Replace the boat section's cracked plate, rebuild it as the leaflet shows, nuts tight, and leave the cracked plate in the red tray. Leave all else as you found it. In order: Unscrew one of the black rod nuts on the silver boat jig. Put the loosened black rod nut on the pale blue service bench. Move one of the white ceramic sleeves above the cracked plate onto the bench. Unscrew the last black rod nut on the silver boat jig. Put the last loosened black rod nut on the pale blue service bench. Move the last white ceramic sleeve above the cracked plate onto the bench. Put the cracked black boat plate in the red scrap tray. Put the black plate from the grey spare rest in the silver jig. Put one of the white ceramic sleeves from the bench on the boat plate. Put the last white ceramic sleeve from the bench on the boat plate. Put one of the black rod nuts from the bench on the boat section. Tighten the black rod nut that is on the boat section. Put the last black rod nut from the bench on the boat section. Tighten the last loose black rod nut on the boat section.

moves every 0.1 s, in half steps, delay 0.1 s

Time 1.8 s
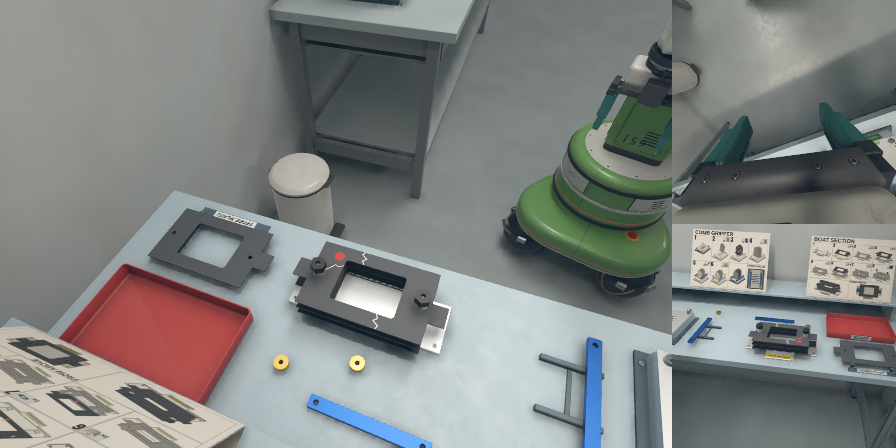C550 R626627404500600500579500439094e689605364

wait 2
Re500498500
R500502500e504496501
Re506492501
Re506492501
Re506492501
Re508490502
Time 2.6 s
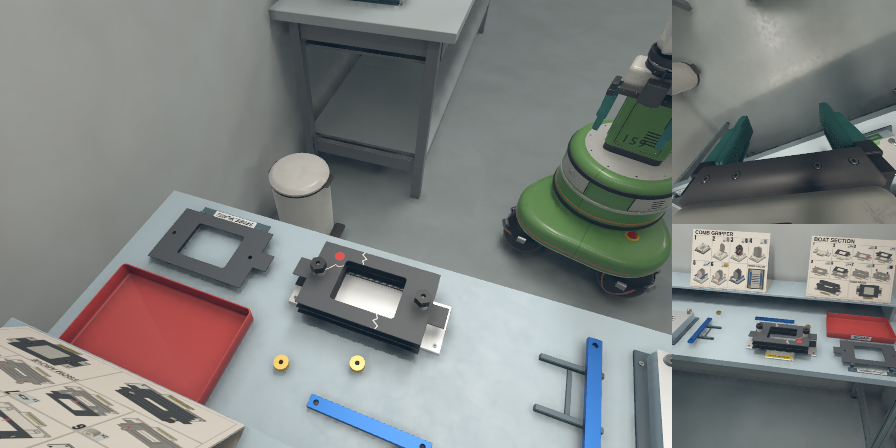C550 R626627404500600500579500439094e690603364

Re507486503
R500498502e506486503
Re506490503
R500498500
hold
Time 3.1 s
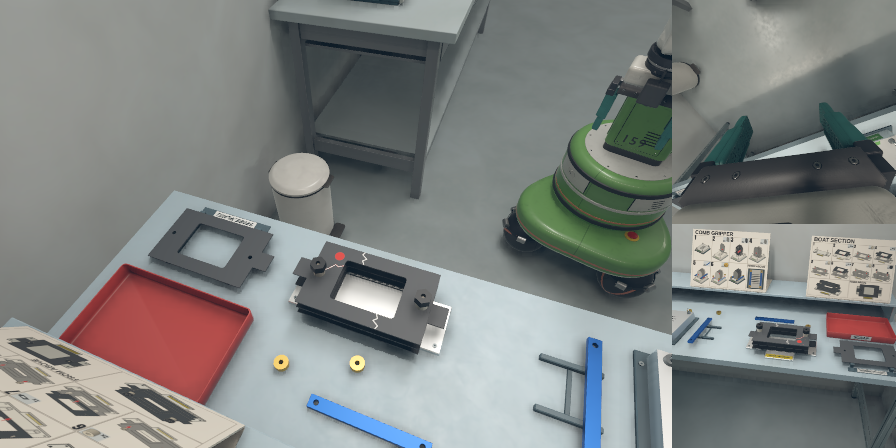C550 R626627404500600500579500439094e691600365

hold
hold
hold
hold
B501499500
B504496500
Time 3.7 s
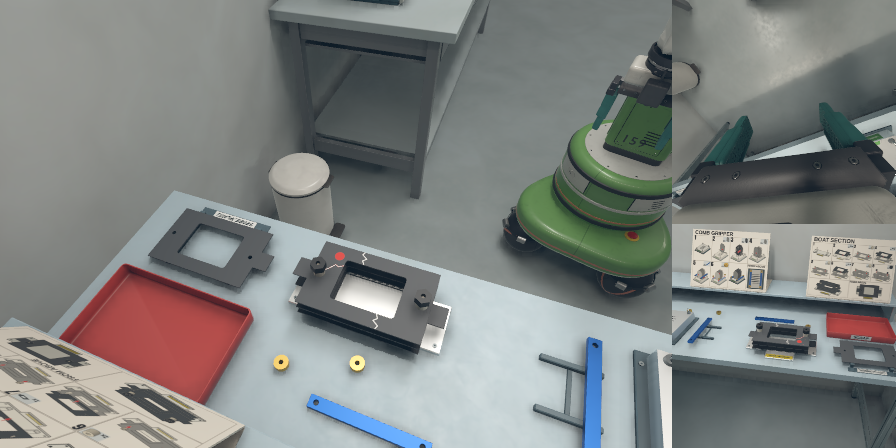C550 R626627404500600500579500439094e692600365

B508493500
B512491500
B515488501
B519485501
B522482500
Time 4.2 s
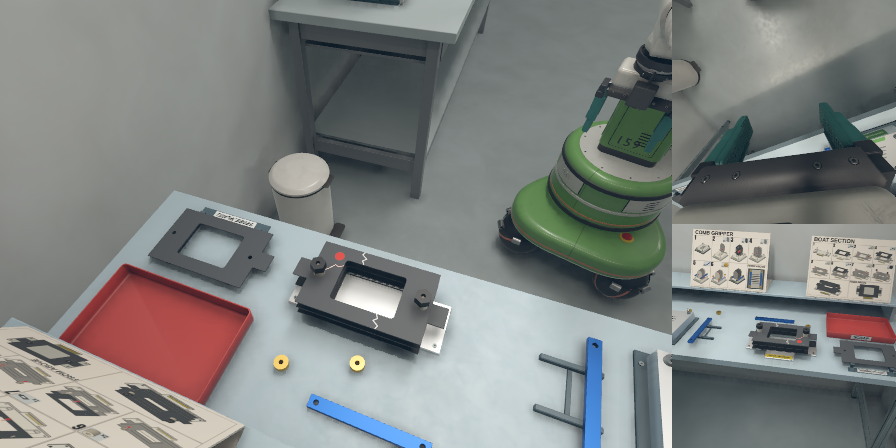C550 R620627402500600500580500439094e685600363

B525480500
B528477501
B530475501
B533473500
B535472501
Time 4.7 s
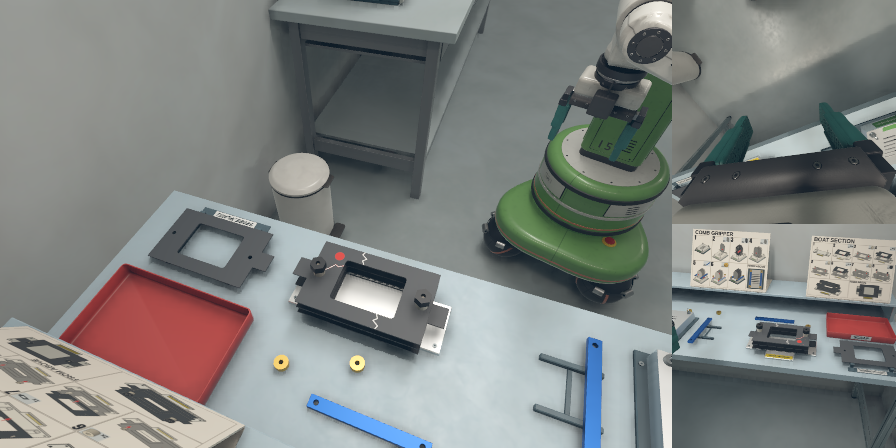C550 R602627398500600500580500439094e667600359

B537470501
B539468501
B540468501
B540467500
B541466501
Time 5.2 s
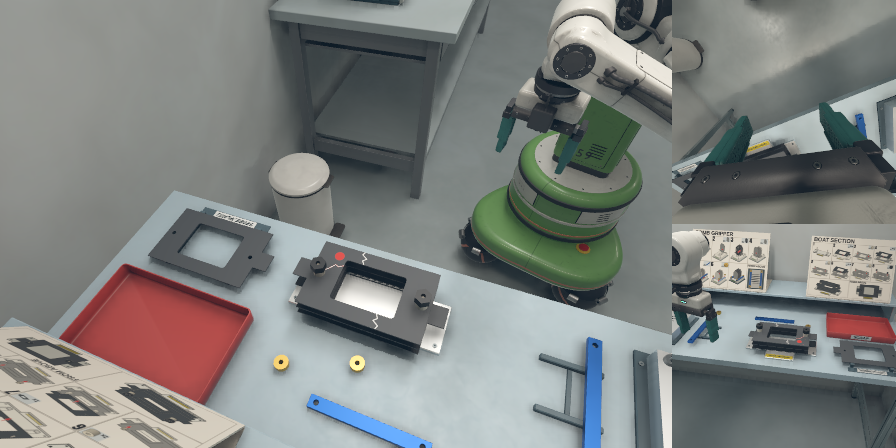C550 R579627391500600500580500440094e642600352

B542466501
B541467501
B541467501
B540467501
B539468501
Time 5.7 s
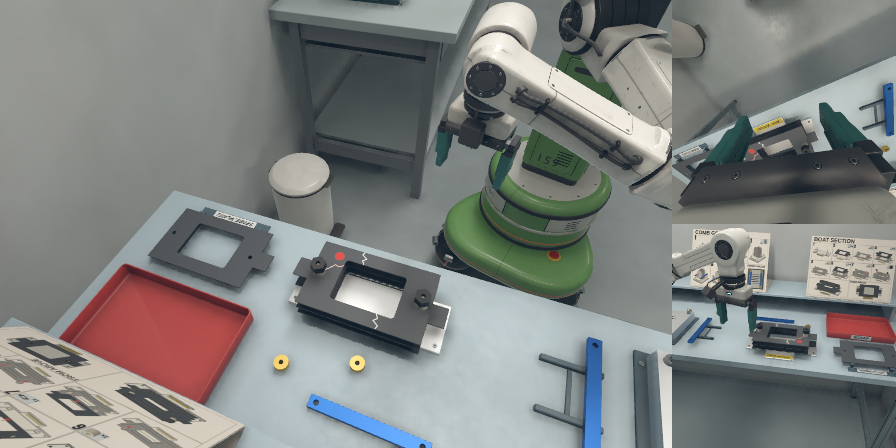C550 R548627383500600500580500440094e613600345

R502498500 B538469500
B536471500
B534472501
B532474501
B530476501
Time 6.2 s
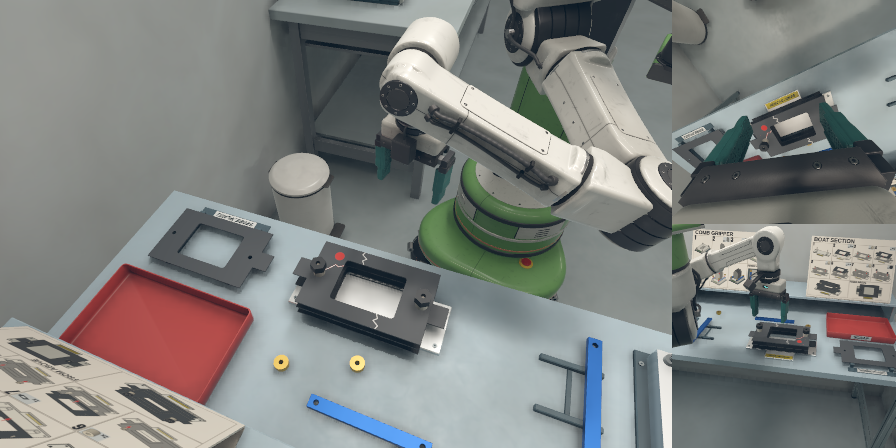C550 R524627377500600500580500440094e588600338

B527479501
B523481500
B520483500
B517486500
B514489500
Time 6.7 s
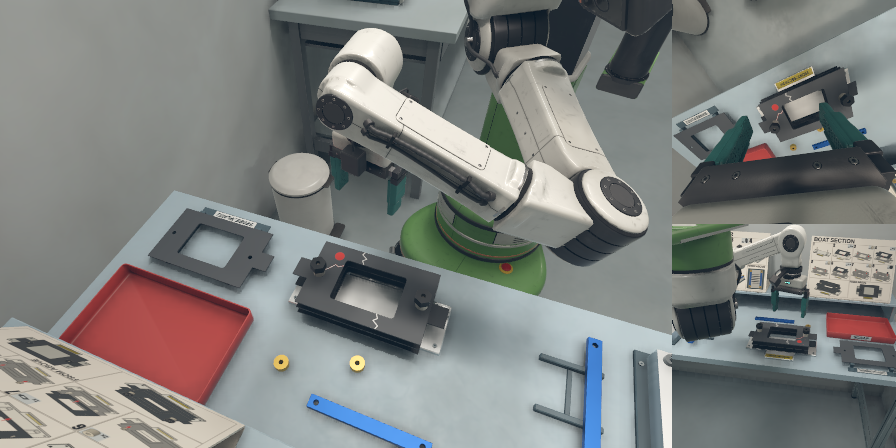C550 R505627372500600500580500440094e571600334

B510492501
B506495500
hold
hold
hold
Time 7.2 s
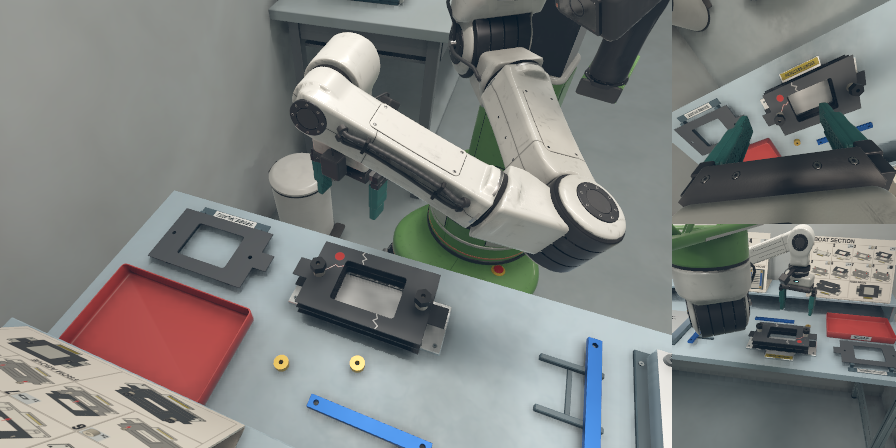C550 R499627370500600500580500440094e565600332

hold
R505504495500514500460e516488499
R512512490500530500460e533474500
R522522480500556500460e548484503
R532530472500580500500e555508509
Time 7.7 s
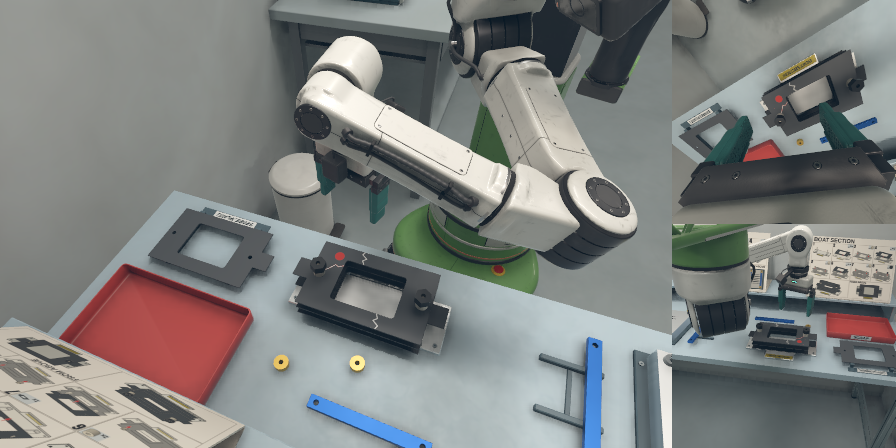C550 R500627369500600500576500435094e568597332

R537534466500594500460e563512512
R537534466500598500466e569508513
R539532465500602500500e566502517
R540530463500604500500e566508519
R540526463500606500500e561510520
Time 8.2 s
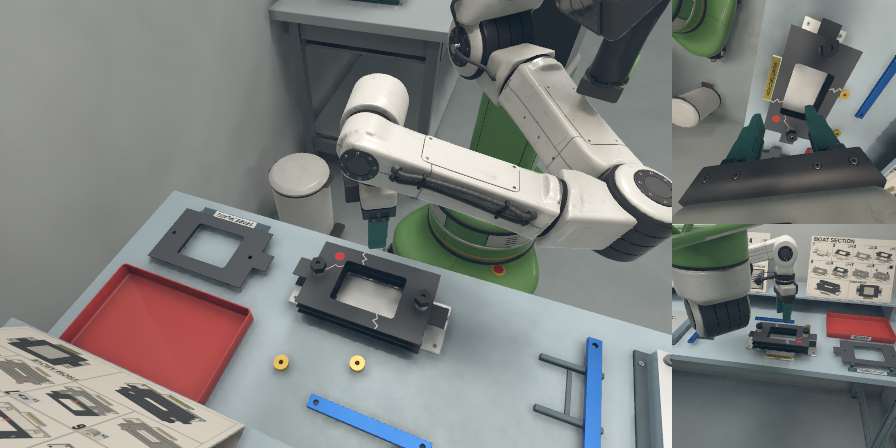C550 R509637361500600500499500400053e585599335

R540522463500606500500e557502521
R540518463500606500500e559492522
R540514463500606500500e553494523
R540510463498604500500e546502523
R538508465500602500500e544512523
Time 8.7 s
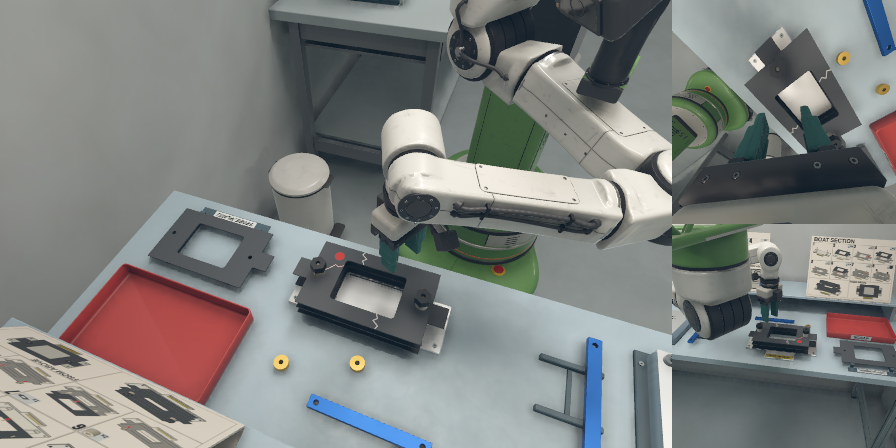C550 R520643351500600500417500444046e600599341

R537508466500600500500e536516523
R537508466500596500500e536512523
R530506473500578500500e531502518
R520504481500552500500e520498512
R510500492500528500500e509498506
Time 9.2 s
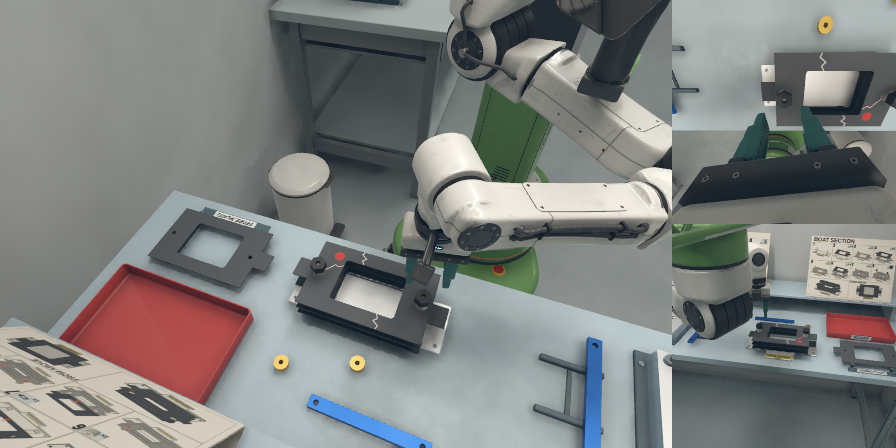C550 R529645342500600500402500521046e610602347

Re504496501
hold
hold
hold
hold
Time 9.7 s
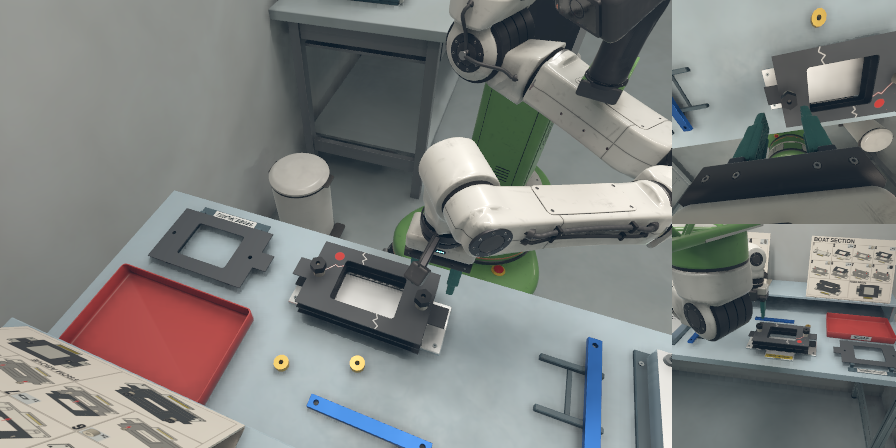C550 R531645341500600500408500538046e612601348

hold
R496512501e500494500
R492528500e496496497
R488544500e494506497
R486552499500502500500e493514497
R490546498e496514499
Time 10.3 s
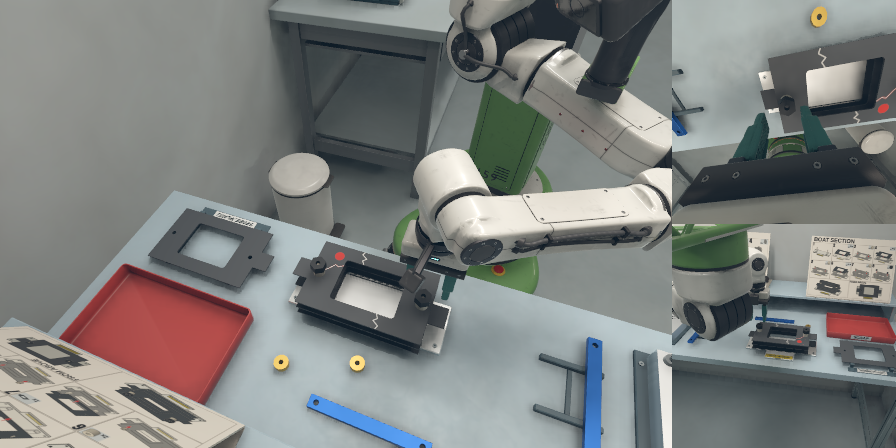C550 R529651341500600501407500538046e611601347

R498536500e500514502
R500518500
hold
hold
R500500502500500500469
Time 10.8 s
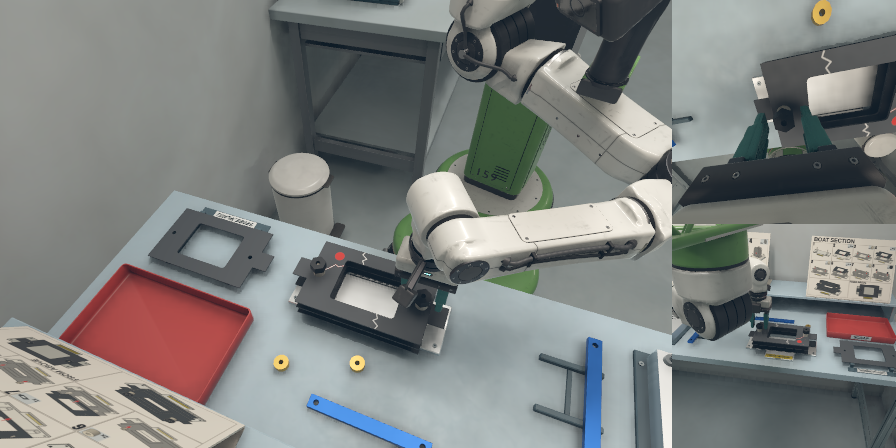C550 R528658340500600500408500539046e610604347

hold
hold
hold
hold
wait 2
R500498500
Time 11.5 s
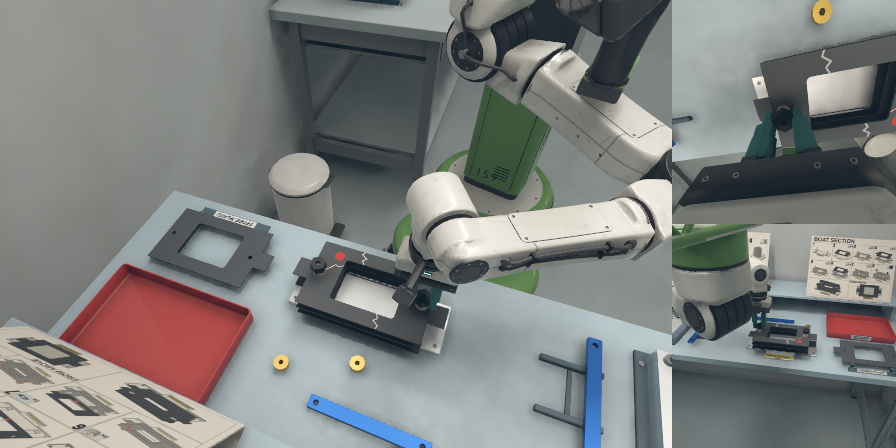C550 R528658340500600500408500539026e610604347

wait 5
R500496500
hold
hold
R500496500500456502500
R500496500498412502500
R500496500498394500500
R500496500498392500500
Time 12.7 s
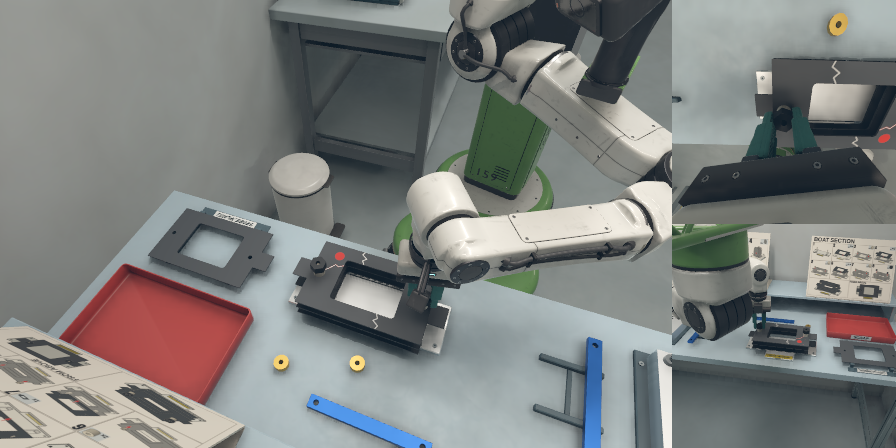C550 R528658340500600500402500518025e610606348

R500496500498392500500e497518504
R500496500498392500500e500494498
R500496500498392500500e501482496
R500496500500392500500e500492498
R500496500500392500500
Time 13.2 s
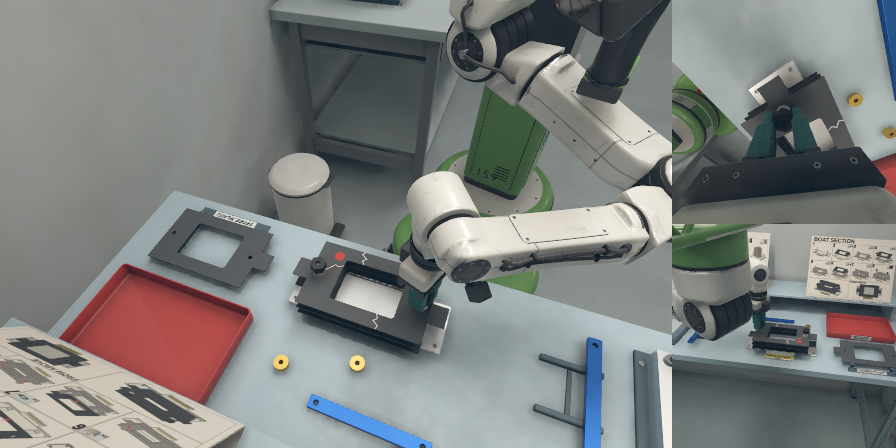C550 R528658340500600500438500421025e610608348

R500496500500392500500e498500500
R500496500500392500500e501482496
R500496500500392500500
R500496500500392500500
R500496500500392500500e498498500
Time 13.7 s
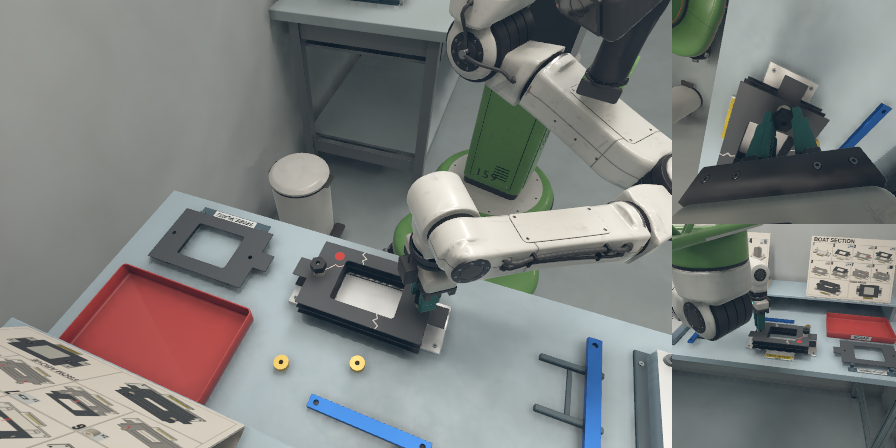C550 R528658340500600500532500405025e610608348

R500496500500394500500e501478496
R500496500500394500500
R500496500500392500500e498512502
R500496502500392500500e498506500
R500496502500392500500e501484496
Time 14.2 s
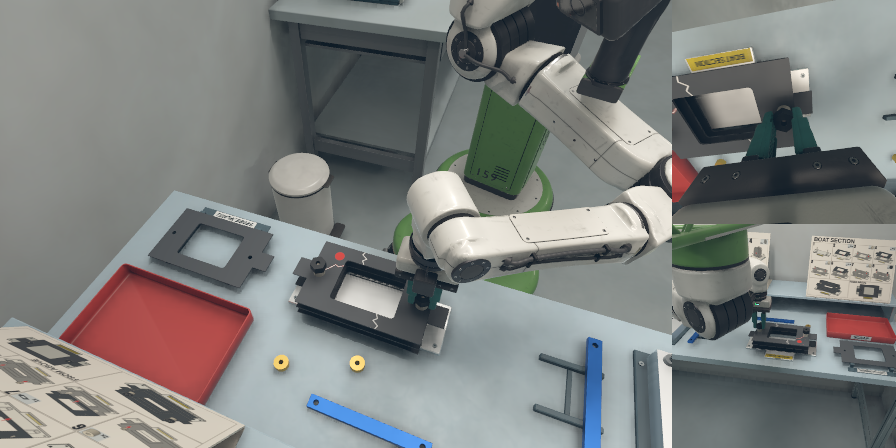C550 R528658340500600500597500474025e610609348

R500496502500392500500
R500496502500392500500e498508502
R500496502500392500500
R500496502500392500500e501486496
R500496502500400500515e503478494
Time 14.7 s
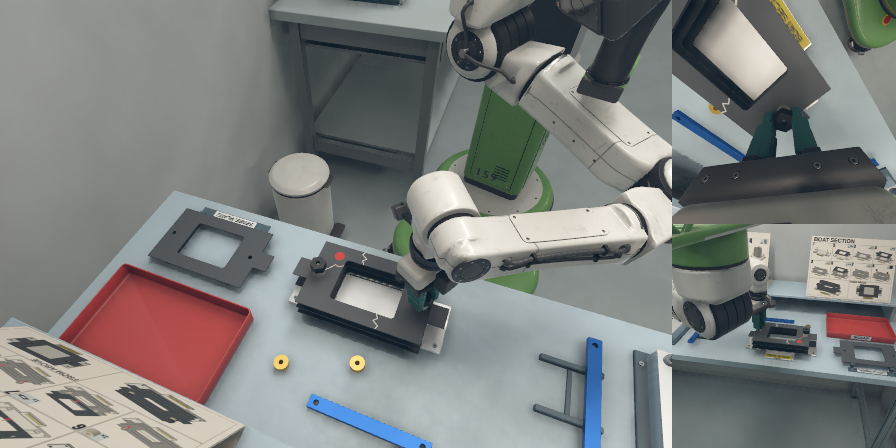C550 R528658340500600500574500567025e610610349

R500496500500436500511
hold
hold
hold
hold
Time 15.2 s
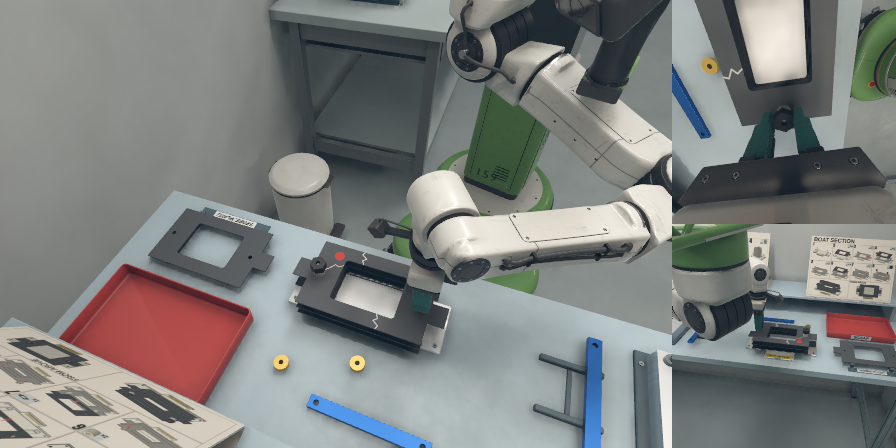C550 R528658340500600500535500594034e610608348

R500500502500508500500
R500500502500544500500
R500500500500584500500e502484498
R500500500500606500500
R500500500500610500500e501476496
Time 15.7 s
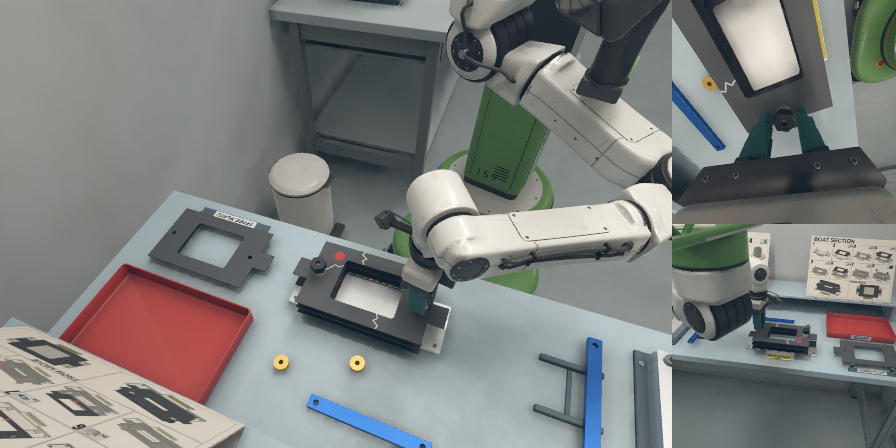C550 R528658340500600500562500578036e610606348

R500500500500610500500
R502498500500608500500
R500498500500608500500
R500498500500610498500
R500500500500610498500
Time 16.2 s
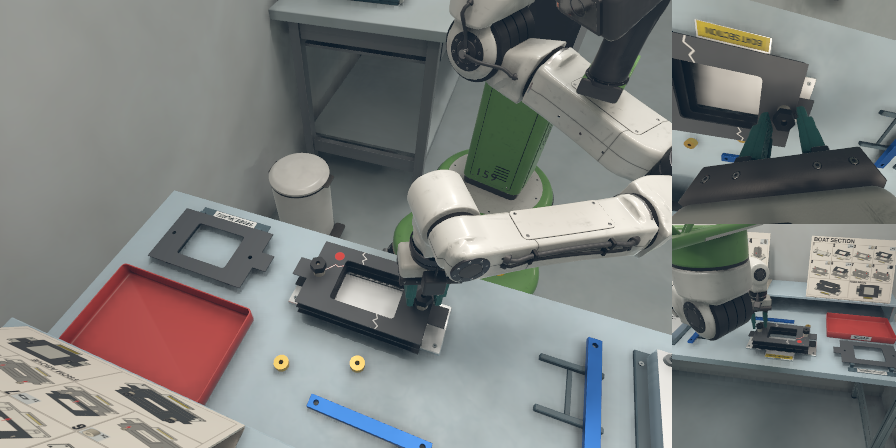C550 R528658340500600500599500490036e610602347

R500500500500610500500e500508502
R500500500500610500500
R500498502500608500500e500504500
R500498500500608500500
R500498500500610500500
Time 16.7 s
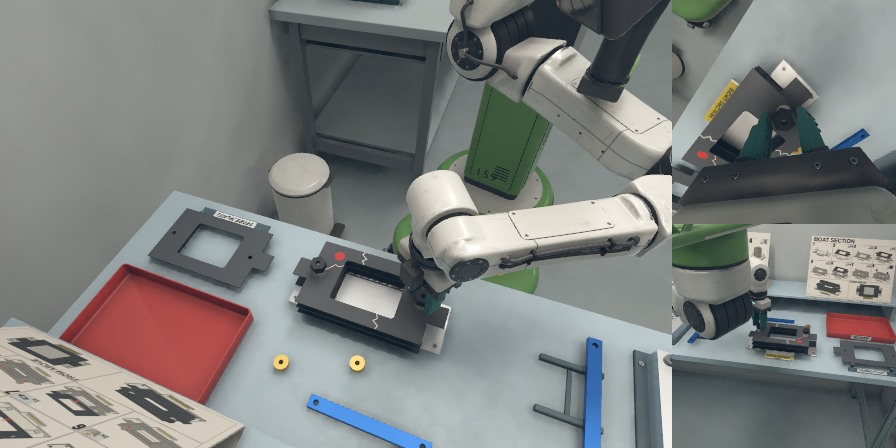C550 R528658340500600500544500410036e610602347

R500498500500610500500e500504502
R500500500500610500500
R500500500500608500500
R500500500500608500500e500502500
R500500500500610500500
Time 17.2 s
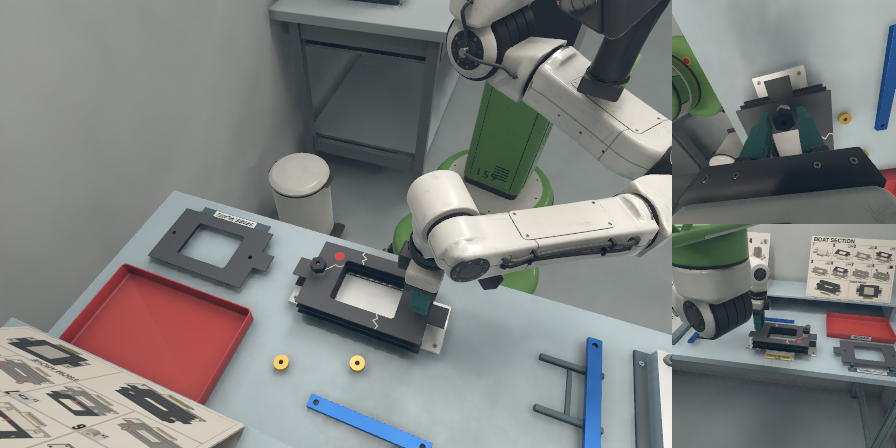C550 R528658340500600500448500415036e610601347

R500500500500610500500e500504500
R500498502500610500500
R500498502500610500500
R500500500500610500500e500502500
R500500500500608500500
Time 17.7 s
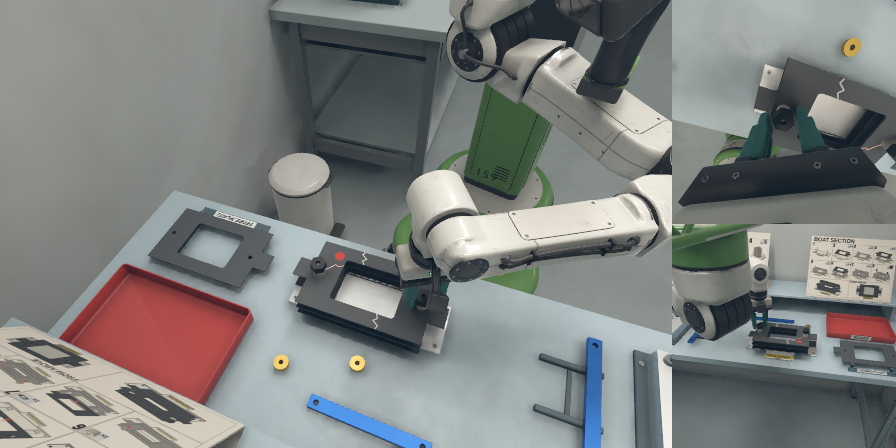C550 R528658340500600500400500499036e610601347

R500500500500608500500e502502500
R502498500500602500500
R500500500500566500500
hold
hold
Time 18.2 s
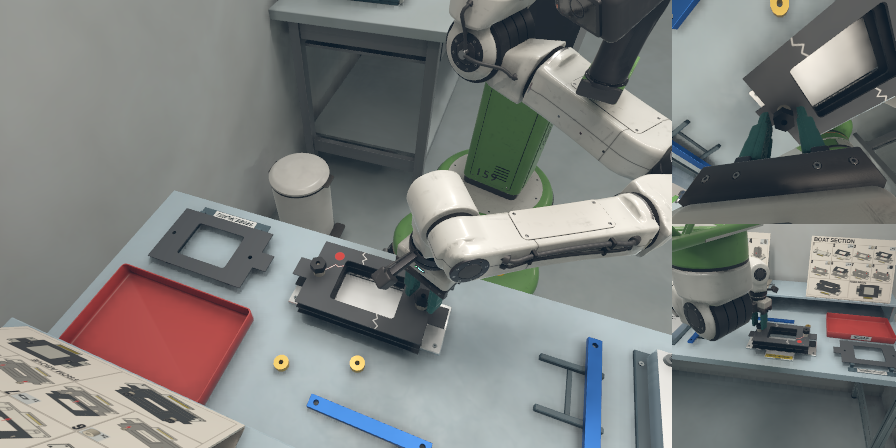C550 R528658340500600500435500576036e610601347

R500498500500500500479
hold
hold
hold
hold
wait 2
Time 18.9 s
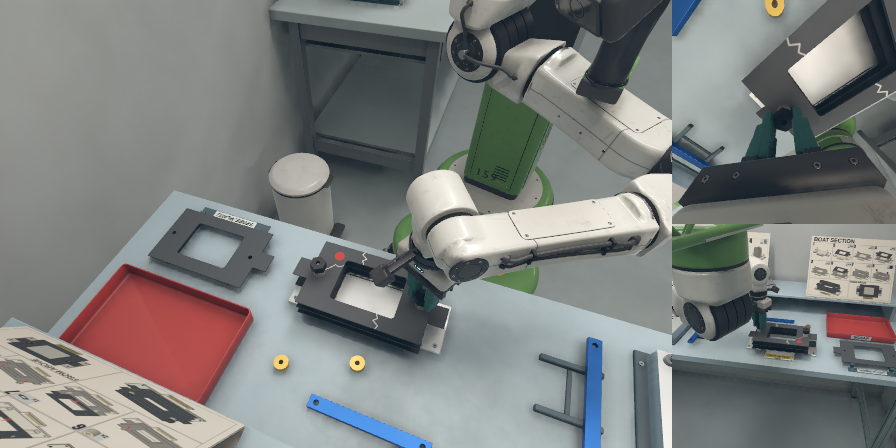C550 R528658340500600500436500577026e610601347

hold
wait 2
R500500500500454500500
R500500500500410500500
R500500500500392500500
R500500502500392500500
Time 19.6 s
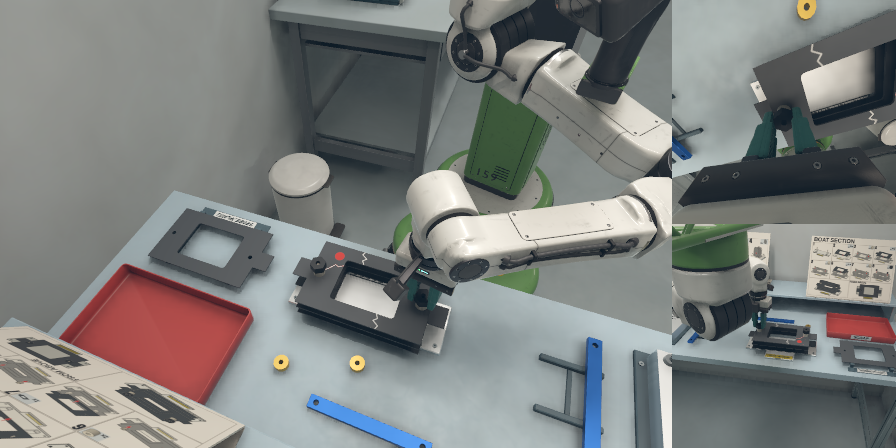C550 R528658340500600500411500545025e610603347

R500500502500392500500
R500500502500390500500
R500500500500390500500
R500500500498390500500e500498500
R500500500498390500500e503478496
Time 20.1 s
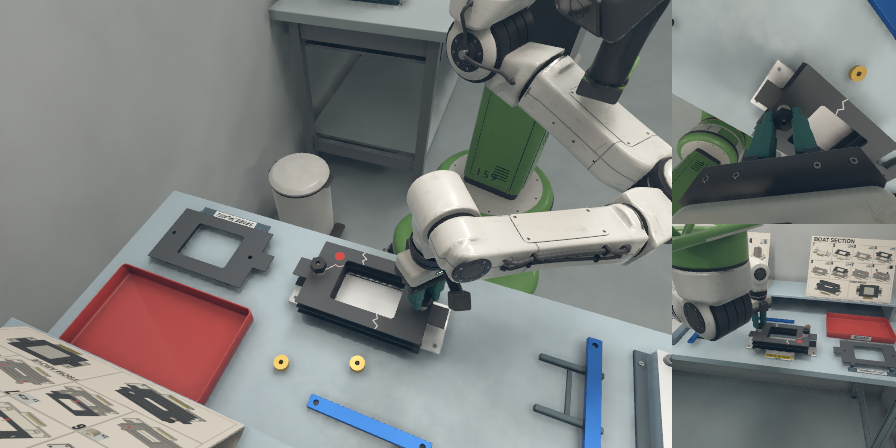C550 R528658340500600500414500448025e610609348

R500500500500392500500
R500500500500392500500
R500500500500390500500e498498500
R500500500500390500500e501480496
R500500500500390500500
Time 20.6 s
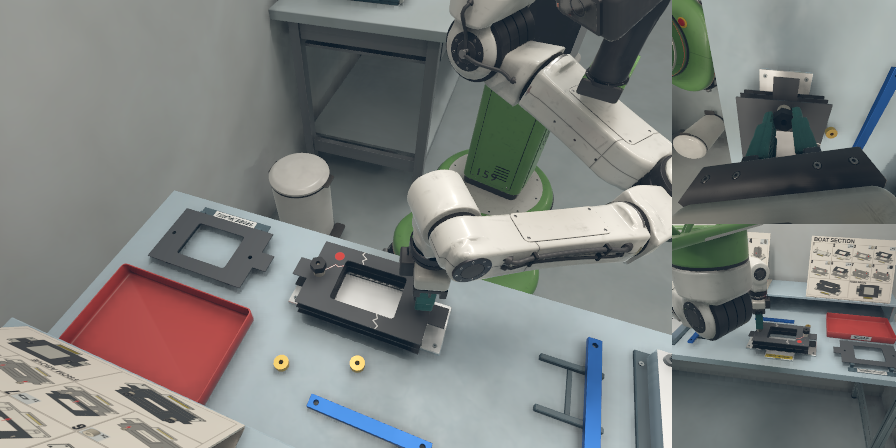C550 R528658340500600500498500400025e610608348

R500500500500390500500
R500500500500390500500e496508501
R500500500500392500500e498486498
R500500500500392500500e498488498
R500500500500390500500
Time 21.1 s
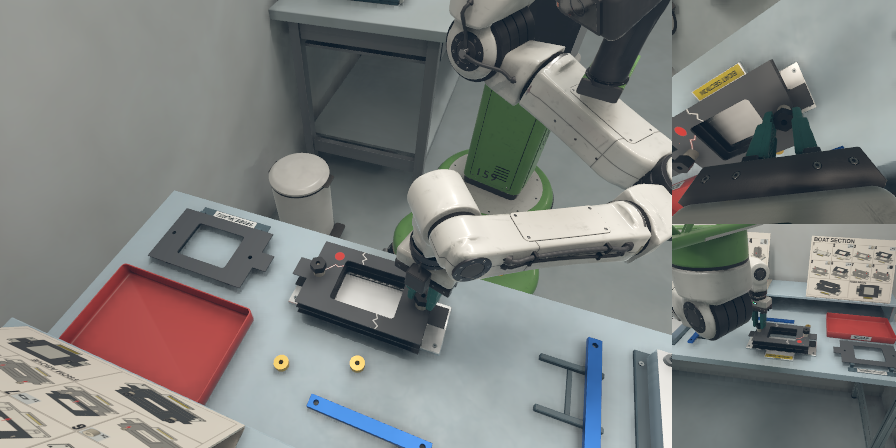C550 R528658340500600500583500444025e610608348

R500500500500390500500e496510501
R500500500500390500500e498488498
R500500500500390500500e500488498
R500500500500390500500
R500500500500392500500e497520504
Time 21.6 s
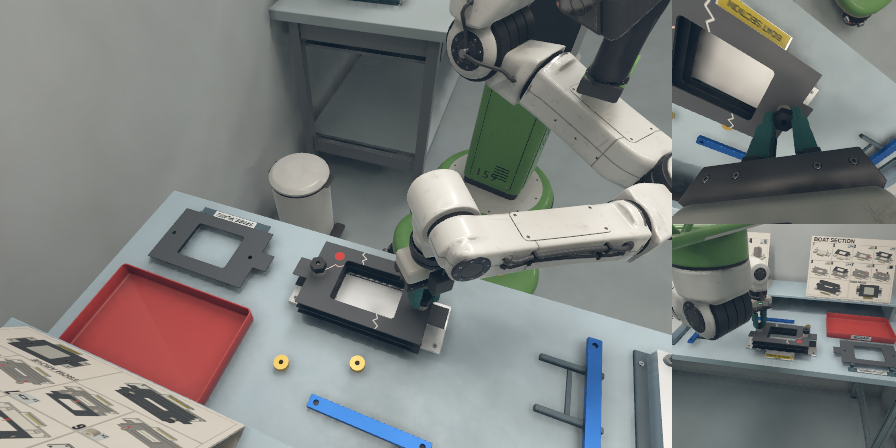C550 R528658340500600500595500531025e610607348

R500500500500392500500e500492498
R500500500500398500514e501482496
R500500500500434500511
hold
R500500500500496500500
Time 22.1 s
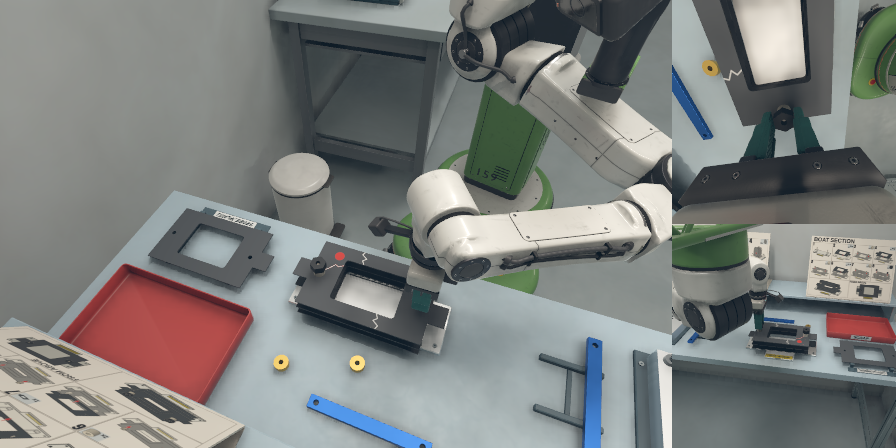C550 R528658340500600500536500593033e610607348

R500500500500508500500
R500500502500546500500
R500500502500586500500e501480496
R500498500500604500500
R500498500500608500500
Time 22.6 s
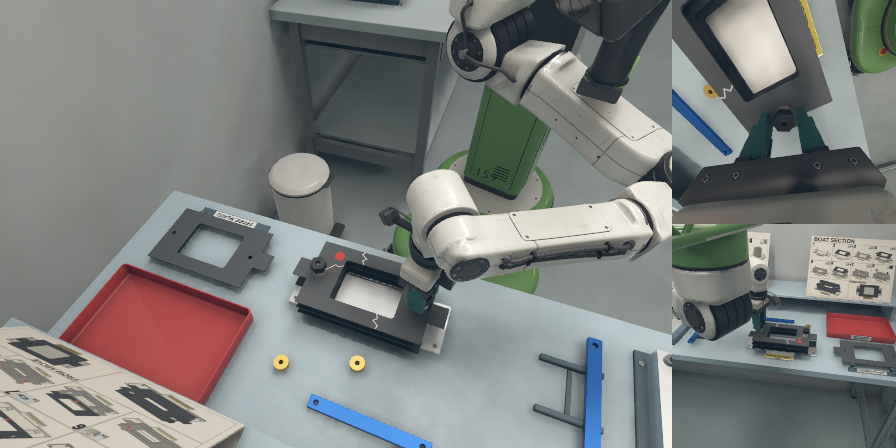C550 R528658341500600500570500571036e610606348

R500500500500610500500e500482498
R500500500500610500500
R500500500500610500500e500496500
R500500500500610500500
R500498500500608500500
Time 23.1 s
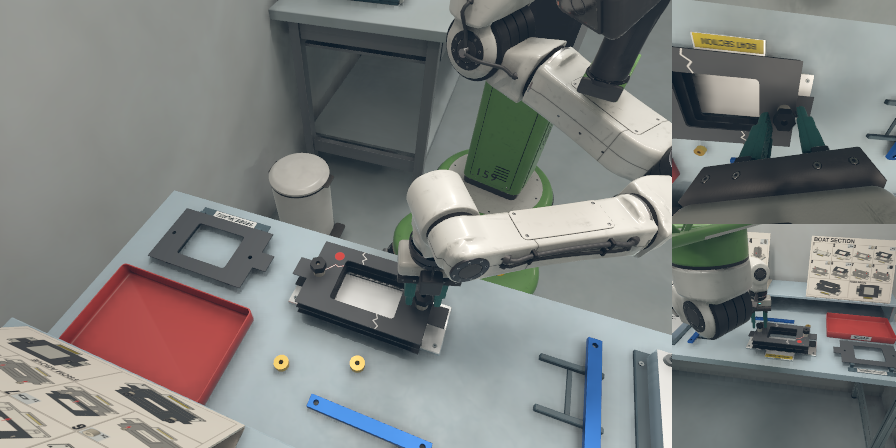C550 R528658340500600500598500478036e610602347

R502498500500608500500e500498500
R500498500500610500500
R500500500500610500500e498504500
R500500500500610500500
R500500500500610500500
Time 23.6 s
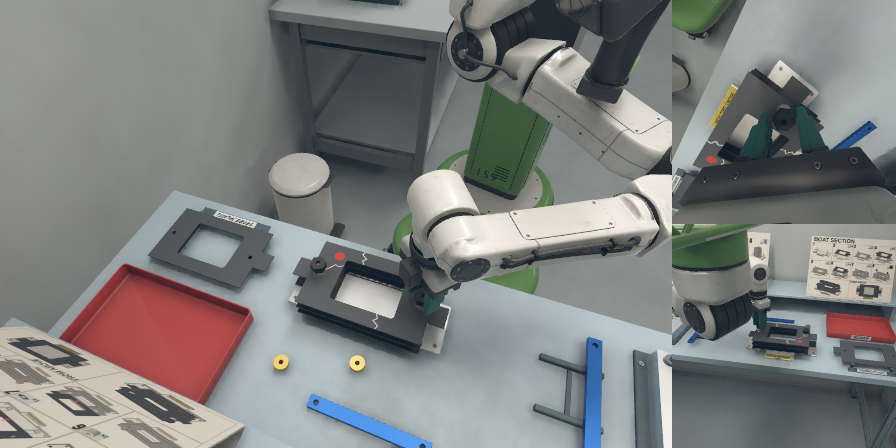C550 R528658340500600500543500410036e610602347

R500498500498608500500e498500500
R500500502498608500500
R500500502500610500500e500508502
R500498500500610500500
R500500500500610500500
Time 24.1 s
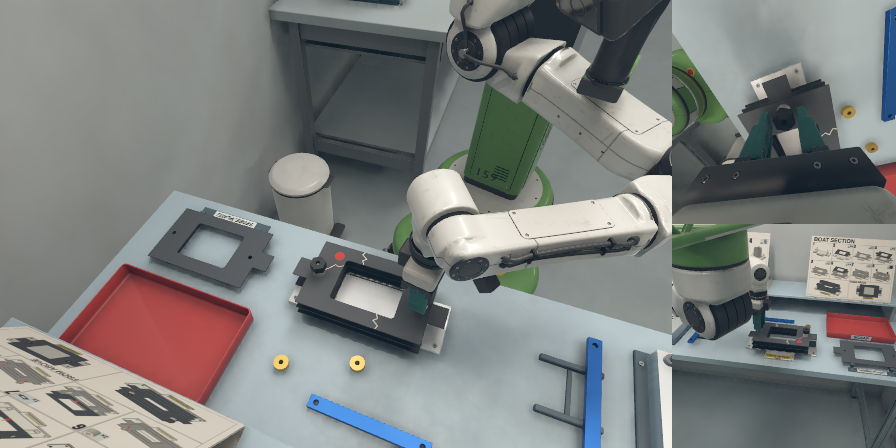C550 R528658340500600500439500421036e610602347

R502500500500610500500e500500500
R500498500500608500500
R500498500500608500500
R500500500500610500500e500500500
R500500500500610500500
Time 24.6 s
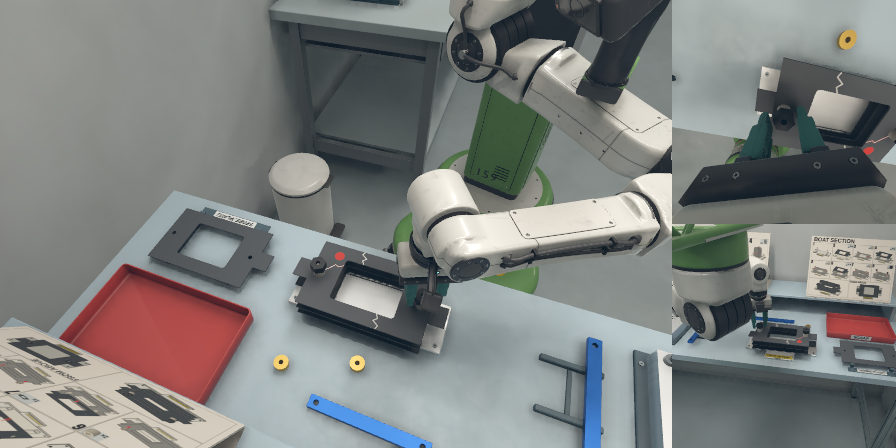C550 R528657340500600500400500509036e610601347

R500500500500610500500e500508502
R500498500500602500500
R500500500500564500500
R500500502500524500500
hold
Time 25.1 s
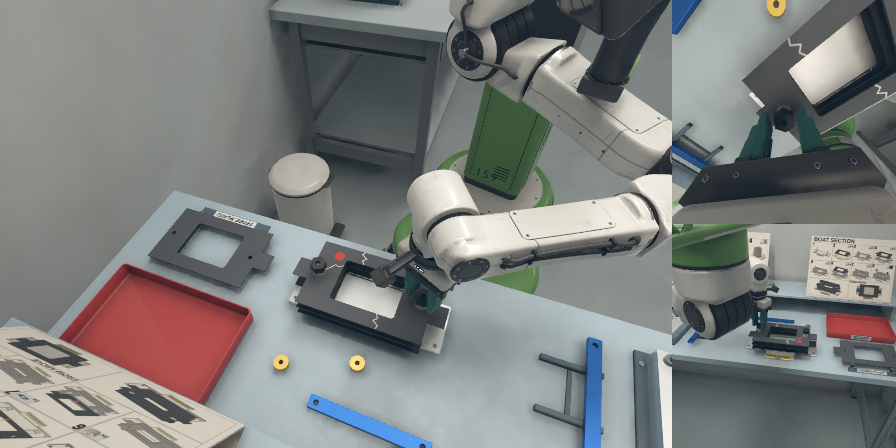C550 R528658340500600500436500577036e610601347

R500498500500500500479
hold
hold
hold
hold
hold
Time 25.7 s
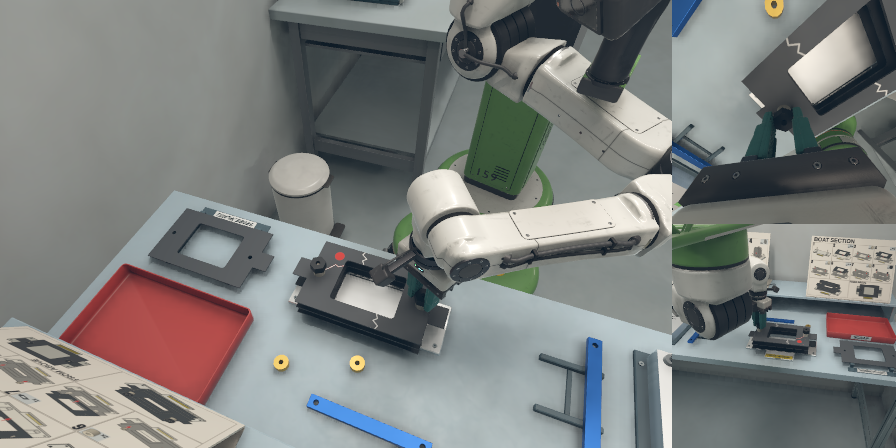C550 R528658340500600500437500578026e610601347

hold
hold
R500500500500454500500
R500500500500410500500
R500500500500392500500
R500500502500392500500
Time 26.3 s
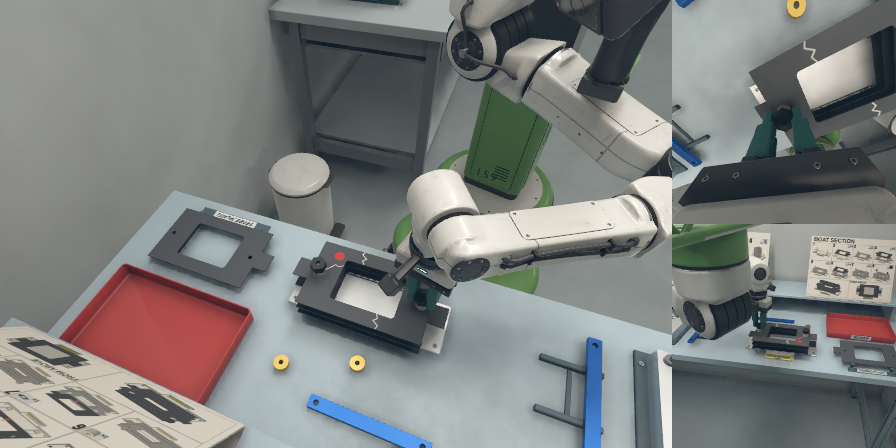C550 R528657340500600500416500554025e610603347

R500500502500390500500e500516502
R500500502500390500500
R500500502500390500500
R500500502500392500500e500500500
R500500500500392500500e500486498
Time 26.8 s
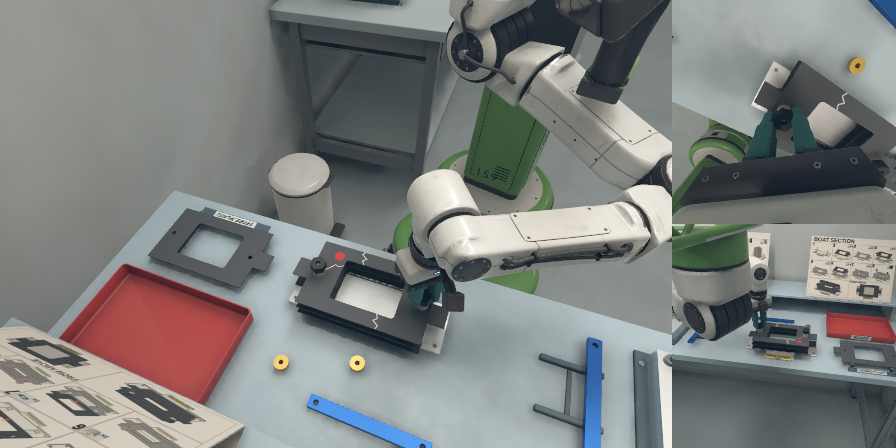C550 R528657340500600500410500457025e610609348

R500500500500390500500
R500500500500390500500e498512502
R500500502500390500500e498494498
R500500502500390500500e500486498
R500500500500390500500
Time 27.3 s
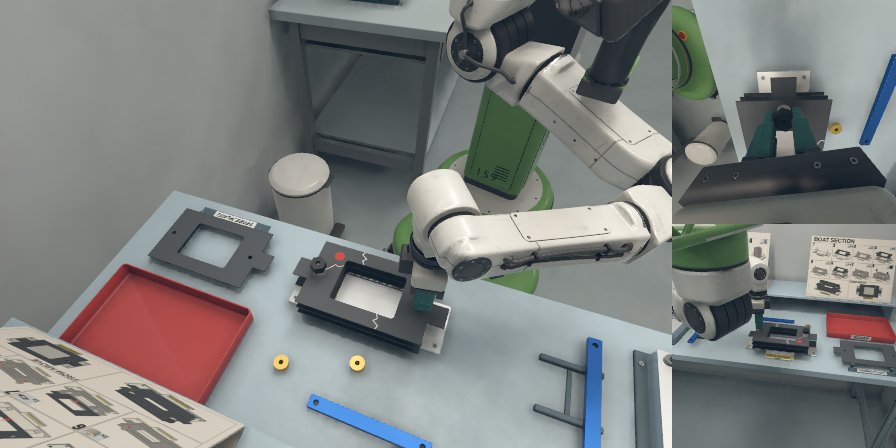C550 R528657340500600500477500403025e610608348

R500500500500390500500e498512502
R500500500500390500500e498506500
R500500500500390500500e498490498
R500500500500390500500e500494500
R500500500500392500500
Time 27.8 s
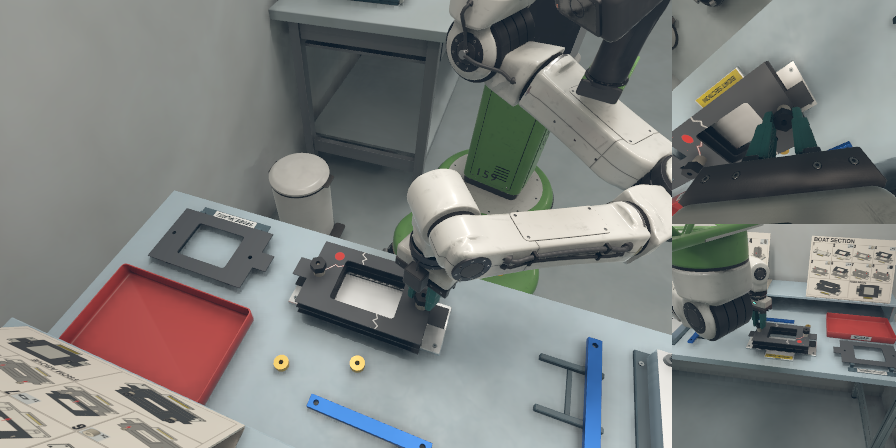C550 R528657340500600500577500437025e610608348

R500500500500392500500e498510502
R500500500500390500500e501484496
R500500500500390500500
R500500500500390500500e498508502
R500500500500390500500
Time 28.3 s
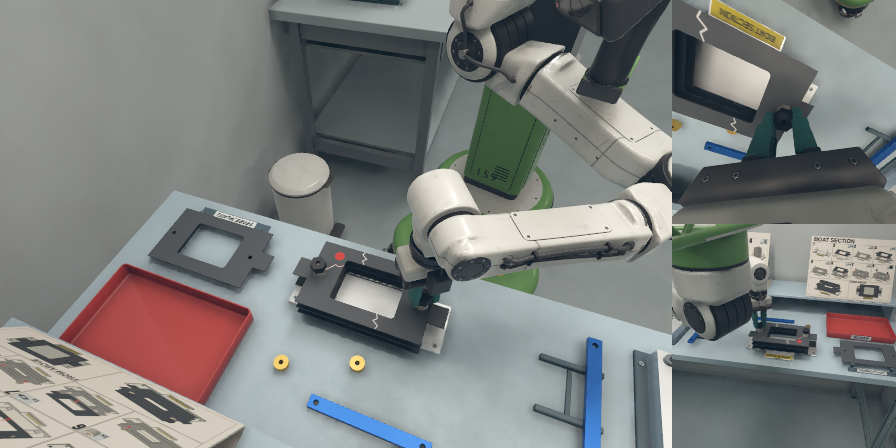C550 R528657340500600500595500531025e610607348

R500500500500390500500e500490498
R500500500500398500515e503480496
R500500500500436500511
R500500500500476500500
hold
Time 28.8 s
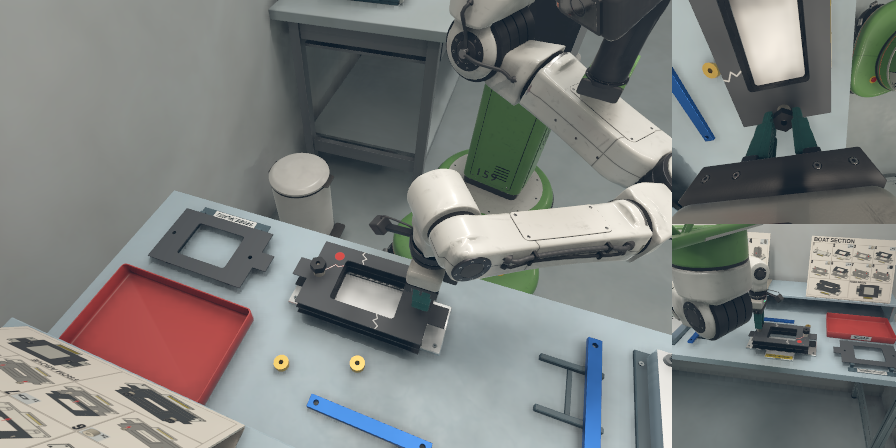C550 R528657340500600500537500593025e610607348

hold
R500500500500500500500
R500500500500508500500
R500500502500544500500
R500498502500584500500e501480496
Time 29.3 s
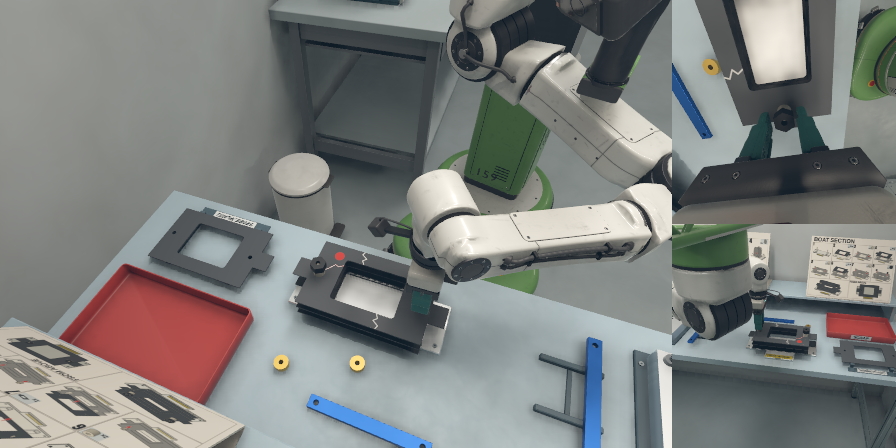C550 R528657340500600500536500593036e610607348

R500498500500606500500
R500498500500610500500
R500500500500610500500e501478496
R500500500500610500500
R500500500500608500500e500498500
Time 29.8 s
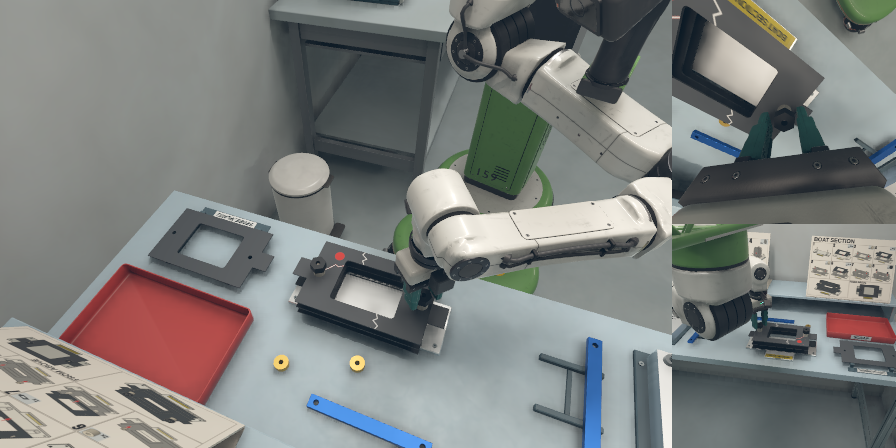C550 R528657340500600500596500529036e610602347

R500498500500608500500
R500500500500610500500e500506502
R502500500500610500500
R500500500500610500500
R500498500500610500500e498504500
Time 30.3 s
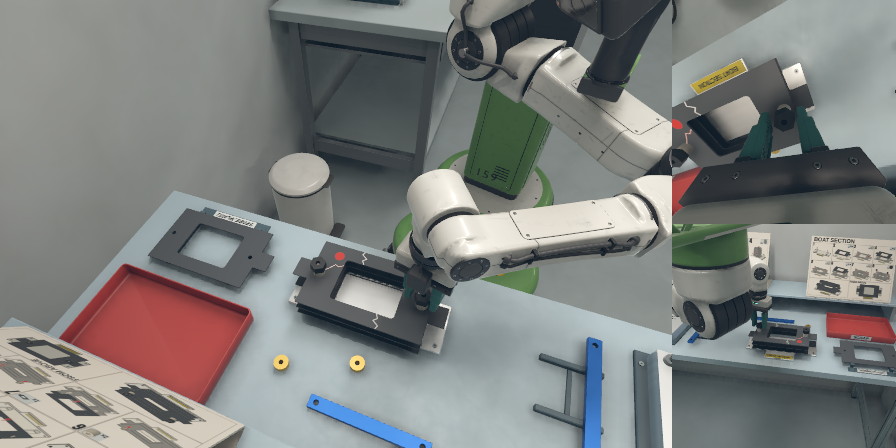C550 R528657340500600500576500434036e610602347

R500498500500608500500
R500500500500608500500
R500500502500610500500e500500500
R500500502500610500500
R500498500498610500500e500502500
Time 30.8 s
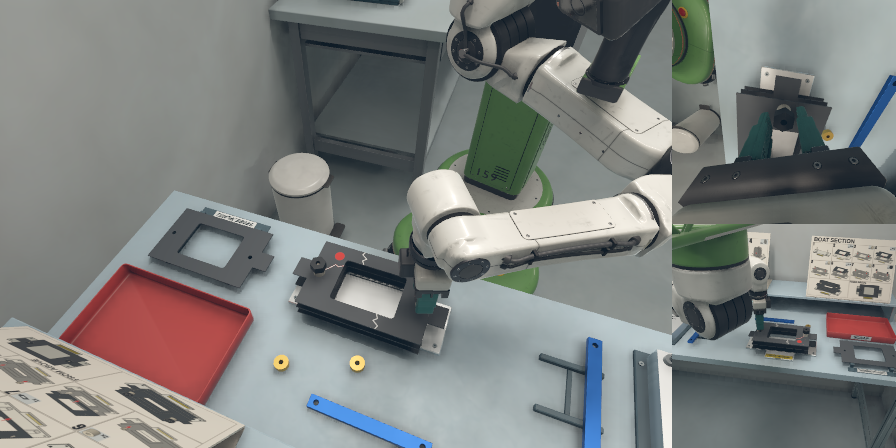C550 R528657340500600500485500401036e610602347

R500498500498610500500
R500500500500608500500
R500500500500608500500e500500500
R500500500500610500500
R500498500500610500500
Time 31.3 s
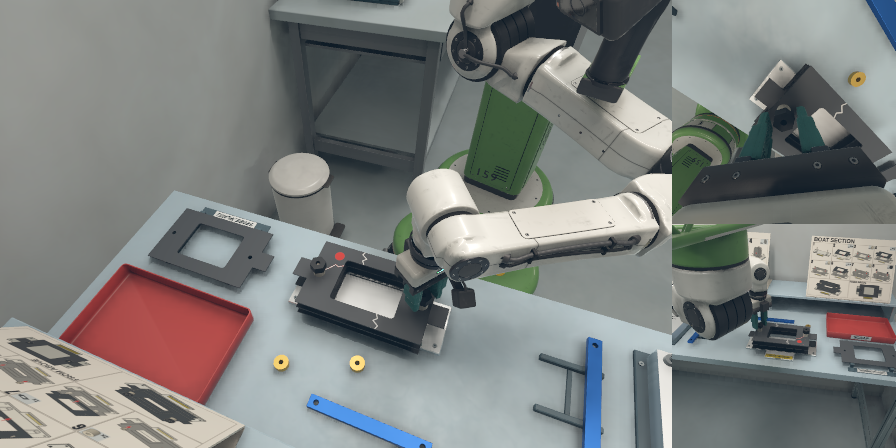C550 R528657340500600500409500460036e610601347

R500498500500610500500e500500500
R500500500500610500500
R500500500500608500500e500508502
R502500500500602500500
R500500500500564500500
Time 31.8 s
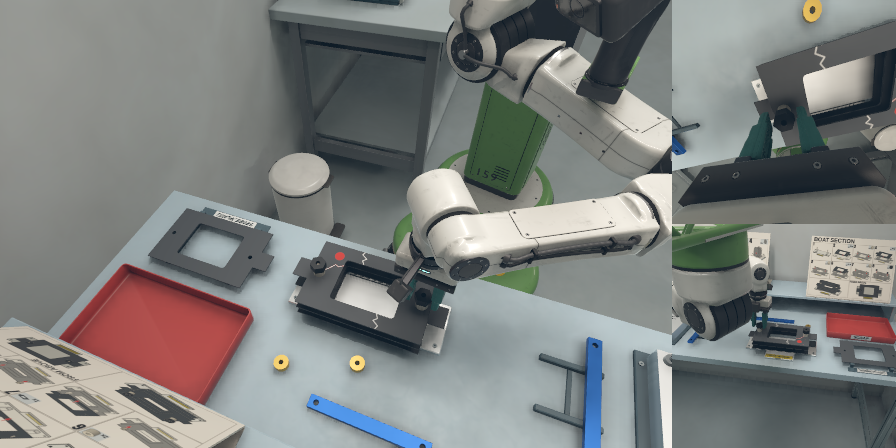C550 R528657340500600500417500556036e610601347

R500500502500524500500
hold
R500498500500500500479
hold
hold
hold
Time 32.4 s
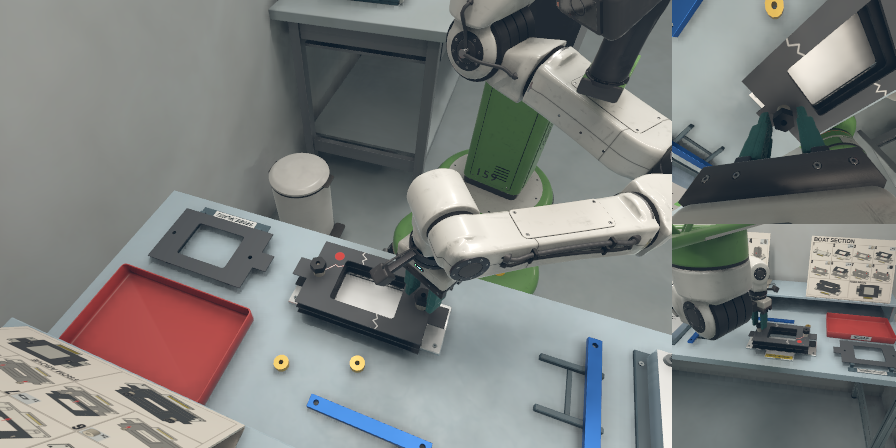C550 R528657340500600500437500577036e610601347

hold
hold
hold
hold
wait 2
R500500502500456500500
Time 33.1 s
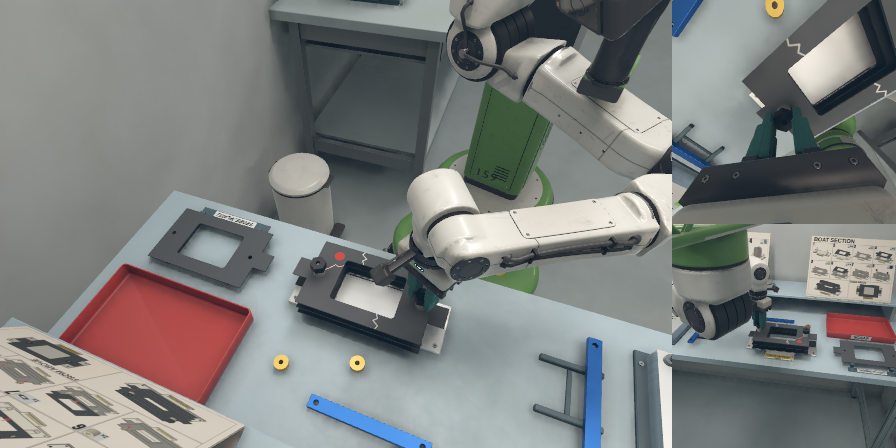C550 R528657340500600500437500577025e610601347

R500500502500410500500
R500500502500392500500
R500500502500390500500
R500500502500390500500e500516502
R500500502500390500500
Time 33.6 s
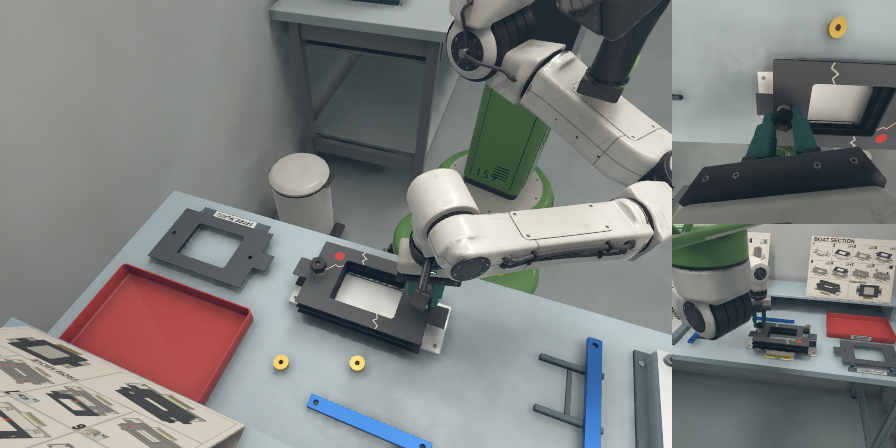C550 R528657340500600500400500507025e610606348

R500500502500390500500
R500500502500390500500e500502500
R500500502500390500500e502488498
R500500502500390500500
R500500502500390500500e498512502
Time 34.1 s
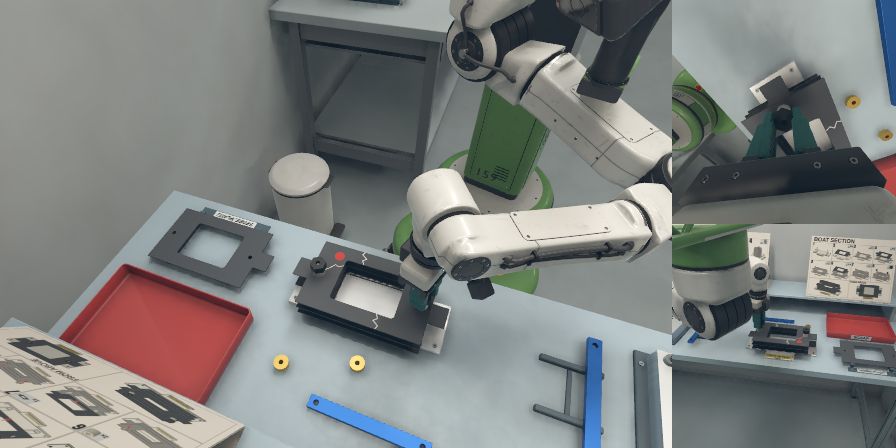C550 R528657340500600500441500419025e610607348

R498500502500390500500e500496498
R498500502500392500500e503484496
R498500500500392500500
R500500500498390500500
R498500500498390500500e500512502
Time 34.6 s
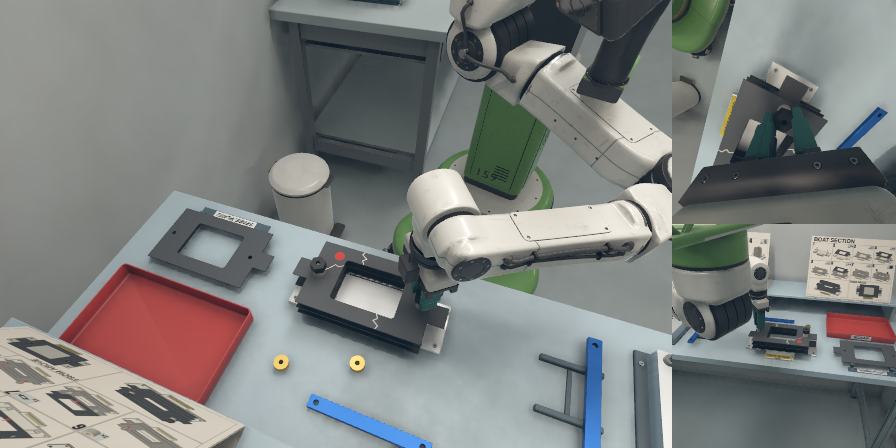C550 R528657340500600500537500407025e610607348

R498500500500390500500e501482496
R498500500500390500500
R500500500498390500500e498504500
R500500500498390500500
R500500500500390500500e500488498
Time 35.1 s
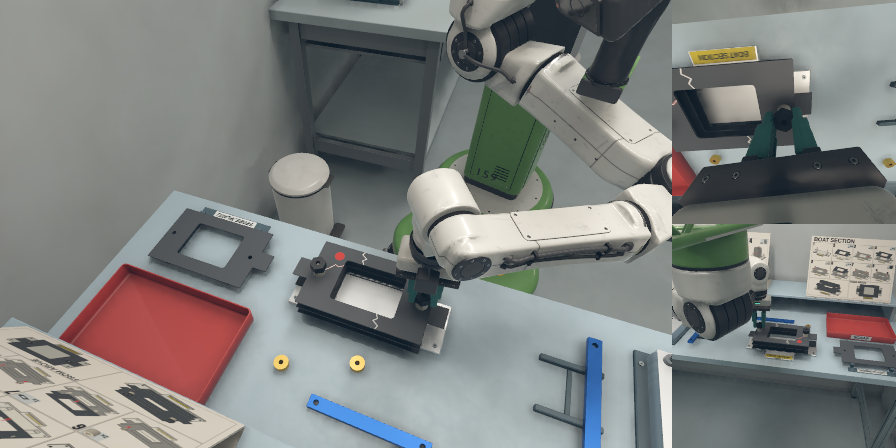C550 R528657340500600500596500472025e610608348

R500500500500392500500
R500500500500392500500e498500500
R500500500500390500500
R500500500500390500500
R500500500500398500514e495524505
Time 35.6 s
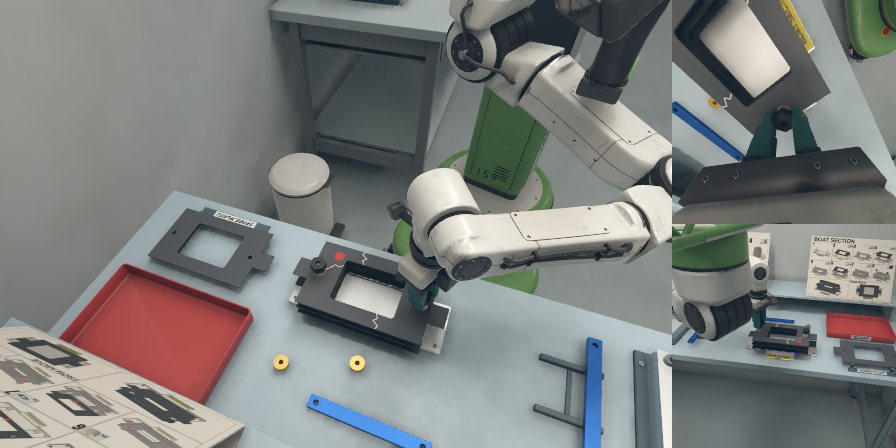C550 R528657340500600500575500566025e610608348

R500500500500434500511
hold
hold
hold
hold
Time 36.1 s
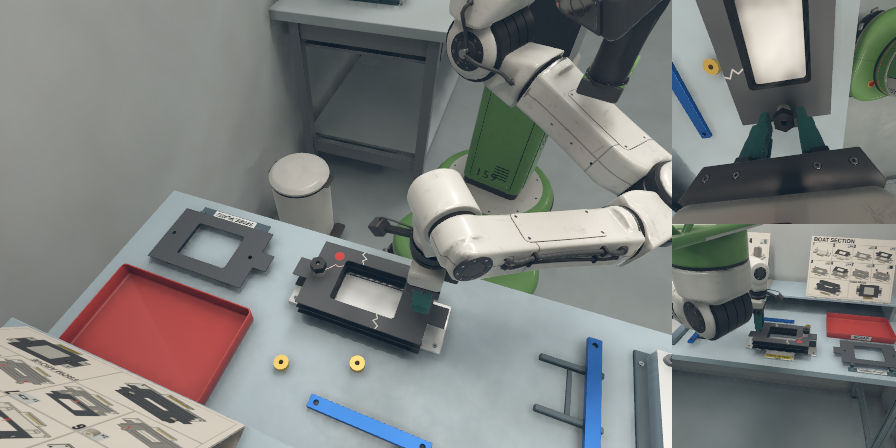C550 R528657340500600500535500594036e609612349

R500500500500508500500
R500500500500544500500
R500498500500584500500e503474494
R500498500500606500500
R500500500500610500500
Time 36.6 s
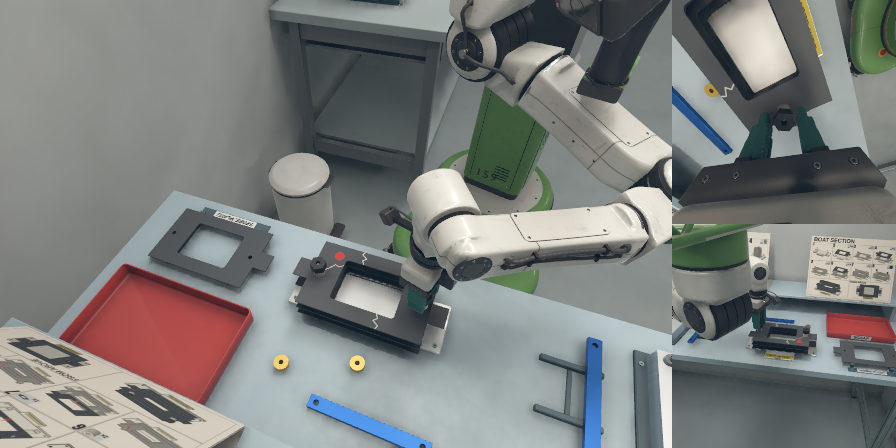C550 R528657340500600500563500578036e610610348

R500500502500610500500e501480496
R500500502500608500500
R500500500500608500500
R500500500500610500500e501476496
R500498500500610500500
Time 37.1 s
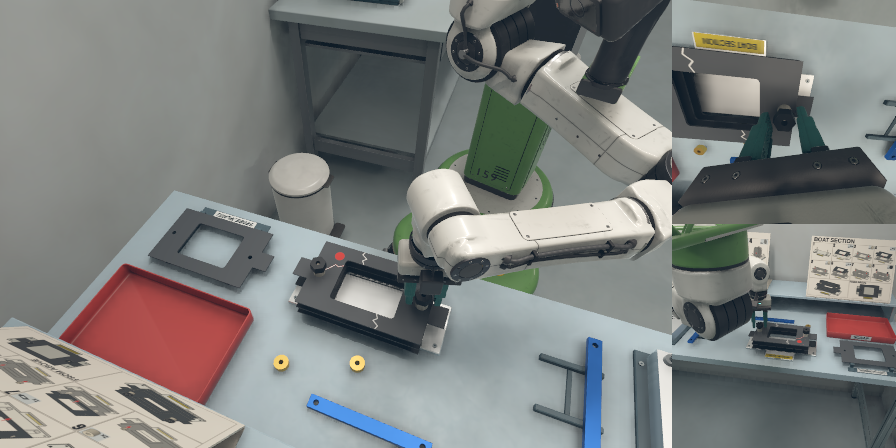C550 R528657340500600500598500479036e610605347

R500498500500610500500
R500500500500610500500e500500500
R502500500500610500500
R500498500500608500500e500502500
R500498500500608500500
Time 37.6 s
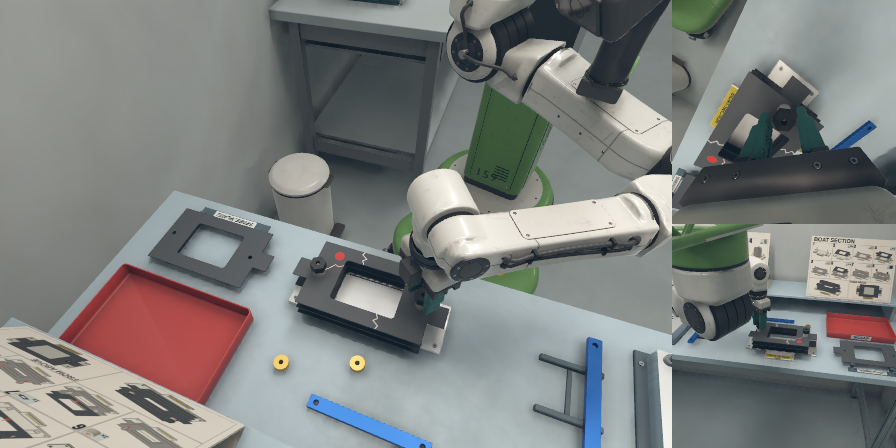C550 R528657340500600500534500406036e610601347

R500500500500610500500
R500500500500610500500e500502500
R500500500500610500500
R500500502500610500500
R500498502500608500500e502500500
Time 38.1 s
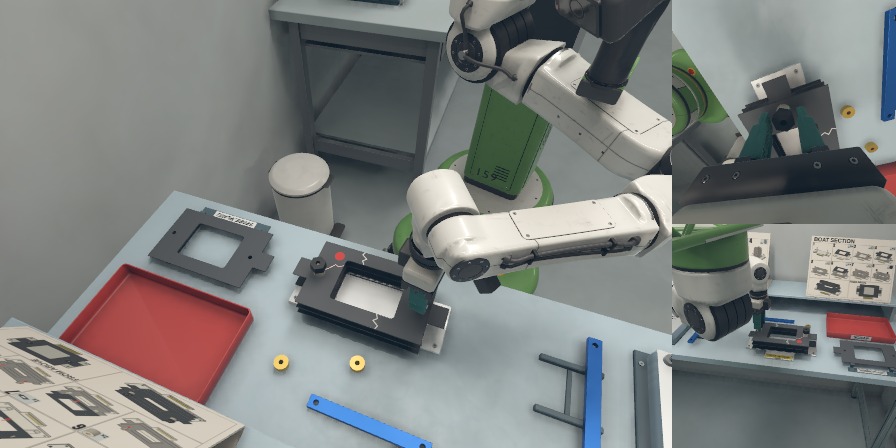C550 R528657340500600500439500421036e610601347

R500498500500608500500
R500500500500610500500e502508502
R500500500500610500500
R500500500500610502500
R500500500500610500500e502502500
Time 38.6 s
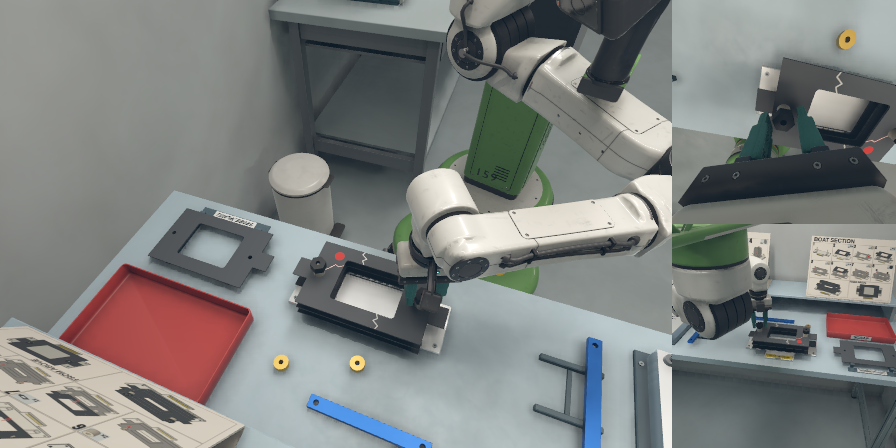C550 R528657340500600500400500499036e610602347

R500498500500608500500
R500498500500602500500
R502498500500564500500
R500500502500524500500
hold
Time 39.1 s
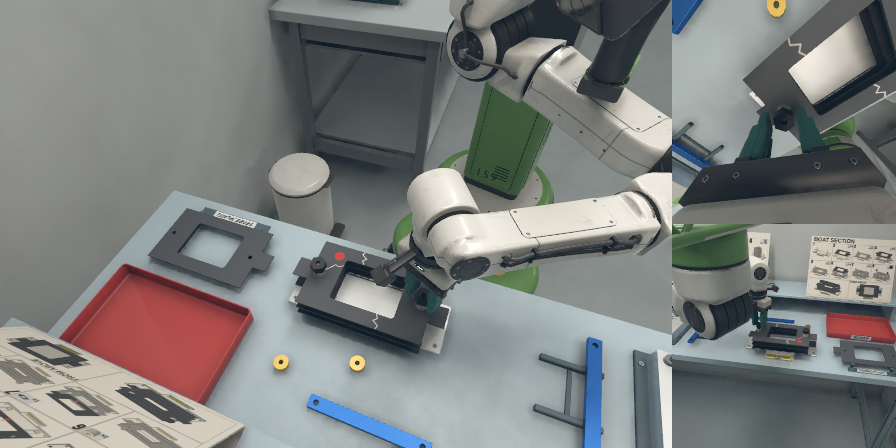C550 R528657340500600500436500577036e610601347

R500500500500500500479
hold
hold
hold
hold
hold
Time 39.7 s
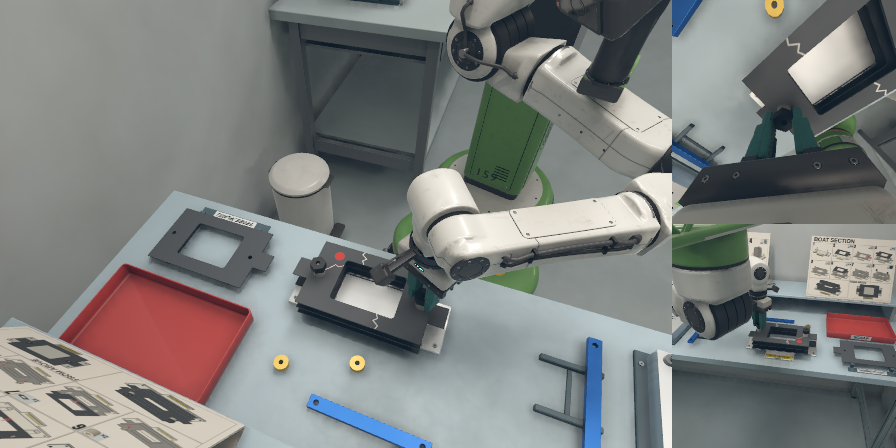C550 R528657340500600500437500577026e610601347

hold
hold
R500500500500454500500
R500498500500408500500
R500498500500390500500e500516502
R500498500500388500500
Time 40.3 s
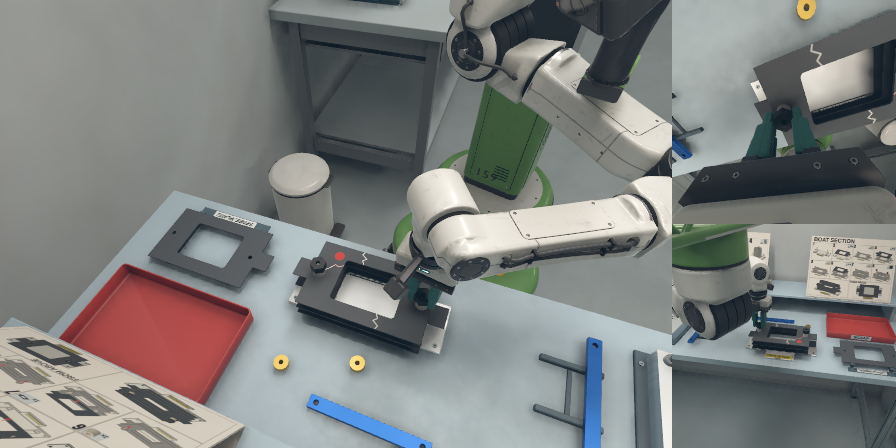C550 R528657340500600500410500544025e610603347

R500498500500388500500
R500498500500388500500e499518504
R500498500500388500500
R500498500500388500500
R500498500500386500500e500492498
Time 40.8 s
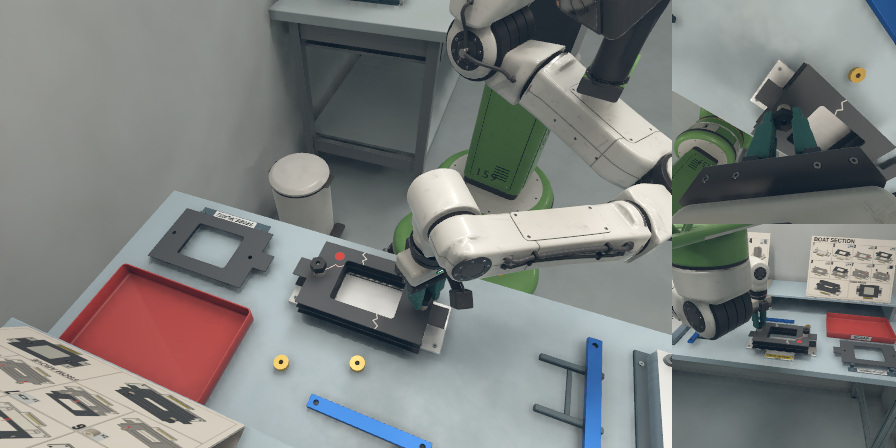C550 R528657340500600500416500446025e610607348

R500498500498386500500e501476494
R500498500500388500500
R500498500500388500500
R500498500500388500500e498498500
R500498500500388500500e501478496
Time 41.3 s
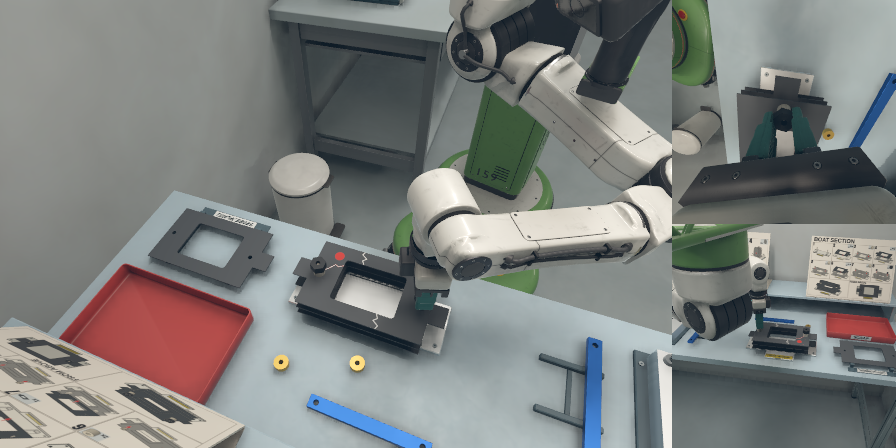C550 R528657340500600500504500400025e610609348

R500498500500388500500
R500498500500388500500
R500498500500388500500e496510501
R500498500500388500500e501480496
R500498500500388500500
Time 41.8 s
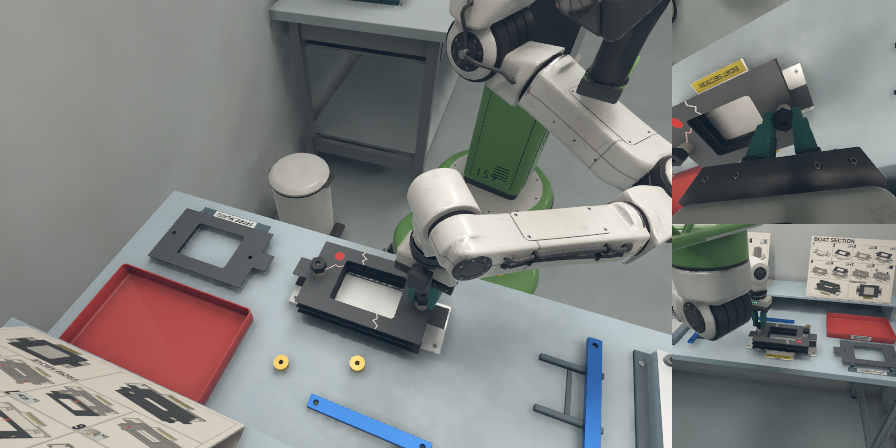C550 R528657340500600500588500452025e610609348

R500498500500386500500e498508502
R500498500500386500500e498508502
R500498500500388500500e501482496
R500498500500388500500
R500498500500394500500e498502500
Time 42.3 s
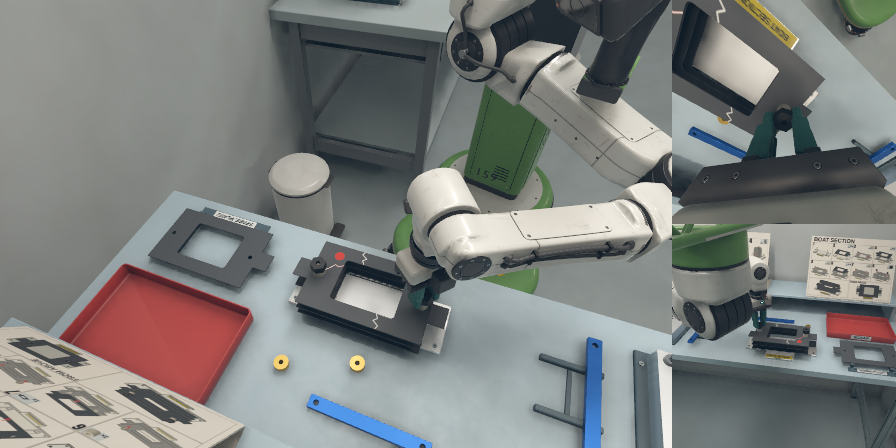C550 R528657340500600500591500541025e610607348

R500496500500420500500
R500492500500452500500
R500494502500478500500
hold
hold
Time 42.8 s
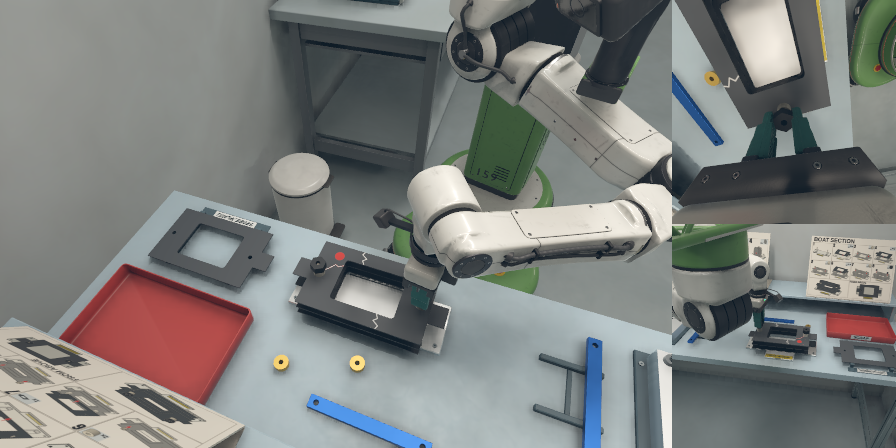C550 R528656340500600500550500587025e610608348

R500500500
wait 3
R500500500
hold
hold
R500490500
R502480498500502500500
R514476480500520500500
R526478458500542500500
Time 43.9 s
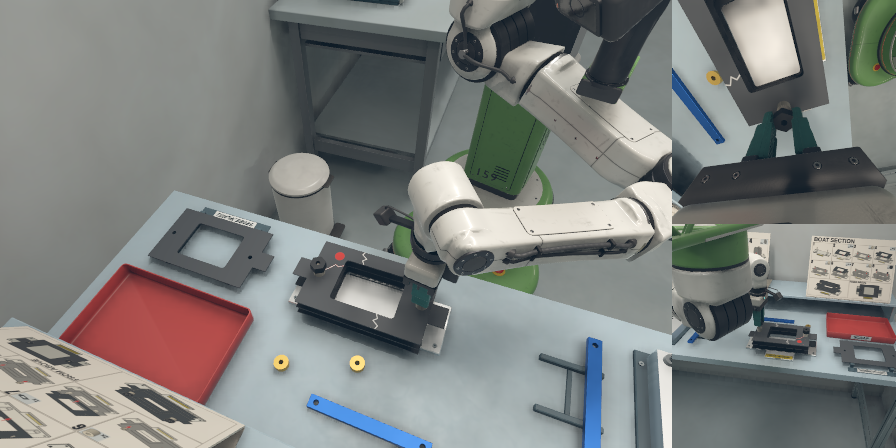C550 R528653340500600500552500585025e610607348

R543484437500556500500
R551494424500562500500e533476519
R555506419500568500500e529480518
R552520423500574500500e520492514
R543548437498578500500e514512513
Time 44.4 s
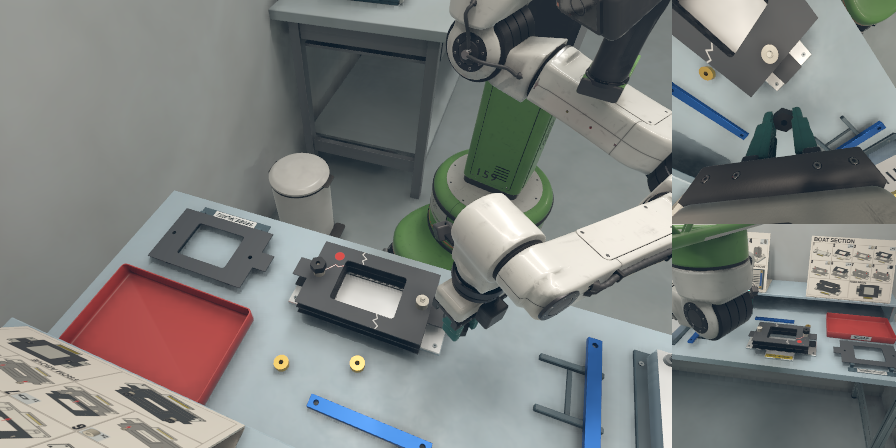C550 R540652322500600501589500546025e616601351

R531572455498578500500e504526509
R514588478498572500500e500534508
R505588493498564500500e497538507
R500574500500550500500e497530506
R500554500500534500500
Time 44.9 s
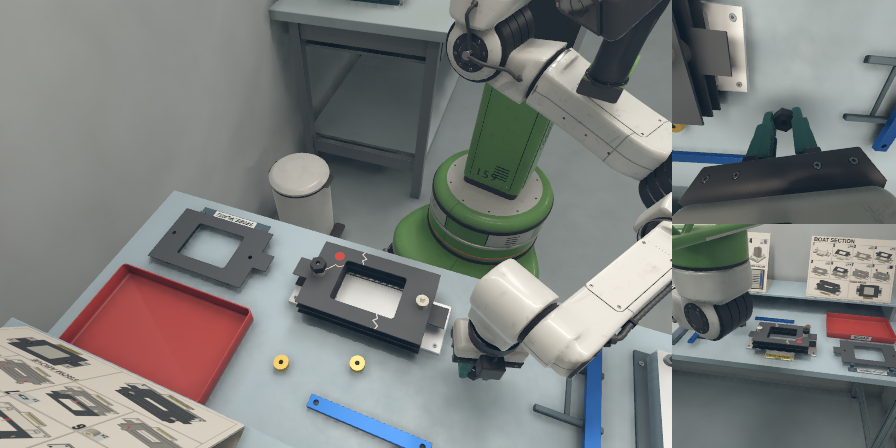C550 R546672314500600500599500483025e618608354

R500536502500518500500
R500524502500506500515
R500512500
hold
hold
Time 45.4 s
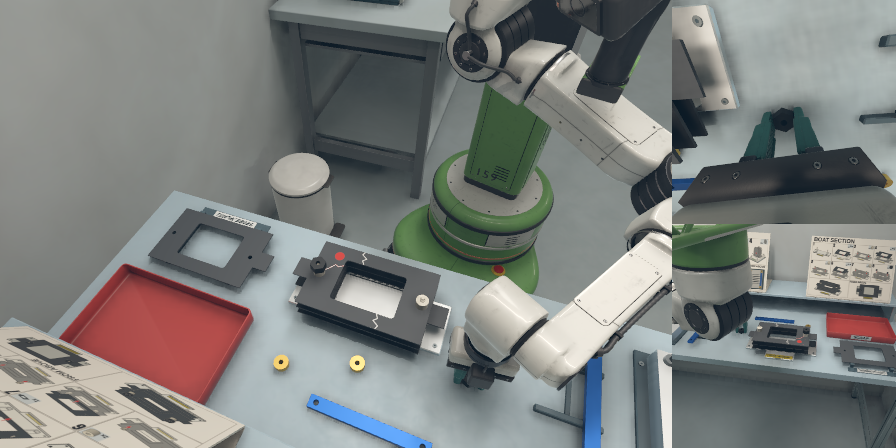C550 R546680313500600500596500472033e617612355

hold
hold
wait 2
R500482500
R500460500500504500500
R500434500500522500500
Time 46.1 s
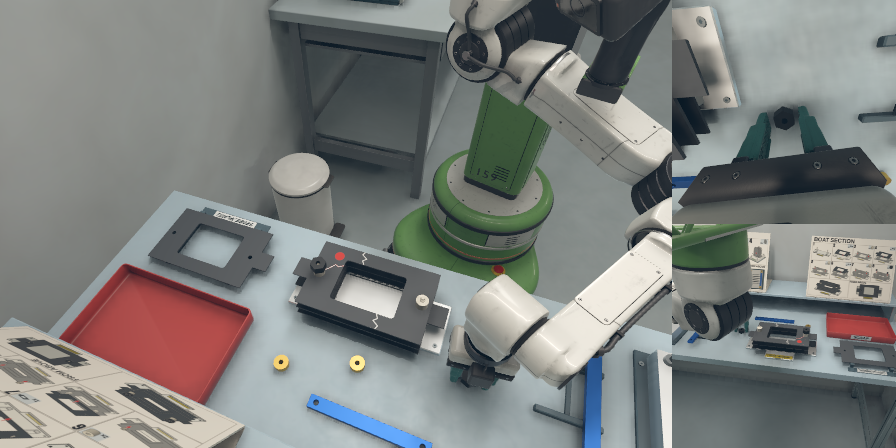C550 R546677314500600500596500472040e617612354

R500412502500544500500e508442491
R491400515500564500500e502450490
R480402529500574500500e499476494
R463430556500576500500e491498492
R448460577500576500500
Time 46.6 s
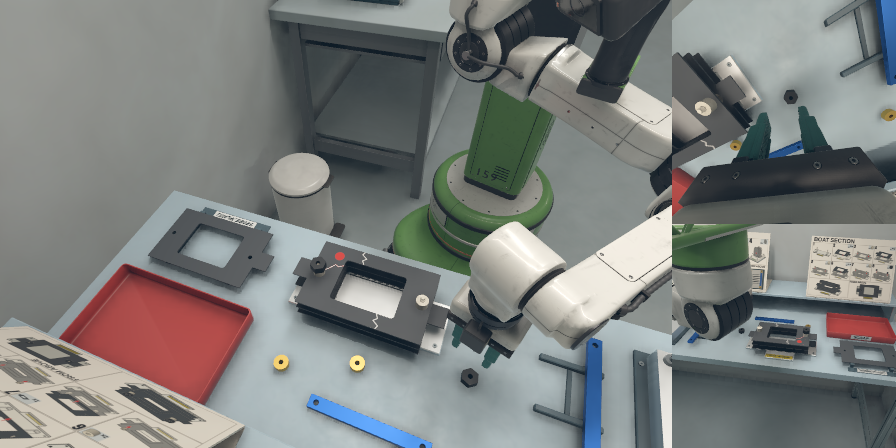C550 R543654318500600500570500429040e618602353

R440488590500572500500
R440504588500568498500
R454524570502562500500
R468538549502552500500e480518490
R485540526500530500500e489516496
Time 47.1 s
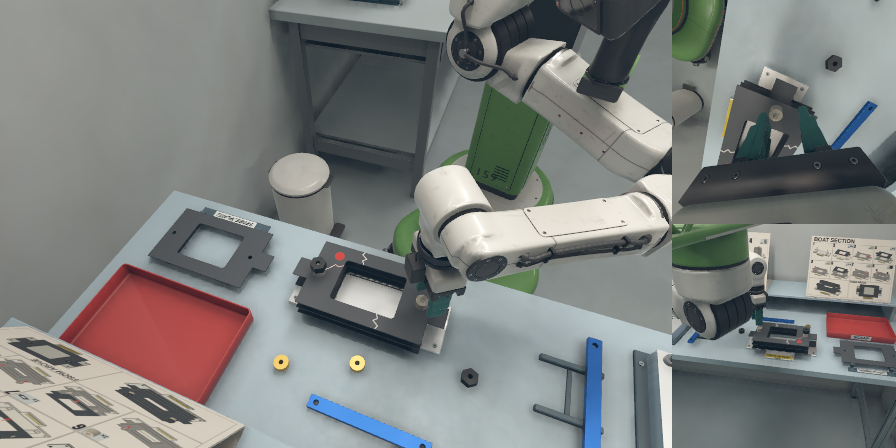C550 R530653337500600499520499402040e611603348

R494536509500510500500e496518501
R500528500e501516504
R500518500502500500472
R500510500500500500500
hold
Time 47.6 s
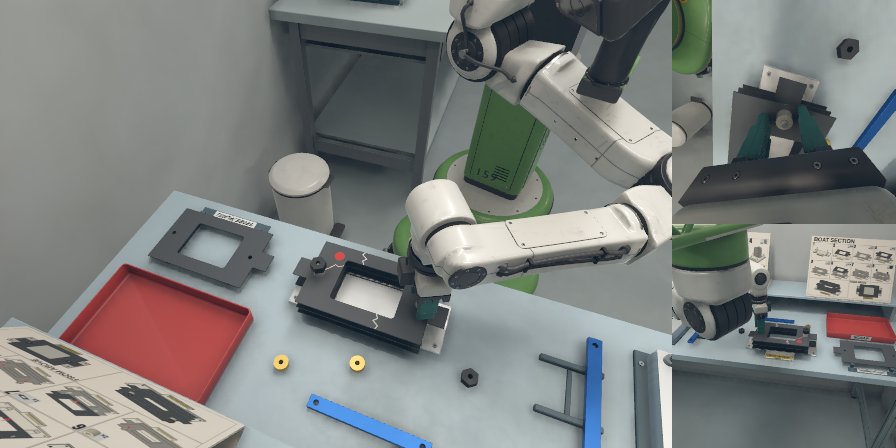C550 R528662340500600500506500400040e610607348

hold
hold
hold
hold
hold
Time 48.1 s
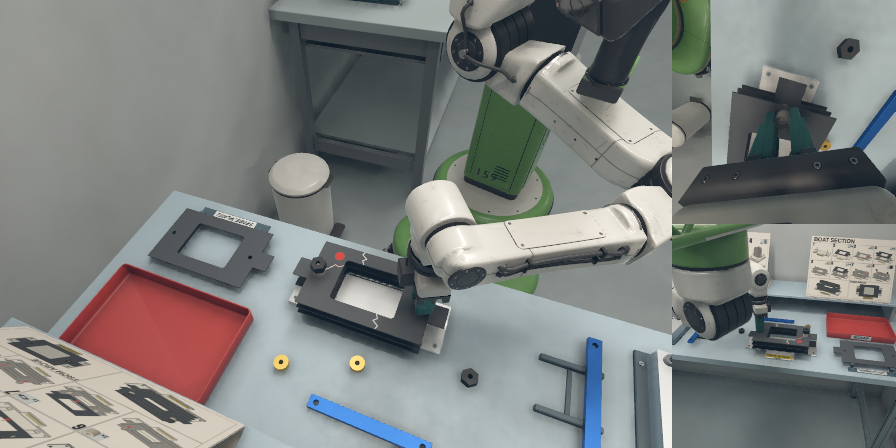C550 R528662340500600500506500400020e610607348

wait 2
R500486500
R500474500
R500460500
R504454499500502500500
R523460488500518500500
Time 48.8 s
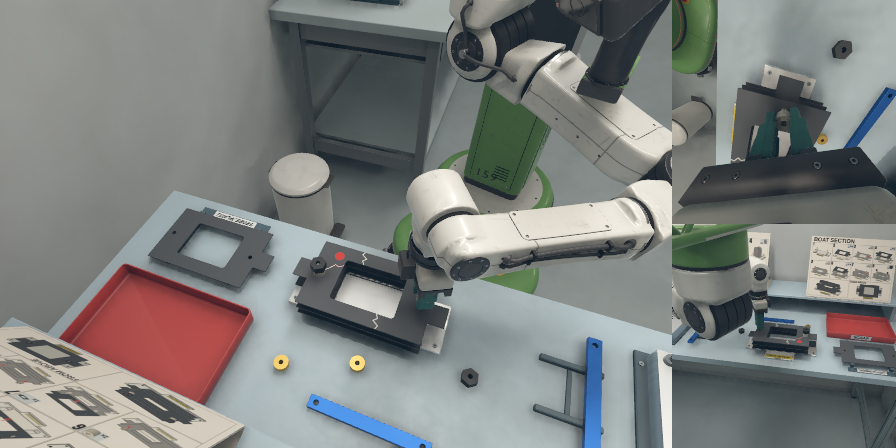C550 R528656340500600500506500400020e610605347

R543472478500536500500e538490524
R566484466500546500500e552500539
R579494458500552500500e558494546
R584508455500558500500e561494551
R579524458500562500500e548498546
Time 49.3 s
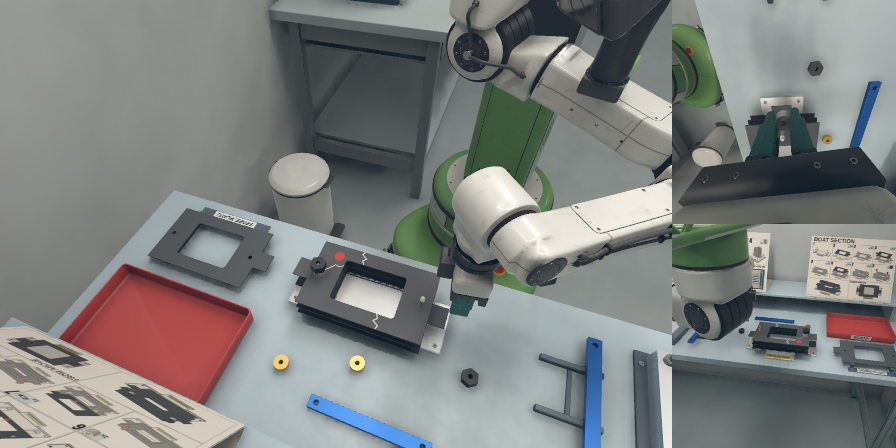C550 R543651332500600500470500405020e620602355

R563550468500564498500
R543572478500566500500
R521586488498560500500
R509586496498552500500
R500572500500540500500e496542509
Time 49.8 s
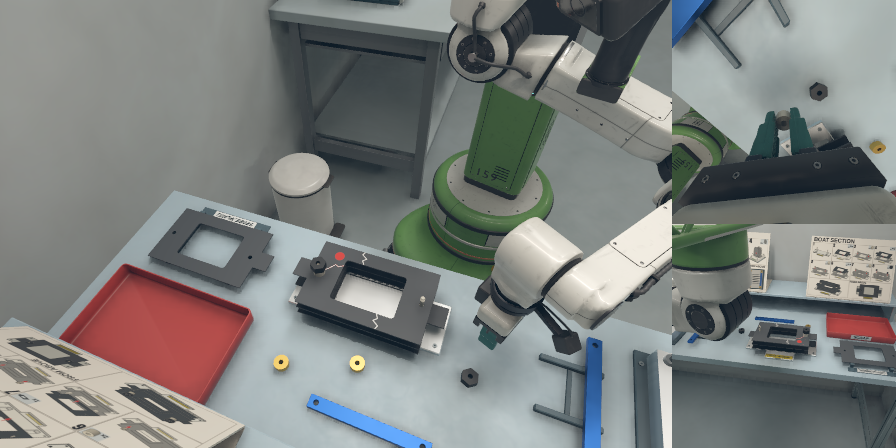C550 R555666326500600500426500432020e629607364

R500552500500528500500e497532507
R500536502498516500500e497522506
R500522502498506500516
R500512502
hold
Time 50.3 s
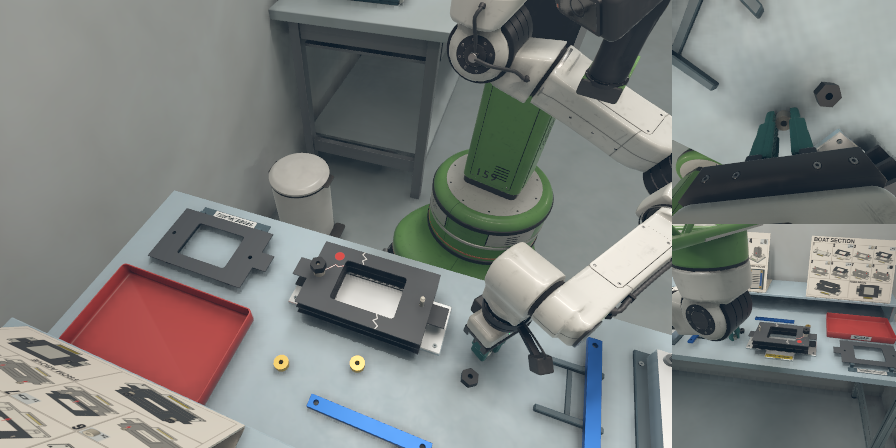C550 R555680326500600500413500451020e628614366

hold
hold
hold
hold
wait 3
R500482500
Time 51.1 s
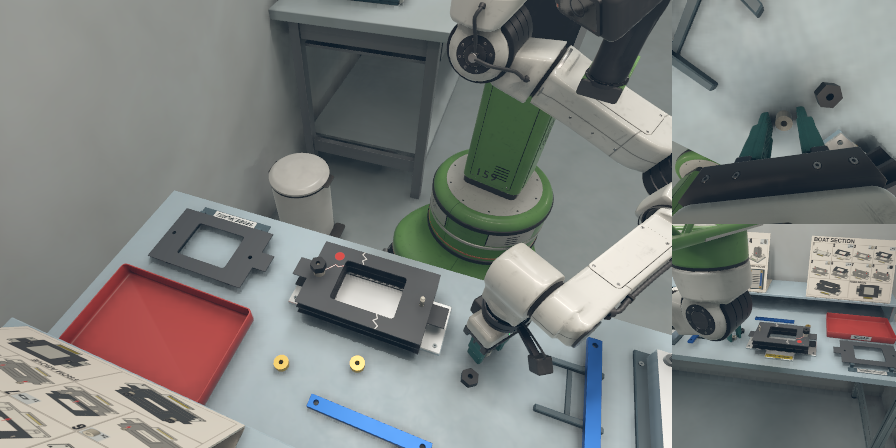C550 R555680326500600500413500451036e628615366

R500462500500502500500
R500442500500516500500
R498428500502534500500
R493412503502550500500
R480406508500562500510
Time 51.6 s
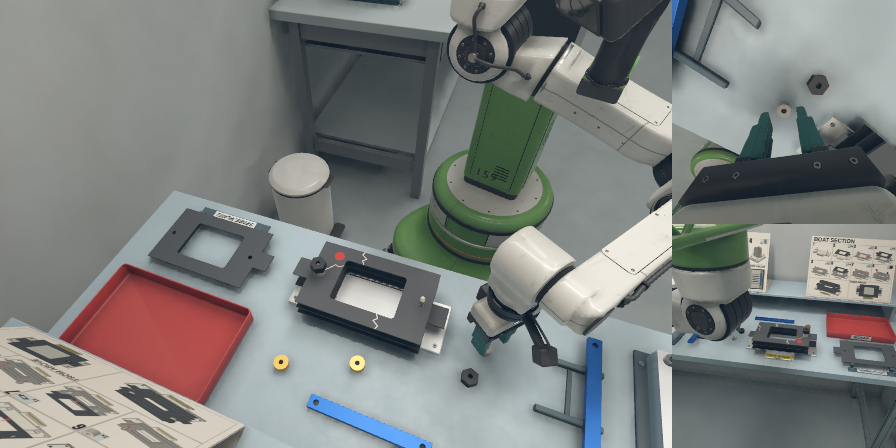C550 R555669326500600500408500462036e629608364

R455420522500570500500
R428444533500570500500e456490455
R413472540500566500500e441512448
R406490543500560500500e432508444
R404498544502558500500e424498442
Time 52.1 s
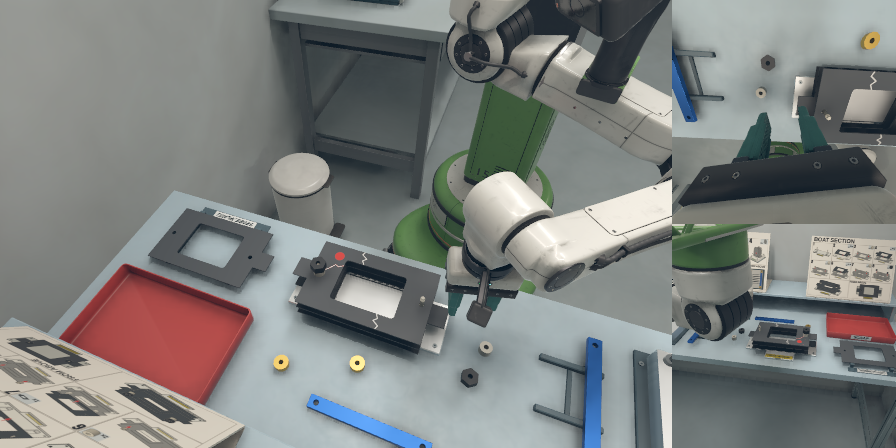C550 R541651332500600499402500521044e621601355

R404500544502556500500
R404500544500556500500
R404500544500556500500
R404500544500556500500
R404500544500556502500
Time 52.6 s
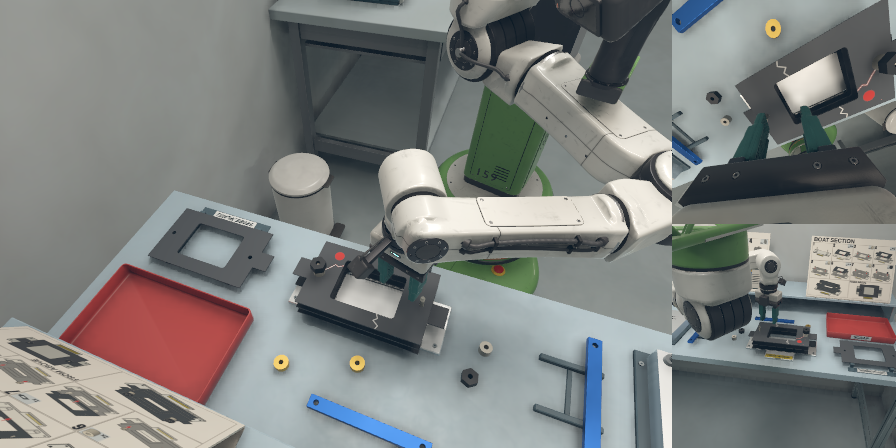C550 R516651344500600500427500568046e598600340

R404500544500556502500e398492470
R406500545500556500500e397476474
R413500540500552500500e400476482
R424502534500544500500e414486489
R446504526502532502500
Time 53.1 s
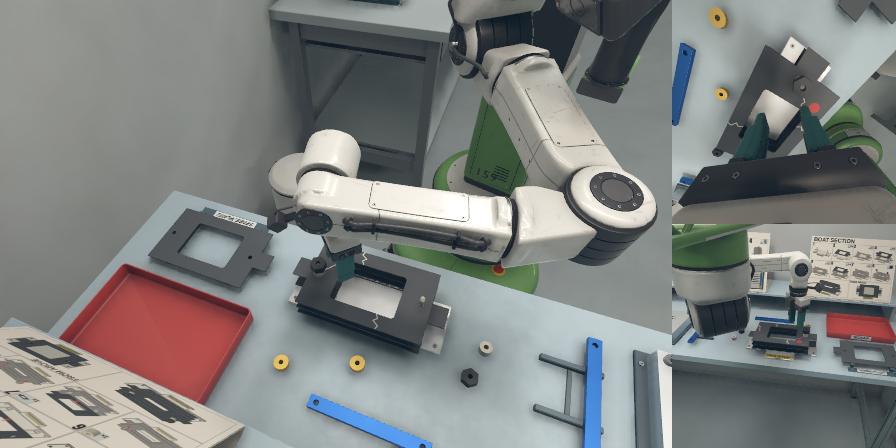C550 R493651354501600500465500594046e570597332

R468506516502522502500
R487502506
R496500501500504500500
hold
hold
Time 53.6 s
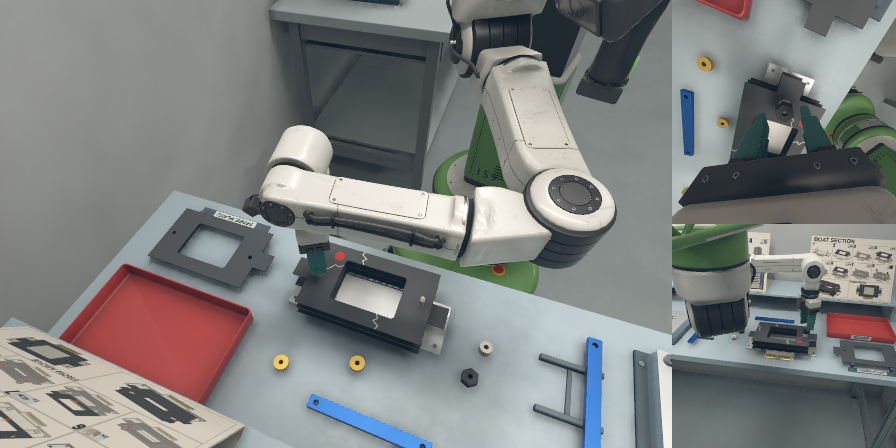C550 R483652359500600500487500599046e561597332

R502500500
hold
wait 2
R500512500
R502524502
R502530502
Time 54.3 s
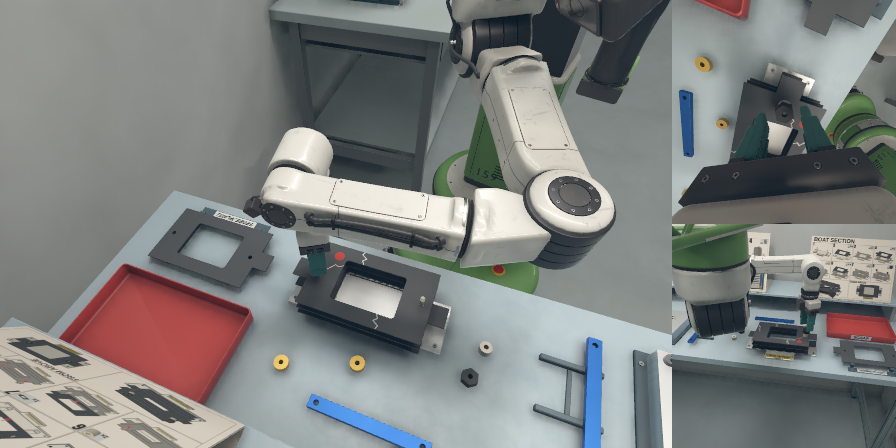C550 R483654359500600500487500599046e561597332

R500526500
R500516500
R500506500
hold
R500500500500500500469
hold
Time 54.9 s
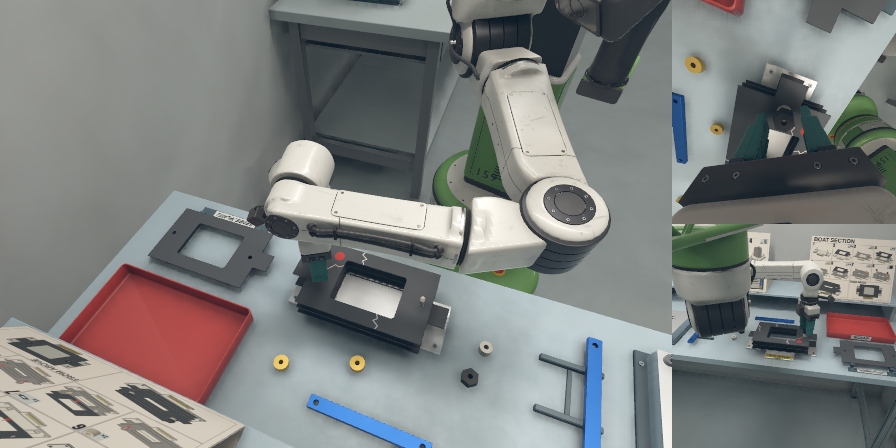C550 R483658359500600500487500599046e561601332

hold
R500498500
hold
hold
hold
hold
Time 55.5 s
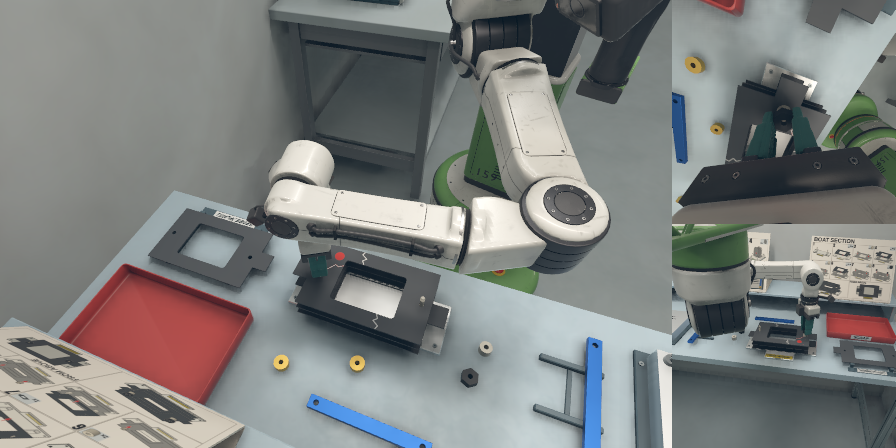C550 R483658359500600500487500599025e561601332

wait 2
R500500500500454500500
R500500500500408500500e500508502
R500500500500388500500
R500500500500388500500
R500500500500388500500
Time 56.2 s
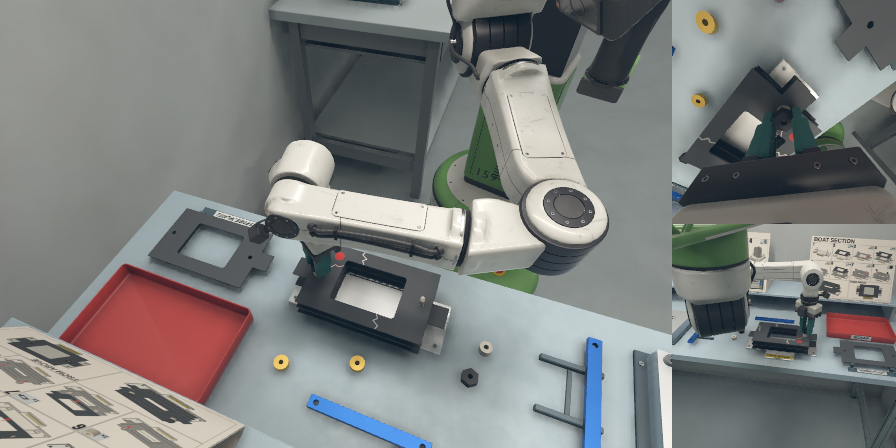C550 R483658359500600500439499579025e561602333

R500500500500386500500e500514502
R500500500500386500500
R500500500500388500500
R500500500500388500500
R502500498500388500500e501516504
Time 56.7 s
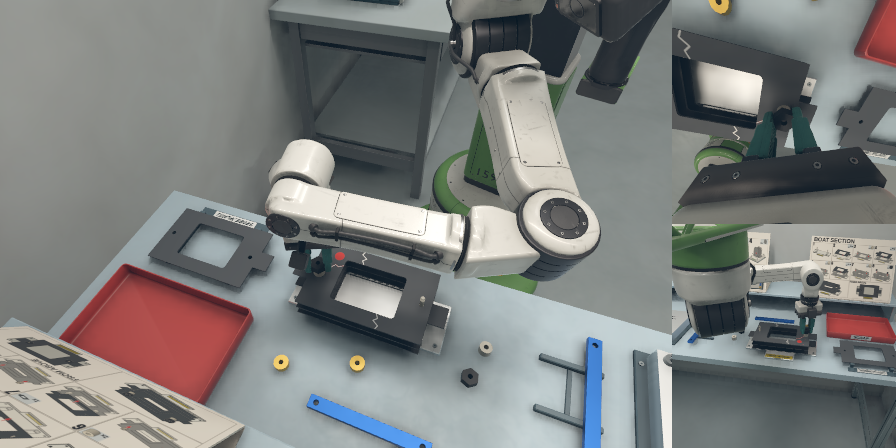C550 R483658359499600500401500488025e561608333

R502500498500388500500e502508502
R502500500500386500500e500488498
R502500500500386500500
R502500500500388500500e500508502
R502498500500388500500e502496498
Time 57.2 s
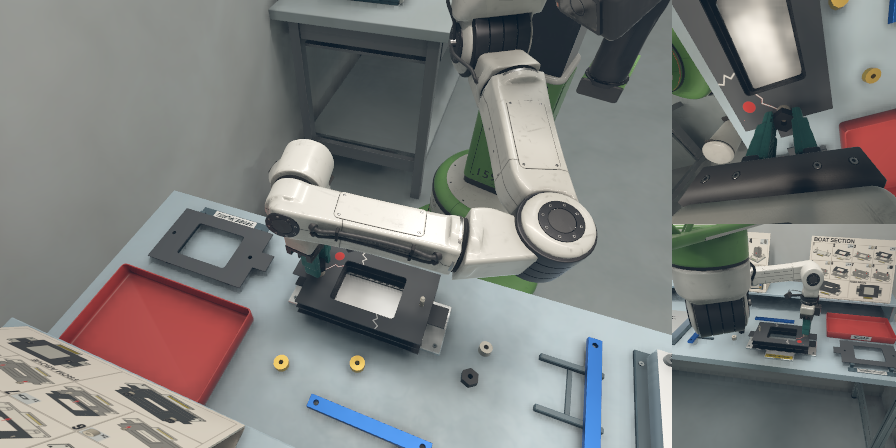C550 R483658359500600500460500408025e561609334

R502500500500388500500e503486496
R502500500500388500500
R502500500500388500500e502512502
R502500500500386500500e500498500
R502500500500386500500e503486496
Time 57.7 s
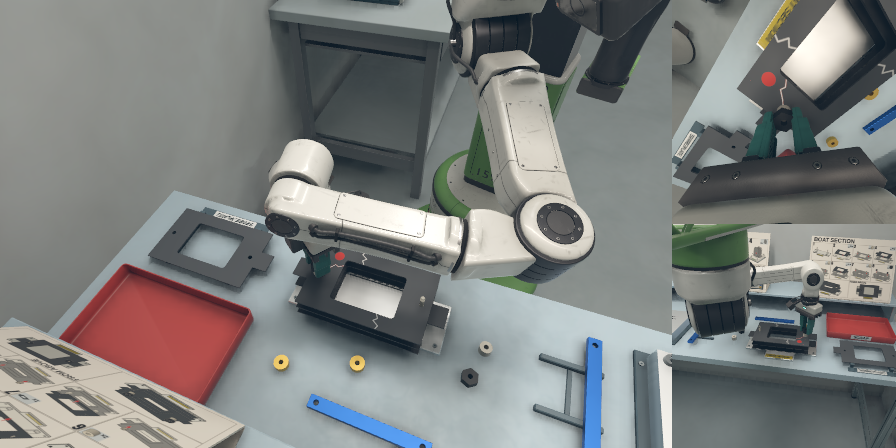C550 R483658359500600500558500419025e561610334

R502500500500388500500
R502500500500388500500e502514502
R502500500500388500500e500498500
R502500500500388500500e503486496
R502500500500388500500
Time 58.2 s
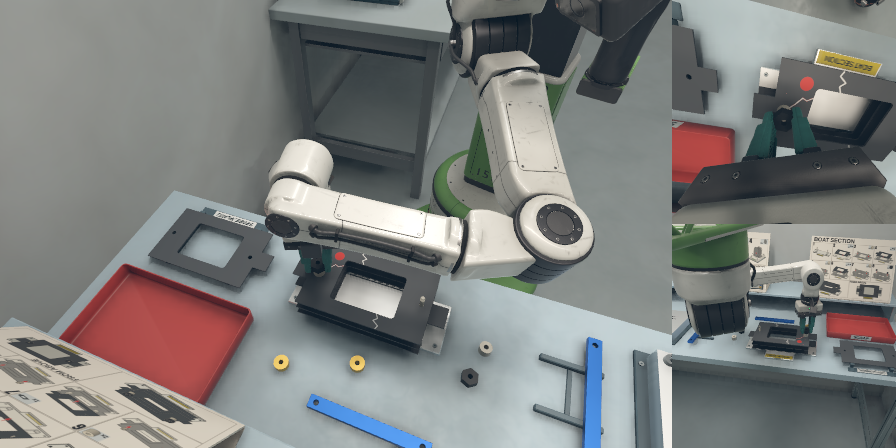C550 R483658359500600500600500509025e561609334

R502500500500394500514e502512502
R500500500500432500511
hold
hold
hold
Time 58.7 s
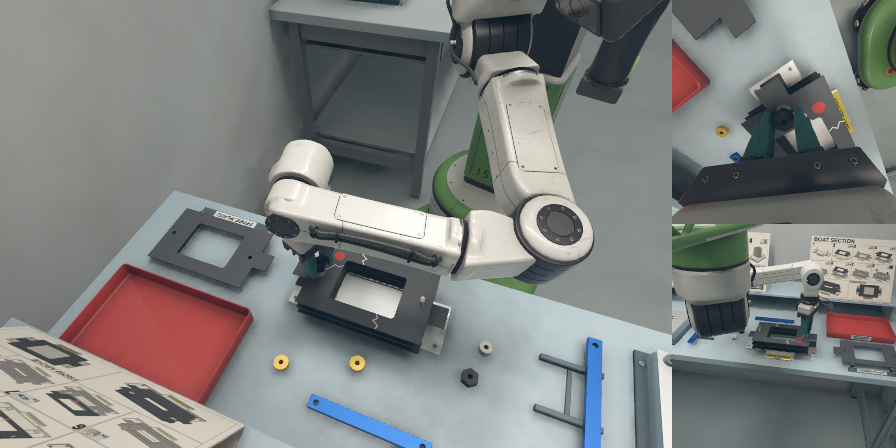C550 R483658359500600500570500572034e561610334

R500498502
R500498502500508500500
R500498502500544500500
R502500500500584500500
R502500500500606500500e501478496
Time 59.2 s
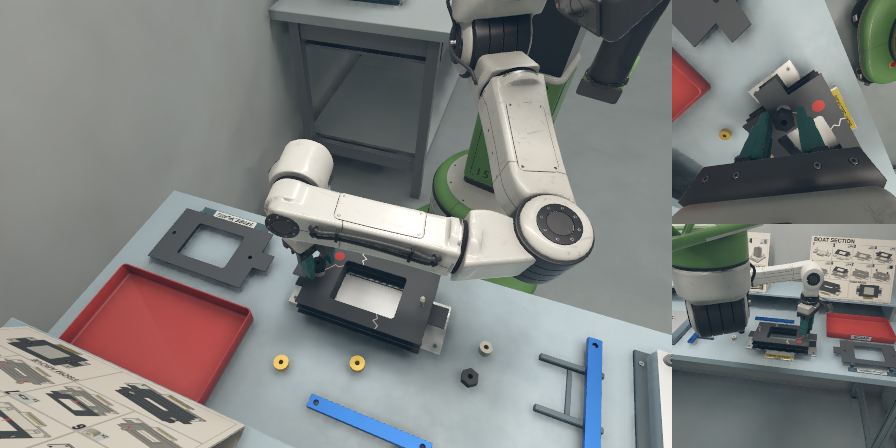C550 R483658359500600500579500562036e561610334

R500500500500610500500
R500500500500610500500e501478496
R500498500500608500500
R500498500500608500500
R500500500500610500500e503484496
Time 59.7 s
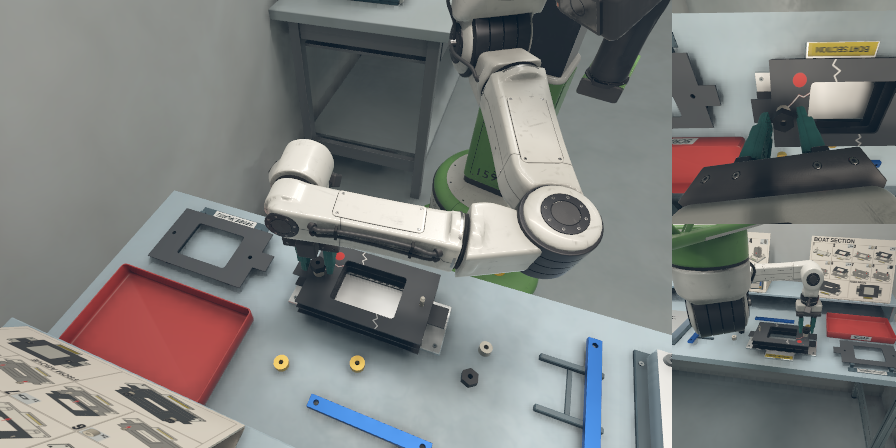C550 R483658359500600500598500478036e561604333

R500500500500610500500
R500498500500610500500e498480498
R500498500500610498500
R500500500500608500500
R500500500500608500500e500486498
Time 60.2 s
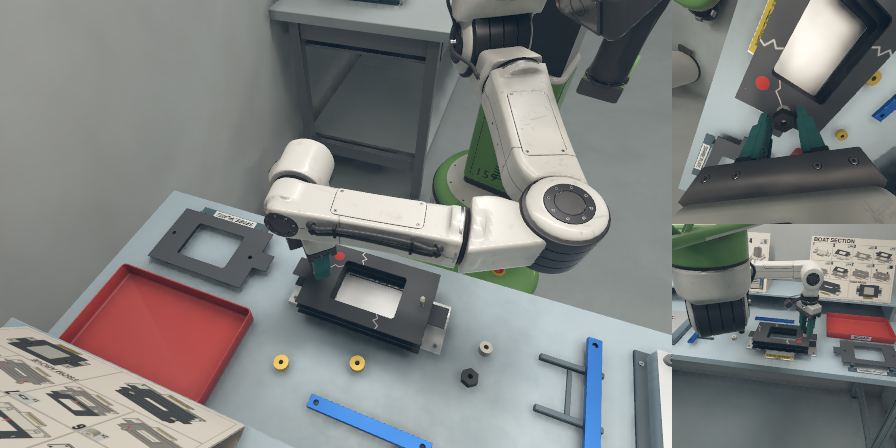C550 R483658359500600500524500403036e561600332

R500498500500610500500
R500498500500610500500e500484498
R500500502500610500500
R502500502500610500500
R500500500500608500500e498488500
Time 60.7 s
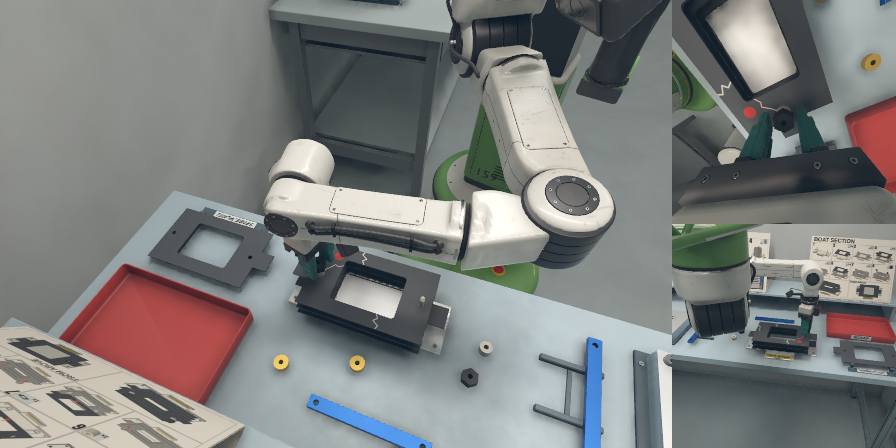C550 R483658359500600500431500428036e561597332

R500500498500608500500
R500498500500610500500
R500500500500610500500e498488500
R500498500500610500500
R500500500500610500500
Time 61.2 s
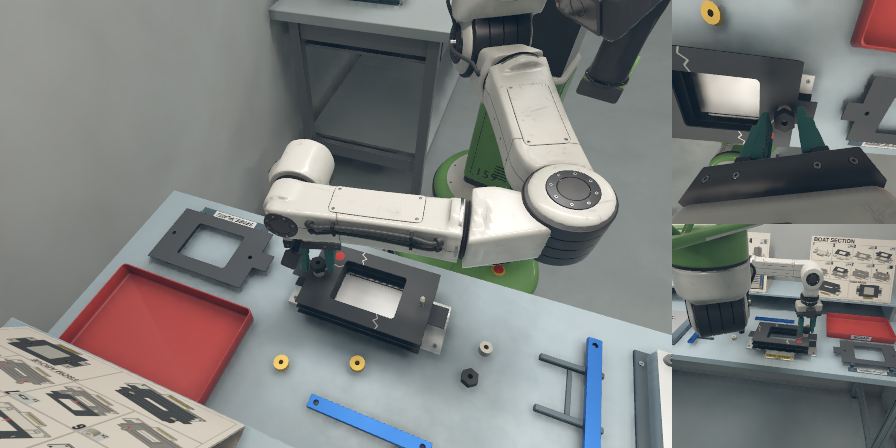C550 R483658359500600500402500520036e561594332

R500500502500608500500e502492498
R500498502500608500500
R500498500500602500500
R500500500500566500500e500496500
hold
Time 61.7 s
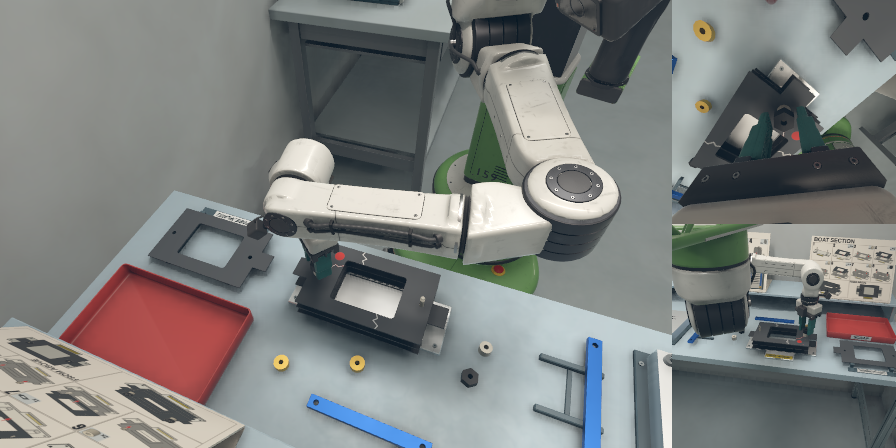C550 R483658359500600500455500589036e560592332

hold
R500500500500500500479
hold
hold
hold
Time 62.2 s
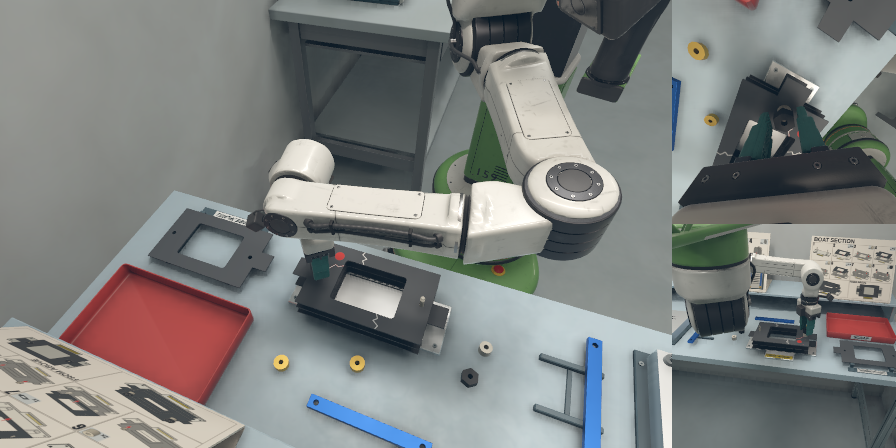C550 R483658359500600500473500596036e560592332

hold
hold
hold
hold
R502498500500456500500
R502498500500410500500e502506500
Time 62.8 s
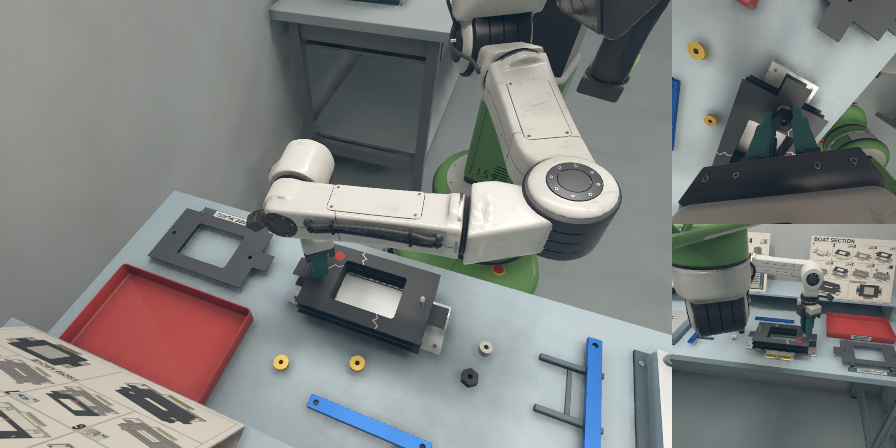C550 R483658359500600500470500595025e560592332

R502498500500392500500
R500498500500390500500e500506500
R500498500500390500500
R500498500500390500500e500504500
R502498500500390500500
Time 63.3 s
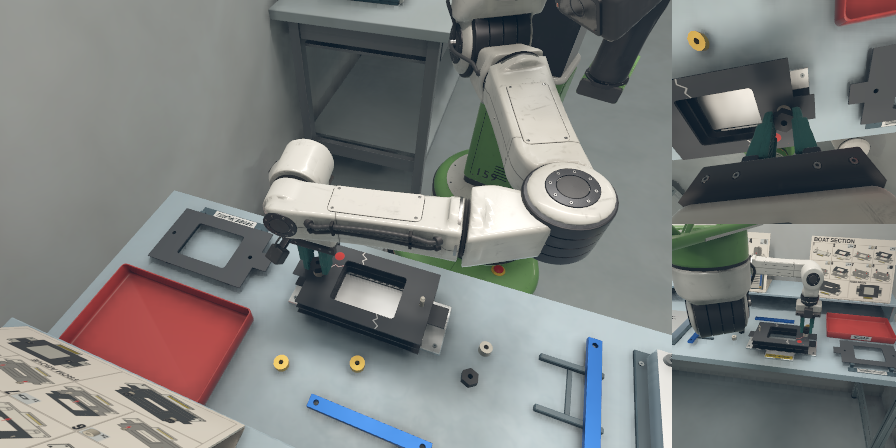C550 R483658359500600500404500528025e560594332

R502498500500392500500e502506500
R502498500500392500500
R500498500500390500500e502510500
R500498500500390500500
R502498500500390500500e502506500
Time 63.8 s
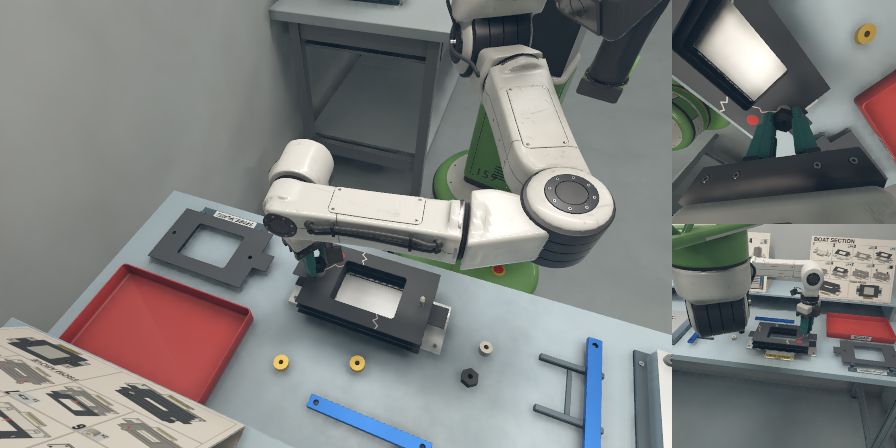C550 R483658359500600500425500434025e561596332

R502498500500390500500
R502498500500392500500
R502498500500392500500e500510502
R502498500500390500500
R502498500500390500500
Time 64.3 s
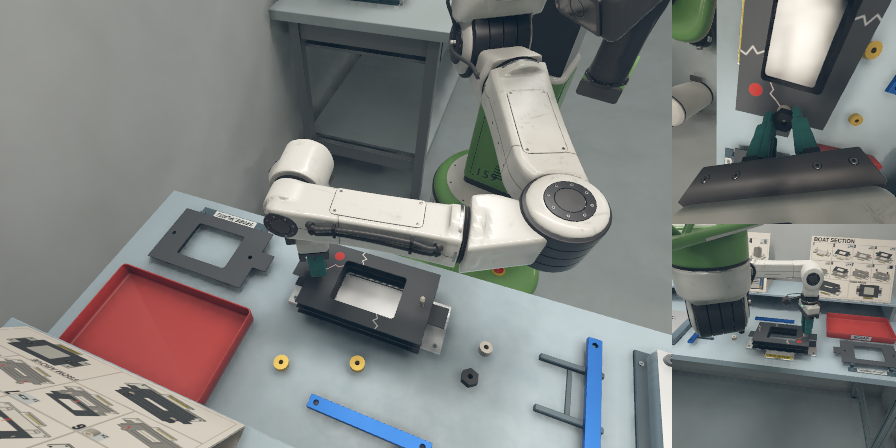C550 R483658359500600500516500401025e561599332

R502498500500392500500e502516502
R502498500500392500500
R502498500500390500500e502514502
R502498500500390500500
R502498500500390500500e502514502
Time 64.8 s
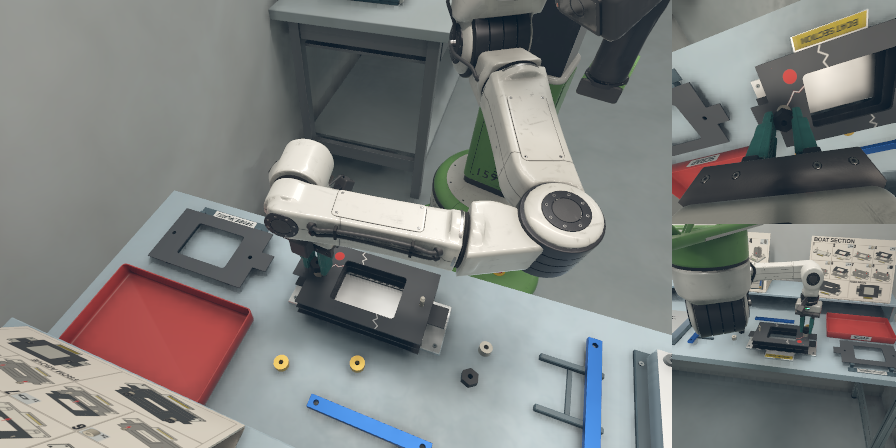C550 R483658359500600500592500460025e561603333

R502498500500390500500
R502498500500392500500e502512502
R502498500500392500500
R502498500500398500514
R502498500500434500511
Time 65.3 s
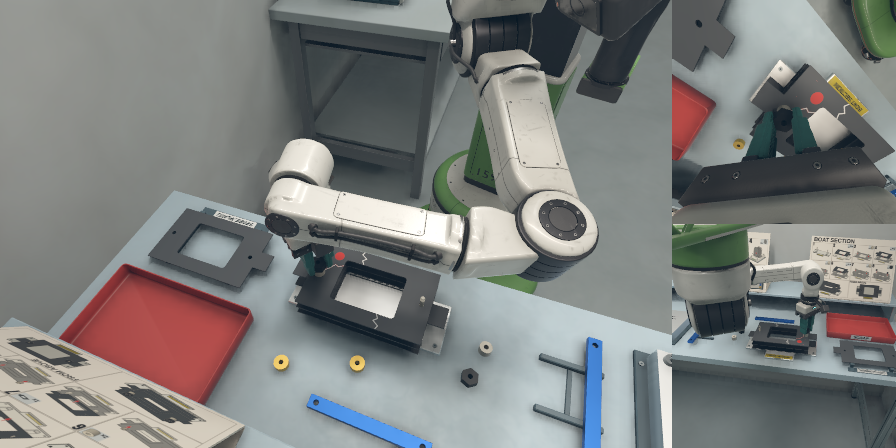C550 R483658359500600500583500556025e561608333

hold
R500500500500496500500
R500500500500508500500
R500500500500546500500e501484496
R500498500500586500500
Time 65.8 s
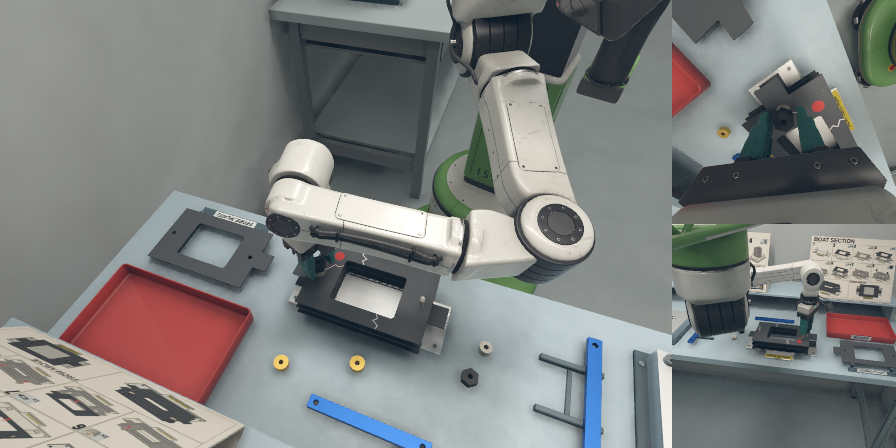C550 R483658359500600500575500566036e561610334

R500498500500604500500
R500500502500608500500e501480496
R500500500500610500500
R500498500500610500500
R500500500500610500500e498482498
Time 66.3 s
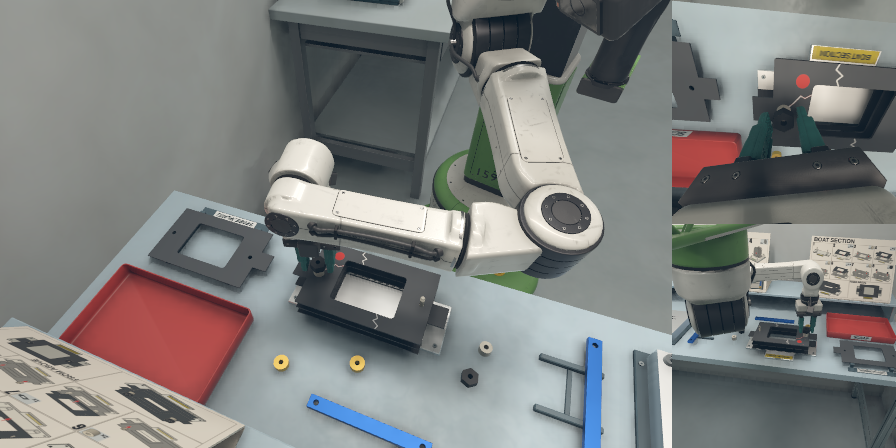C550 R483658359500600500597500477036e561605333

R500500500500610500500
R500500500500610500500
R502498500500608500500e500484498
R502498500500608500500
R500500500500610500500
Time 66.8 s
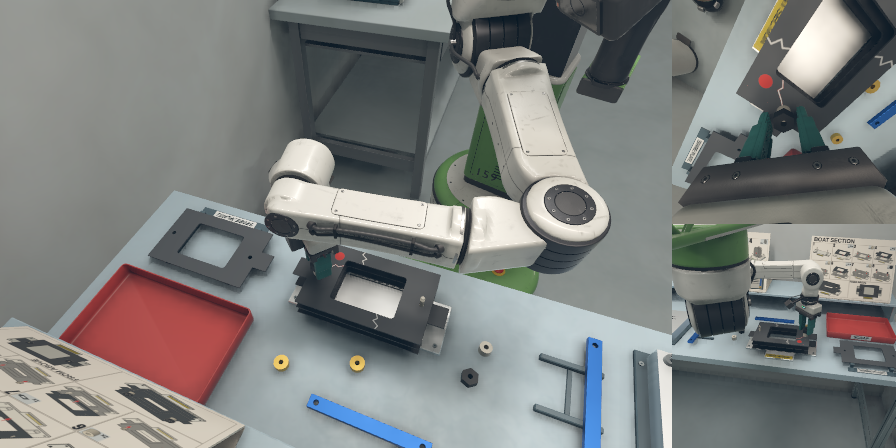C550 R483658359500600500542500409036e561601332

R500500500500610500500e496486499
R500498500500610500500
R500498500500610500500e500484498
R500500502500608500500
R500500502500608500500
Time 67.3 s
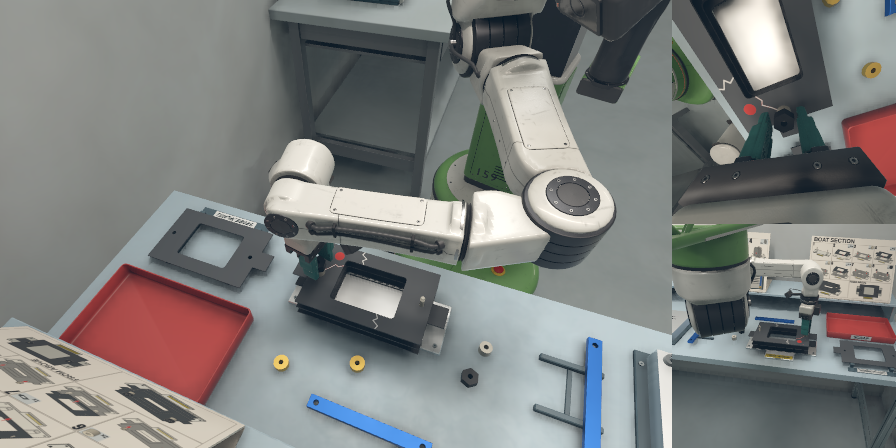C550 R483658359500600500437500422036e561597332

R500500500500610500500e496484499
R500498500500610500500
R500498500500610500500
R500500500500610500500e498490500
R500500500500608500500
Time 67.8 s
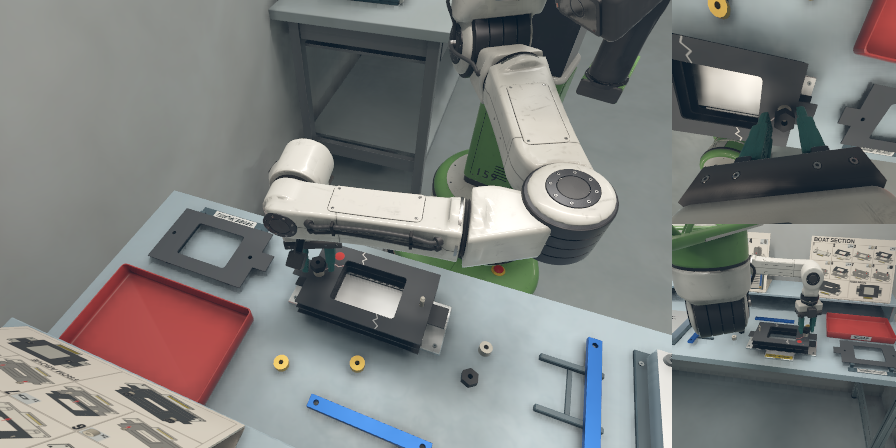C550 R483658359500600500401500512036e561594332

R500498500500608500500
R500498502500610502500e502494500
R500500502500610500500
R500500500500602500500
R500500500502564500500
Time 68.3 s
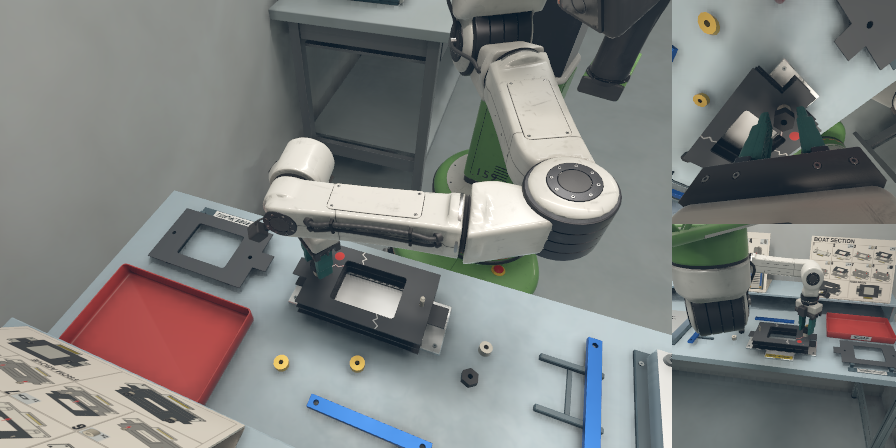C550 R483658359500600500448500585036e560592332

R500498500500524500500
R500500500500504500500
R500500500500500500479e498490500
Re498490500
hold
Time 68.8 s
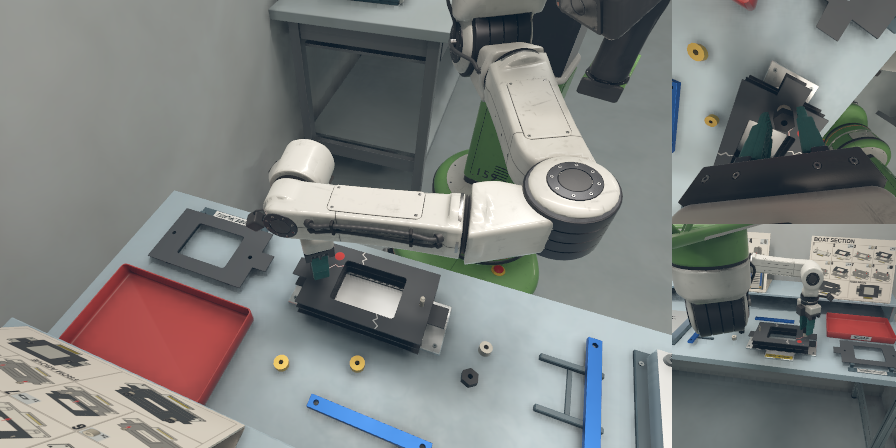C550 R483658359500600500474500597036e560592331

hold
hold
hold
hold
hold
R502498500500456500500
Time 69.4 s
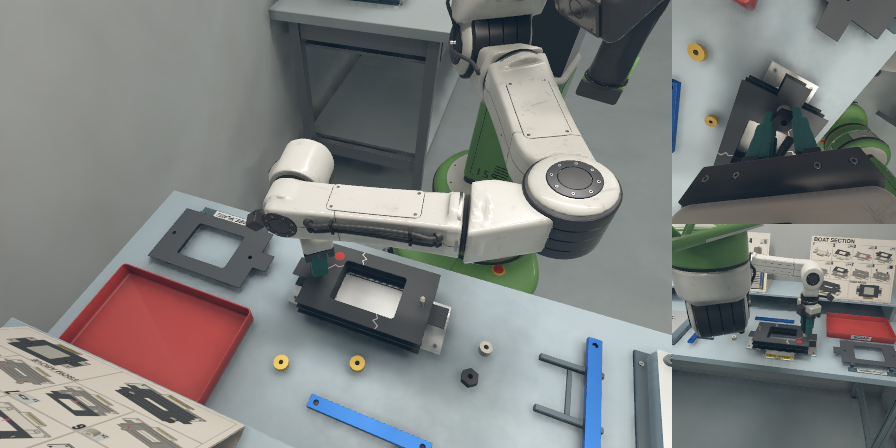C550 R483658359500600500474500597025e560591331

R502498500500410500500
R502498500500392500500
R500498500500390500500e500502500
R500498500500390500500
R500498500500390500500
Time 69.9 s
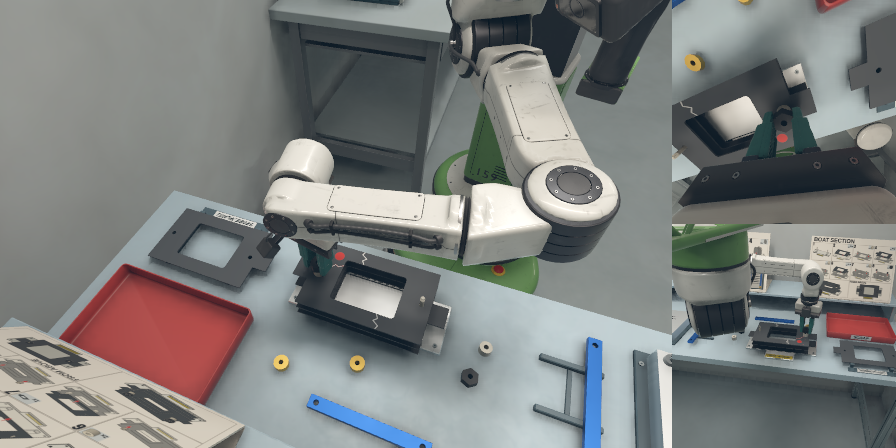C550 R483658359500600500412500547025e560593332

R502498500500390500500e502508500
R502498500500390500500
R502498500500390500500
R502498500500390500500e504510501
R500498500500390500500
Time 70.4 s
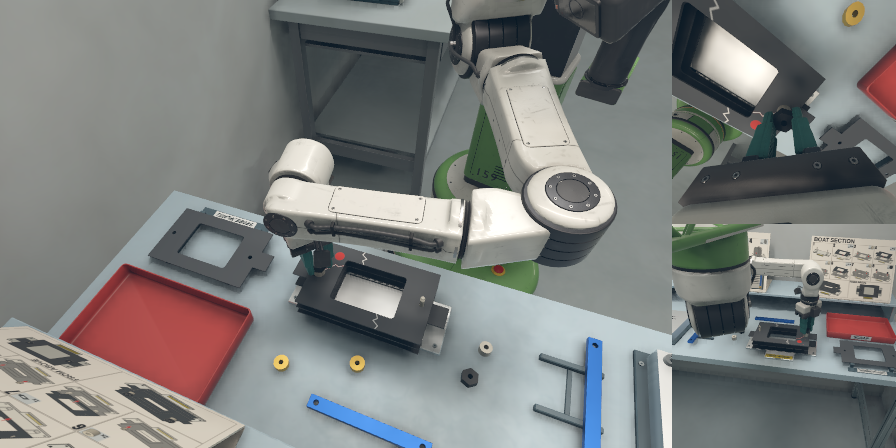C550 R483658359500600500413500451025e561596332

R500498500500392500500e502508500
R500498500500392500500
R502498500500390500500e502506500
R502498500500390500500
R502498500500390500500
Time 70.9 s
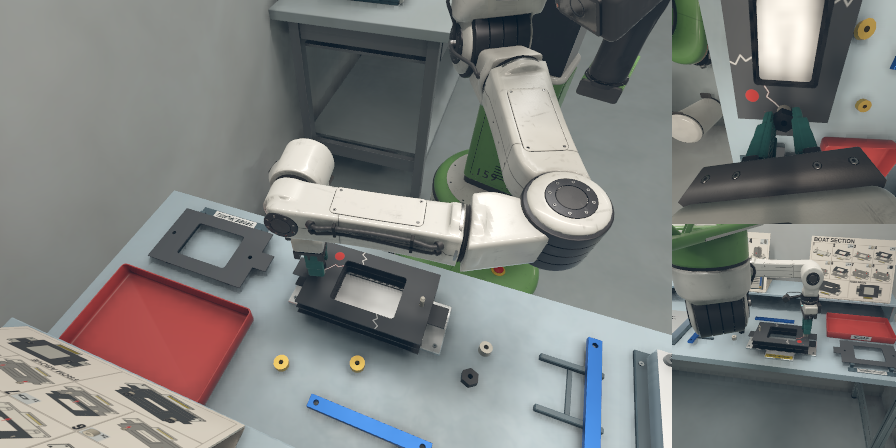C550 R483658359500600500495500400025e561598332

R500498500500390500500e500512502
R500498500500390500500
R500498500500390500500
R502498500500390500500e500512502
R502498500500390500500
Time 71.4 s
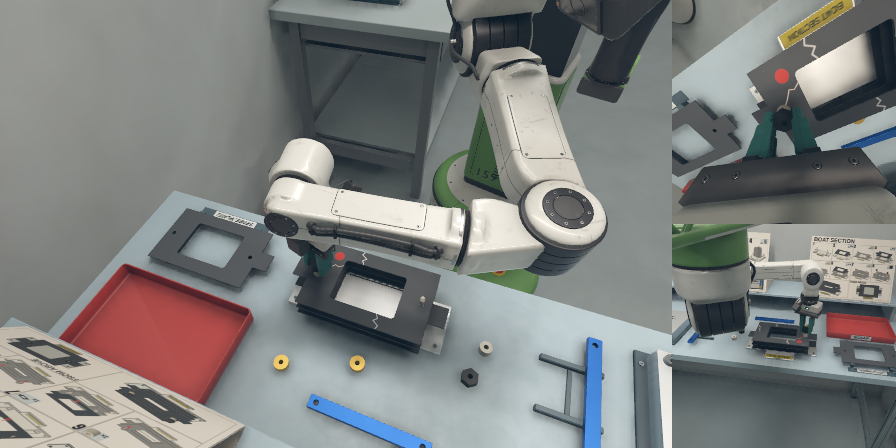C550 R483658359500600500576500435025e561602333

R502498500500392500500
R502498500500392500500e502514502
R502498500500390500500
R502498500500390500500
R500498500500398500515e497514504
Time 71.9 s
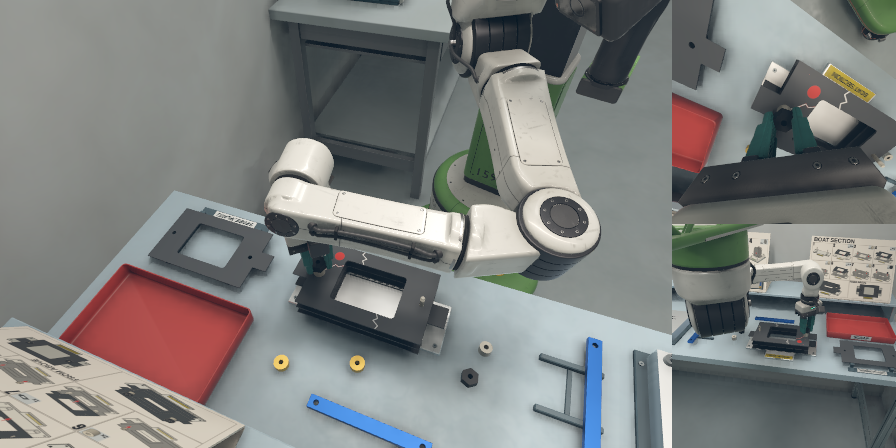C550 R483658359500600500592500538025e561606333

R502498500500434500511
hold
hold
hold
hold
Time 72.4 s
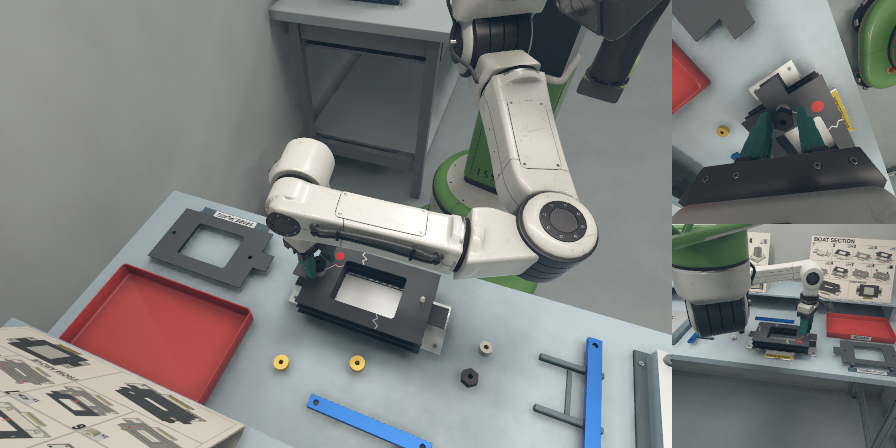C550 R483657359500600500571500571036e561608334

R500500500500508500500
R500500500500544500500
R500500500500584500500
R500500500500606500500e499478496
R500500500500610500500
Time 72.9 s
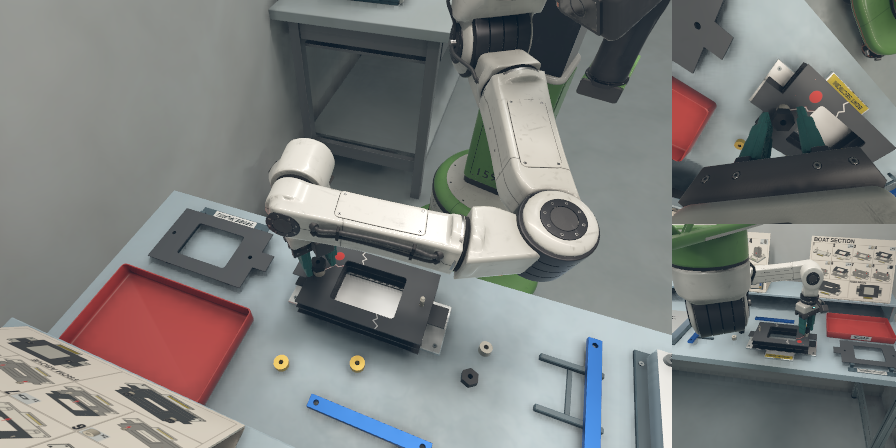C550 R483658359500600500593500536036e561608333

R500498500500610500500
R500498502500608500500e496478497
R500498500500608500500
R500500500500610500500
R500500500500610500500e500486498
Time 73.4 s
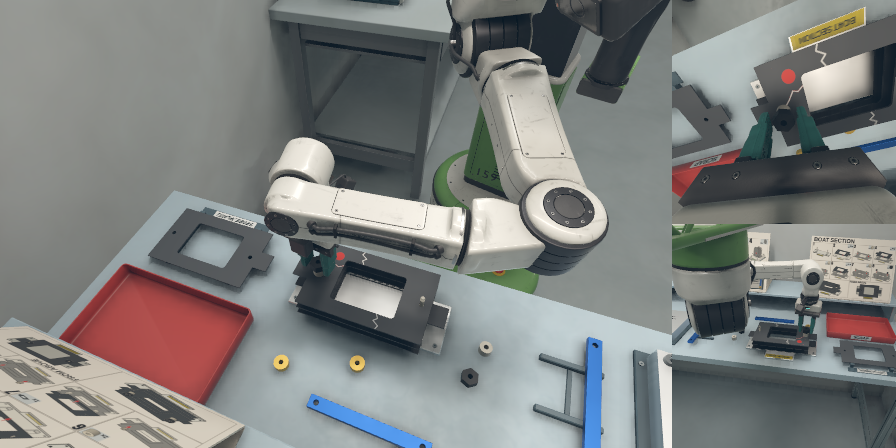C550 R483658359500600500580500441036e561602332

R500498500500610500500
R500498500500610500500
R500500500500608500500e500486498
R500500500500608500500
R500500500498610500500
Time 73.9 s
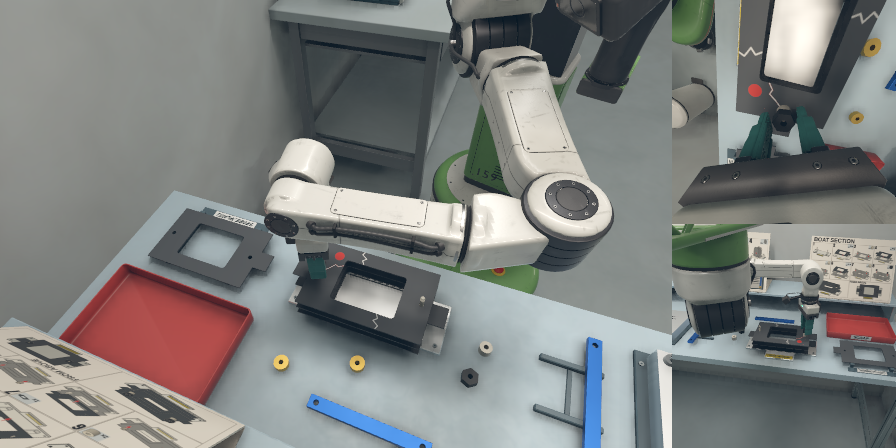C550 R483658359500600500493500400036e561599332

R500500502500610500500e496486499
R500498502500610500500
R500498500500610500500
R500500500500610500500e498490500
R500500500500608500500
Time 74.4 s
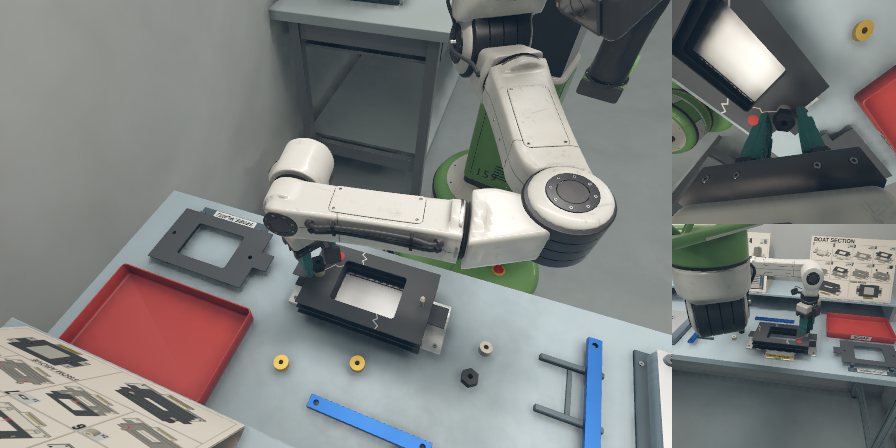C550 R483658359500600500412500453036e561596332

R500498500500608500500e498488500
R502500500500610500500
R502500500500610500500e500492500
R500500502500610500500
R500498502500610500500e498490500
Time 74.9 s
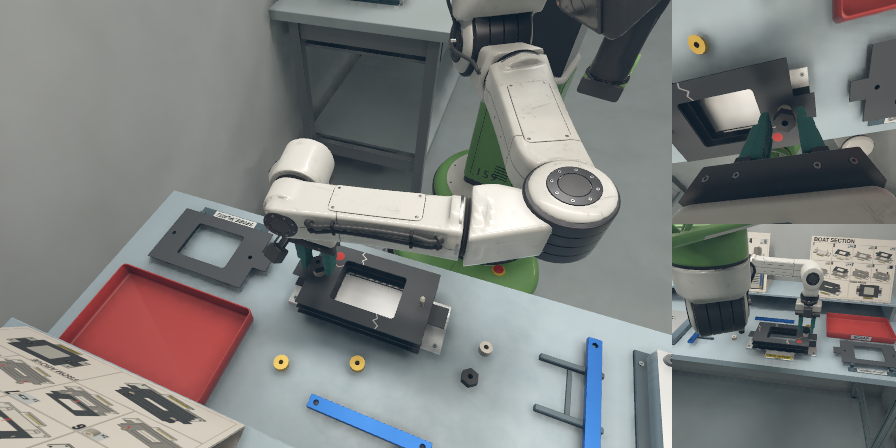C550 R483658359500600500413500549036e561593332

R500498500500608500500
R500498500500602500500e498488500
R500500500500564500500
R500500500500524500500
hold
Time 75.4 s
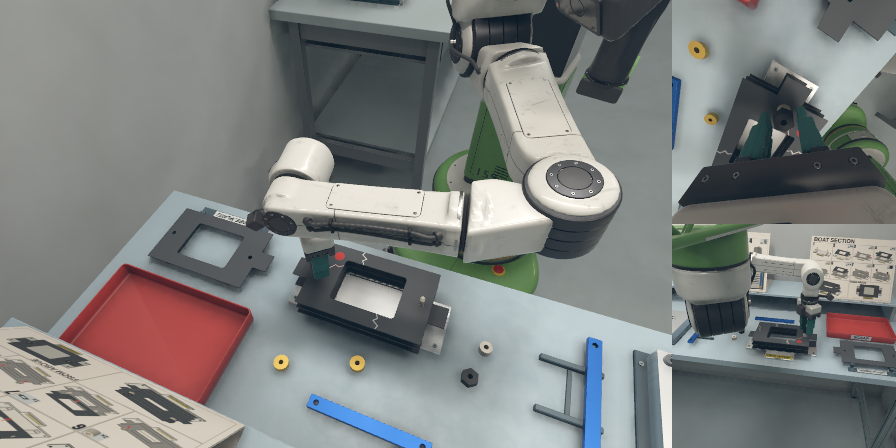C550 R483658359500600500472500596036e560591331

R500498500502500500479
hold
R500500500
hold
hold
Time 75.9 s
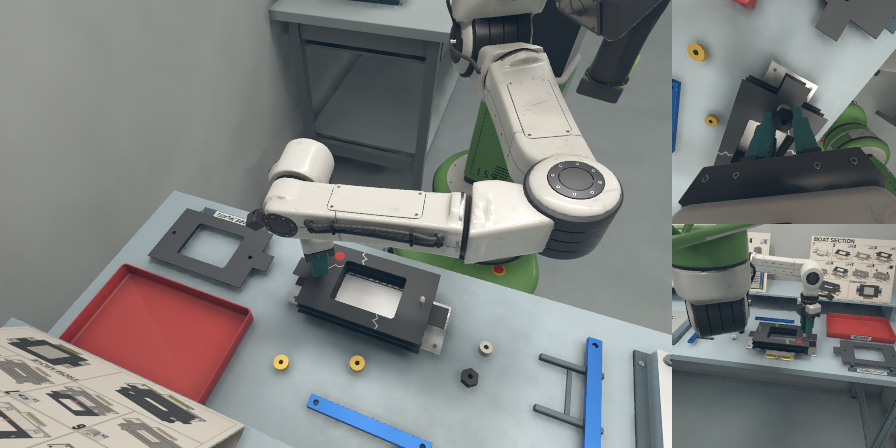C550 R483657359500600501474499597026e561591331

hold
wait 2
R500500500498454500500
R500500500498410500500
R500500500500392500500e500502500
R500500500500392500500
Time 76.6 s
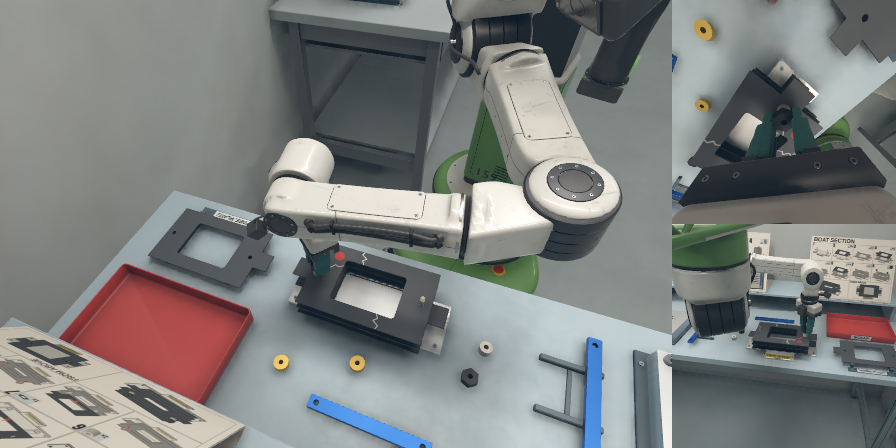C550 R483657359500600500445500584025e561593332

R500500500498390500500
R500500500500390500500
R500500500500390500500e502508500
R502500500500390500500
R502500500500390500500e498504502
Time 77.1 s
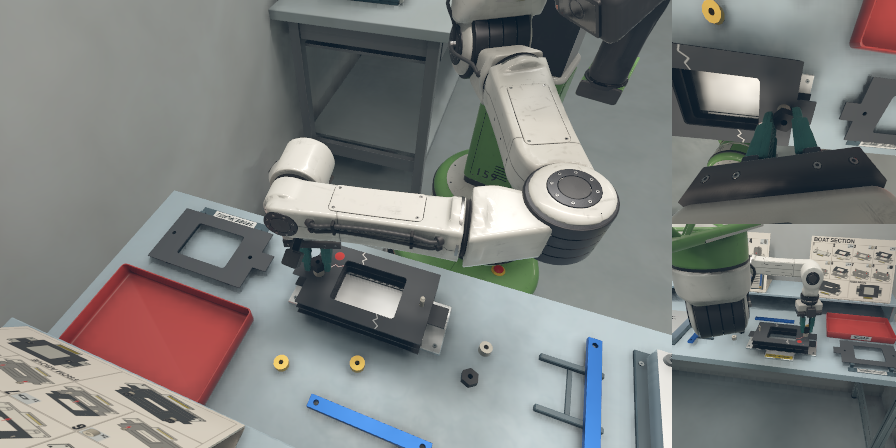C550 R483657359500600500400500498025e561594332

R502500500500390500500
R502500500500392500500
R502500500500392498500e500508500
R502500500500390498500
R502500500500390500500
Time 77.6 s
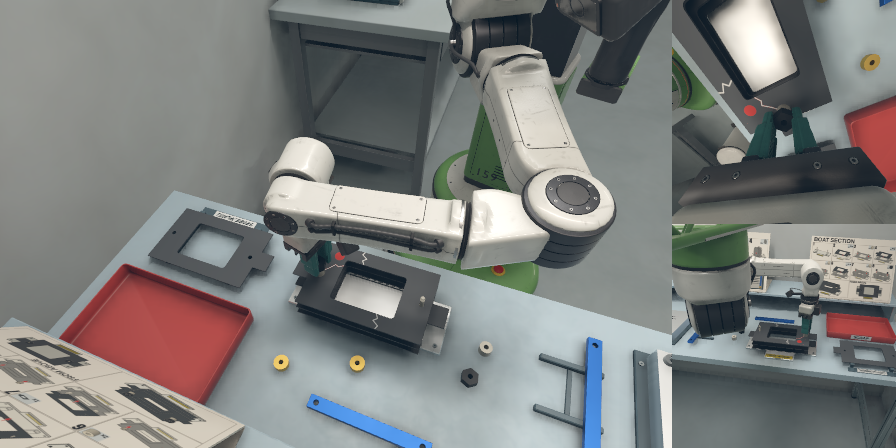C550 R483657359500600500447500415025e561597332

R502500500500390500500e500512502
R502500500500390500500
R502500500500390500500e500512502
R502500500500390500500
R502500500500390500500e500514502
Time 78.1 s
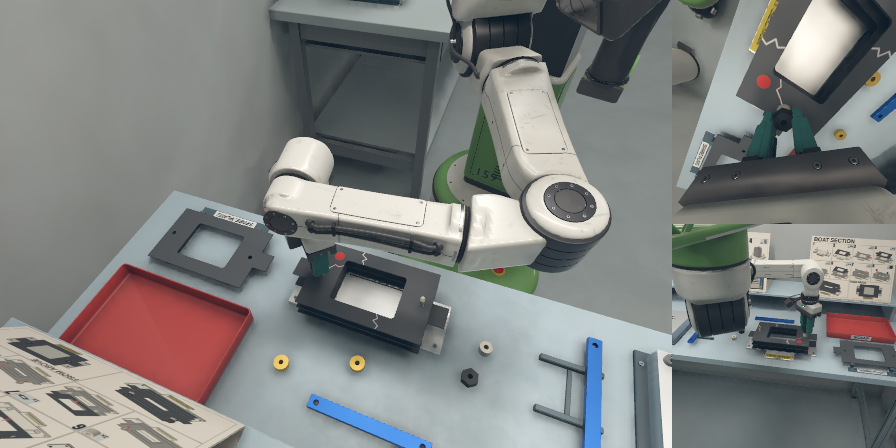C550 R483657359500600500544500410025e561600332

R502500500500390500500
R502500500502390500500e502512502
R502500500500390500500
R502500500500392500500
R502500500500392500500e504518503
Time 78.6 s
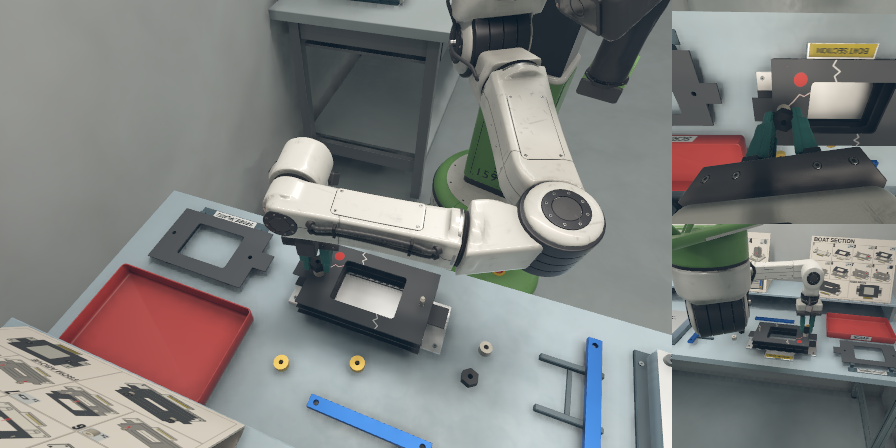C550 R483657359500600500598500480025e561603333

R502500500500390500500
R502500500500396500515e504516503
R500500500500434500511
hold
hold
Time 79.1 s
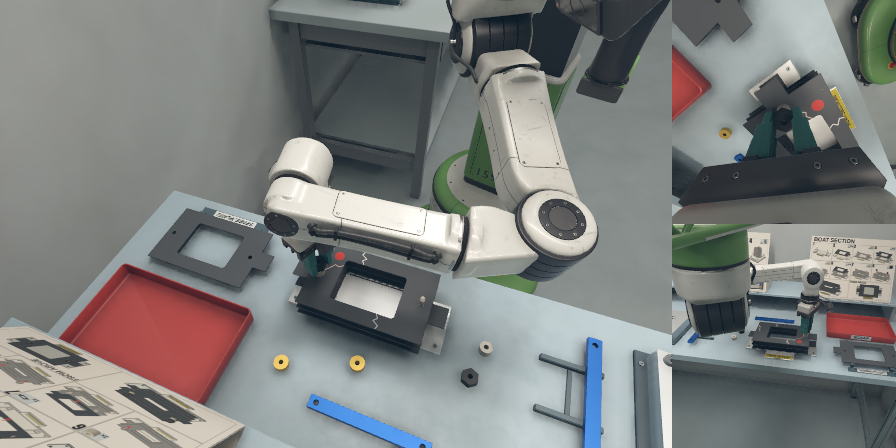C550 R483657359501600500571499570028e561608333

R500498502500508502500
R500498502500544500500
R500500500500586500500e501484496
R500500500500606500500
R502498500500608500500
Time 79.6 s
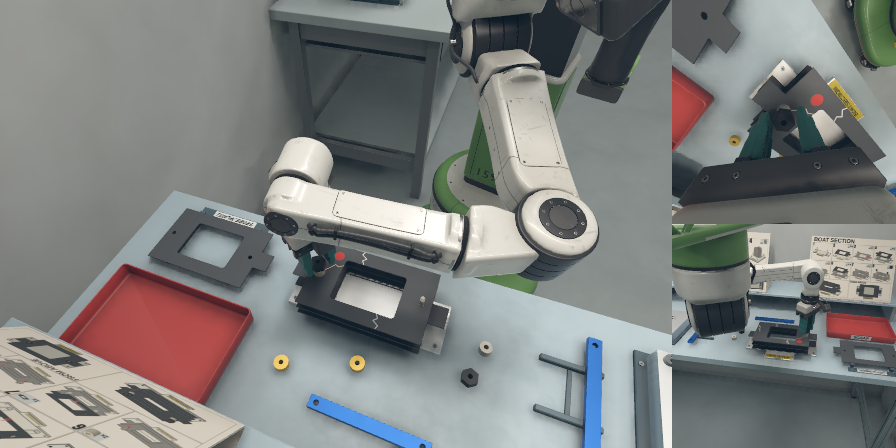C550 R483657359500600500584500554036e561606333

R500498500500610500500e503480496
R500500500500610500500
R500500500500610500500
R500500500500608500500e500486498
R500498500500608500500
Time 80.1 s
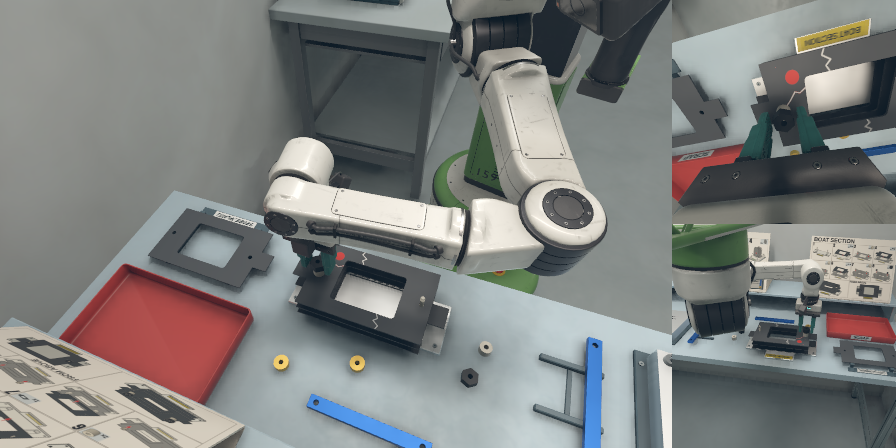C550 R483657359500600500586500449036e561602332

R500498500500610500500e498482498
R500500500500610500500
R502500500500610500500e498486500
R502498500500610500500
R500498500500608500500
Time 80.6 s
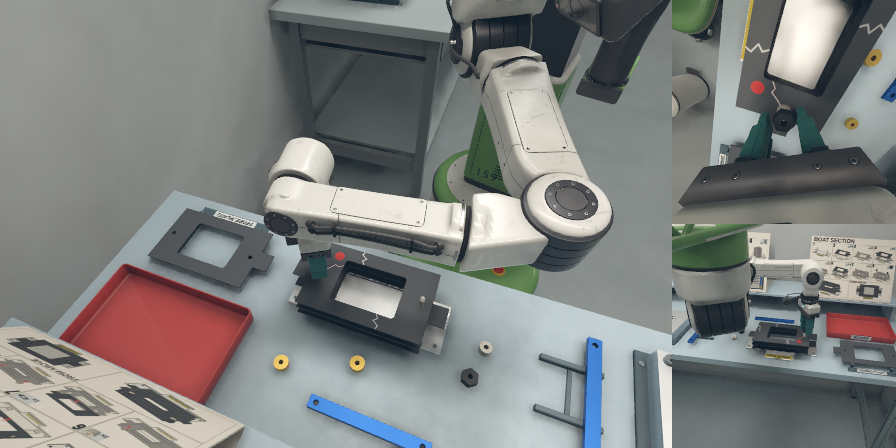C550 R483657359500600500503500400036e561598332

R500500500500608500500e496484499
R500500500500610500500
R500500500500610500500
R500500502500610500500e498492500
R500498502500610500500
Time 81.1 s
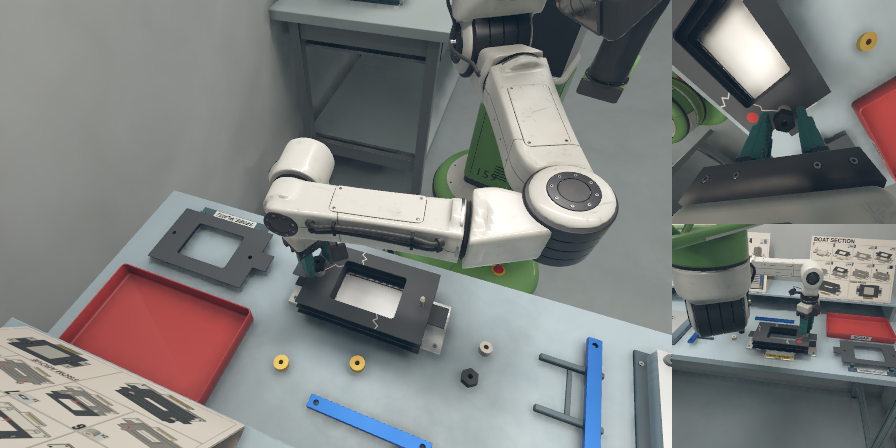C550 R483657359500600500417500444036e561595332

R500498500500610500500e498490500
R500500500500608500500
R500500500500608500500e498490500
R500500500500610500500
R500498500500610500500e498488500
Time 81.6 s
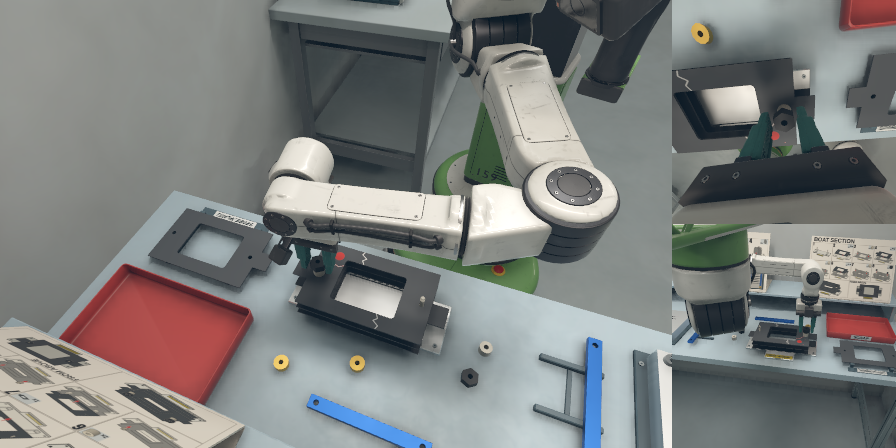C550 R483657359500600500408500540036e560593332

R500498500500610500500
R500500500500602500500
R500500500502564500500
R500500500502524500500
hold
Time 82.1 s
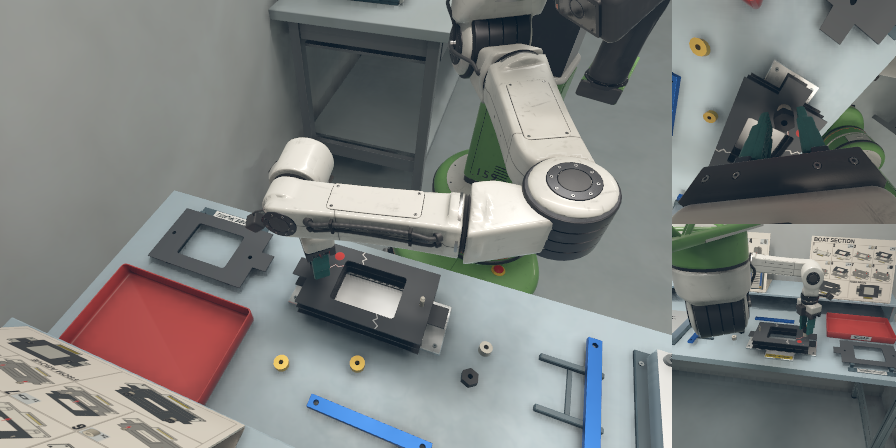C550 R483657359500600500472500596036e560592331

R500498502500500500479
hold
hold
hold
hold
hold
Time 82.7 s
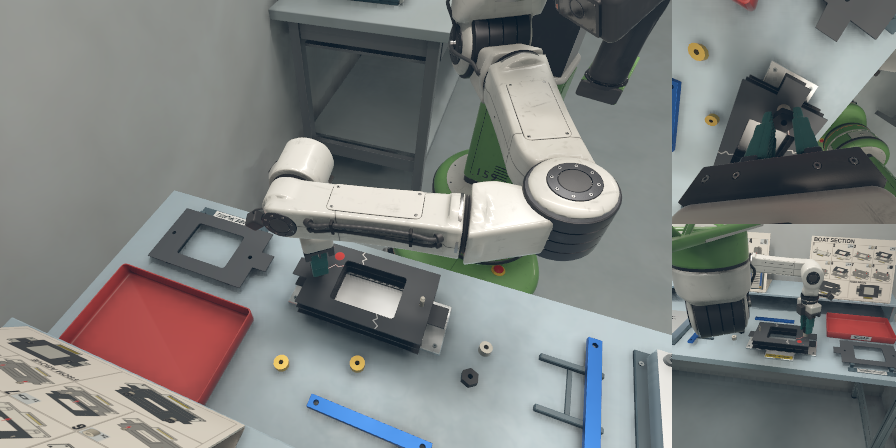C550 R483657359500600500474500597026e560592331

hold
hold
R500500500500456500500e500498500
R500500500500412500500
R500500500500394500500e502504500
R500500500498394500500
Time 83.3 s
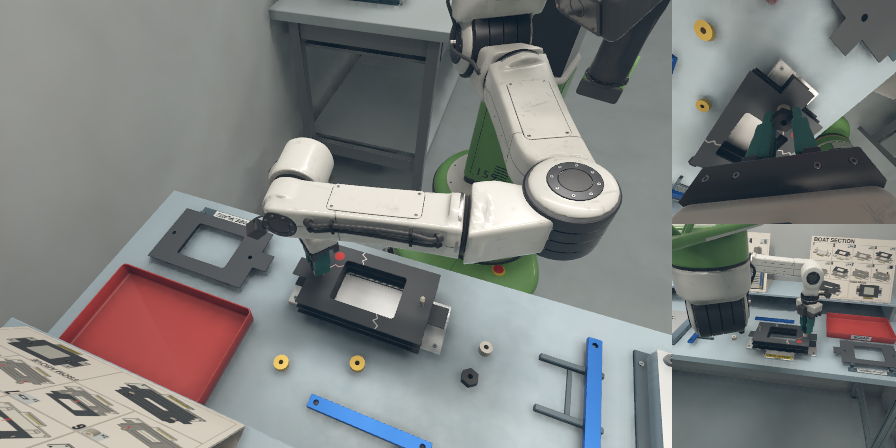C550 R483657359500600500446500584025e560592331

R500500500498392500500e498500500
R500500500500392500500
R502500500500394500500
R502500500498394500500e502508500
R502500500500392500500
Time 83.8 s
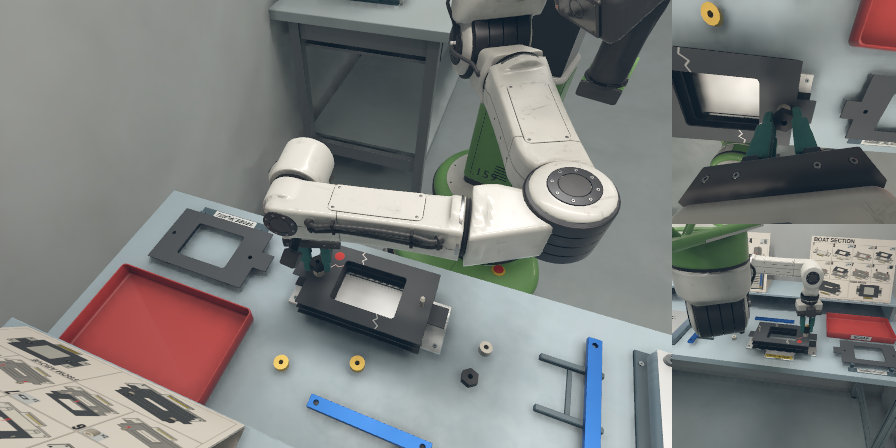C550 R483657359500600500401500511025e561594332

R500500500500392500500e500502500
R500500500500394500500
R500500500500394500500
R502500500500392500500
R502500500500392500500e502506500
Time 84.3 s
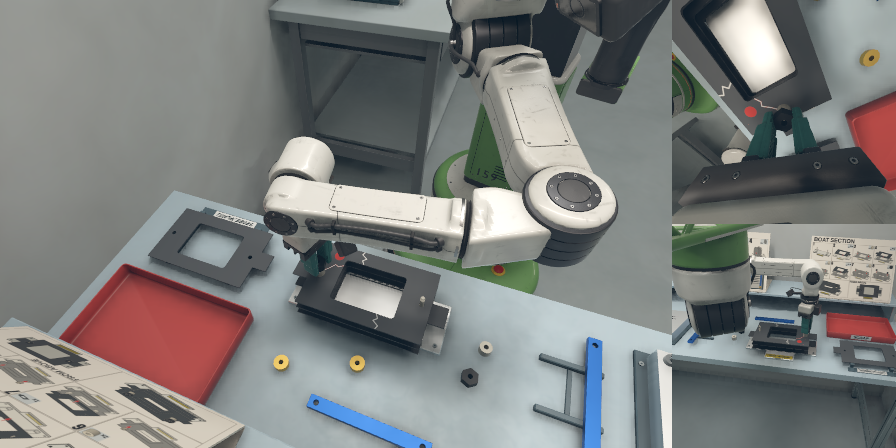C550 R483657359500600500443500418025e561596332

R502500500500392498500
R502500500500394500500
R502500500500394500500e500512502
R502500500500392500500
R502500500500392500500
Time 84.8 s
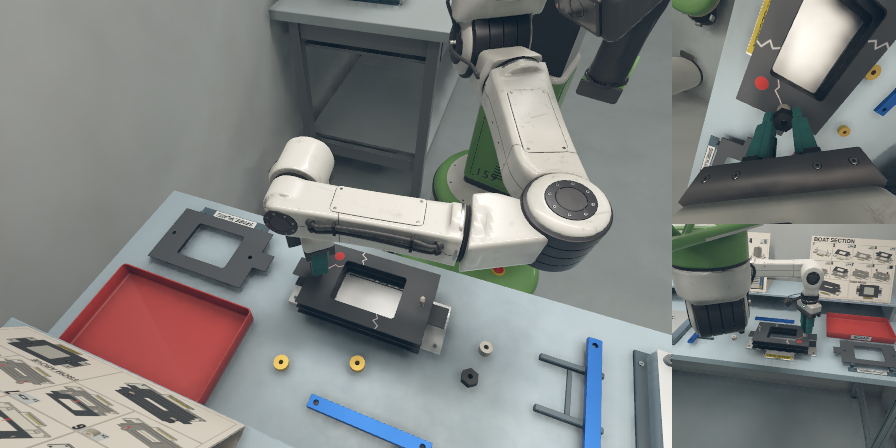C550 R483657359500600500537500407025e561599332

R502500500500394500500e500512502
R502500500500394500500
R502500500500398500500e500510502
R502496500500422500500
R500492500500452500500
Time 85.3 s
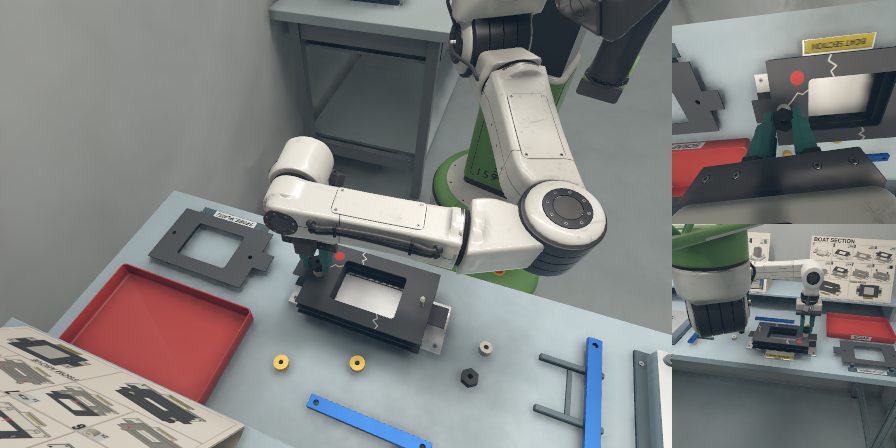C550 R483657359500600500598500479025e561602333

R500494500500478500500
hold
hold
R500488500
R503480496
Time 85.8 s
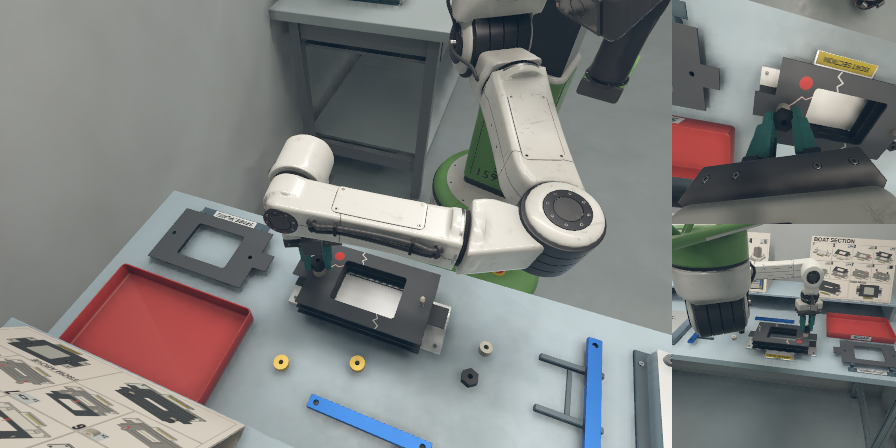C550 R483656359500600500600500501025e561603333

R517476475500506500500
R532476449500512500500
R547484428502516500500e565480502
R555492415500518500500
R558498410500516500500
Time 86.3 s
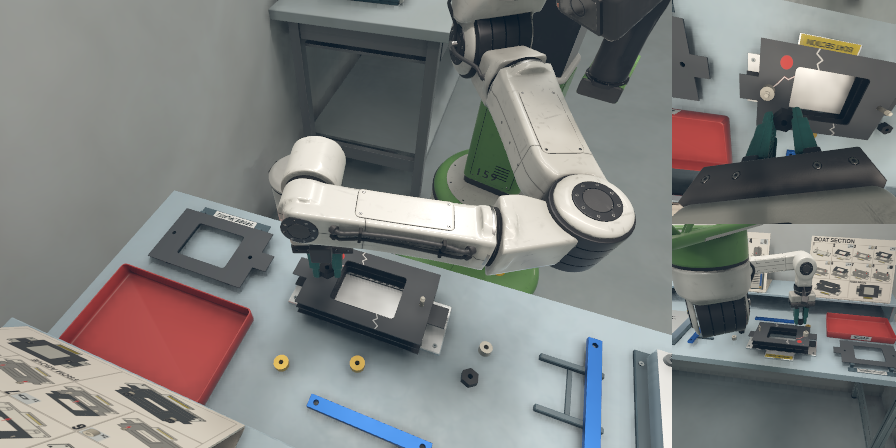C550 R488651352500600500600500495025e570599333

R558500410500516500500
R558500410498516498500e557508513
R558500410498518500500e548506514
R558504411500518500500e544498513
R558512413500518500500e537496511
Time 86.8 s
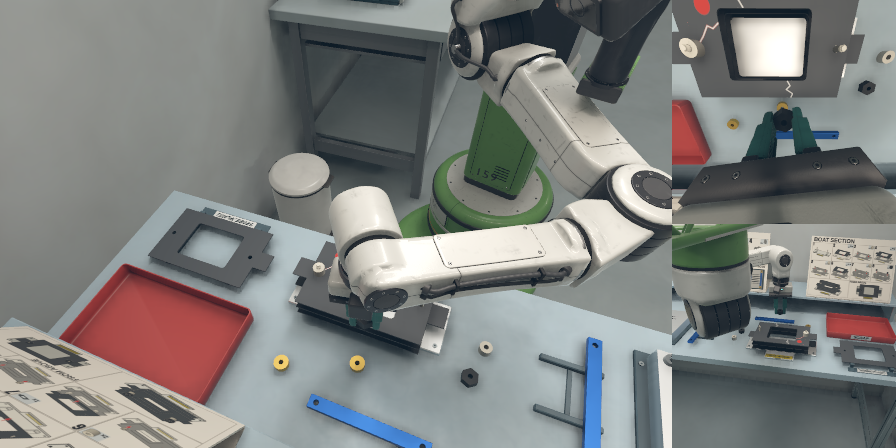C550 R505651325500600500597500477025e586600336

R549538426498520500500e528514512
R538566440498522500500e517526509
R521586463498520500500
R511594486500516500500
R502584498500514500500e498554512
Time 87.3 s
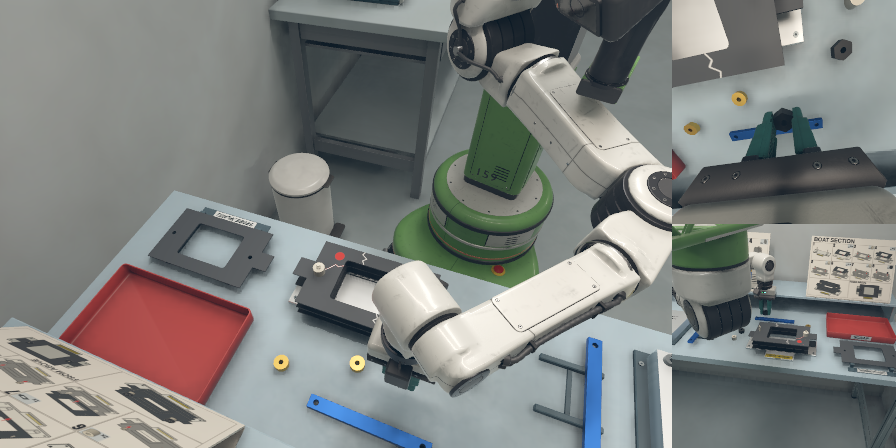C550 R516664308500600500592500460025e593604339

R500564500498510500500e494542509
R500542502498506500500
R500526502500502500515
R500510500
hold
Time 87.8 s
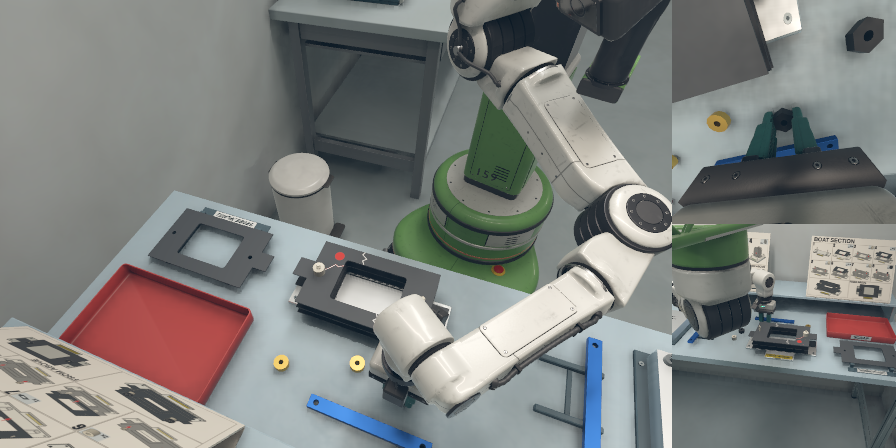C550 R516679308500600500588500453025e592614341

hold
hold
hold
hold
hold
R500482500
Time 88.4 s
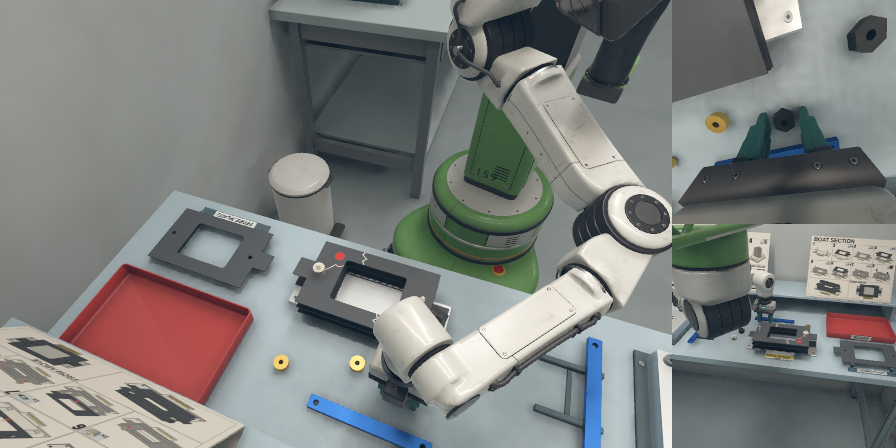C550 R516680307500600500588500453040e592614341

R500462500
R500436500500506500500
R500418502500512500500
R494406511500516500500e500446488
R485408524500518500500e500448490
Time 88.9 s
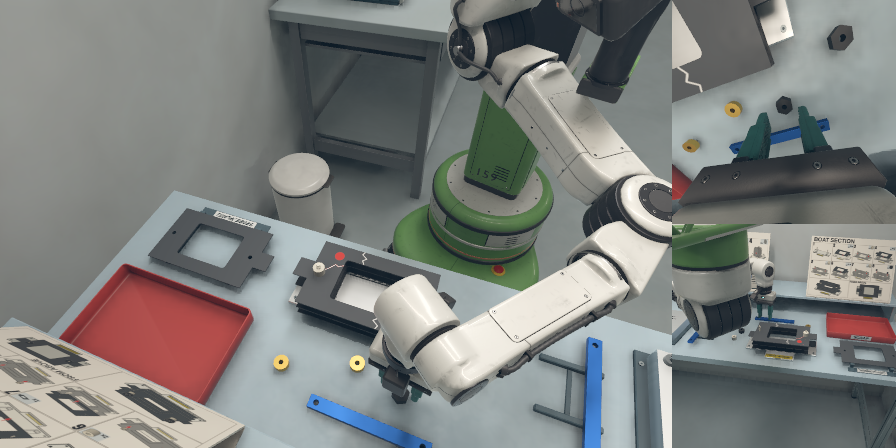C550 R516665308500600500586500448040e592609339

R468426547500520500500e490462490
R456452567500520500500e480478490
R448476579500518500500e468490488
R445490585500516500500e460500488
R444498587502516500500e456502487
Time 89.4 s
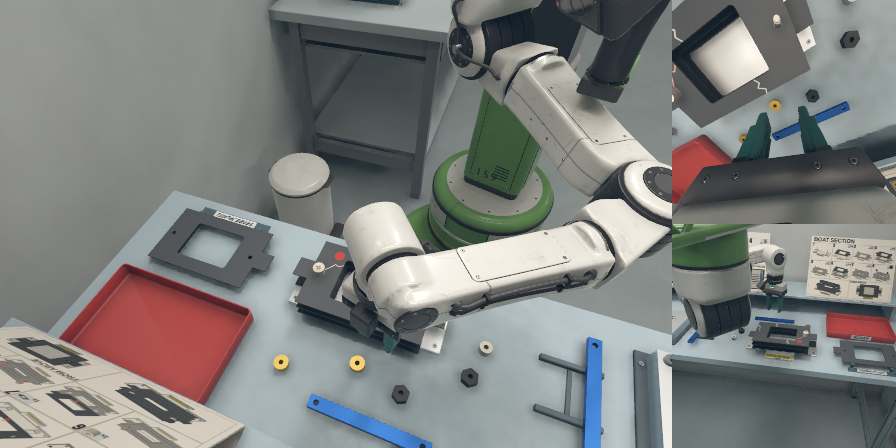C550 R506651323500600499575500434040e588600336

R444500587502516500500
R446502587500516498500
R444500587500516500500
R445504585500516500500
R447510581502516500500e430506494
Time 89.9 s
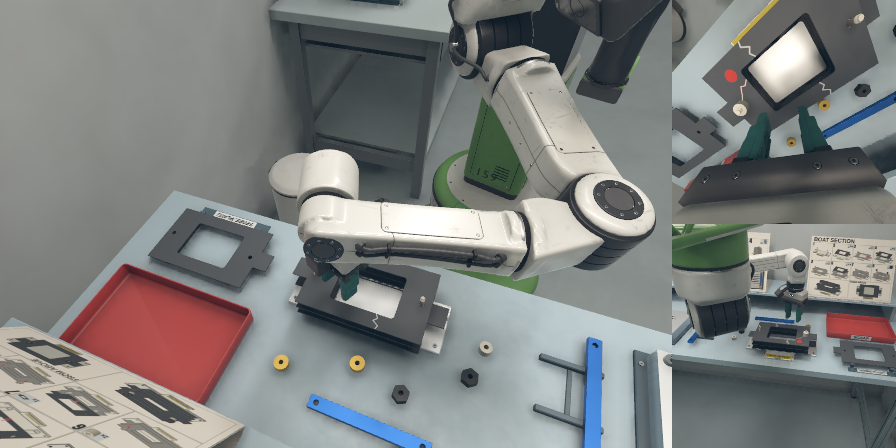C550 R491651346500600499565499424040e574601333

R458524567502516500500
R471536545500514500500
R485540524500508500500
R494536509
R500526500
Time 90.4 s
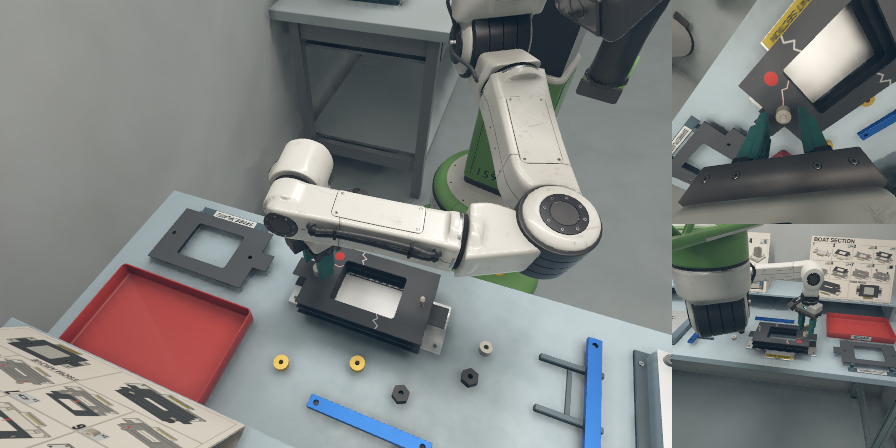C550 R483659359501600500556499417040e561605333

R500518500
R500508500
R500502500
hold
R502500500500500500472
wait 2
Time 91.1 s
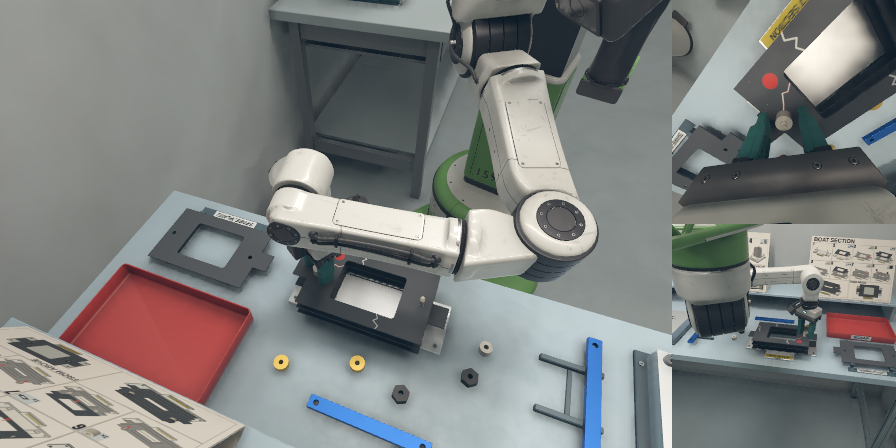C550 R483662359500600500556500417040e561608333

hold
hold
hold
hold
hold
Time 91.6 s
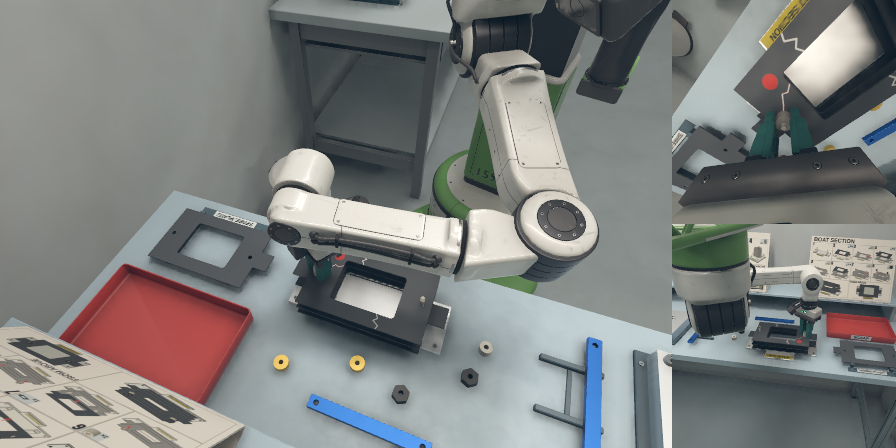C550 R483662359500600500556500417020e561608333

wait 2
R500488500
R500474500
R500460500
R503454496500502500500e503472494
R520458480500506500500e527472495
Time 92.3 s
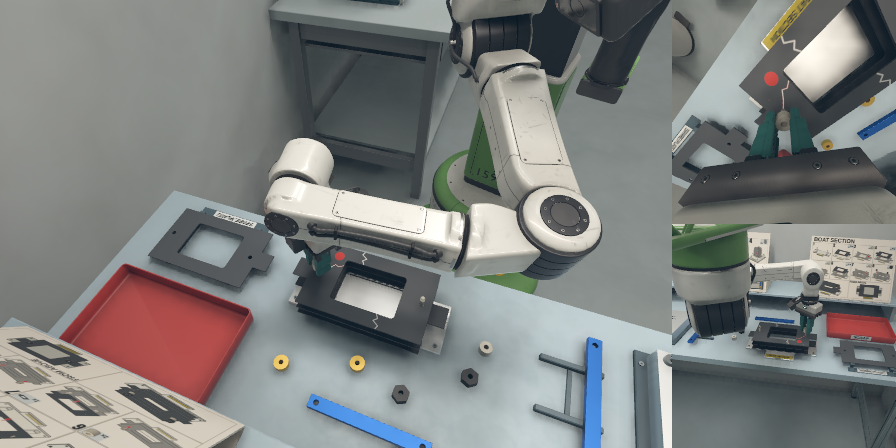C550 R483656359500600500556500417020e561605333

R541470457500510500500e553474498
R557484438500514500500
R567492428500516500500
R572498424500514500500
R574500425500514500500
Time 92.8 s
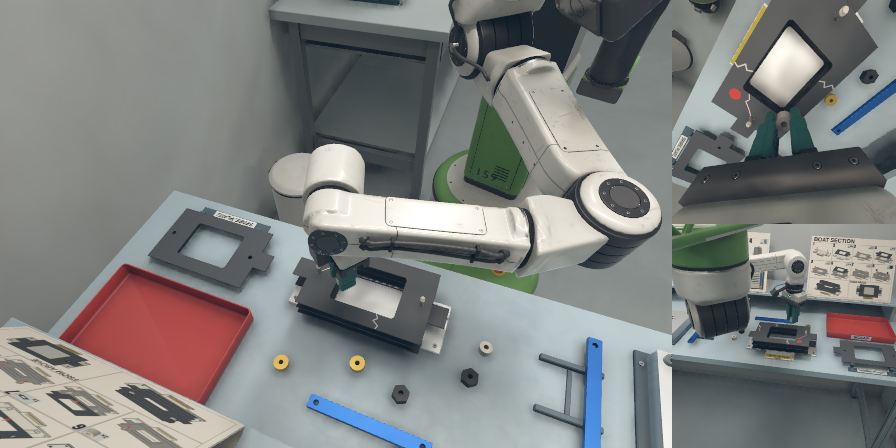C550 R496651345500600500546500411020e575600333

R572500424500516498500e574492519
R572498422500516498500e565500521
R572498422498514500500
R572500424498514500500
R572506424498516500500
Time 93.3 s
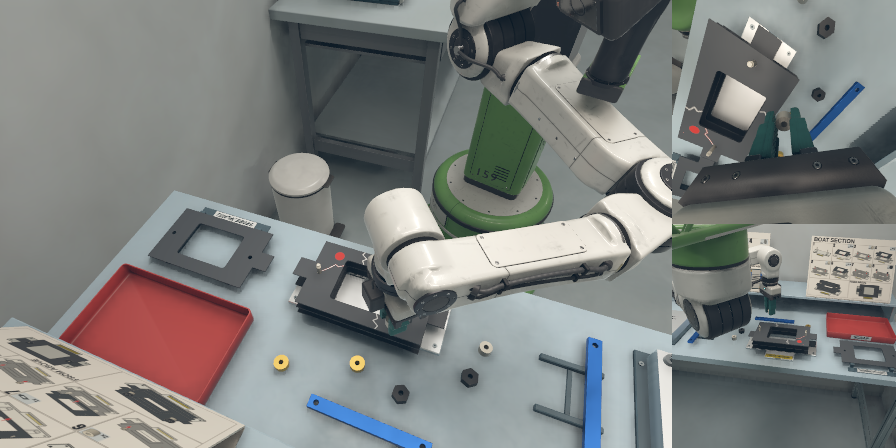C550 R516651324500600500534500406020e595601339

R569516426500516500500
R559540438500518500500e533514519
R546566454500518500500e520520514
R526586472498518500500
R511592488498516500500
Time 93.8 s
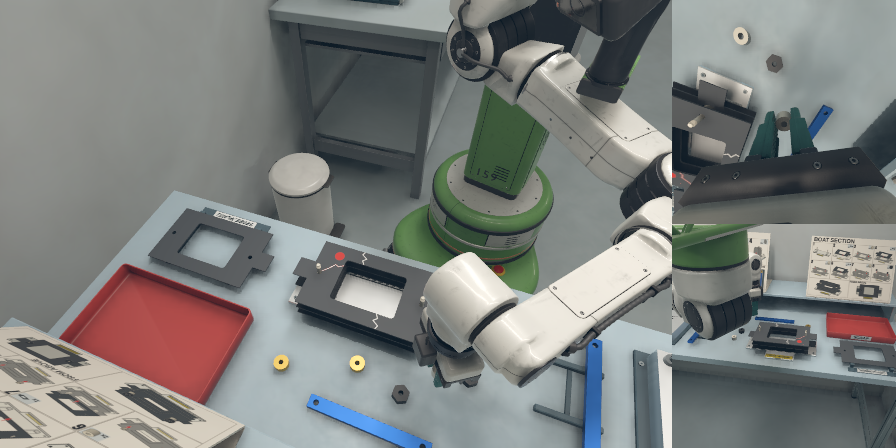C550 R531662308500600501519501402020e605603344

R502582498498512500500e496554511
R500562500500508500500e496546511
R500540500
R500524500500502500516
R500512502
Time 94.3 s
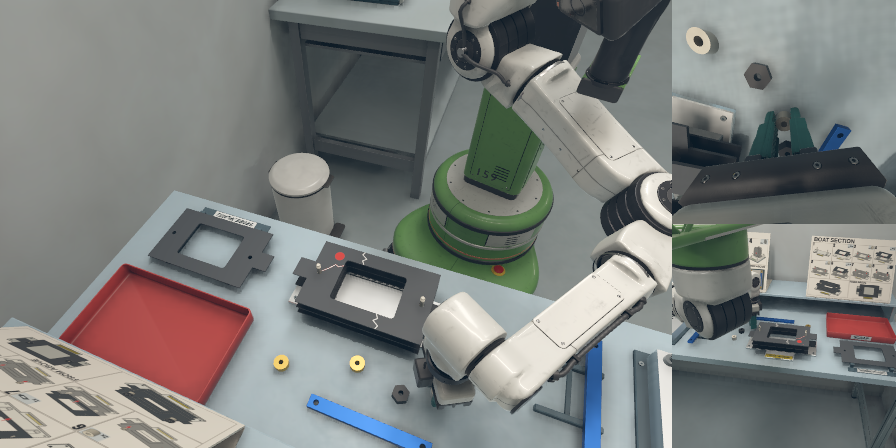C550 R532679307500600500510500401020e604615347

hold
hold
R500500500
hold
hold
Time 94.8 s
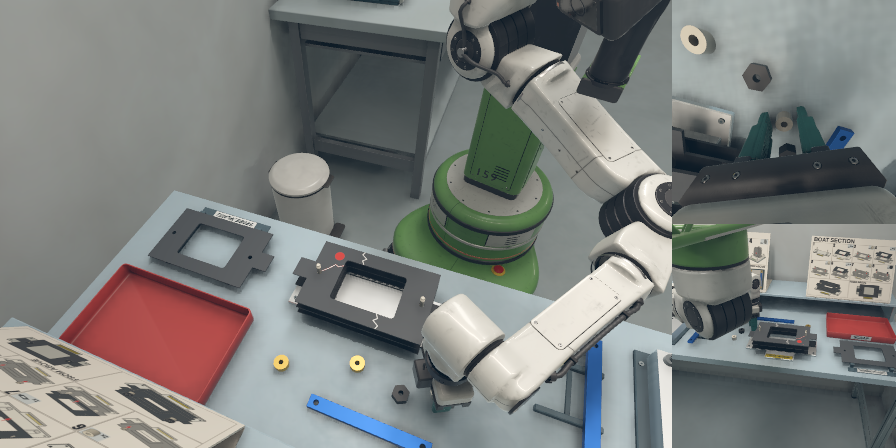C550 R532680308500600500510500400036e604616347

hold
R500482500
R500460500
R500434500500506500500
R500418502500512500500
R496408511500516500500e506446489
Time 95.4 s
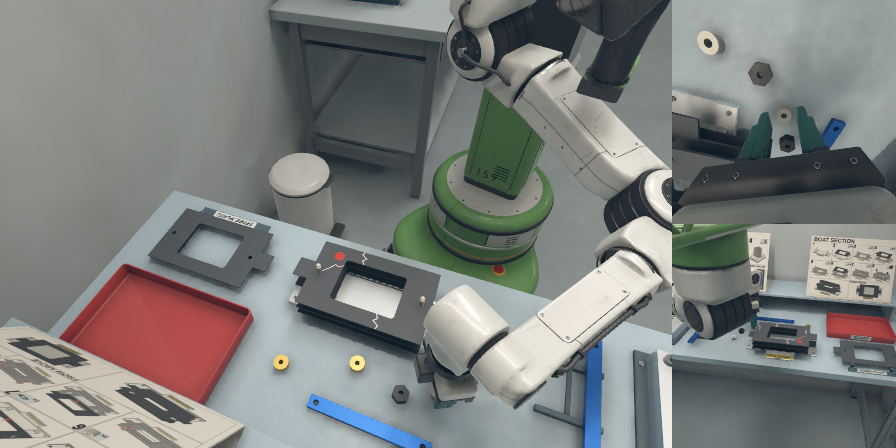C550 R532672308500600500508500400036e605612346

R491408527500518500510e508446491
R479426553500520500500e505464495
R471452576500520500500e499480496
R466476589500518500500e491490494
R465492595502516500500
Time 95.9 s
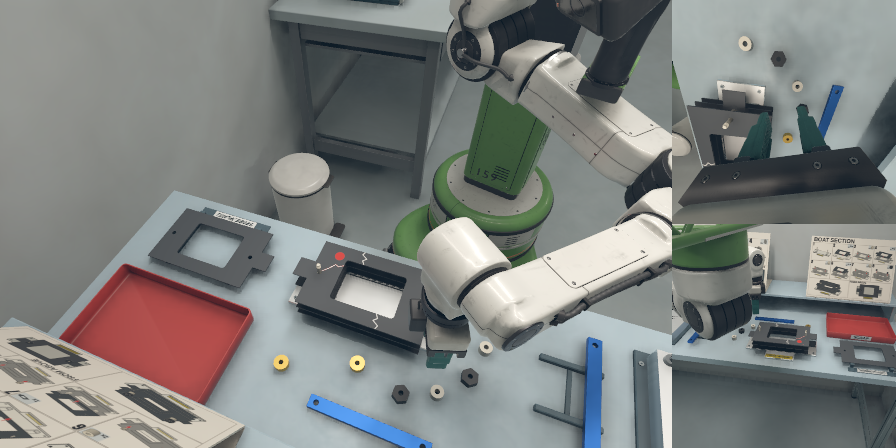C550 R528652318500600499492499400042e606601344

R465500597502516500500
R465500597502516500500
R465500597500516500500
R465502597500516498500e461504480
R465512595502516498500e451508480
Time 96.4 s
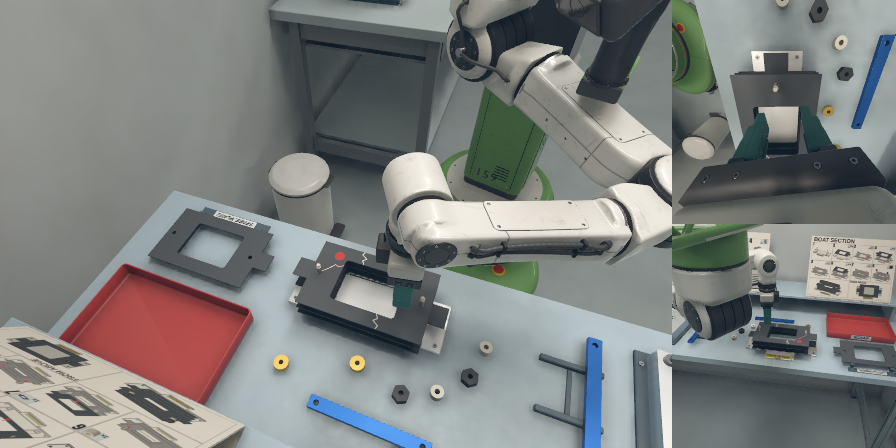C550 R518651343500600499477499403046e600603342

R467524587502518500500
R475540564500516500500
R486552538500514500500
R495548515
R499536504
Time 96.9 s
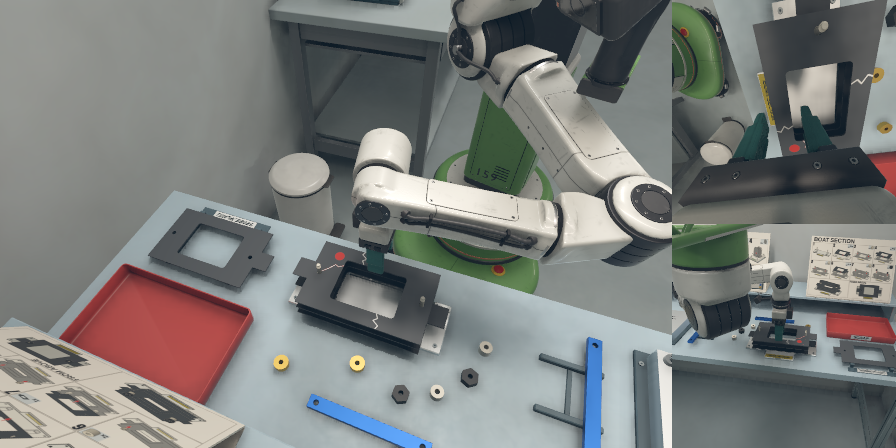C550 R511659363500600499463500407046e589609338

R500520500
hold
hold
R500498500500500500471
hold
hold
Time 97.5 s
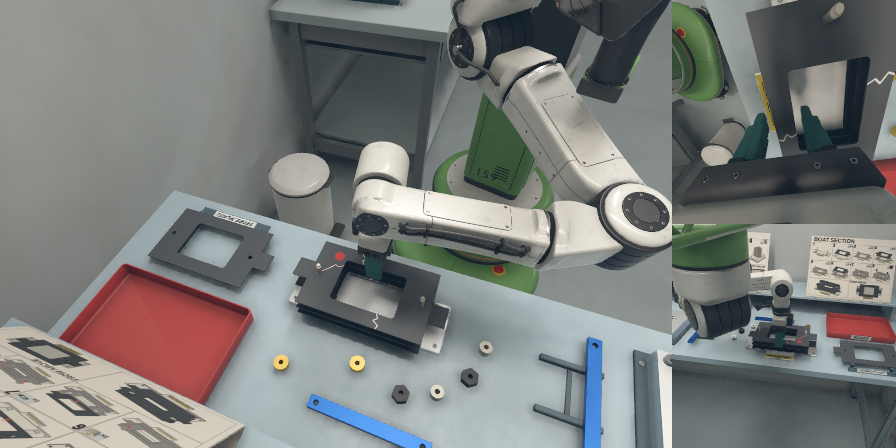C550 R511664363500600500462500408046e590612339

hold
hold
hold
hold
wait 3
R500492500
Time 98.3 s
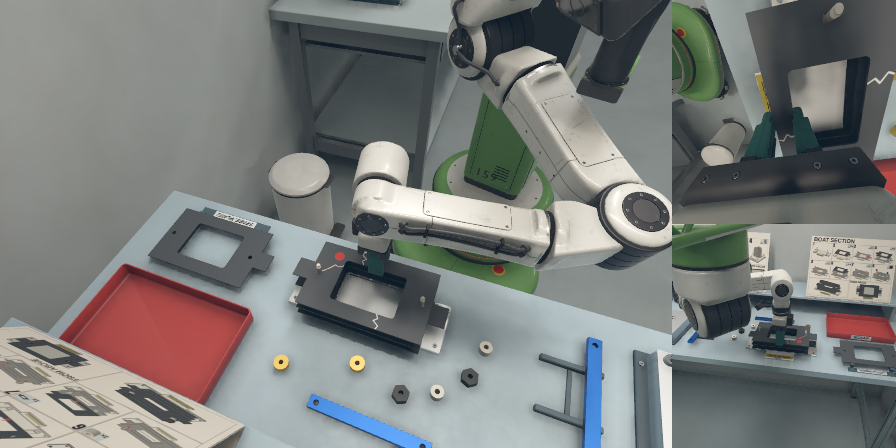C550 R511664363500600500462500408027e590612339

R500482500
R500472500
R500468500
R500464500
R496464499
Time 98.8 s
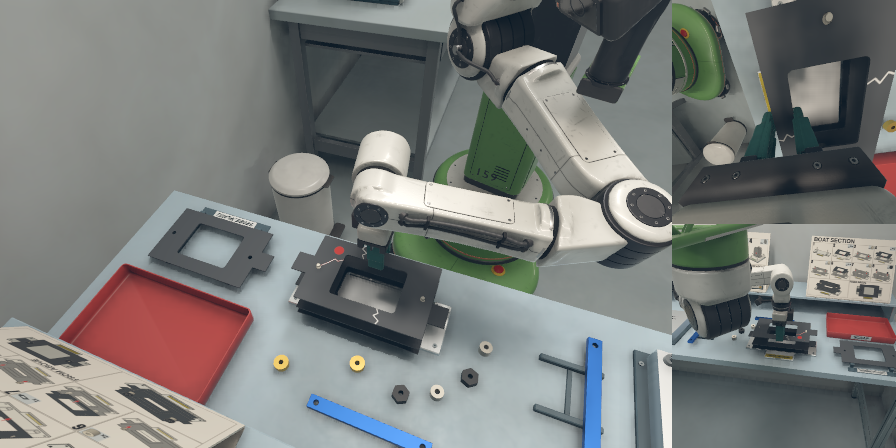C550 R511658363500600500462500408027e589609338

R478462498e476472485
R456464494e456452477
R427474490e424440473
R405486487e407460476
R395494486
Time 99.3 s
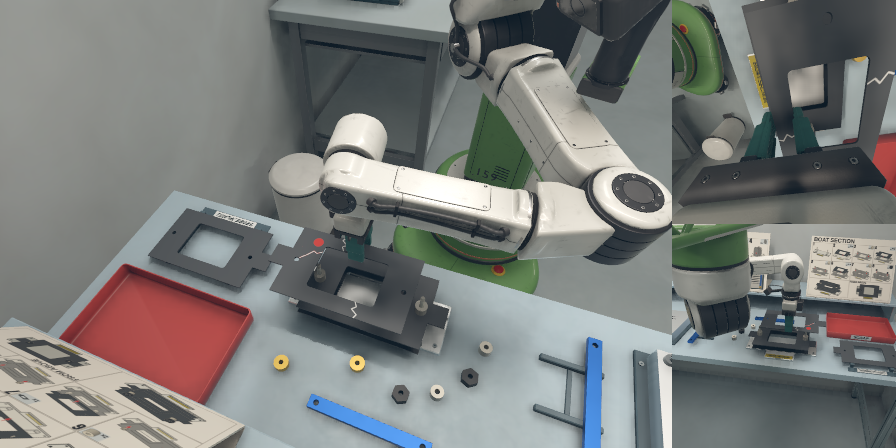C550 R499650361501600500462500408027e579599334

R393496483
R393498483
R393500485
R393500485e402490509
R393500485
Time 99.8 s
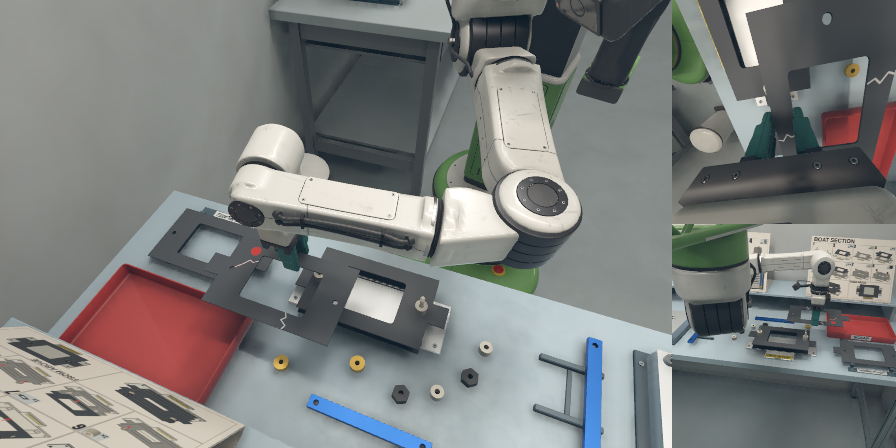C550 R471650357501600500462501408027e552597332

R393498483
R393498483
R393498483
R393500483
R393500483e408490545
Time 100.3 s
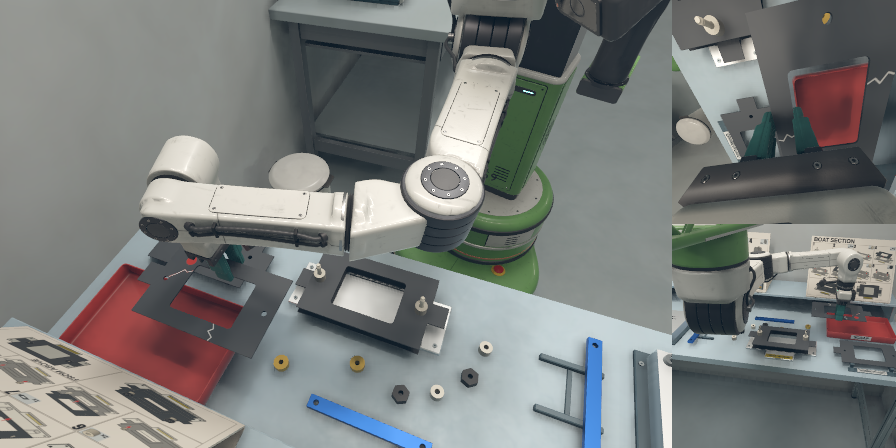C550 R443650353501600501462501408027e526595338

R395504484e406490553
R400520482e407504561
R411544485
R439566490
R467574493
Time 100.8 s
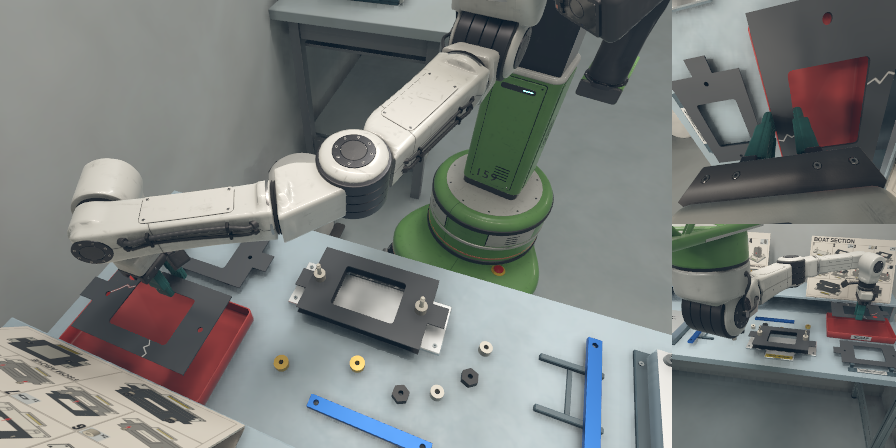C550 R417656350501600501462501408027e501596354

R489564496
R496542497
R500518498
hold
hold
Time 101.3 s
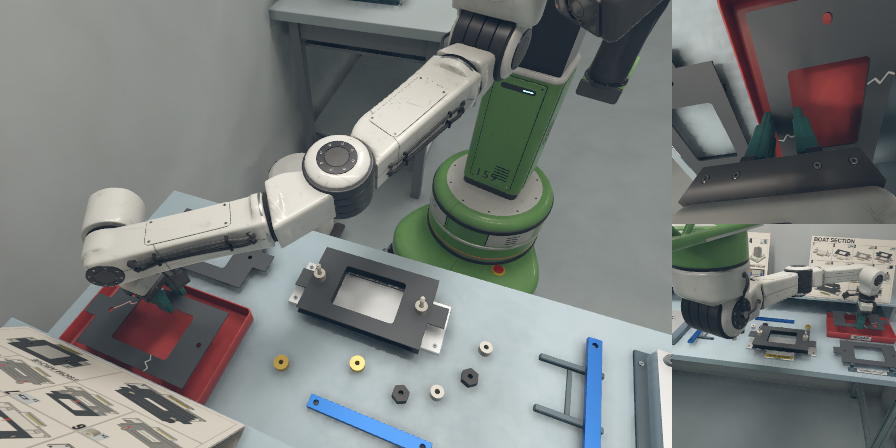C550 R414668349500600500462500408027e495602359

hold
R502512500
R502526502
R502538502
R500542500
R500538500
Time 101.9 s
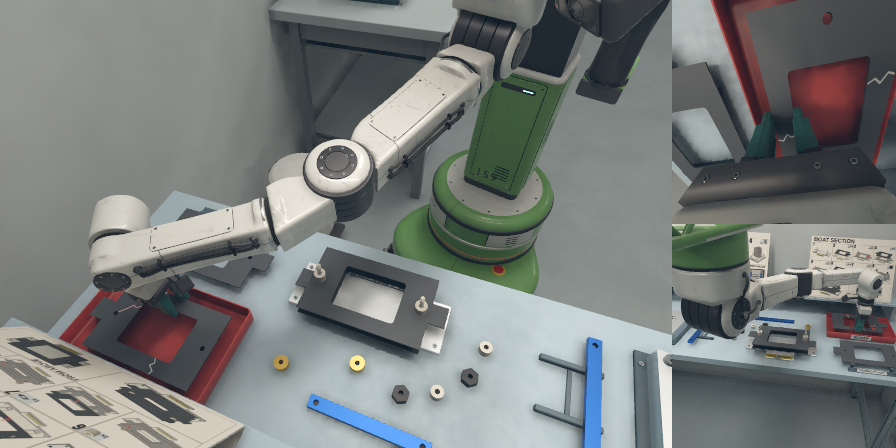C550 R414673349500600500462500408027e496605360

R500528502500500502514
R500512500500500502507
hold
R500498500
hold
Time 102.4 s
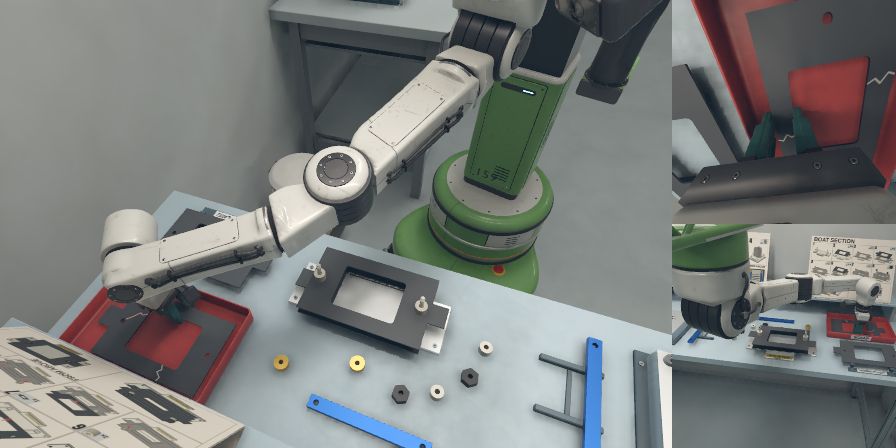C550 R414679349500600500462500407027e495608361

hold
hold
hold
R500490500
R500478500
R500458500e498472491
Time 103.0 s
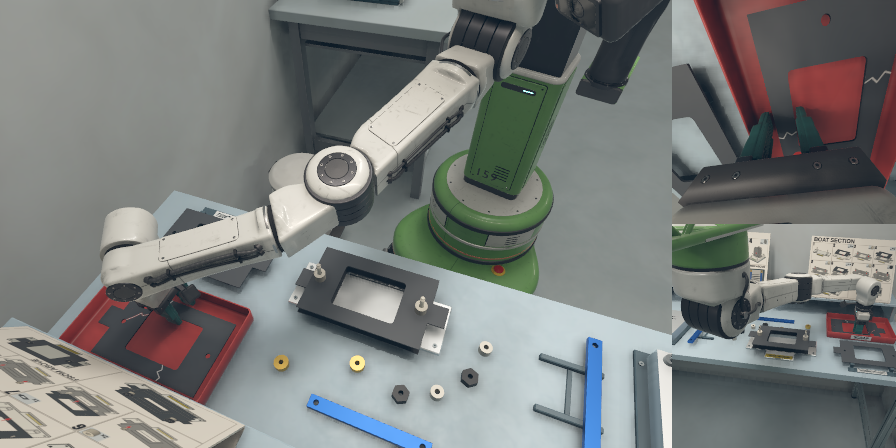C550 R414678349500600500462500407034e496608361

R501446506500500498512
R510444534
R518458567
R524474588
R526490599
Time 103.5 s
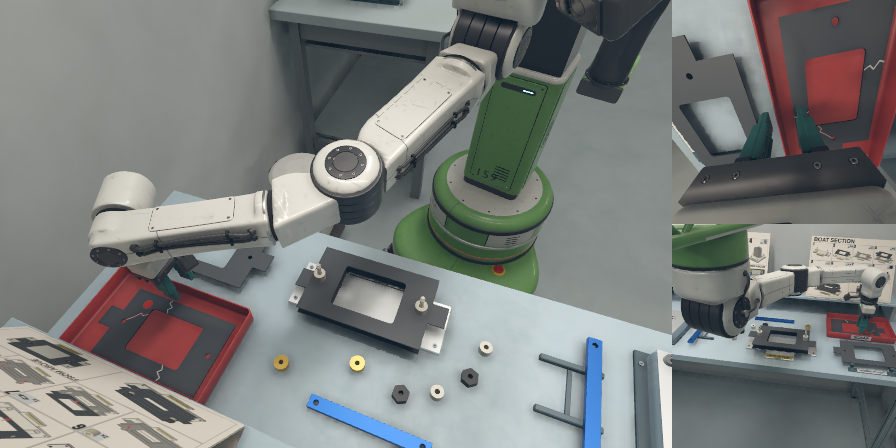C550 R417666358500600500462500407040e498602357

R527498601e512506492
R527500601e507506497
R527500601e497506504
R527502603e492508509
R524506594
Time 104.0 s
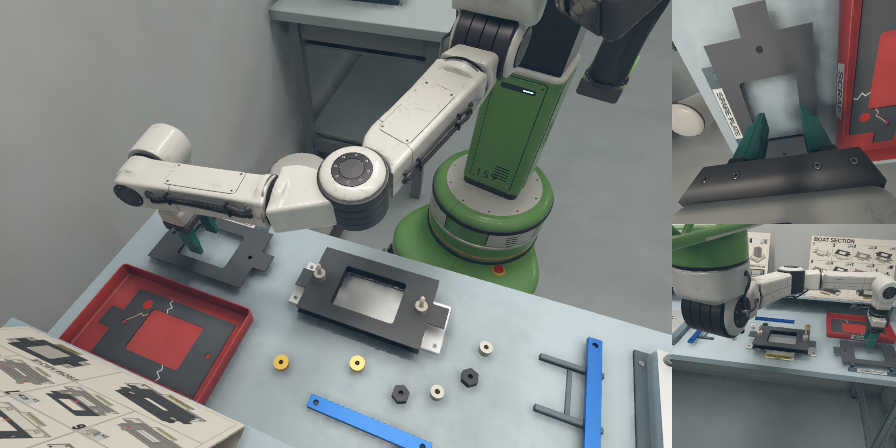C550 R423665382500600500462500407046e501604355

R521512580
R516516554
R508516530
R502510511
R501504504
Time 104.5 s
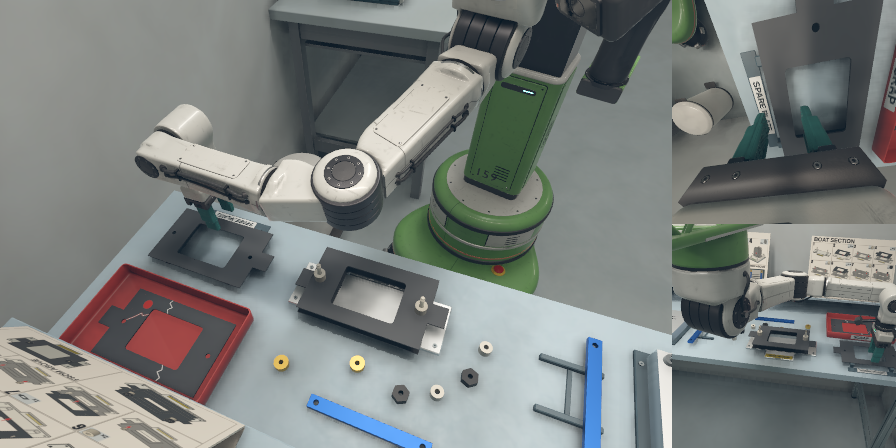C550 R428669400500600500462500407046e498607358

hold
hold
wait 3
R500514500500502500500
R500530502
R500536502
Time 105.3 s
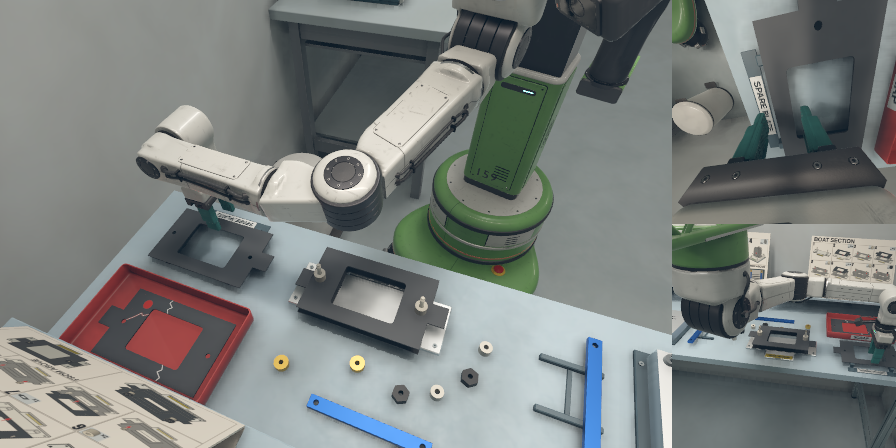C550 R428670400500600500462500408046e498608358

R500532500
R500520500
Re500494498
hold
R502498500500500502471
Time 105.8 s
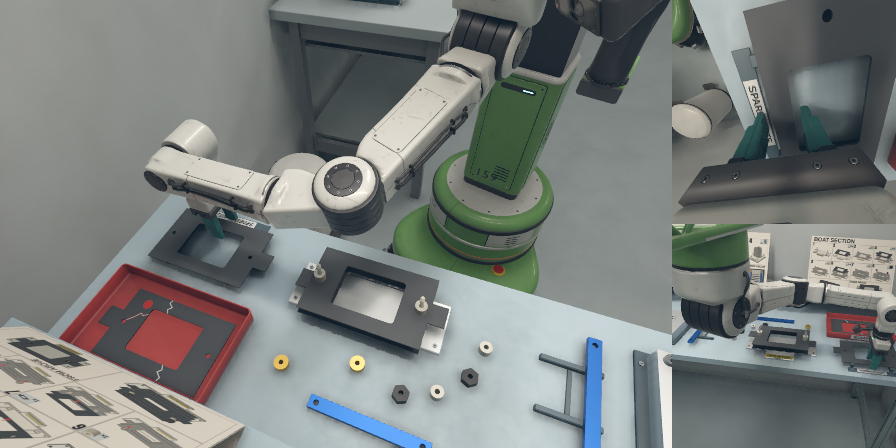C550 R428677401501600500461500408046e498611359

hold
R500500500500500500500
hold
hold
hold
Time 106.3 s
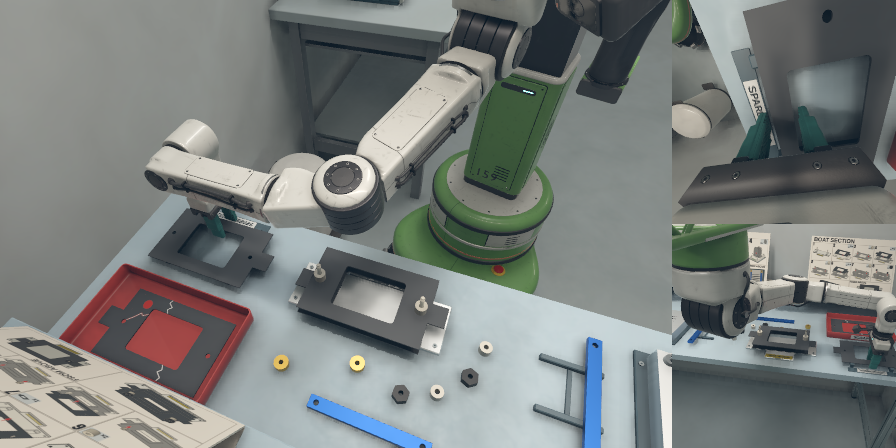C550 R428677401500600500461500408036e499611359

hold
hold
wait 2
R500490500
R500482500
R500470500
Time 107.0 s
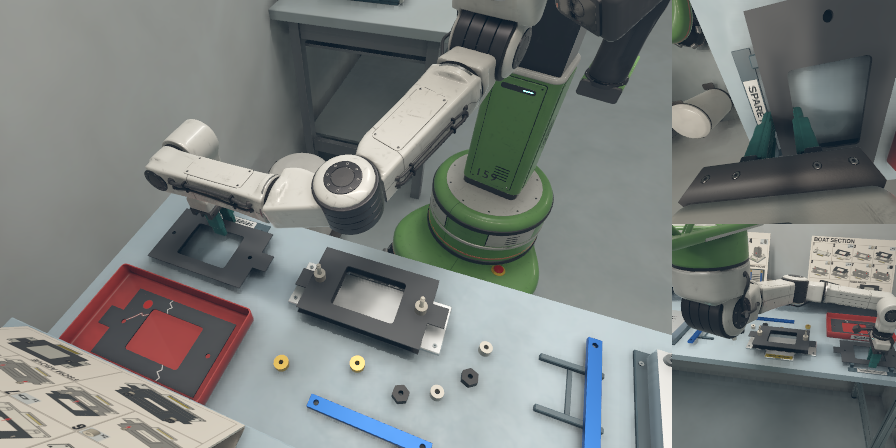C550 R428676401500600500461500408027e499611359

R500458500
R500438500
R505422497500496500500
R517410485500478500500
R534414470498458500500e527456469
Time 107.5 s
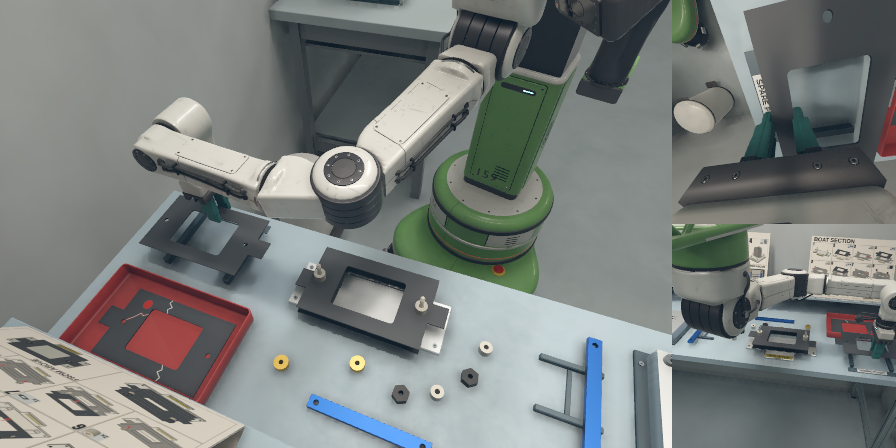C550 R428663401500600500462500407027e498605357

R552440455498438500500e547468456
R562470445500424500500e562494453
R567490440502418498500e572512453
R569496440500416498500e574514457
R569500440500416498500e577514460
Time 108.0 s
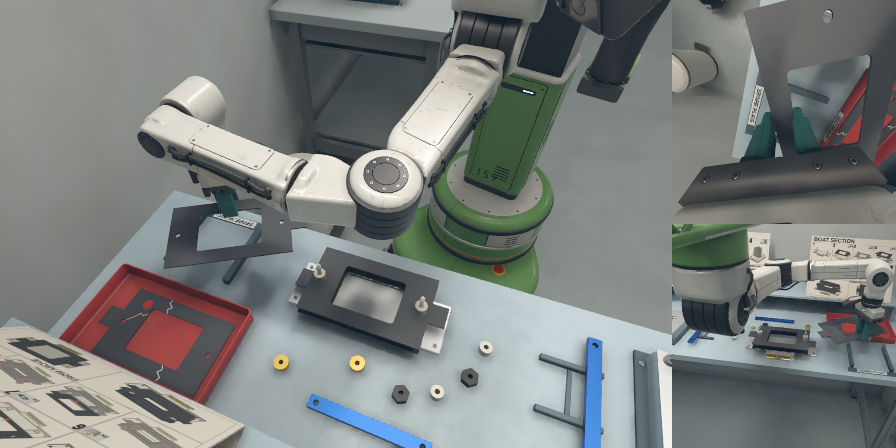C550 R440650390499600500512500401027e512600346

R569500440500416500500e578512464
R569500440500416500500e579512469
R567498440498414498500e581504471
R567498440500414498500e581480473
R567498440500416500500e586482476
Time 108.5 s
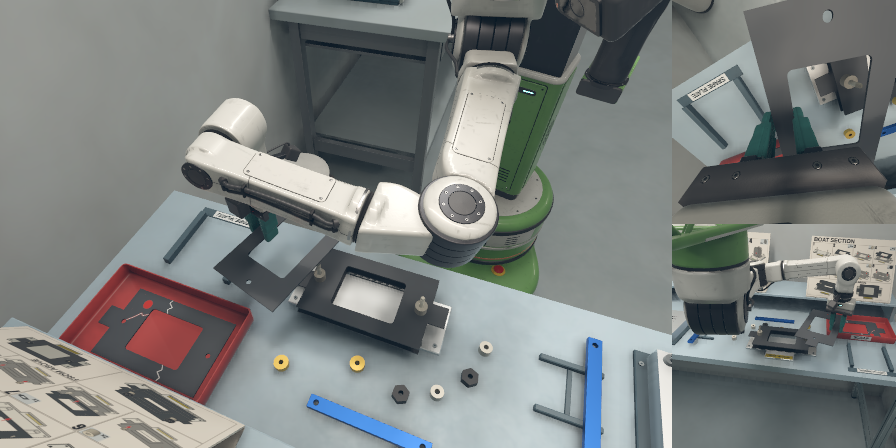C550 R460650372500600500583500445027e533603337

R569498440500416500500e585500484
R569498440500416498500e582506489
R569500440500416498500e583508494
R567500440500416498500e582510498
R566498442500416500500e581508502
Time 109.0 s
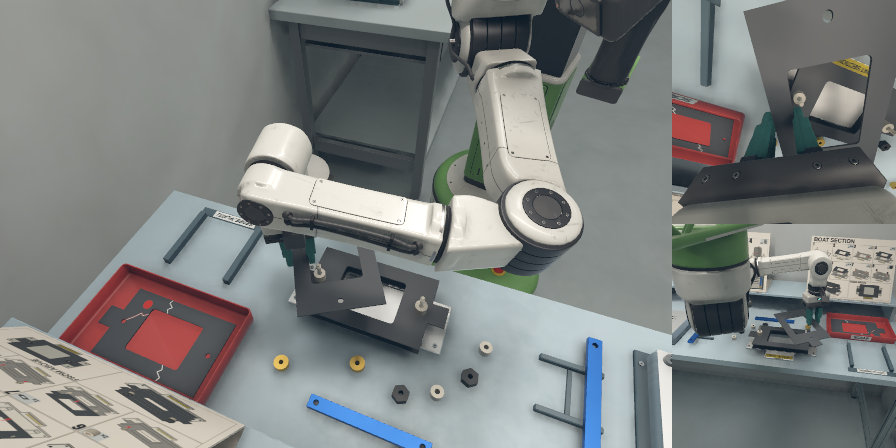C550 R478650356500600500598500520027e556602333

R566498442498416500500e579480501
R569502440498418498500e581474504
R564506443500422498500e569494510
R549516457502438500500e557510511
R534524470500458500500
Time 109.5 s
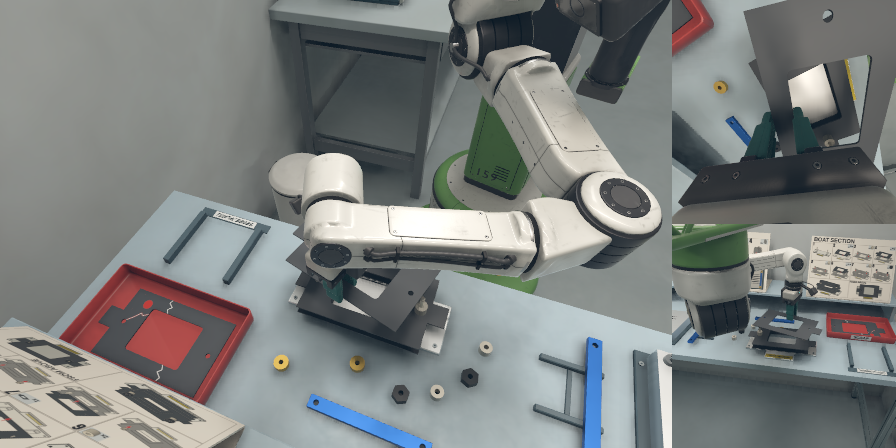C550 R495651340500600500557500582027e577601334

R519526485500478498500
R505518495
R500510500
hold
hold
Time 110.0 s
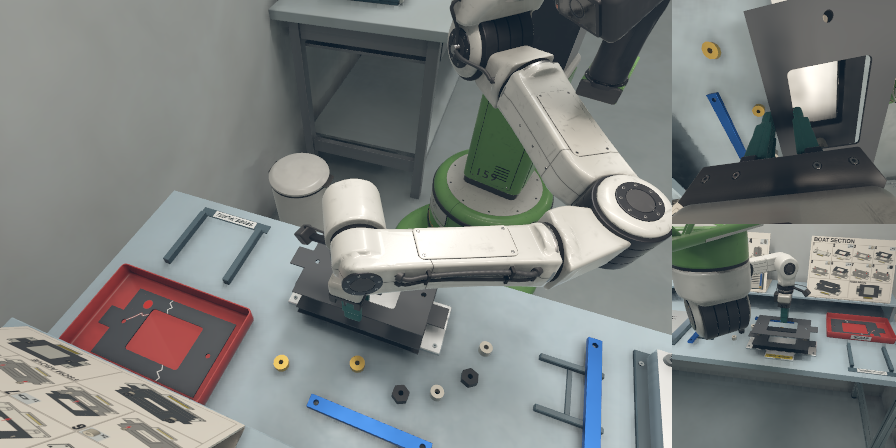C550 R500656336500600500539500592027e582604335

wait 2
R500500502500498500500
R500506502
R500512502
R500514500
R500512500
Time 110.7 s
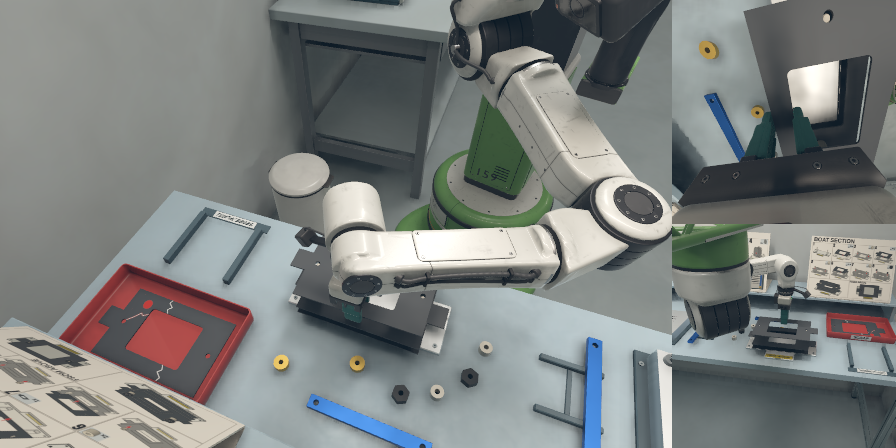C550 R500658337500600500538500592027e582605335

hold
hold
hold
R500510500
R500520500
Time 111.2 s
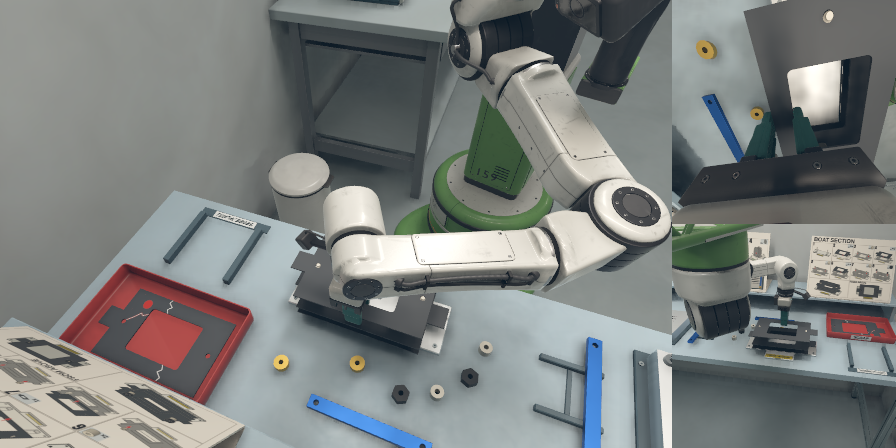C550 R500659336500600500538500592027e582606336

R500524500
R500522500500500500515
R500514502
hold
hold
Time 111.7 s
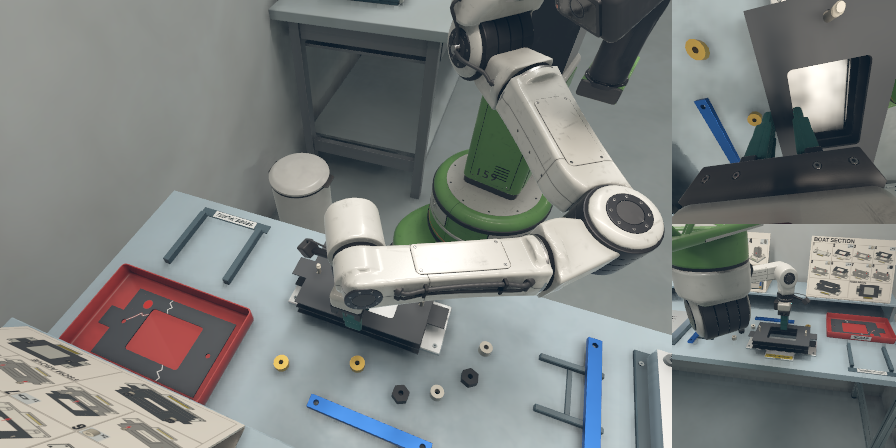C550 R500665337500600500538500592027e582609336

hold
hold
hold
hold
R500490500
R502476500
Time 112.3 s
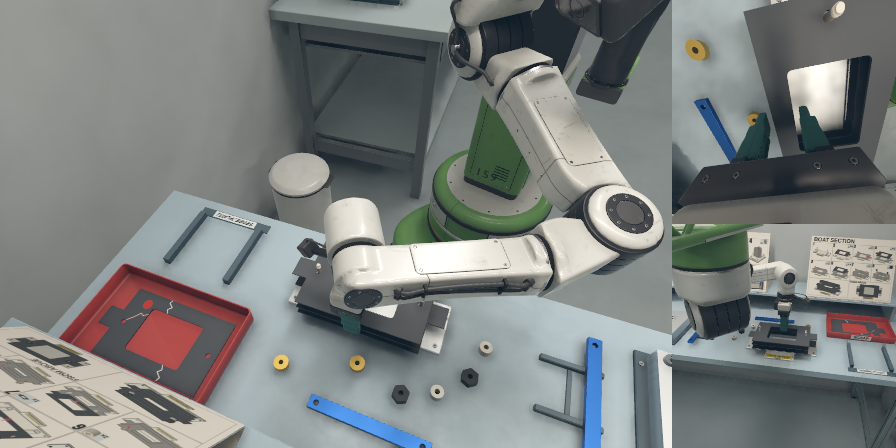C550 R500665337500600500538500592042e582609336

R513454498e515468497
R529438496500502500500
R559442489
R587462484
R602480479
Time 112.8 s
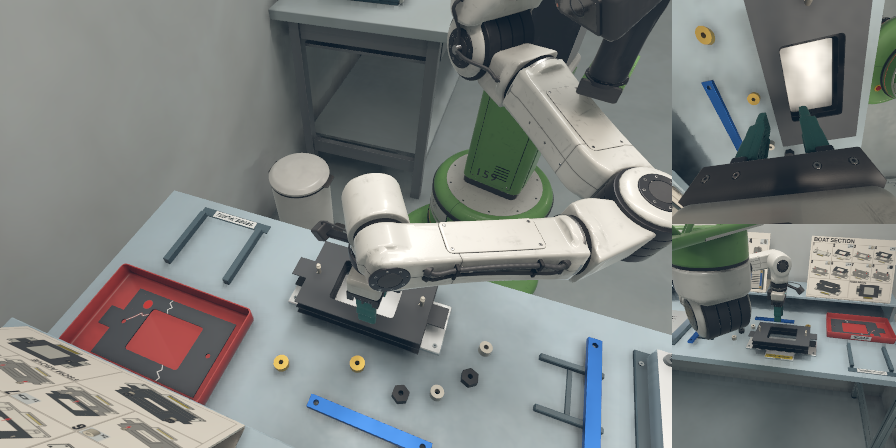C550 R509652335500600500539500592042e589603337

R604494480500502500500e599496546
R606500480e596494551
R608500480e591494556
R606504480502502498500e582500559
R603512482e574502561
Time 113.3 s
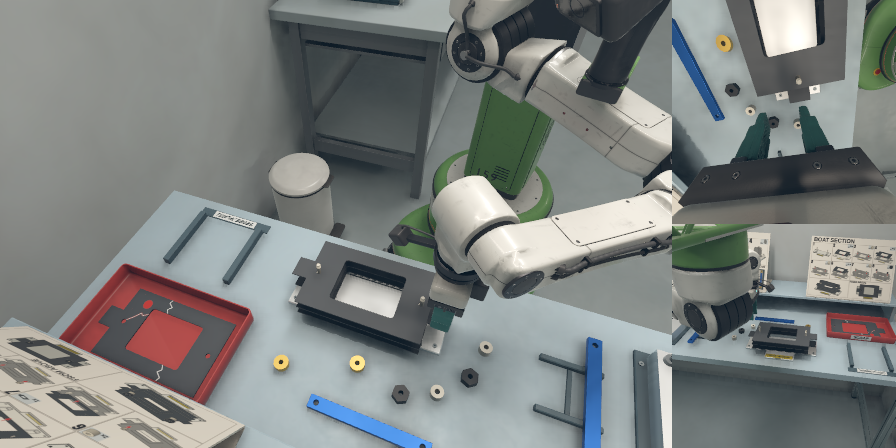C550 R537651329499600500540500592042e614601350

R589538483
R570564487500502500500
R542582492
R519584498e508540522
R504564499
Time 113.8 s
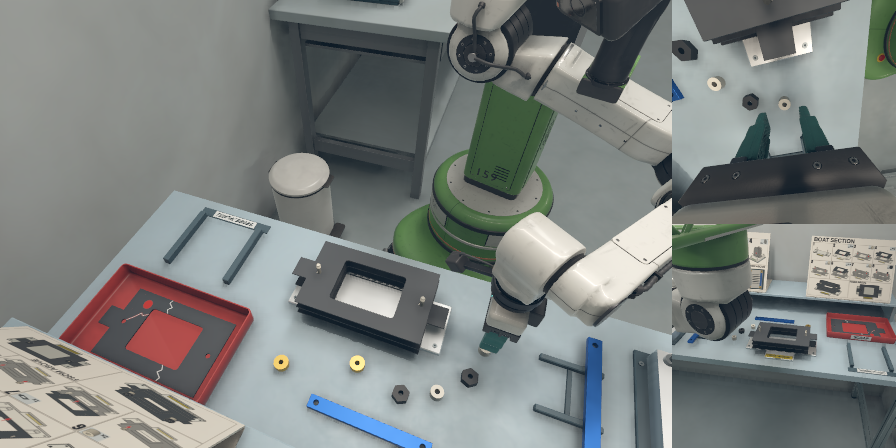C550 R555666326499600501542500591042e628608364

R500540500
R500518500
hold
hold
hold
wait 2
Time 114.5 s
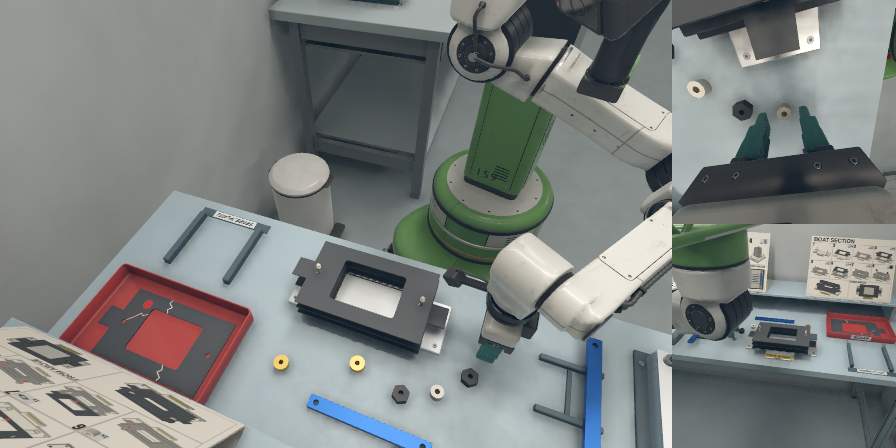C550 R555673326500600501542500591042e628613365

hold
R500512500
R500524500
R500530500
R500528500
R500518500
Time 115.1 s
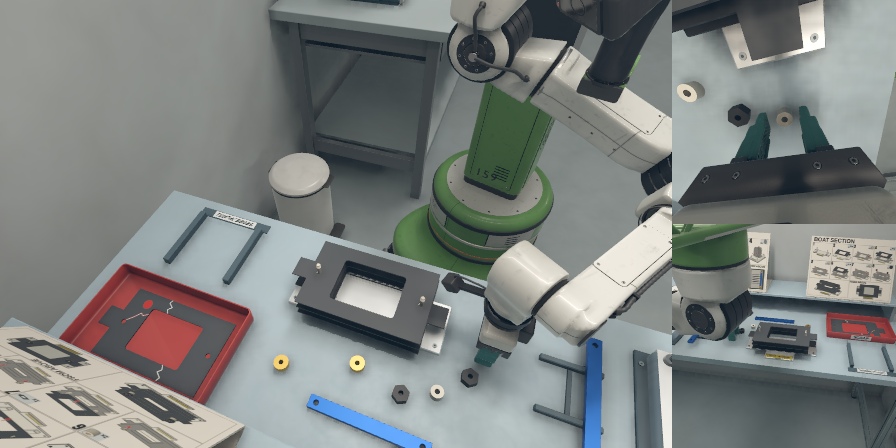C550 R555677326500600501542500591042e628615366

hold
hold
R500498500498500500470
hold
hold
hold
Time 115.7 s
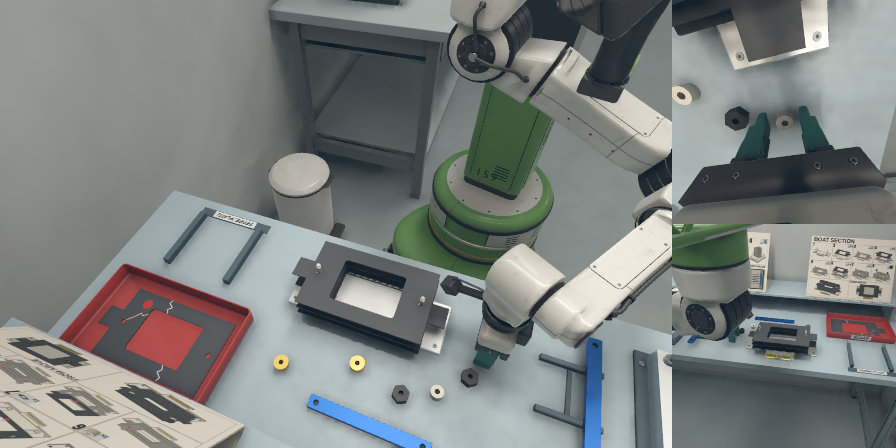C550 R555680326500600500542500591042e627616366

hold
hold
hold
hold
hold
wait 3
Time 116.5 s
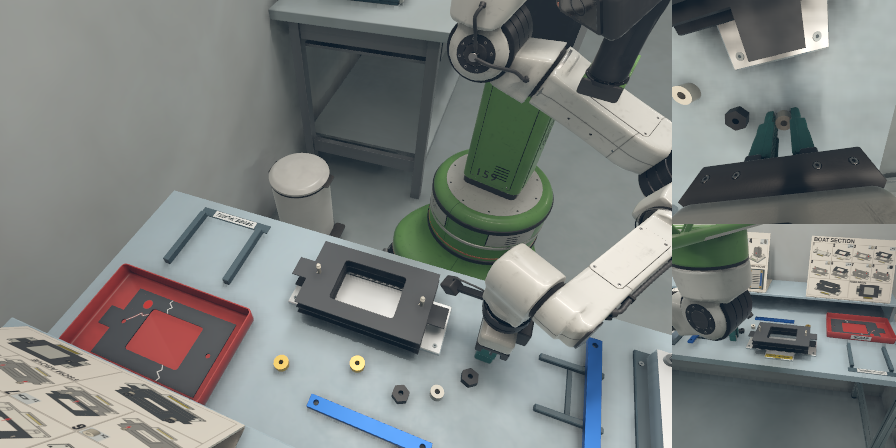C550 R555680326500600500542500591020e627616366

R500500502500500500492
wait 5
R500490500
R500476500
R500446500e504468491
R500420500500502500500e505454487
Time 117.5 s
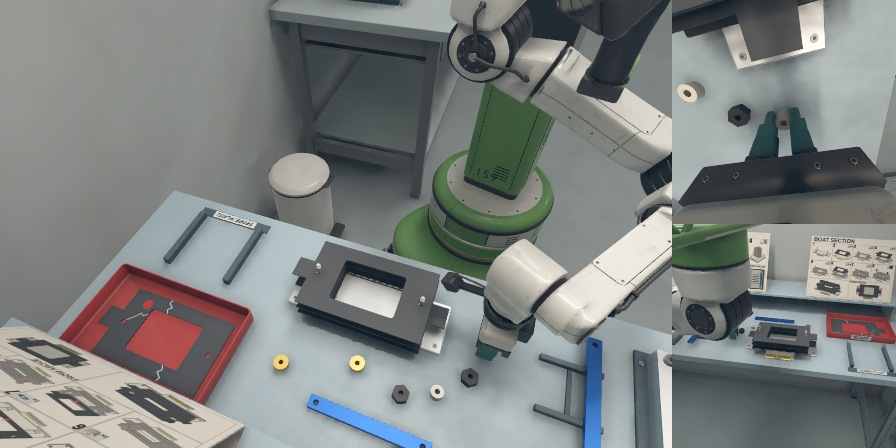C550 R555676326500600500542500591020e628615366

R493400505e501444482
R479394512502502500500e491444474
R450412527e477456463
R423440540500502500500e453470448
R407472549500504500500
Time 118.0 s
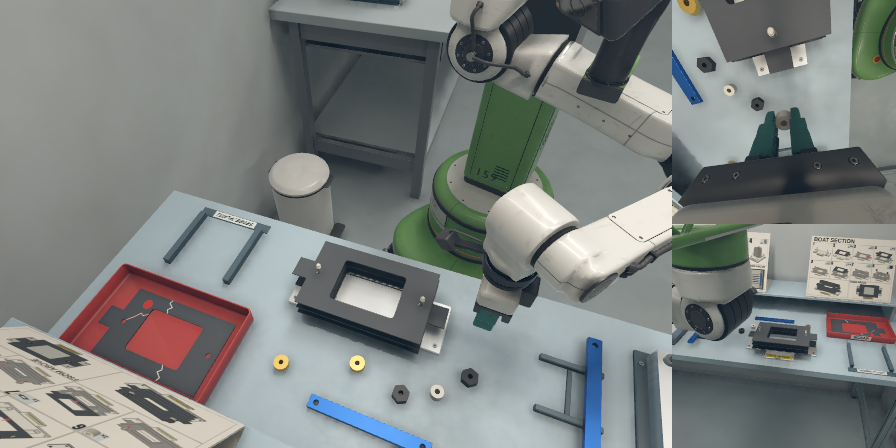C550 R548652330500600500543500590020e626602360

R405496551
R421514542500502500500
R443522530
R470522517
R491516506
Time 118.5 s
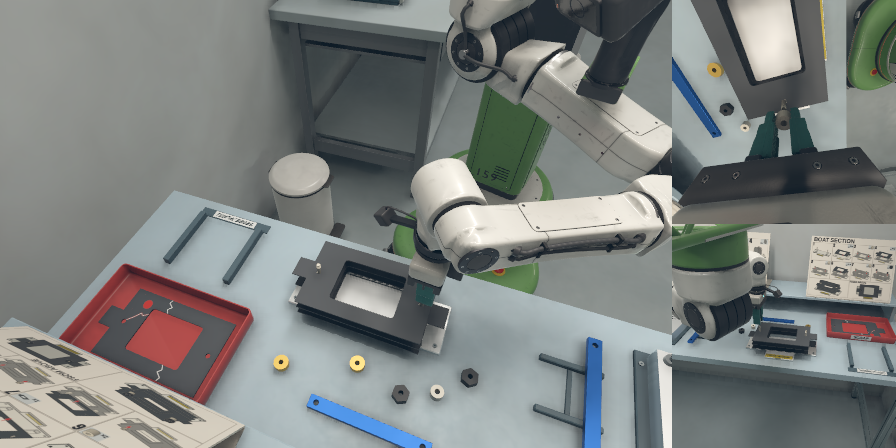C550 R529652340500600500545500589020e611603347

R500508502
R500502500
hold
hold
R502504500e502494500
R502508500
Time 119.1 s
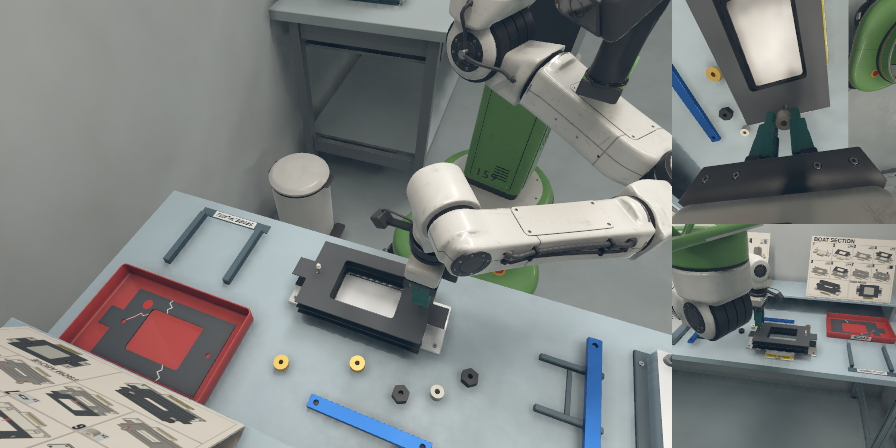C550 R528655340500600500545500589020e610605347

R502510500
R502512500
hold
R500502500
hold
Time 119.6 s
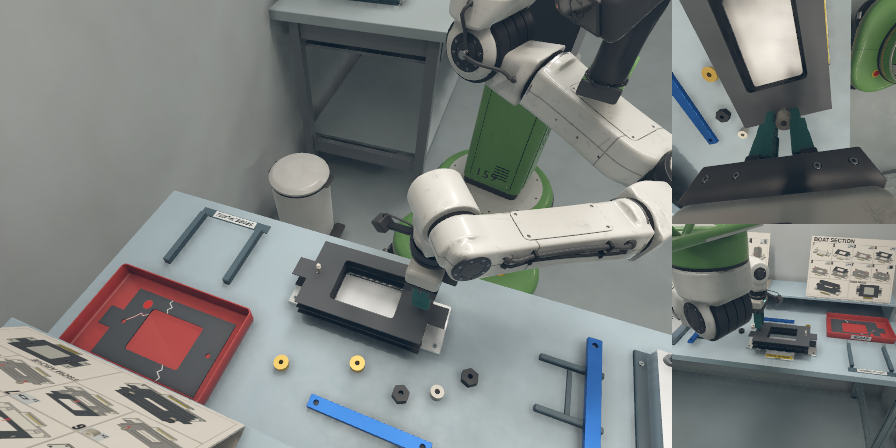C550 R528657340500600500545500589020e610606348

hold
R500508500
R500518500
R500522500
R500520502500500500515
R500512500500500500513
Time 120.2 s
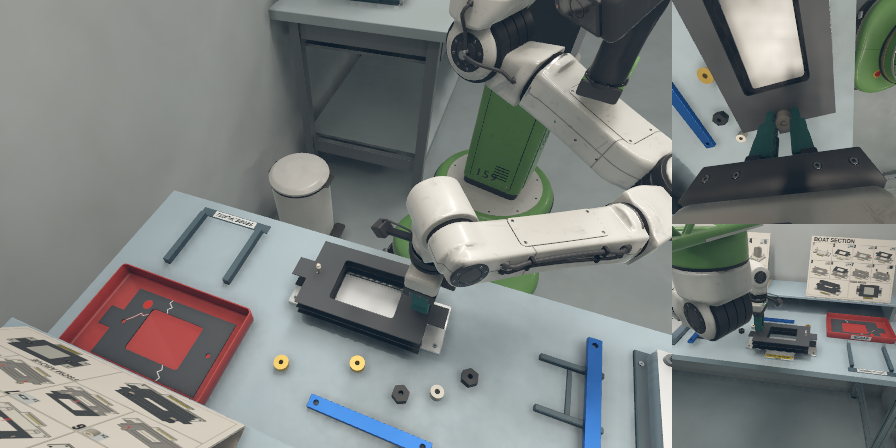C550 R528661340500600500545500589020e610608348

R500504500
hold
hold
hold
hold
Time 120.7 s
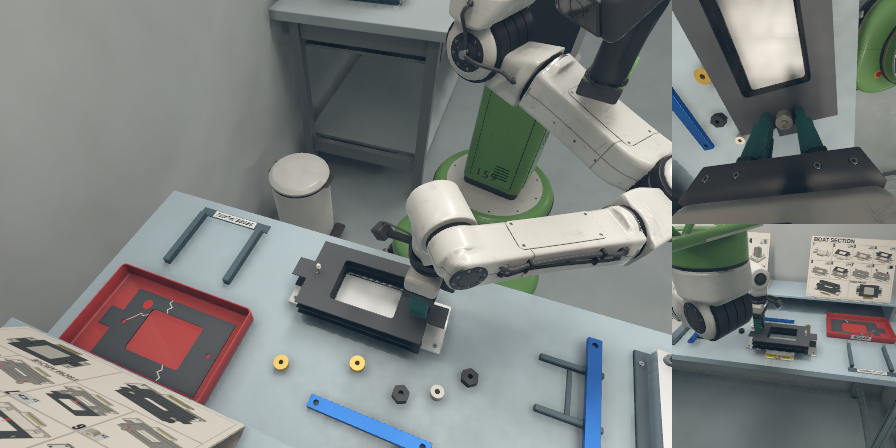C550 R528662340500600500545500589033e610609348

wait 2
R500494500
R500486500
R500472500
R501462496500500500509
R504456470500502500500
R506458440e496464491
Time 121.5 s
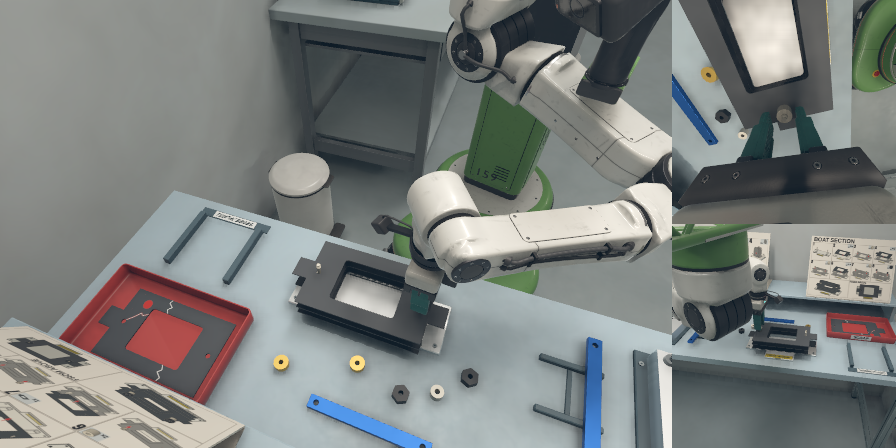C550 R528657340500600500545500589033e610606348

R508472418e494468491
R510490408500502500500
R510508406
R509522410500502500500
R508550428
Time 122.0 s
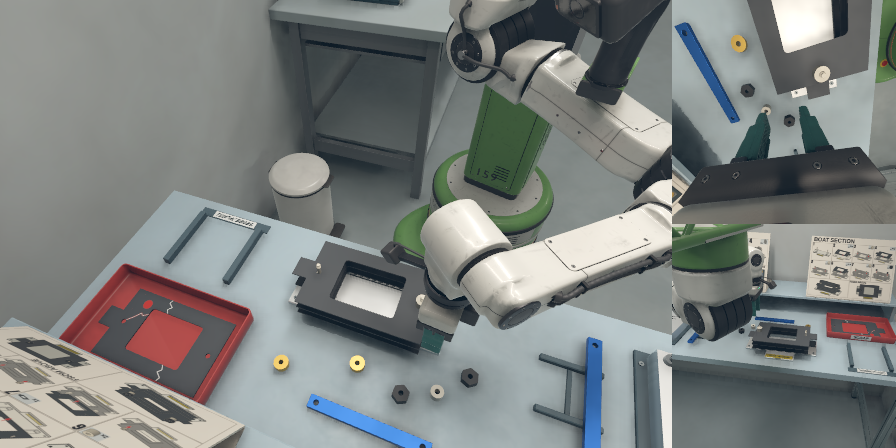C550 R530652319500600501546499589042e608601345

R504572450498502500500e488532500
R501580474e491532502
R502574490498502500500
R500556500
R500534500
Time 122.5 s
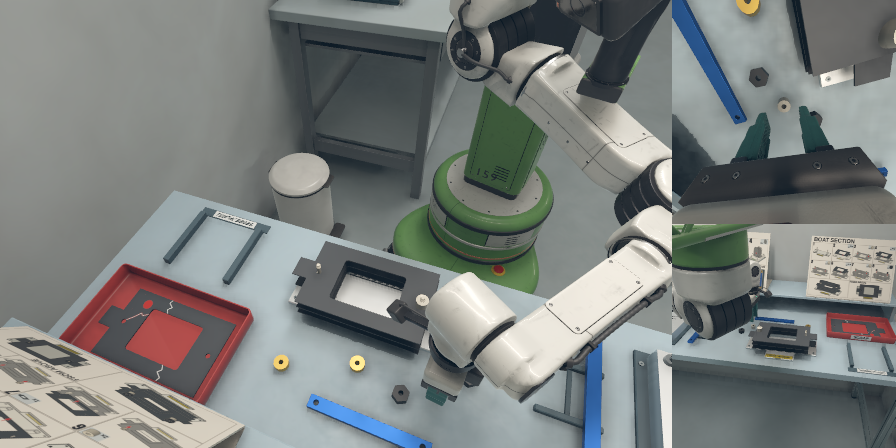C550 R531669307500600501548499588042e605608345

R500516500
hold
hold
hold
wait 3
R500512502
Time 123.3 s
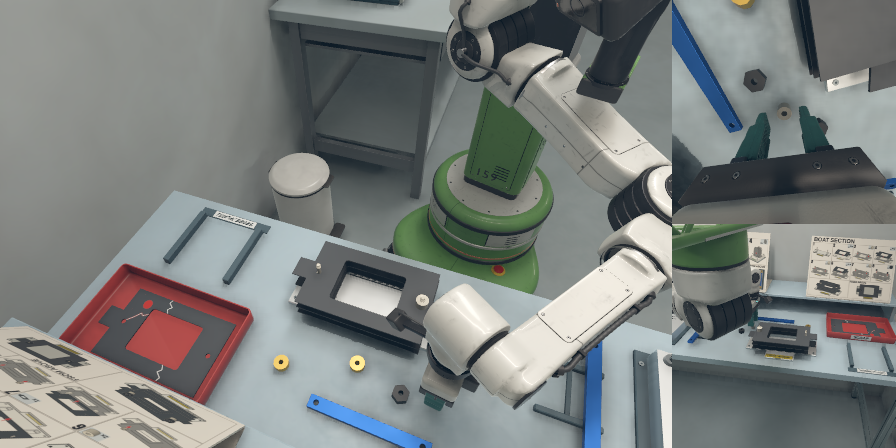C550 R531673307500600500548500588042e604611346

R500524502
R500530500
R500526500
R500516500
R500506500
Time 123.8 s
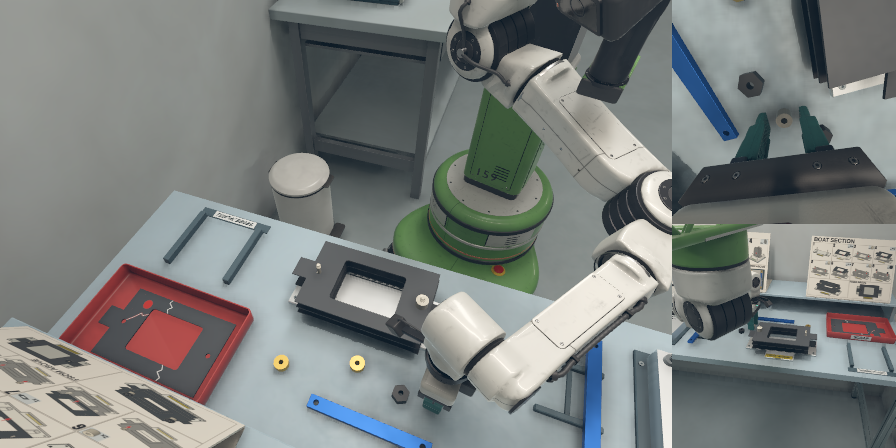C550 R531679308500600500548500588042e604614346

hold
R500500500500500500470
hold
hold
hold
hold
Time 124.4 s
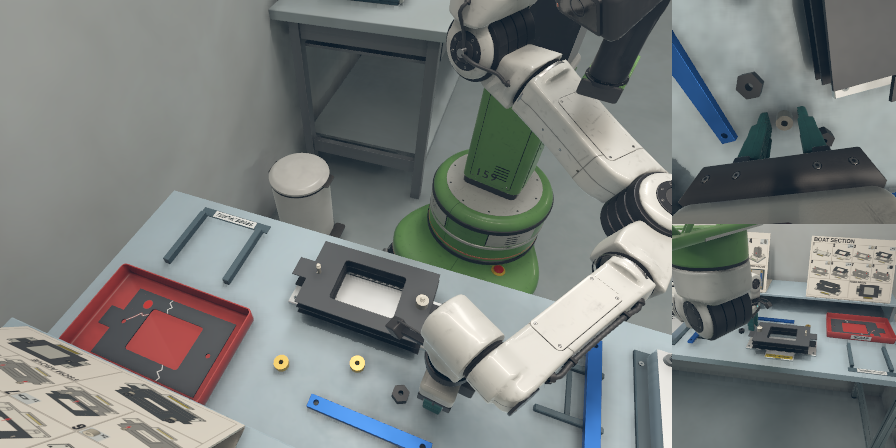C550 R531680307500600500548500588034e604615346

hold
hold
hold
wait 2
R500488502
R500476502
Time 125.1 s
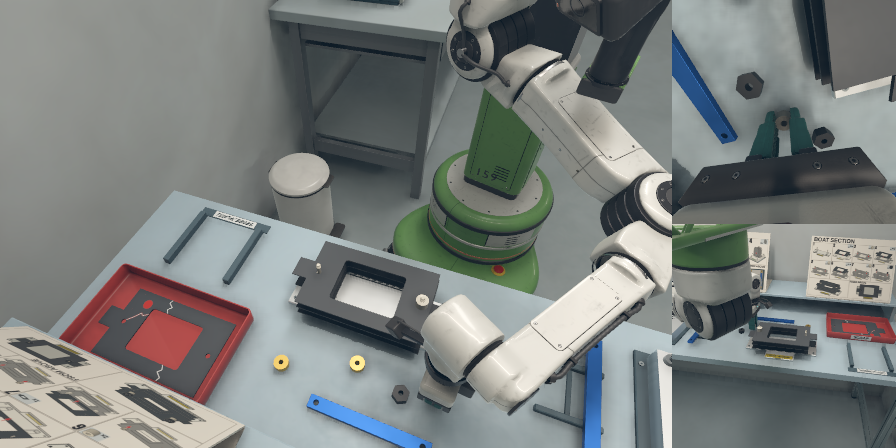C550 R531680308500600500548500588020e604615346

R500452500500502500500e507472495
R500428500500504500500e506456491
R497406504500504500500e504446489
R490402510500504500500e498446487
R472412529500506500500e489456486
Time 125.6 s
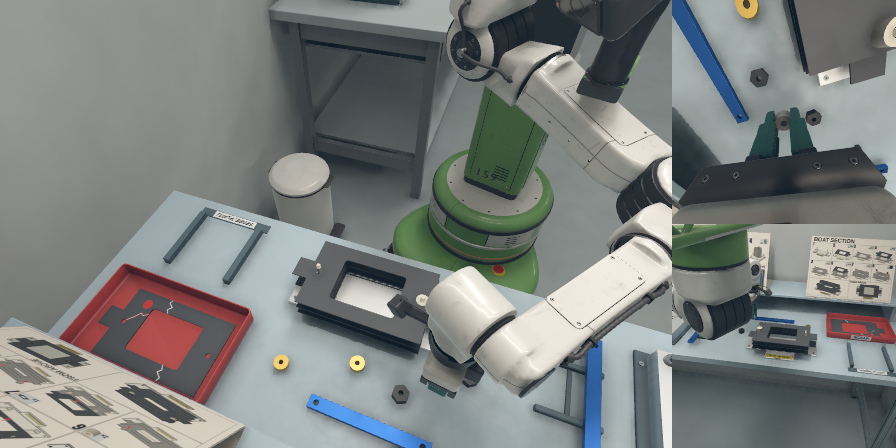C550 R531662308500600500550500587020e605606345

R454430550502506500500e478482486
R438460565502506500500
R431482574500506500500
R426496577500506500500
R428500578500504500500e443502477
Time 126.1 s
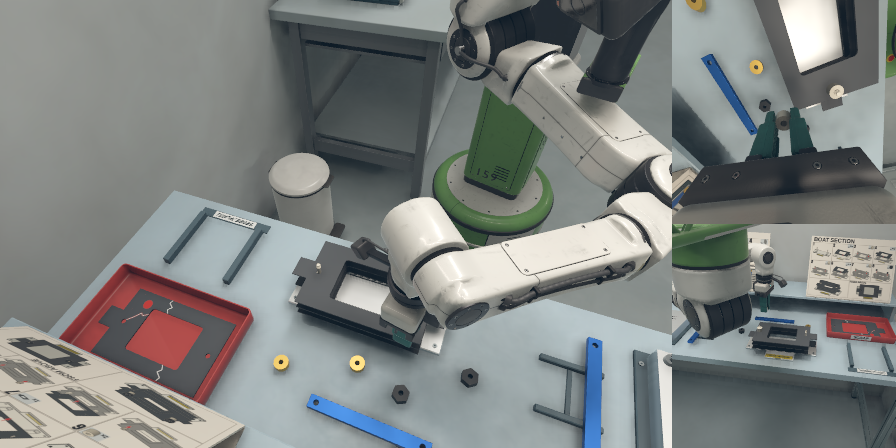C550 R516649323500600500555500584020e598601340

R428500578500504500500
R428498578500504500500
R426498577502504500500
R425502579502506500500e418502484
R428504578e415500487
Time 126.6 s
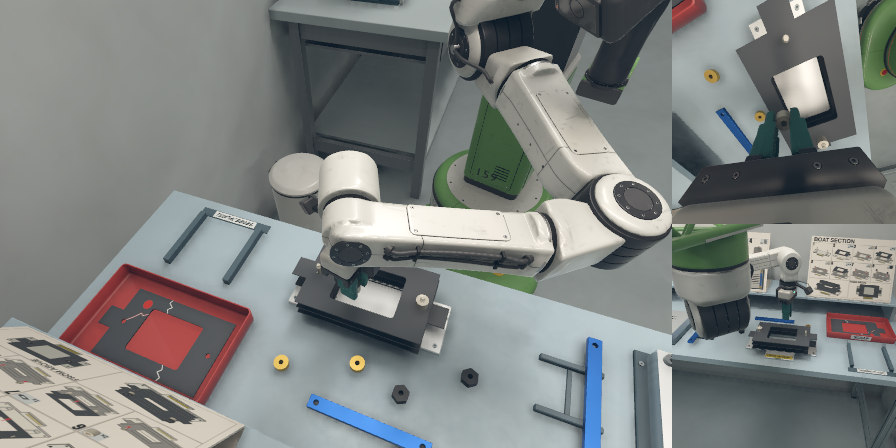C550 R499649342500600500558500582020e580603335

R433506572500504500500e416504492
R446516557500504502500e435514498
R464522540500504502500e455514501
R482520519
R495514505
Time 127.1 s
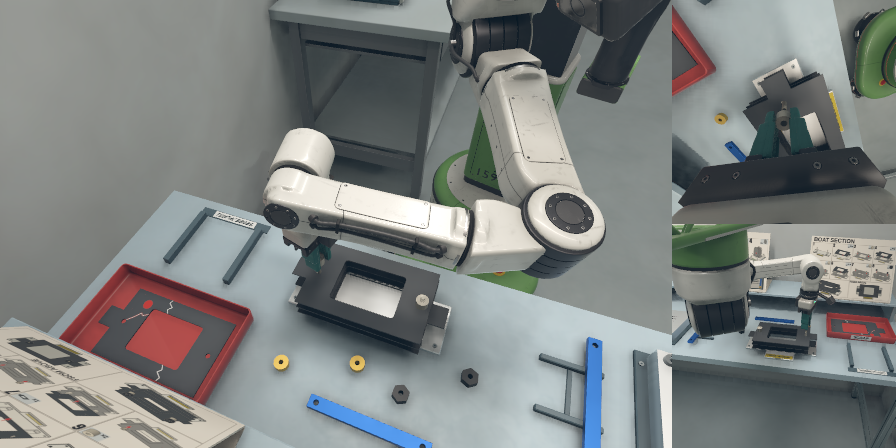C550 R483653359500600500561500579020e561604333

R500508500
hold
hold
hold
R502504500
R502508500
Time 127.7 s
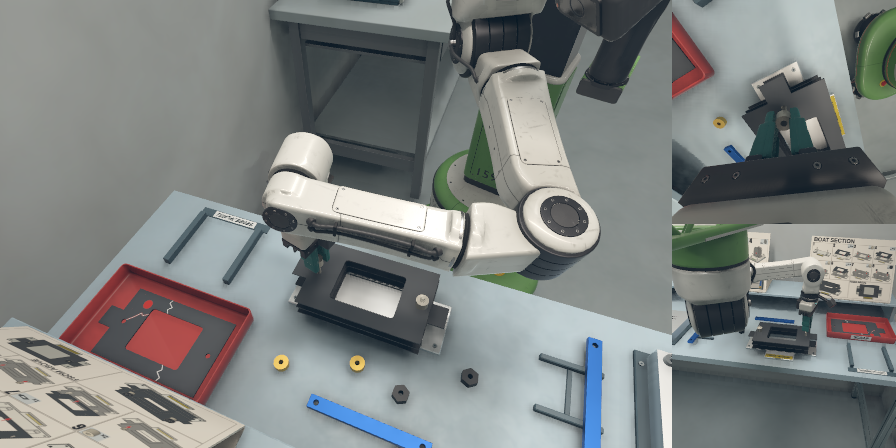C550 R483655359500600500561500579020e561606333

R502510500
R500510500
R500508500
hold
hold
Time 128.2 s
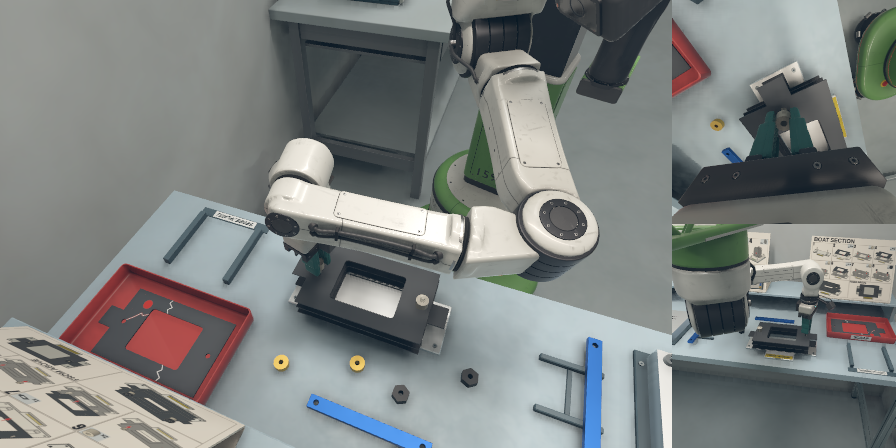C550 R483658359500600500561500579020e561607333

hold
R502508500
R502518500
R500522500
R500520500500500500515
R500512500500500500513
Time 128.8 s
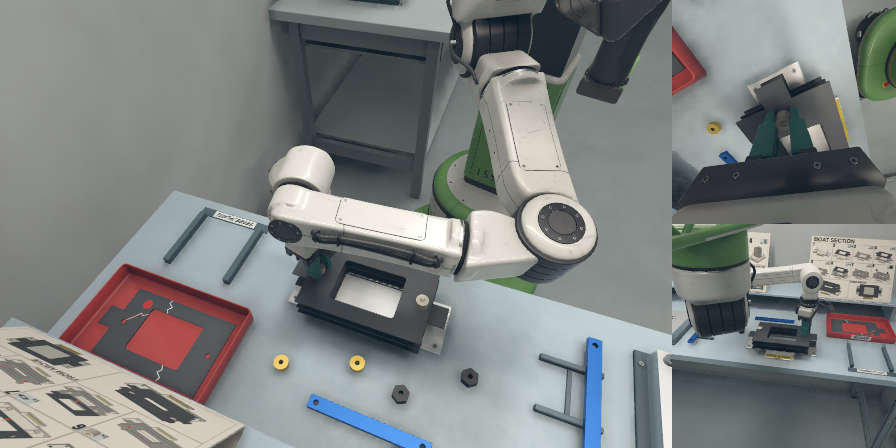C550 R483661359500600500561500579020e562609334

hold
hold
hold
hold
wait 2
R500494500
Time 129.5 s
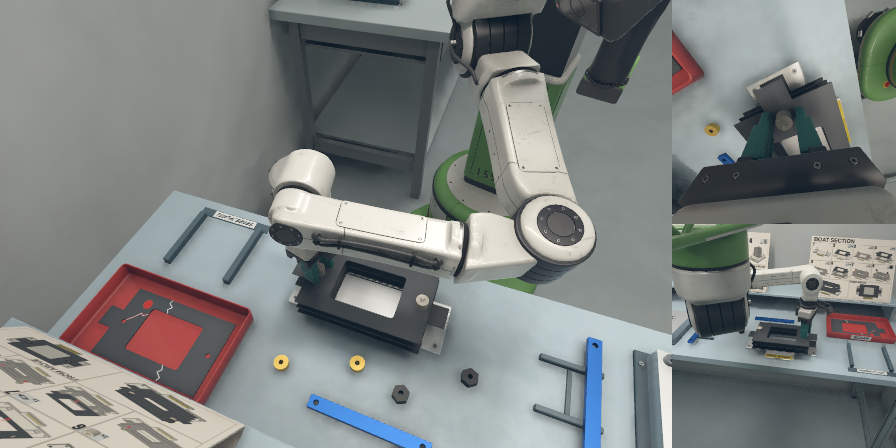C550 R483662359500600500561500579033e562610334

R500486500
R500472502
R503460496500502500513e501472494
R520454471500506500500e522464494
R537456444500510500500e547470497
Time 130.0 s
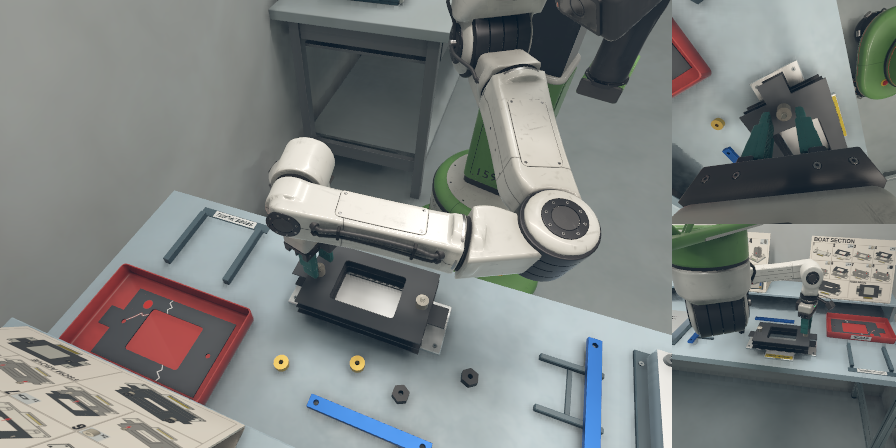C550 R483657359500600500562500579033e561607333

R549472424500512500500e563480502
R555488415500514500500e572484506
R558498410500512500500
R558498410500512500500
R558500411500512500500
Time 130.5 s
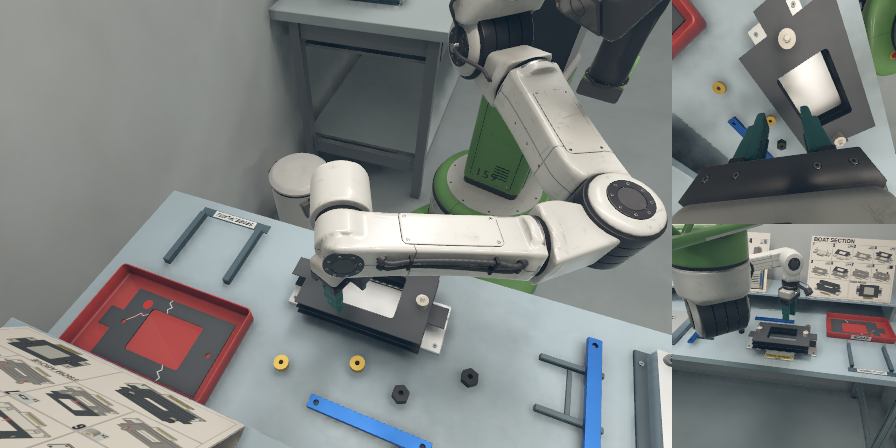C550 R497651337500600500570500571046e578602334

R558500411500512500500e549488512
R556506411500512500500
R556514413498514498500
R549540426498514498500
R537566444498514500500
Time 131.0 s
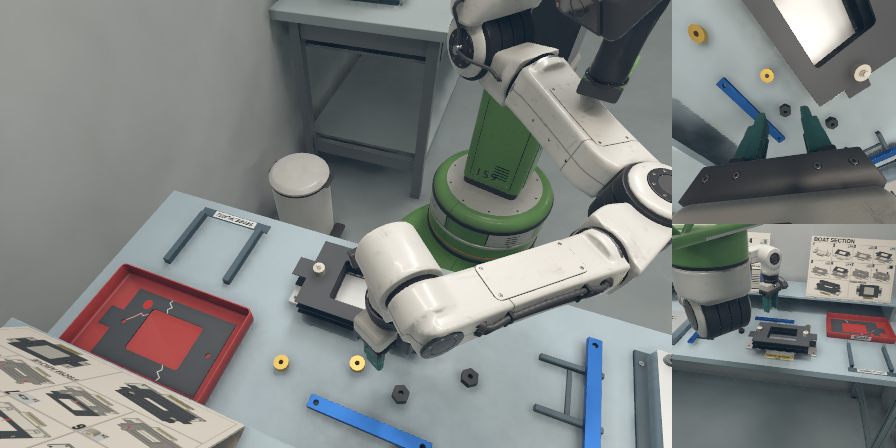C550 R512653313500600500578500562046e590601337

R521582467500514500500e508536510
R509582487500512500500e502536509
R502564498498508500500e499528506
R500540500
R498516500500502500500
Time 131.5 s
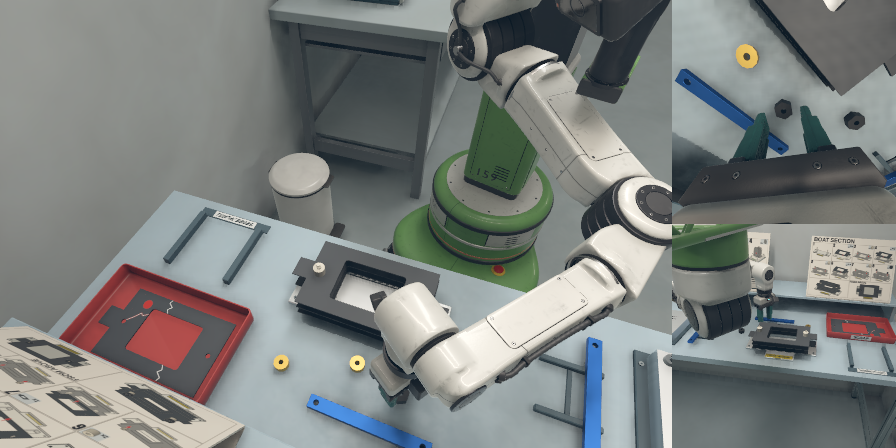C550 R517671307500600500584499554046e592609340

R500504502
hold
hold
R500500500
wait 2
R500510500
R500522500
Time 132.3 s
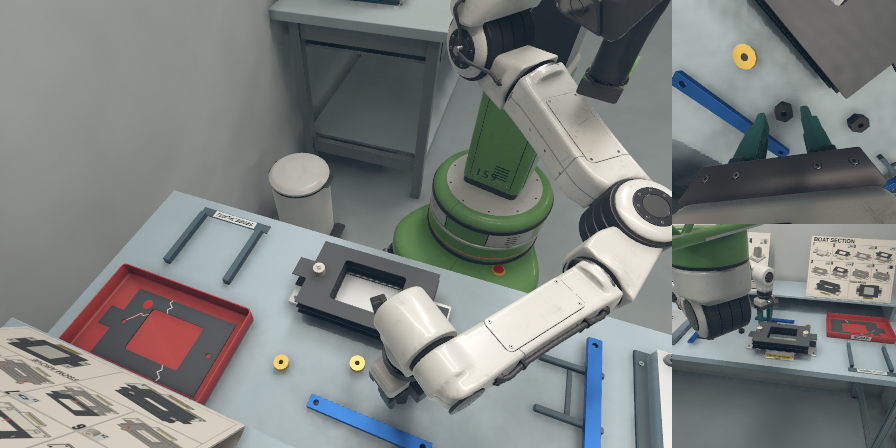C550 R516674307500600500585499553046e592611340

R500530500
R500526500
R500516500
hold
hold
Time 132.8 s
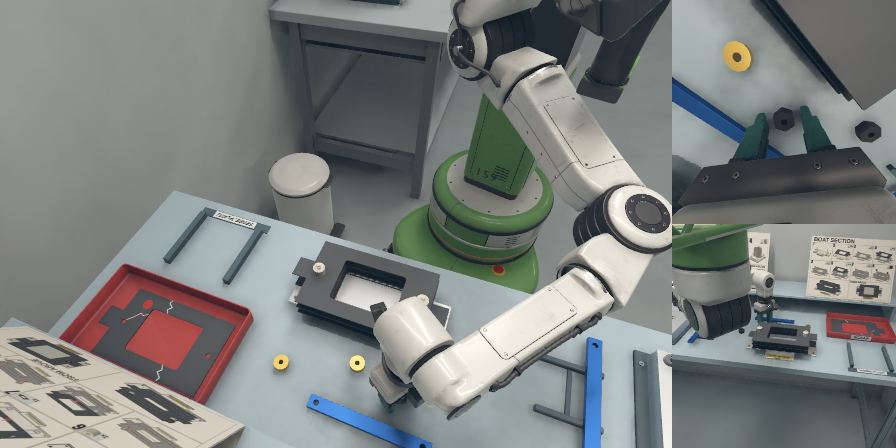C550 R516679307500600501585499553046e591614341

R500498502500500500469
hold
hold
hold
hold
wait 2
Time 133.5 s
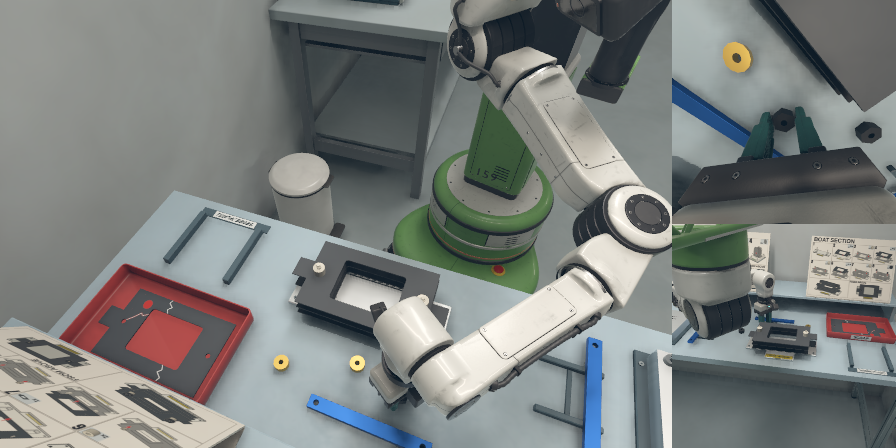C550 R516680307500600501585499553028e592614341

hold
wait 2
R500490500
R500476500500498500500
R500450500500494500500e505468493
R500426500500492500500
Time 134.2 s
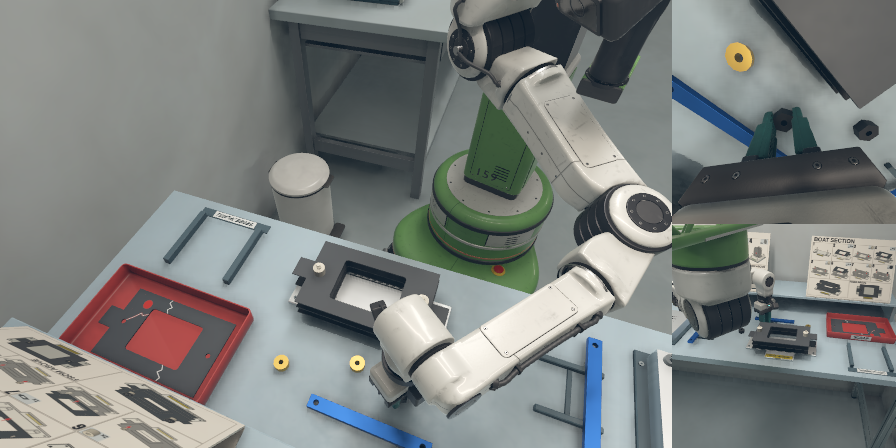C550 R516678307500600501585499553025e592613340

R497406504500490500500
R491400515500486500500
R476410538500484500500e494458491
R461432562500484500500e482466488
R448462577500484500500e470486488
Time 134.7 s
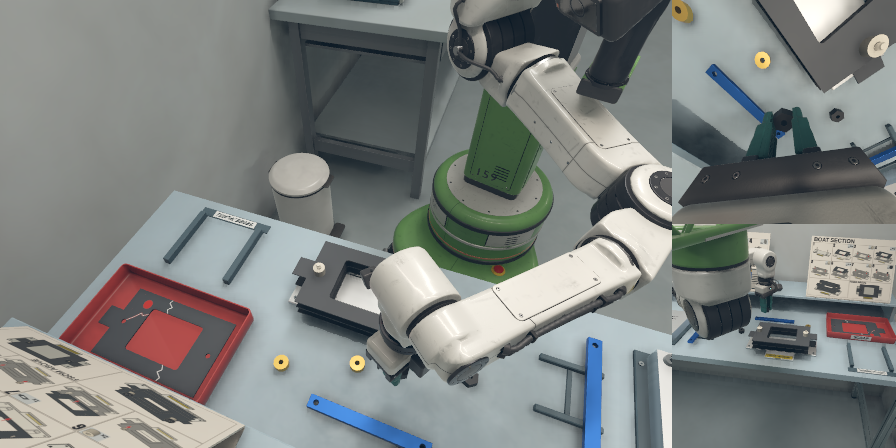C550 R515657310500600500579500562025e592602338

R442486587500486500500e458502488
R442496590500486500500e456504487
R441500592502486500500e445508487
R439500592502486500500e437510488
R439500592500488500500e433510489
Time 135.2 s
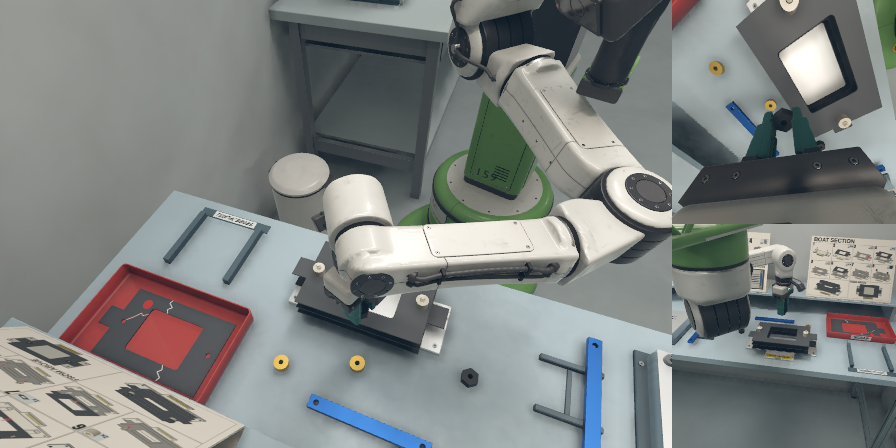C550 R499650334500600500568500573025e581601335

R442502590500488500500e426510492
R444506587502486500500e428510494
R456514569502488500500
R470522547500490500500
R485520524
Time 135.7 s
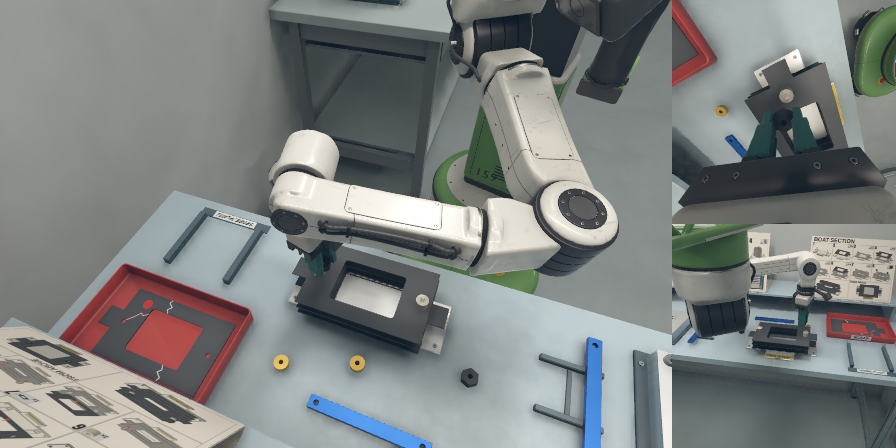C550 R485651356500600500559500580025e563603333

R496516509
R500508500
hold
hold
hold
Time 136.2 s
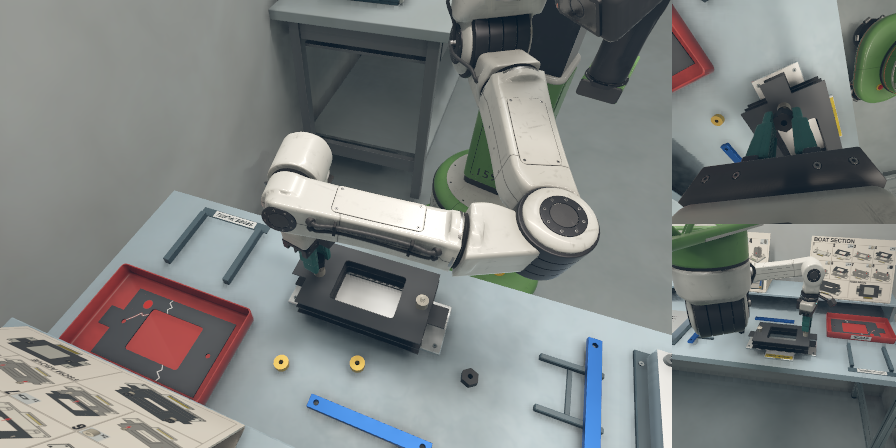C550 R483655359500600500558500582025e560606333

R502504500
R502510500
R502512500
R500510500
R500506500
hold
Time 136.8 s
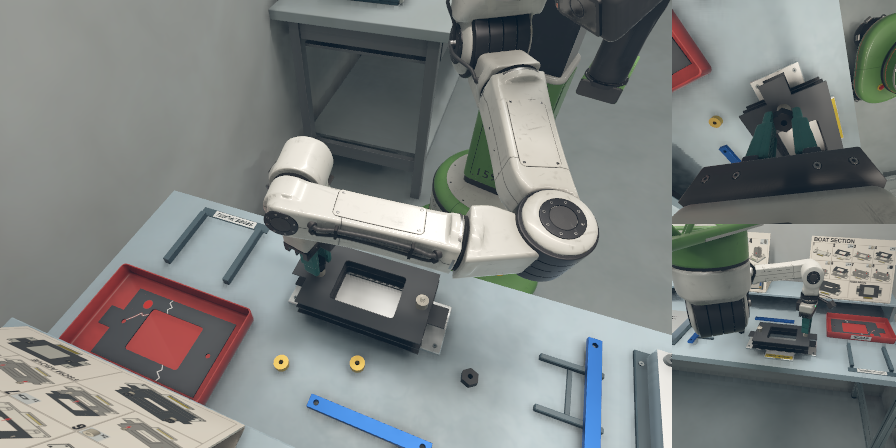C550 R483657359500600500558500582025e561607333

hold
R500502500500546500500e500488498
R500502500500592500500
R500502500500612500500
R502502500500612500500e503482496
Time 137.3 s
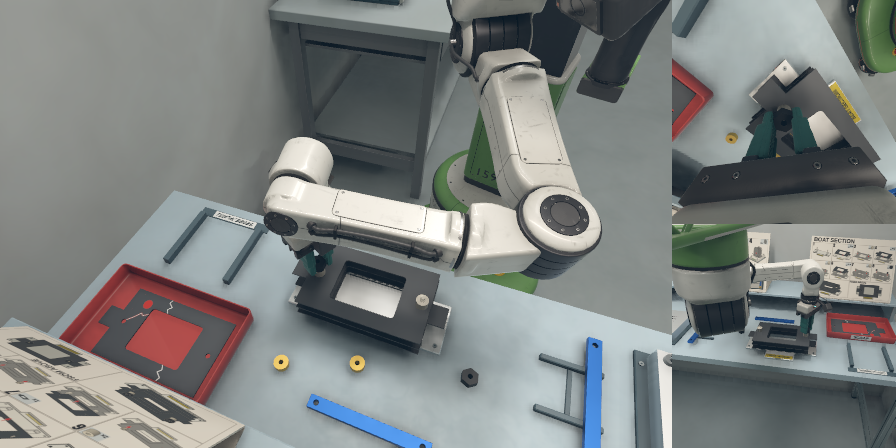C550 R483657359500600500586500551025e561605333

R502502500500612500500
R502502500500612500500e500484498
R500502500500614500500
R500502500500614500500e500486498
R502502500500612500500
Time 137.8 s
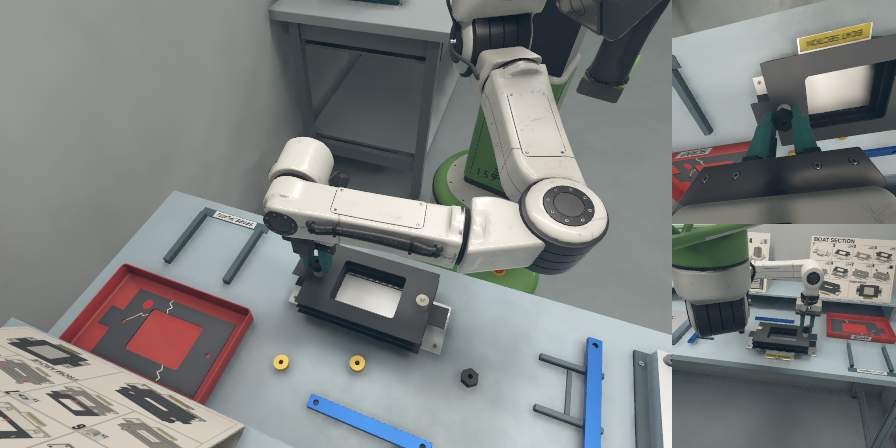C550 R483657359500600500588500452025e561601332

R502502500500612500500e500482498
R502502500500614500500
R502502500500614500500
R502502500500612500500e498486500
R502502500500612500500
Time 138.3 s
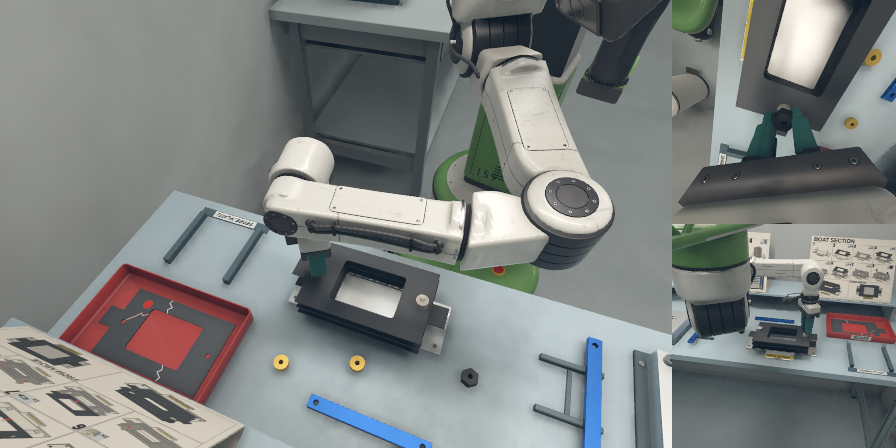C550 R483657359500600500503500400025e561598332

R502502500500614500500
R502502500500614500500e500492500
R502502500500612500500
R500502500500612500500e498490500
R502502500498612500500
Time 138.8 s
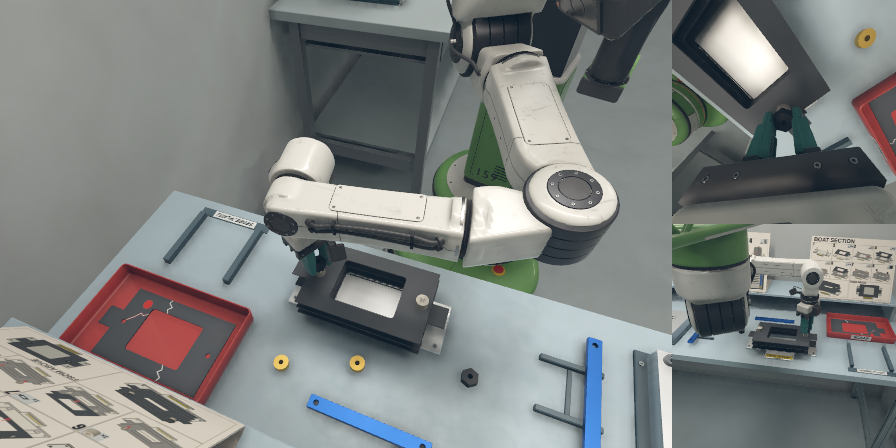C550 R483657359500600500416500446025e561595332

R502502500498612500500
R502502500500612500500e500492500
R500502500500614500500
R500502500500614500500e498490500
R500502500500612500500
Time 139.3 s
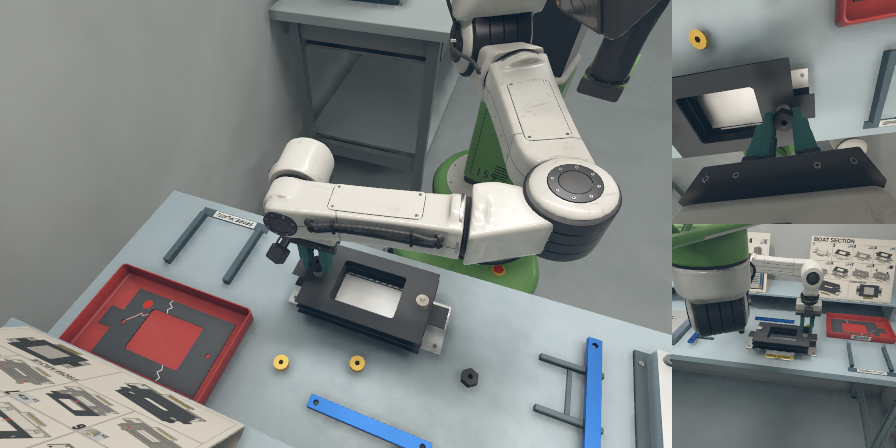C550 R483657359500600500411500545025e561593332

R502502500500612500500
R500502500500606500514e498492500
R500502500500568500511
hold
hold
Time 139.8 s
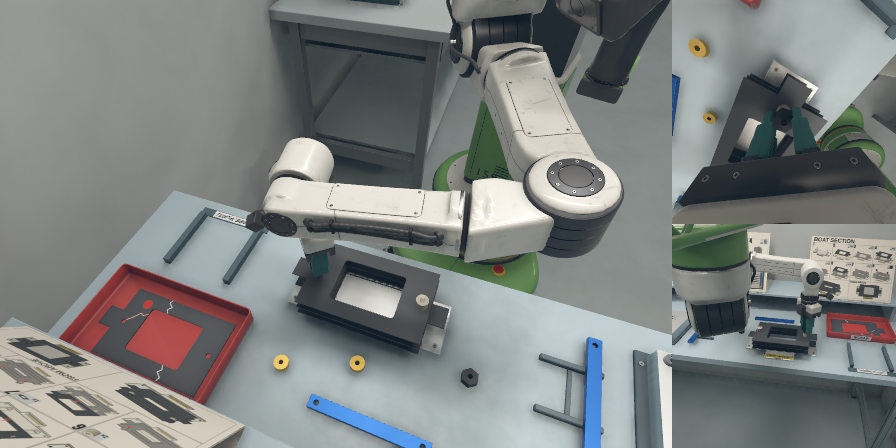C550 R483657359500600500472500596025e560591331

hold
hold
R500500500500492500500
R500498500500456500500
R502496500500416500500
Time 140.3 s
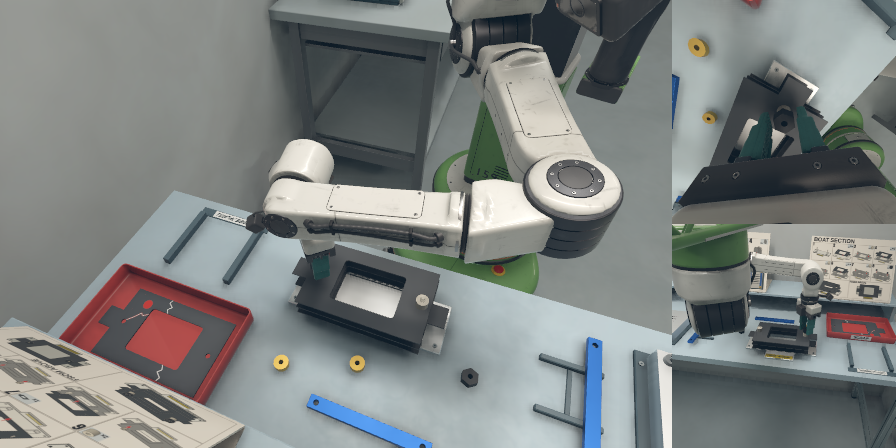C550 R483658359500600500466500594036e560591331

R502498502500394500500e502504500
R500500502498390500500
R500500500498390500500e498500500
R500500500500390500500
R500498500500390500500
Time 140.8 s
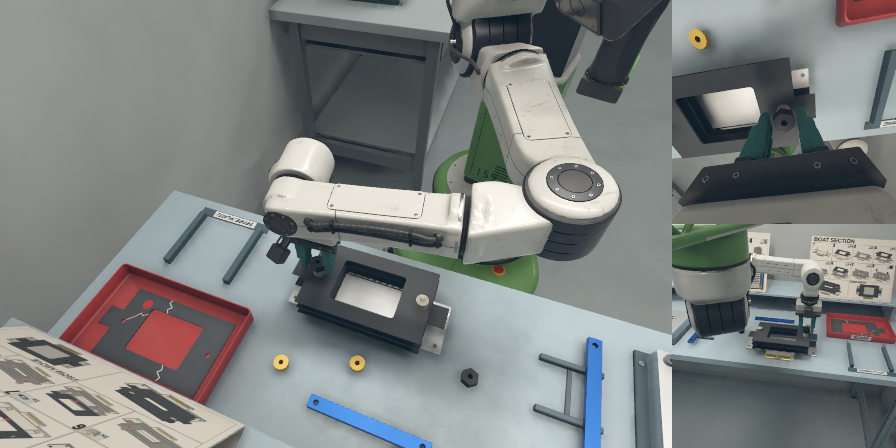C550 R483658359500600500407500535036e560592331

R500498500500392500500e502508500
R500500500500392500500
R500500500500390500500e500502500
R500500500500390500500
R500498500500390500500
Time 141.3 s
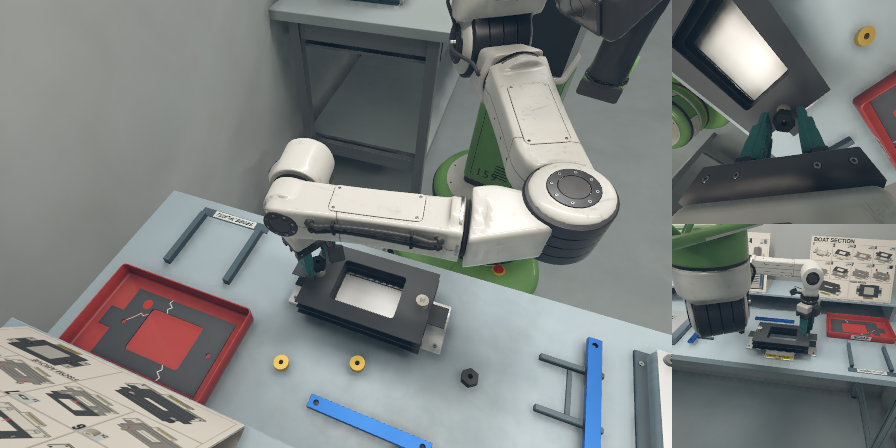C550 R483658359500600500427500432036e561594332

R500500500500390500500e502510500
R500500500500392500500
R500500500500392500500
R500500500500390500500e502510500
R500500502500390500500
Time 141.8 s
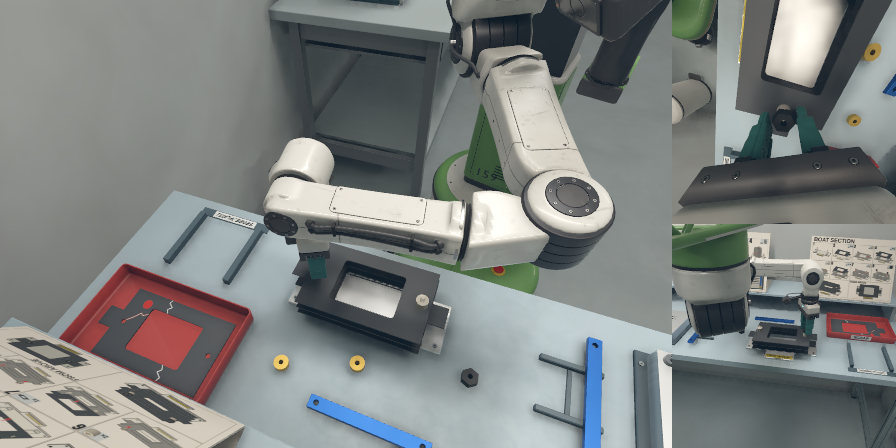C550 R483658359500600500518500402036e561597332

R500498502500390500500
R500498502500390500500e498510502
R502498500500392500500
R500500500500392500500e502508500
R500502500500390500500
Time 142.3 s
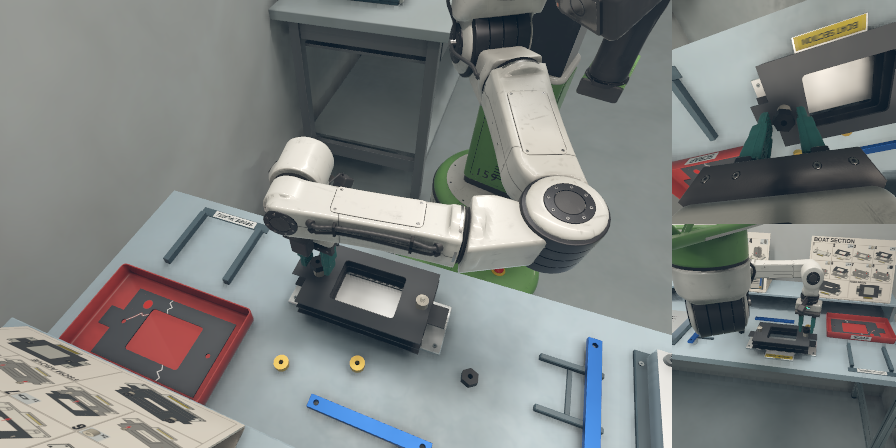C550 R483657359500600500593500462036e561600332

R500500500500390500500
R500498500500390500500e502516502
R500498500500390500500
R500500500500398500500e502514502
R500500500500436500500
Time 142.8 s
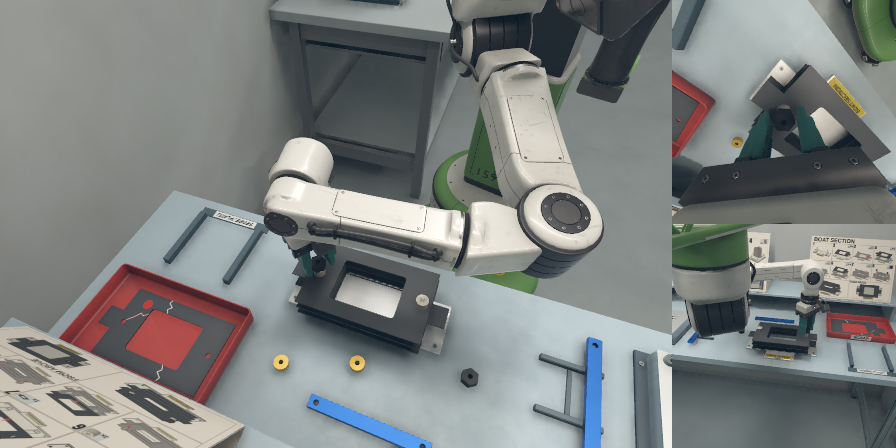C550 R483657359500600500581500558036e561604333

R500500500500476500500
hold
R500500502500500500479
hold
R500498500
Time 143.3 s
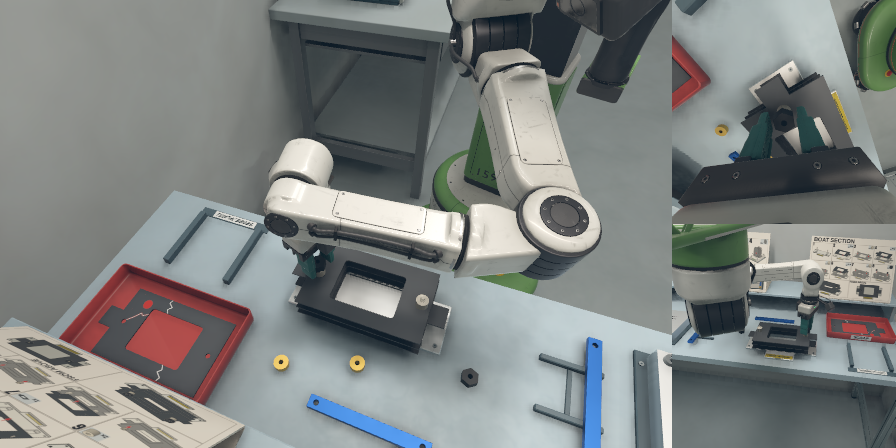C550 R483658359500600500568500573036e561606333

hold
hold
hold
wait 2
R502498500500546500500
R502498500500592500500e503484496
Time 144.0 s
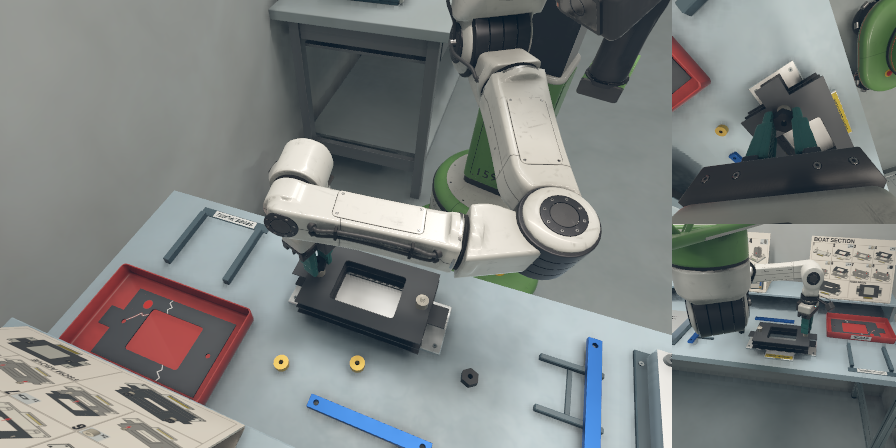C550 R483658359500600500571500570025e561606333

R502498500500610500500
R500498500500610500500e501480496
R500498500500610500500
R500498500500610500500
R502498500500610500500e500482498
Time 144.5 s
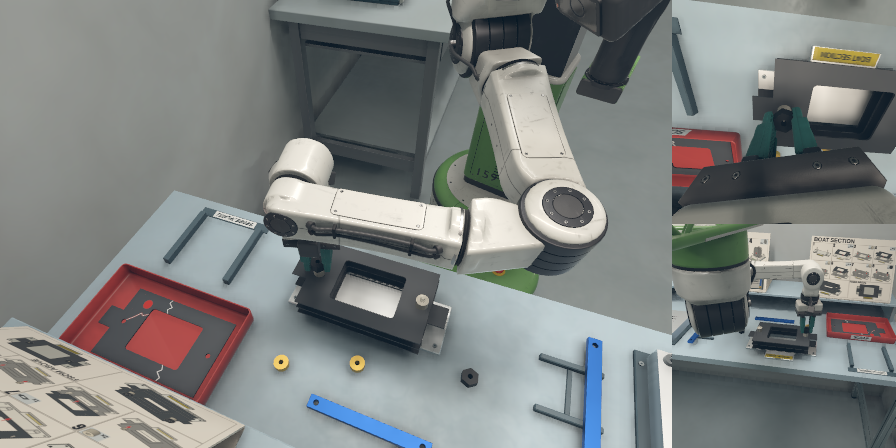C550 R483658359500600500598500479025e561602332

R502498500500610500500
R502498500500610500500
R500498500500610500500e500484498
R500498500500612500500
R500498500500612500500
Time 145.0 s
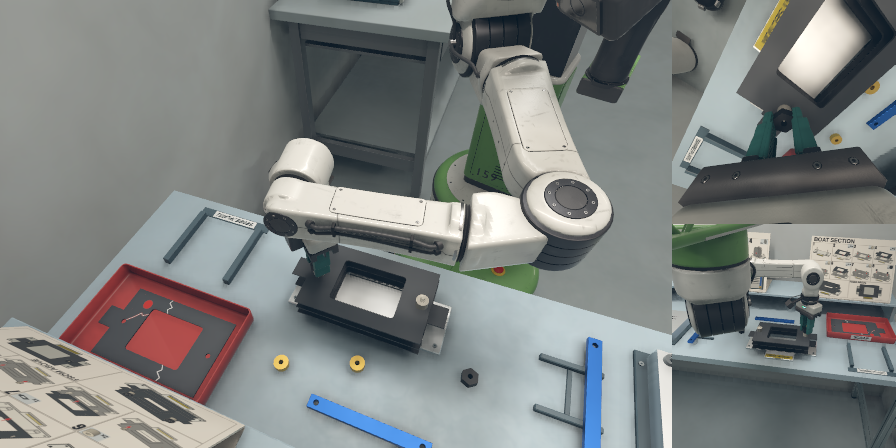C550 R483658359500600500534500406025e561598332

R500498500500610500500e500484498
R500498500500610500500
R500498500500610500500
R500498500500610500500e498490500
R500498500500610500500
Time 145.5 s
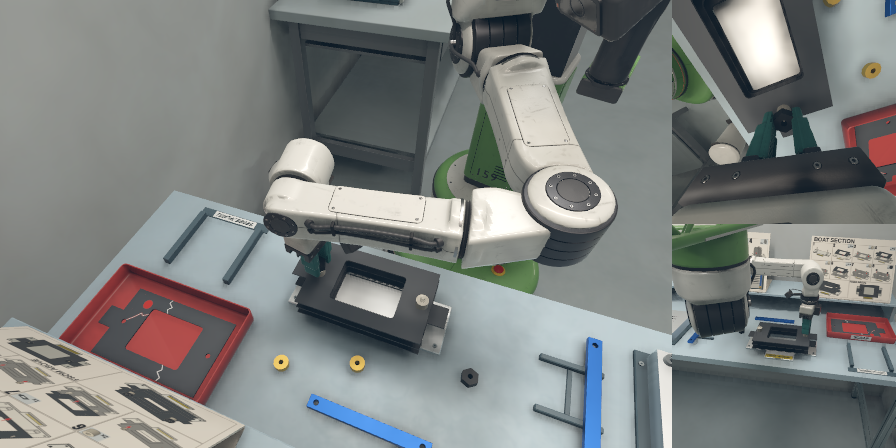C550 R483658359500600500438500422025e561595332

R500498500500610500500
R500498500500610500500e498488500
R502498500500610500500
R502498500500610500500
R502498500500610500500e500492500
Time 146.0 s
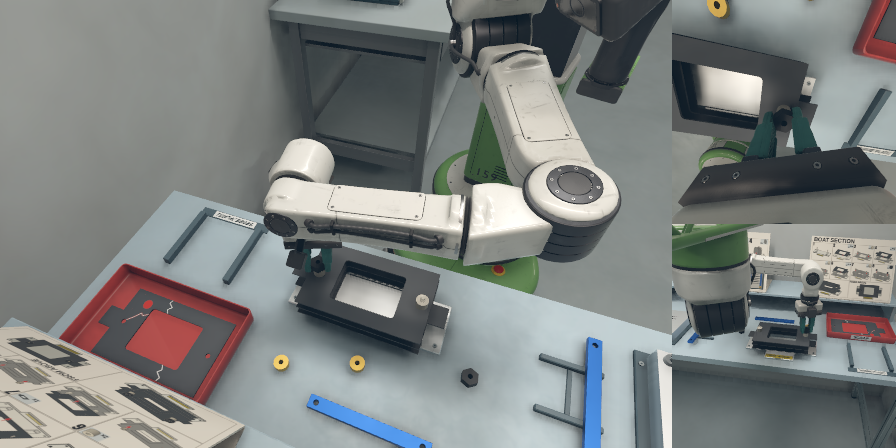C550 R483658359500600500401500511025e561593332

R500498500500610500500
R500498500500612500500e498488500
R500498500500612500500
R502498500500602500515
R502498500500564500511
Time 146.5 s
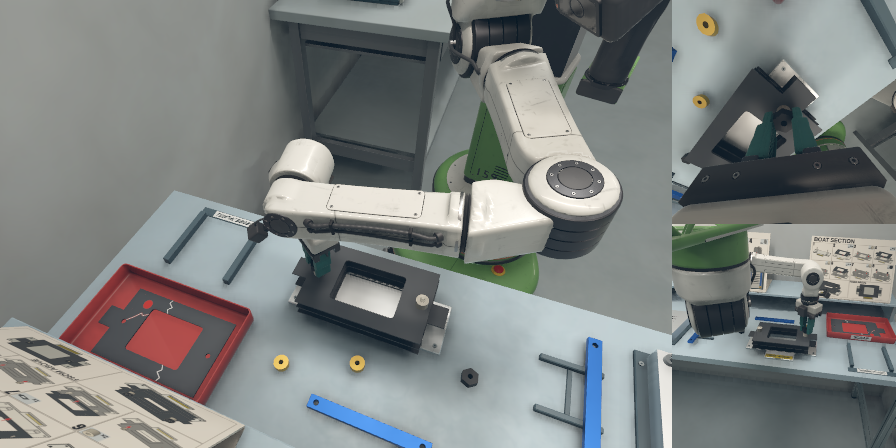C550 R483658359500600500457500590025e560591331

R502498500500524500500
hold
R500498500500500500500
hold
R500500500500492500500
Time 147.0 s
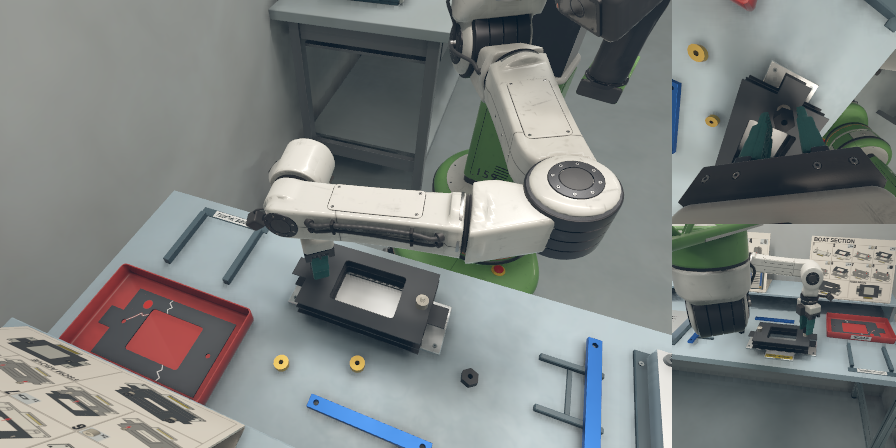C550 R483658359500600500475500597036e561591331

R502500500500456500500e500492500
R500500500500414500500
R500498500500394500500
R500500500500392500500
R500500500500392500500e500502500
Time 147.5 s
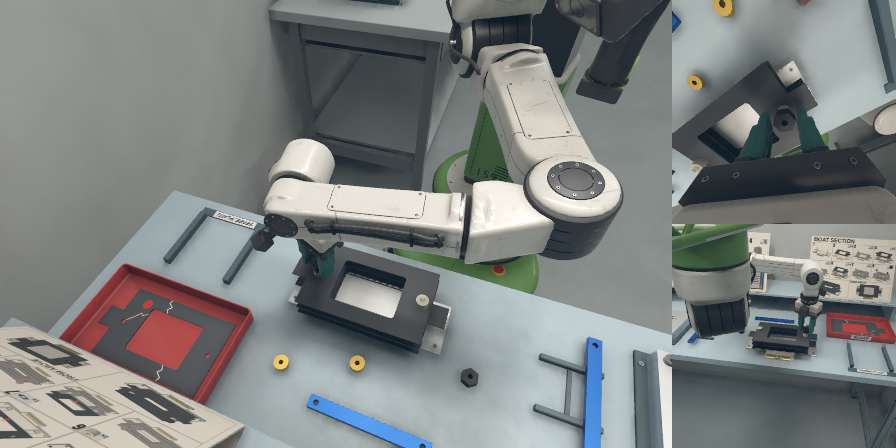C550 R483658359500600500424500565036e561592331

R500500500500390500500
R500498500500390500500
R500500502500390500500e500506500
R500500500500390500500
R500498500500390500500
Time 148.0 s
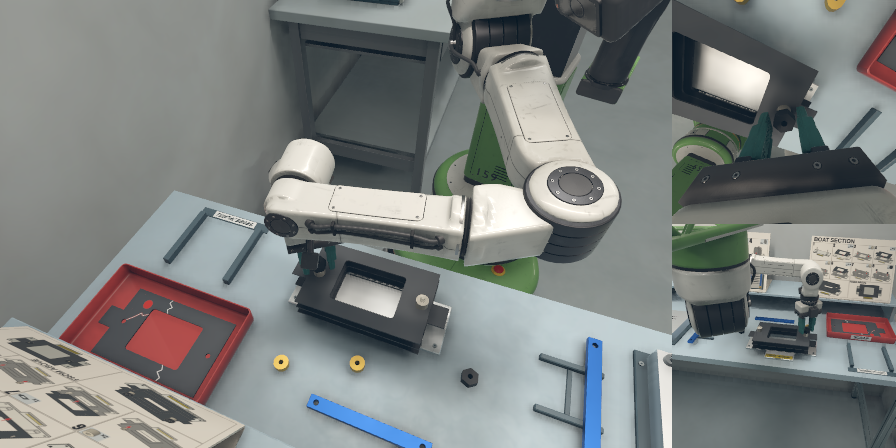C550 R483658359500600500402500480036e561593332

R500498500500390500500e498510502
R502500502500392498500
R502500500500392498500e500506500
R500500500500390500500
R500498500500390500500
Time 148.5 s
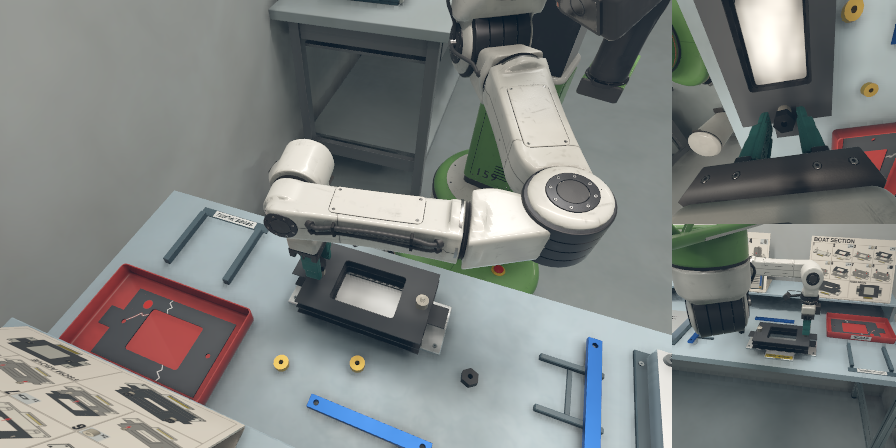C550 R483658359500600500474500403036e561596332

R500500500500390500500e502508500
R500500500500390500500
R500500502500392500500
R500500502500392500500e498510502
R500498500500390500500
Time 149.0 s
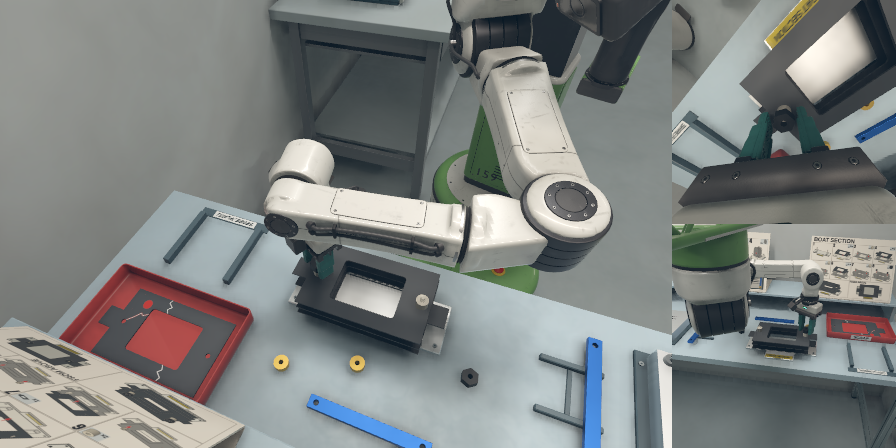C550 R483658359500600500568500426036e561599332

R500498500500390500500
R500500500500390500500e500514502
R500500500500392500500
R500498500500392500500
R500500500500390500500e502516502
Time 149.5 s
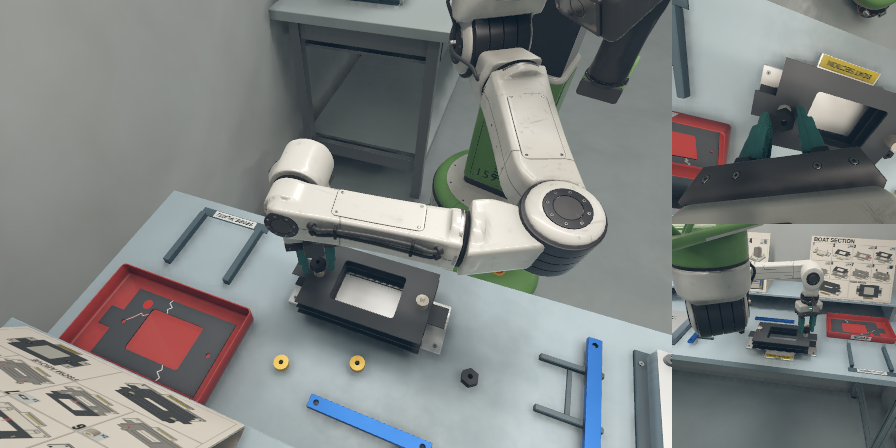C550 R483658359500600500600500508036e561602332

R500500500500398500500
R502500500500436500500
R500500500500476500500
R500498500
R500498502500500500479
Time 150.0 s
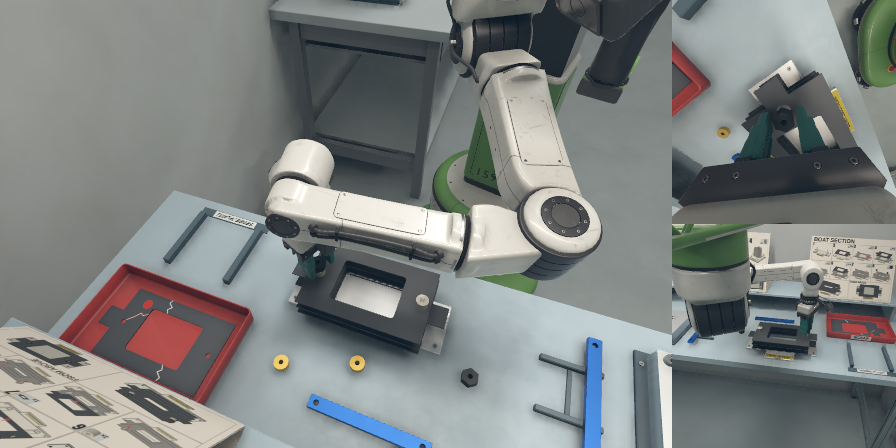C550 R483658359500600500572500570036e561606333

hold
hold
R500500500
hold
hold
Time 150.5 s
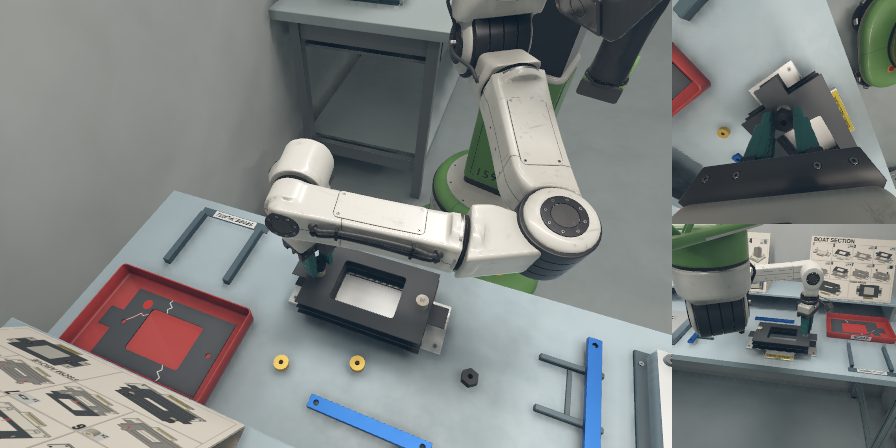C550 R483658359500600500572500570028e561606333

hold
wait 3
R500500500500544500500e498484498
R500500500500590500500
R500500500500608500500
R500500500500608500500e498484498
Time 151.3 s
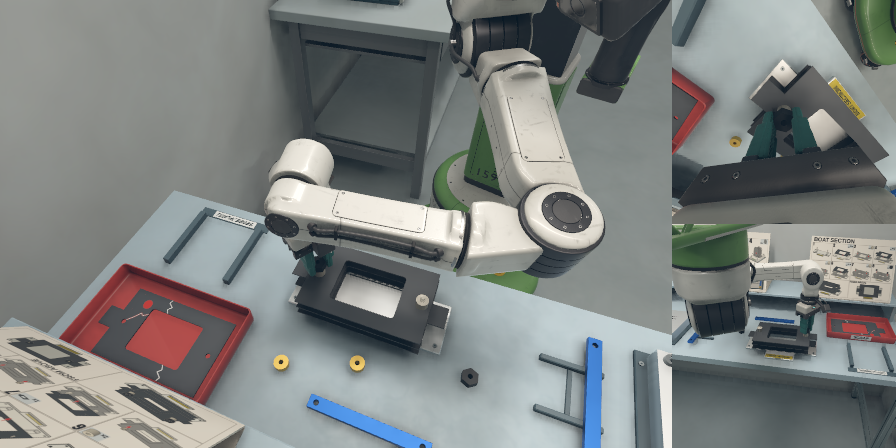C550 R483658359500600500590500544025e561604333

R502500500500608500500
R502500500500610500500
R502500500500610500500e500484498
R502500500500610500500
R502500500500610500500
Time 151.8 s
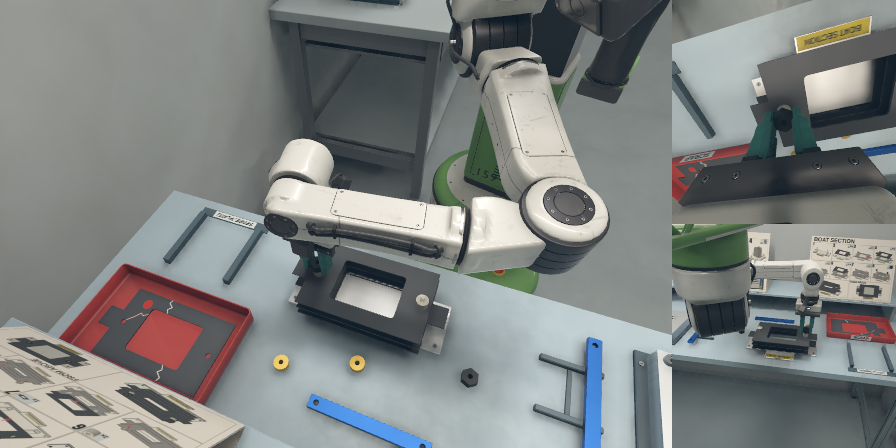C550 R483658359500600500585500448025e561600332

R502500500500610500500e500484498
R502500500500608500500
R502500500500608500500
R502500500500610500500e498486500
R502500500500610500500
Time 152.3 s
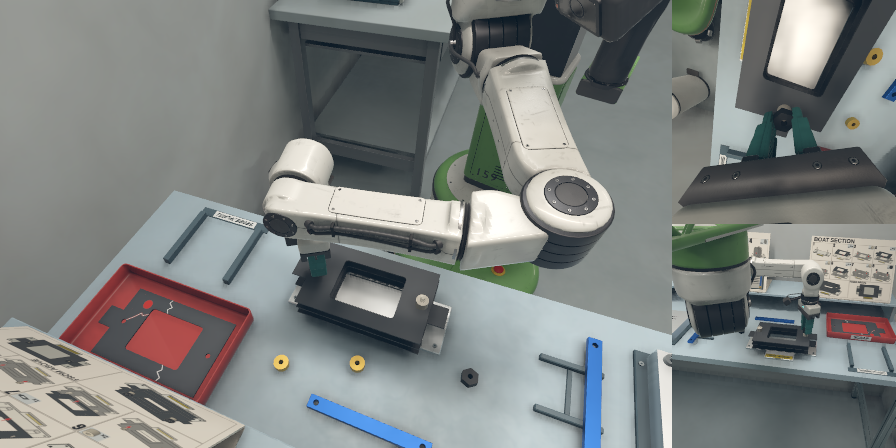C550 R483658359500600500502500400025e561597332

R502500500500610500500
R502500498500610500500e500490500
R502500498500610500500
R502500498500608500500
R502500498500608500500e500492500
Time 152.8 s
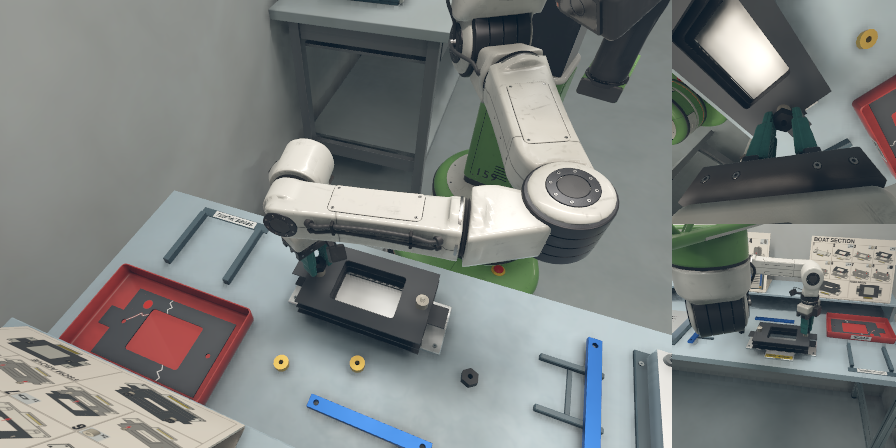C550 R483658359500600500416500445025e561594332

R500500498500610500500
R500500498500610500500e500492500
R500500498500610500500
R500500498500608500500e498488500
R500500498500608500500
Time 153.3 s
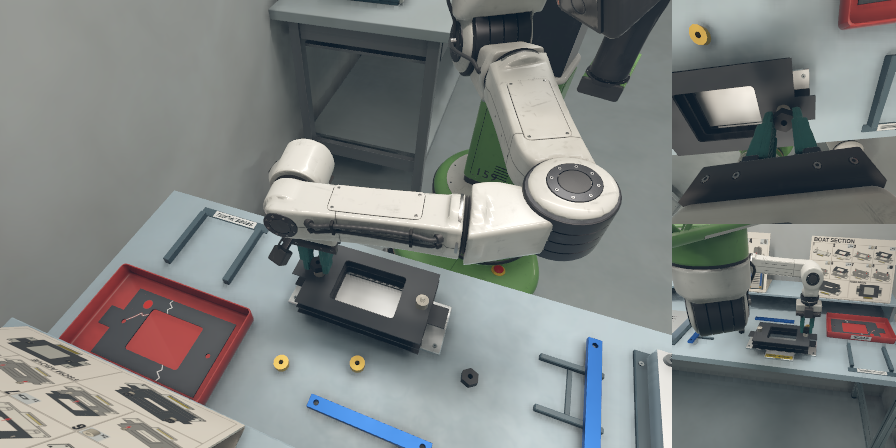C550 R483658359500600500409500541025e560592332

R500500498500610500500
R500500498500602500514e500494500
R500500500500564500511
R500500500500524500500
hold
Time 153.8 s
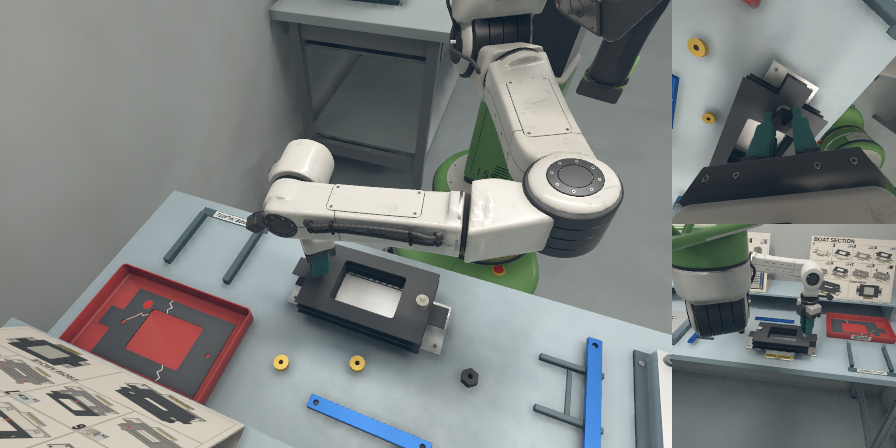C550 R483658359500600500473500596025e560590331

hold
R500498500500500500500
R500498500500492500500
R500498500500456500500
R500500500500416500500e500502500
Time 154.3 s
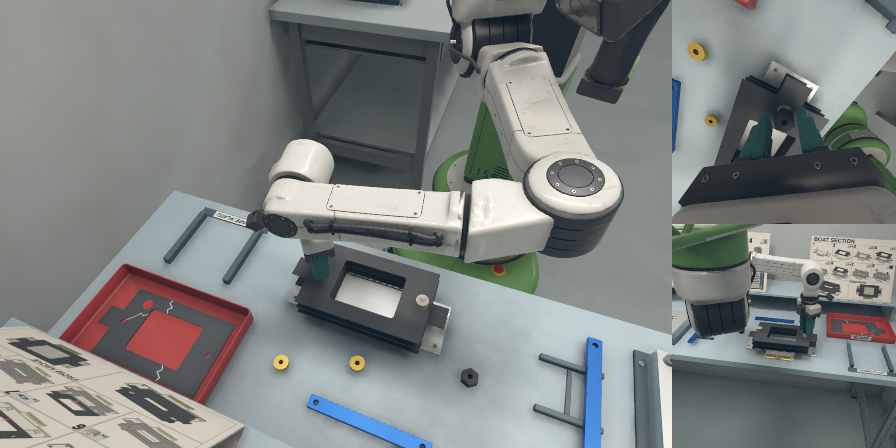C550 R483658359500600500473500596036e560590331

R500500500500394500500
R500500500500390500500
R500500500500390500500e502508500
R500500500500390500500
R500500500498392500500e500504500
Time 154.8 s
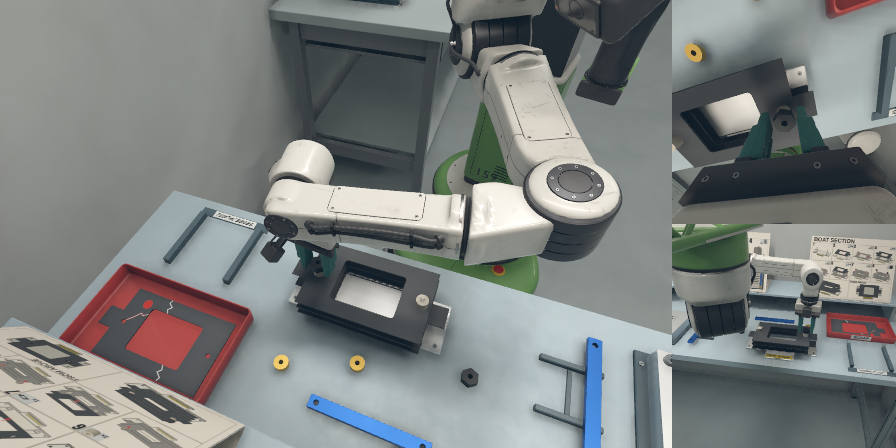C550 R483658359500600500408500538036e561592331

R500500500498392500500
R500498502500390500500e500506500
R500498502500390500500
R500498500500390500500e500504500
R500500500500392500500
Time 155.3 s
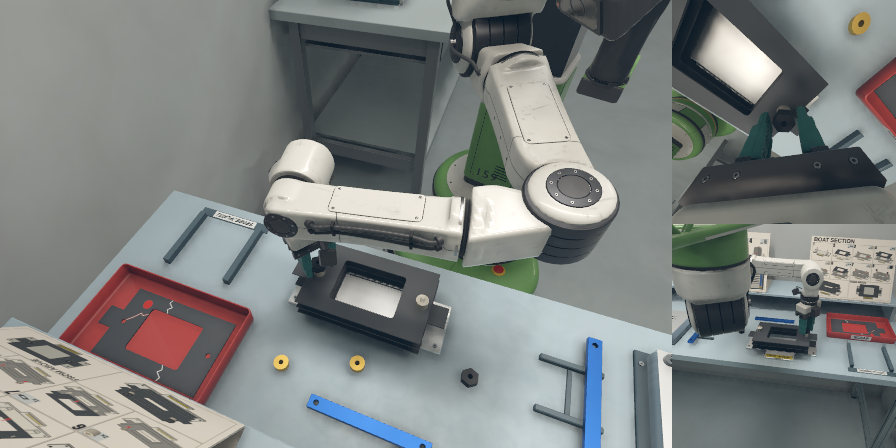C550 R483658359500600500418500442036e561594332

R502500500500390500500
R502500500500390500500e502508500
R500500500500390500500
R500500500500392500500
R500498500500392500500e498508502
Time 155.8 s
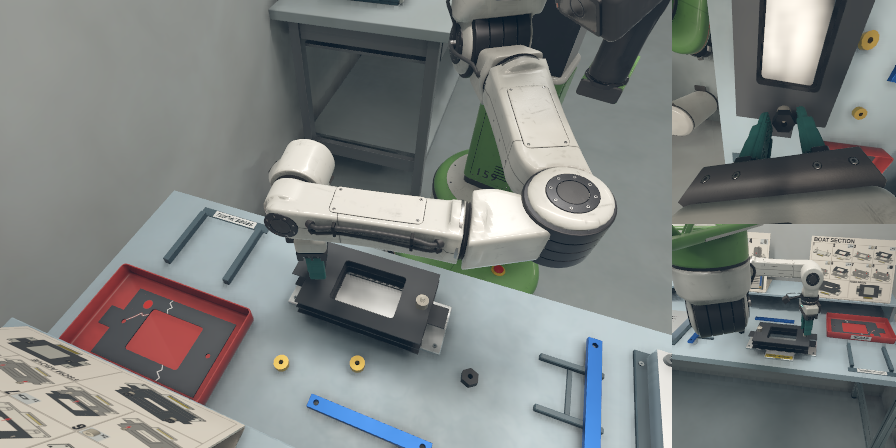C550 R483658359500600500505500400036e561597332

R500498500500390500500
R500500502500390500500
R500500502500390500500e500516502
R500498500500390500500
R500500500500392500500e500512502
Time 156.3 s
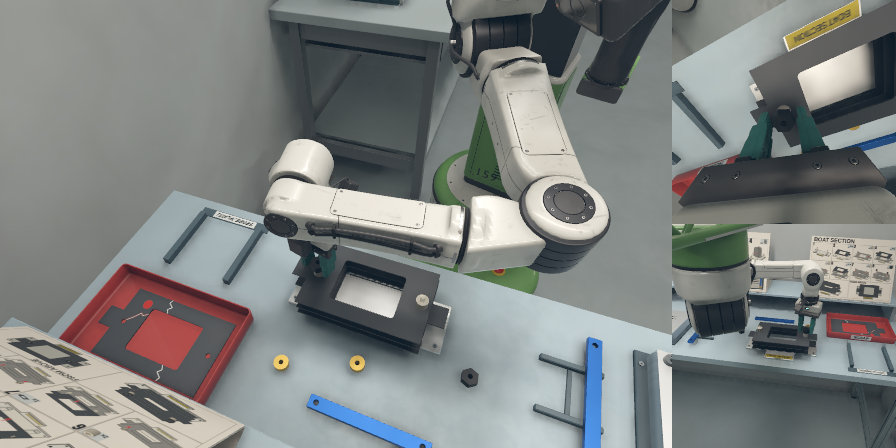C550 R483658359500600500587500451036e561600332

R500502500500392500500
R500500500500390500500e500512502
R500498500500390500500
R500498500500398500500
R502500500500436500500
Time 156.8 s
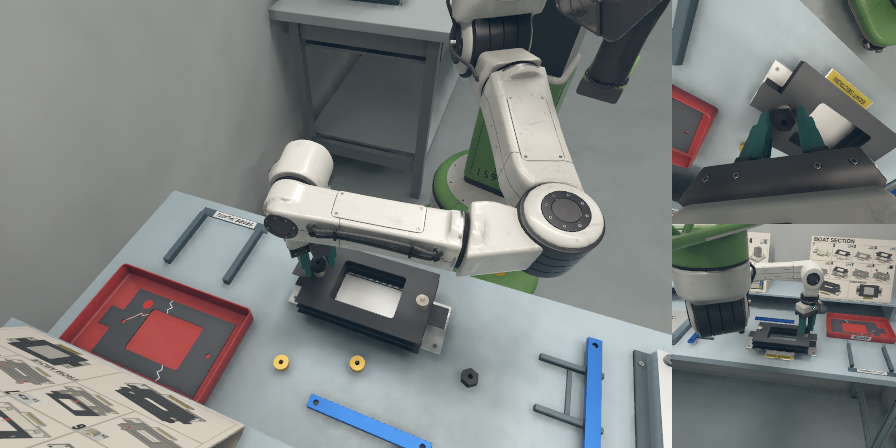C550 R483658359500600500588500547036e561604333

R500500500500476500500
Re500492498
R500498502500500500479
hold
hold
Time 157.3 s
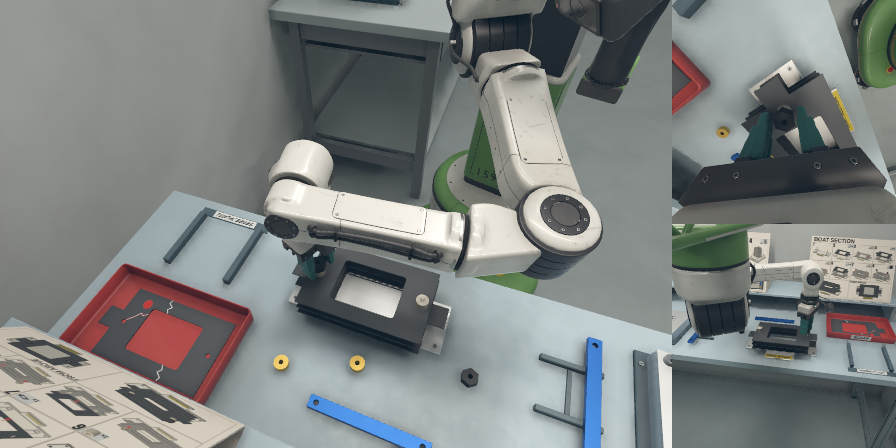C550 R483658359500600501571499571036e561605333

R500500500
hold
hold
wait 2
R500500500500546500500
R500500500500590500500
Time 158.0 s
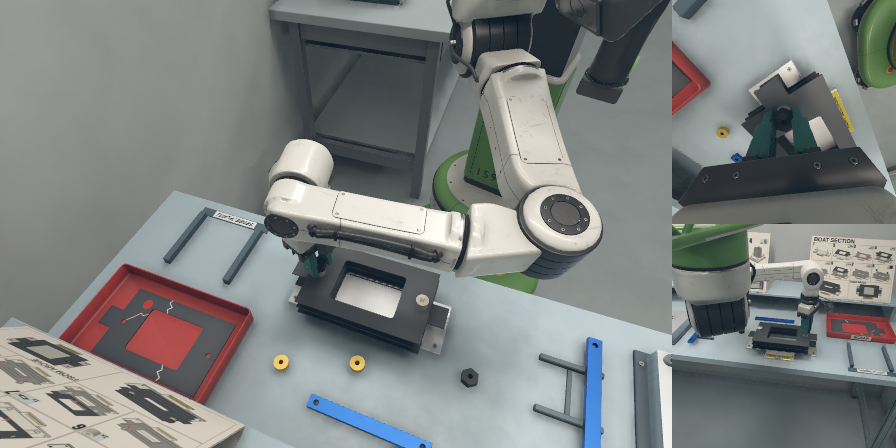C550 R483658359500600501571499571025e561605333

R500500500500608500500e503484496
R500500500500608500500
R500500500500610500500e503482496
R500500500500610500500
R502500500500610500500e500484498
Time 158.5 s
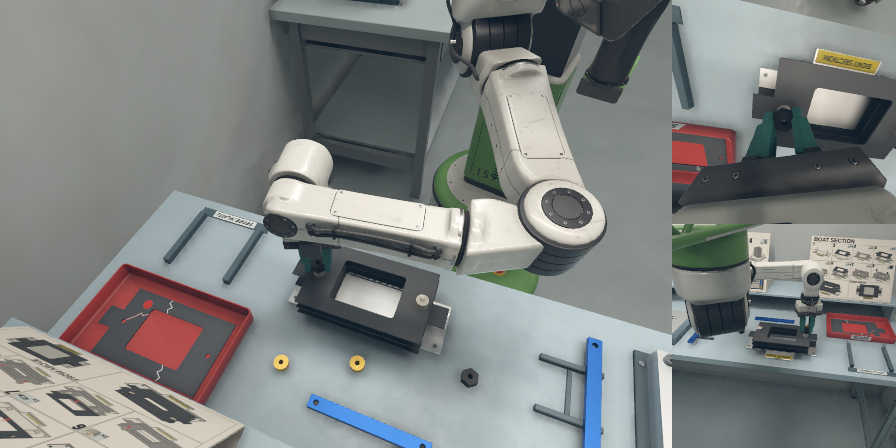C550 R483658359500600500599500486025e561602332

R502500500500610500500
R502500500500610500500e500482498
R502500500500608500500
R502500500500608500500
R502500500500610500500e502486498
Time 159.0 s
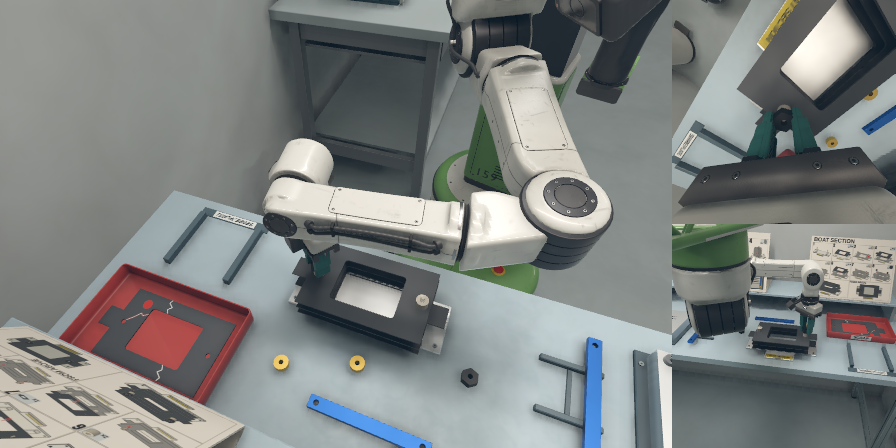C550 R483658359500600500541500409025e561597332

R502500500500610500500
R502500500500610500500
R502500500500610500500e500490500
R502500498500610498500
R502500498500610498500
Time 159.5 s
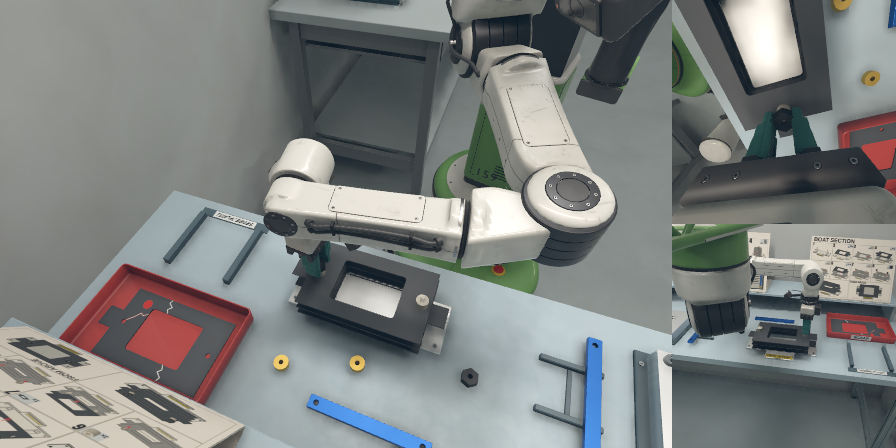C550 R483658359500600500445499417025e561595332

R502500498500608498500e498490500
R502500498500608498500
R500500498500610500500e500492500
R500500498500610500500
R500500498500610500500e498488500
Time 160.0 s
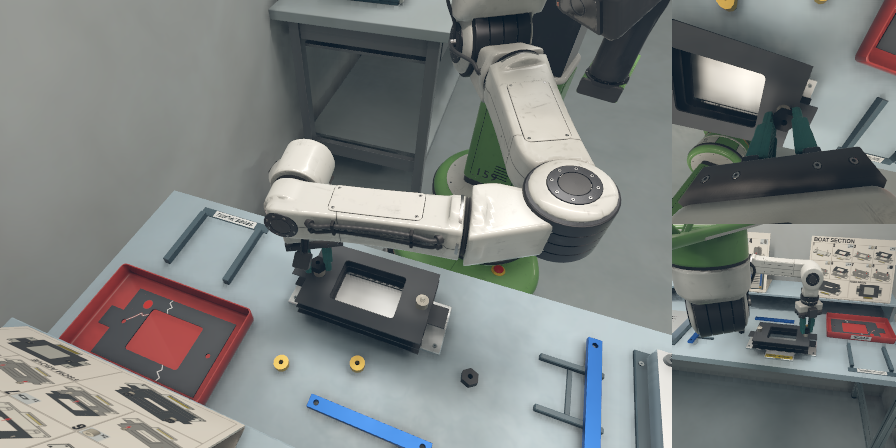C550 R483658359500600500400500492025e561593332

R500500498500610500500
R500500498498610500500
R500500498498608500500e498492500
R500500498498602500515
R500500498500564500511
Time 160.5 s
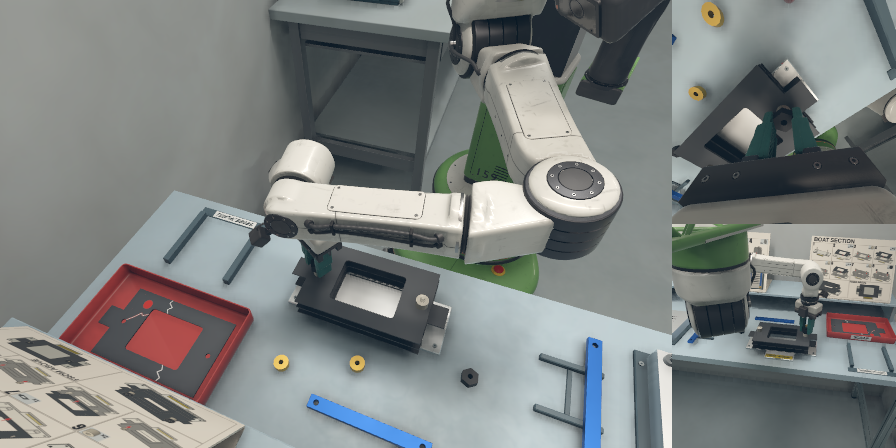C550 R483658359500600500440499580025e560591331

R500500500500524500500
hold
hold
R500500500
R500500500498492500500
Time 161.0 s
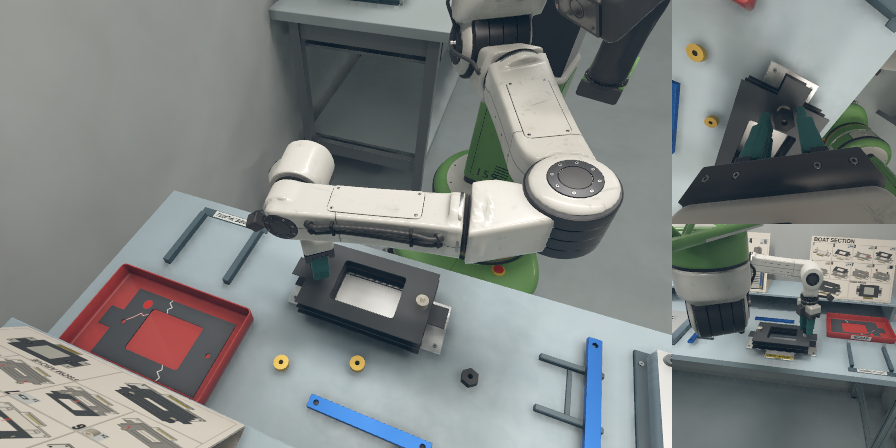C550 R483658359500600501475499597036e560591331

R500500500498456500500e498494500
R500498500500416500500
R500498500500394500500
R500500500500390500500e500504500
R500500500500390500500
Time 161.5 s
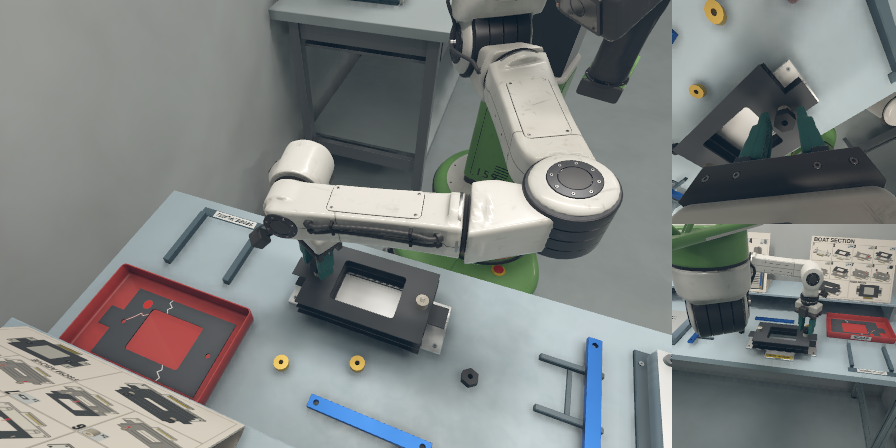C550 R483658359500600500430500572036e560591331

R500500500500390500500
R500500500500392500500e502510500
R500498502500392500500
R500498500498390500500e500506500
R500500500498390500500
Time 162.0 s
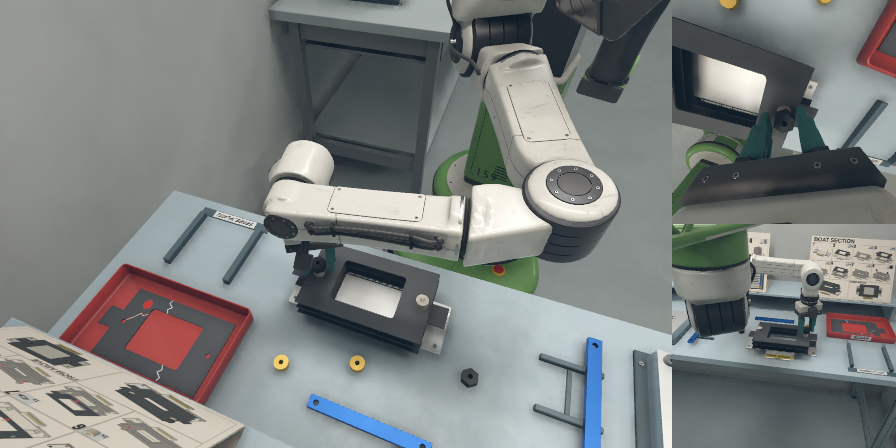C550 R483658359500600500401500490036e561593332

R500500502500390500500e500506500
R502500502500390500500
R502498500500392500500e502506500
R500498500500392500500
R500500500500390500500e502510500
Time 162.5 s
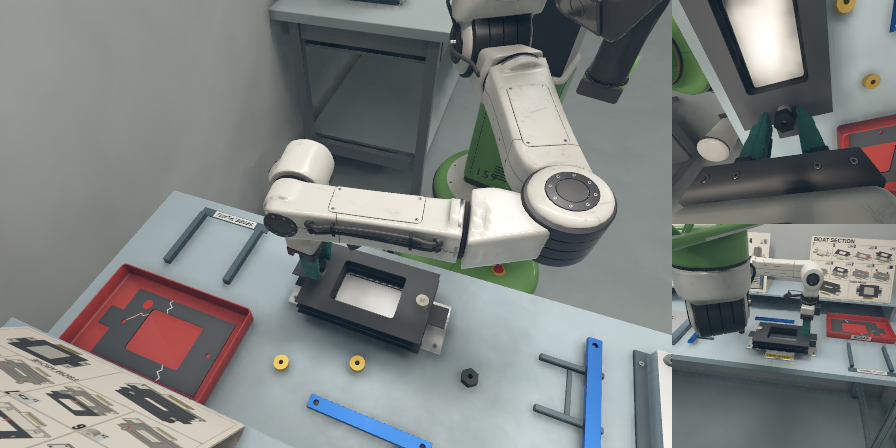C550 R483658359500600500456500410036e561596332

R500500500500390500500
R500498500500390500500e502508500
R500500500500390500500
R500500500500392500500
R500500500500392500500e500514502
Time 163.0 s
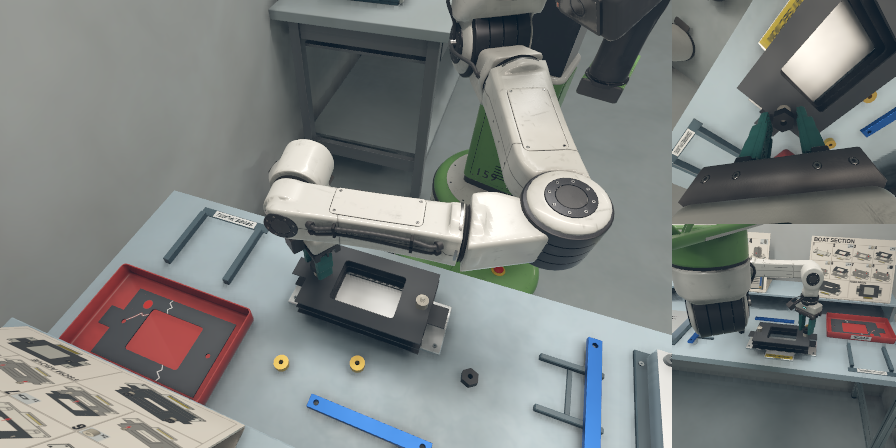C550 R483658359500600500561500421036e561598332

R500500500500390500500
R500500500500390500500e500512502
R500500500500390500500
R500498500500390500500e500512502
R500498502500392500500
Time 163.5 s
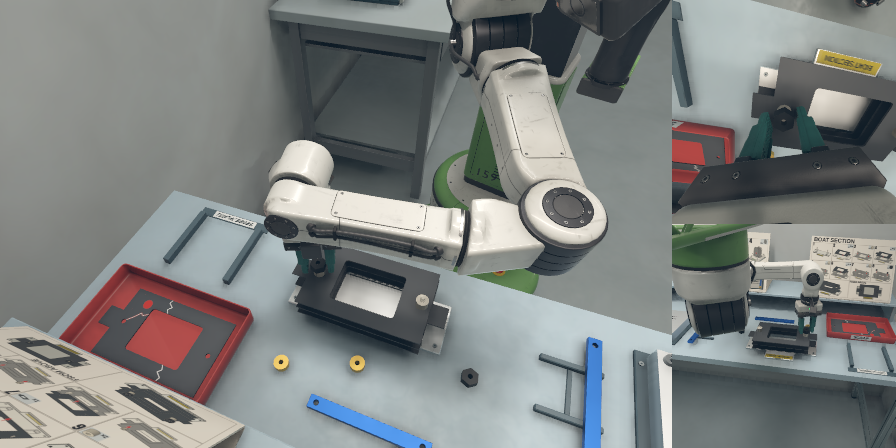C550 R483658359500600500600500499036e561602333

R500498502500398500500
R500500500500436500500e500508502
R502500500500476500500
hold
R500500500500500500479
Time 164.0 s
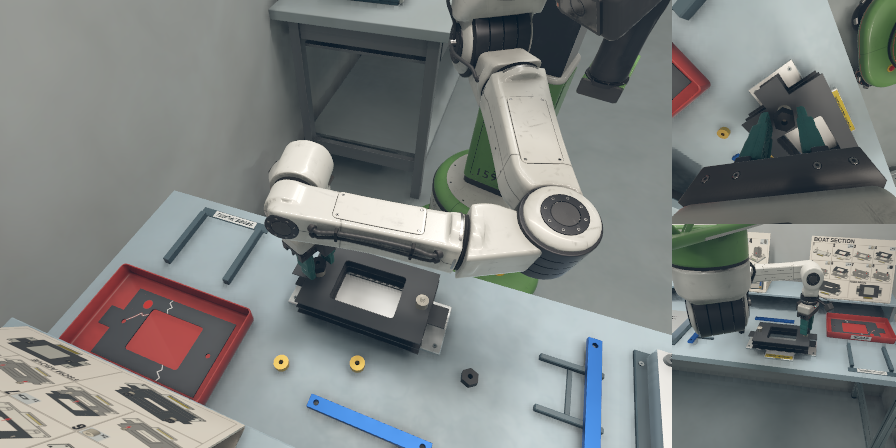C550 R483658359500600500571500570036e561605333

hold
hold
hold
hold
hold
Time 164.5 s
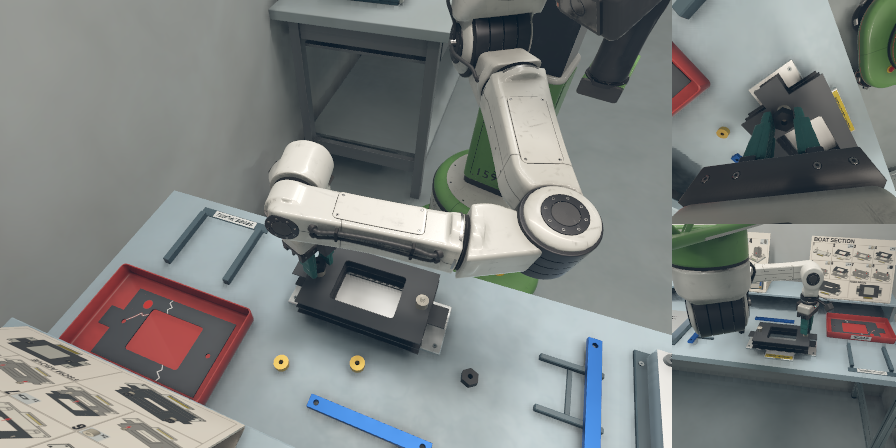C550 R483658359500600500571500570029e561605333

hold
hold
R500500500500546500500
R500500500500590500500e498486498
R500500500500608500500
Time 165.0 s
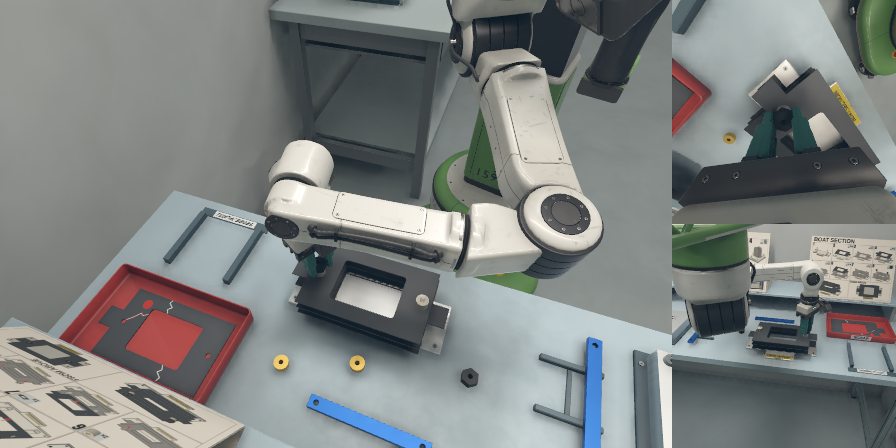C550 R483658359500600501579499561025e561605333

R500500500500610500500e501480496
R500500500500610500500
R500500500500610500500
R502500500500610500500e500484498
R502500500500610500500
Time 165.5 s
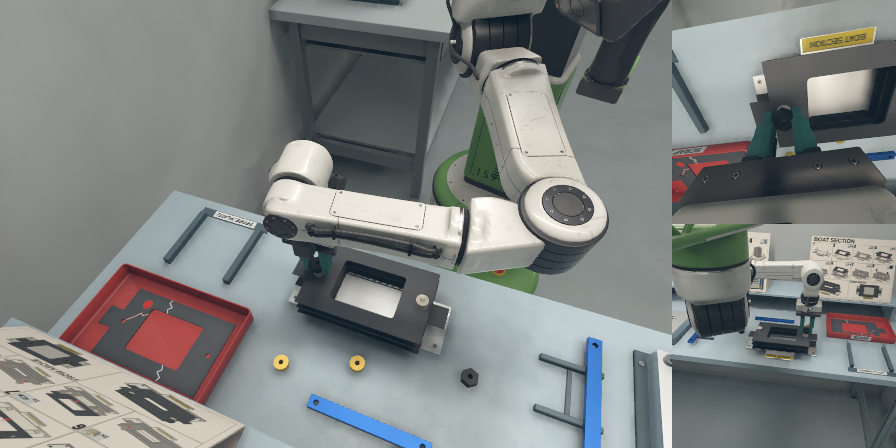C550 R483658359500600500590500456025e561601332

R502500500500610500500
R502500500500610500500e502488498
R502500500500610500500
R502500500500610500500e502486498
R502500500500610500500
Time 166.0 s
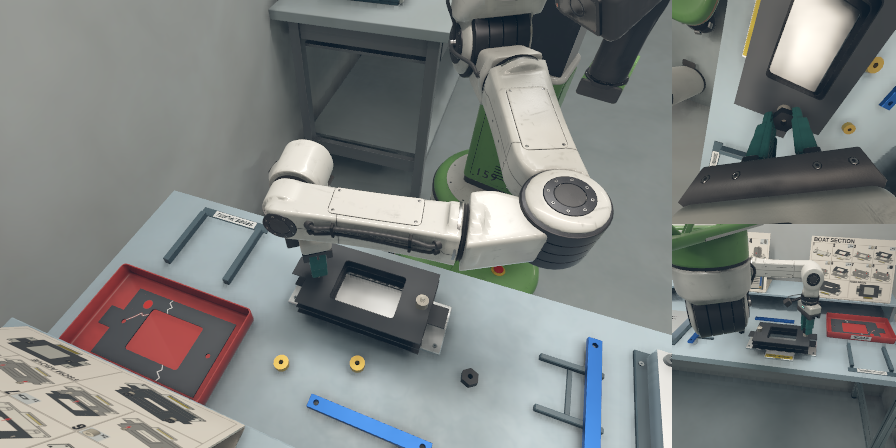C550 R483658359500600500511500401025e560597332

R502500498500610500500e502484498
R502500498500610500500
R502500498500610500500
R502500498500610500500e500488500
R502500498500610500500
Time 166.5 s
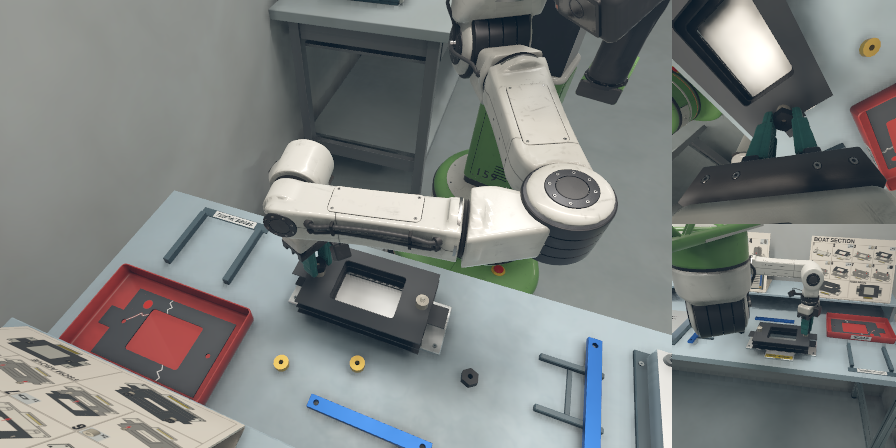C550 R483658359500600500421500438025e560595332

R502500498500610500500
R500500498500610500500e500494500
R500500498500610500500
R500500498500610500500
R500500498500600500500e500494500
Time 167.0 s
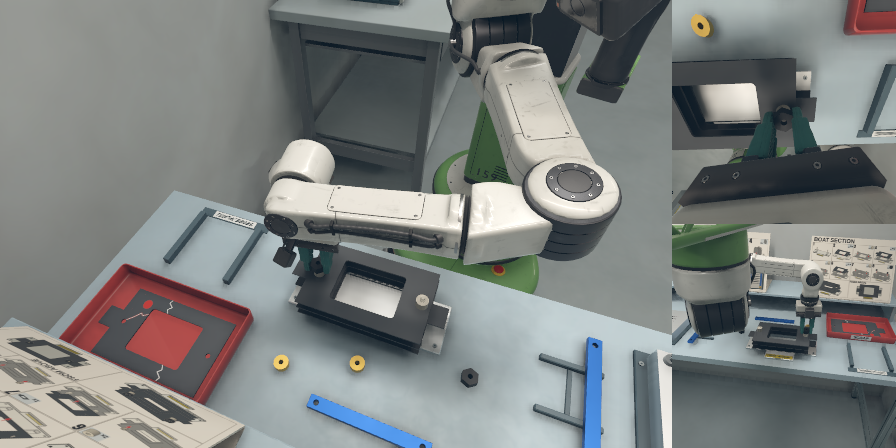C550 R483658359500600500403500524025e560592331

R500500498500586500500
R500500498500568500500
R500500498500550500500
R500500498500530500500
hold
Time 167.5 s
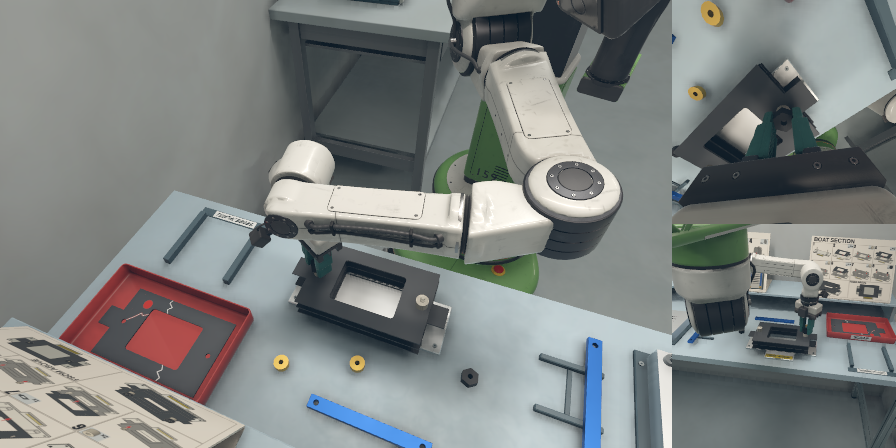C550 R483658359500600500442500581025e561591331

hold
R500500498500504500515
hold
hold
hold
hold
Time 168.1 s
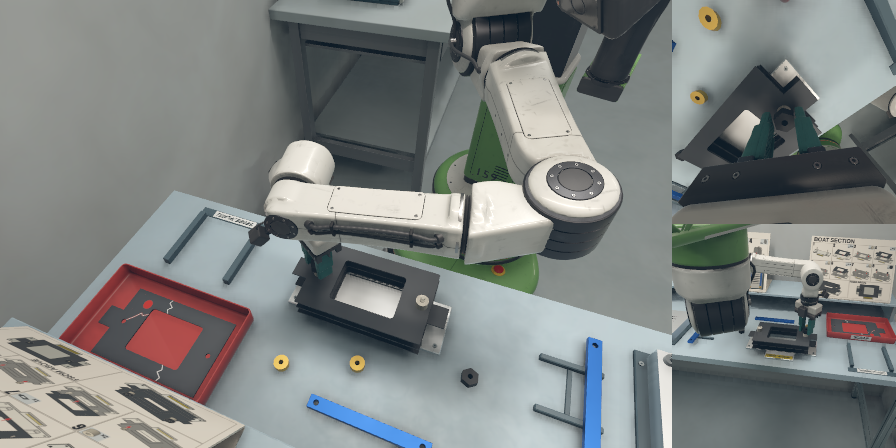C550 R483658359500600500444500583031e561591331

R500498502500502500500
hold
hold
hold
R500484500
R502470498500494500506e504476499
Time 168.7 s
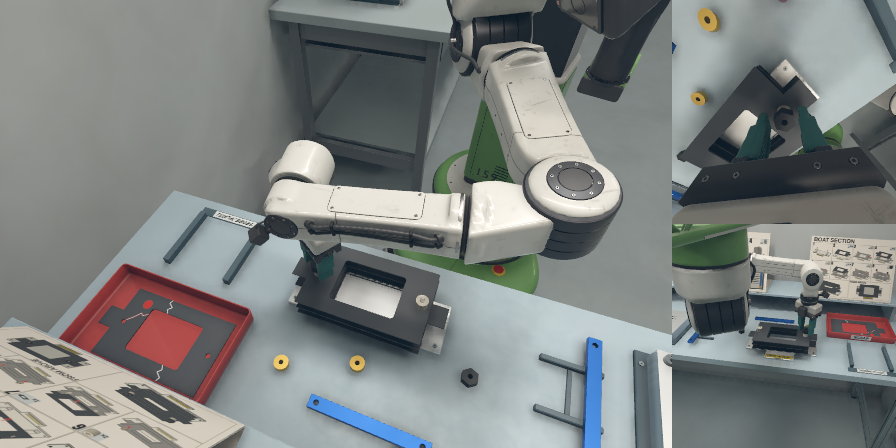C550 R483658359500600500445500584040e560591331

R519464485500462500500
R538468471500426500500e550540504
R559480457500404500500e576572509
R571494449500396500500e585560515
R578498444498394500500
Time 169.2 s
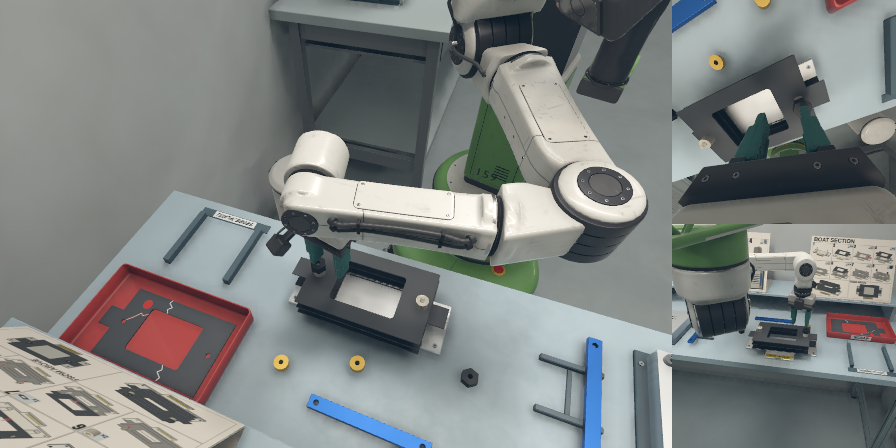C550 R490651354500600500414499551046e570596332

R580500444500394498500
R581500442500396498500
R581500442500396500500e584504529
R581498442500396500500
R581498442500394500500
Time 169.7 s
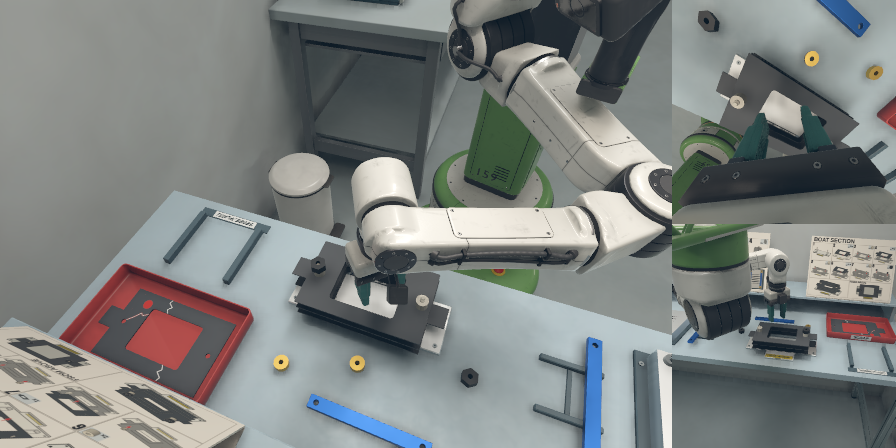C550 R511651338500600500409500457046e594601339

R579500442500394498500
R578500444500396498500e559506534
R578500444498396498500e553502533
R578502444498396500500e545504531
R566516452500396500500e539518530
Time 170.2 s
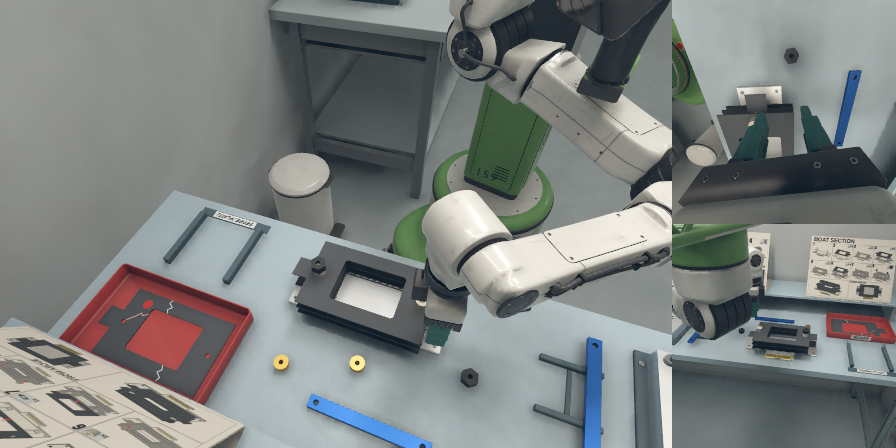C550 R533651323500600500484500401046e611603348

R555530460500396500500e528526526
R538550473500396498500e514538521
R523566484500398498500e506550520
R509574494500406500500e499556518
R502572498498418500500
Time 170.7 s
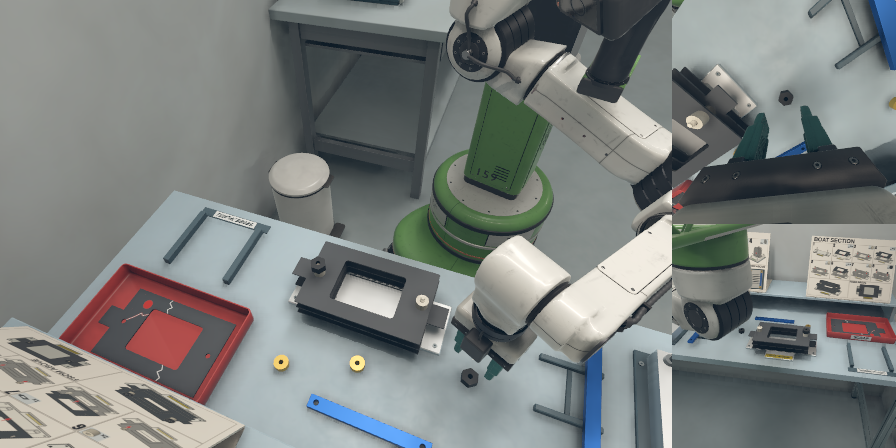C550 R546661314500600501572500430046e617612354

R500554500498442500500
R500532500500464500500
R500512500500482500500
hold
hold
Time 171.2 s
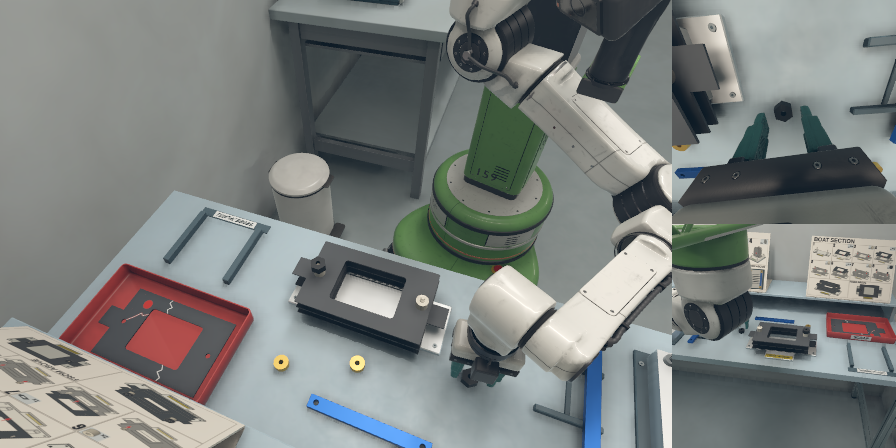C550 R546673313500600500596500472046e616622357

R500500500
hold
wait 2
R500510502
R500522502500502500500
R500528500
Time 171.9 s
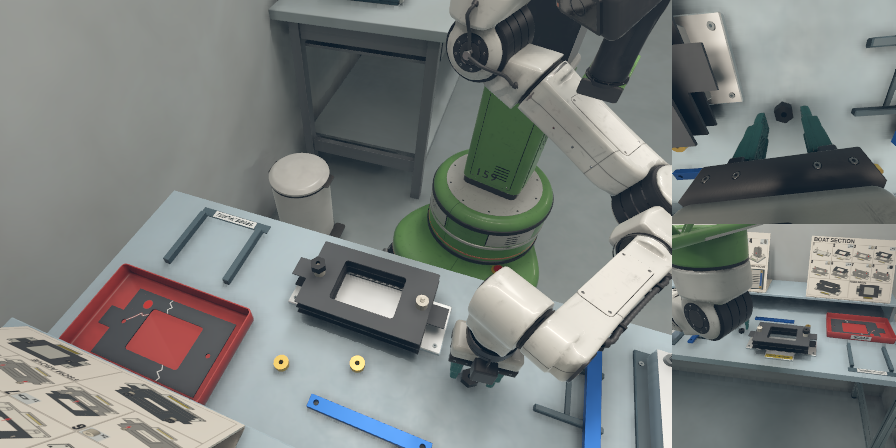C550 R546675314500600500596500471046e616622357

R502526500
R502516500
R500506500
hold
R500500502500500500469
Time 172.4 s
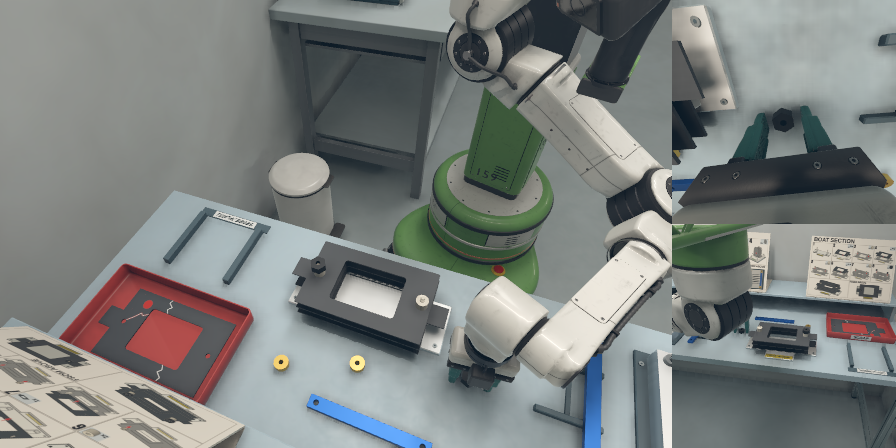C550 R546680313500600500596500471046e615625359

hold
R500498500
hold
hold
hold
hold
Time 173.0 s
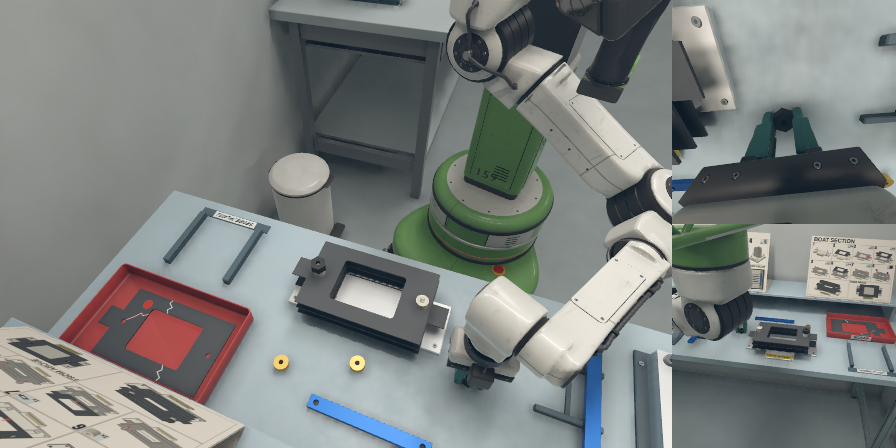C550 R546680313500600500596500471026e615625359

hold
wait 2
R500490500
R500478500500496500500
R500456500500478500500e503480493
R500434502500454500500e502474488
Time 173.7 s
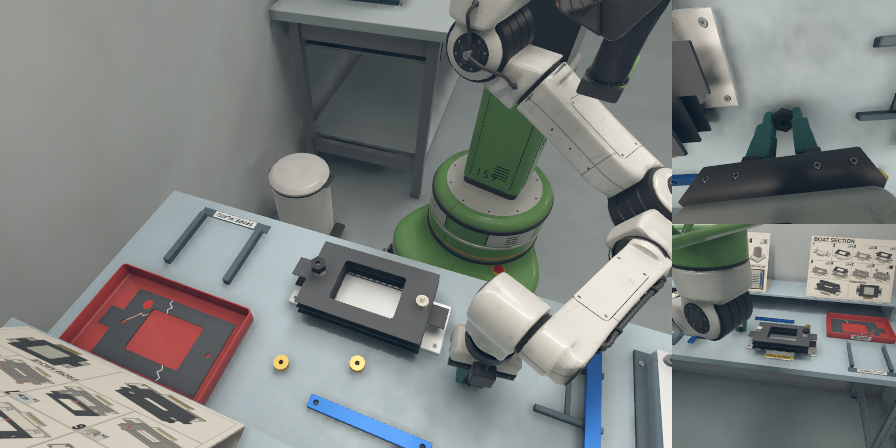C550 R546676313500600500597500474025e615624358

R500412502500434500500e506448481
R495404507500420500500e513416476
R483408523500410500500e505424476
R469426545502402500500e491464482
R456456567502404500500e482500486
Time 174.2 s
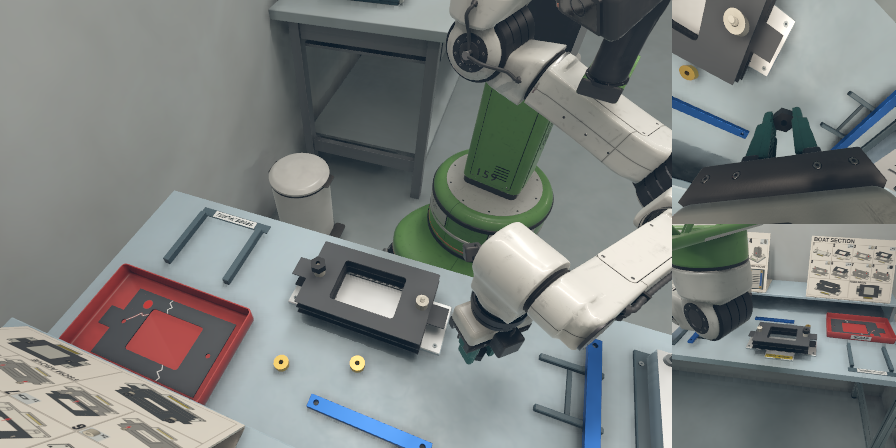C550 R545656316500600500594500533025e617609353

R448480579500408500500e476510485
R443496583500414500500e478482479
R448506577500420500500e478460475
R462516560502432500500e481484484
R474522538502448502500e485512493
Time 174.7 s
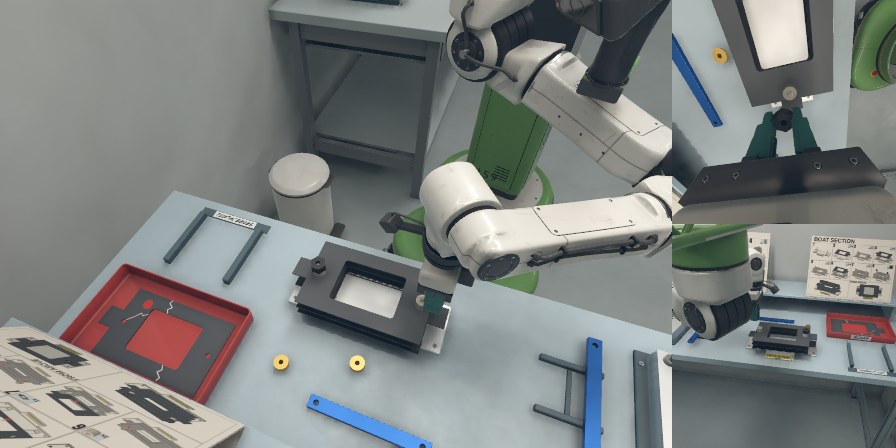C550 R530651337501600499535500594025e612605348

R486520518500470502500
R497516507500490500500
R500508500
hold
hold
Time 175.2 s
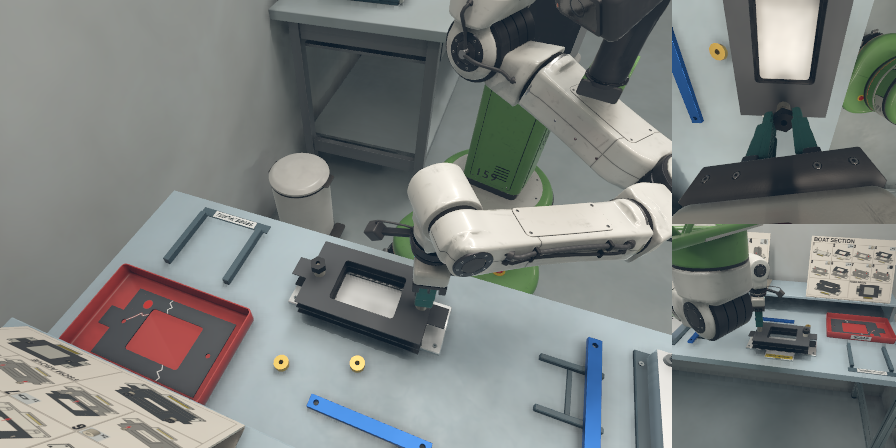C550 R528655340500600500517500599025e610607348

hold
R500504500
R500508502
R500512502
R500512500
hold
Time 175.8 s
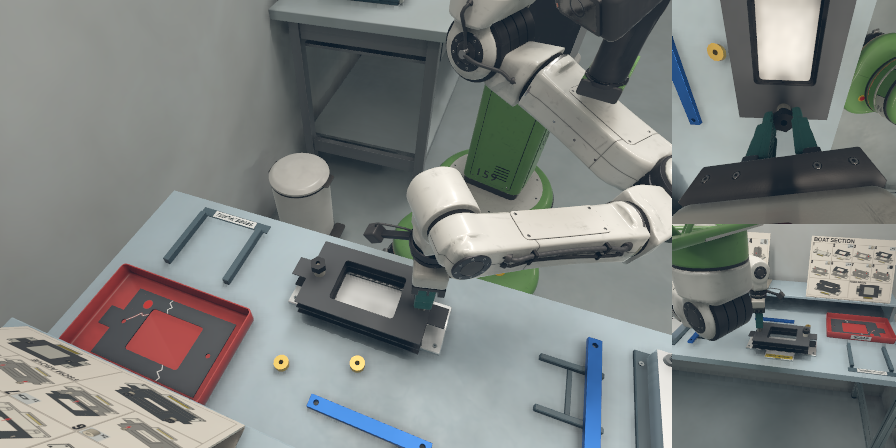C550 R528657340500600500517500598025e609608348

R500502500
hold
hold
R500502500500546500500
R500502500500592500500e503478496
R500502500500610500500
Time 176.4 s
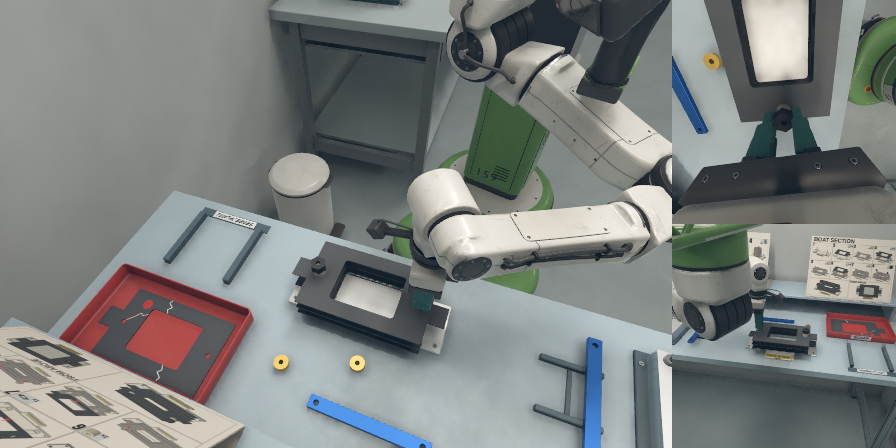C550 R528657340500600500538500592025e610608348

R500502500500612500500
R500502500500614500500e503478496
R500502500500614500500
R500502500500614500500
R500502500500614500500
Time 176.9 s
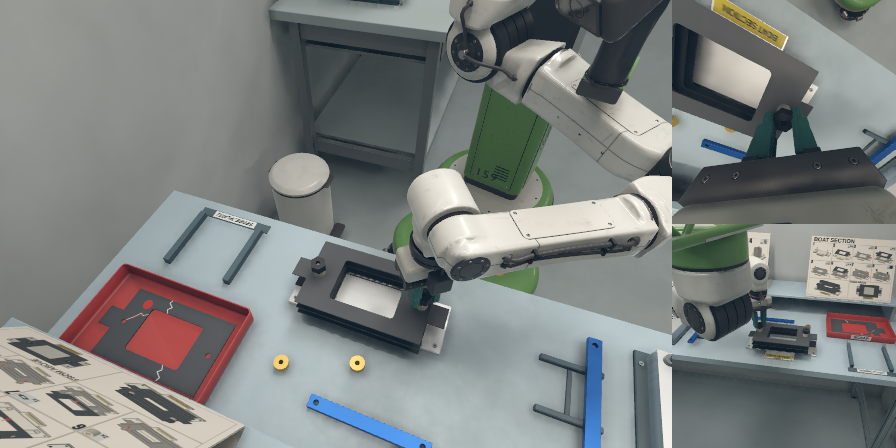C550 R528657340500600500599500515025e610602347

R500502500500614500500
R500502500500614500500
R500502500500614500500e500508502
R500502500500614500500
R500502500500614500500e500508502
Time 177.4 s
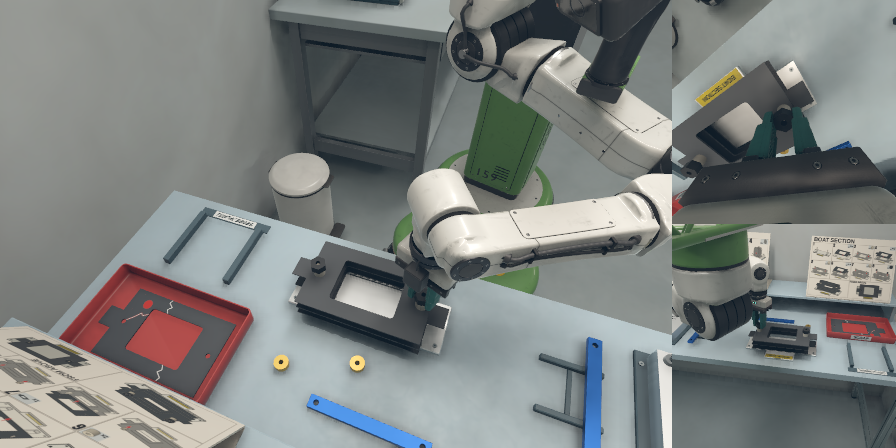C550 R528657340500600500563500423025e610601347

R500502500500614500500
R500502500500614500500
R500502500500612500500e500502500
R500502500500612500500
R500502500500614500500e500504500
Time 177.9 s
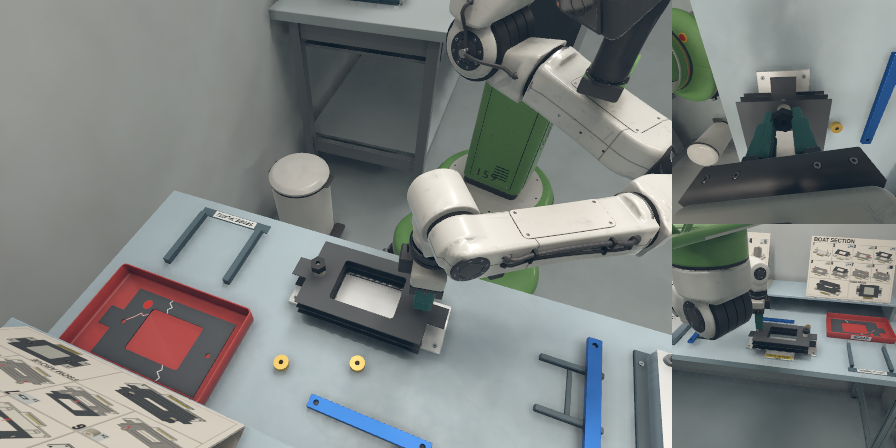C550 R528657340500600500476500403025e610601347

R500502500500614500500
R500502500500614500500
R500502500500614500500e500508502
R500502500500614500500
R500502500500614500500
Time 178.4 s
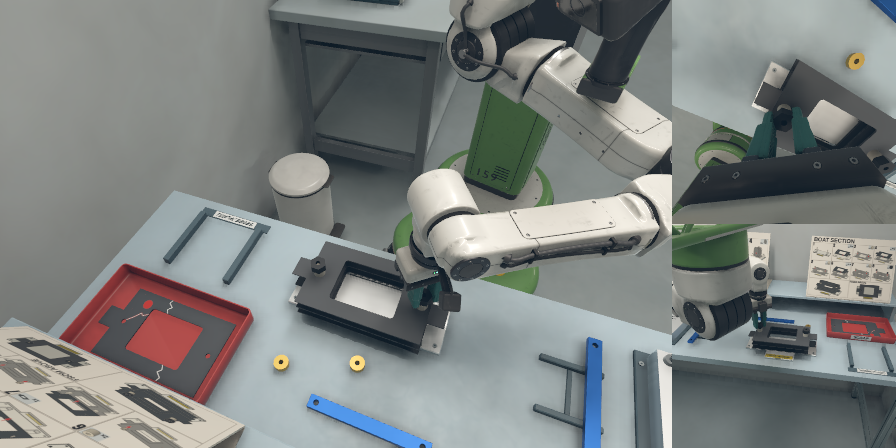C550 R528657340500600500402500482025e610602347

R500502500500612500500e500500500
R500502500500612500500
R500502500500606500514e500506500
R500502500500568500511
R500502500500526500500
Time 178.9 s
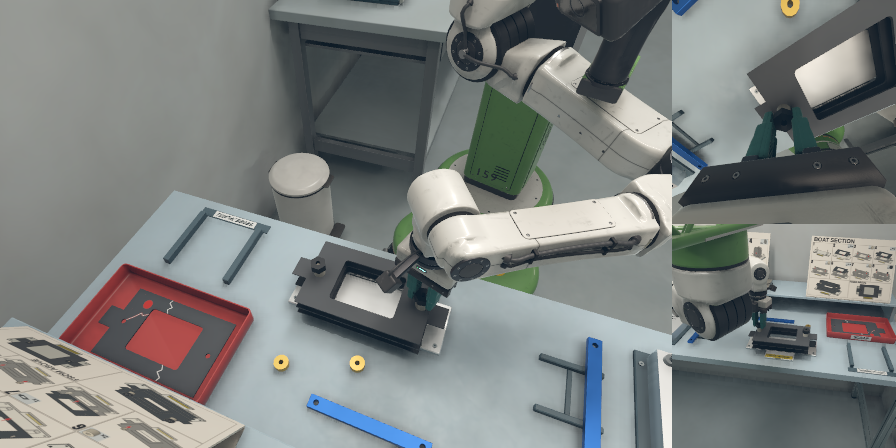C550 R528657340500600500430500571025e610601347

hold
hold
hold
R500498500500492500500
R500498500500456500500
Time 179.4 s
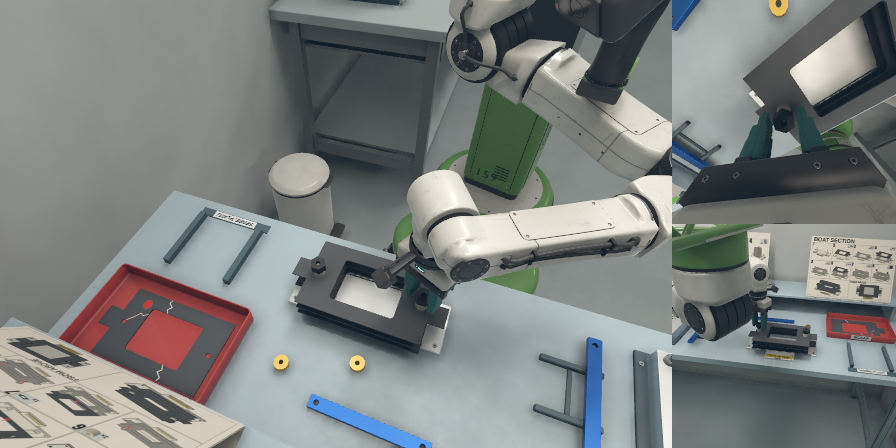C550 R528658340500600500433500574036e610602347

R500496500500416500500
R500498500500394500500
R500500502500390500500
R500500500500390500500
R500500500500392500500
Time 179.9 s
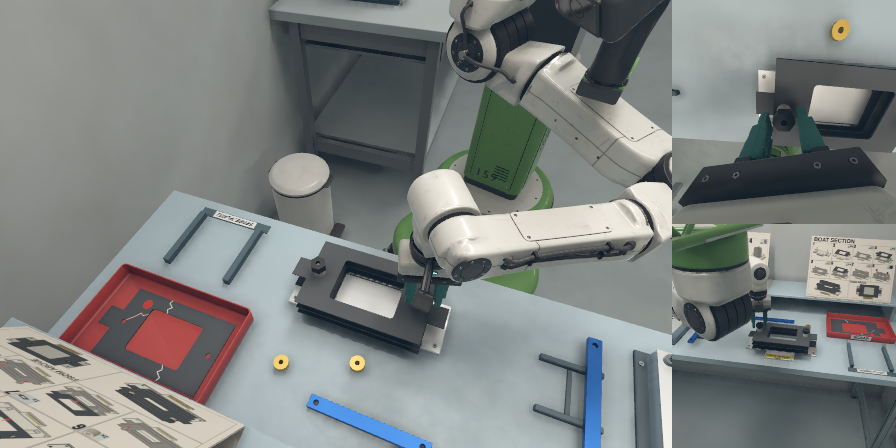C550 R528657340500600500400500502036e610606348

R500498500498392500500e498496500
R500498502500390500500e501478496
R500500500500390500500
R500500500500390500500
R500498500500390500500e498510502
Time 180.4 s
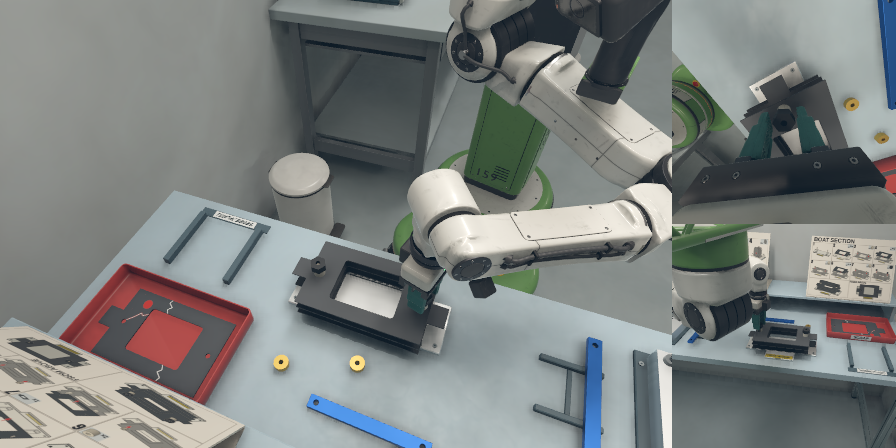C550 R528657340500600500445500417036e610607348

R500500500500390500500e500486498
R502500500500392500500e500486498
R500500500500392500500
R500500500500390500500e498512502
R500498500500390500500e500488498
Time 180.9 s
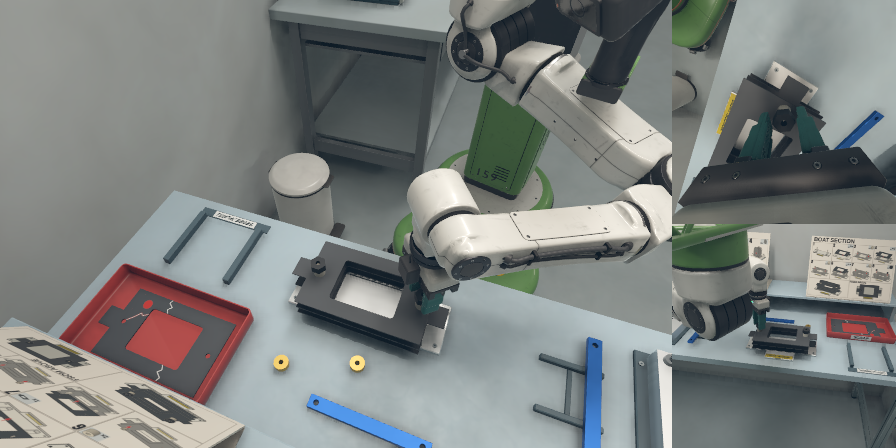C550 R528657340500600500541500409036e610608348

R500498502500390500500e501484496
R500500502500390500500
R500500500500392500500
R500500500500392500500e502490498
R500500500500390500500e505480497
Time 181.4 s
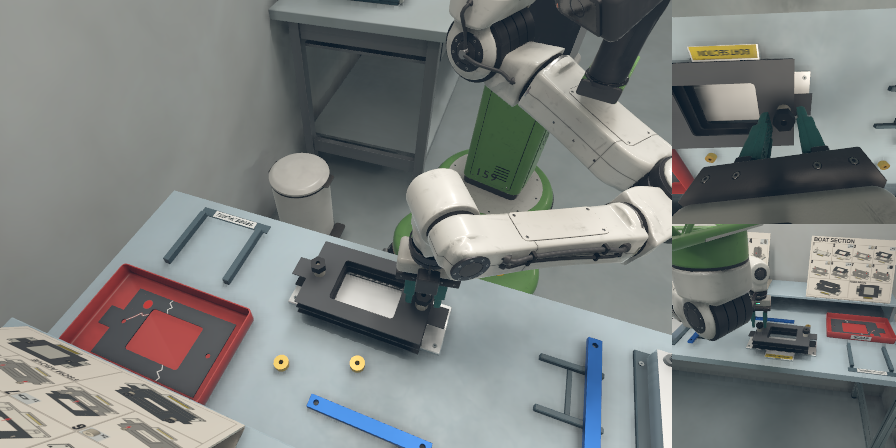C550 R528657340500600500599500485036e609609348

R500498500500390500500
R500500500500390502500
R500500500500392502500e502500502
R500500502500392500500e503480496
R500498500500398500500
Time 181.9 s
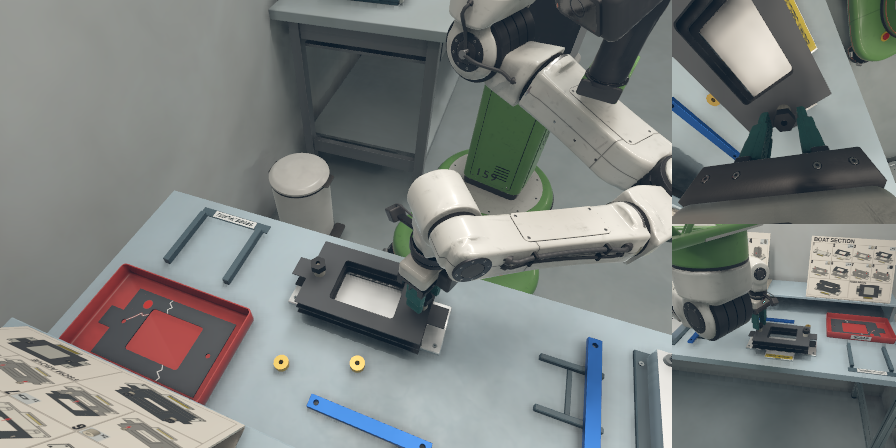C550 R528657340500600500565500576036e610608348

R500500500500434500500
hold
R500498502500496500500
R500498502500500500479
hold
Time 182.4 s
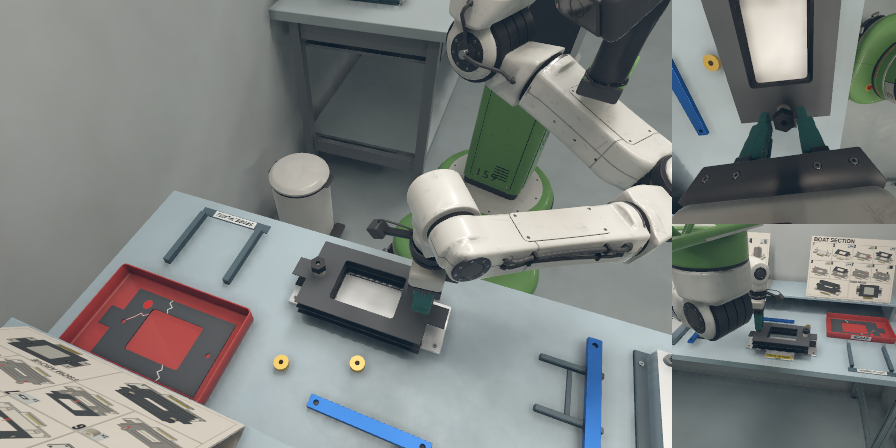C550 R528657340500600500531500595036e610608348

R500500500
hold
hold
hold
hold
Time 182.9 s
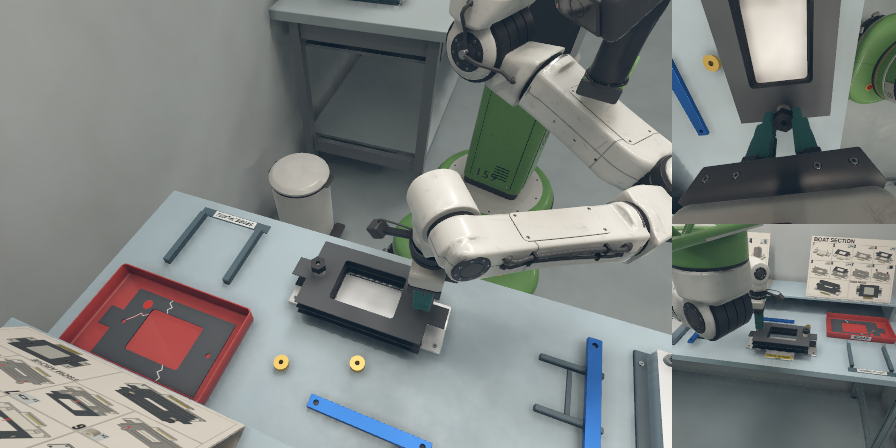C550 R528657340500600500531500595025e610608348

hold
R500500500500546500500e502486498
R500500500500590500500
R500500500500608500500
R500500500500610500500e503478496
R500500500500612500500
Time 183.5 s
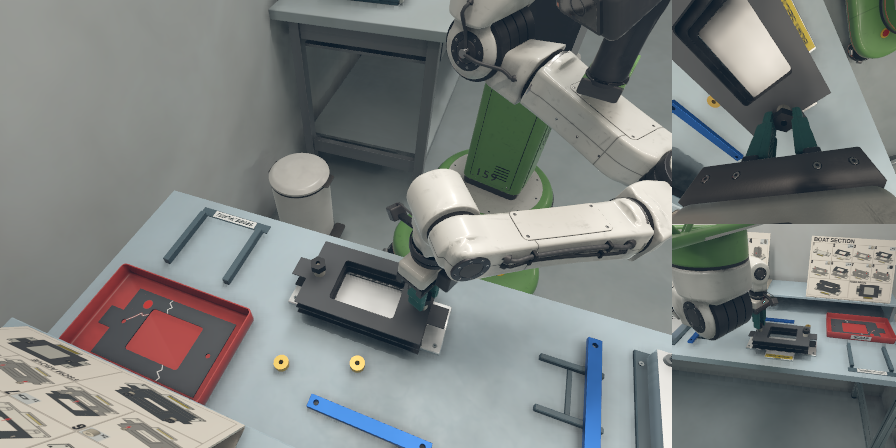C550 R528657340500600500581500559025e610605348

R500500500500612500500
R500500500500610500500
R500500500500610500500
R500500500500612500500
R500500500500612500500e500508502
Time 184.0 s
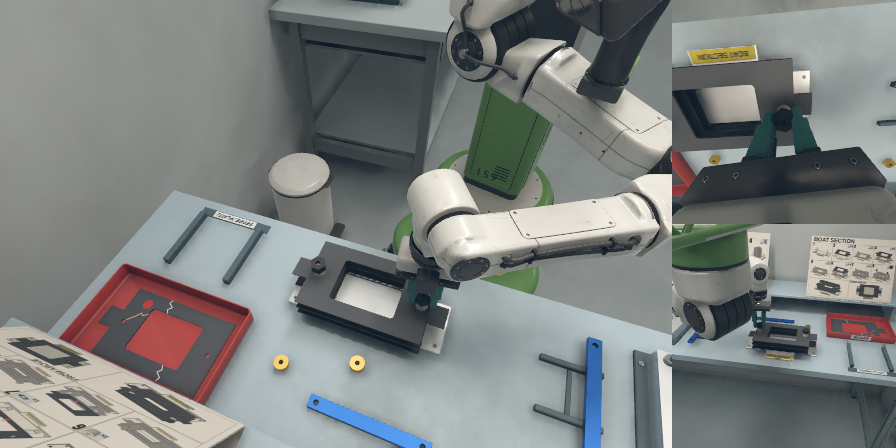C550 R528657340500600500593500462025e610601347

R500500500500610500500
R500500500500610500500e498502500
R500500500500610500500
R500500500500610500500
R500500500500612500500e498502500
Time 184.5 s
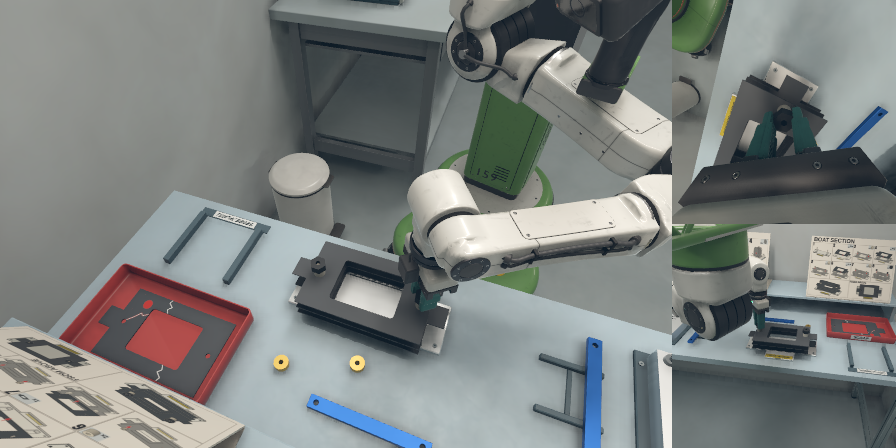C550 R528657340500600500517500401025e610602347

R500500500500612500500
R500500500500610500500
R500500500500610500500e500500500
R500500500500612500500
R500500500500612500500e500508502
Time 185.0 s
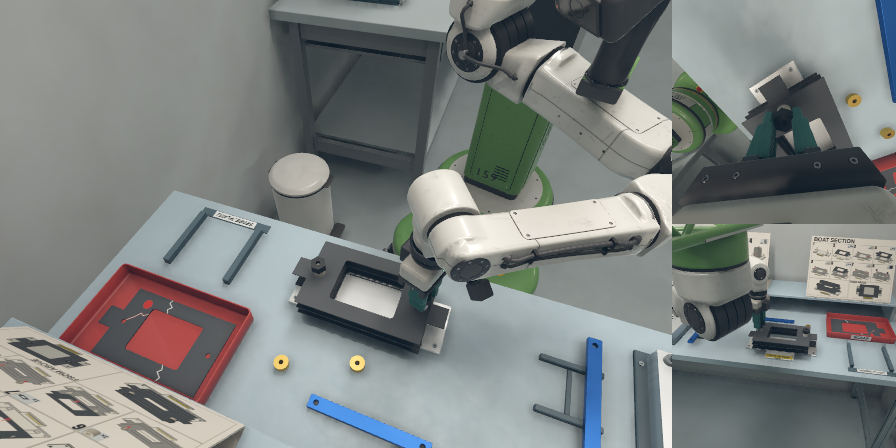C550 R528657340500600500425500434025e610601347

R500500500500610500500
R500500500500610500500
R500500500500610500500e500502500
R500500500500612500500
R500500500500612500500e500504500
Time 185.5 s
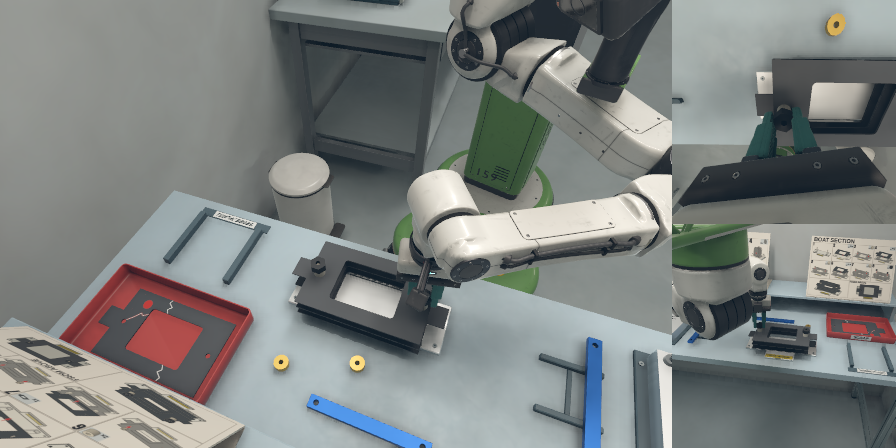C550 R528658340500600500405500530025e610601347

R500500500500604500514
R500500500500564500511
R500500500500524500500
hold
hold
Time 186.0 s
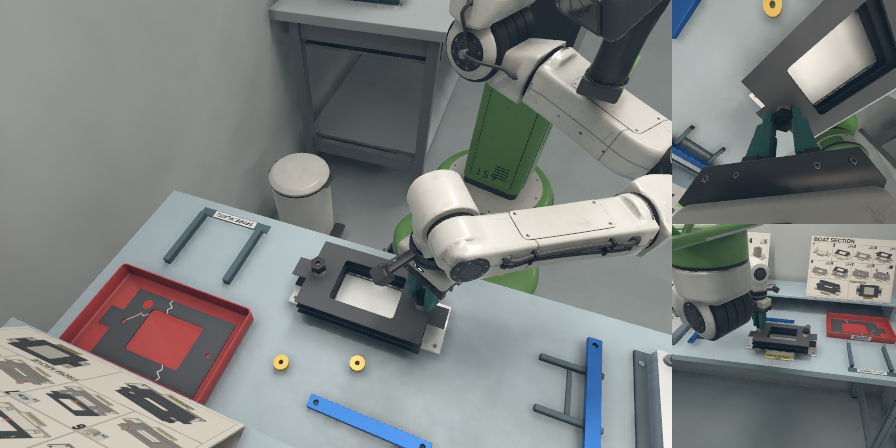C550 R528658340500600500438500579029e610601347

hold
R500500500500492500500
R500498500500456500500
R500498500500416500500
R500500502500394500500
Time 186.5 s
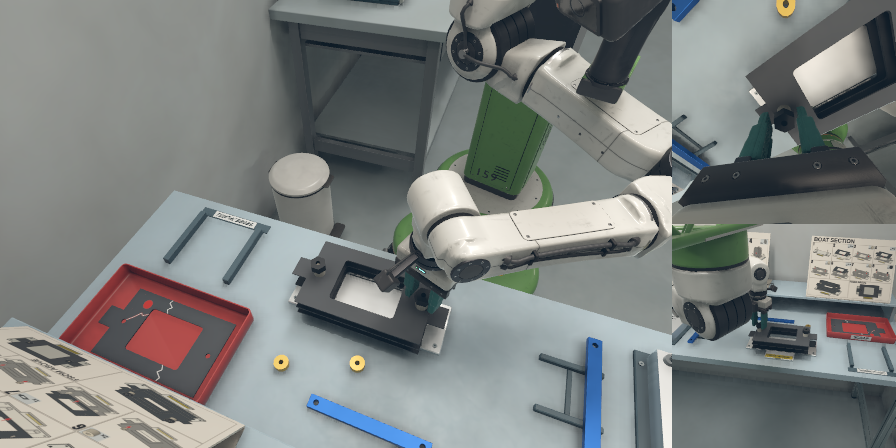C550 R528657340500600500423500563036e610602347

R500500502500390500500
R500500500498390500500
R500500500498390500500
R500500500500392500500e497518504
R500498500500392500500e501484496
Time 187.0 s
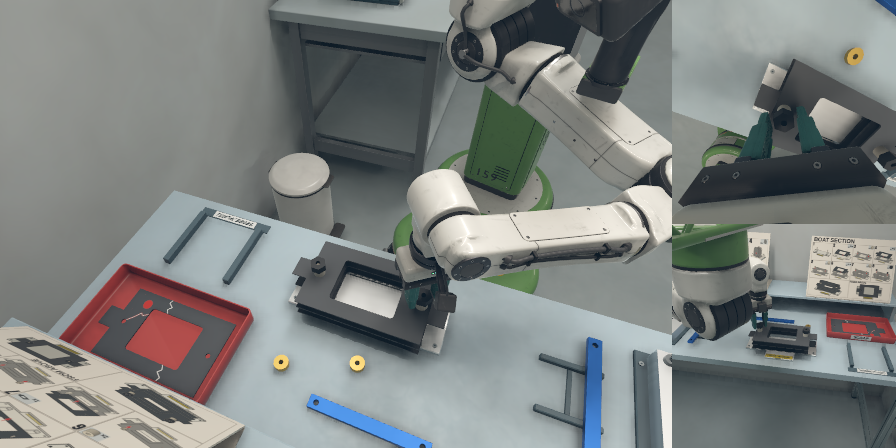C550 R528658340500600500405500469036e610609348

R500498500500390500500e503482496
R500500500500390500500
R500500500500390500500e498514502
R500500500500390500500e500494498
R500498502500392500500e503482496
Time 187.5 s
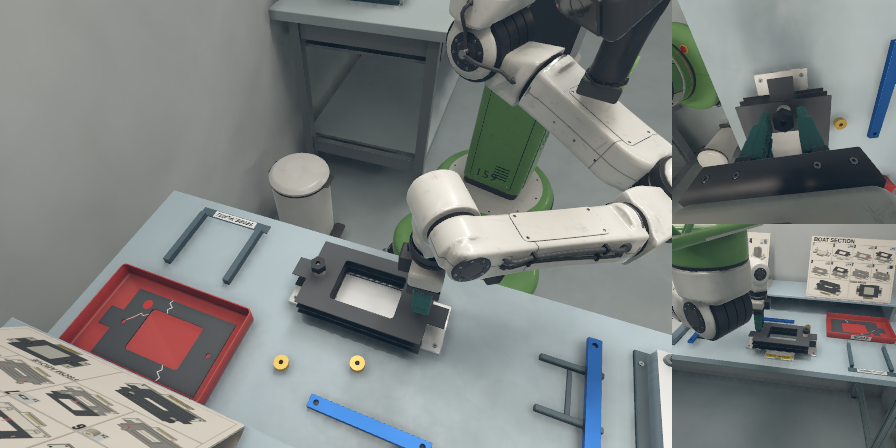C550 R528658340500600500476500403036e610609348

R500500502500392500500
R500500500500390500500
R500500500500390500500e500500500
R500498500500390500500e503482496
R502498500500390500500
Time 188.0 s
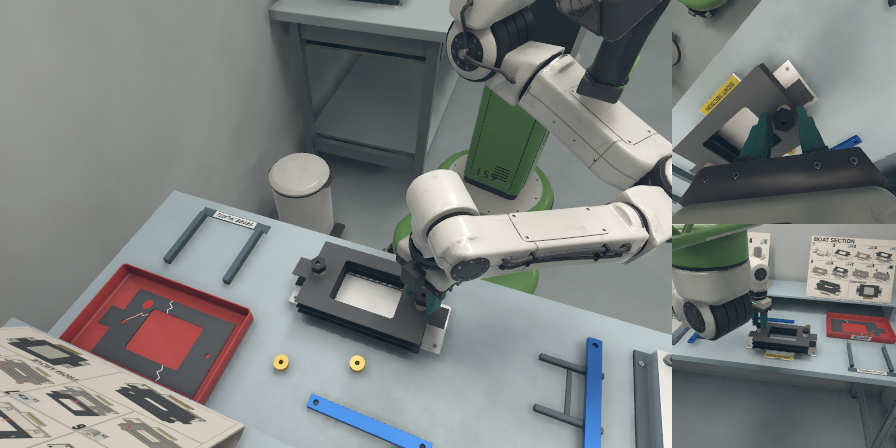C550 R528658340500600500569499428036e610608348

R500500500500392500500e500512502
R500500500500392500500e500510502
R500500500500390500500e502488498
R500500502500390500500e502490498
R500498502500390500500
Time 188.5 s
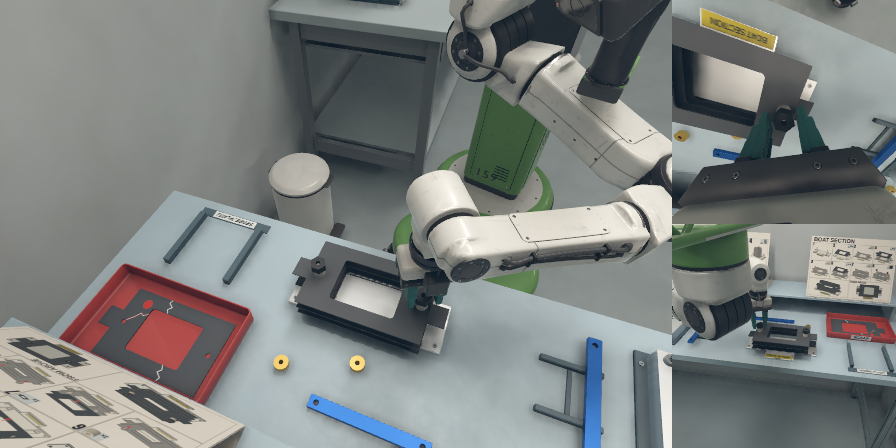C550 R528658340500600500600500510036e610608348

R500500500500390502500e499512504
R500500500500390500500e504488499
R500498500500398500500
R500498500500436500500e500498500
hold
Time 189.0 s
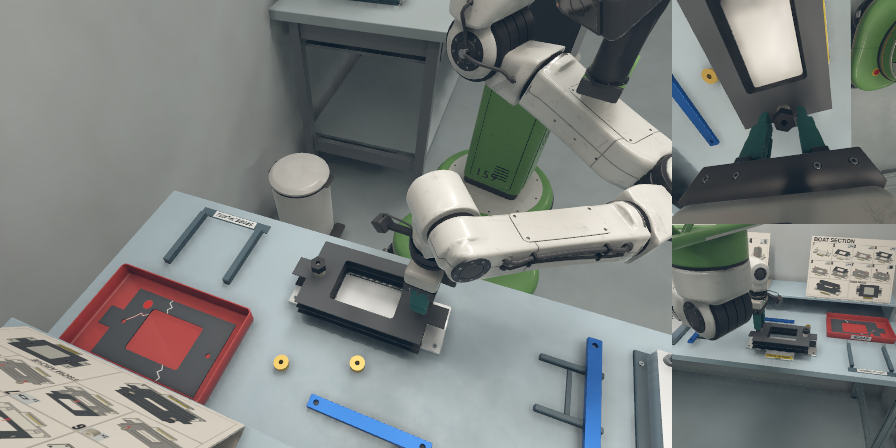C550 R528658340500600500541500591036e610607348

R500500500500496500500
R500500502500500500479
hold
hold
hold
hold
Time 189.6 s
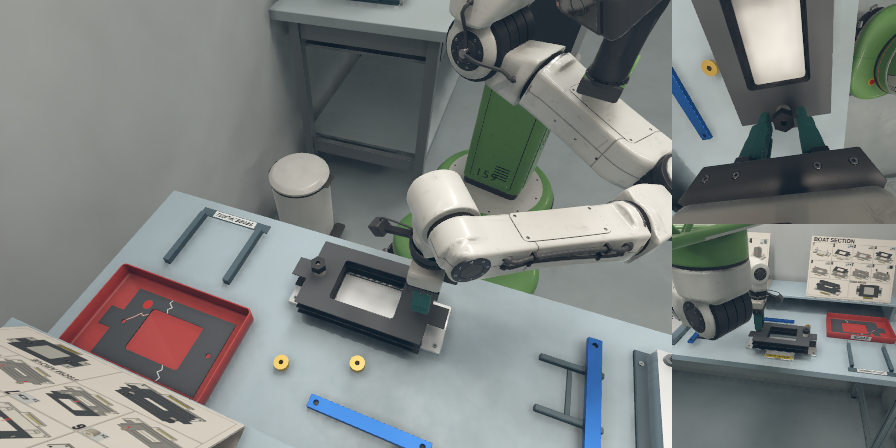C550 R528658340500600500537500593036e610607348

hold
R500500500
hold
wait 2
R500500500500544500500
R500500500500590500500e503482496
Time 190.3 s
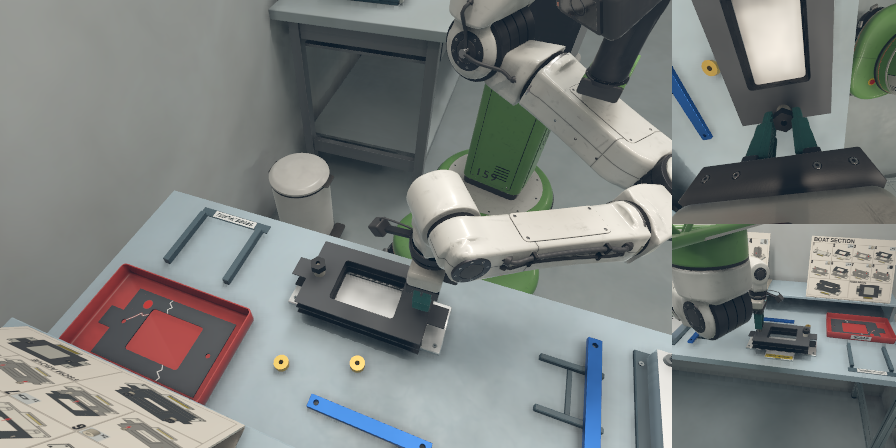C550 R528658340500600500537500593025e610607348

R500500500500608500500
R500500500500608500500
R500500500500610500500e503478496
R500500500500610500500
R500500500500610500500
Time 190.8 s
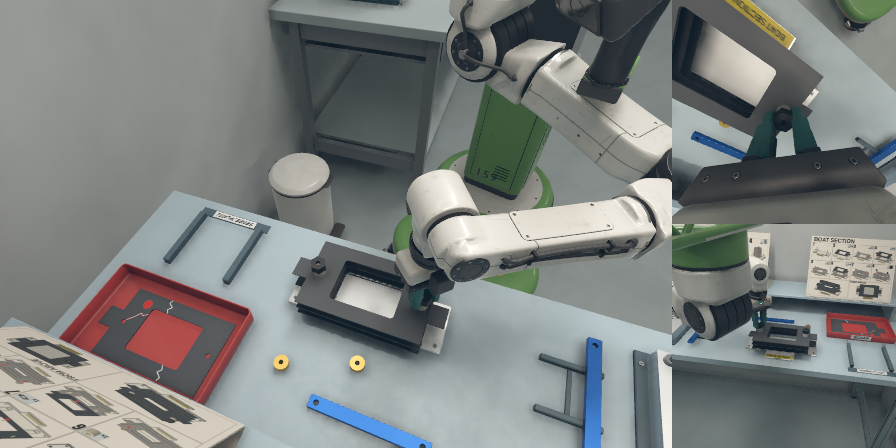C550 R528658340500600500596500527025e610603347

R500500500500610500500e500498500
R500500500500608500500
R500500500500608500500e500508502
R500500500500610500500
R500500500500610500500e500502500
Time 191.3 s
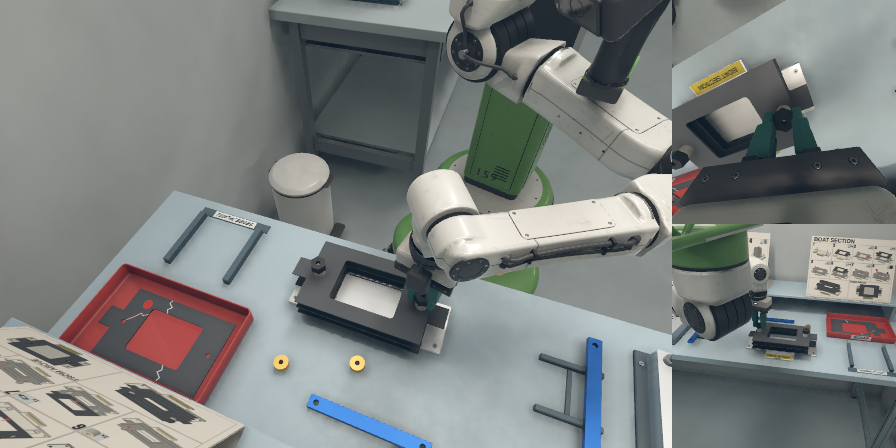C550 R528658340500600500581500441025e610602347

R500500500500610500500
R500500500500610500500
R500500500500610500500e500506502
R500500500500608500500
R500500500500608500500
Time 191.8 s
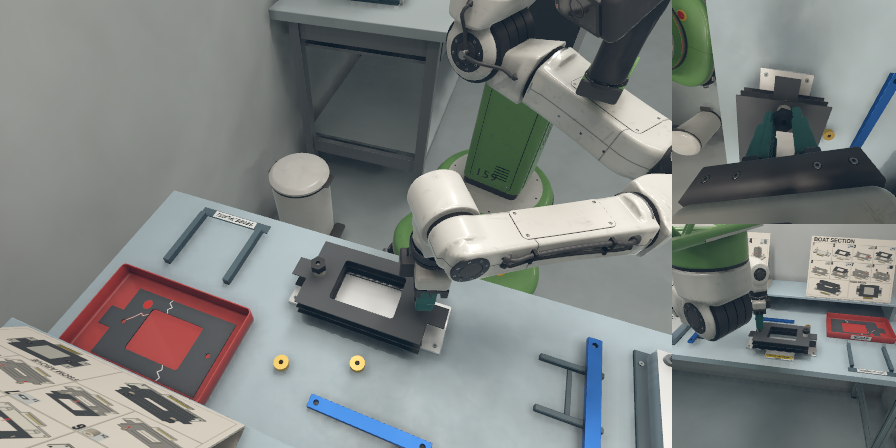C550 R528658340500600500483500401025e610602347

R500500500500610500500e500500500
R500500500500610500500
R500500500500610500500e500502500
R500500500500610500500
R500500500500610500500
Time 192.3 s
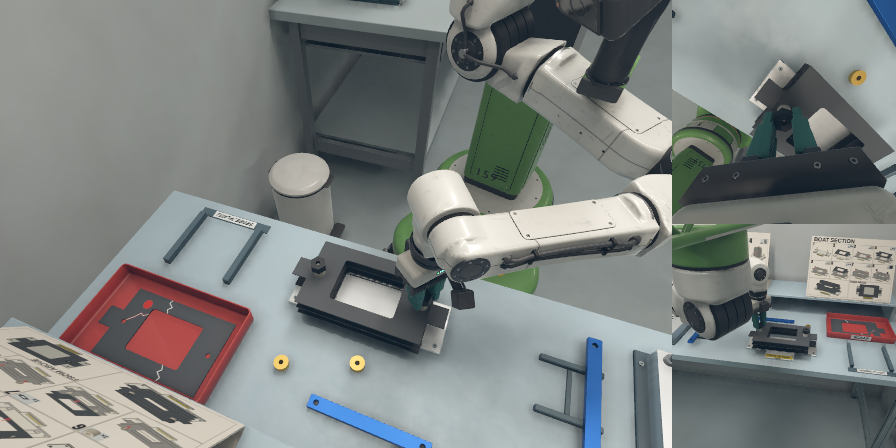C550 R528658340500600500408500462025e610602347

R500500500500610500500e500502500
R500500500500608500500
R500500500500608500500e500510502
R500500500500602500514
R500500500500566500511
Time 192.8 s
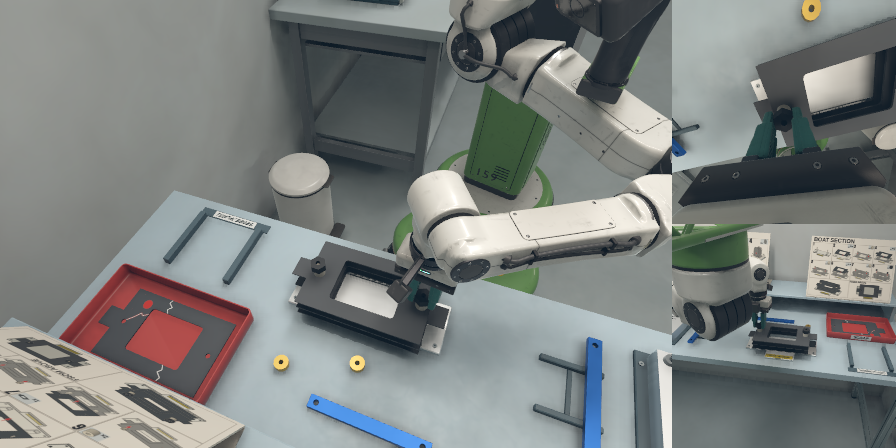C550 R528658340500600500418500557025e610602347

hold
hold
R500500500500500500500
hold
R500498500500492500500
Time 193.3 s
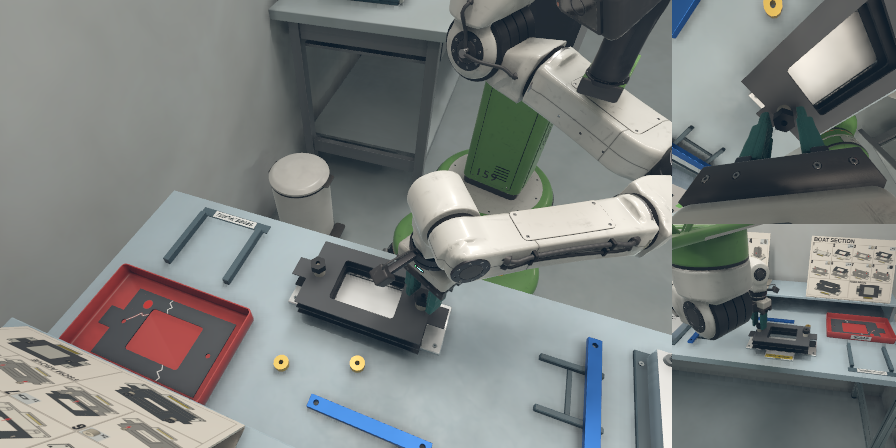C550 R528658340500600500438500578036e610602347

R500498500500454500500
R500500500500416500500
R500500502500396500500
R500500500500390500500
R500500500498390500500e498516502
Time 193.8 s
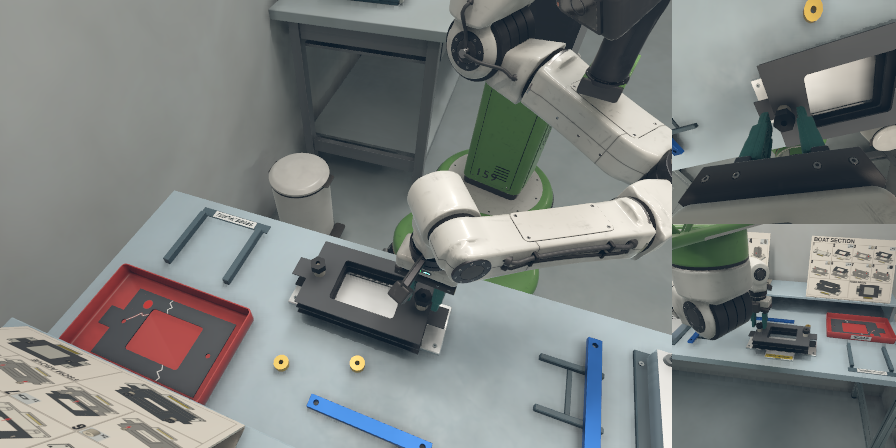C550 R528658340500600500412500547036e610605348

R500500500500390500500
R500498502500392500500
R500500500500390500500e498498500
R500500500500390498500e501484496
R502498500500390500500
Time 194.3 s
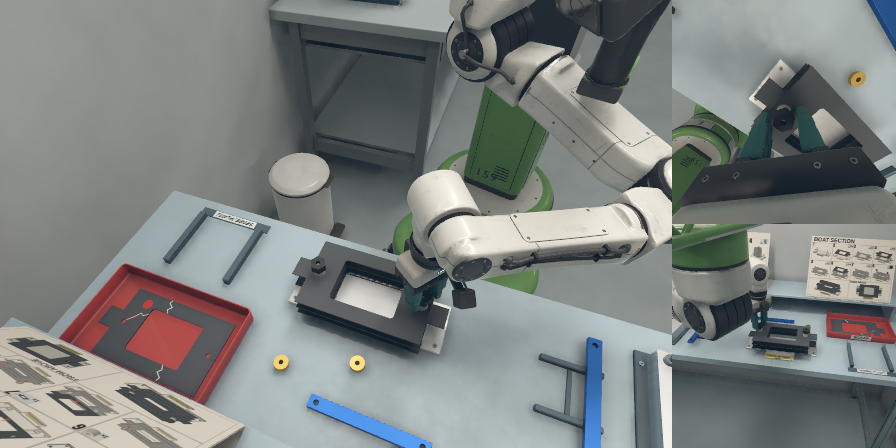C550 R528658340500600500419500442036e610609348

R500500502500392500500e498514502
R500500500500392500500e500496498
R500500498500390500500e501482496
R500498500500390500500
R500500502500390500500
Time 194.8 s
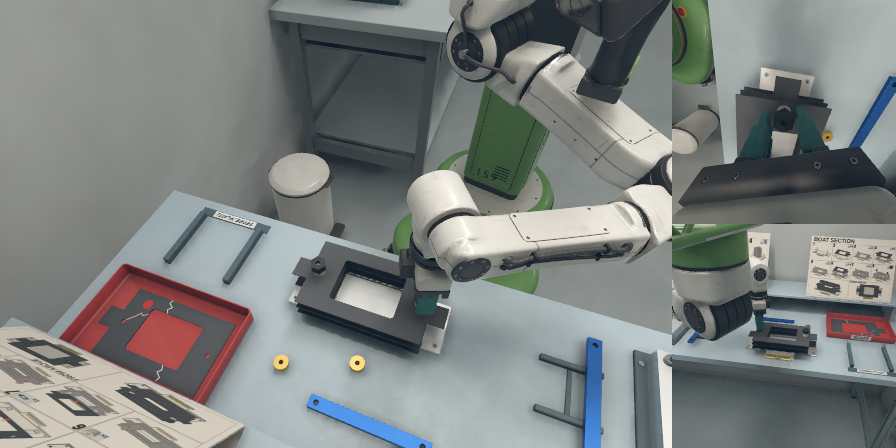C550 R528658340500600500496500400036e610607348

R500500502500392500500e500500500
R500498500500392500500e503480496
R500498498500390500500
R500500500500390500500e498514502
R500500502500390500500e500500500
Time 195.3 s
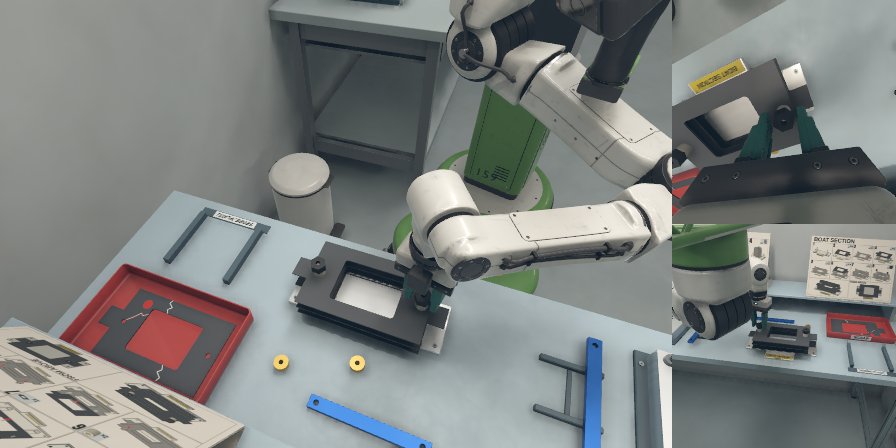C550 R528658340500600500588500452036e610608348

R500500502500390500500e503482496
R500500500500390500500
R500500500500392500500
R500498500500392500500e500510502
R500498500500390500500e504486499
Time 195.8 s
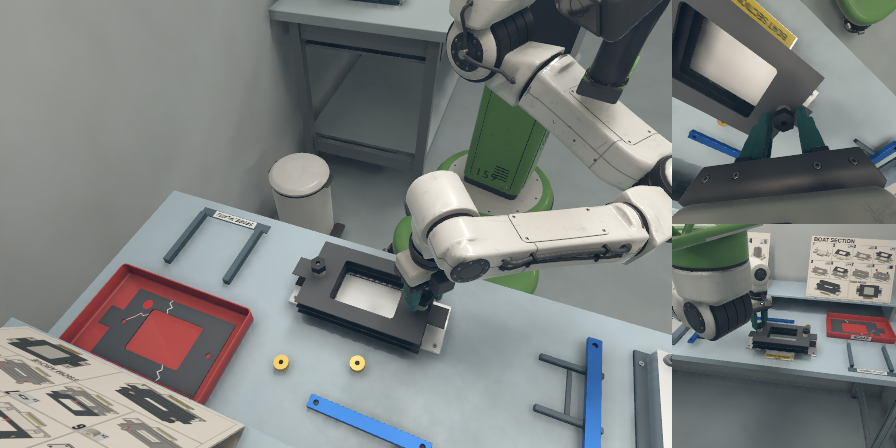C550 R528658340500600500588500548036e609609348

R500498500500398500500e504486499
R500500500500436500500
R500500500500476500500
hold
R500500502500500500479
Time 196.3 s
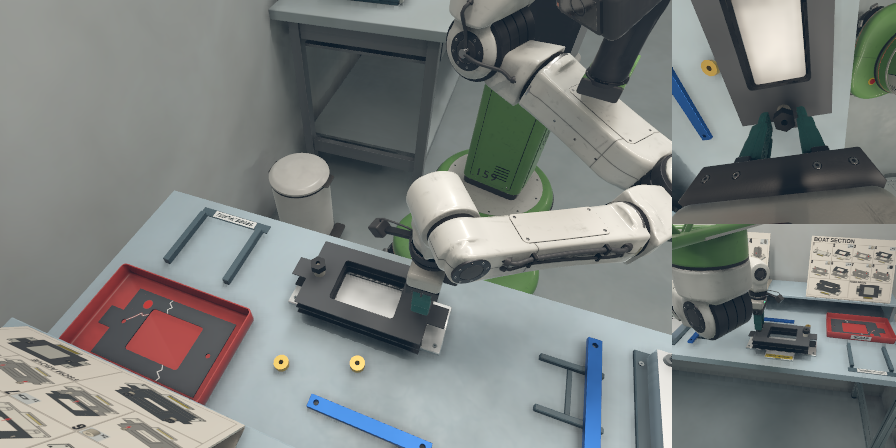C550 R528658340500600500537500593036e610608348

hold
hold
hold
hold
hold
hold
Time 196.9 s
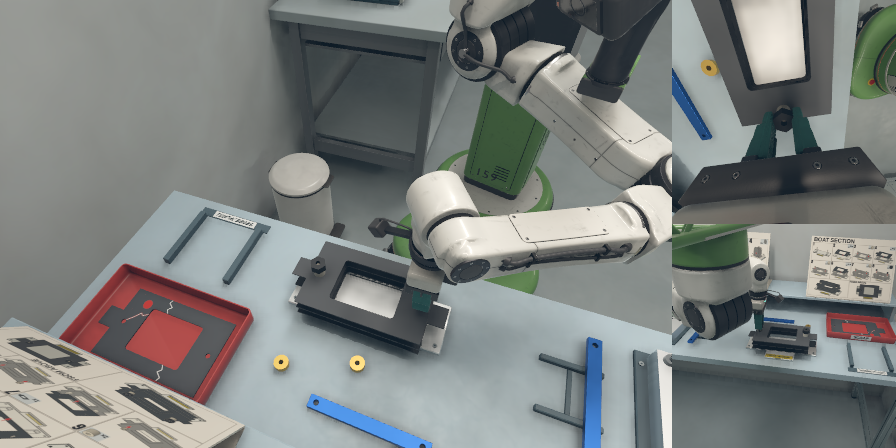C550 R528658340500600500537500593026e610608348

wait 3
R500500500500544502500
R500500500500590502500e504482499
R500500500500608500500
R500500500500608500500
R500500500500610500500e503478496
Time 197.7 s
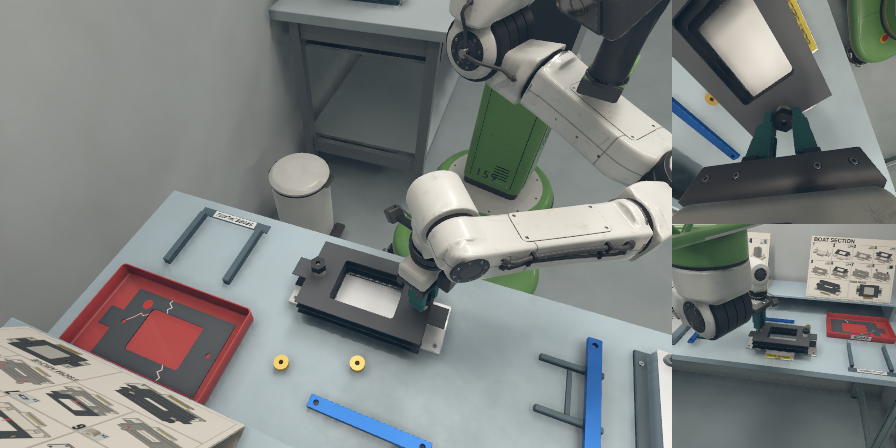C550 R528658340500600500578500563025e610605347

R500500500500610500500
R500500500500610500500
R500500500500610500500e502498500
R500500500500610500500
R500500500500610500500e500506502
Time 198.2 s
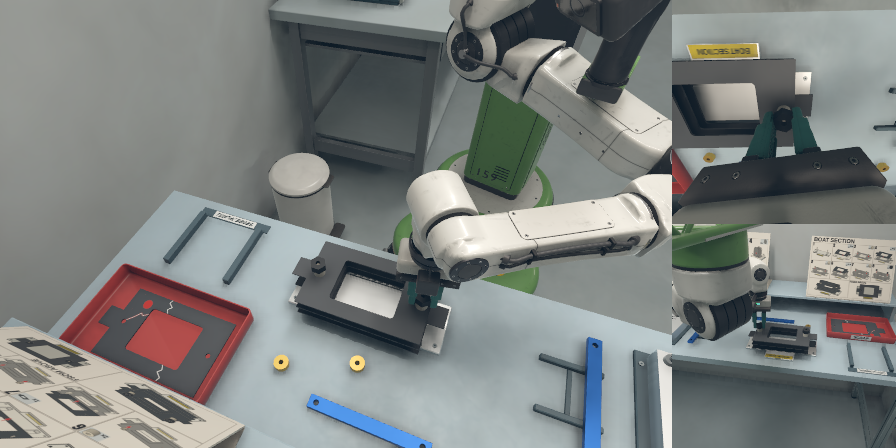C550 R528658340500600500595500468025e610601347

R500500500500608500500
R500500500500608500500
R500500500500610500500e500502500
R500500500500610500500
R500500500500610500500e498502500
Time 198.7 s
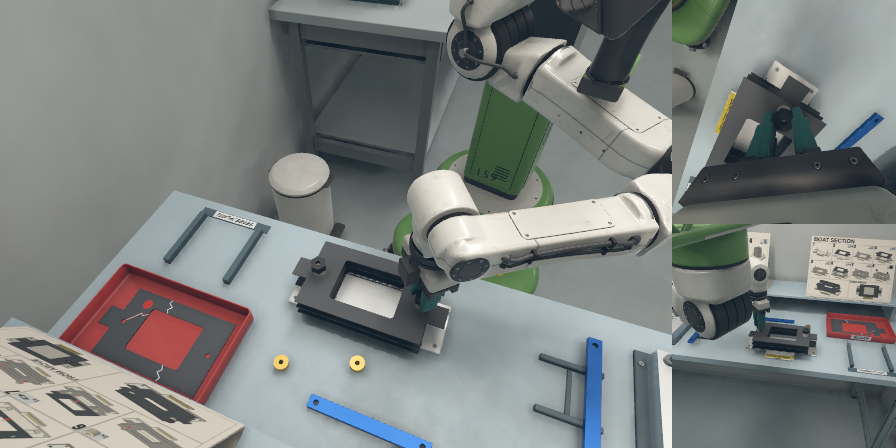C550 R528658340500600500523500403025e610601347

R500500500500610498500
R500500500500610498500
R500500500500610500500e500506502
R500500500500608500500
R500500500500608500500e498502500
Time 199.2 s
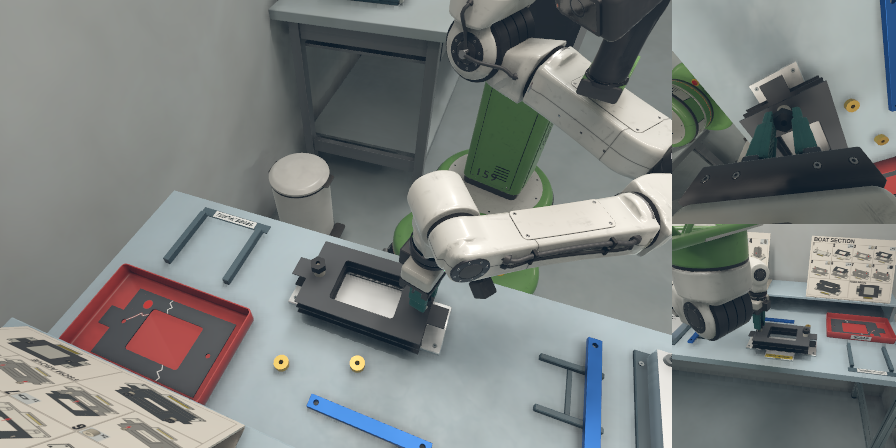C550 R528658340500600500430500429025e611602347

R500500500500610500500
R500500500500610500500
R500500500500610500500e498508502
R500500500500610500500
R500500500500610500500
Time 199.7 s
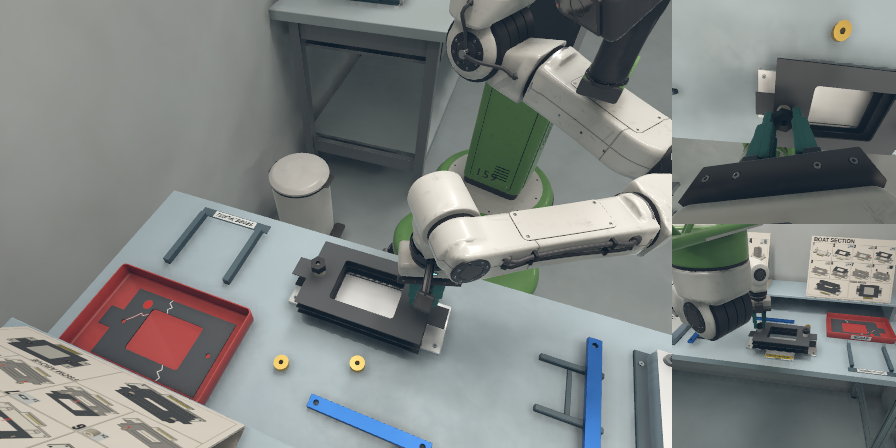C550 R528658340500600500401500511025e611602347

R500500500500602500515e500502500
R500500500500564500511
R500498500500524500500
hold
hold
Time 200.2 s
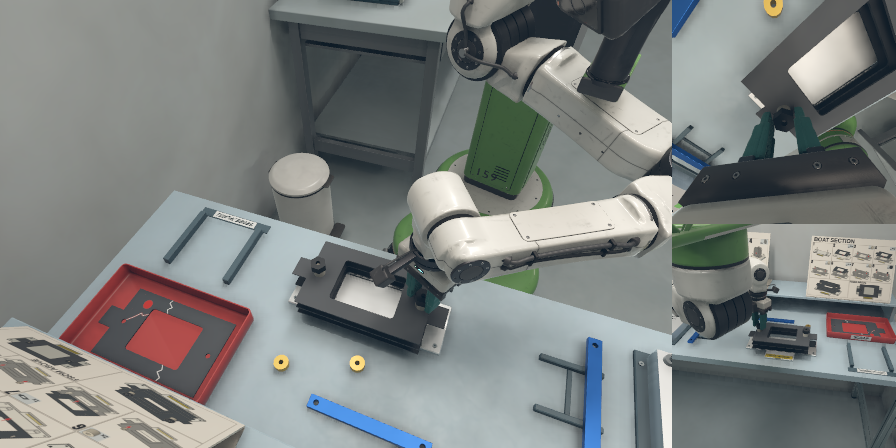C550 R528658340500600500438500578035e610602347

R500500500
R500500500500492500500
R500500500500456500500
R500500500498416500500
R500500500498394500500
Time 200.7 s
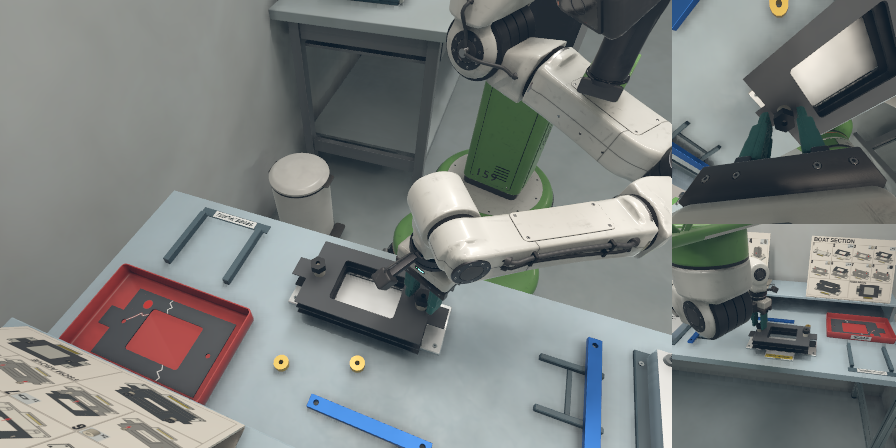C550 R528658340500600500428500569036e610603347

R500500500500390500500e500516502
R500500502500390500500
R500498500500392500500
R500498500500392500500
R502500500500390500500e500498500
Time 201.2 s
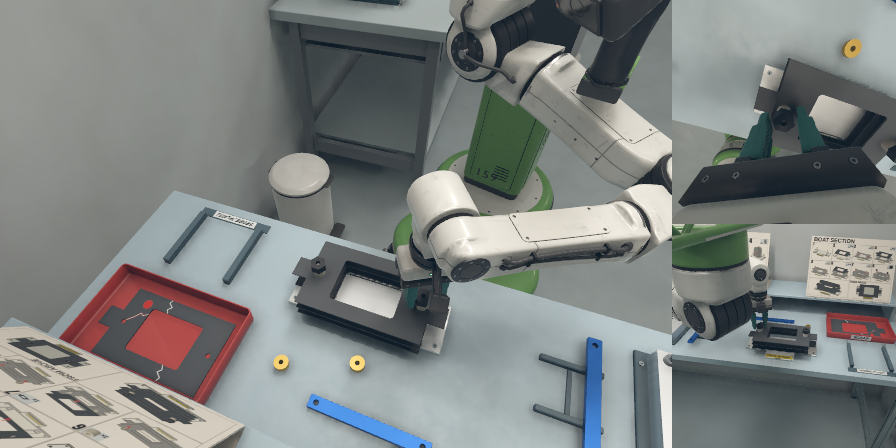C550 R528658340500600500402500478036e610608348

R500500500500390500500e501482496
R500498500500390500500
R500500502500390500500
R500500502500392500500e500490498
R500500500500392500500e501480496
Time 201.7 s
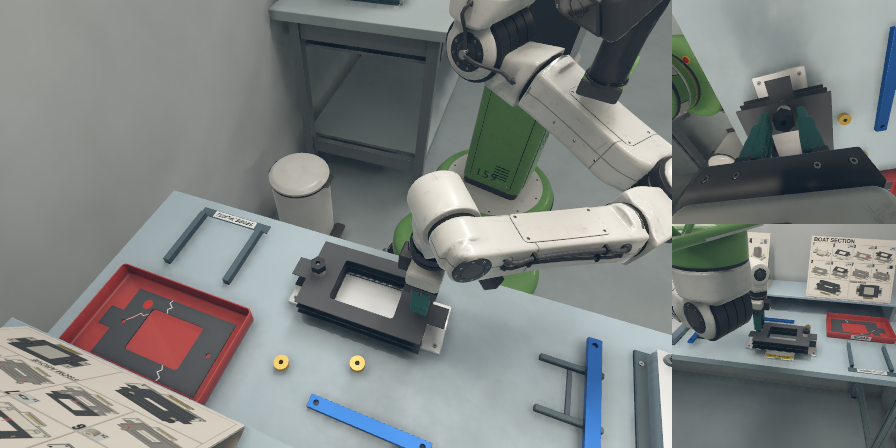C550 R528658340500600500467500406036e610610348

R500498498500390500500
R500500500500390500500e497520504
R500500500500390500500e500490498
R500500500500390500500e501482496
R500498500500390500500
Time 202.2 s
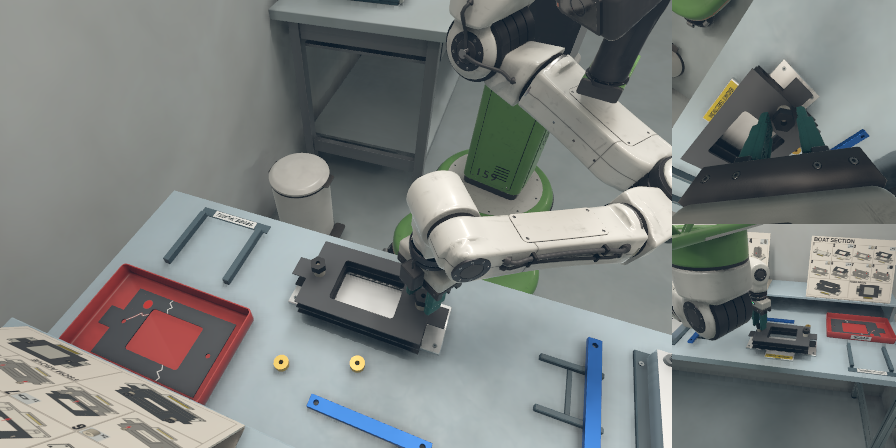C550 R528658340500600500562500421036e610608348

R500498502500392500500
R500500502500392500500e500500500
R500500500500390500500e503480496
R502498500500390500500
R500500500500390500500
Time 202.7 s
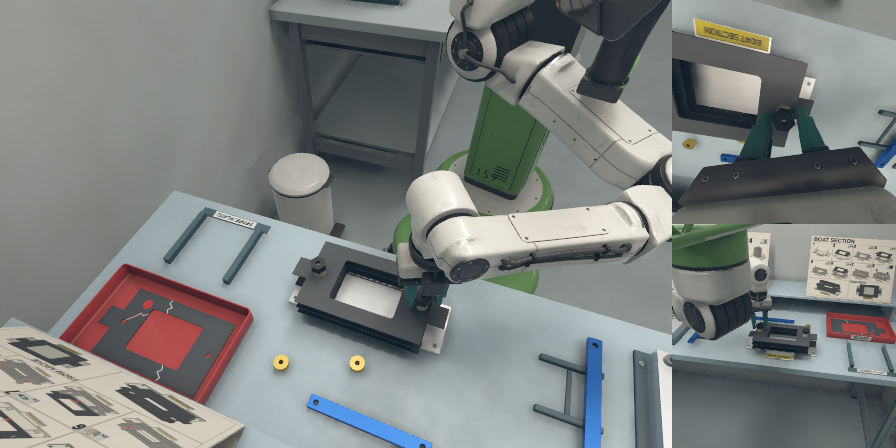C550 R528658340500600500599500510036e610607348

R500500500500390500500e502502500
R500500500500392500500e505480497
R500498500500398500500
R500500502500436502500
R500500502500476500500
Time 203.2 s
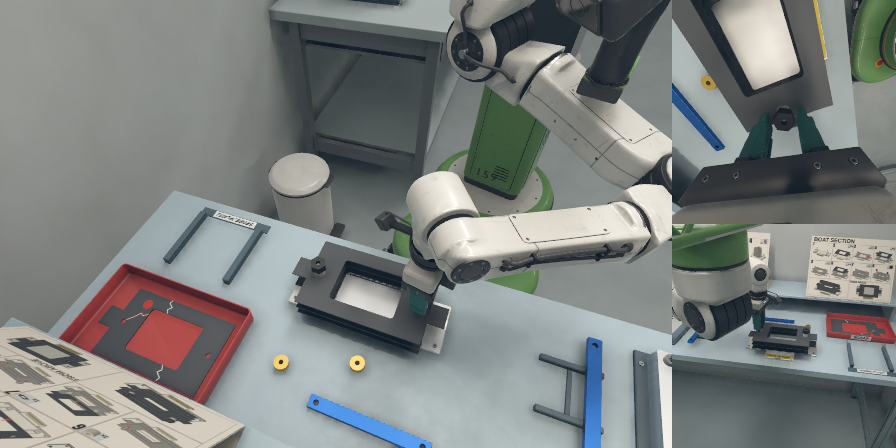C550 R528658340500600500546499589036e610608348

R500498500500496500500
R500498500500500500479
R500500500
R500500500
hold
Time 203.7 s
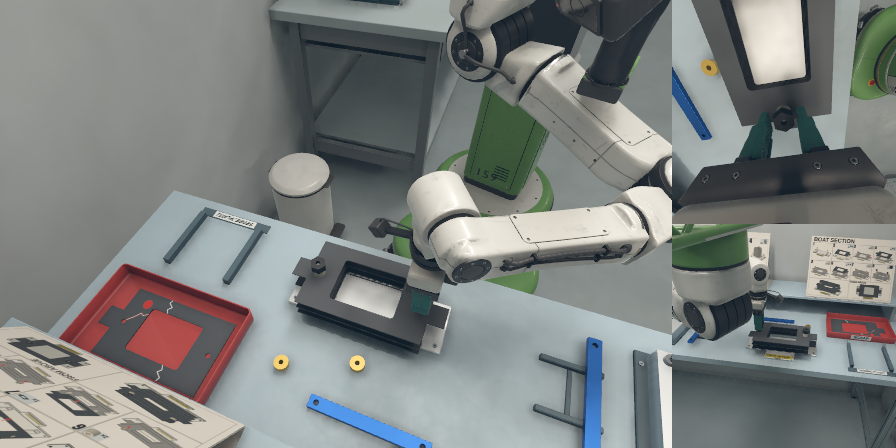C550 R528658340500600500536500593036e610609348

hold
hold
hold
hold
R500500500500544500500e502488498
R500500500500590500500
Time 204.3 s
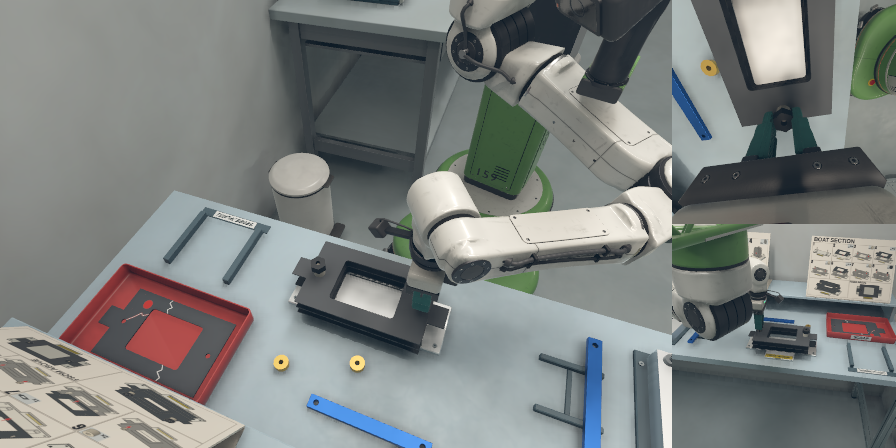C550 R528658340500600500537500593025e610609348

R500500500500608500500e503472494
R500500500500610500500
R500500500500610500500
R500500500500610500500e502484498
R500500500500610500500
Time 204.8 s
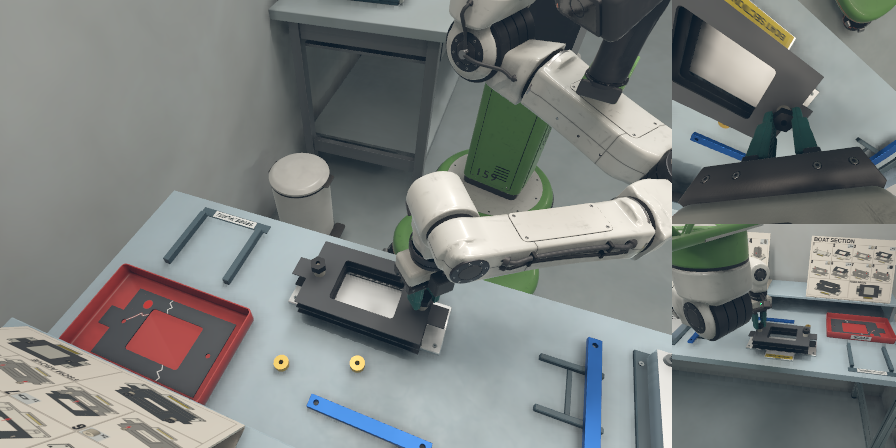C550 R528658340500600500596500527025e610604347

R500500500500610500500
R500500500500608500500
R500500500500608500500e502502500
R500500500500610500500
R500500500500610500500
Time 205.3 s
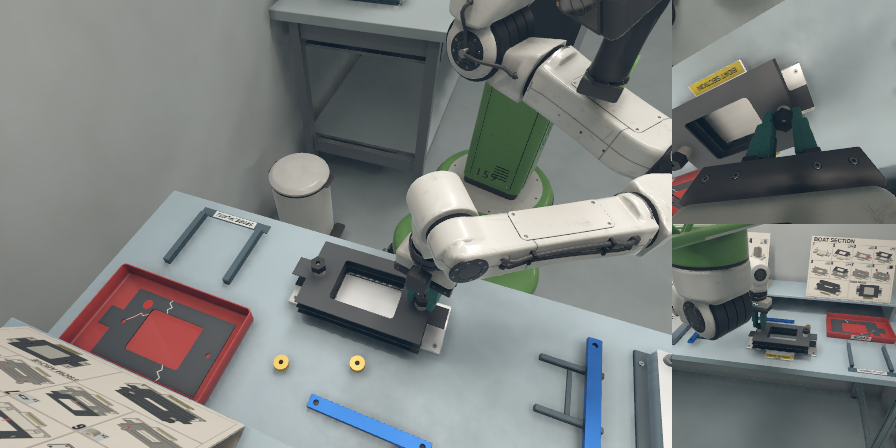C550 R528658340500600500581500441025e610601347

R500500500500610500500e502508502
R500500500500610500500
R500500500500610500500
R500500500500610500500e500500500
R500500500500610500500
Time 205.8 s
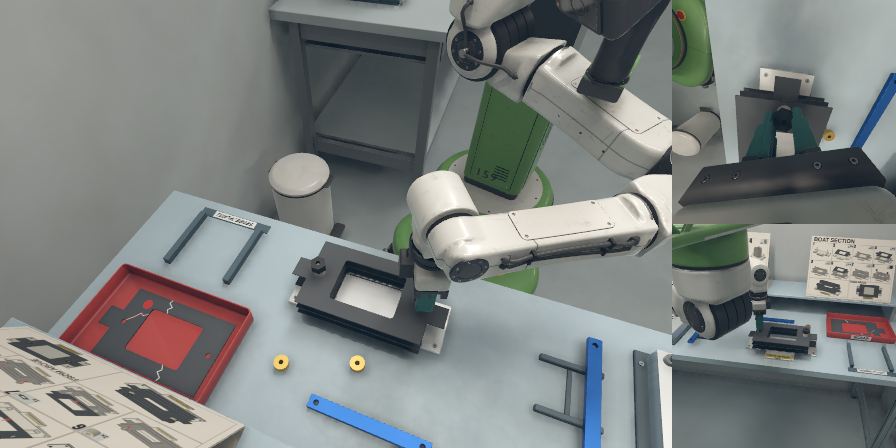C550 R528658340500600500483500401025e610601347

R500498500500610500500e500510502
R500500500500608500500
R500500500500608500500
R500500500500610500500e500500500
R500500500500608500500
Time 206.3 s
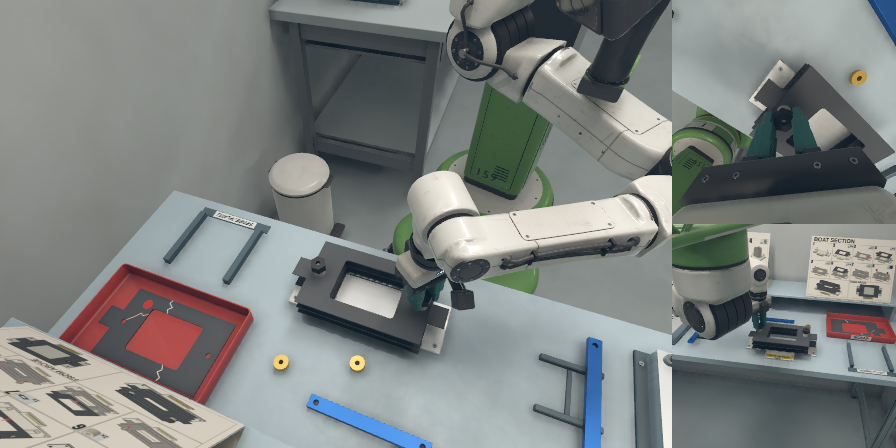C550 R528658340500600500408500461025e611602347

R500500500500600500500
R500498500500588500500e498502500
R500498500500568500500
R500498500500550500500
R500498500500530500500
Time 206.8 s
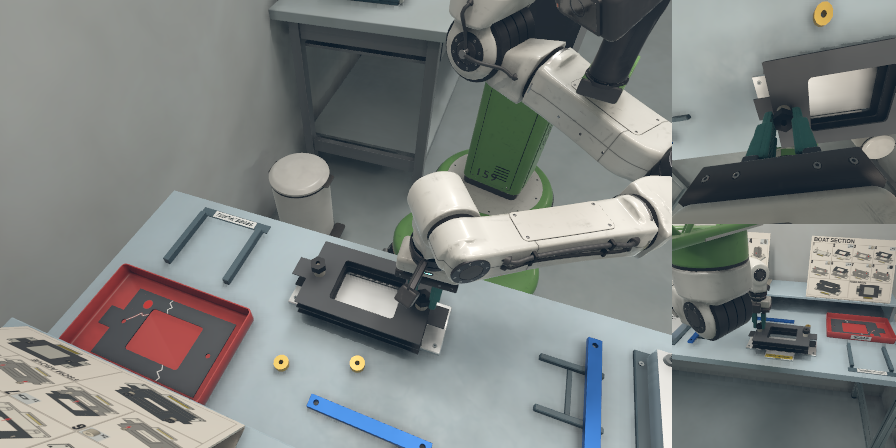C550 R528658340500600500409500541025e610602347

hold
hold
R500498500500504500515
hold
hold
hold
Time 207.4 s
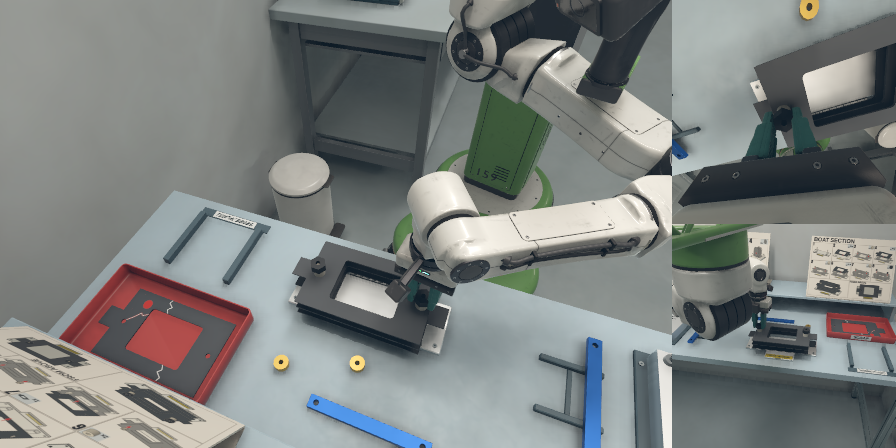C550 R528658340500600500414500551025e610602347

hold
hold
R500500500
hold
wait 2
R500486500500500500540
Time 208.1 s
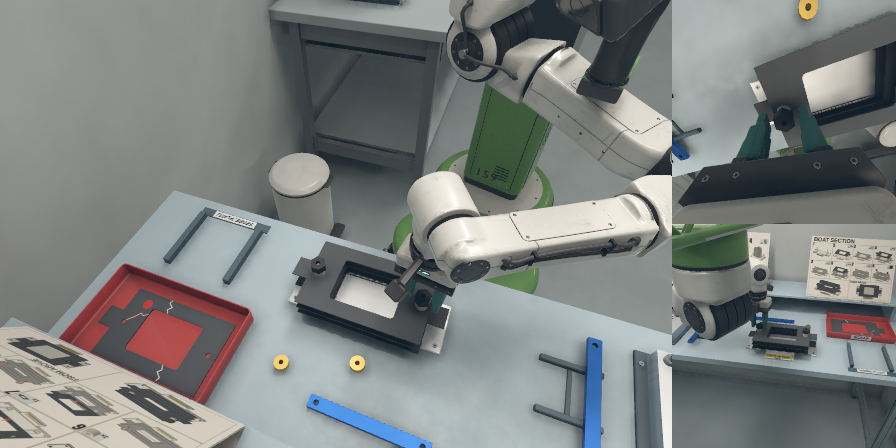C550 R528658340500600500415500552040e610602347

R500468500500500500540e498494498
R500440500500500500540e494498497
R500418502500500500540e489500494
R500406502500500500540e483500491
R500408500500500500540e480496488
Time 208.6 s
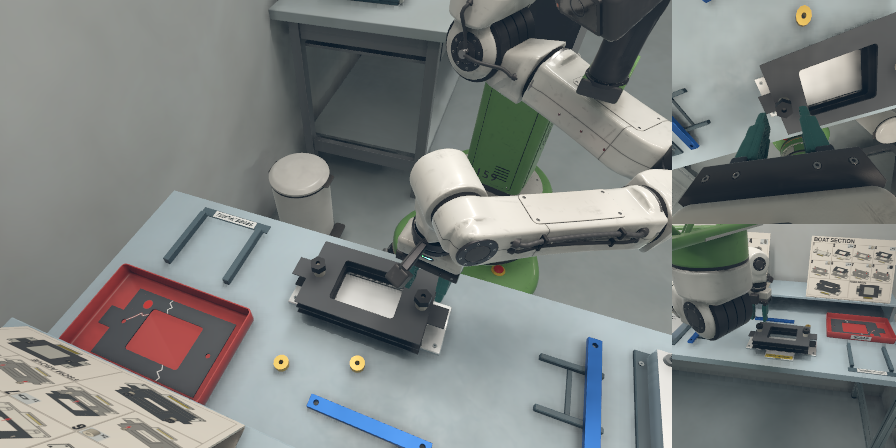C550 R528646340500600500415500552047e610601346

R500430500500500500538e480496488
R500458500e487496491
R500480500500500498500e491496494
R500492500
hold
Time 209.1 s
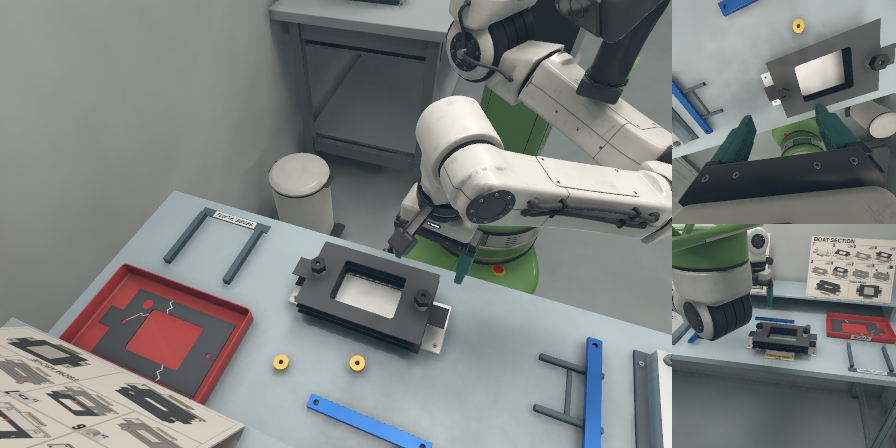C550 R528631340500600500415500552088e606600344

hold
hold
hold
hold
hold
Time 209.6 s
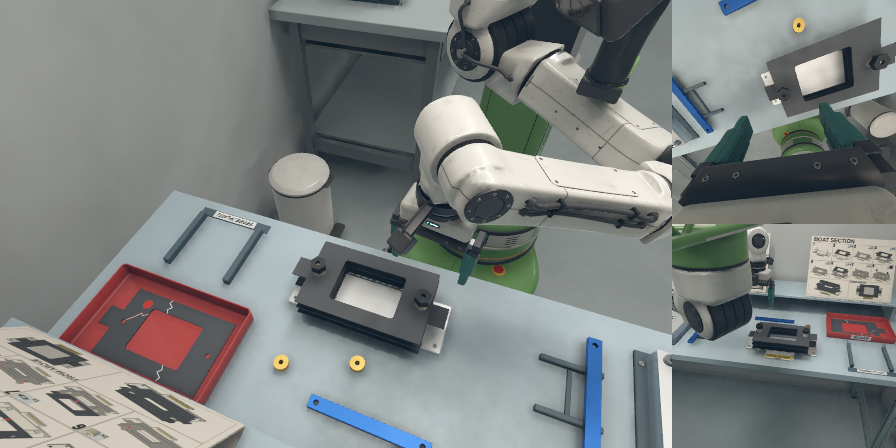C550 R528631340500600500415500552094e606600344

hold
hold
hold
hold
hold
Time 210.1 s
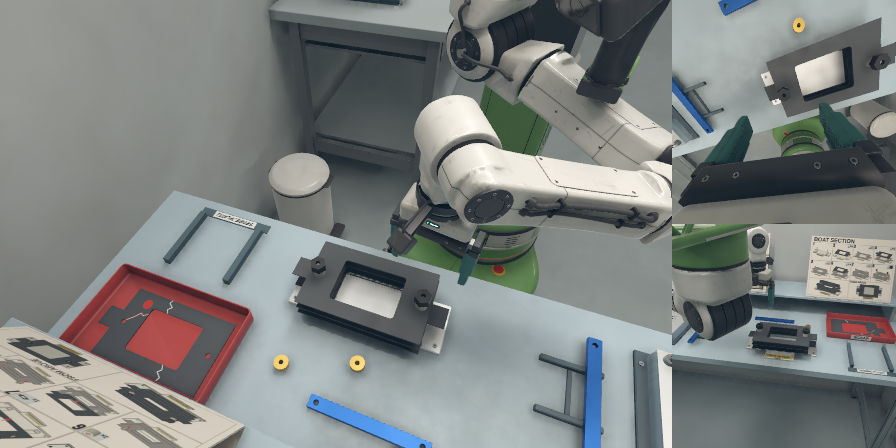C550 R528631340500600500415500552094e606600344

done
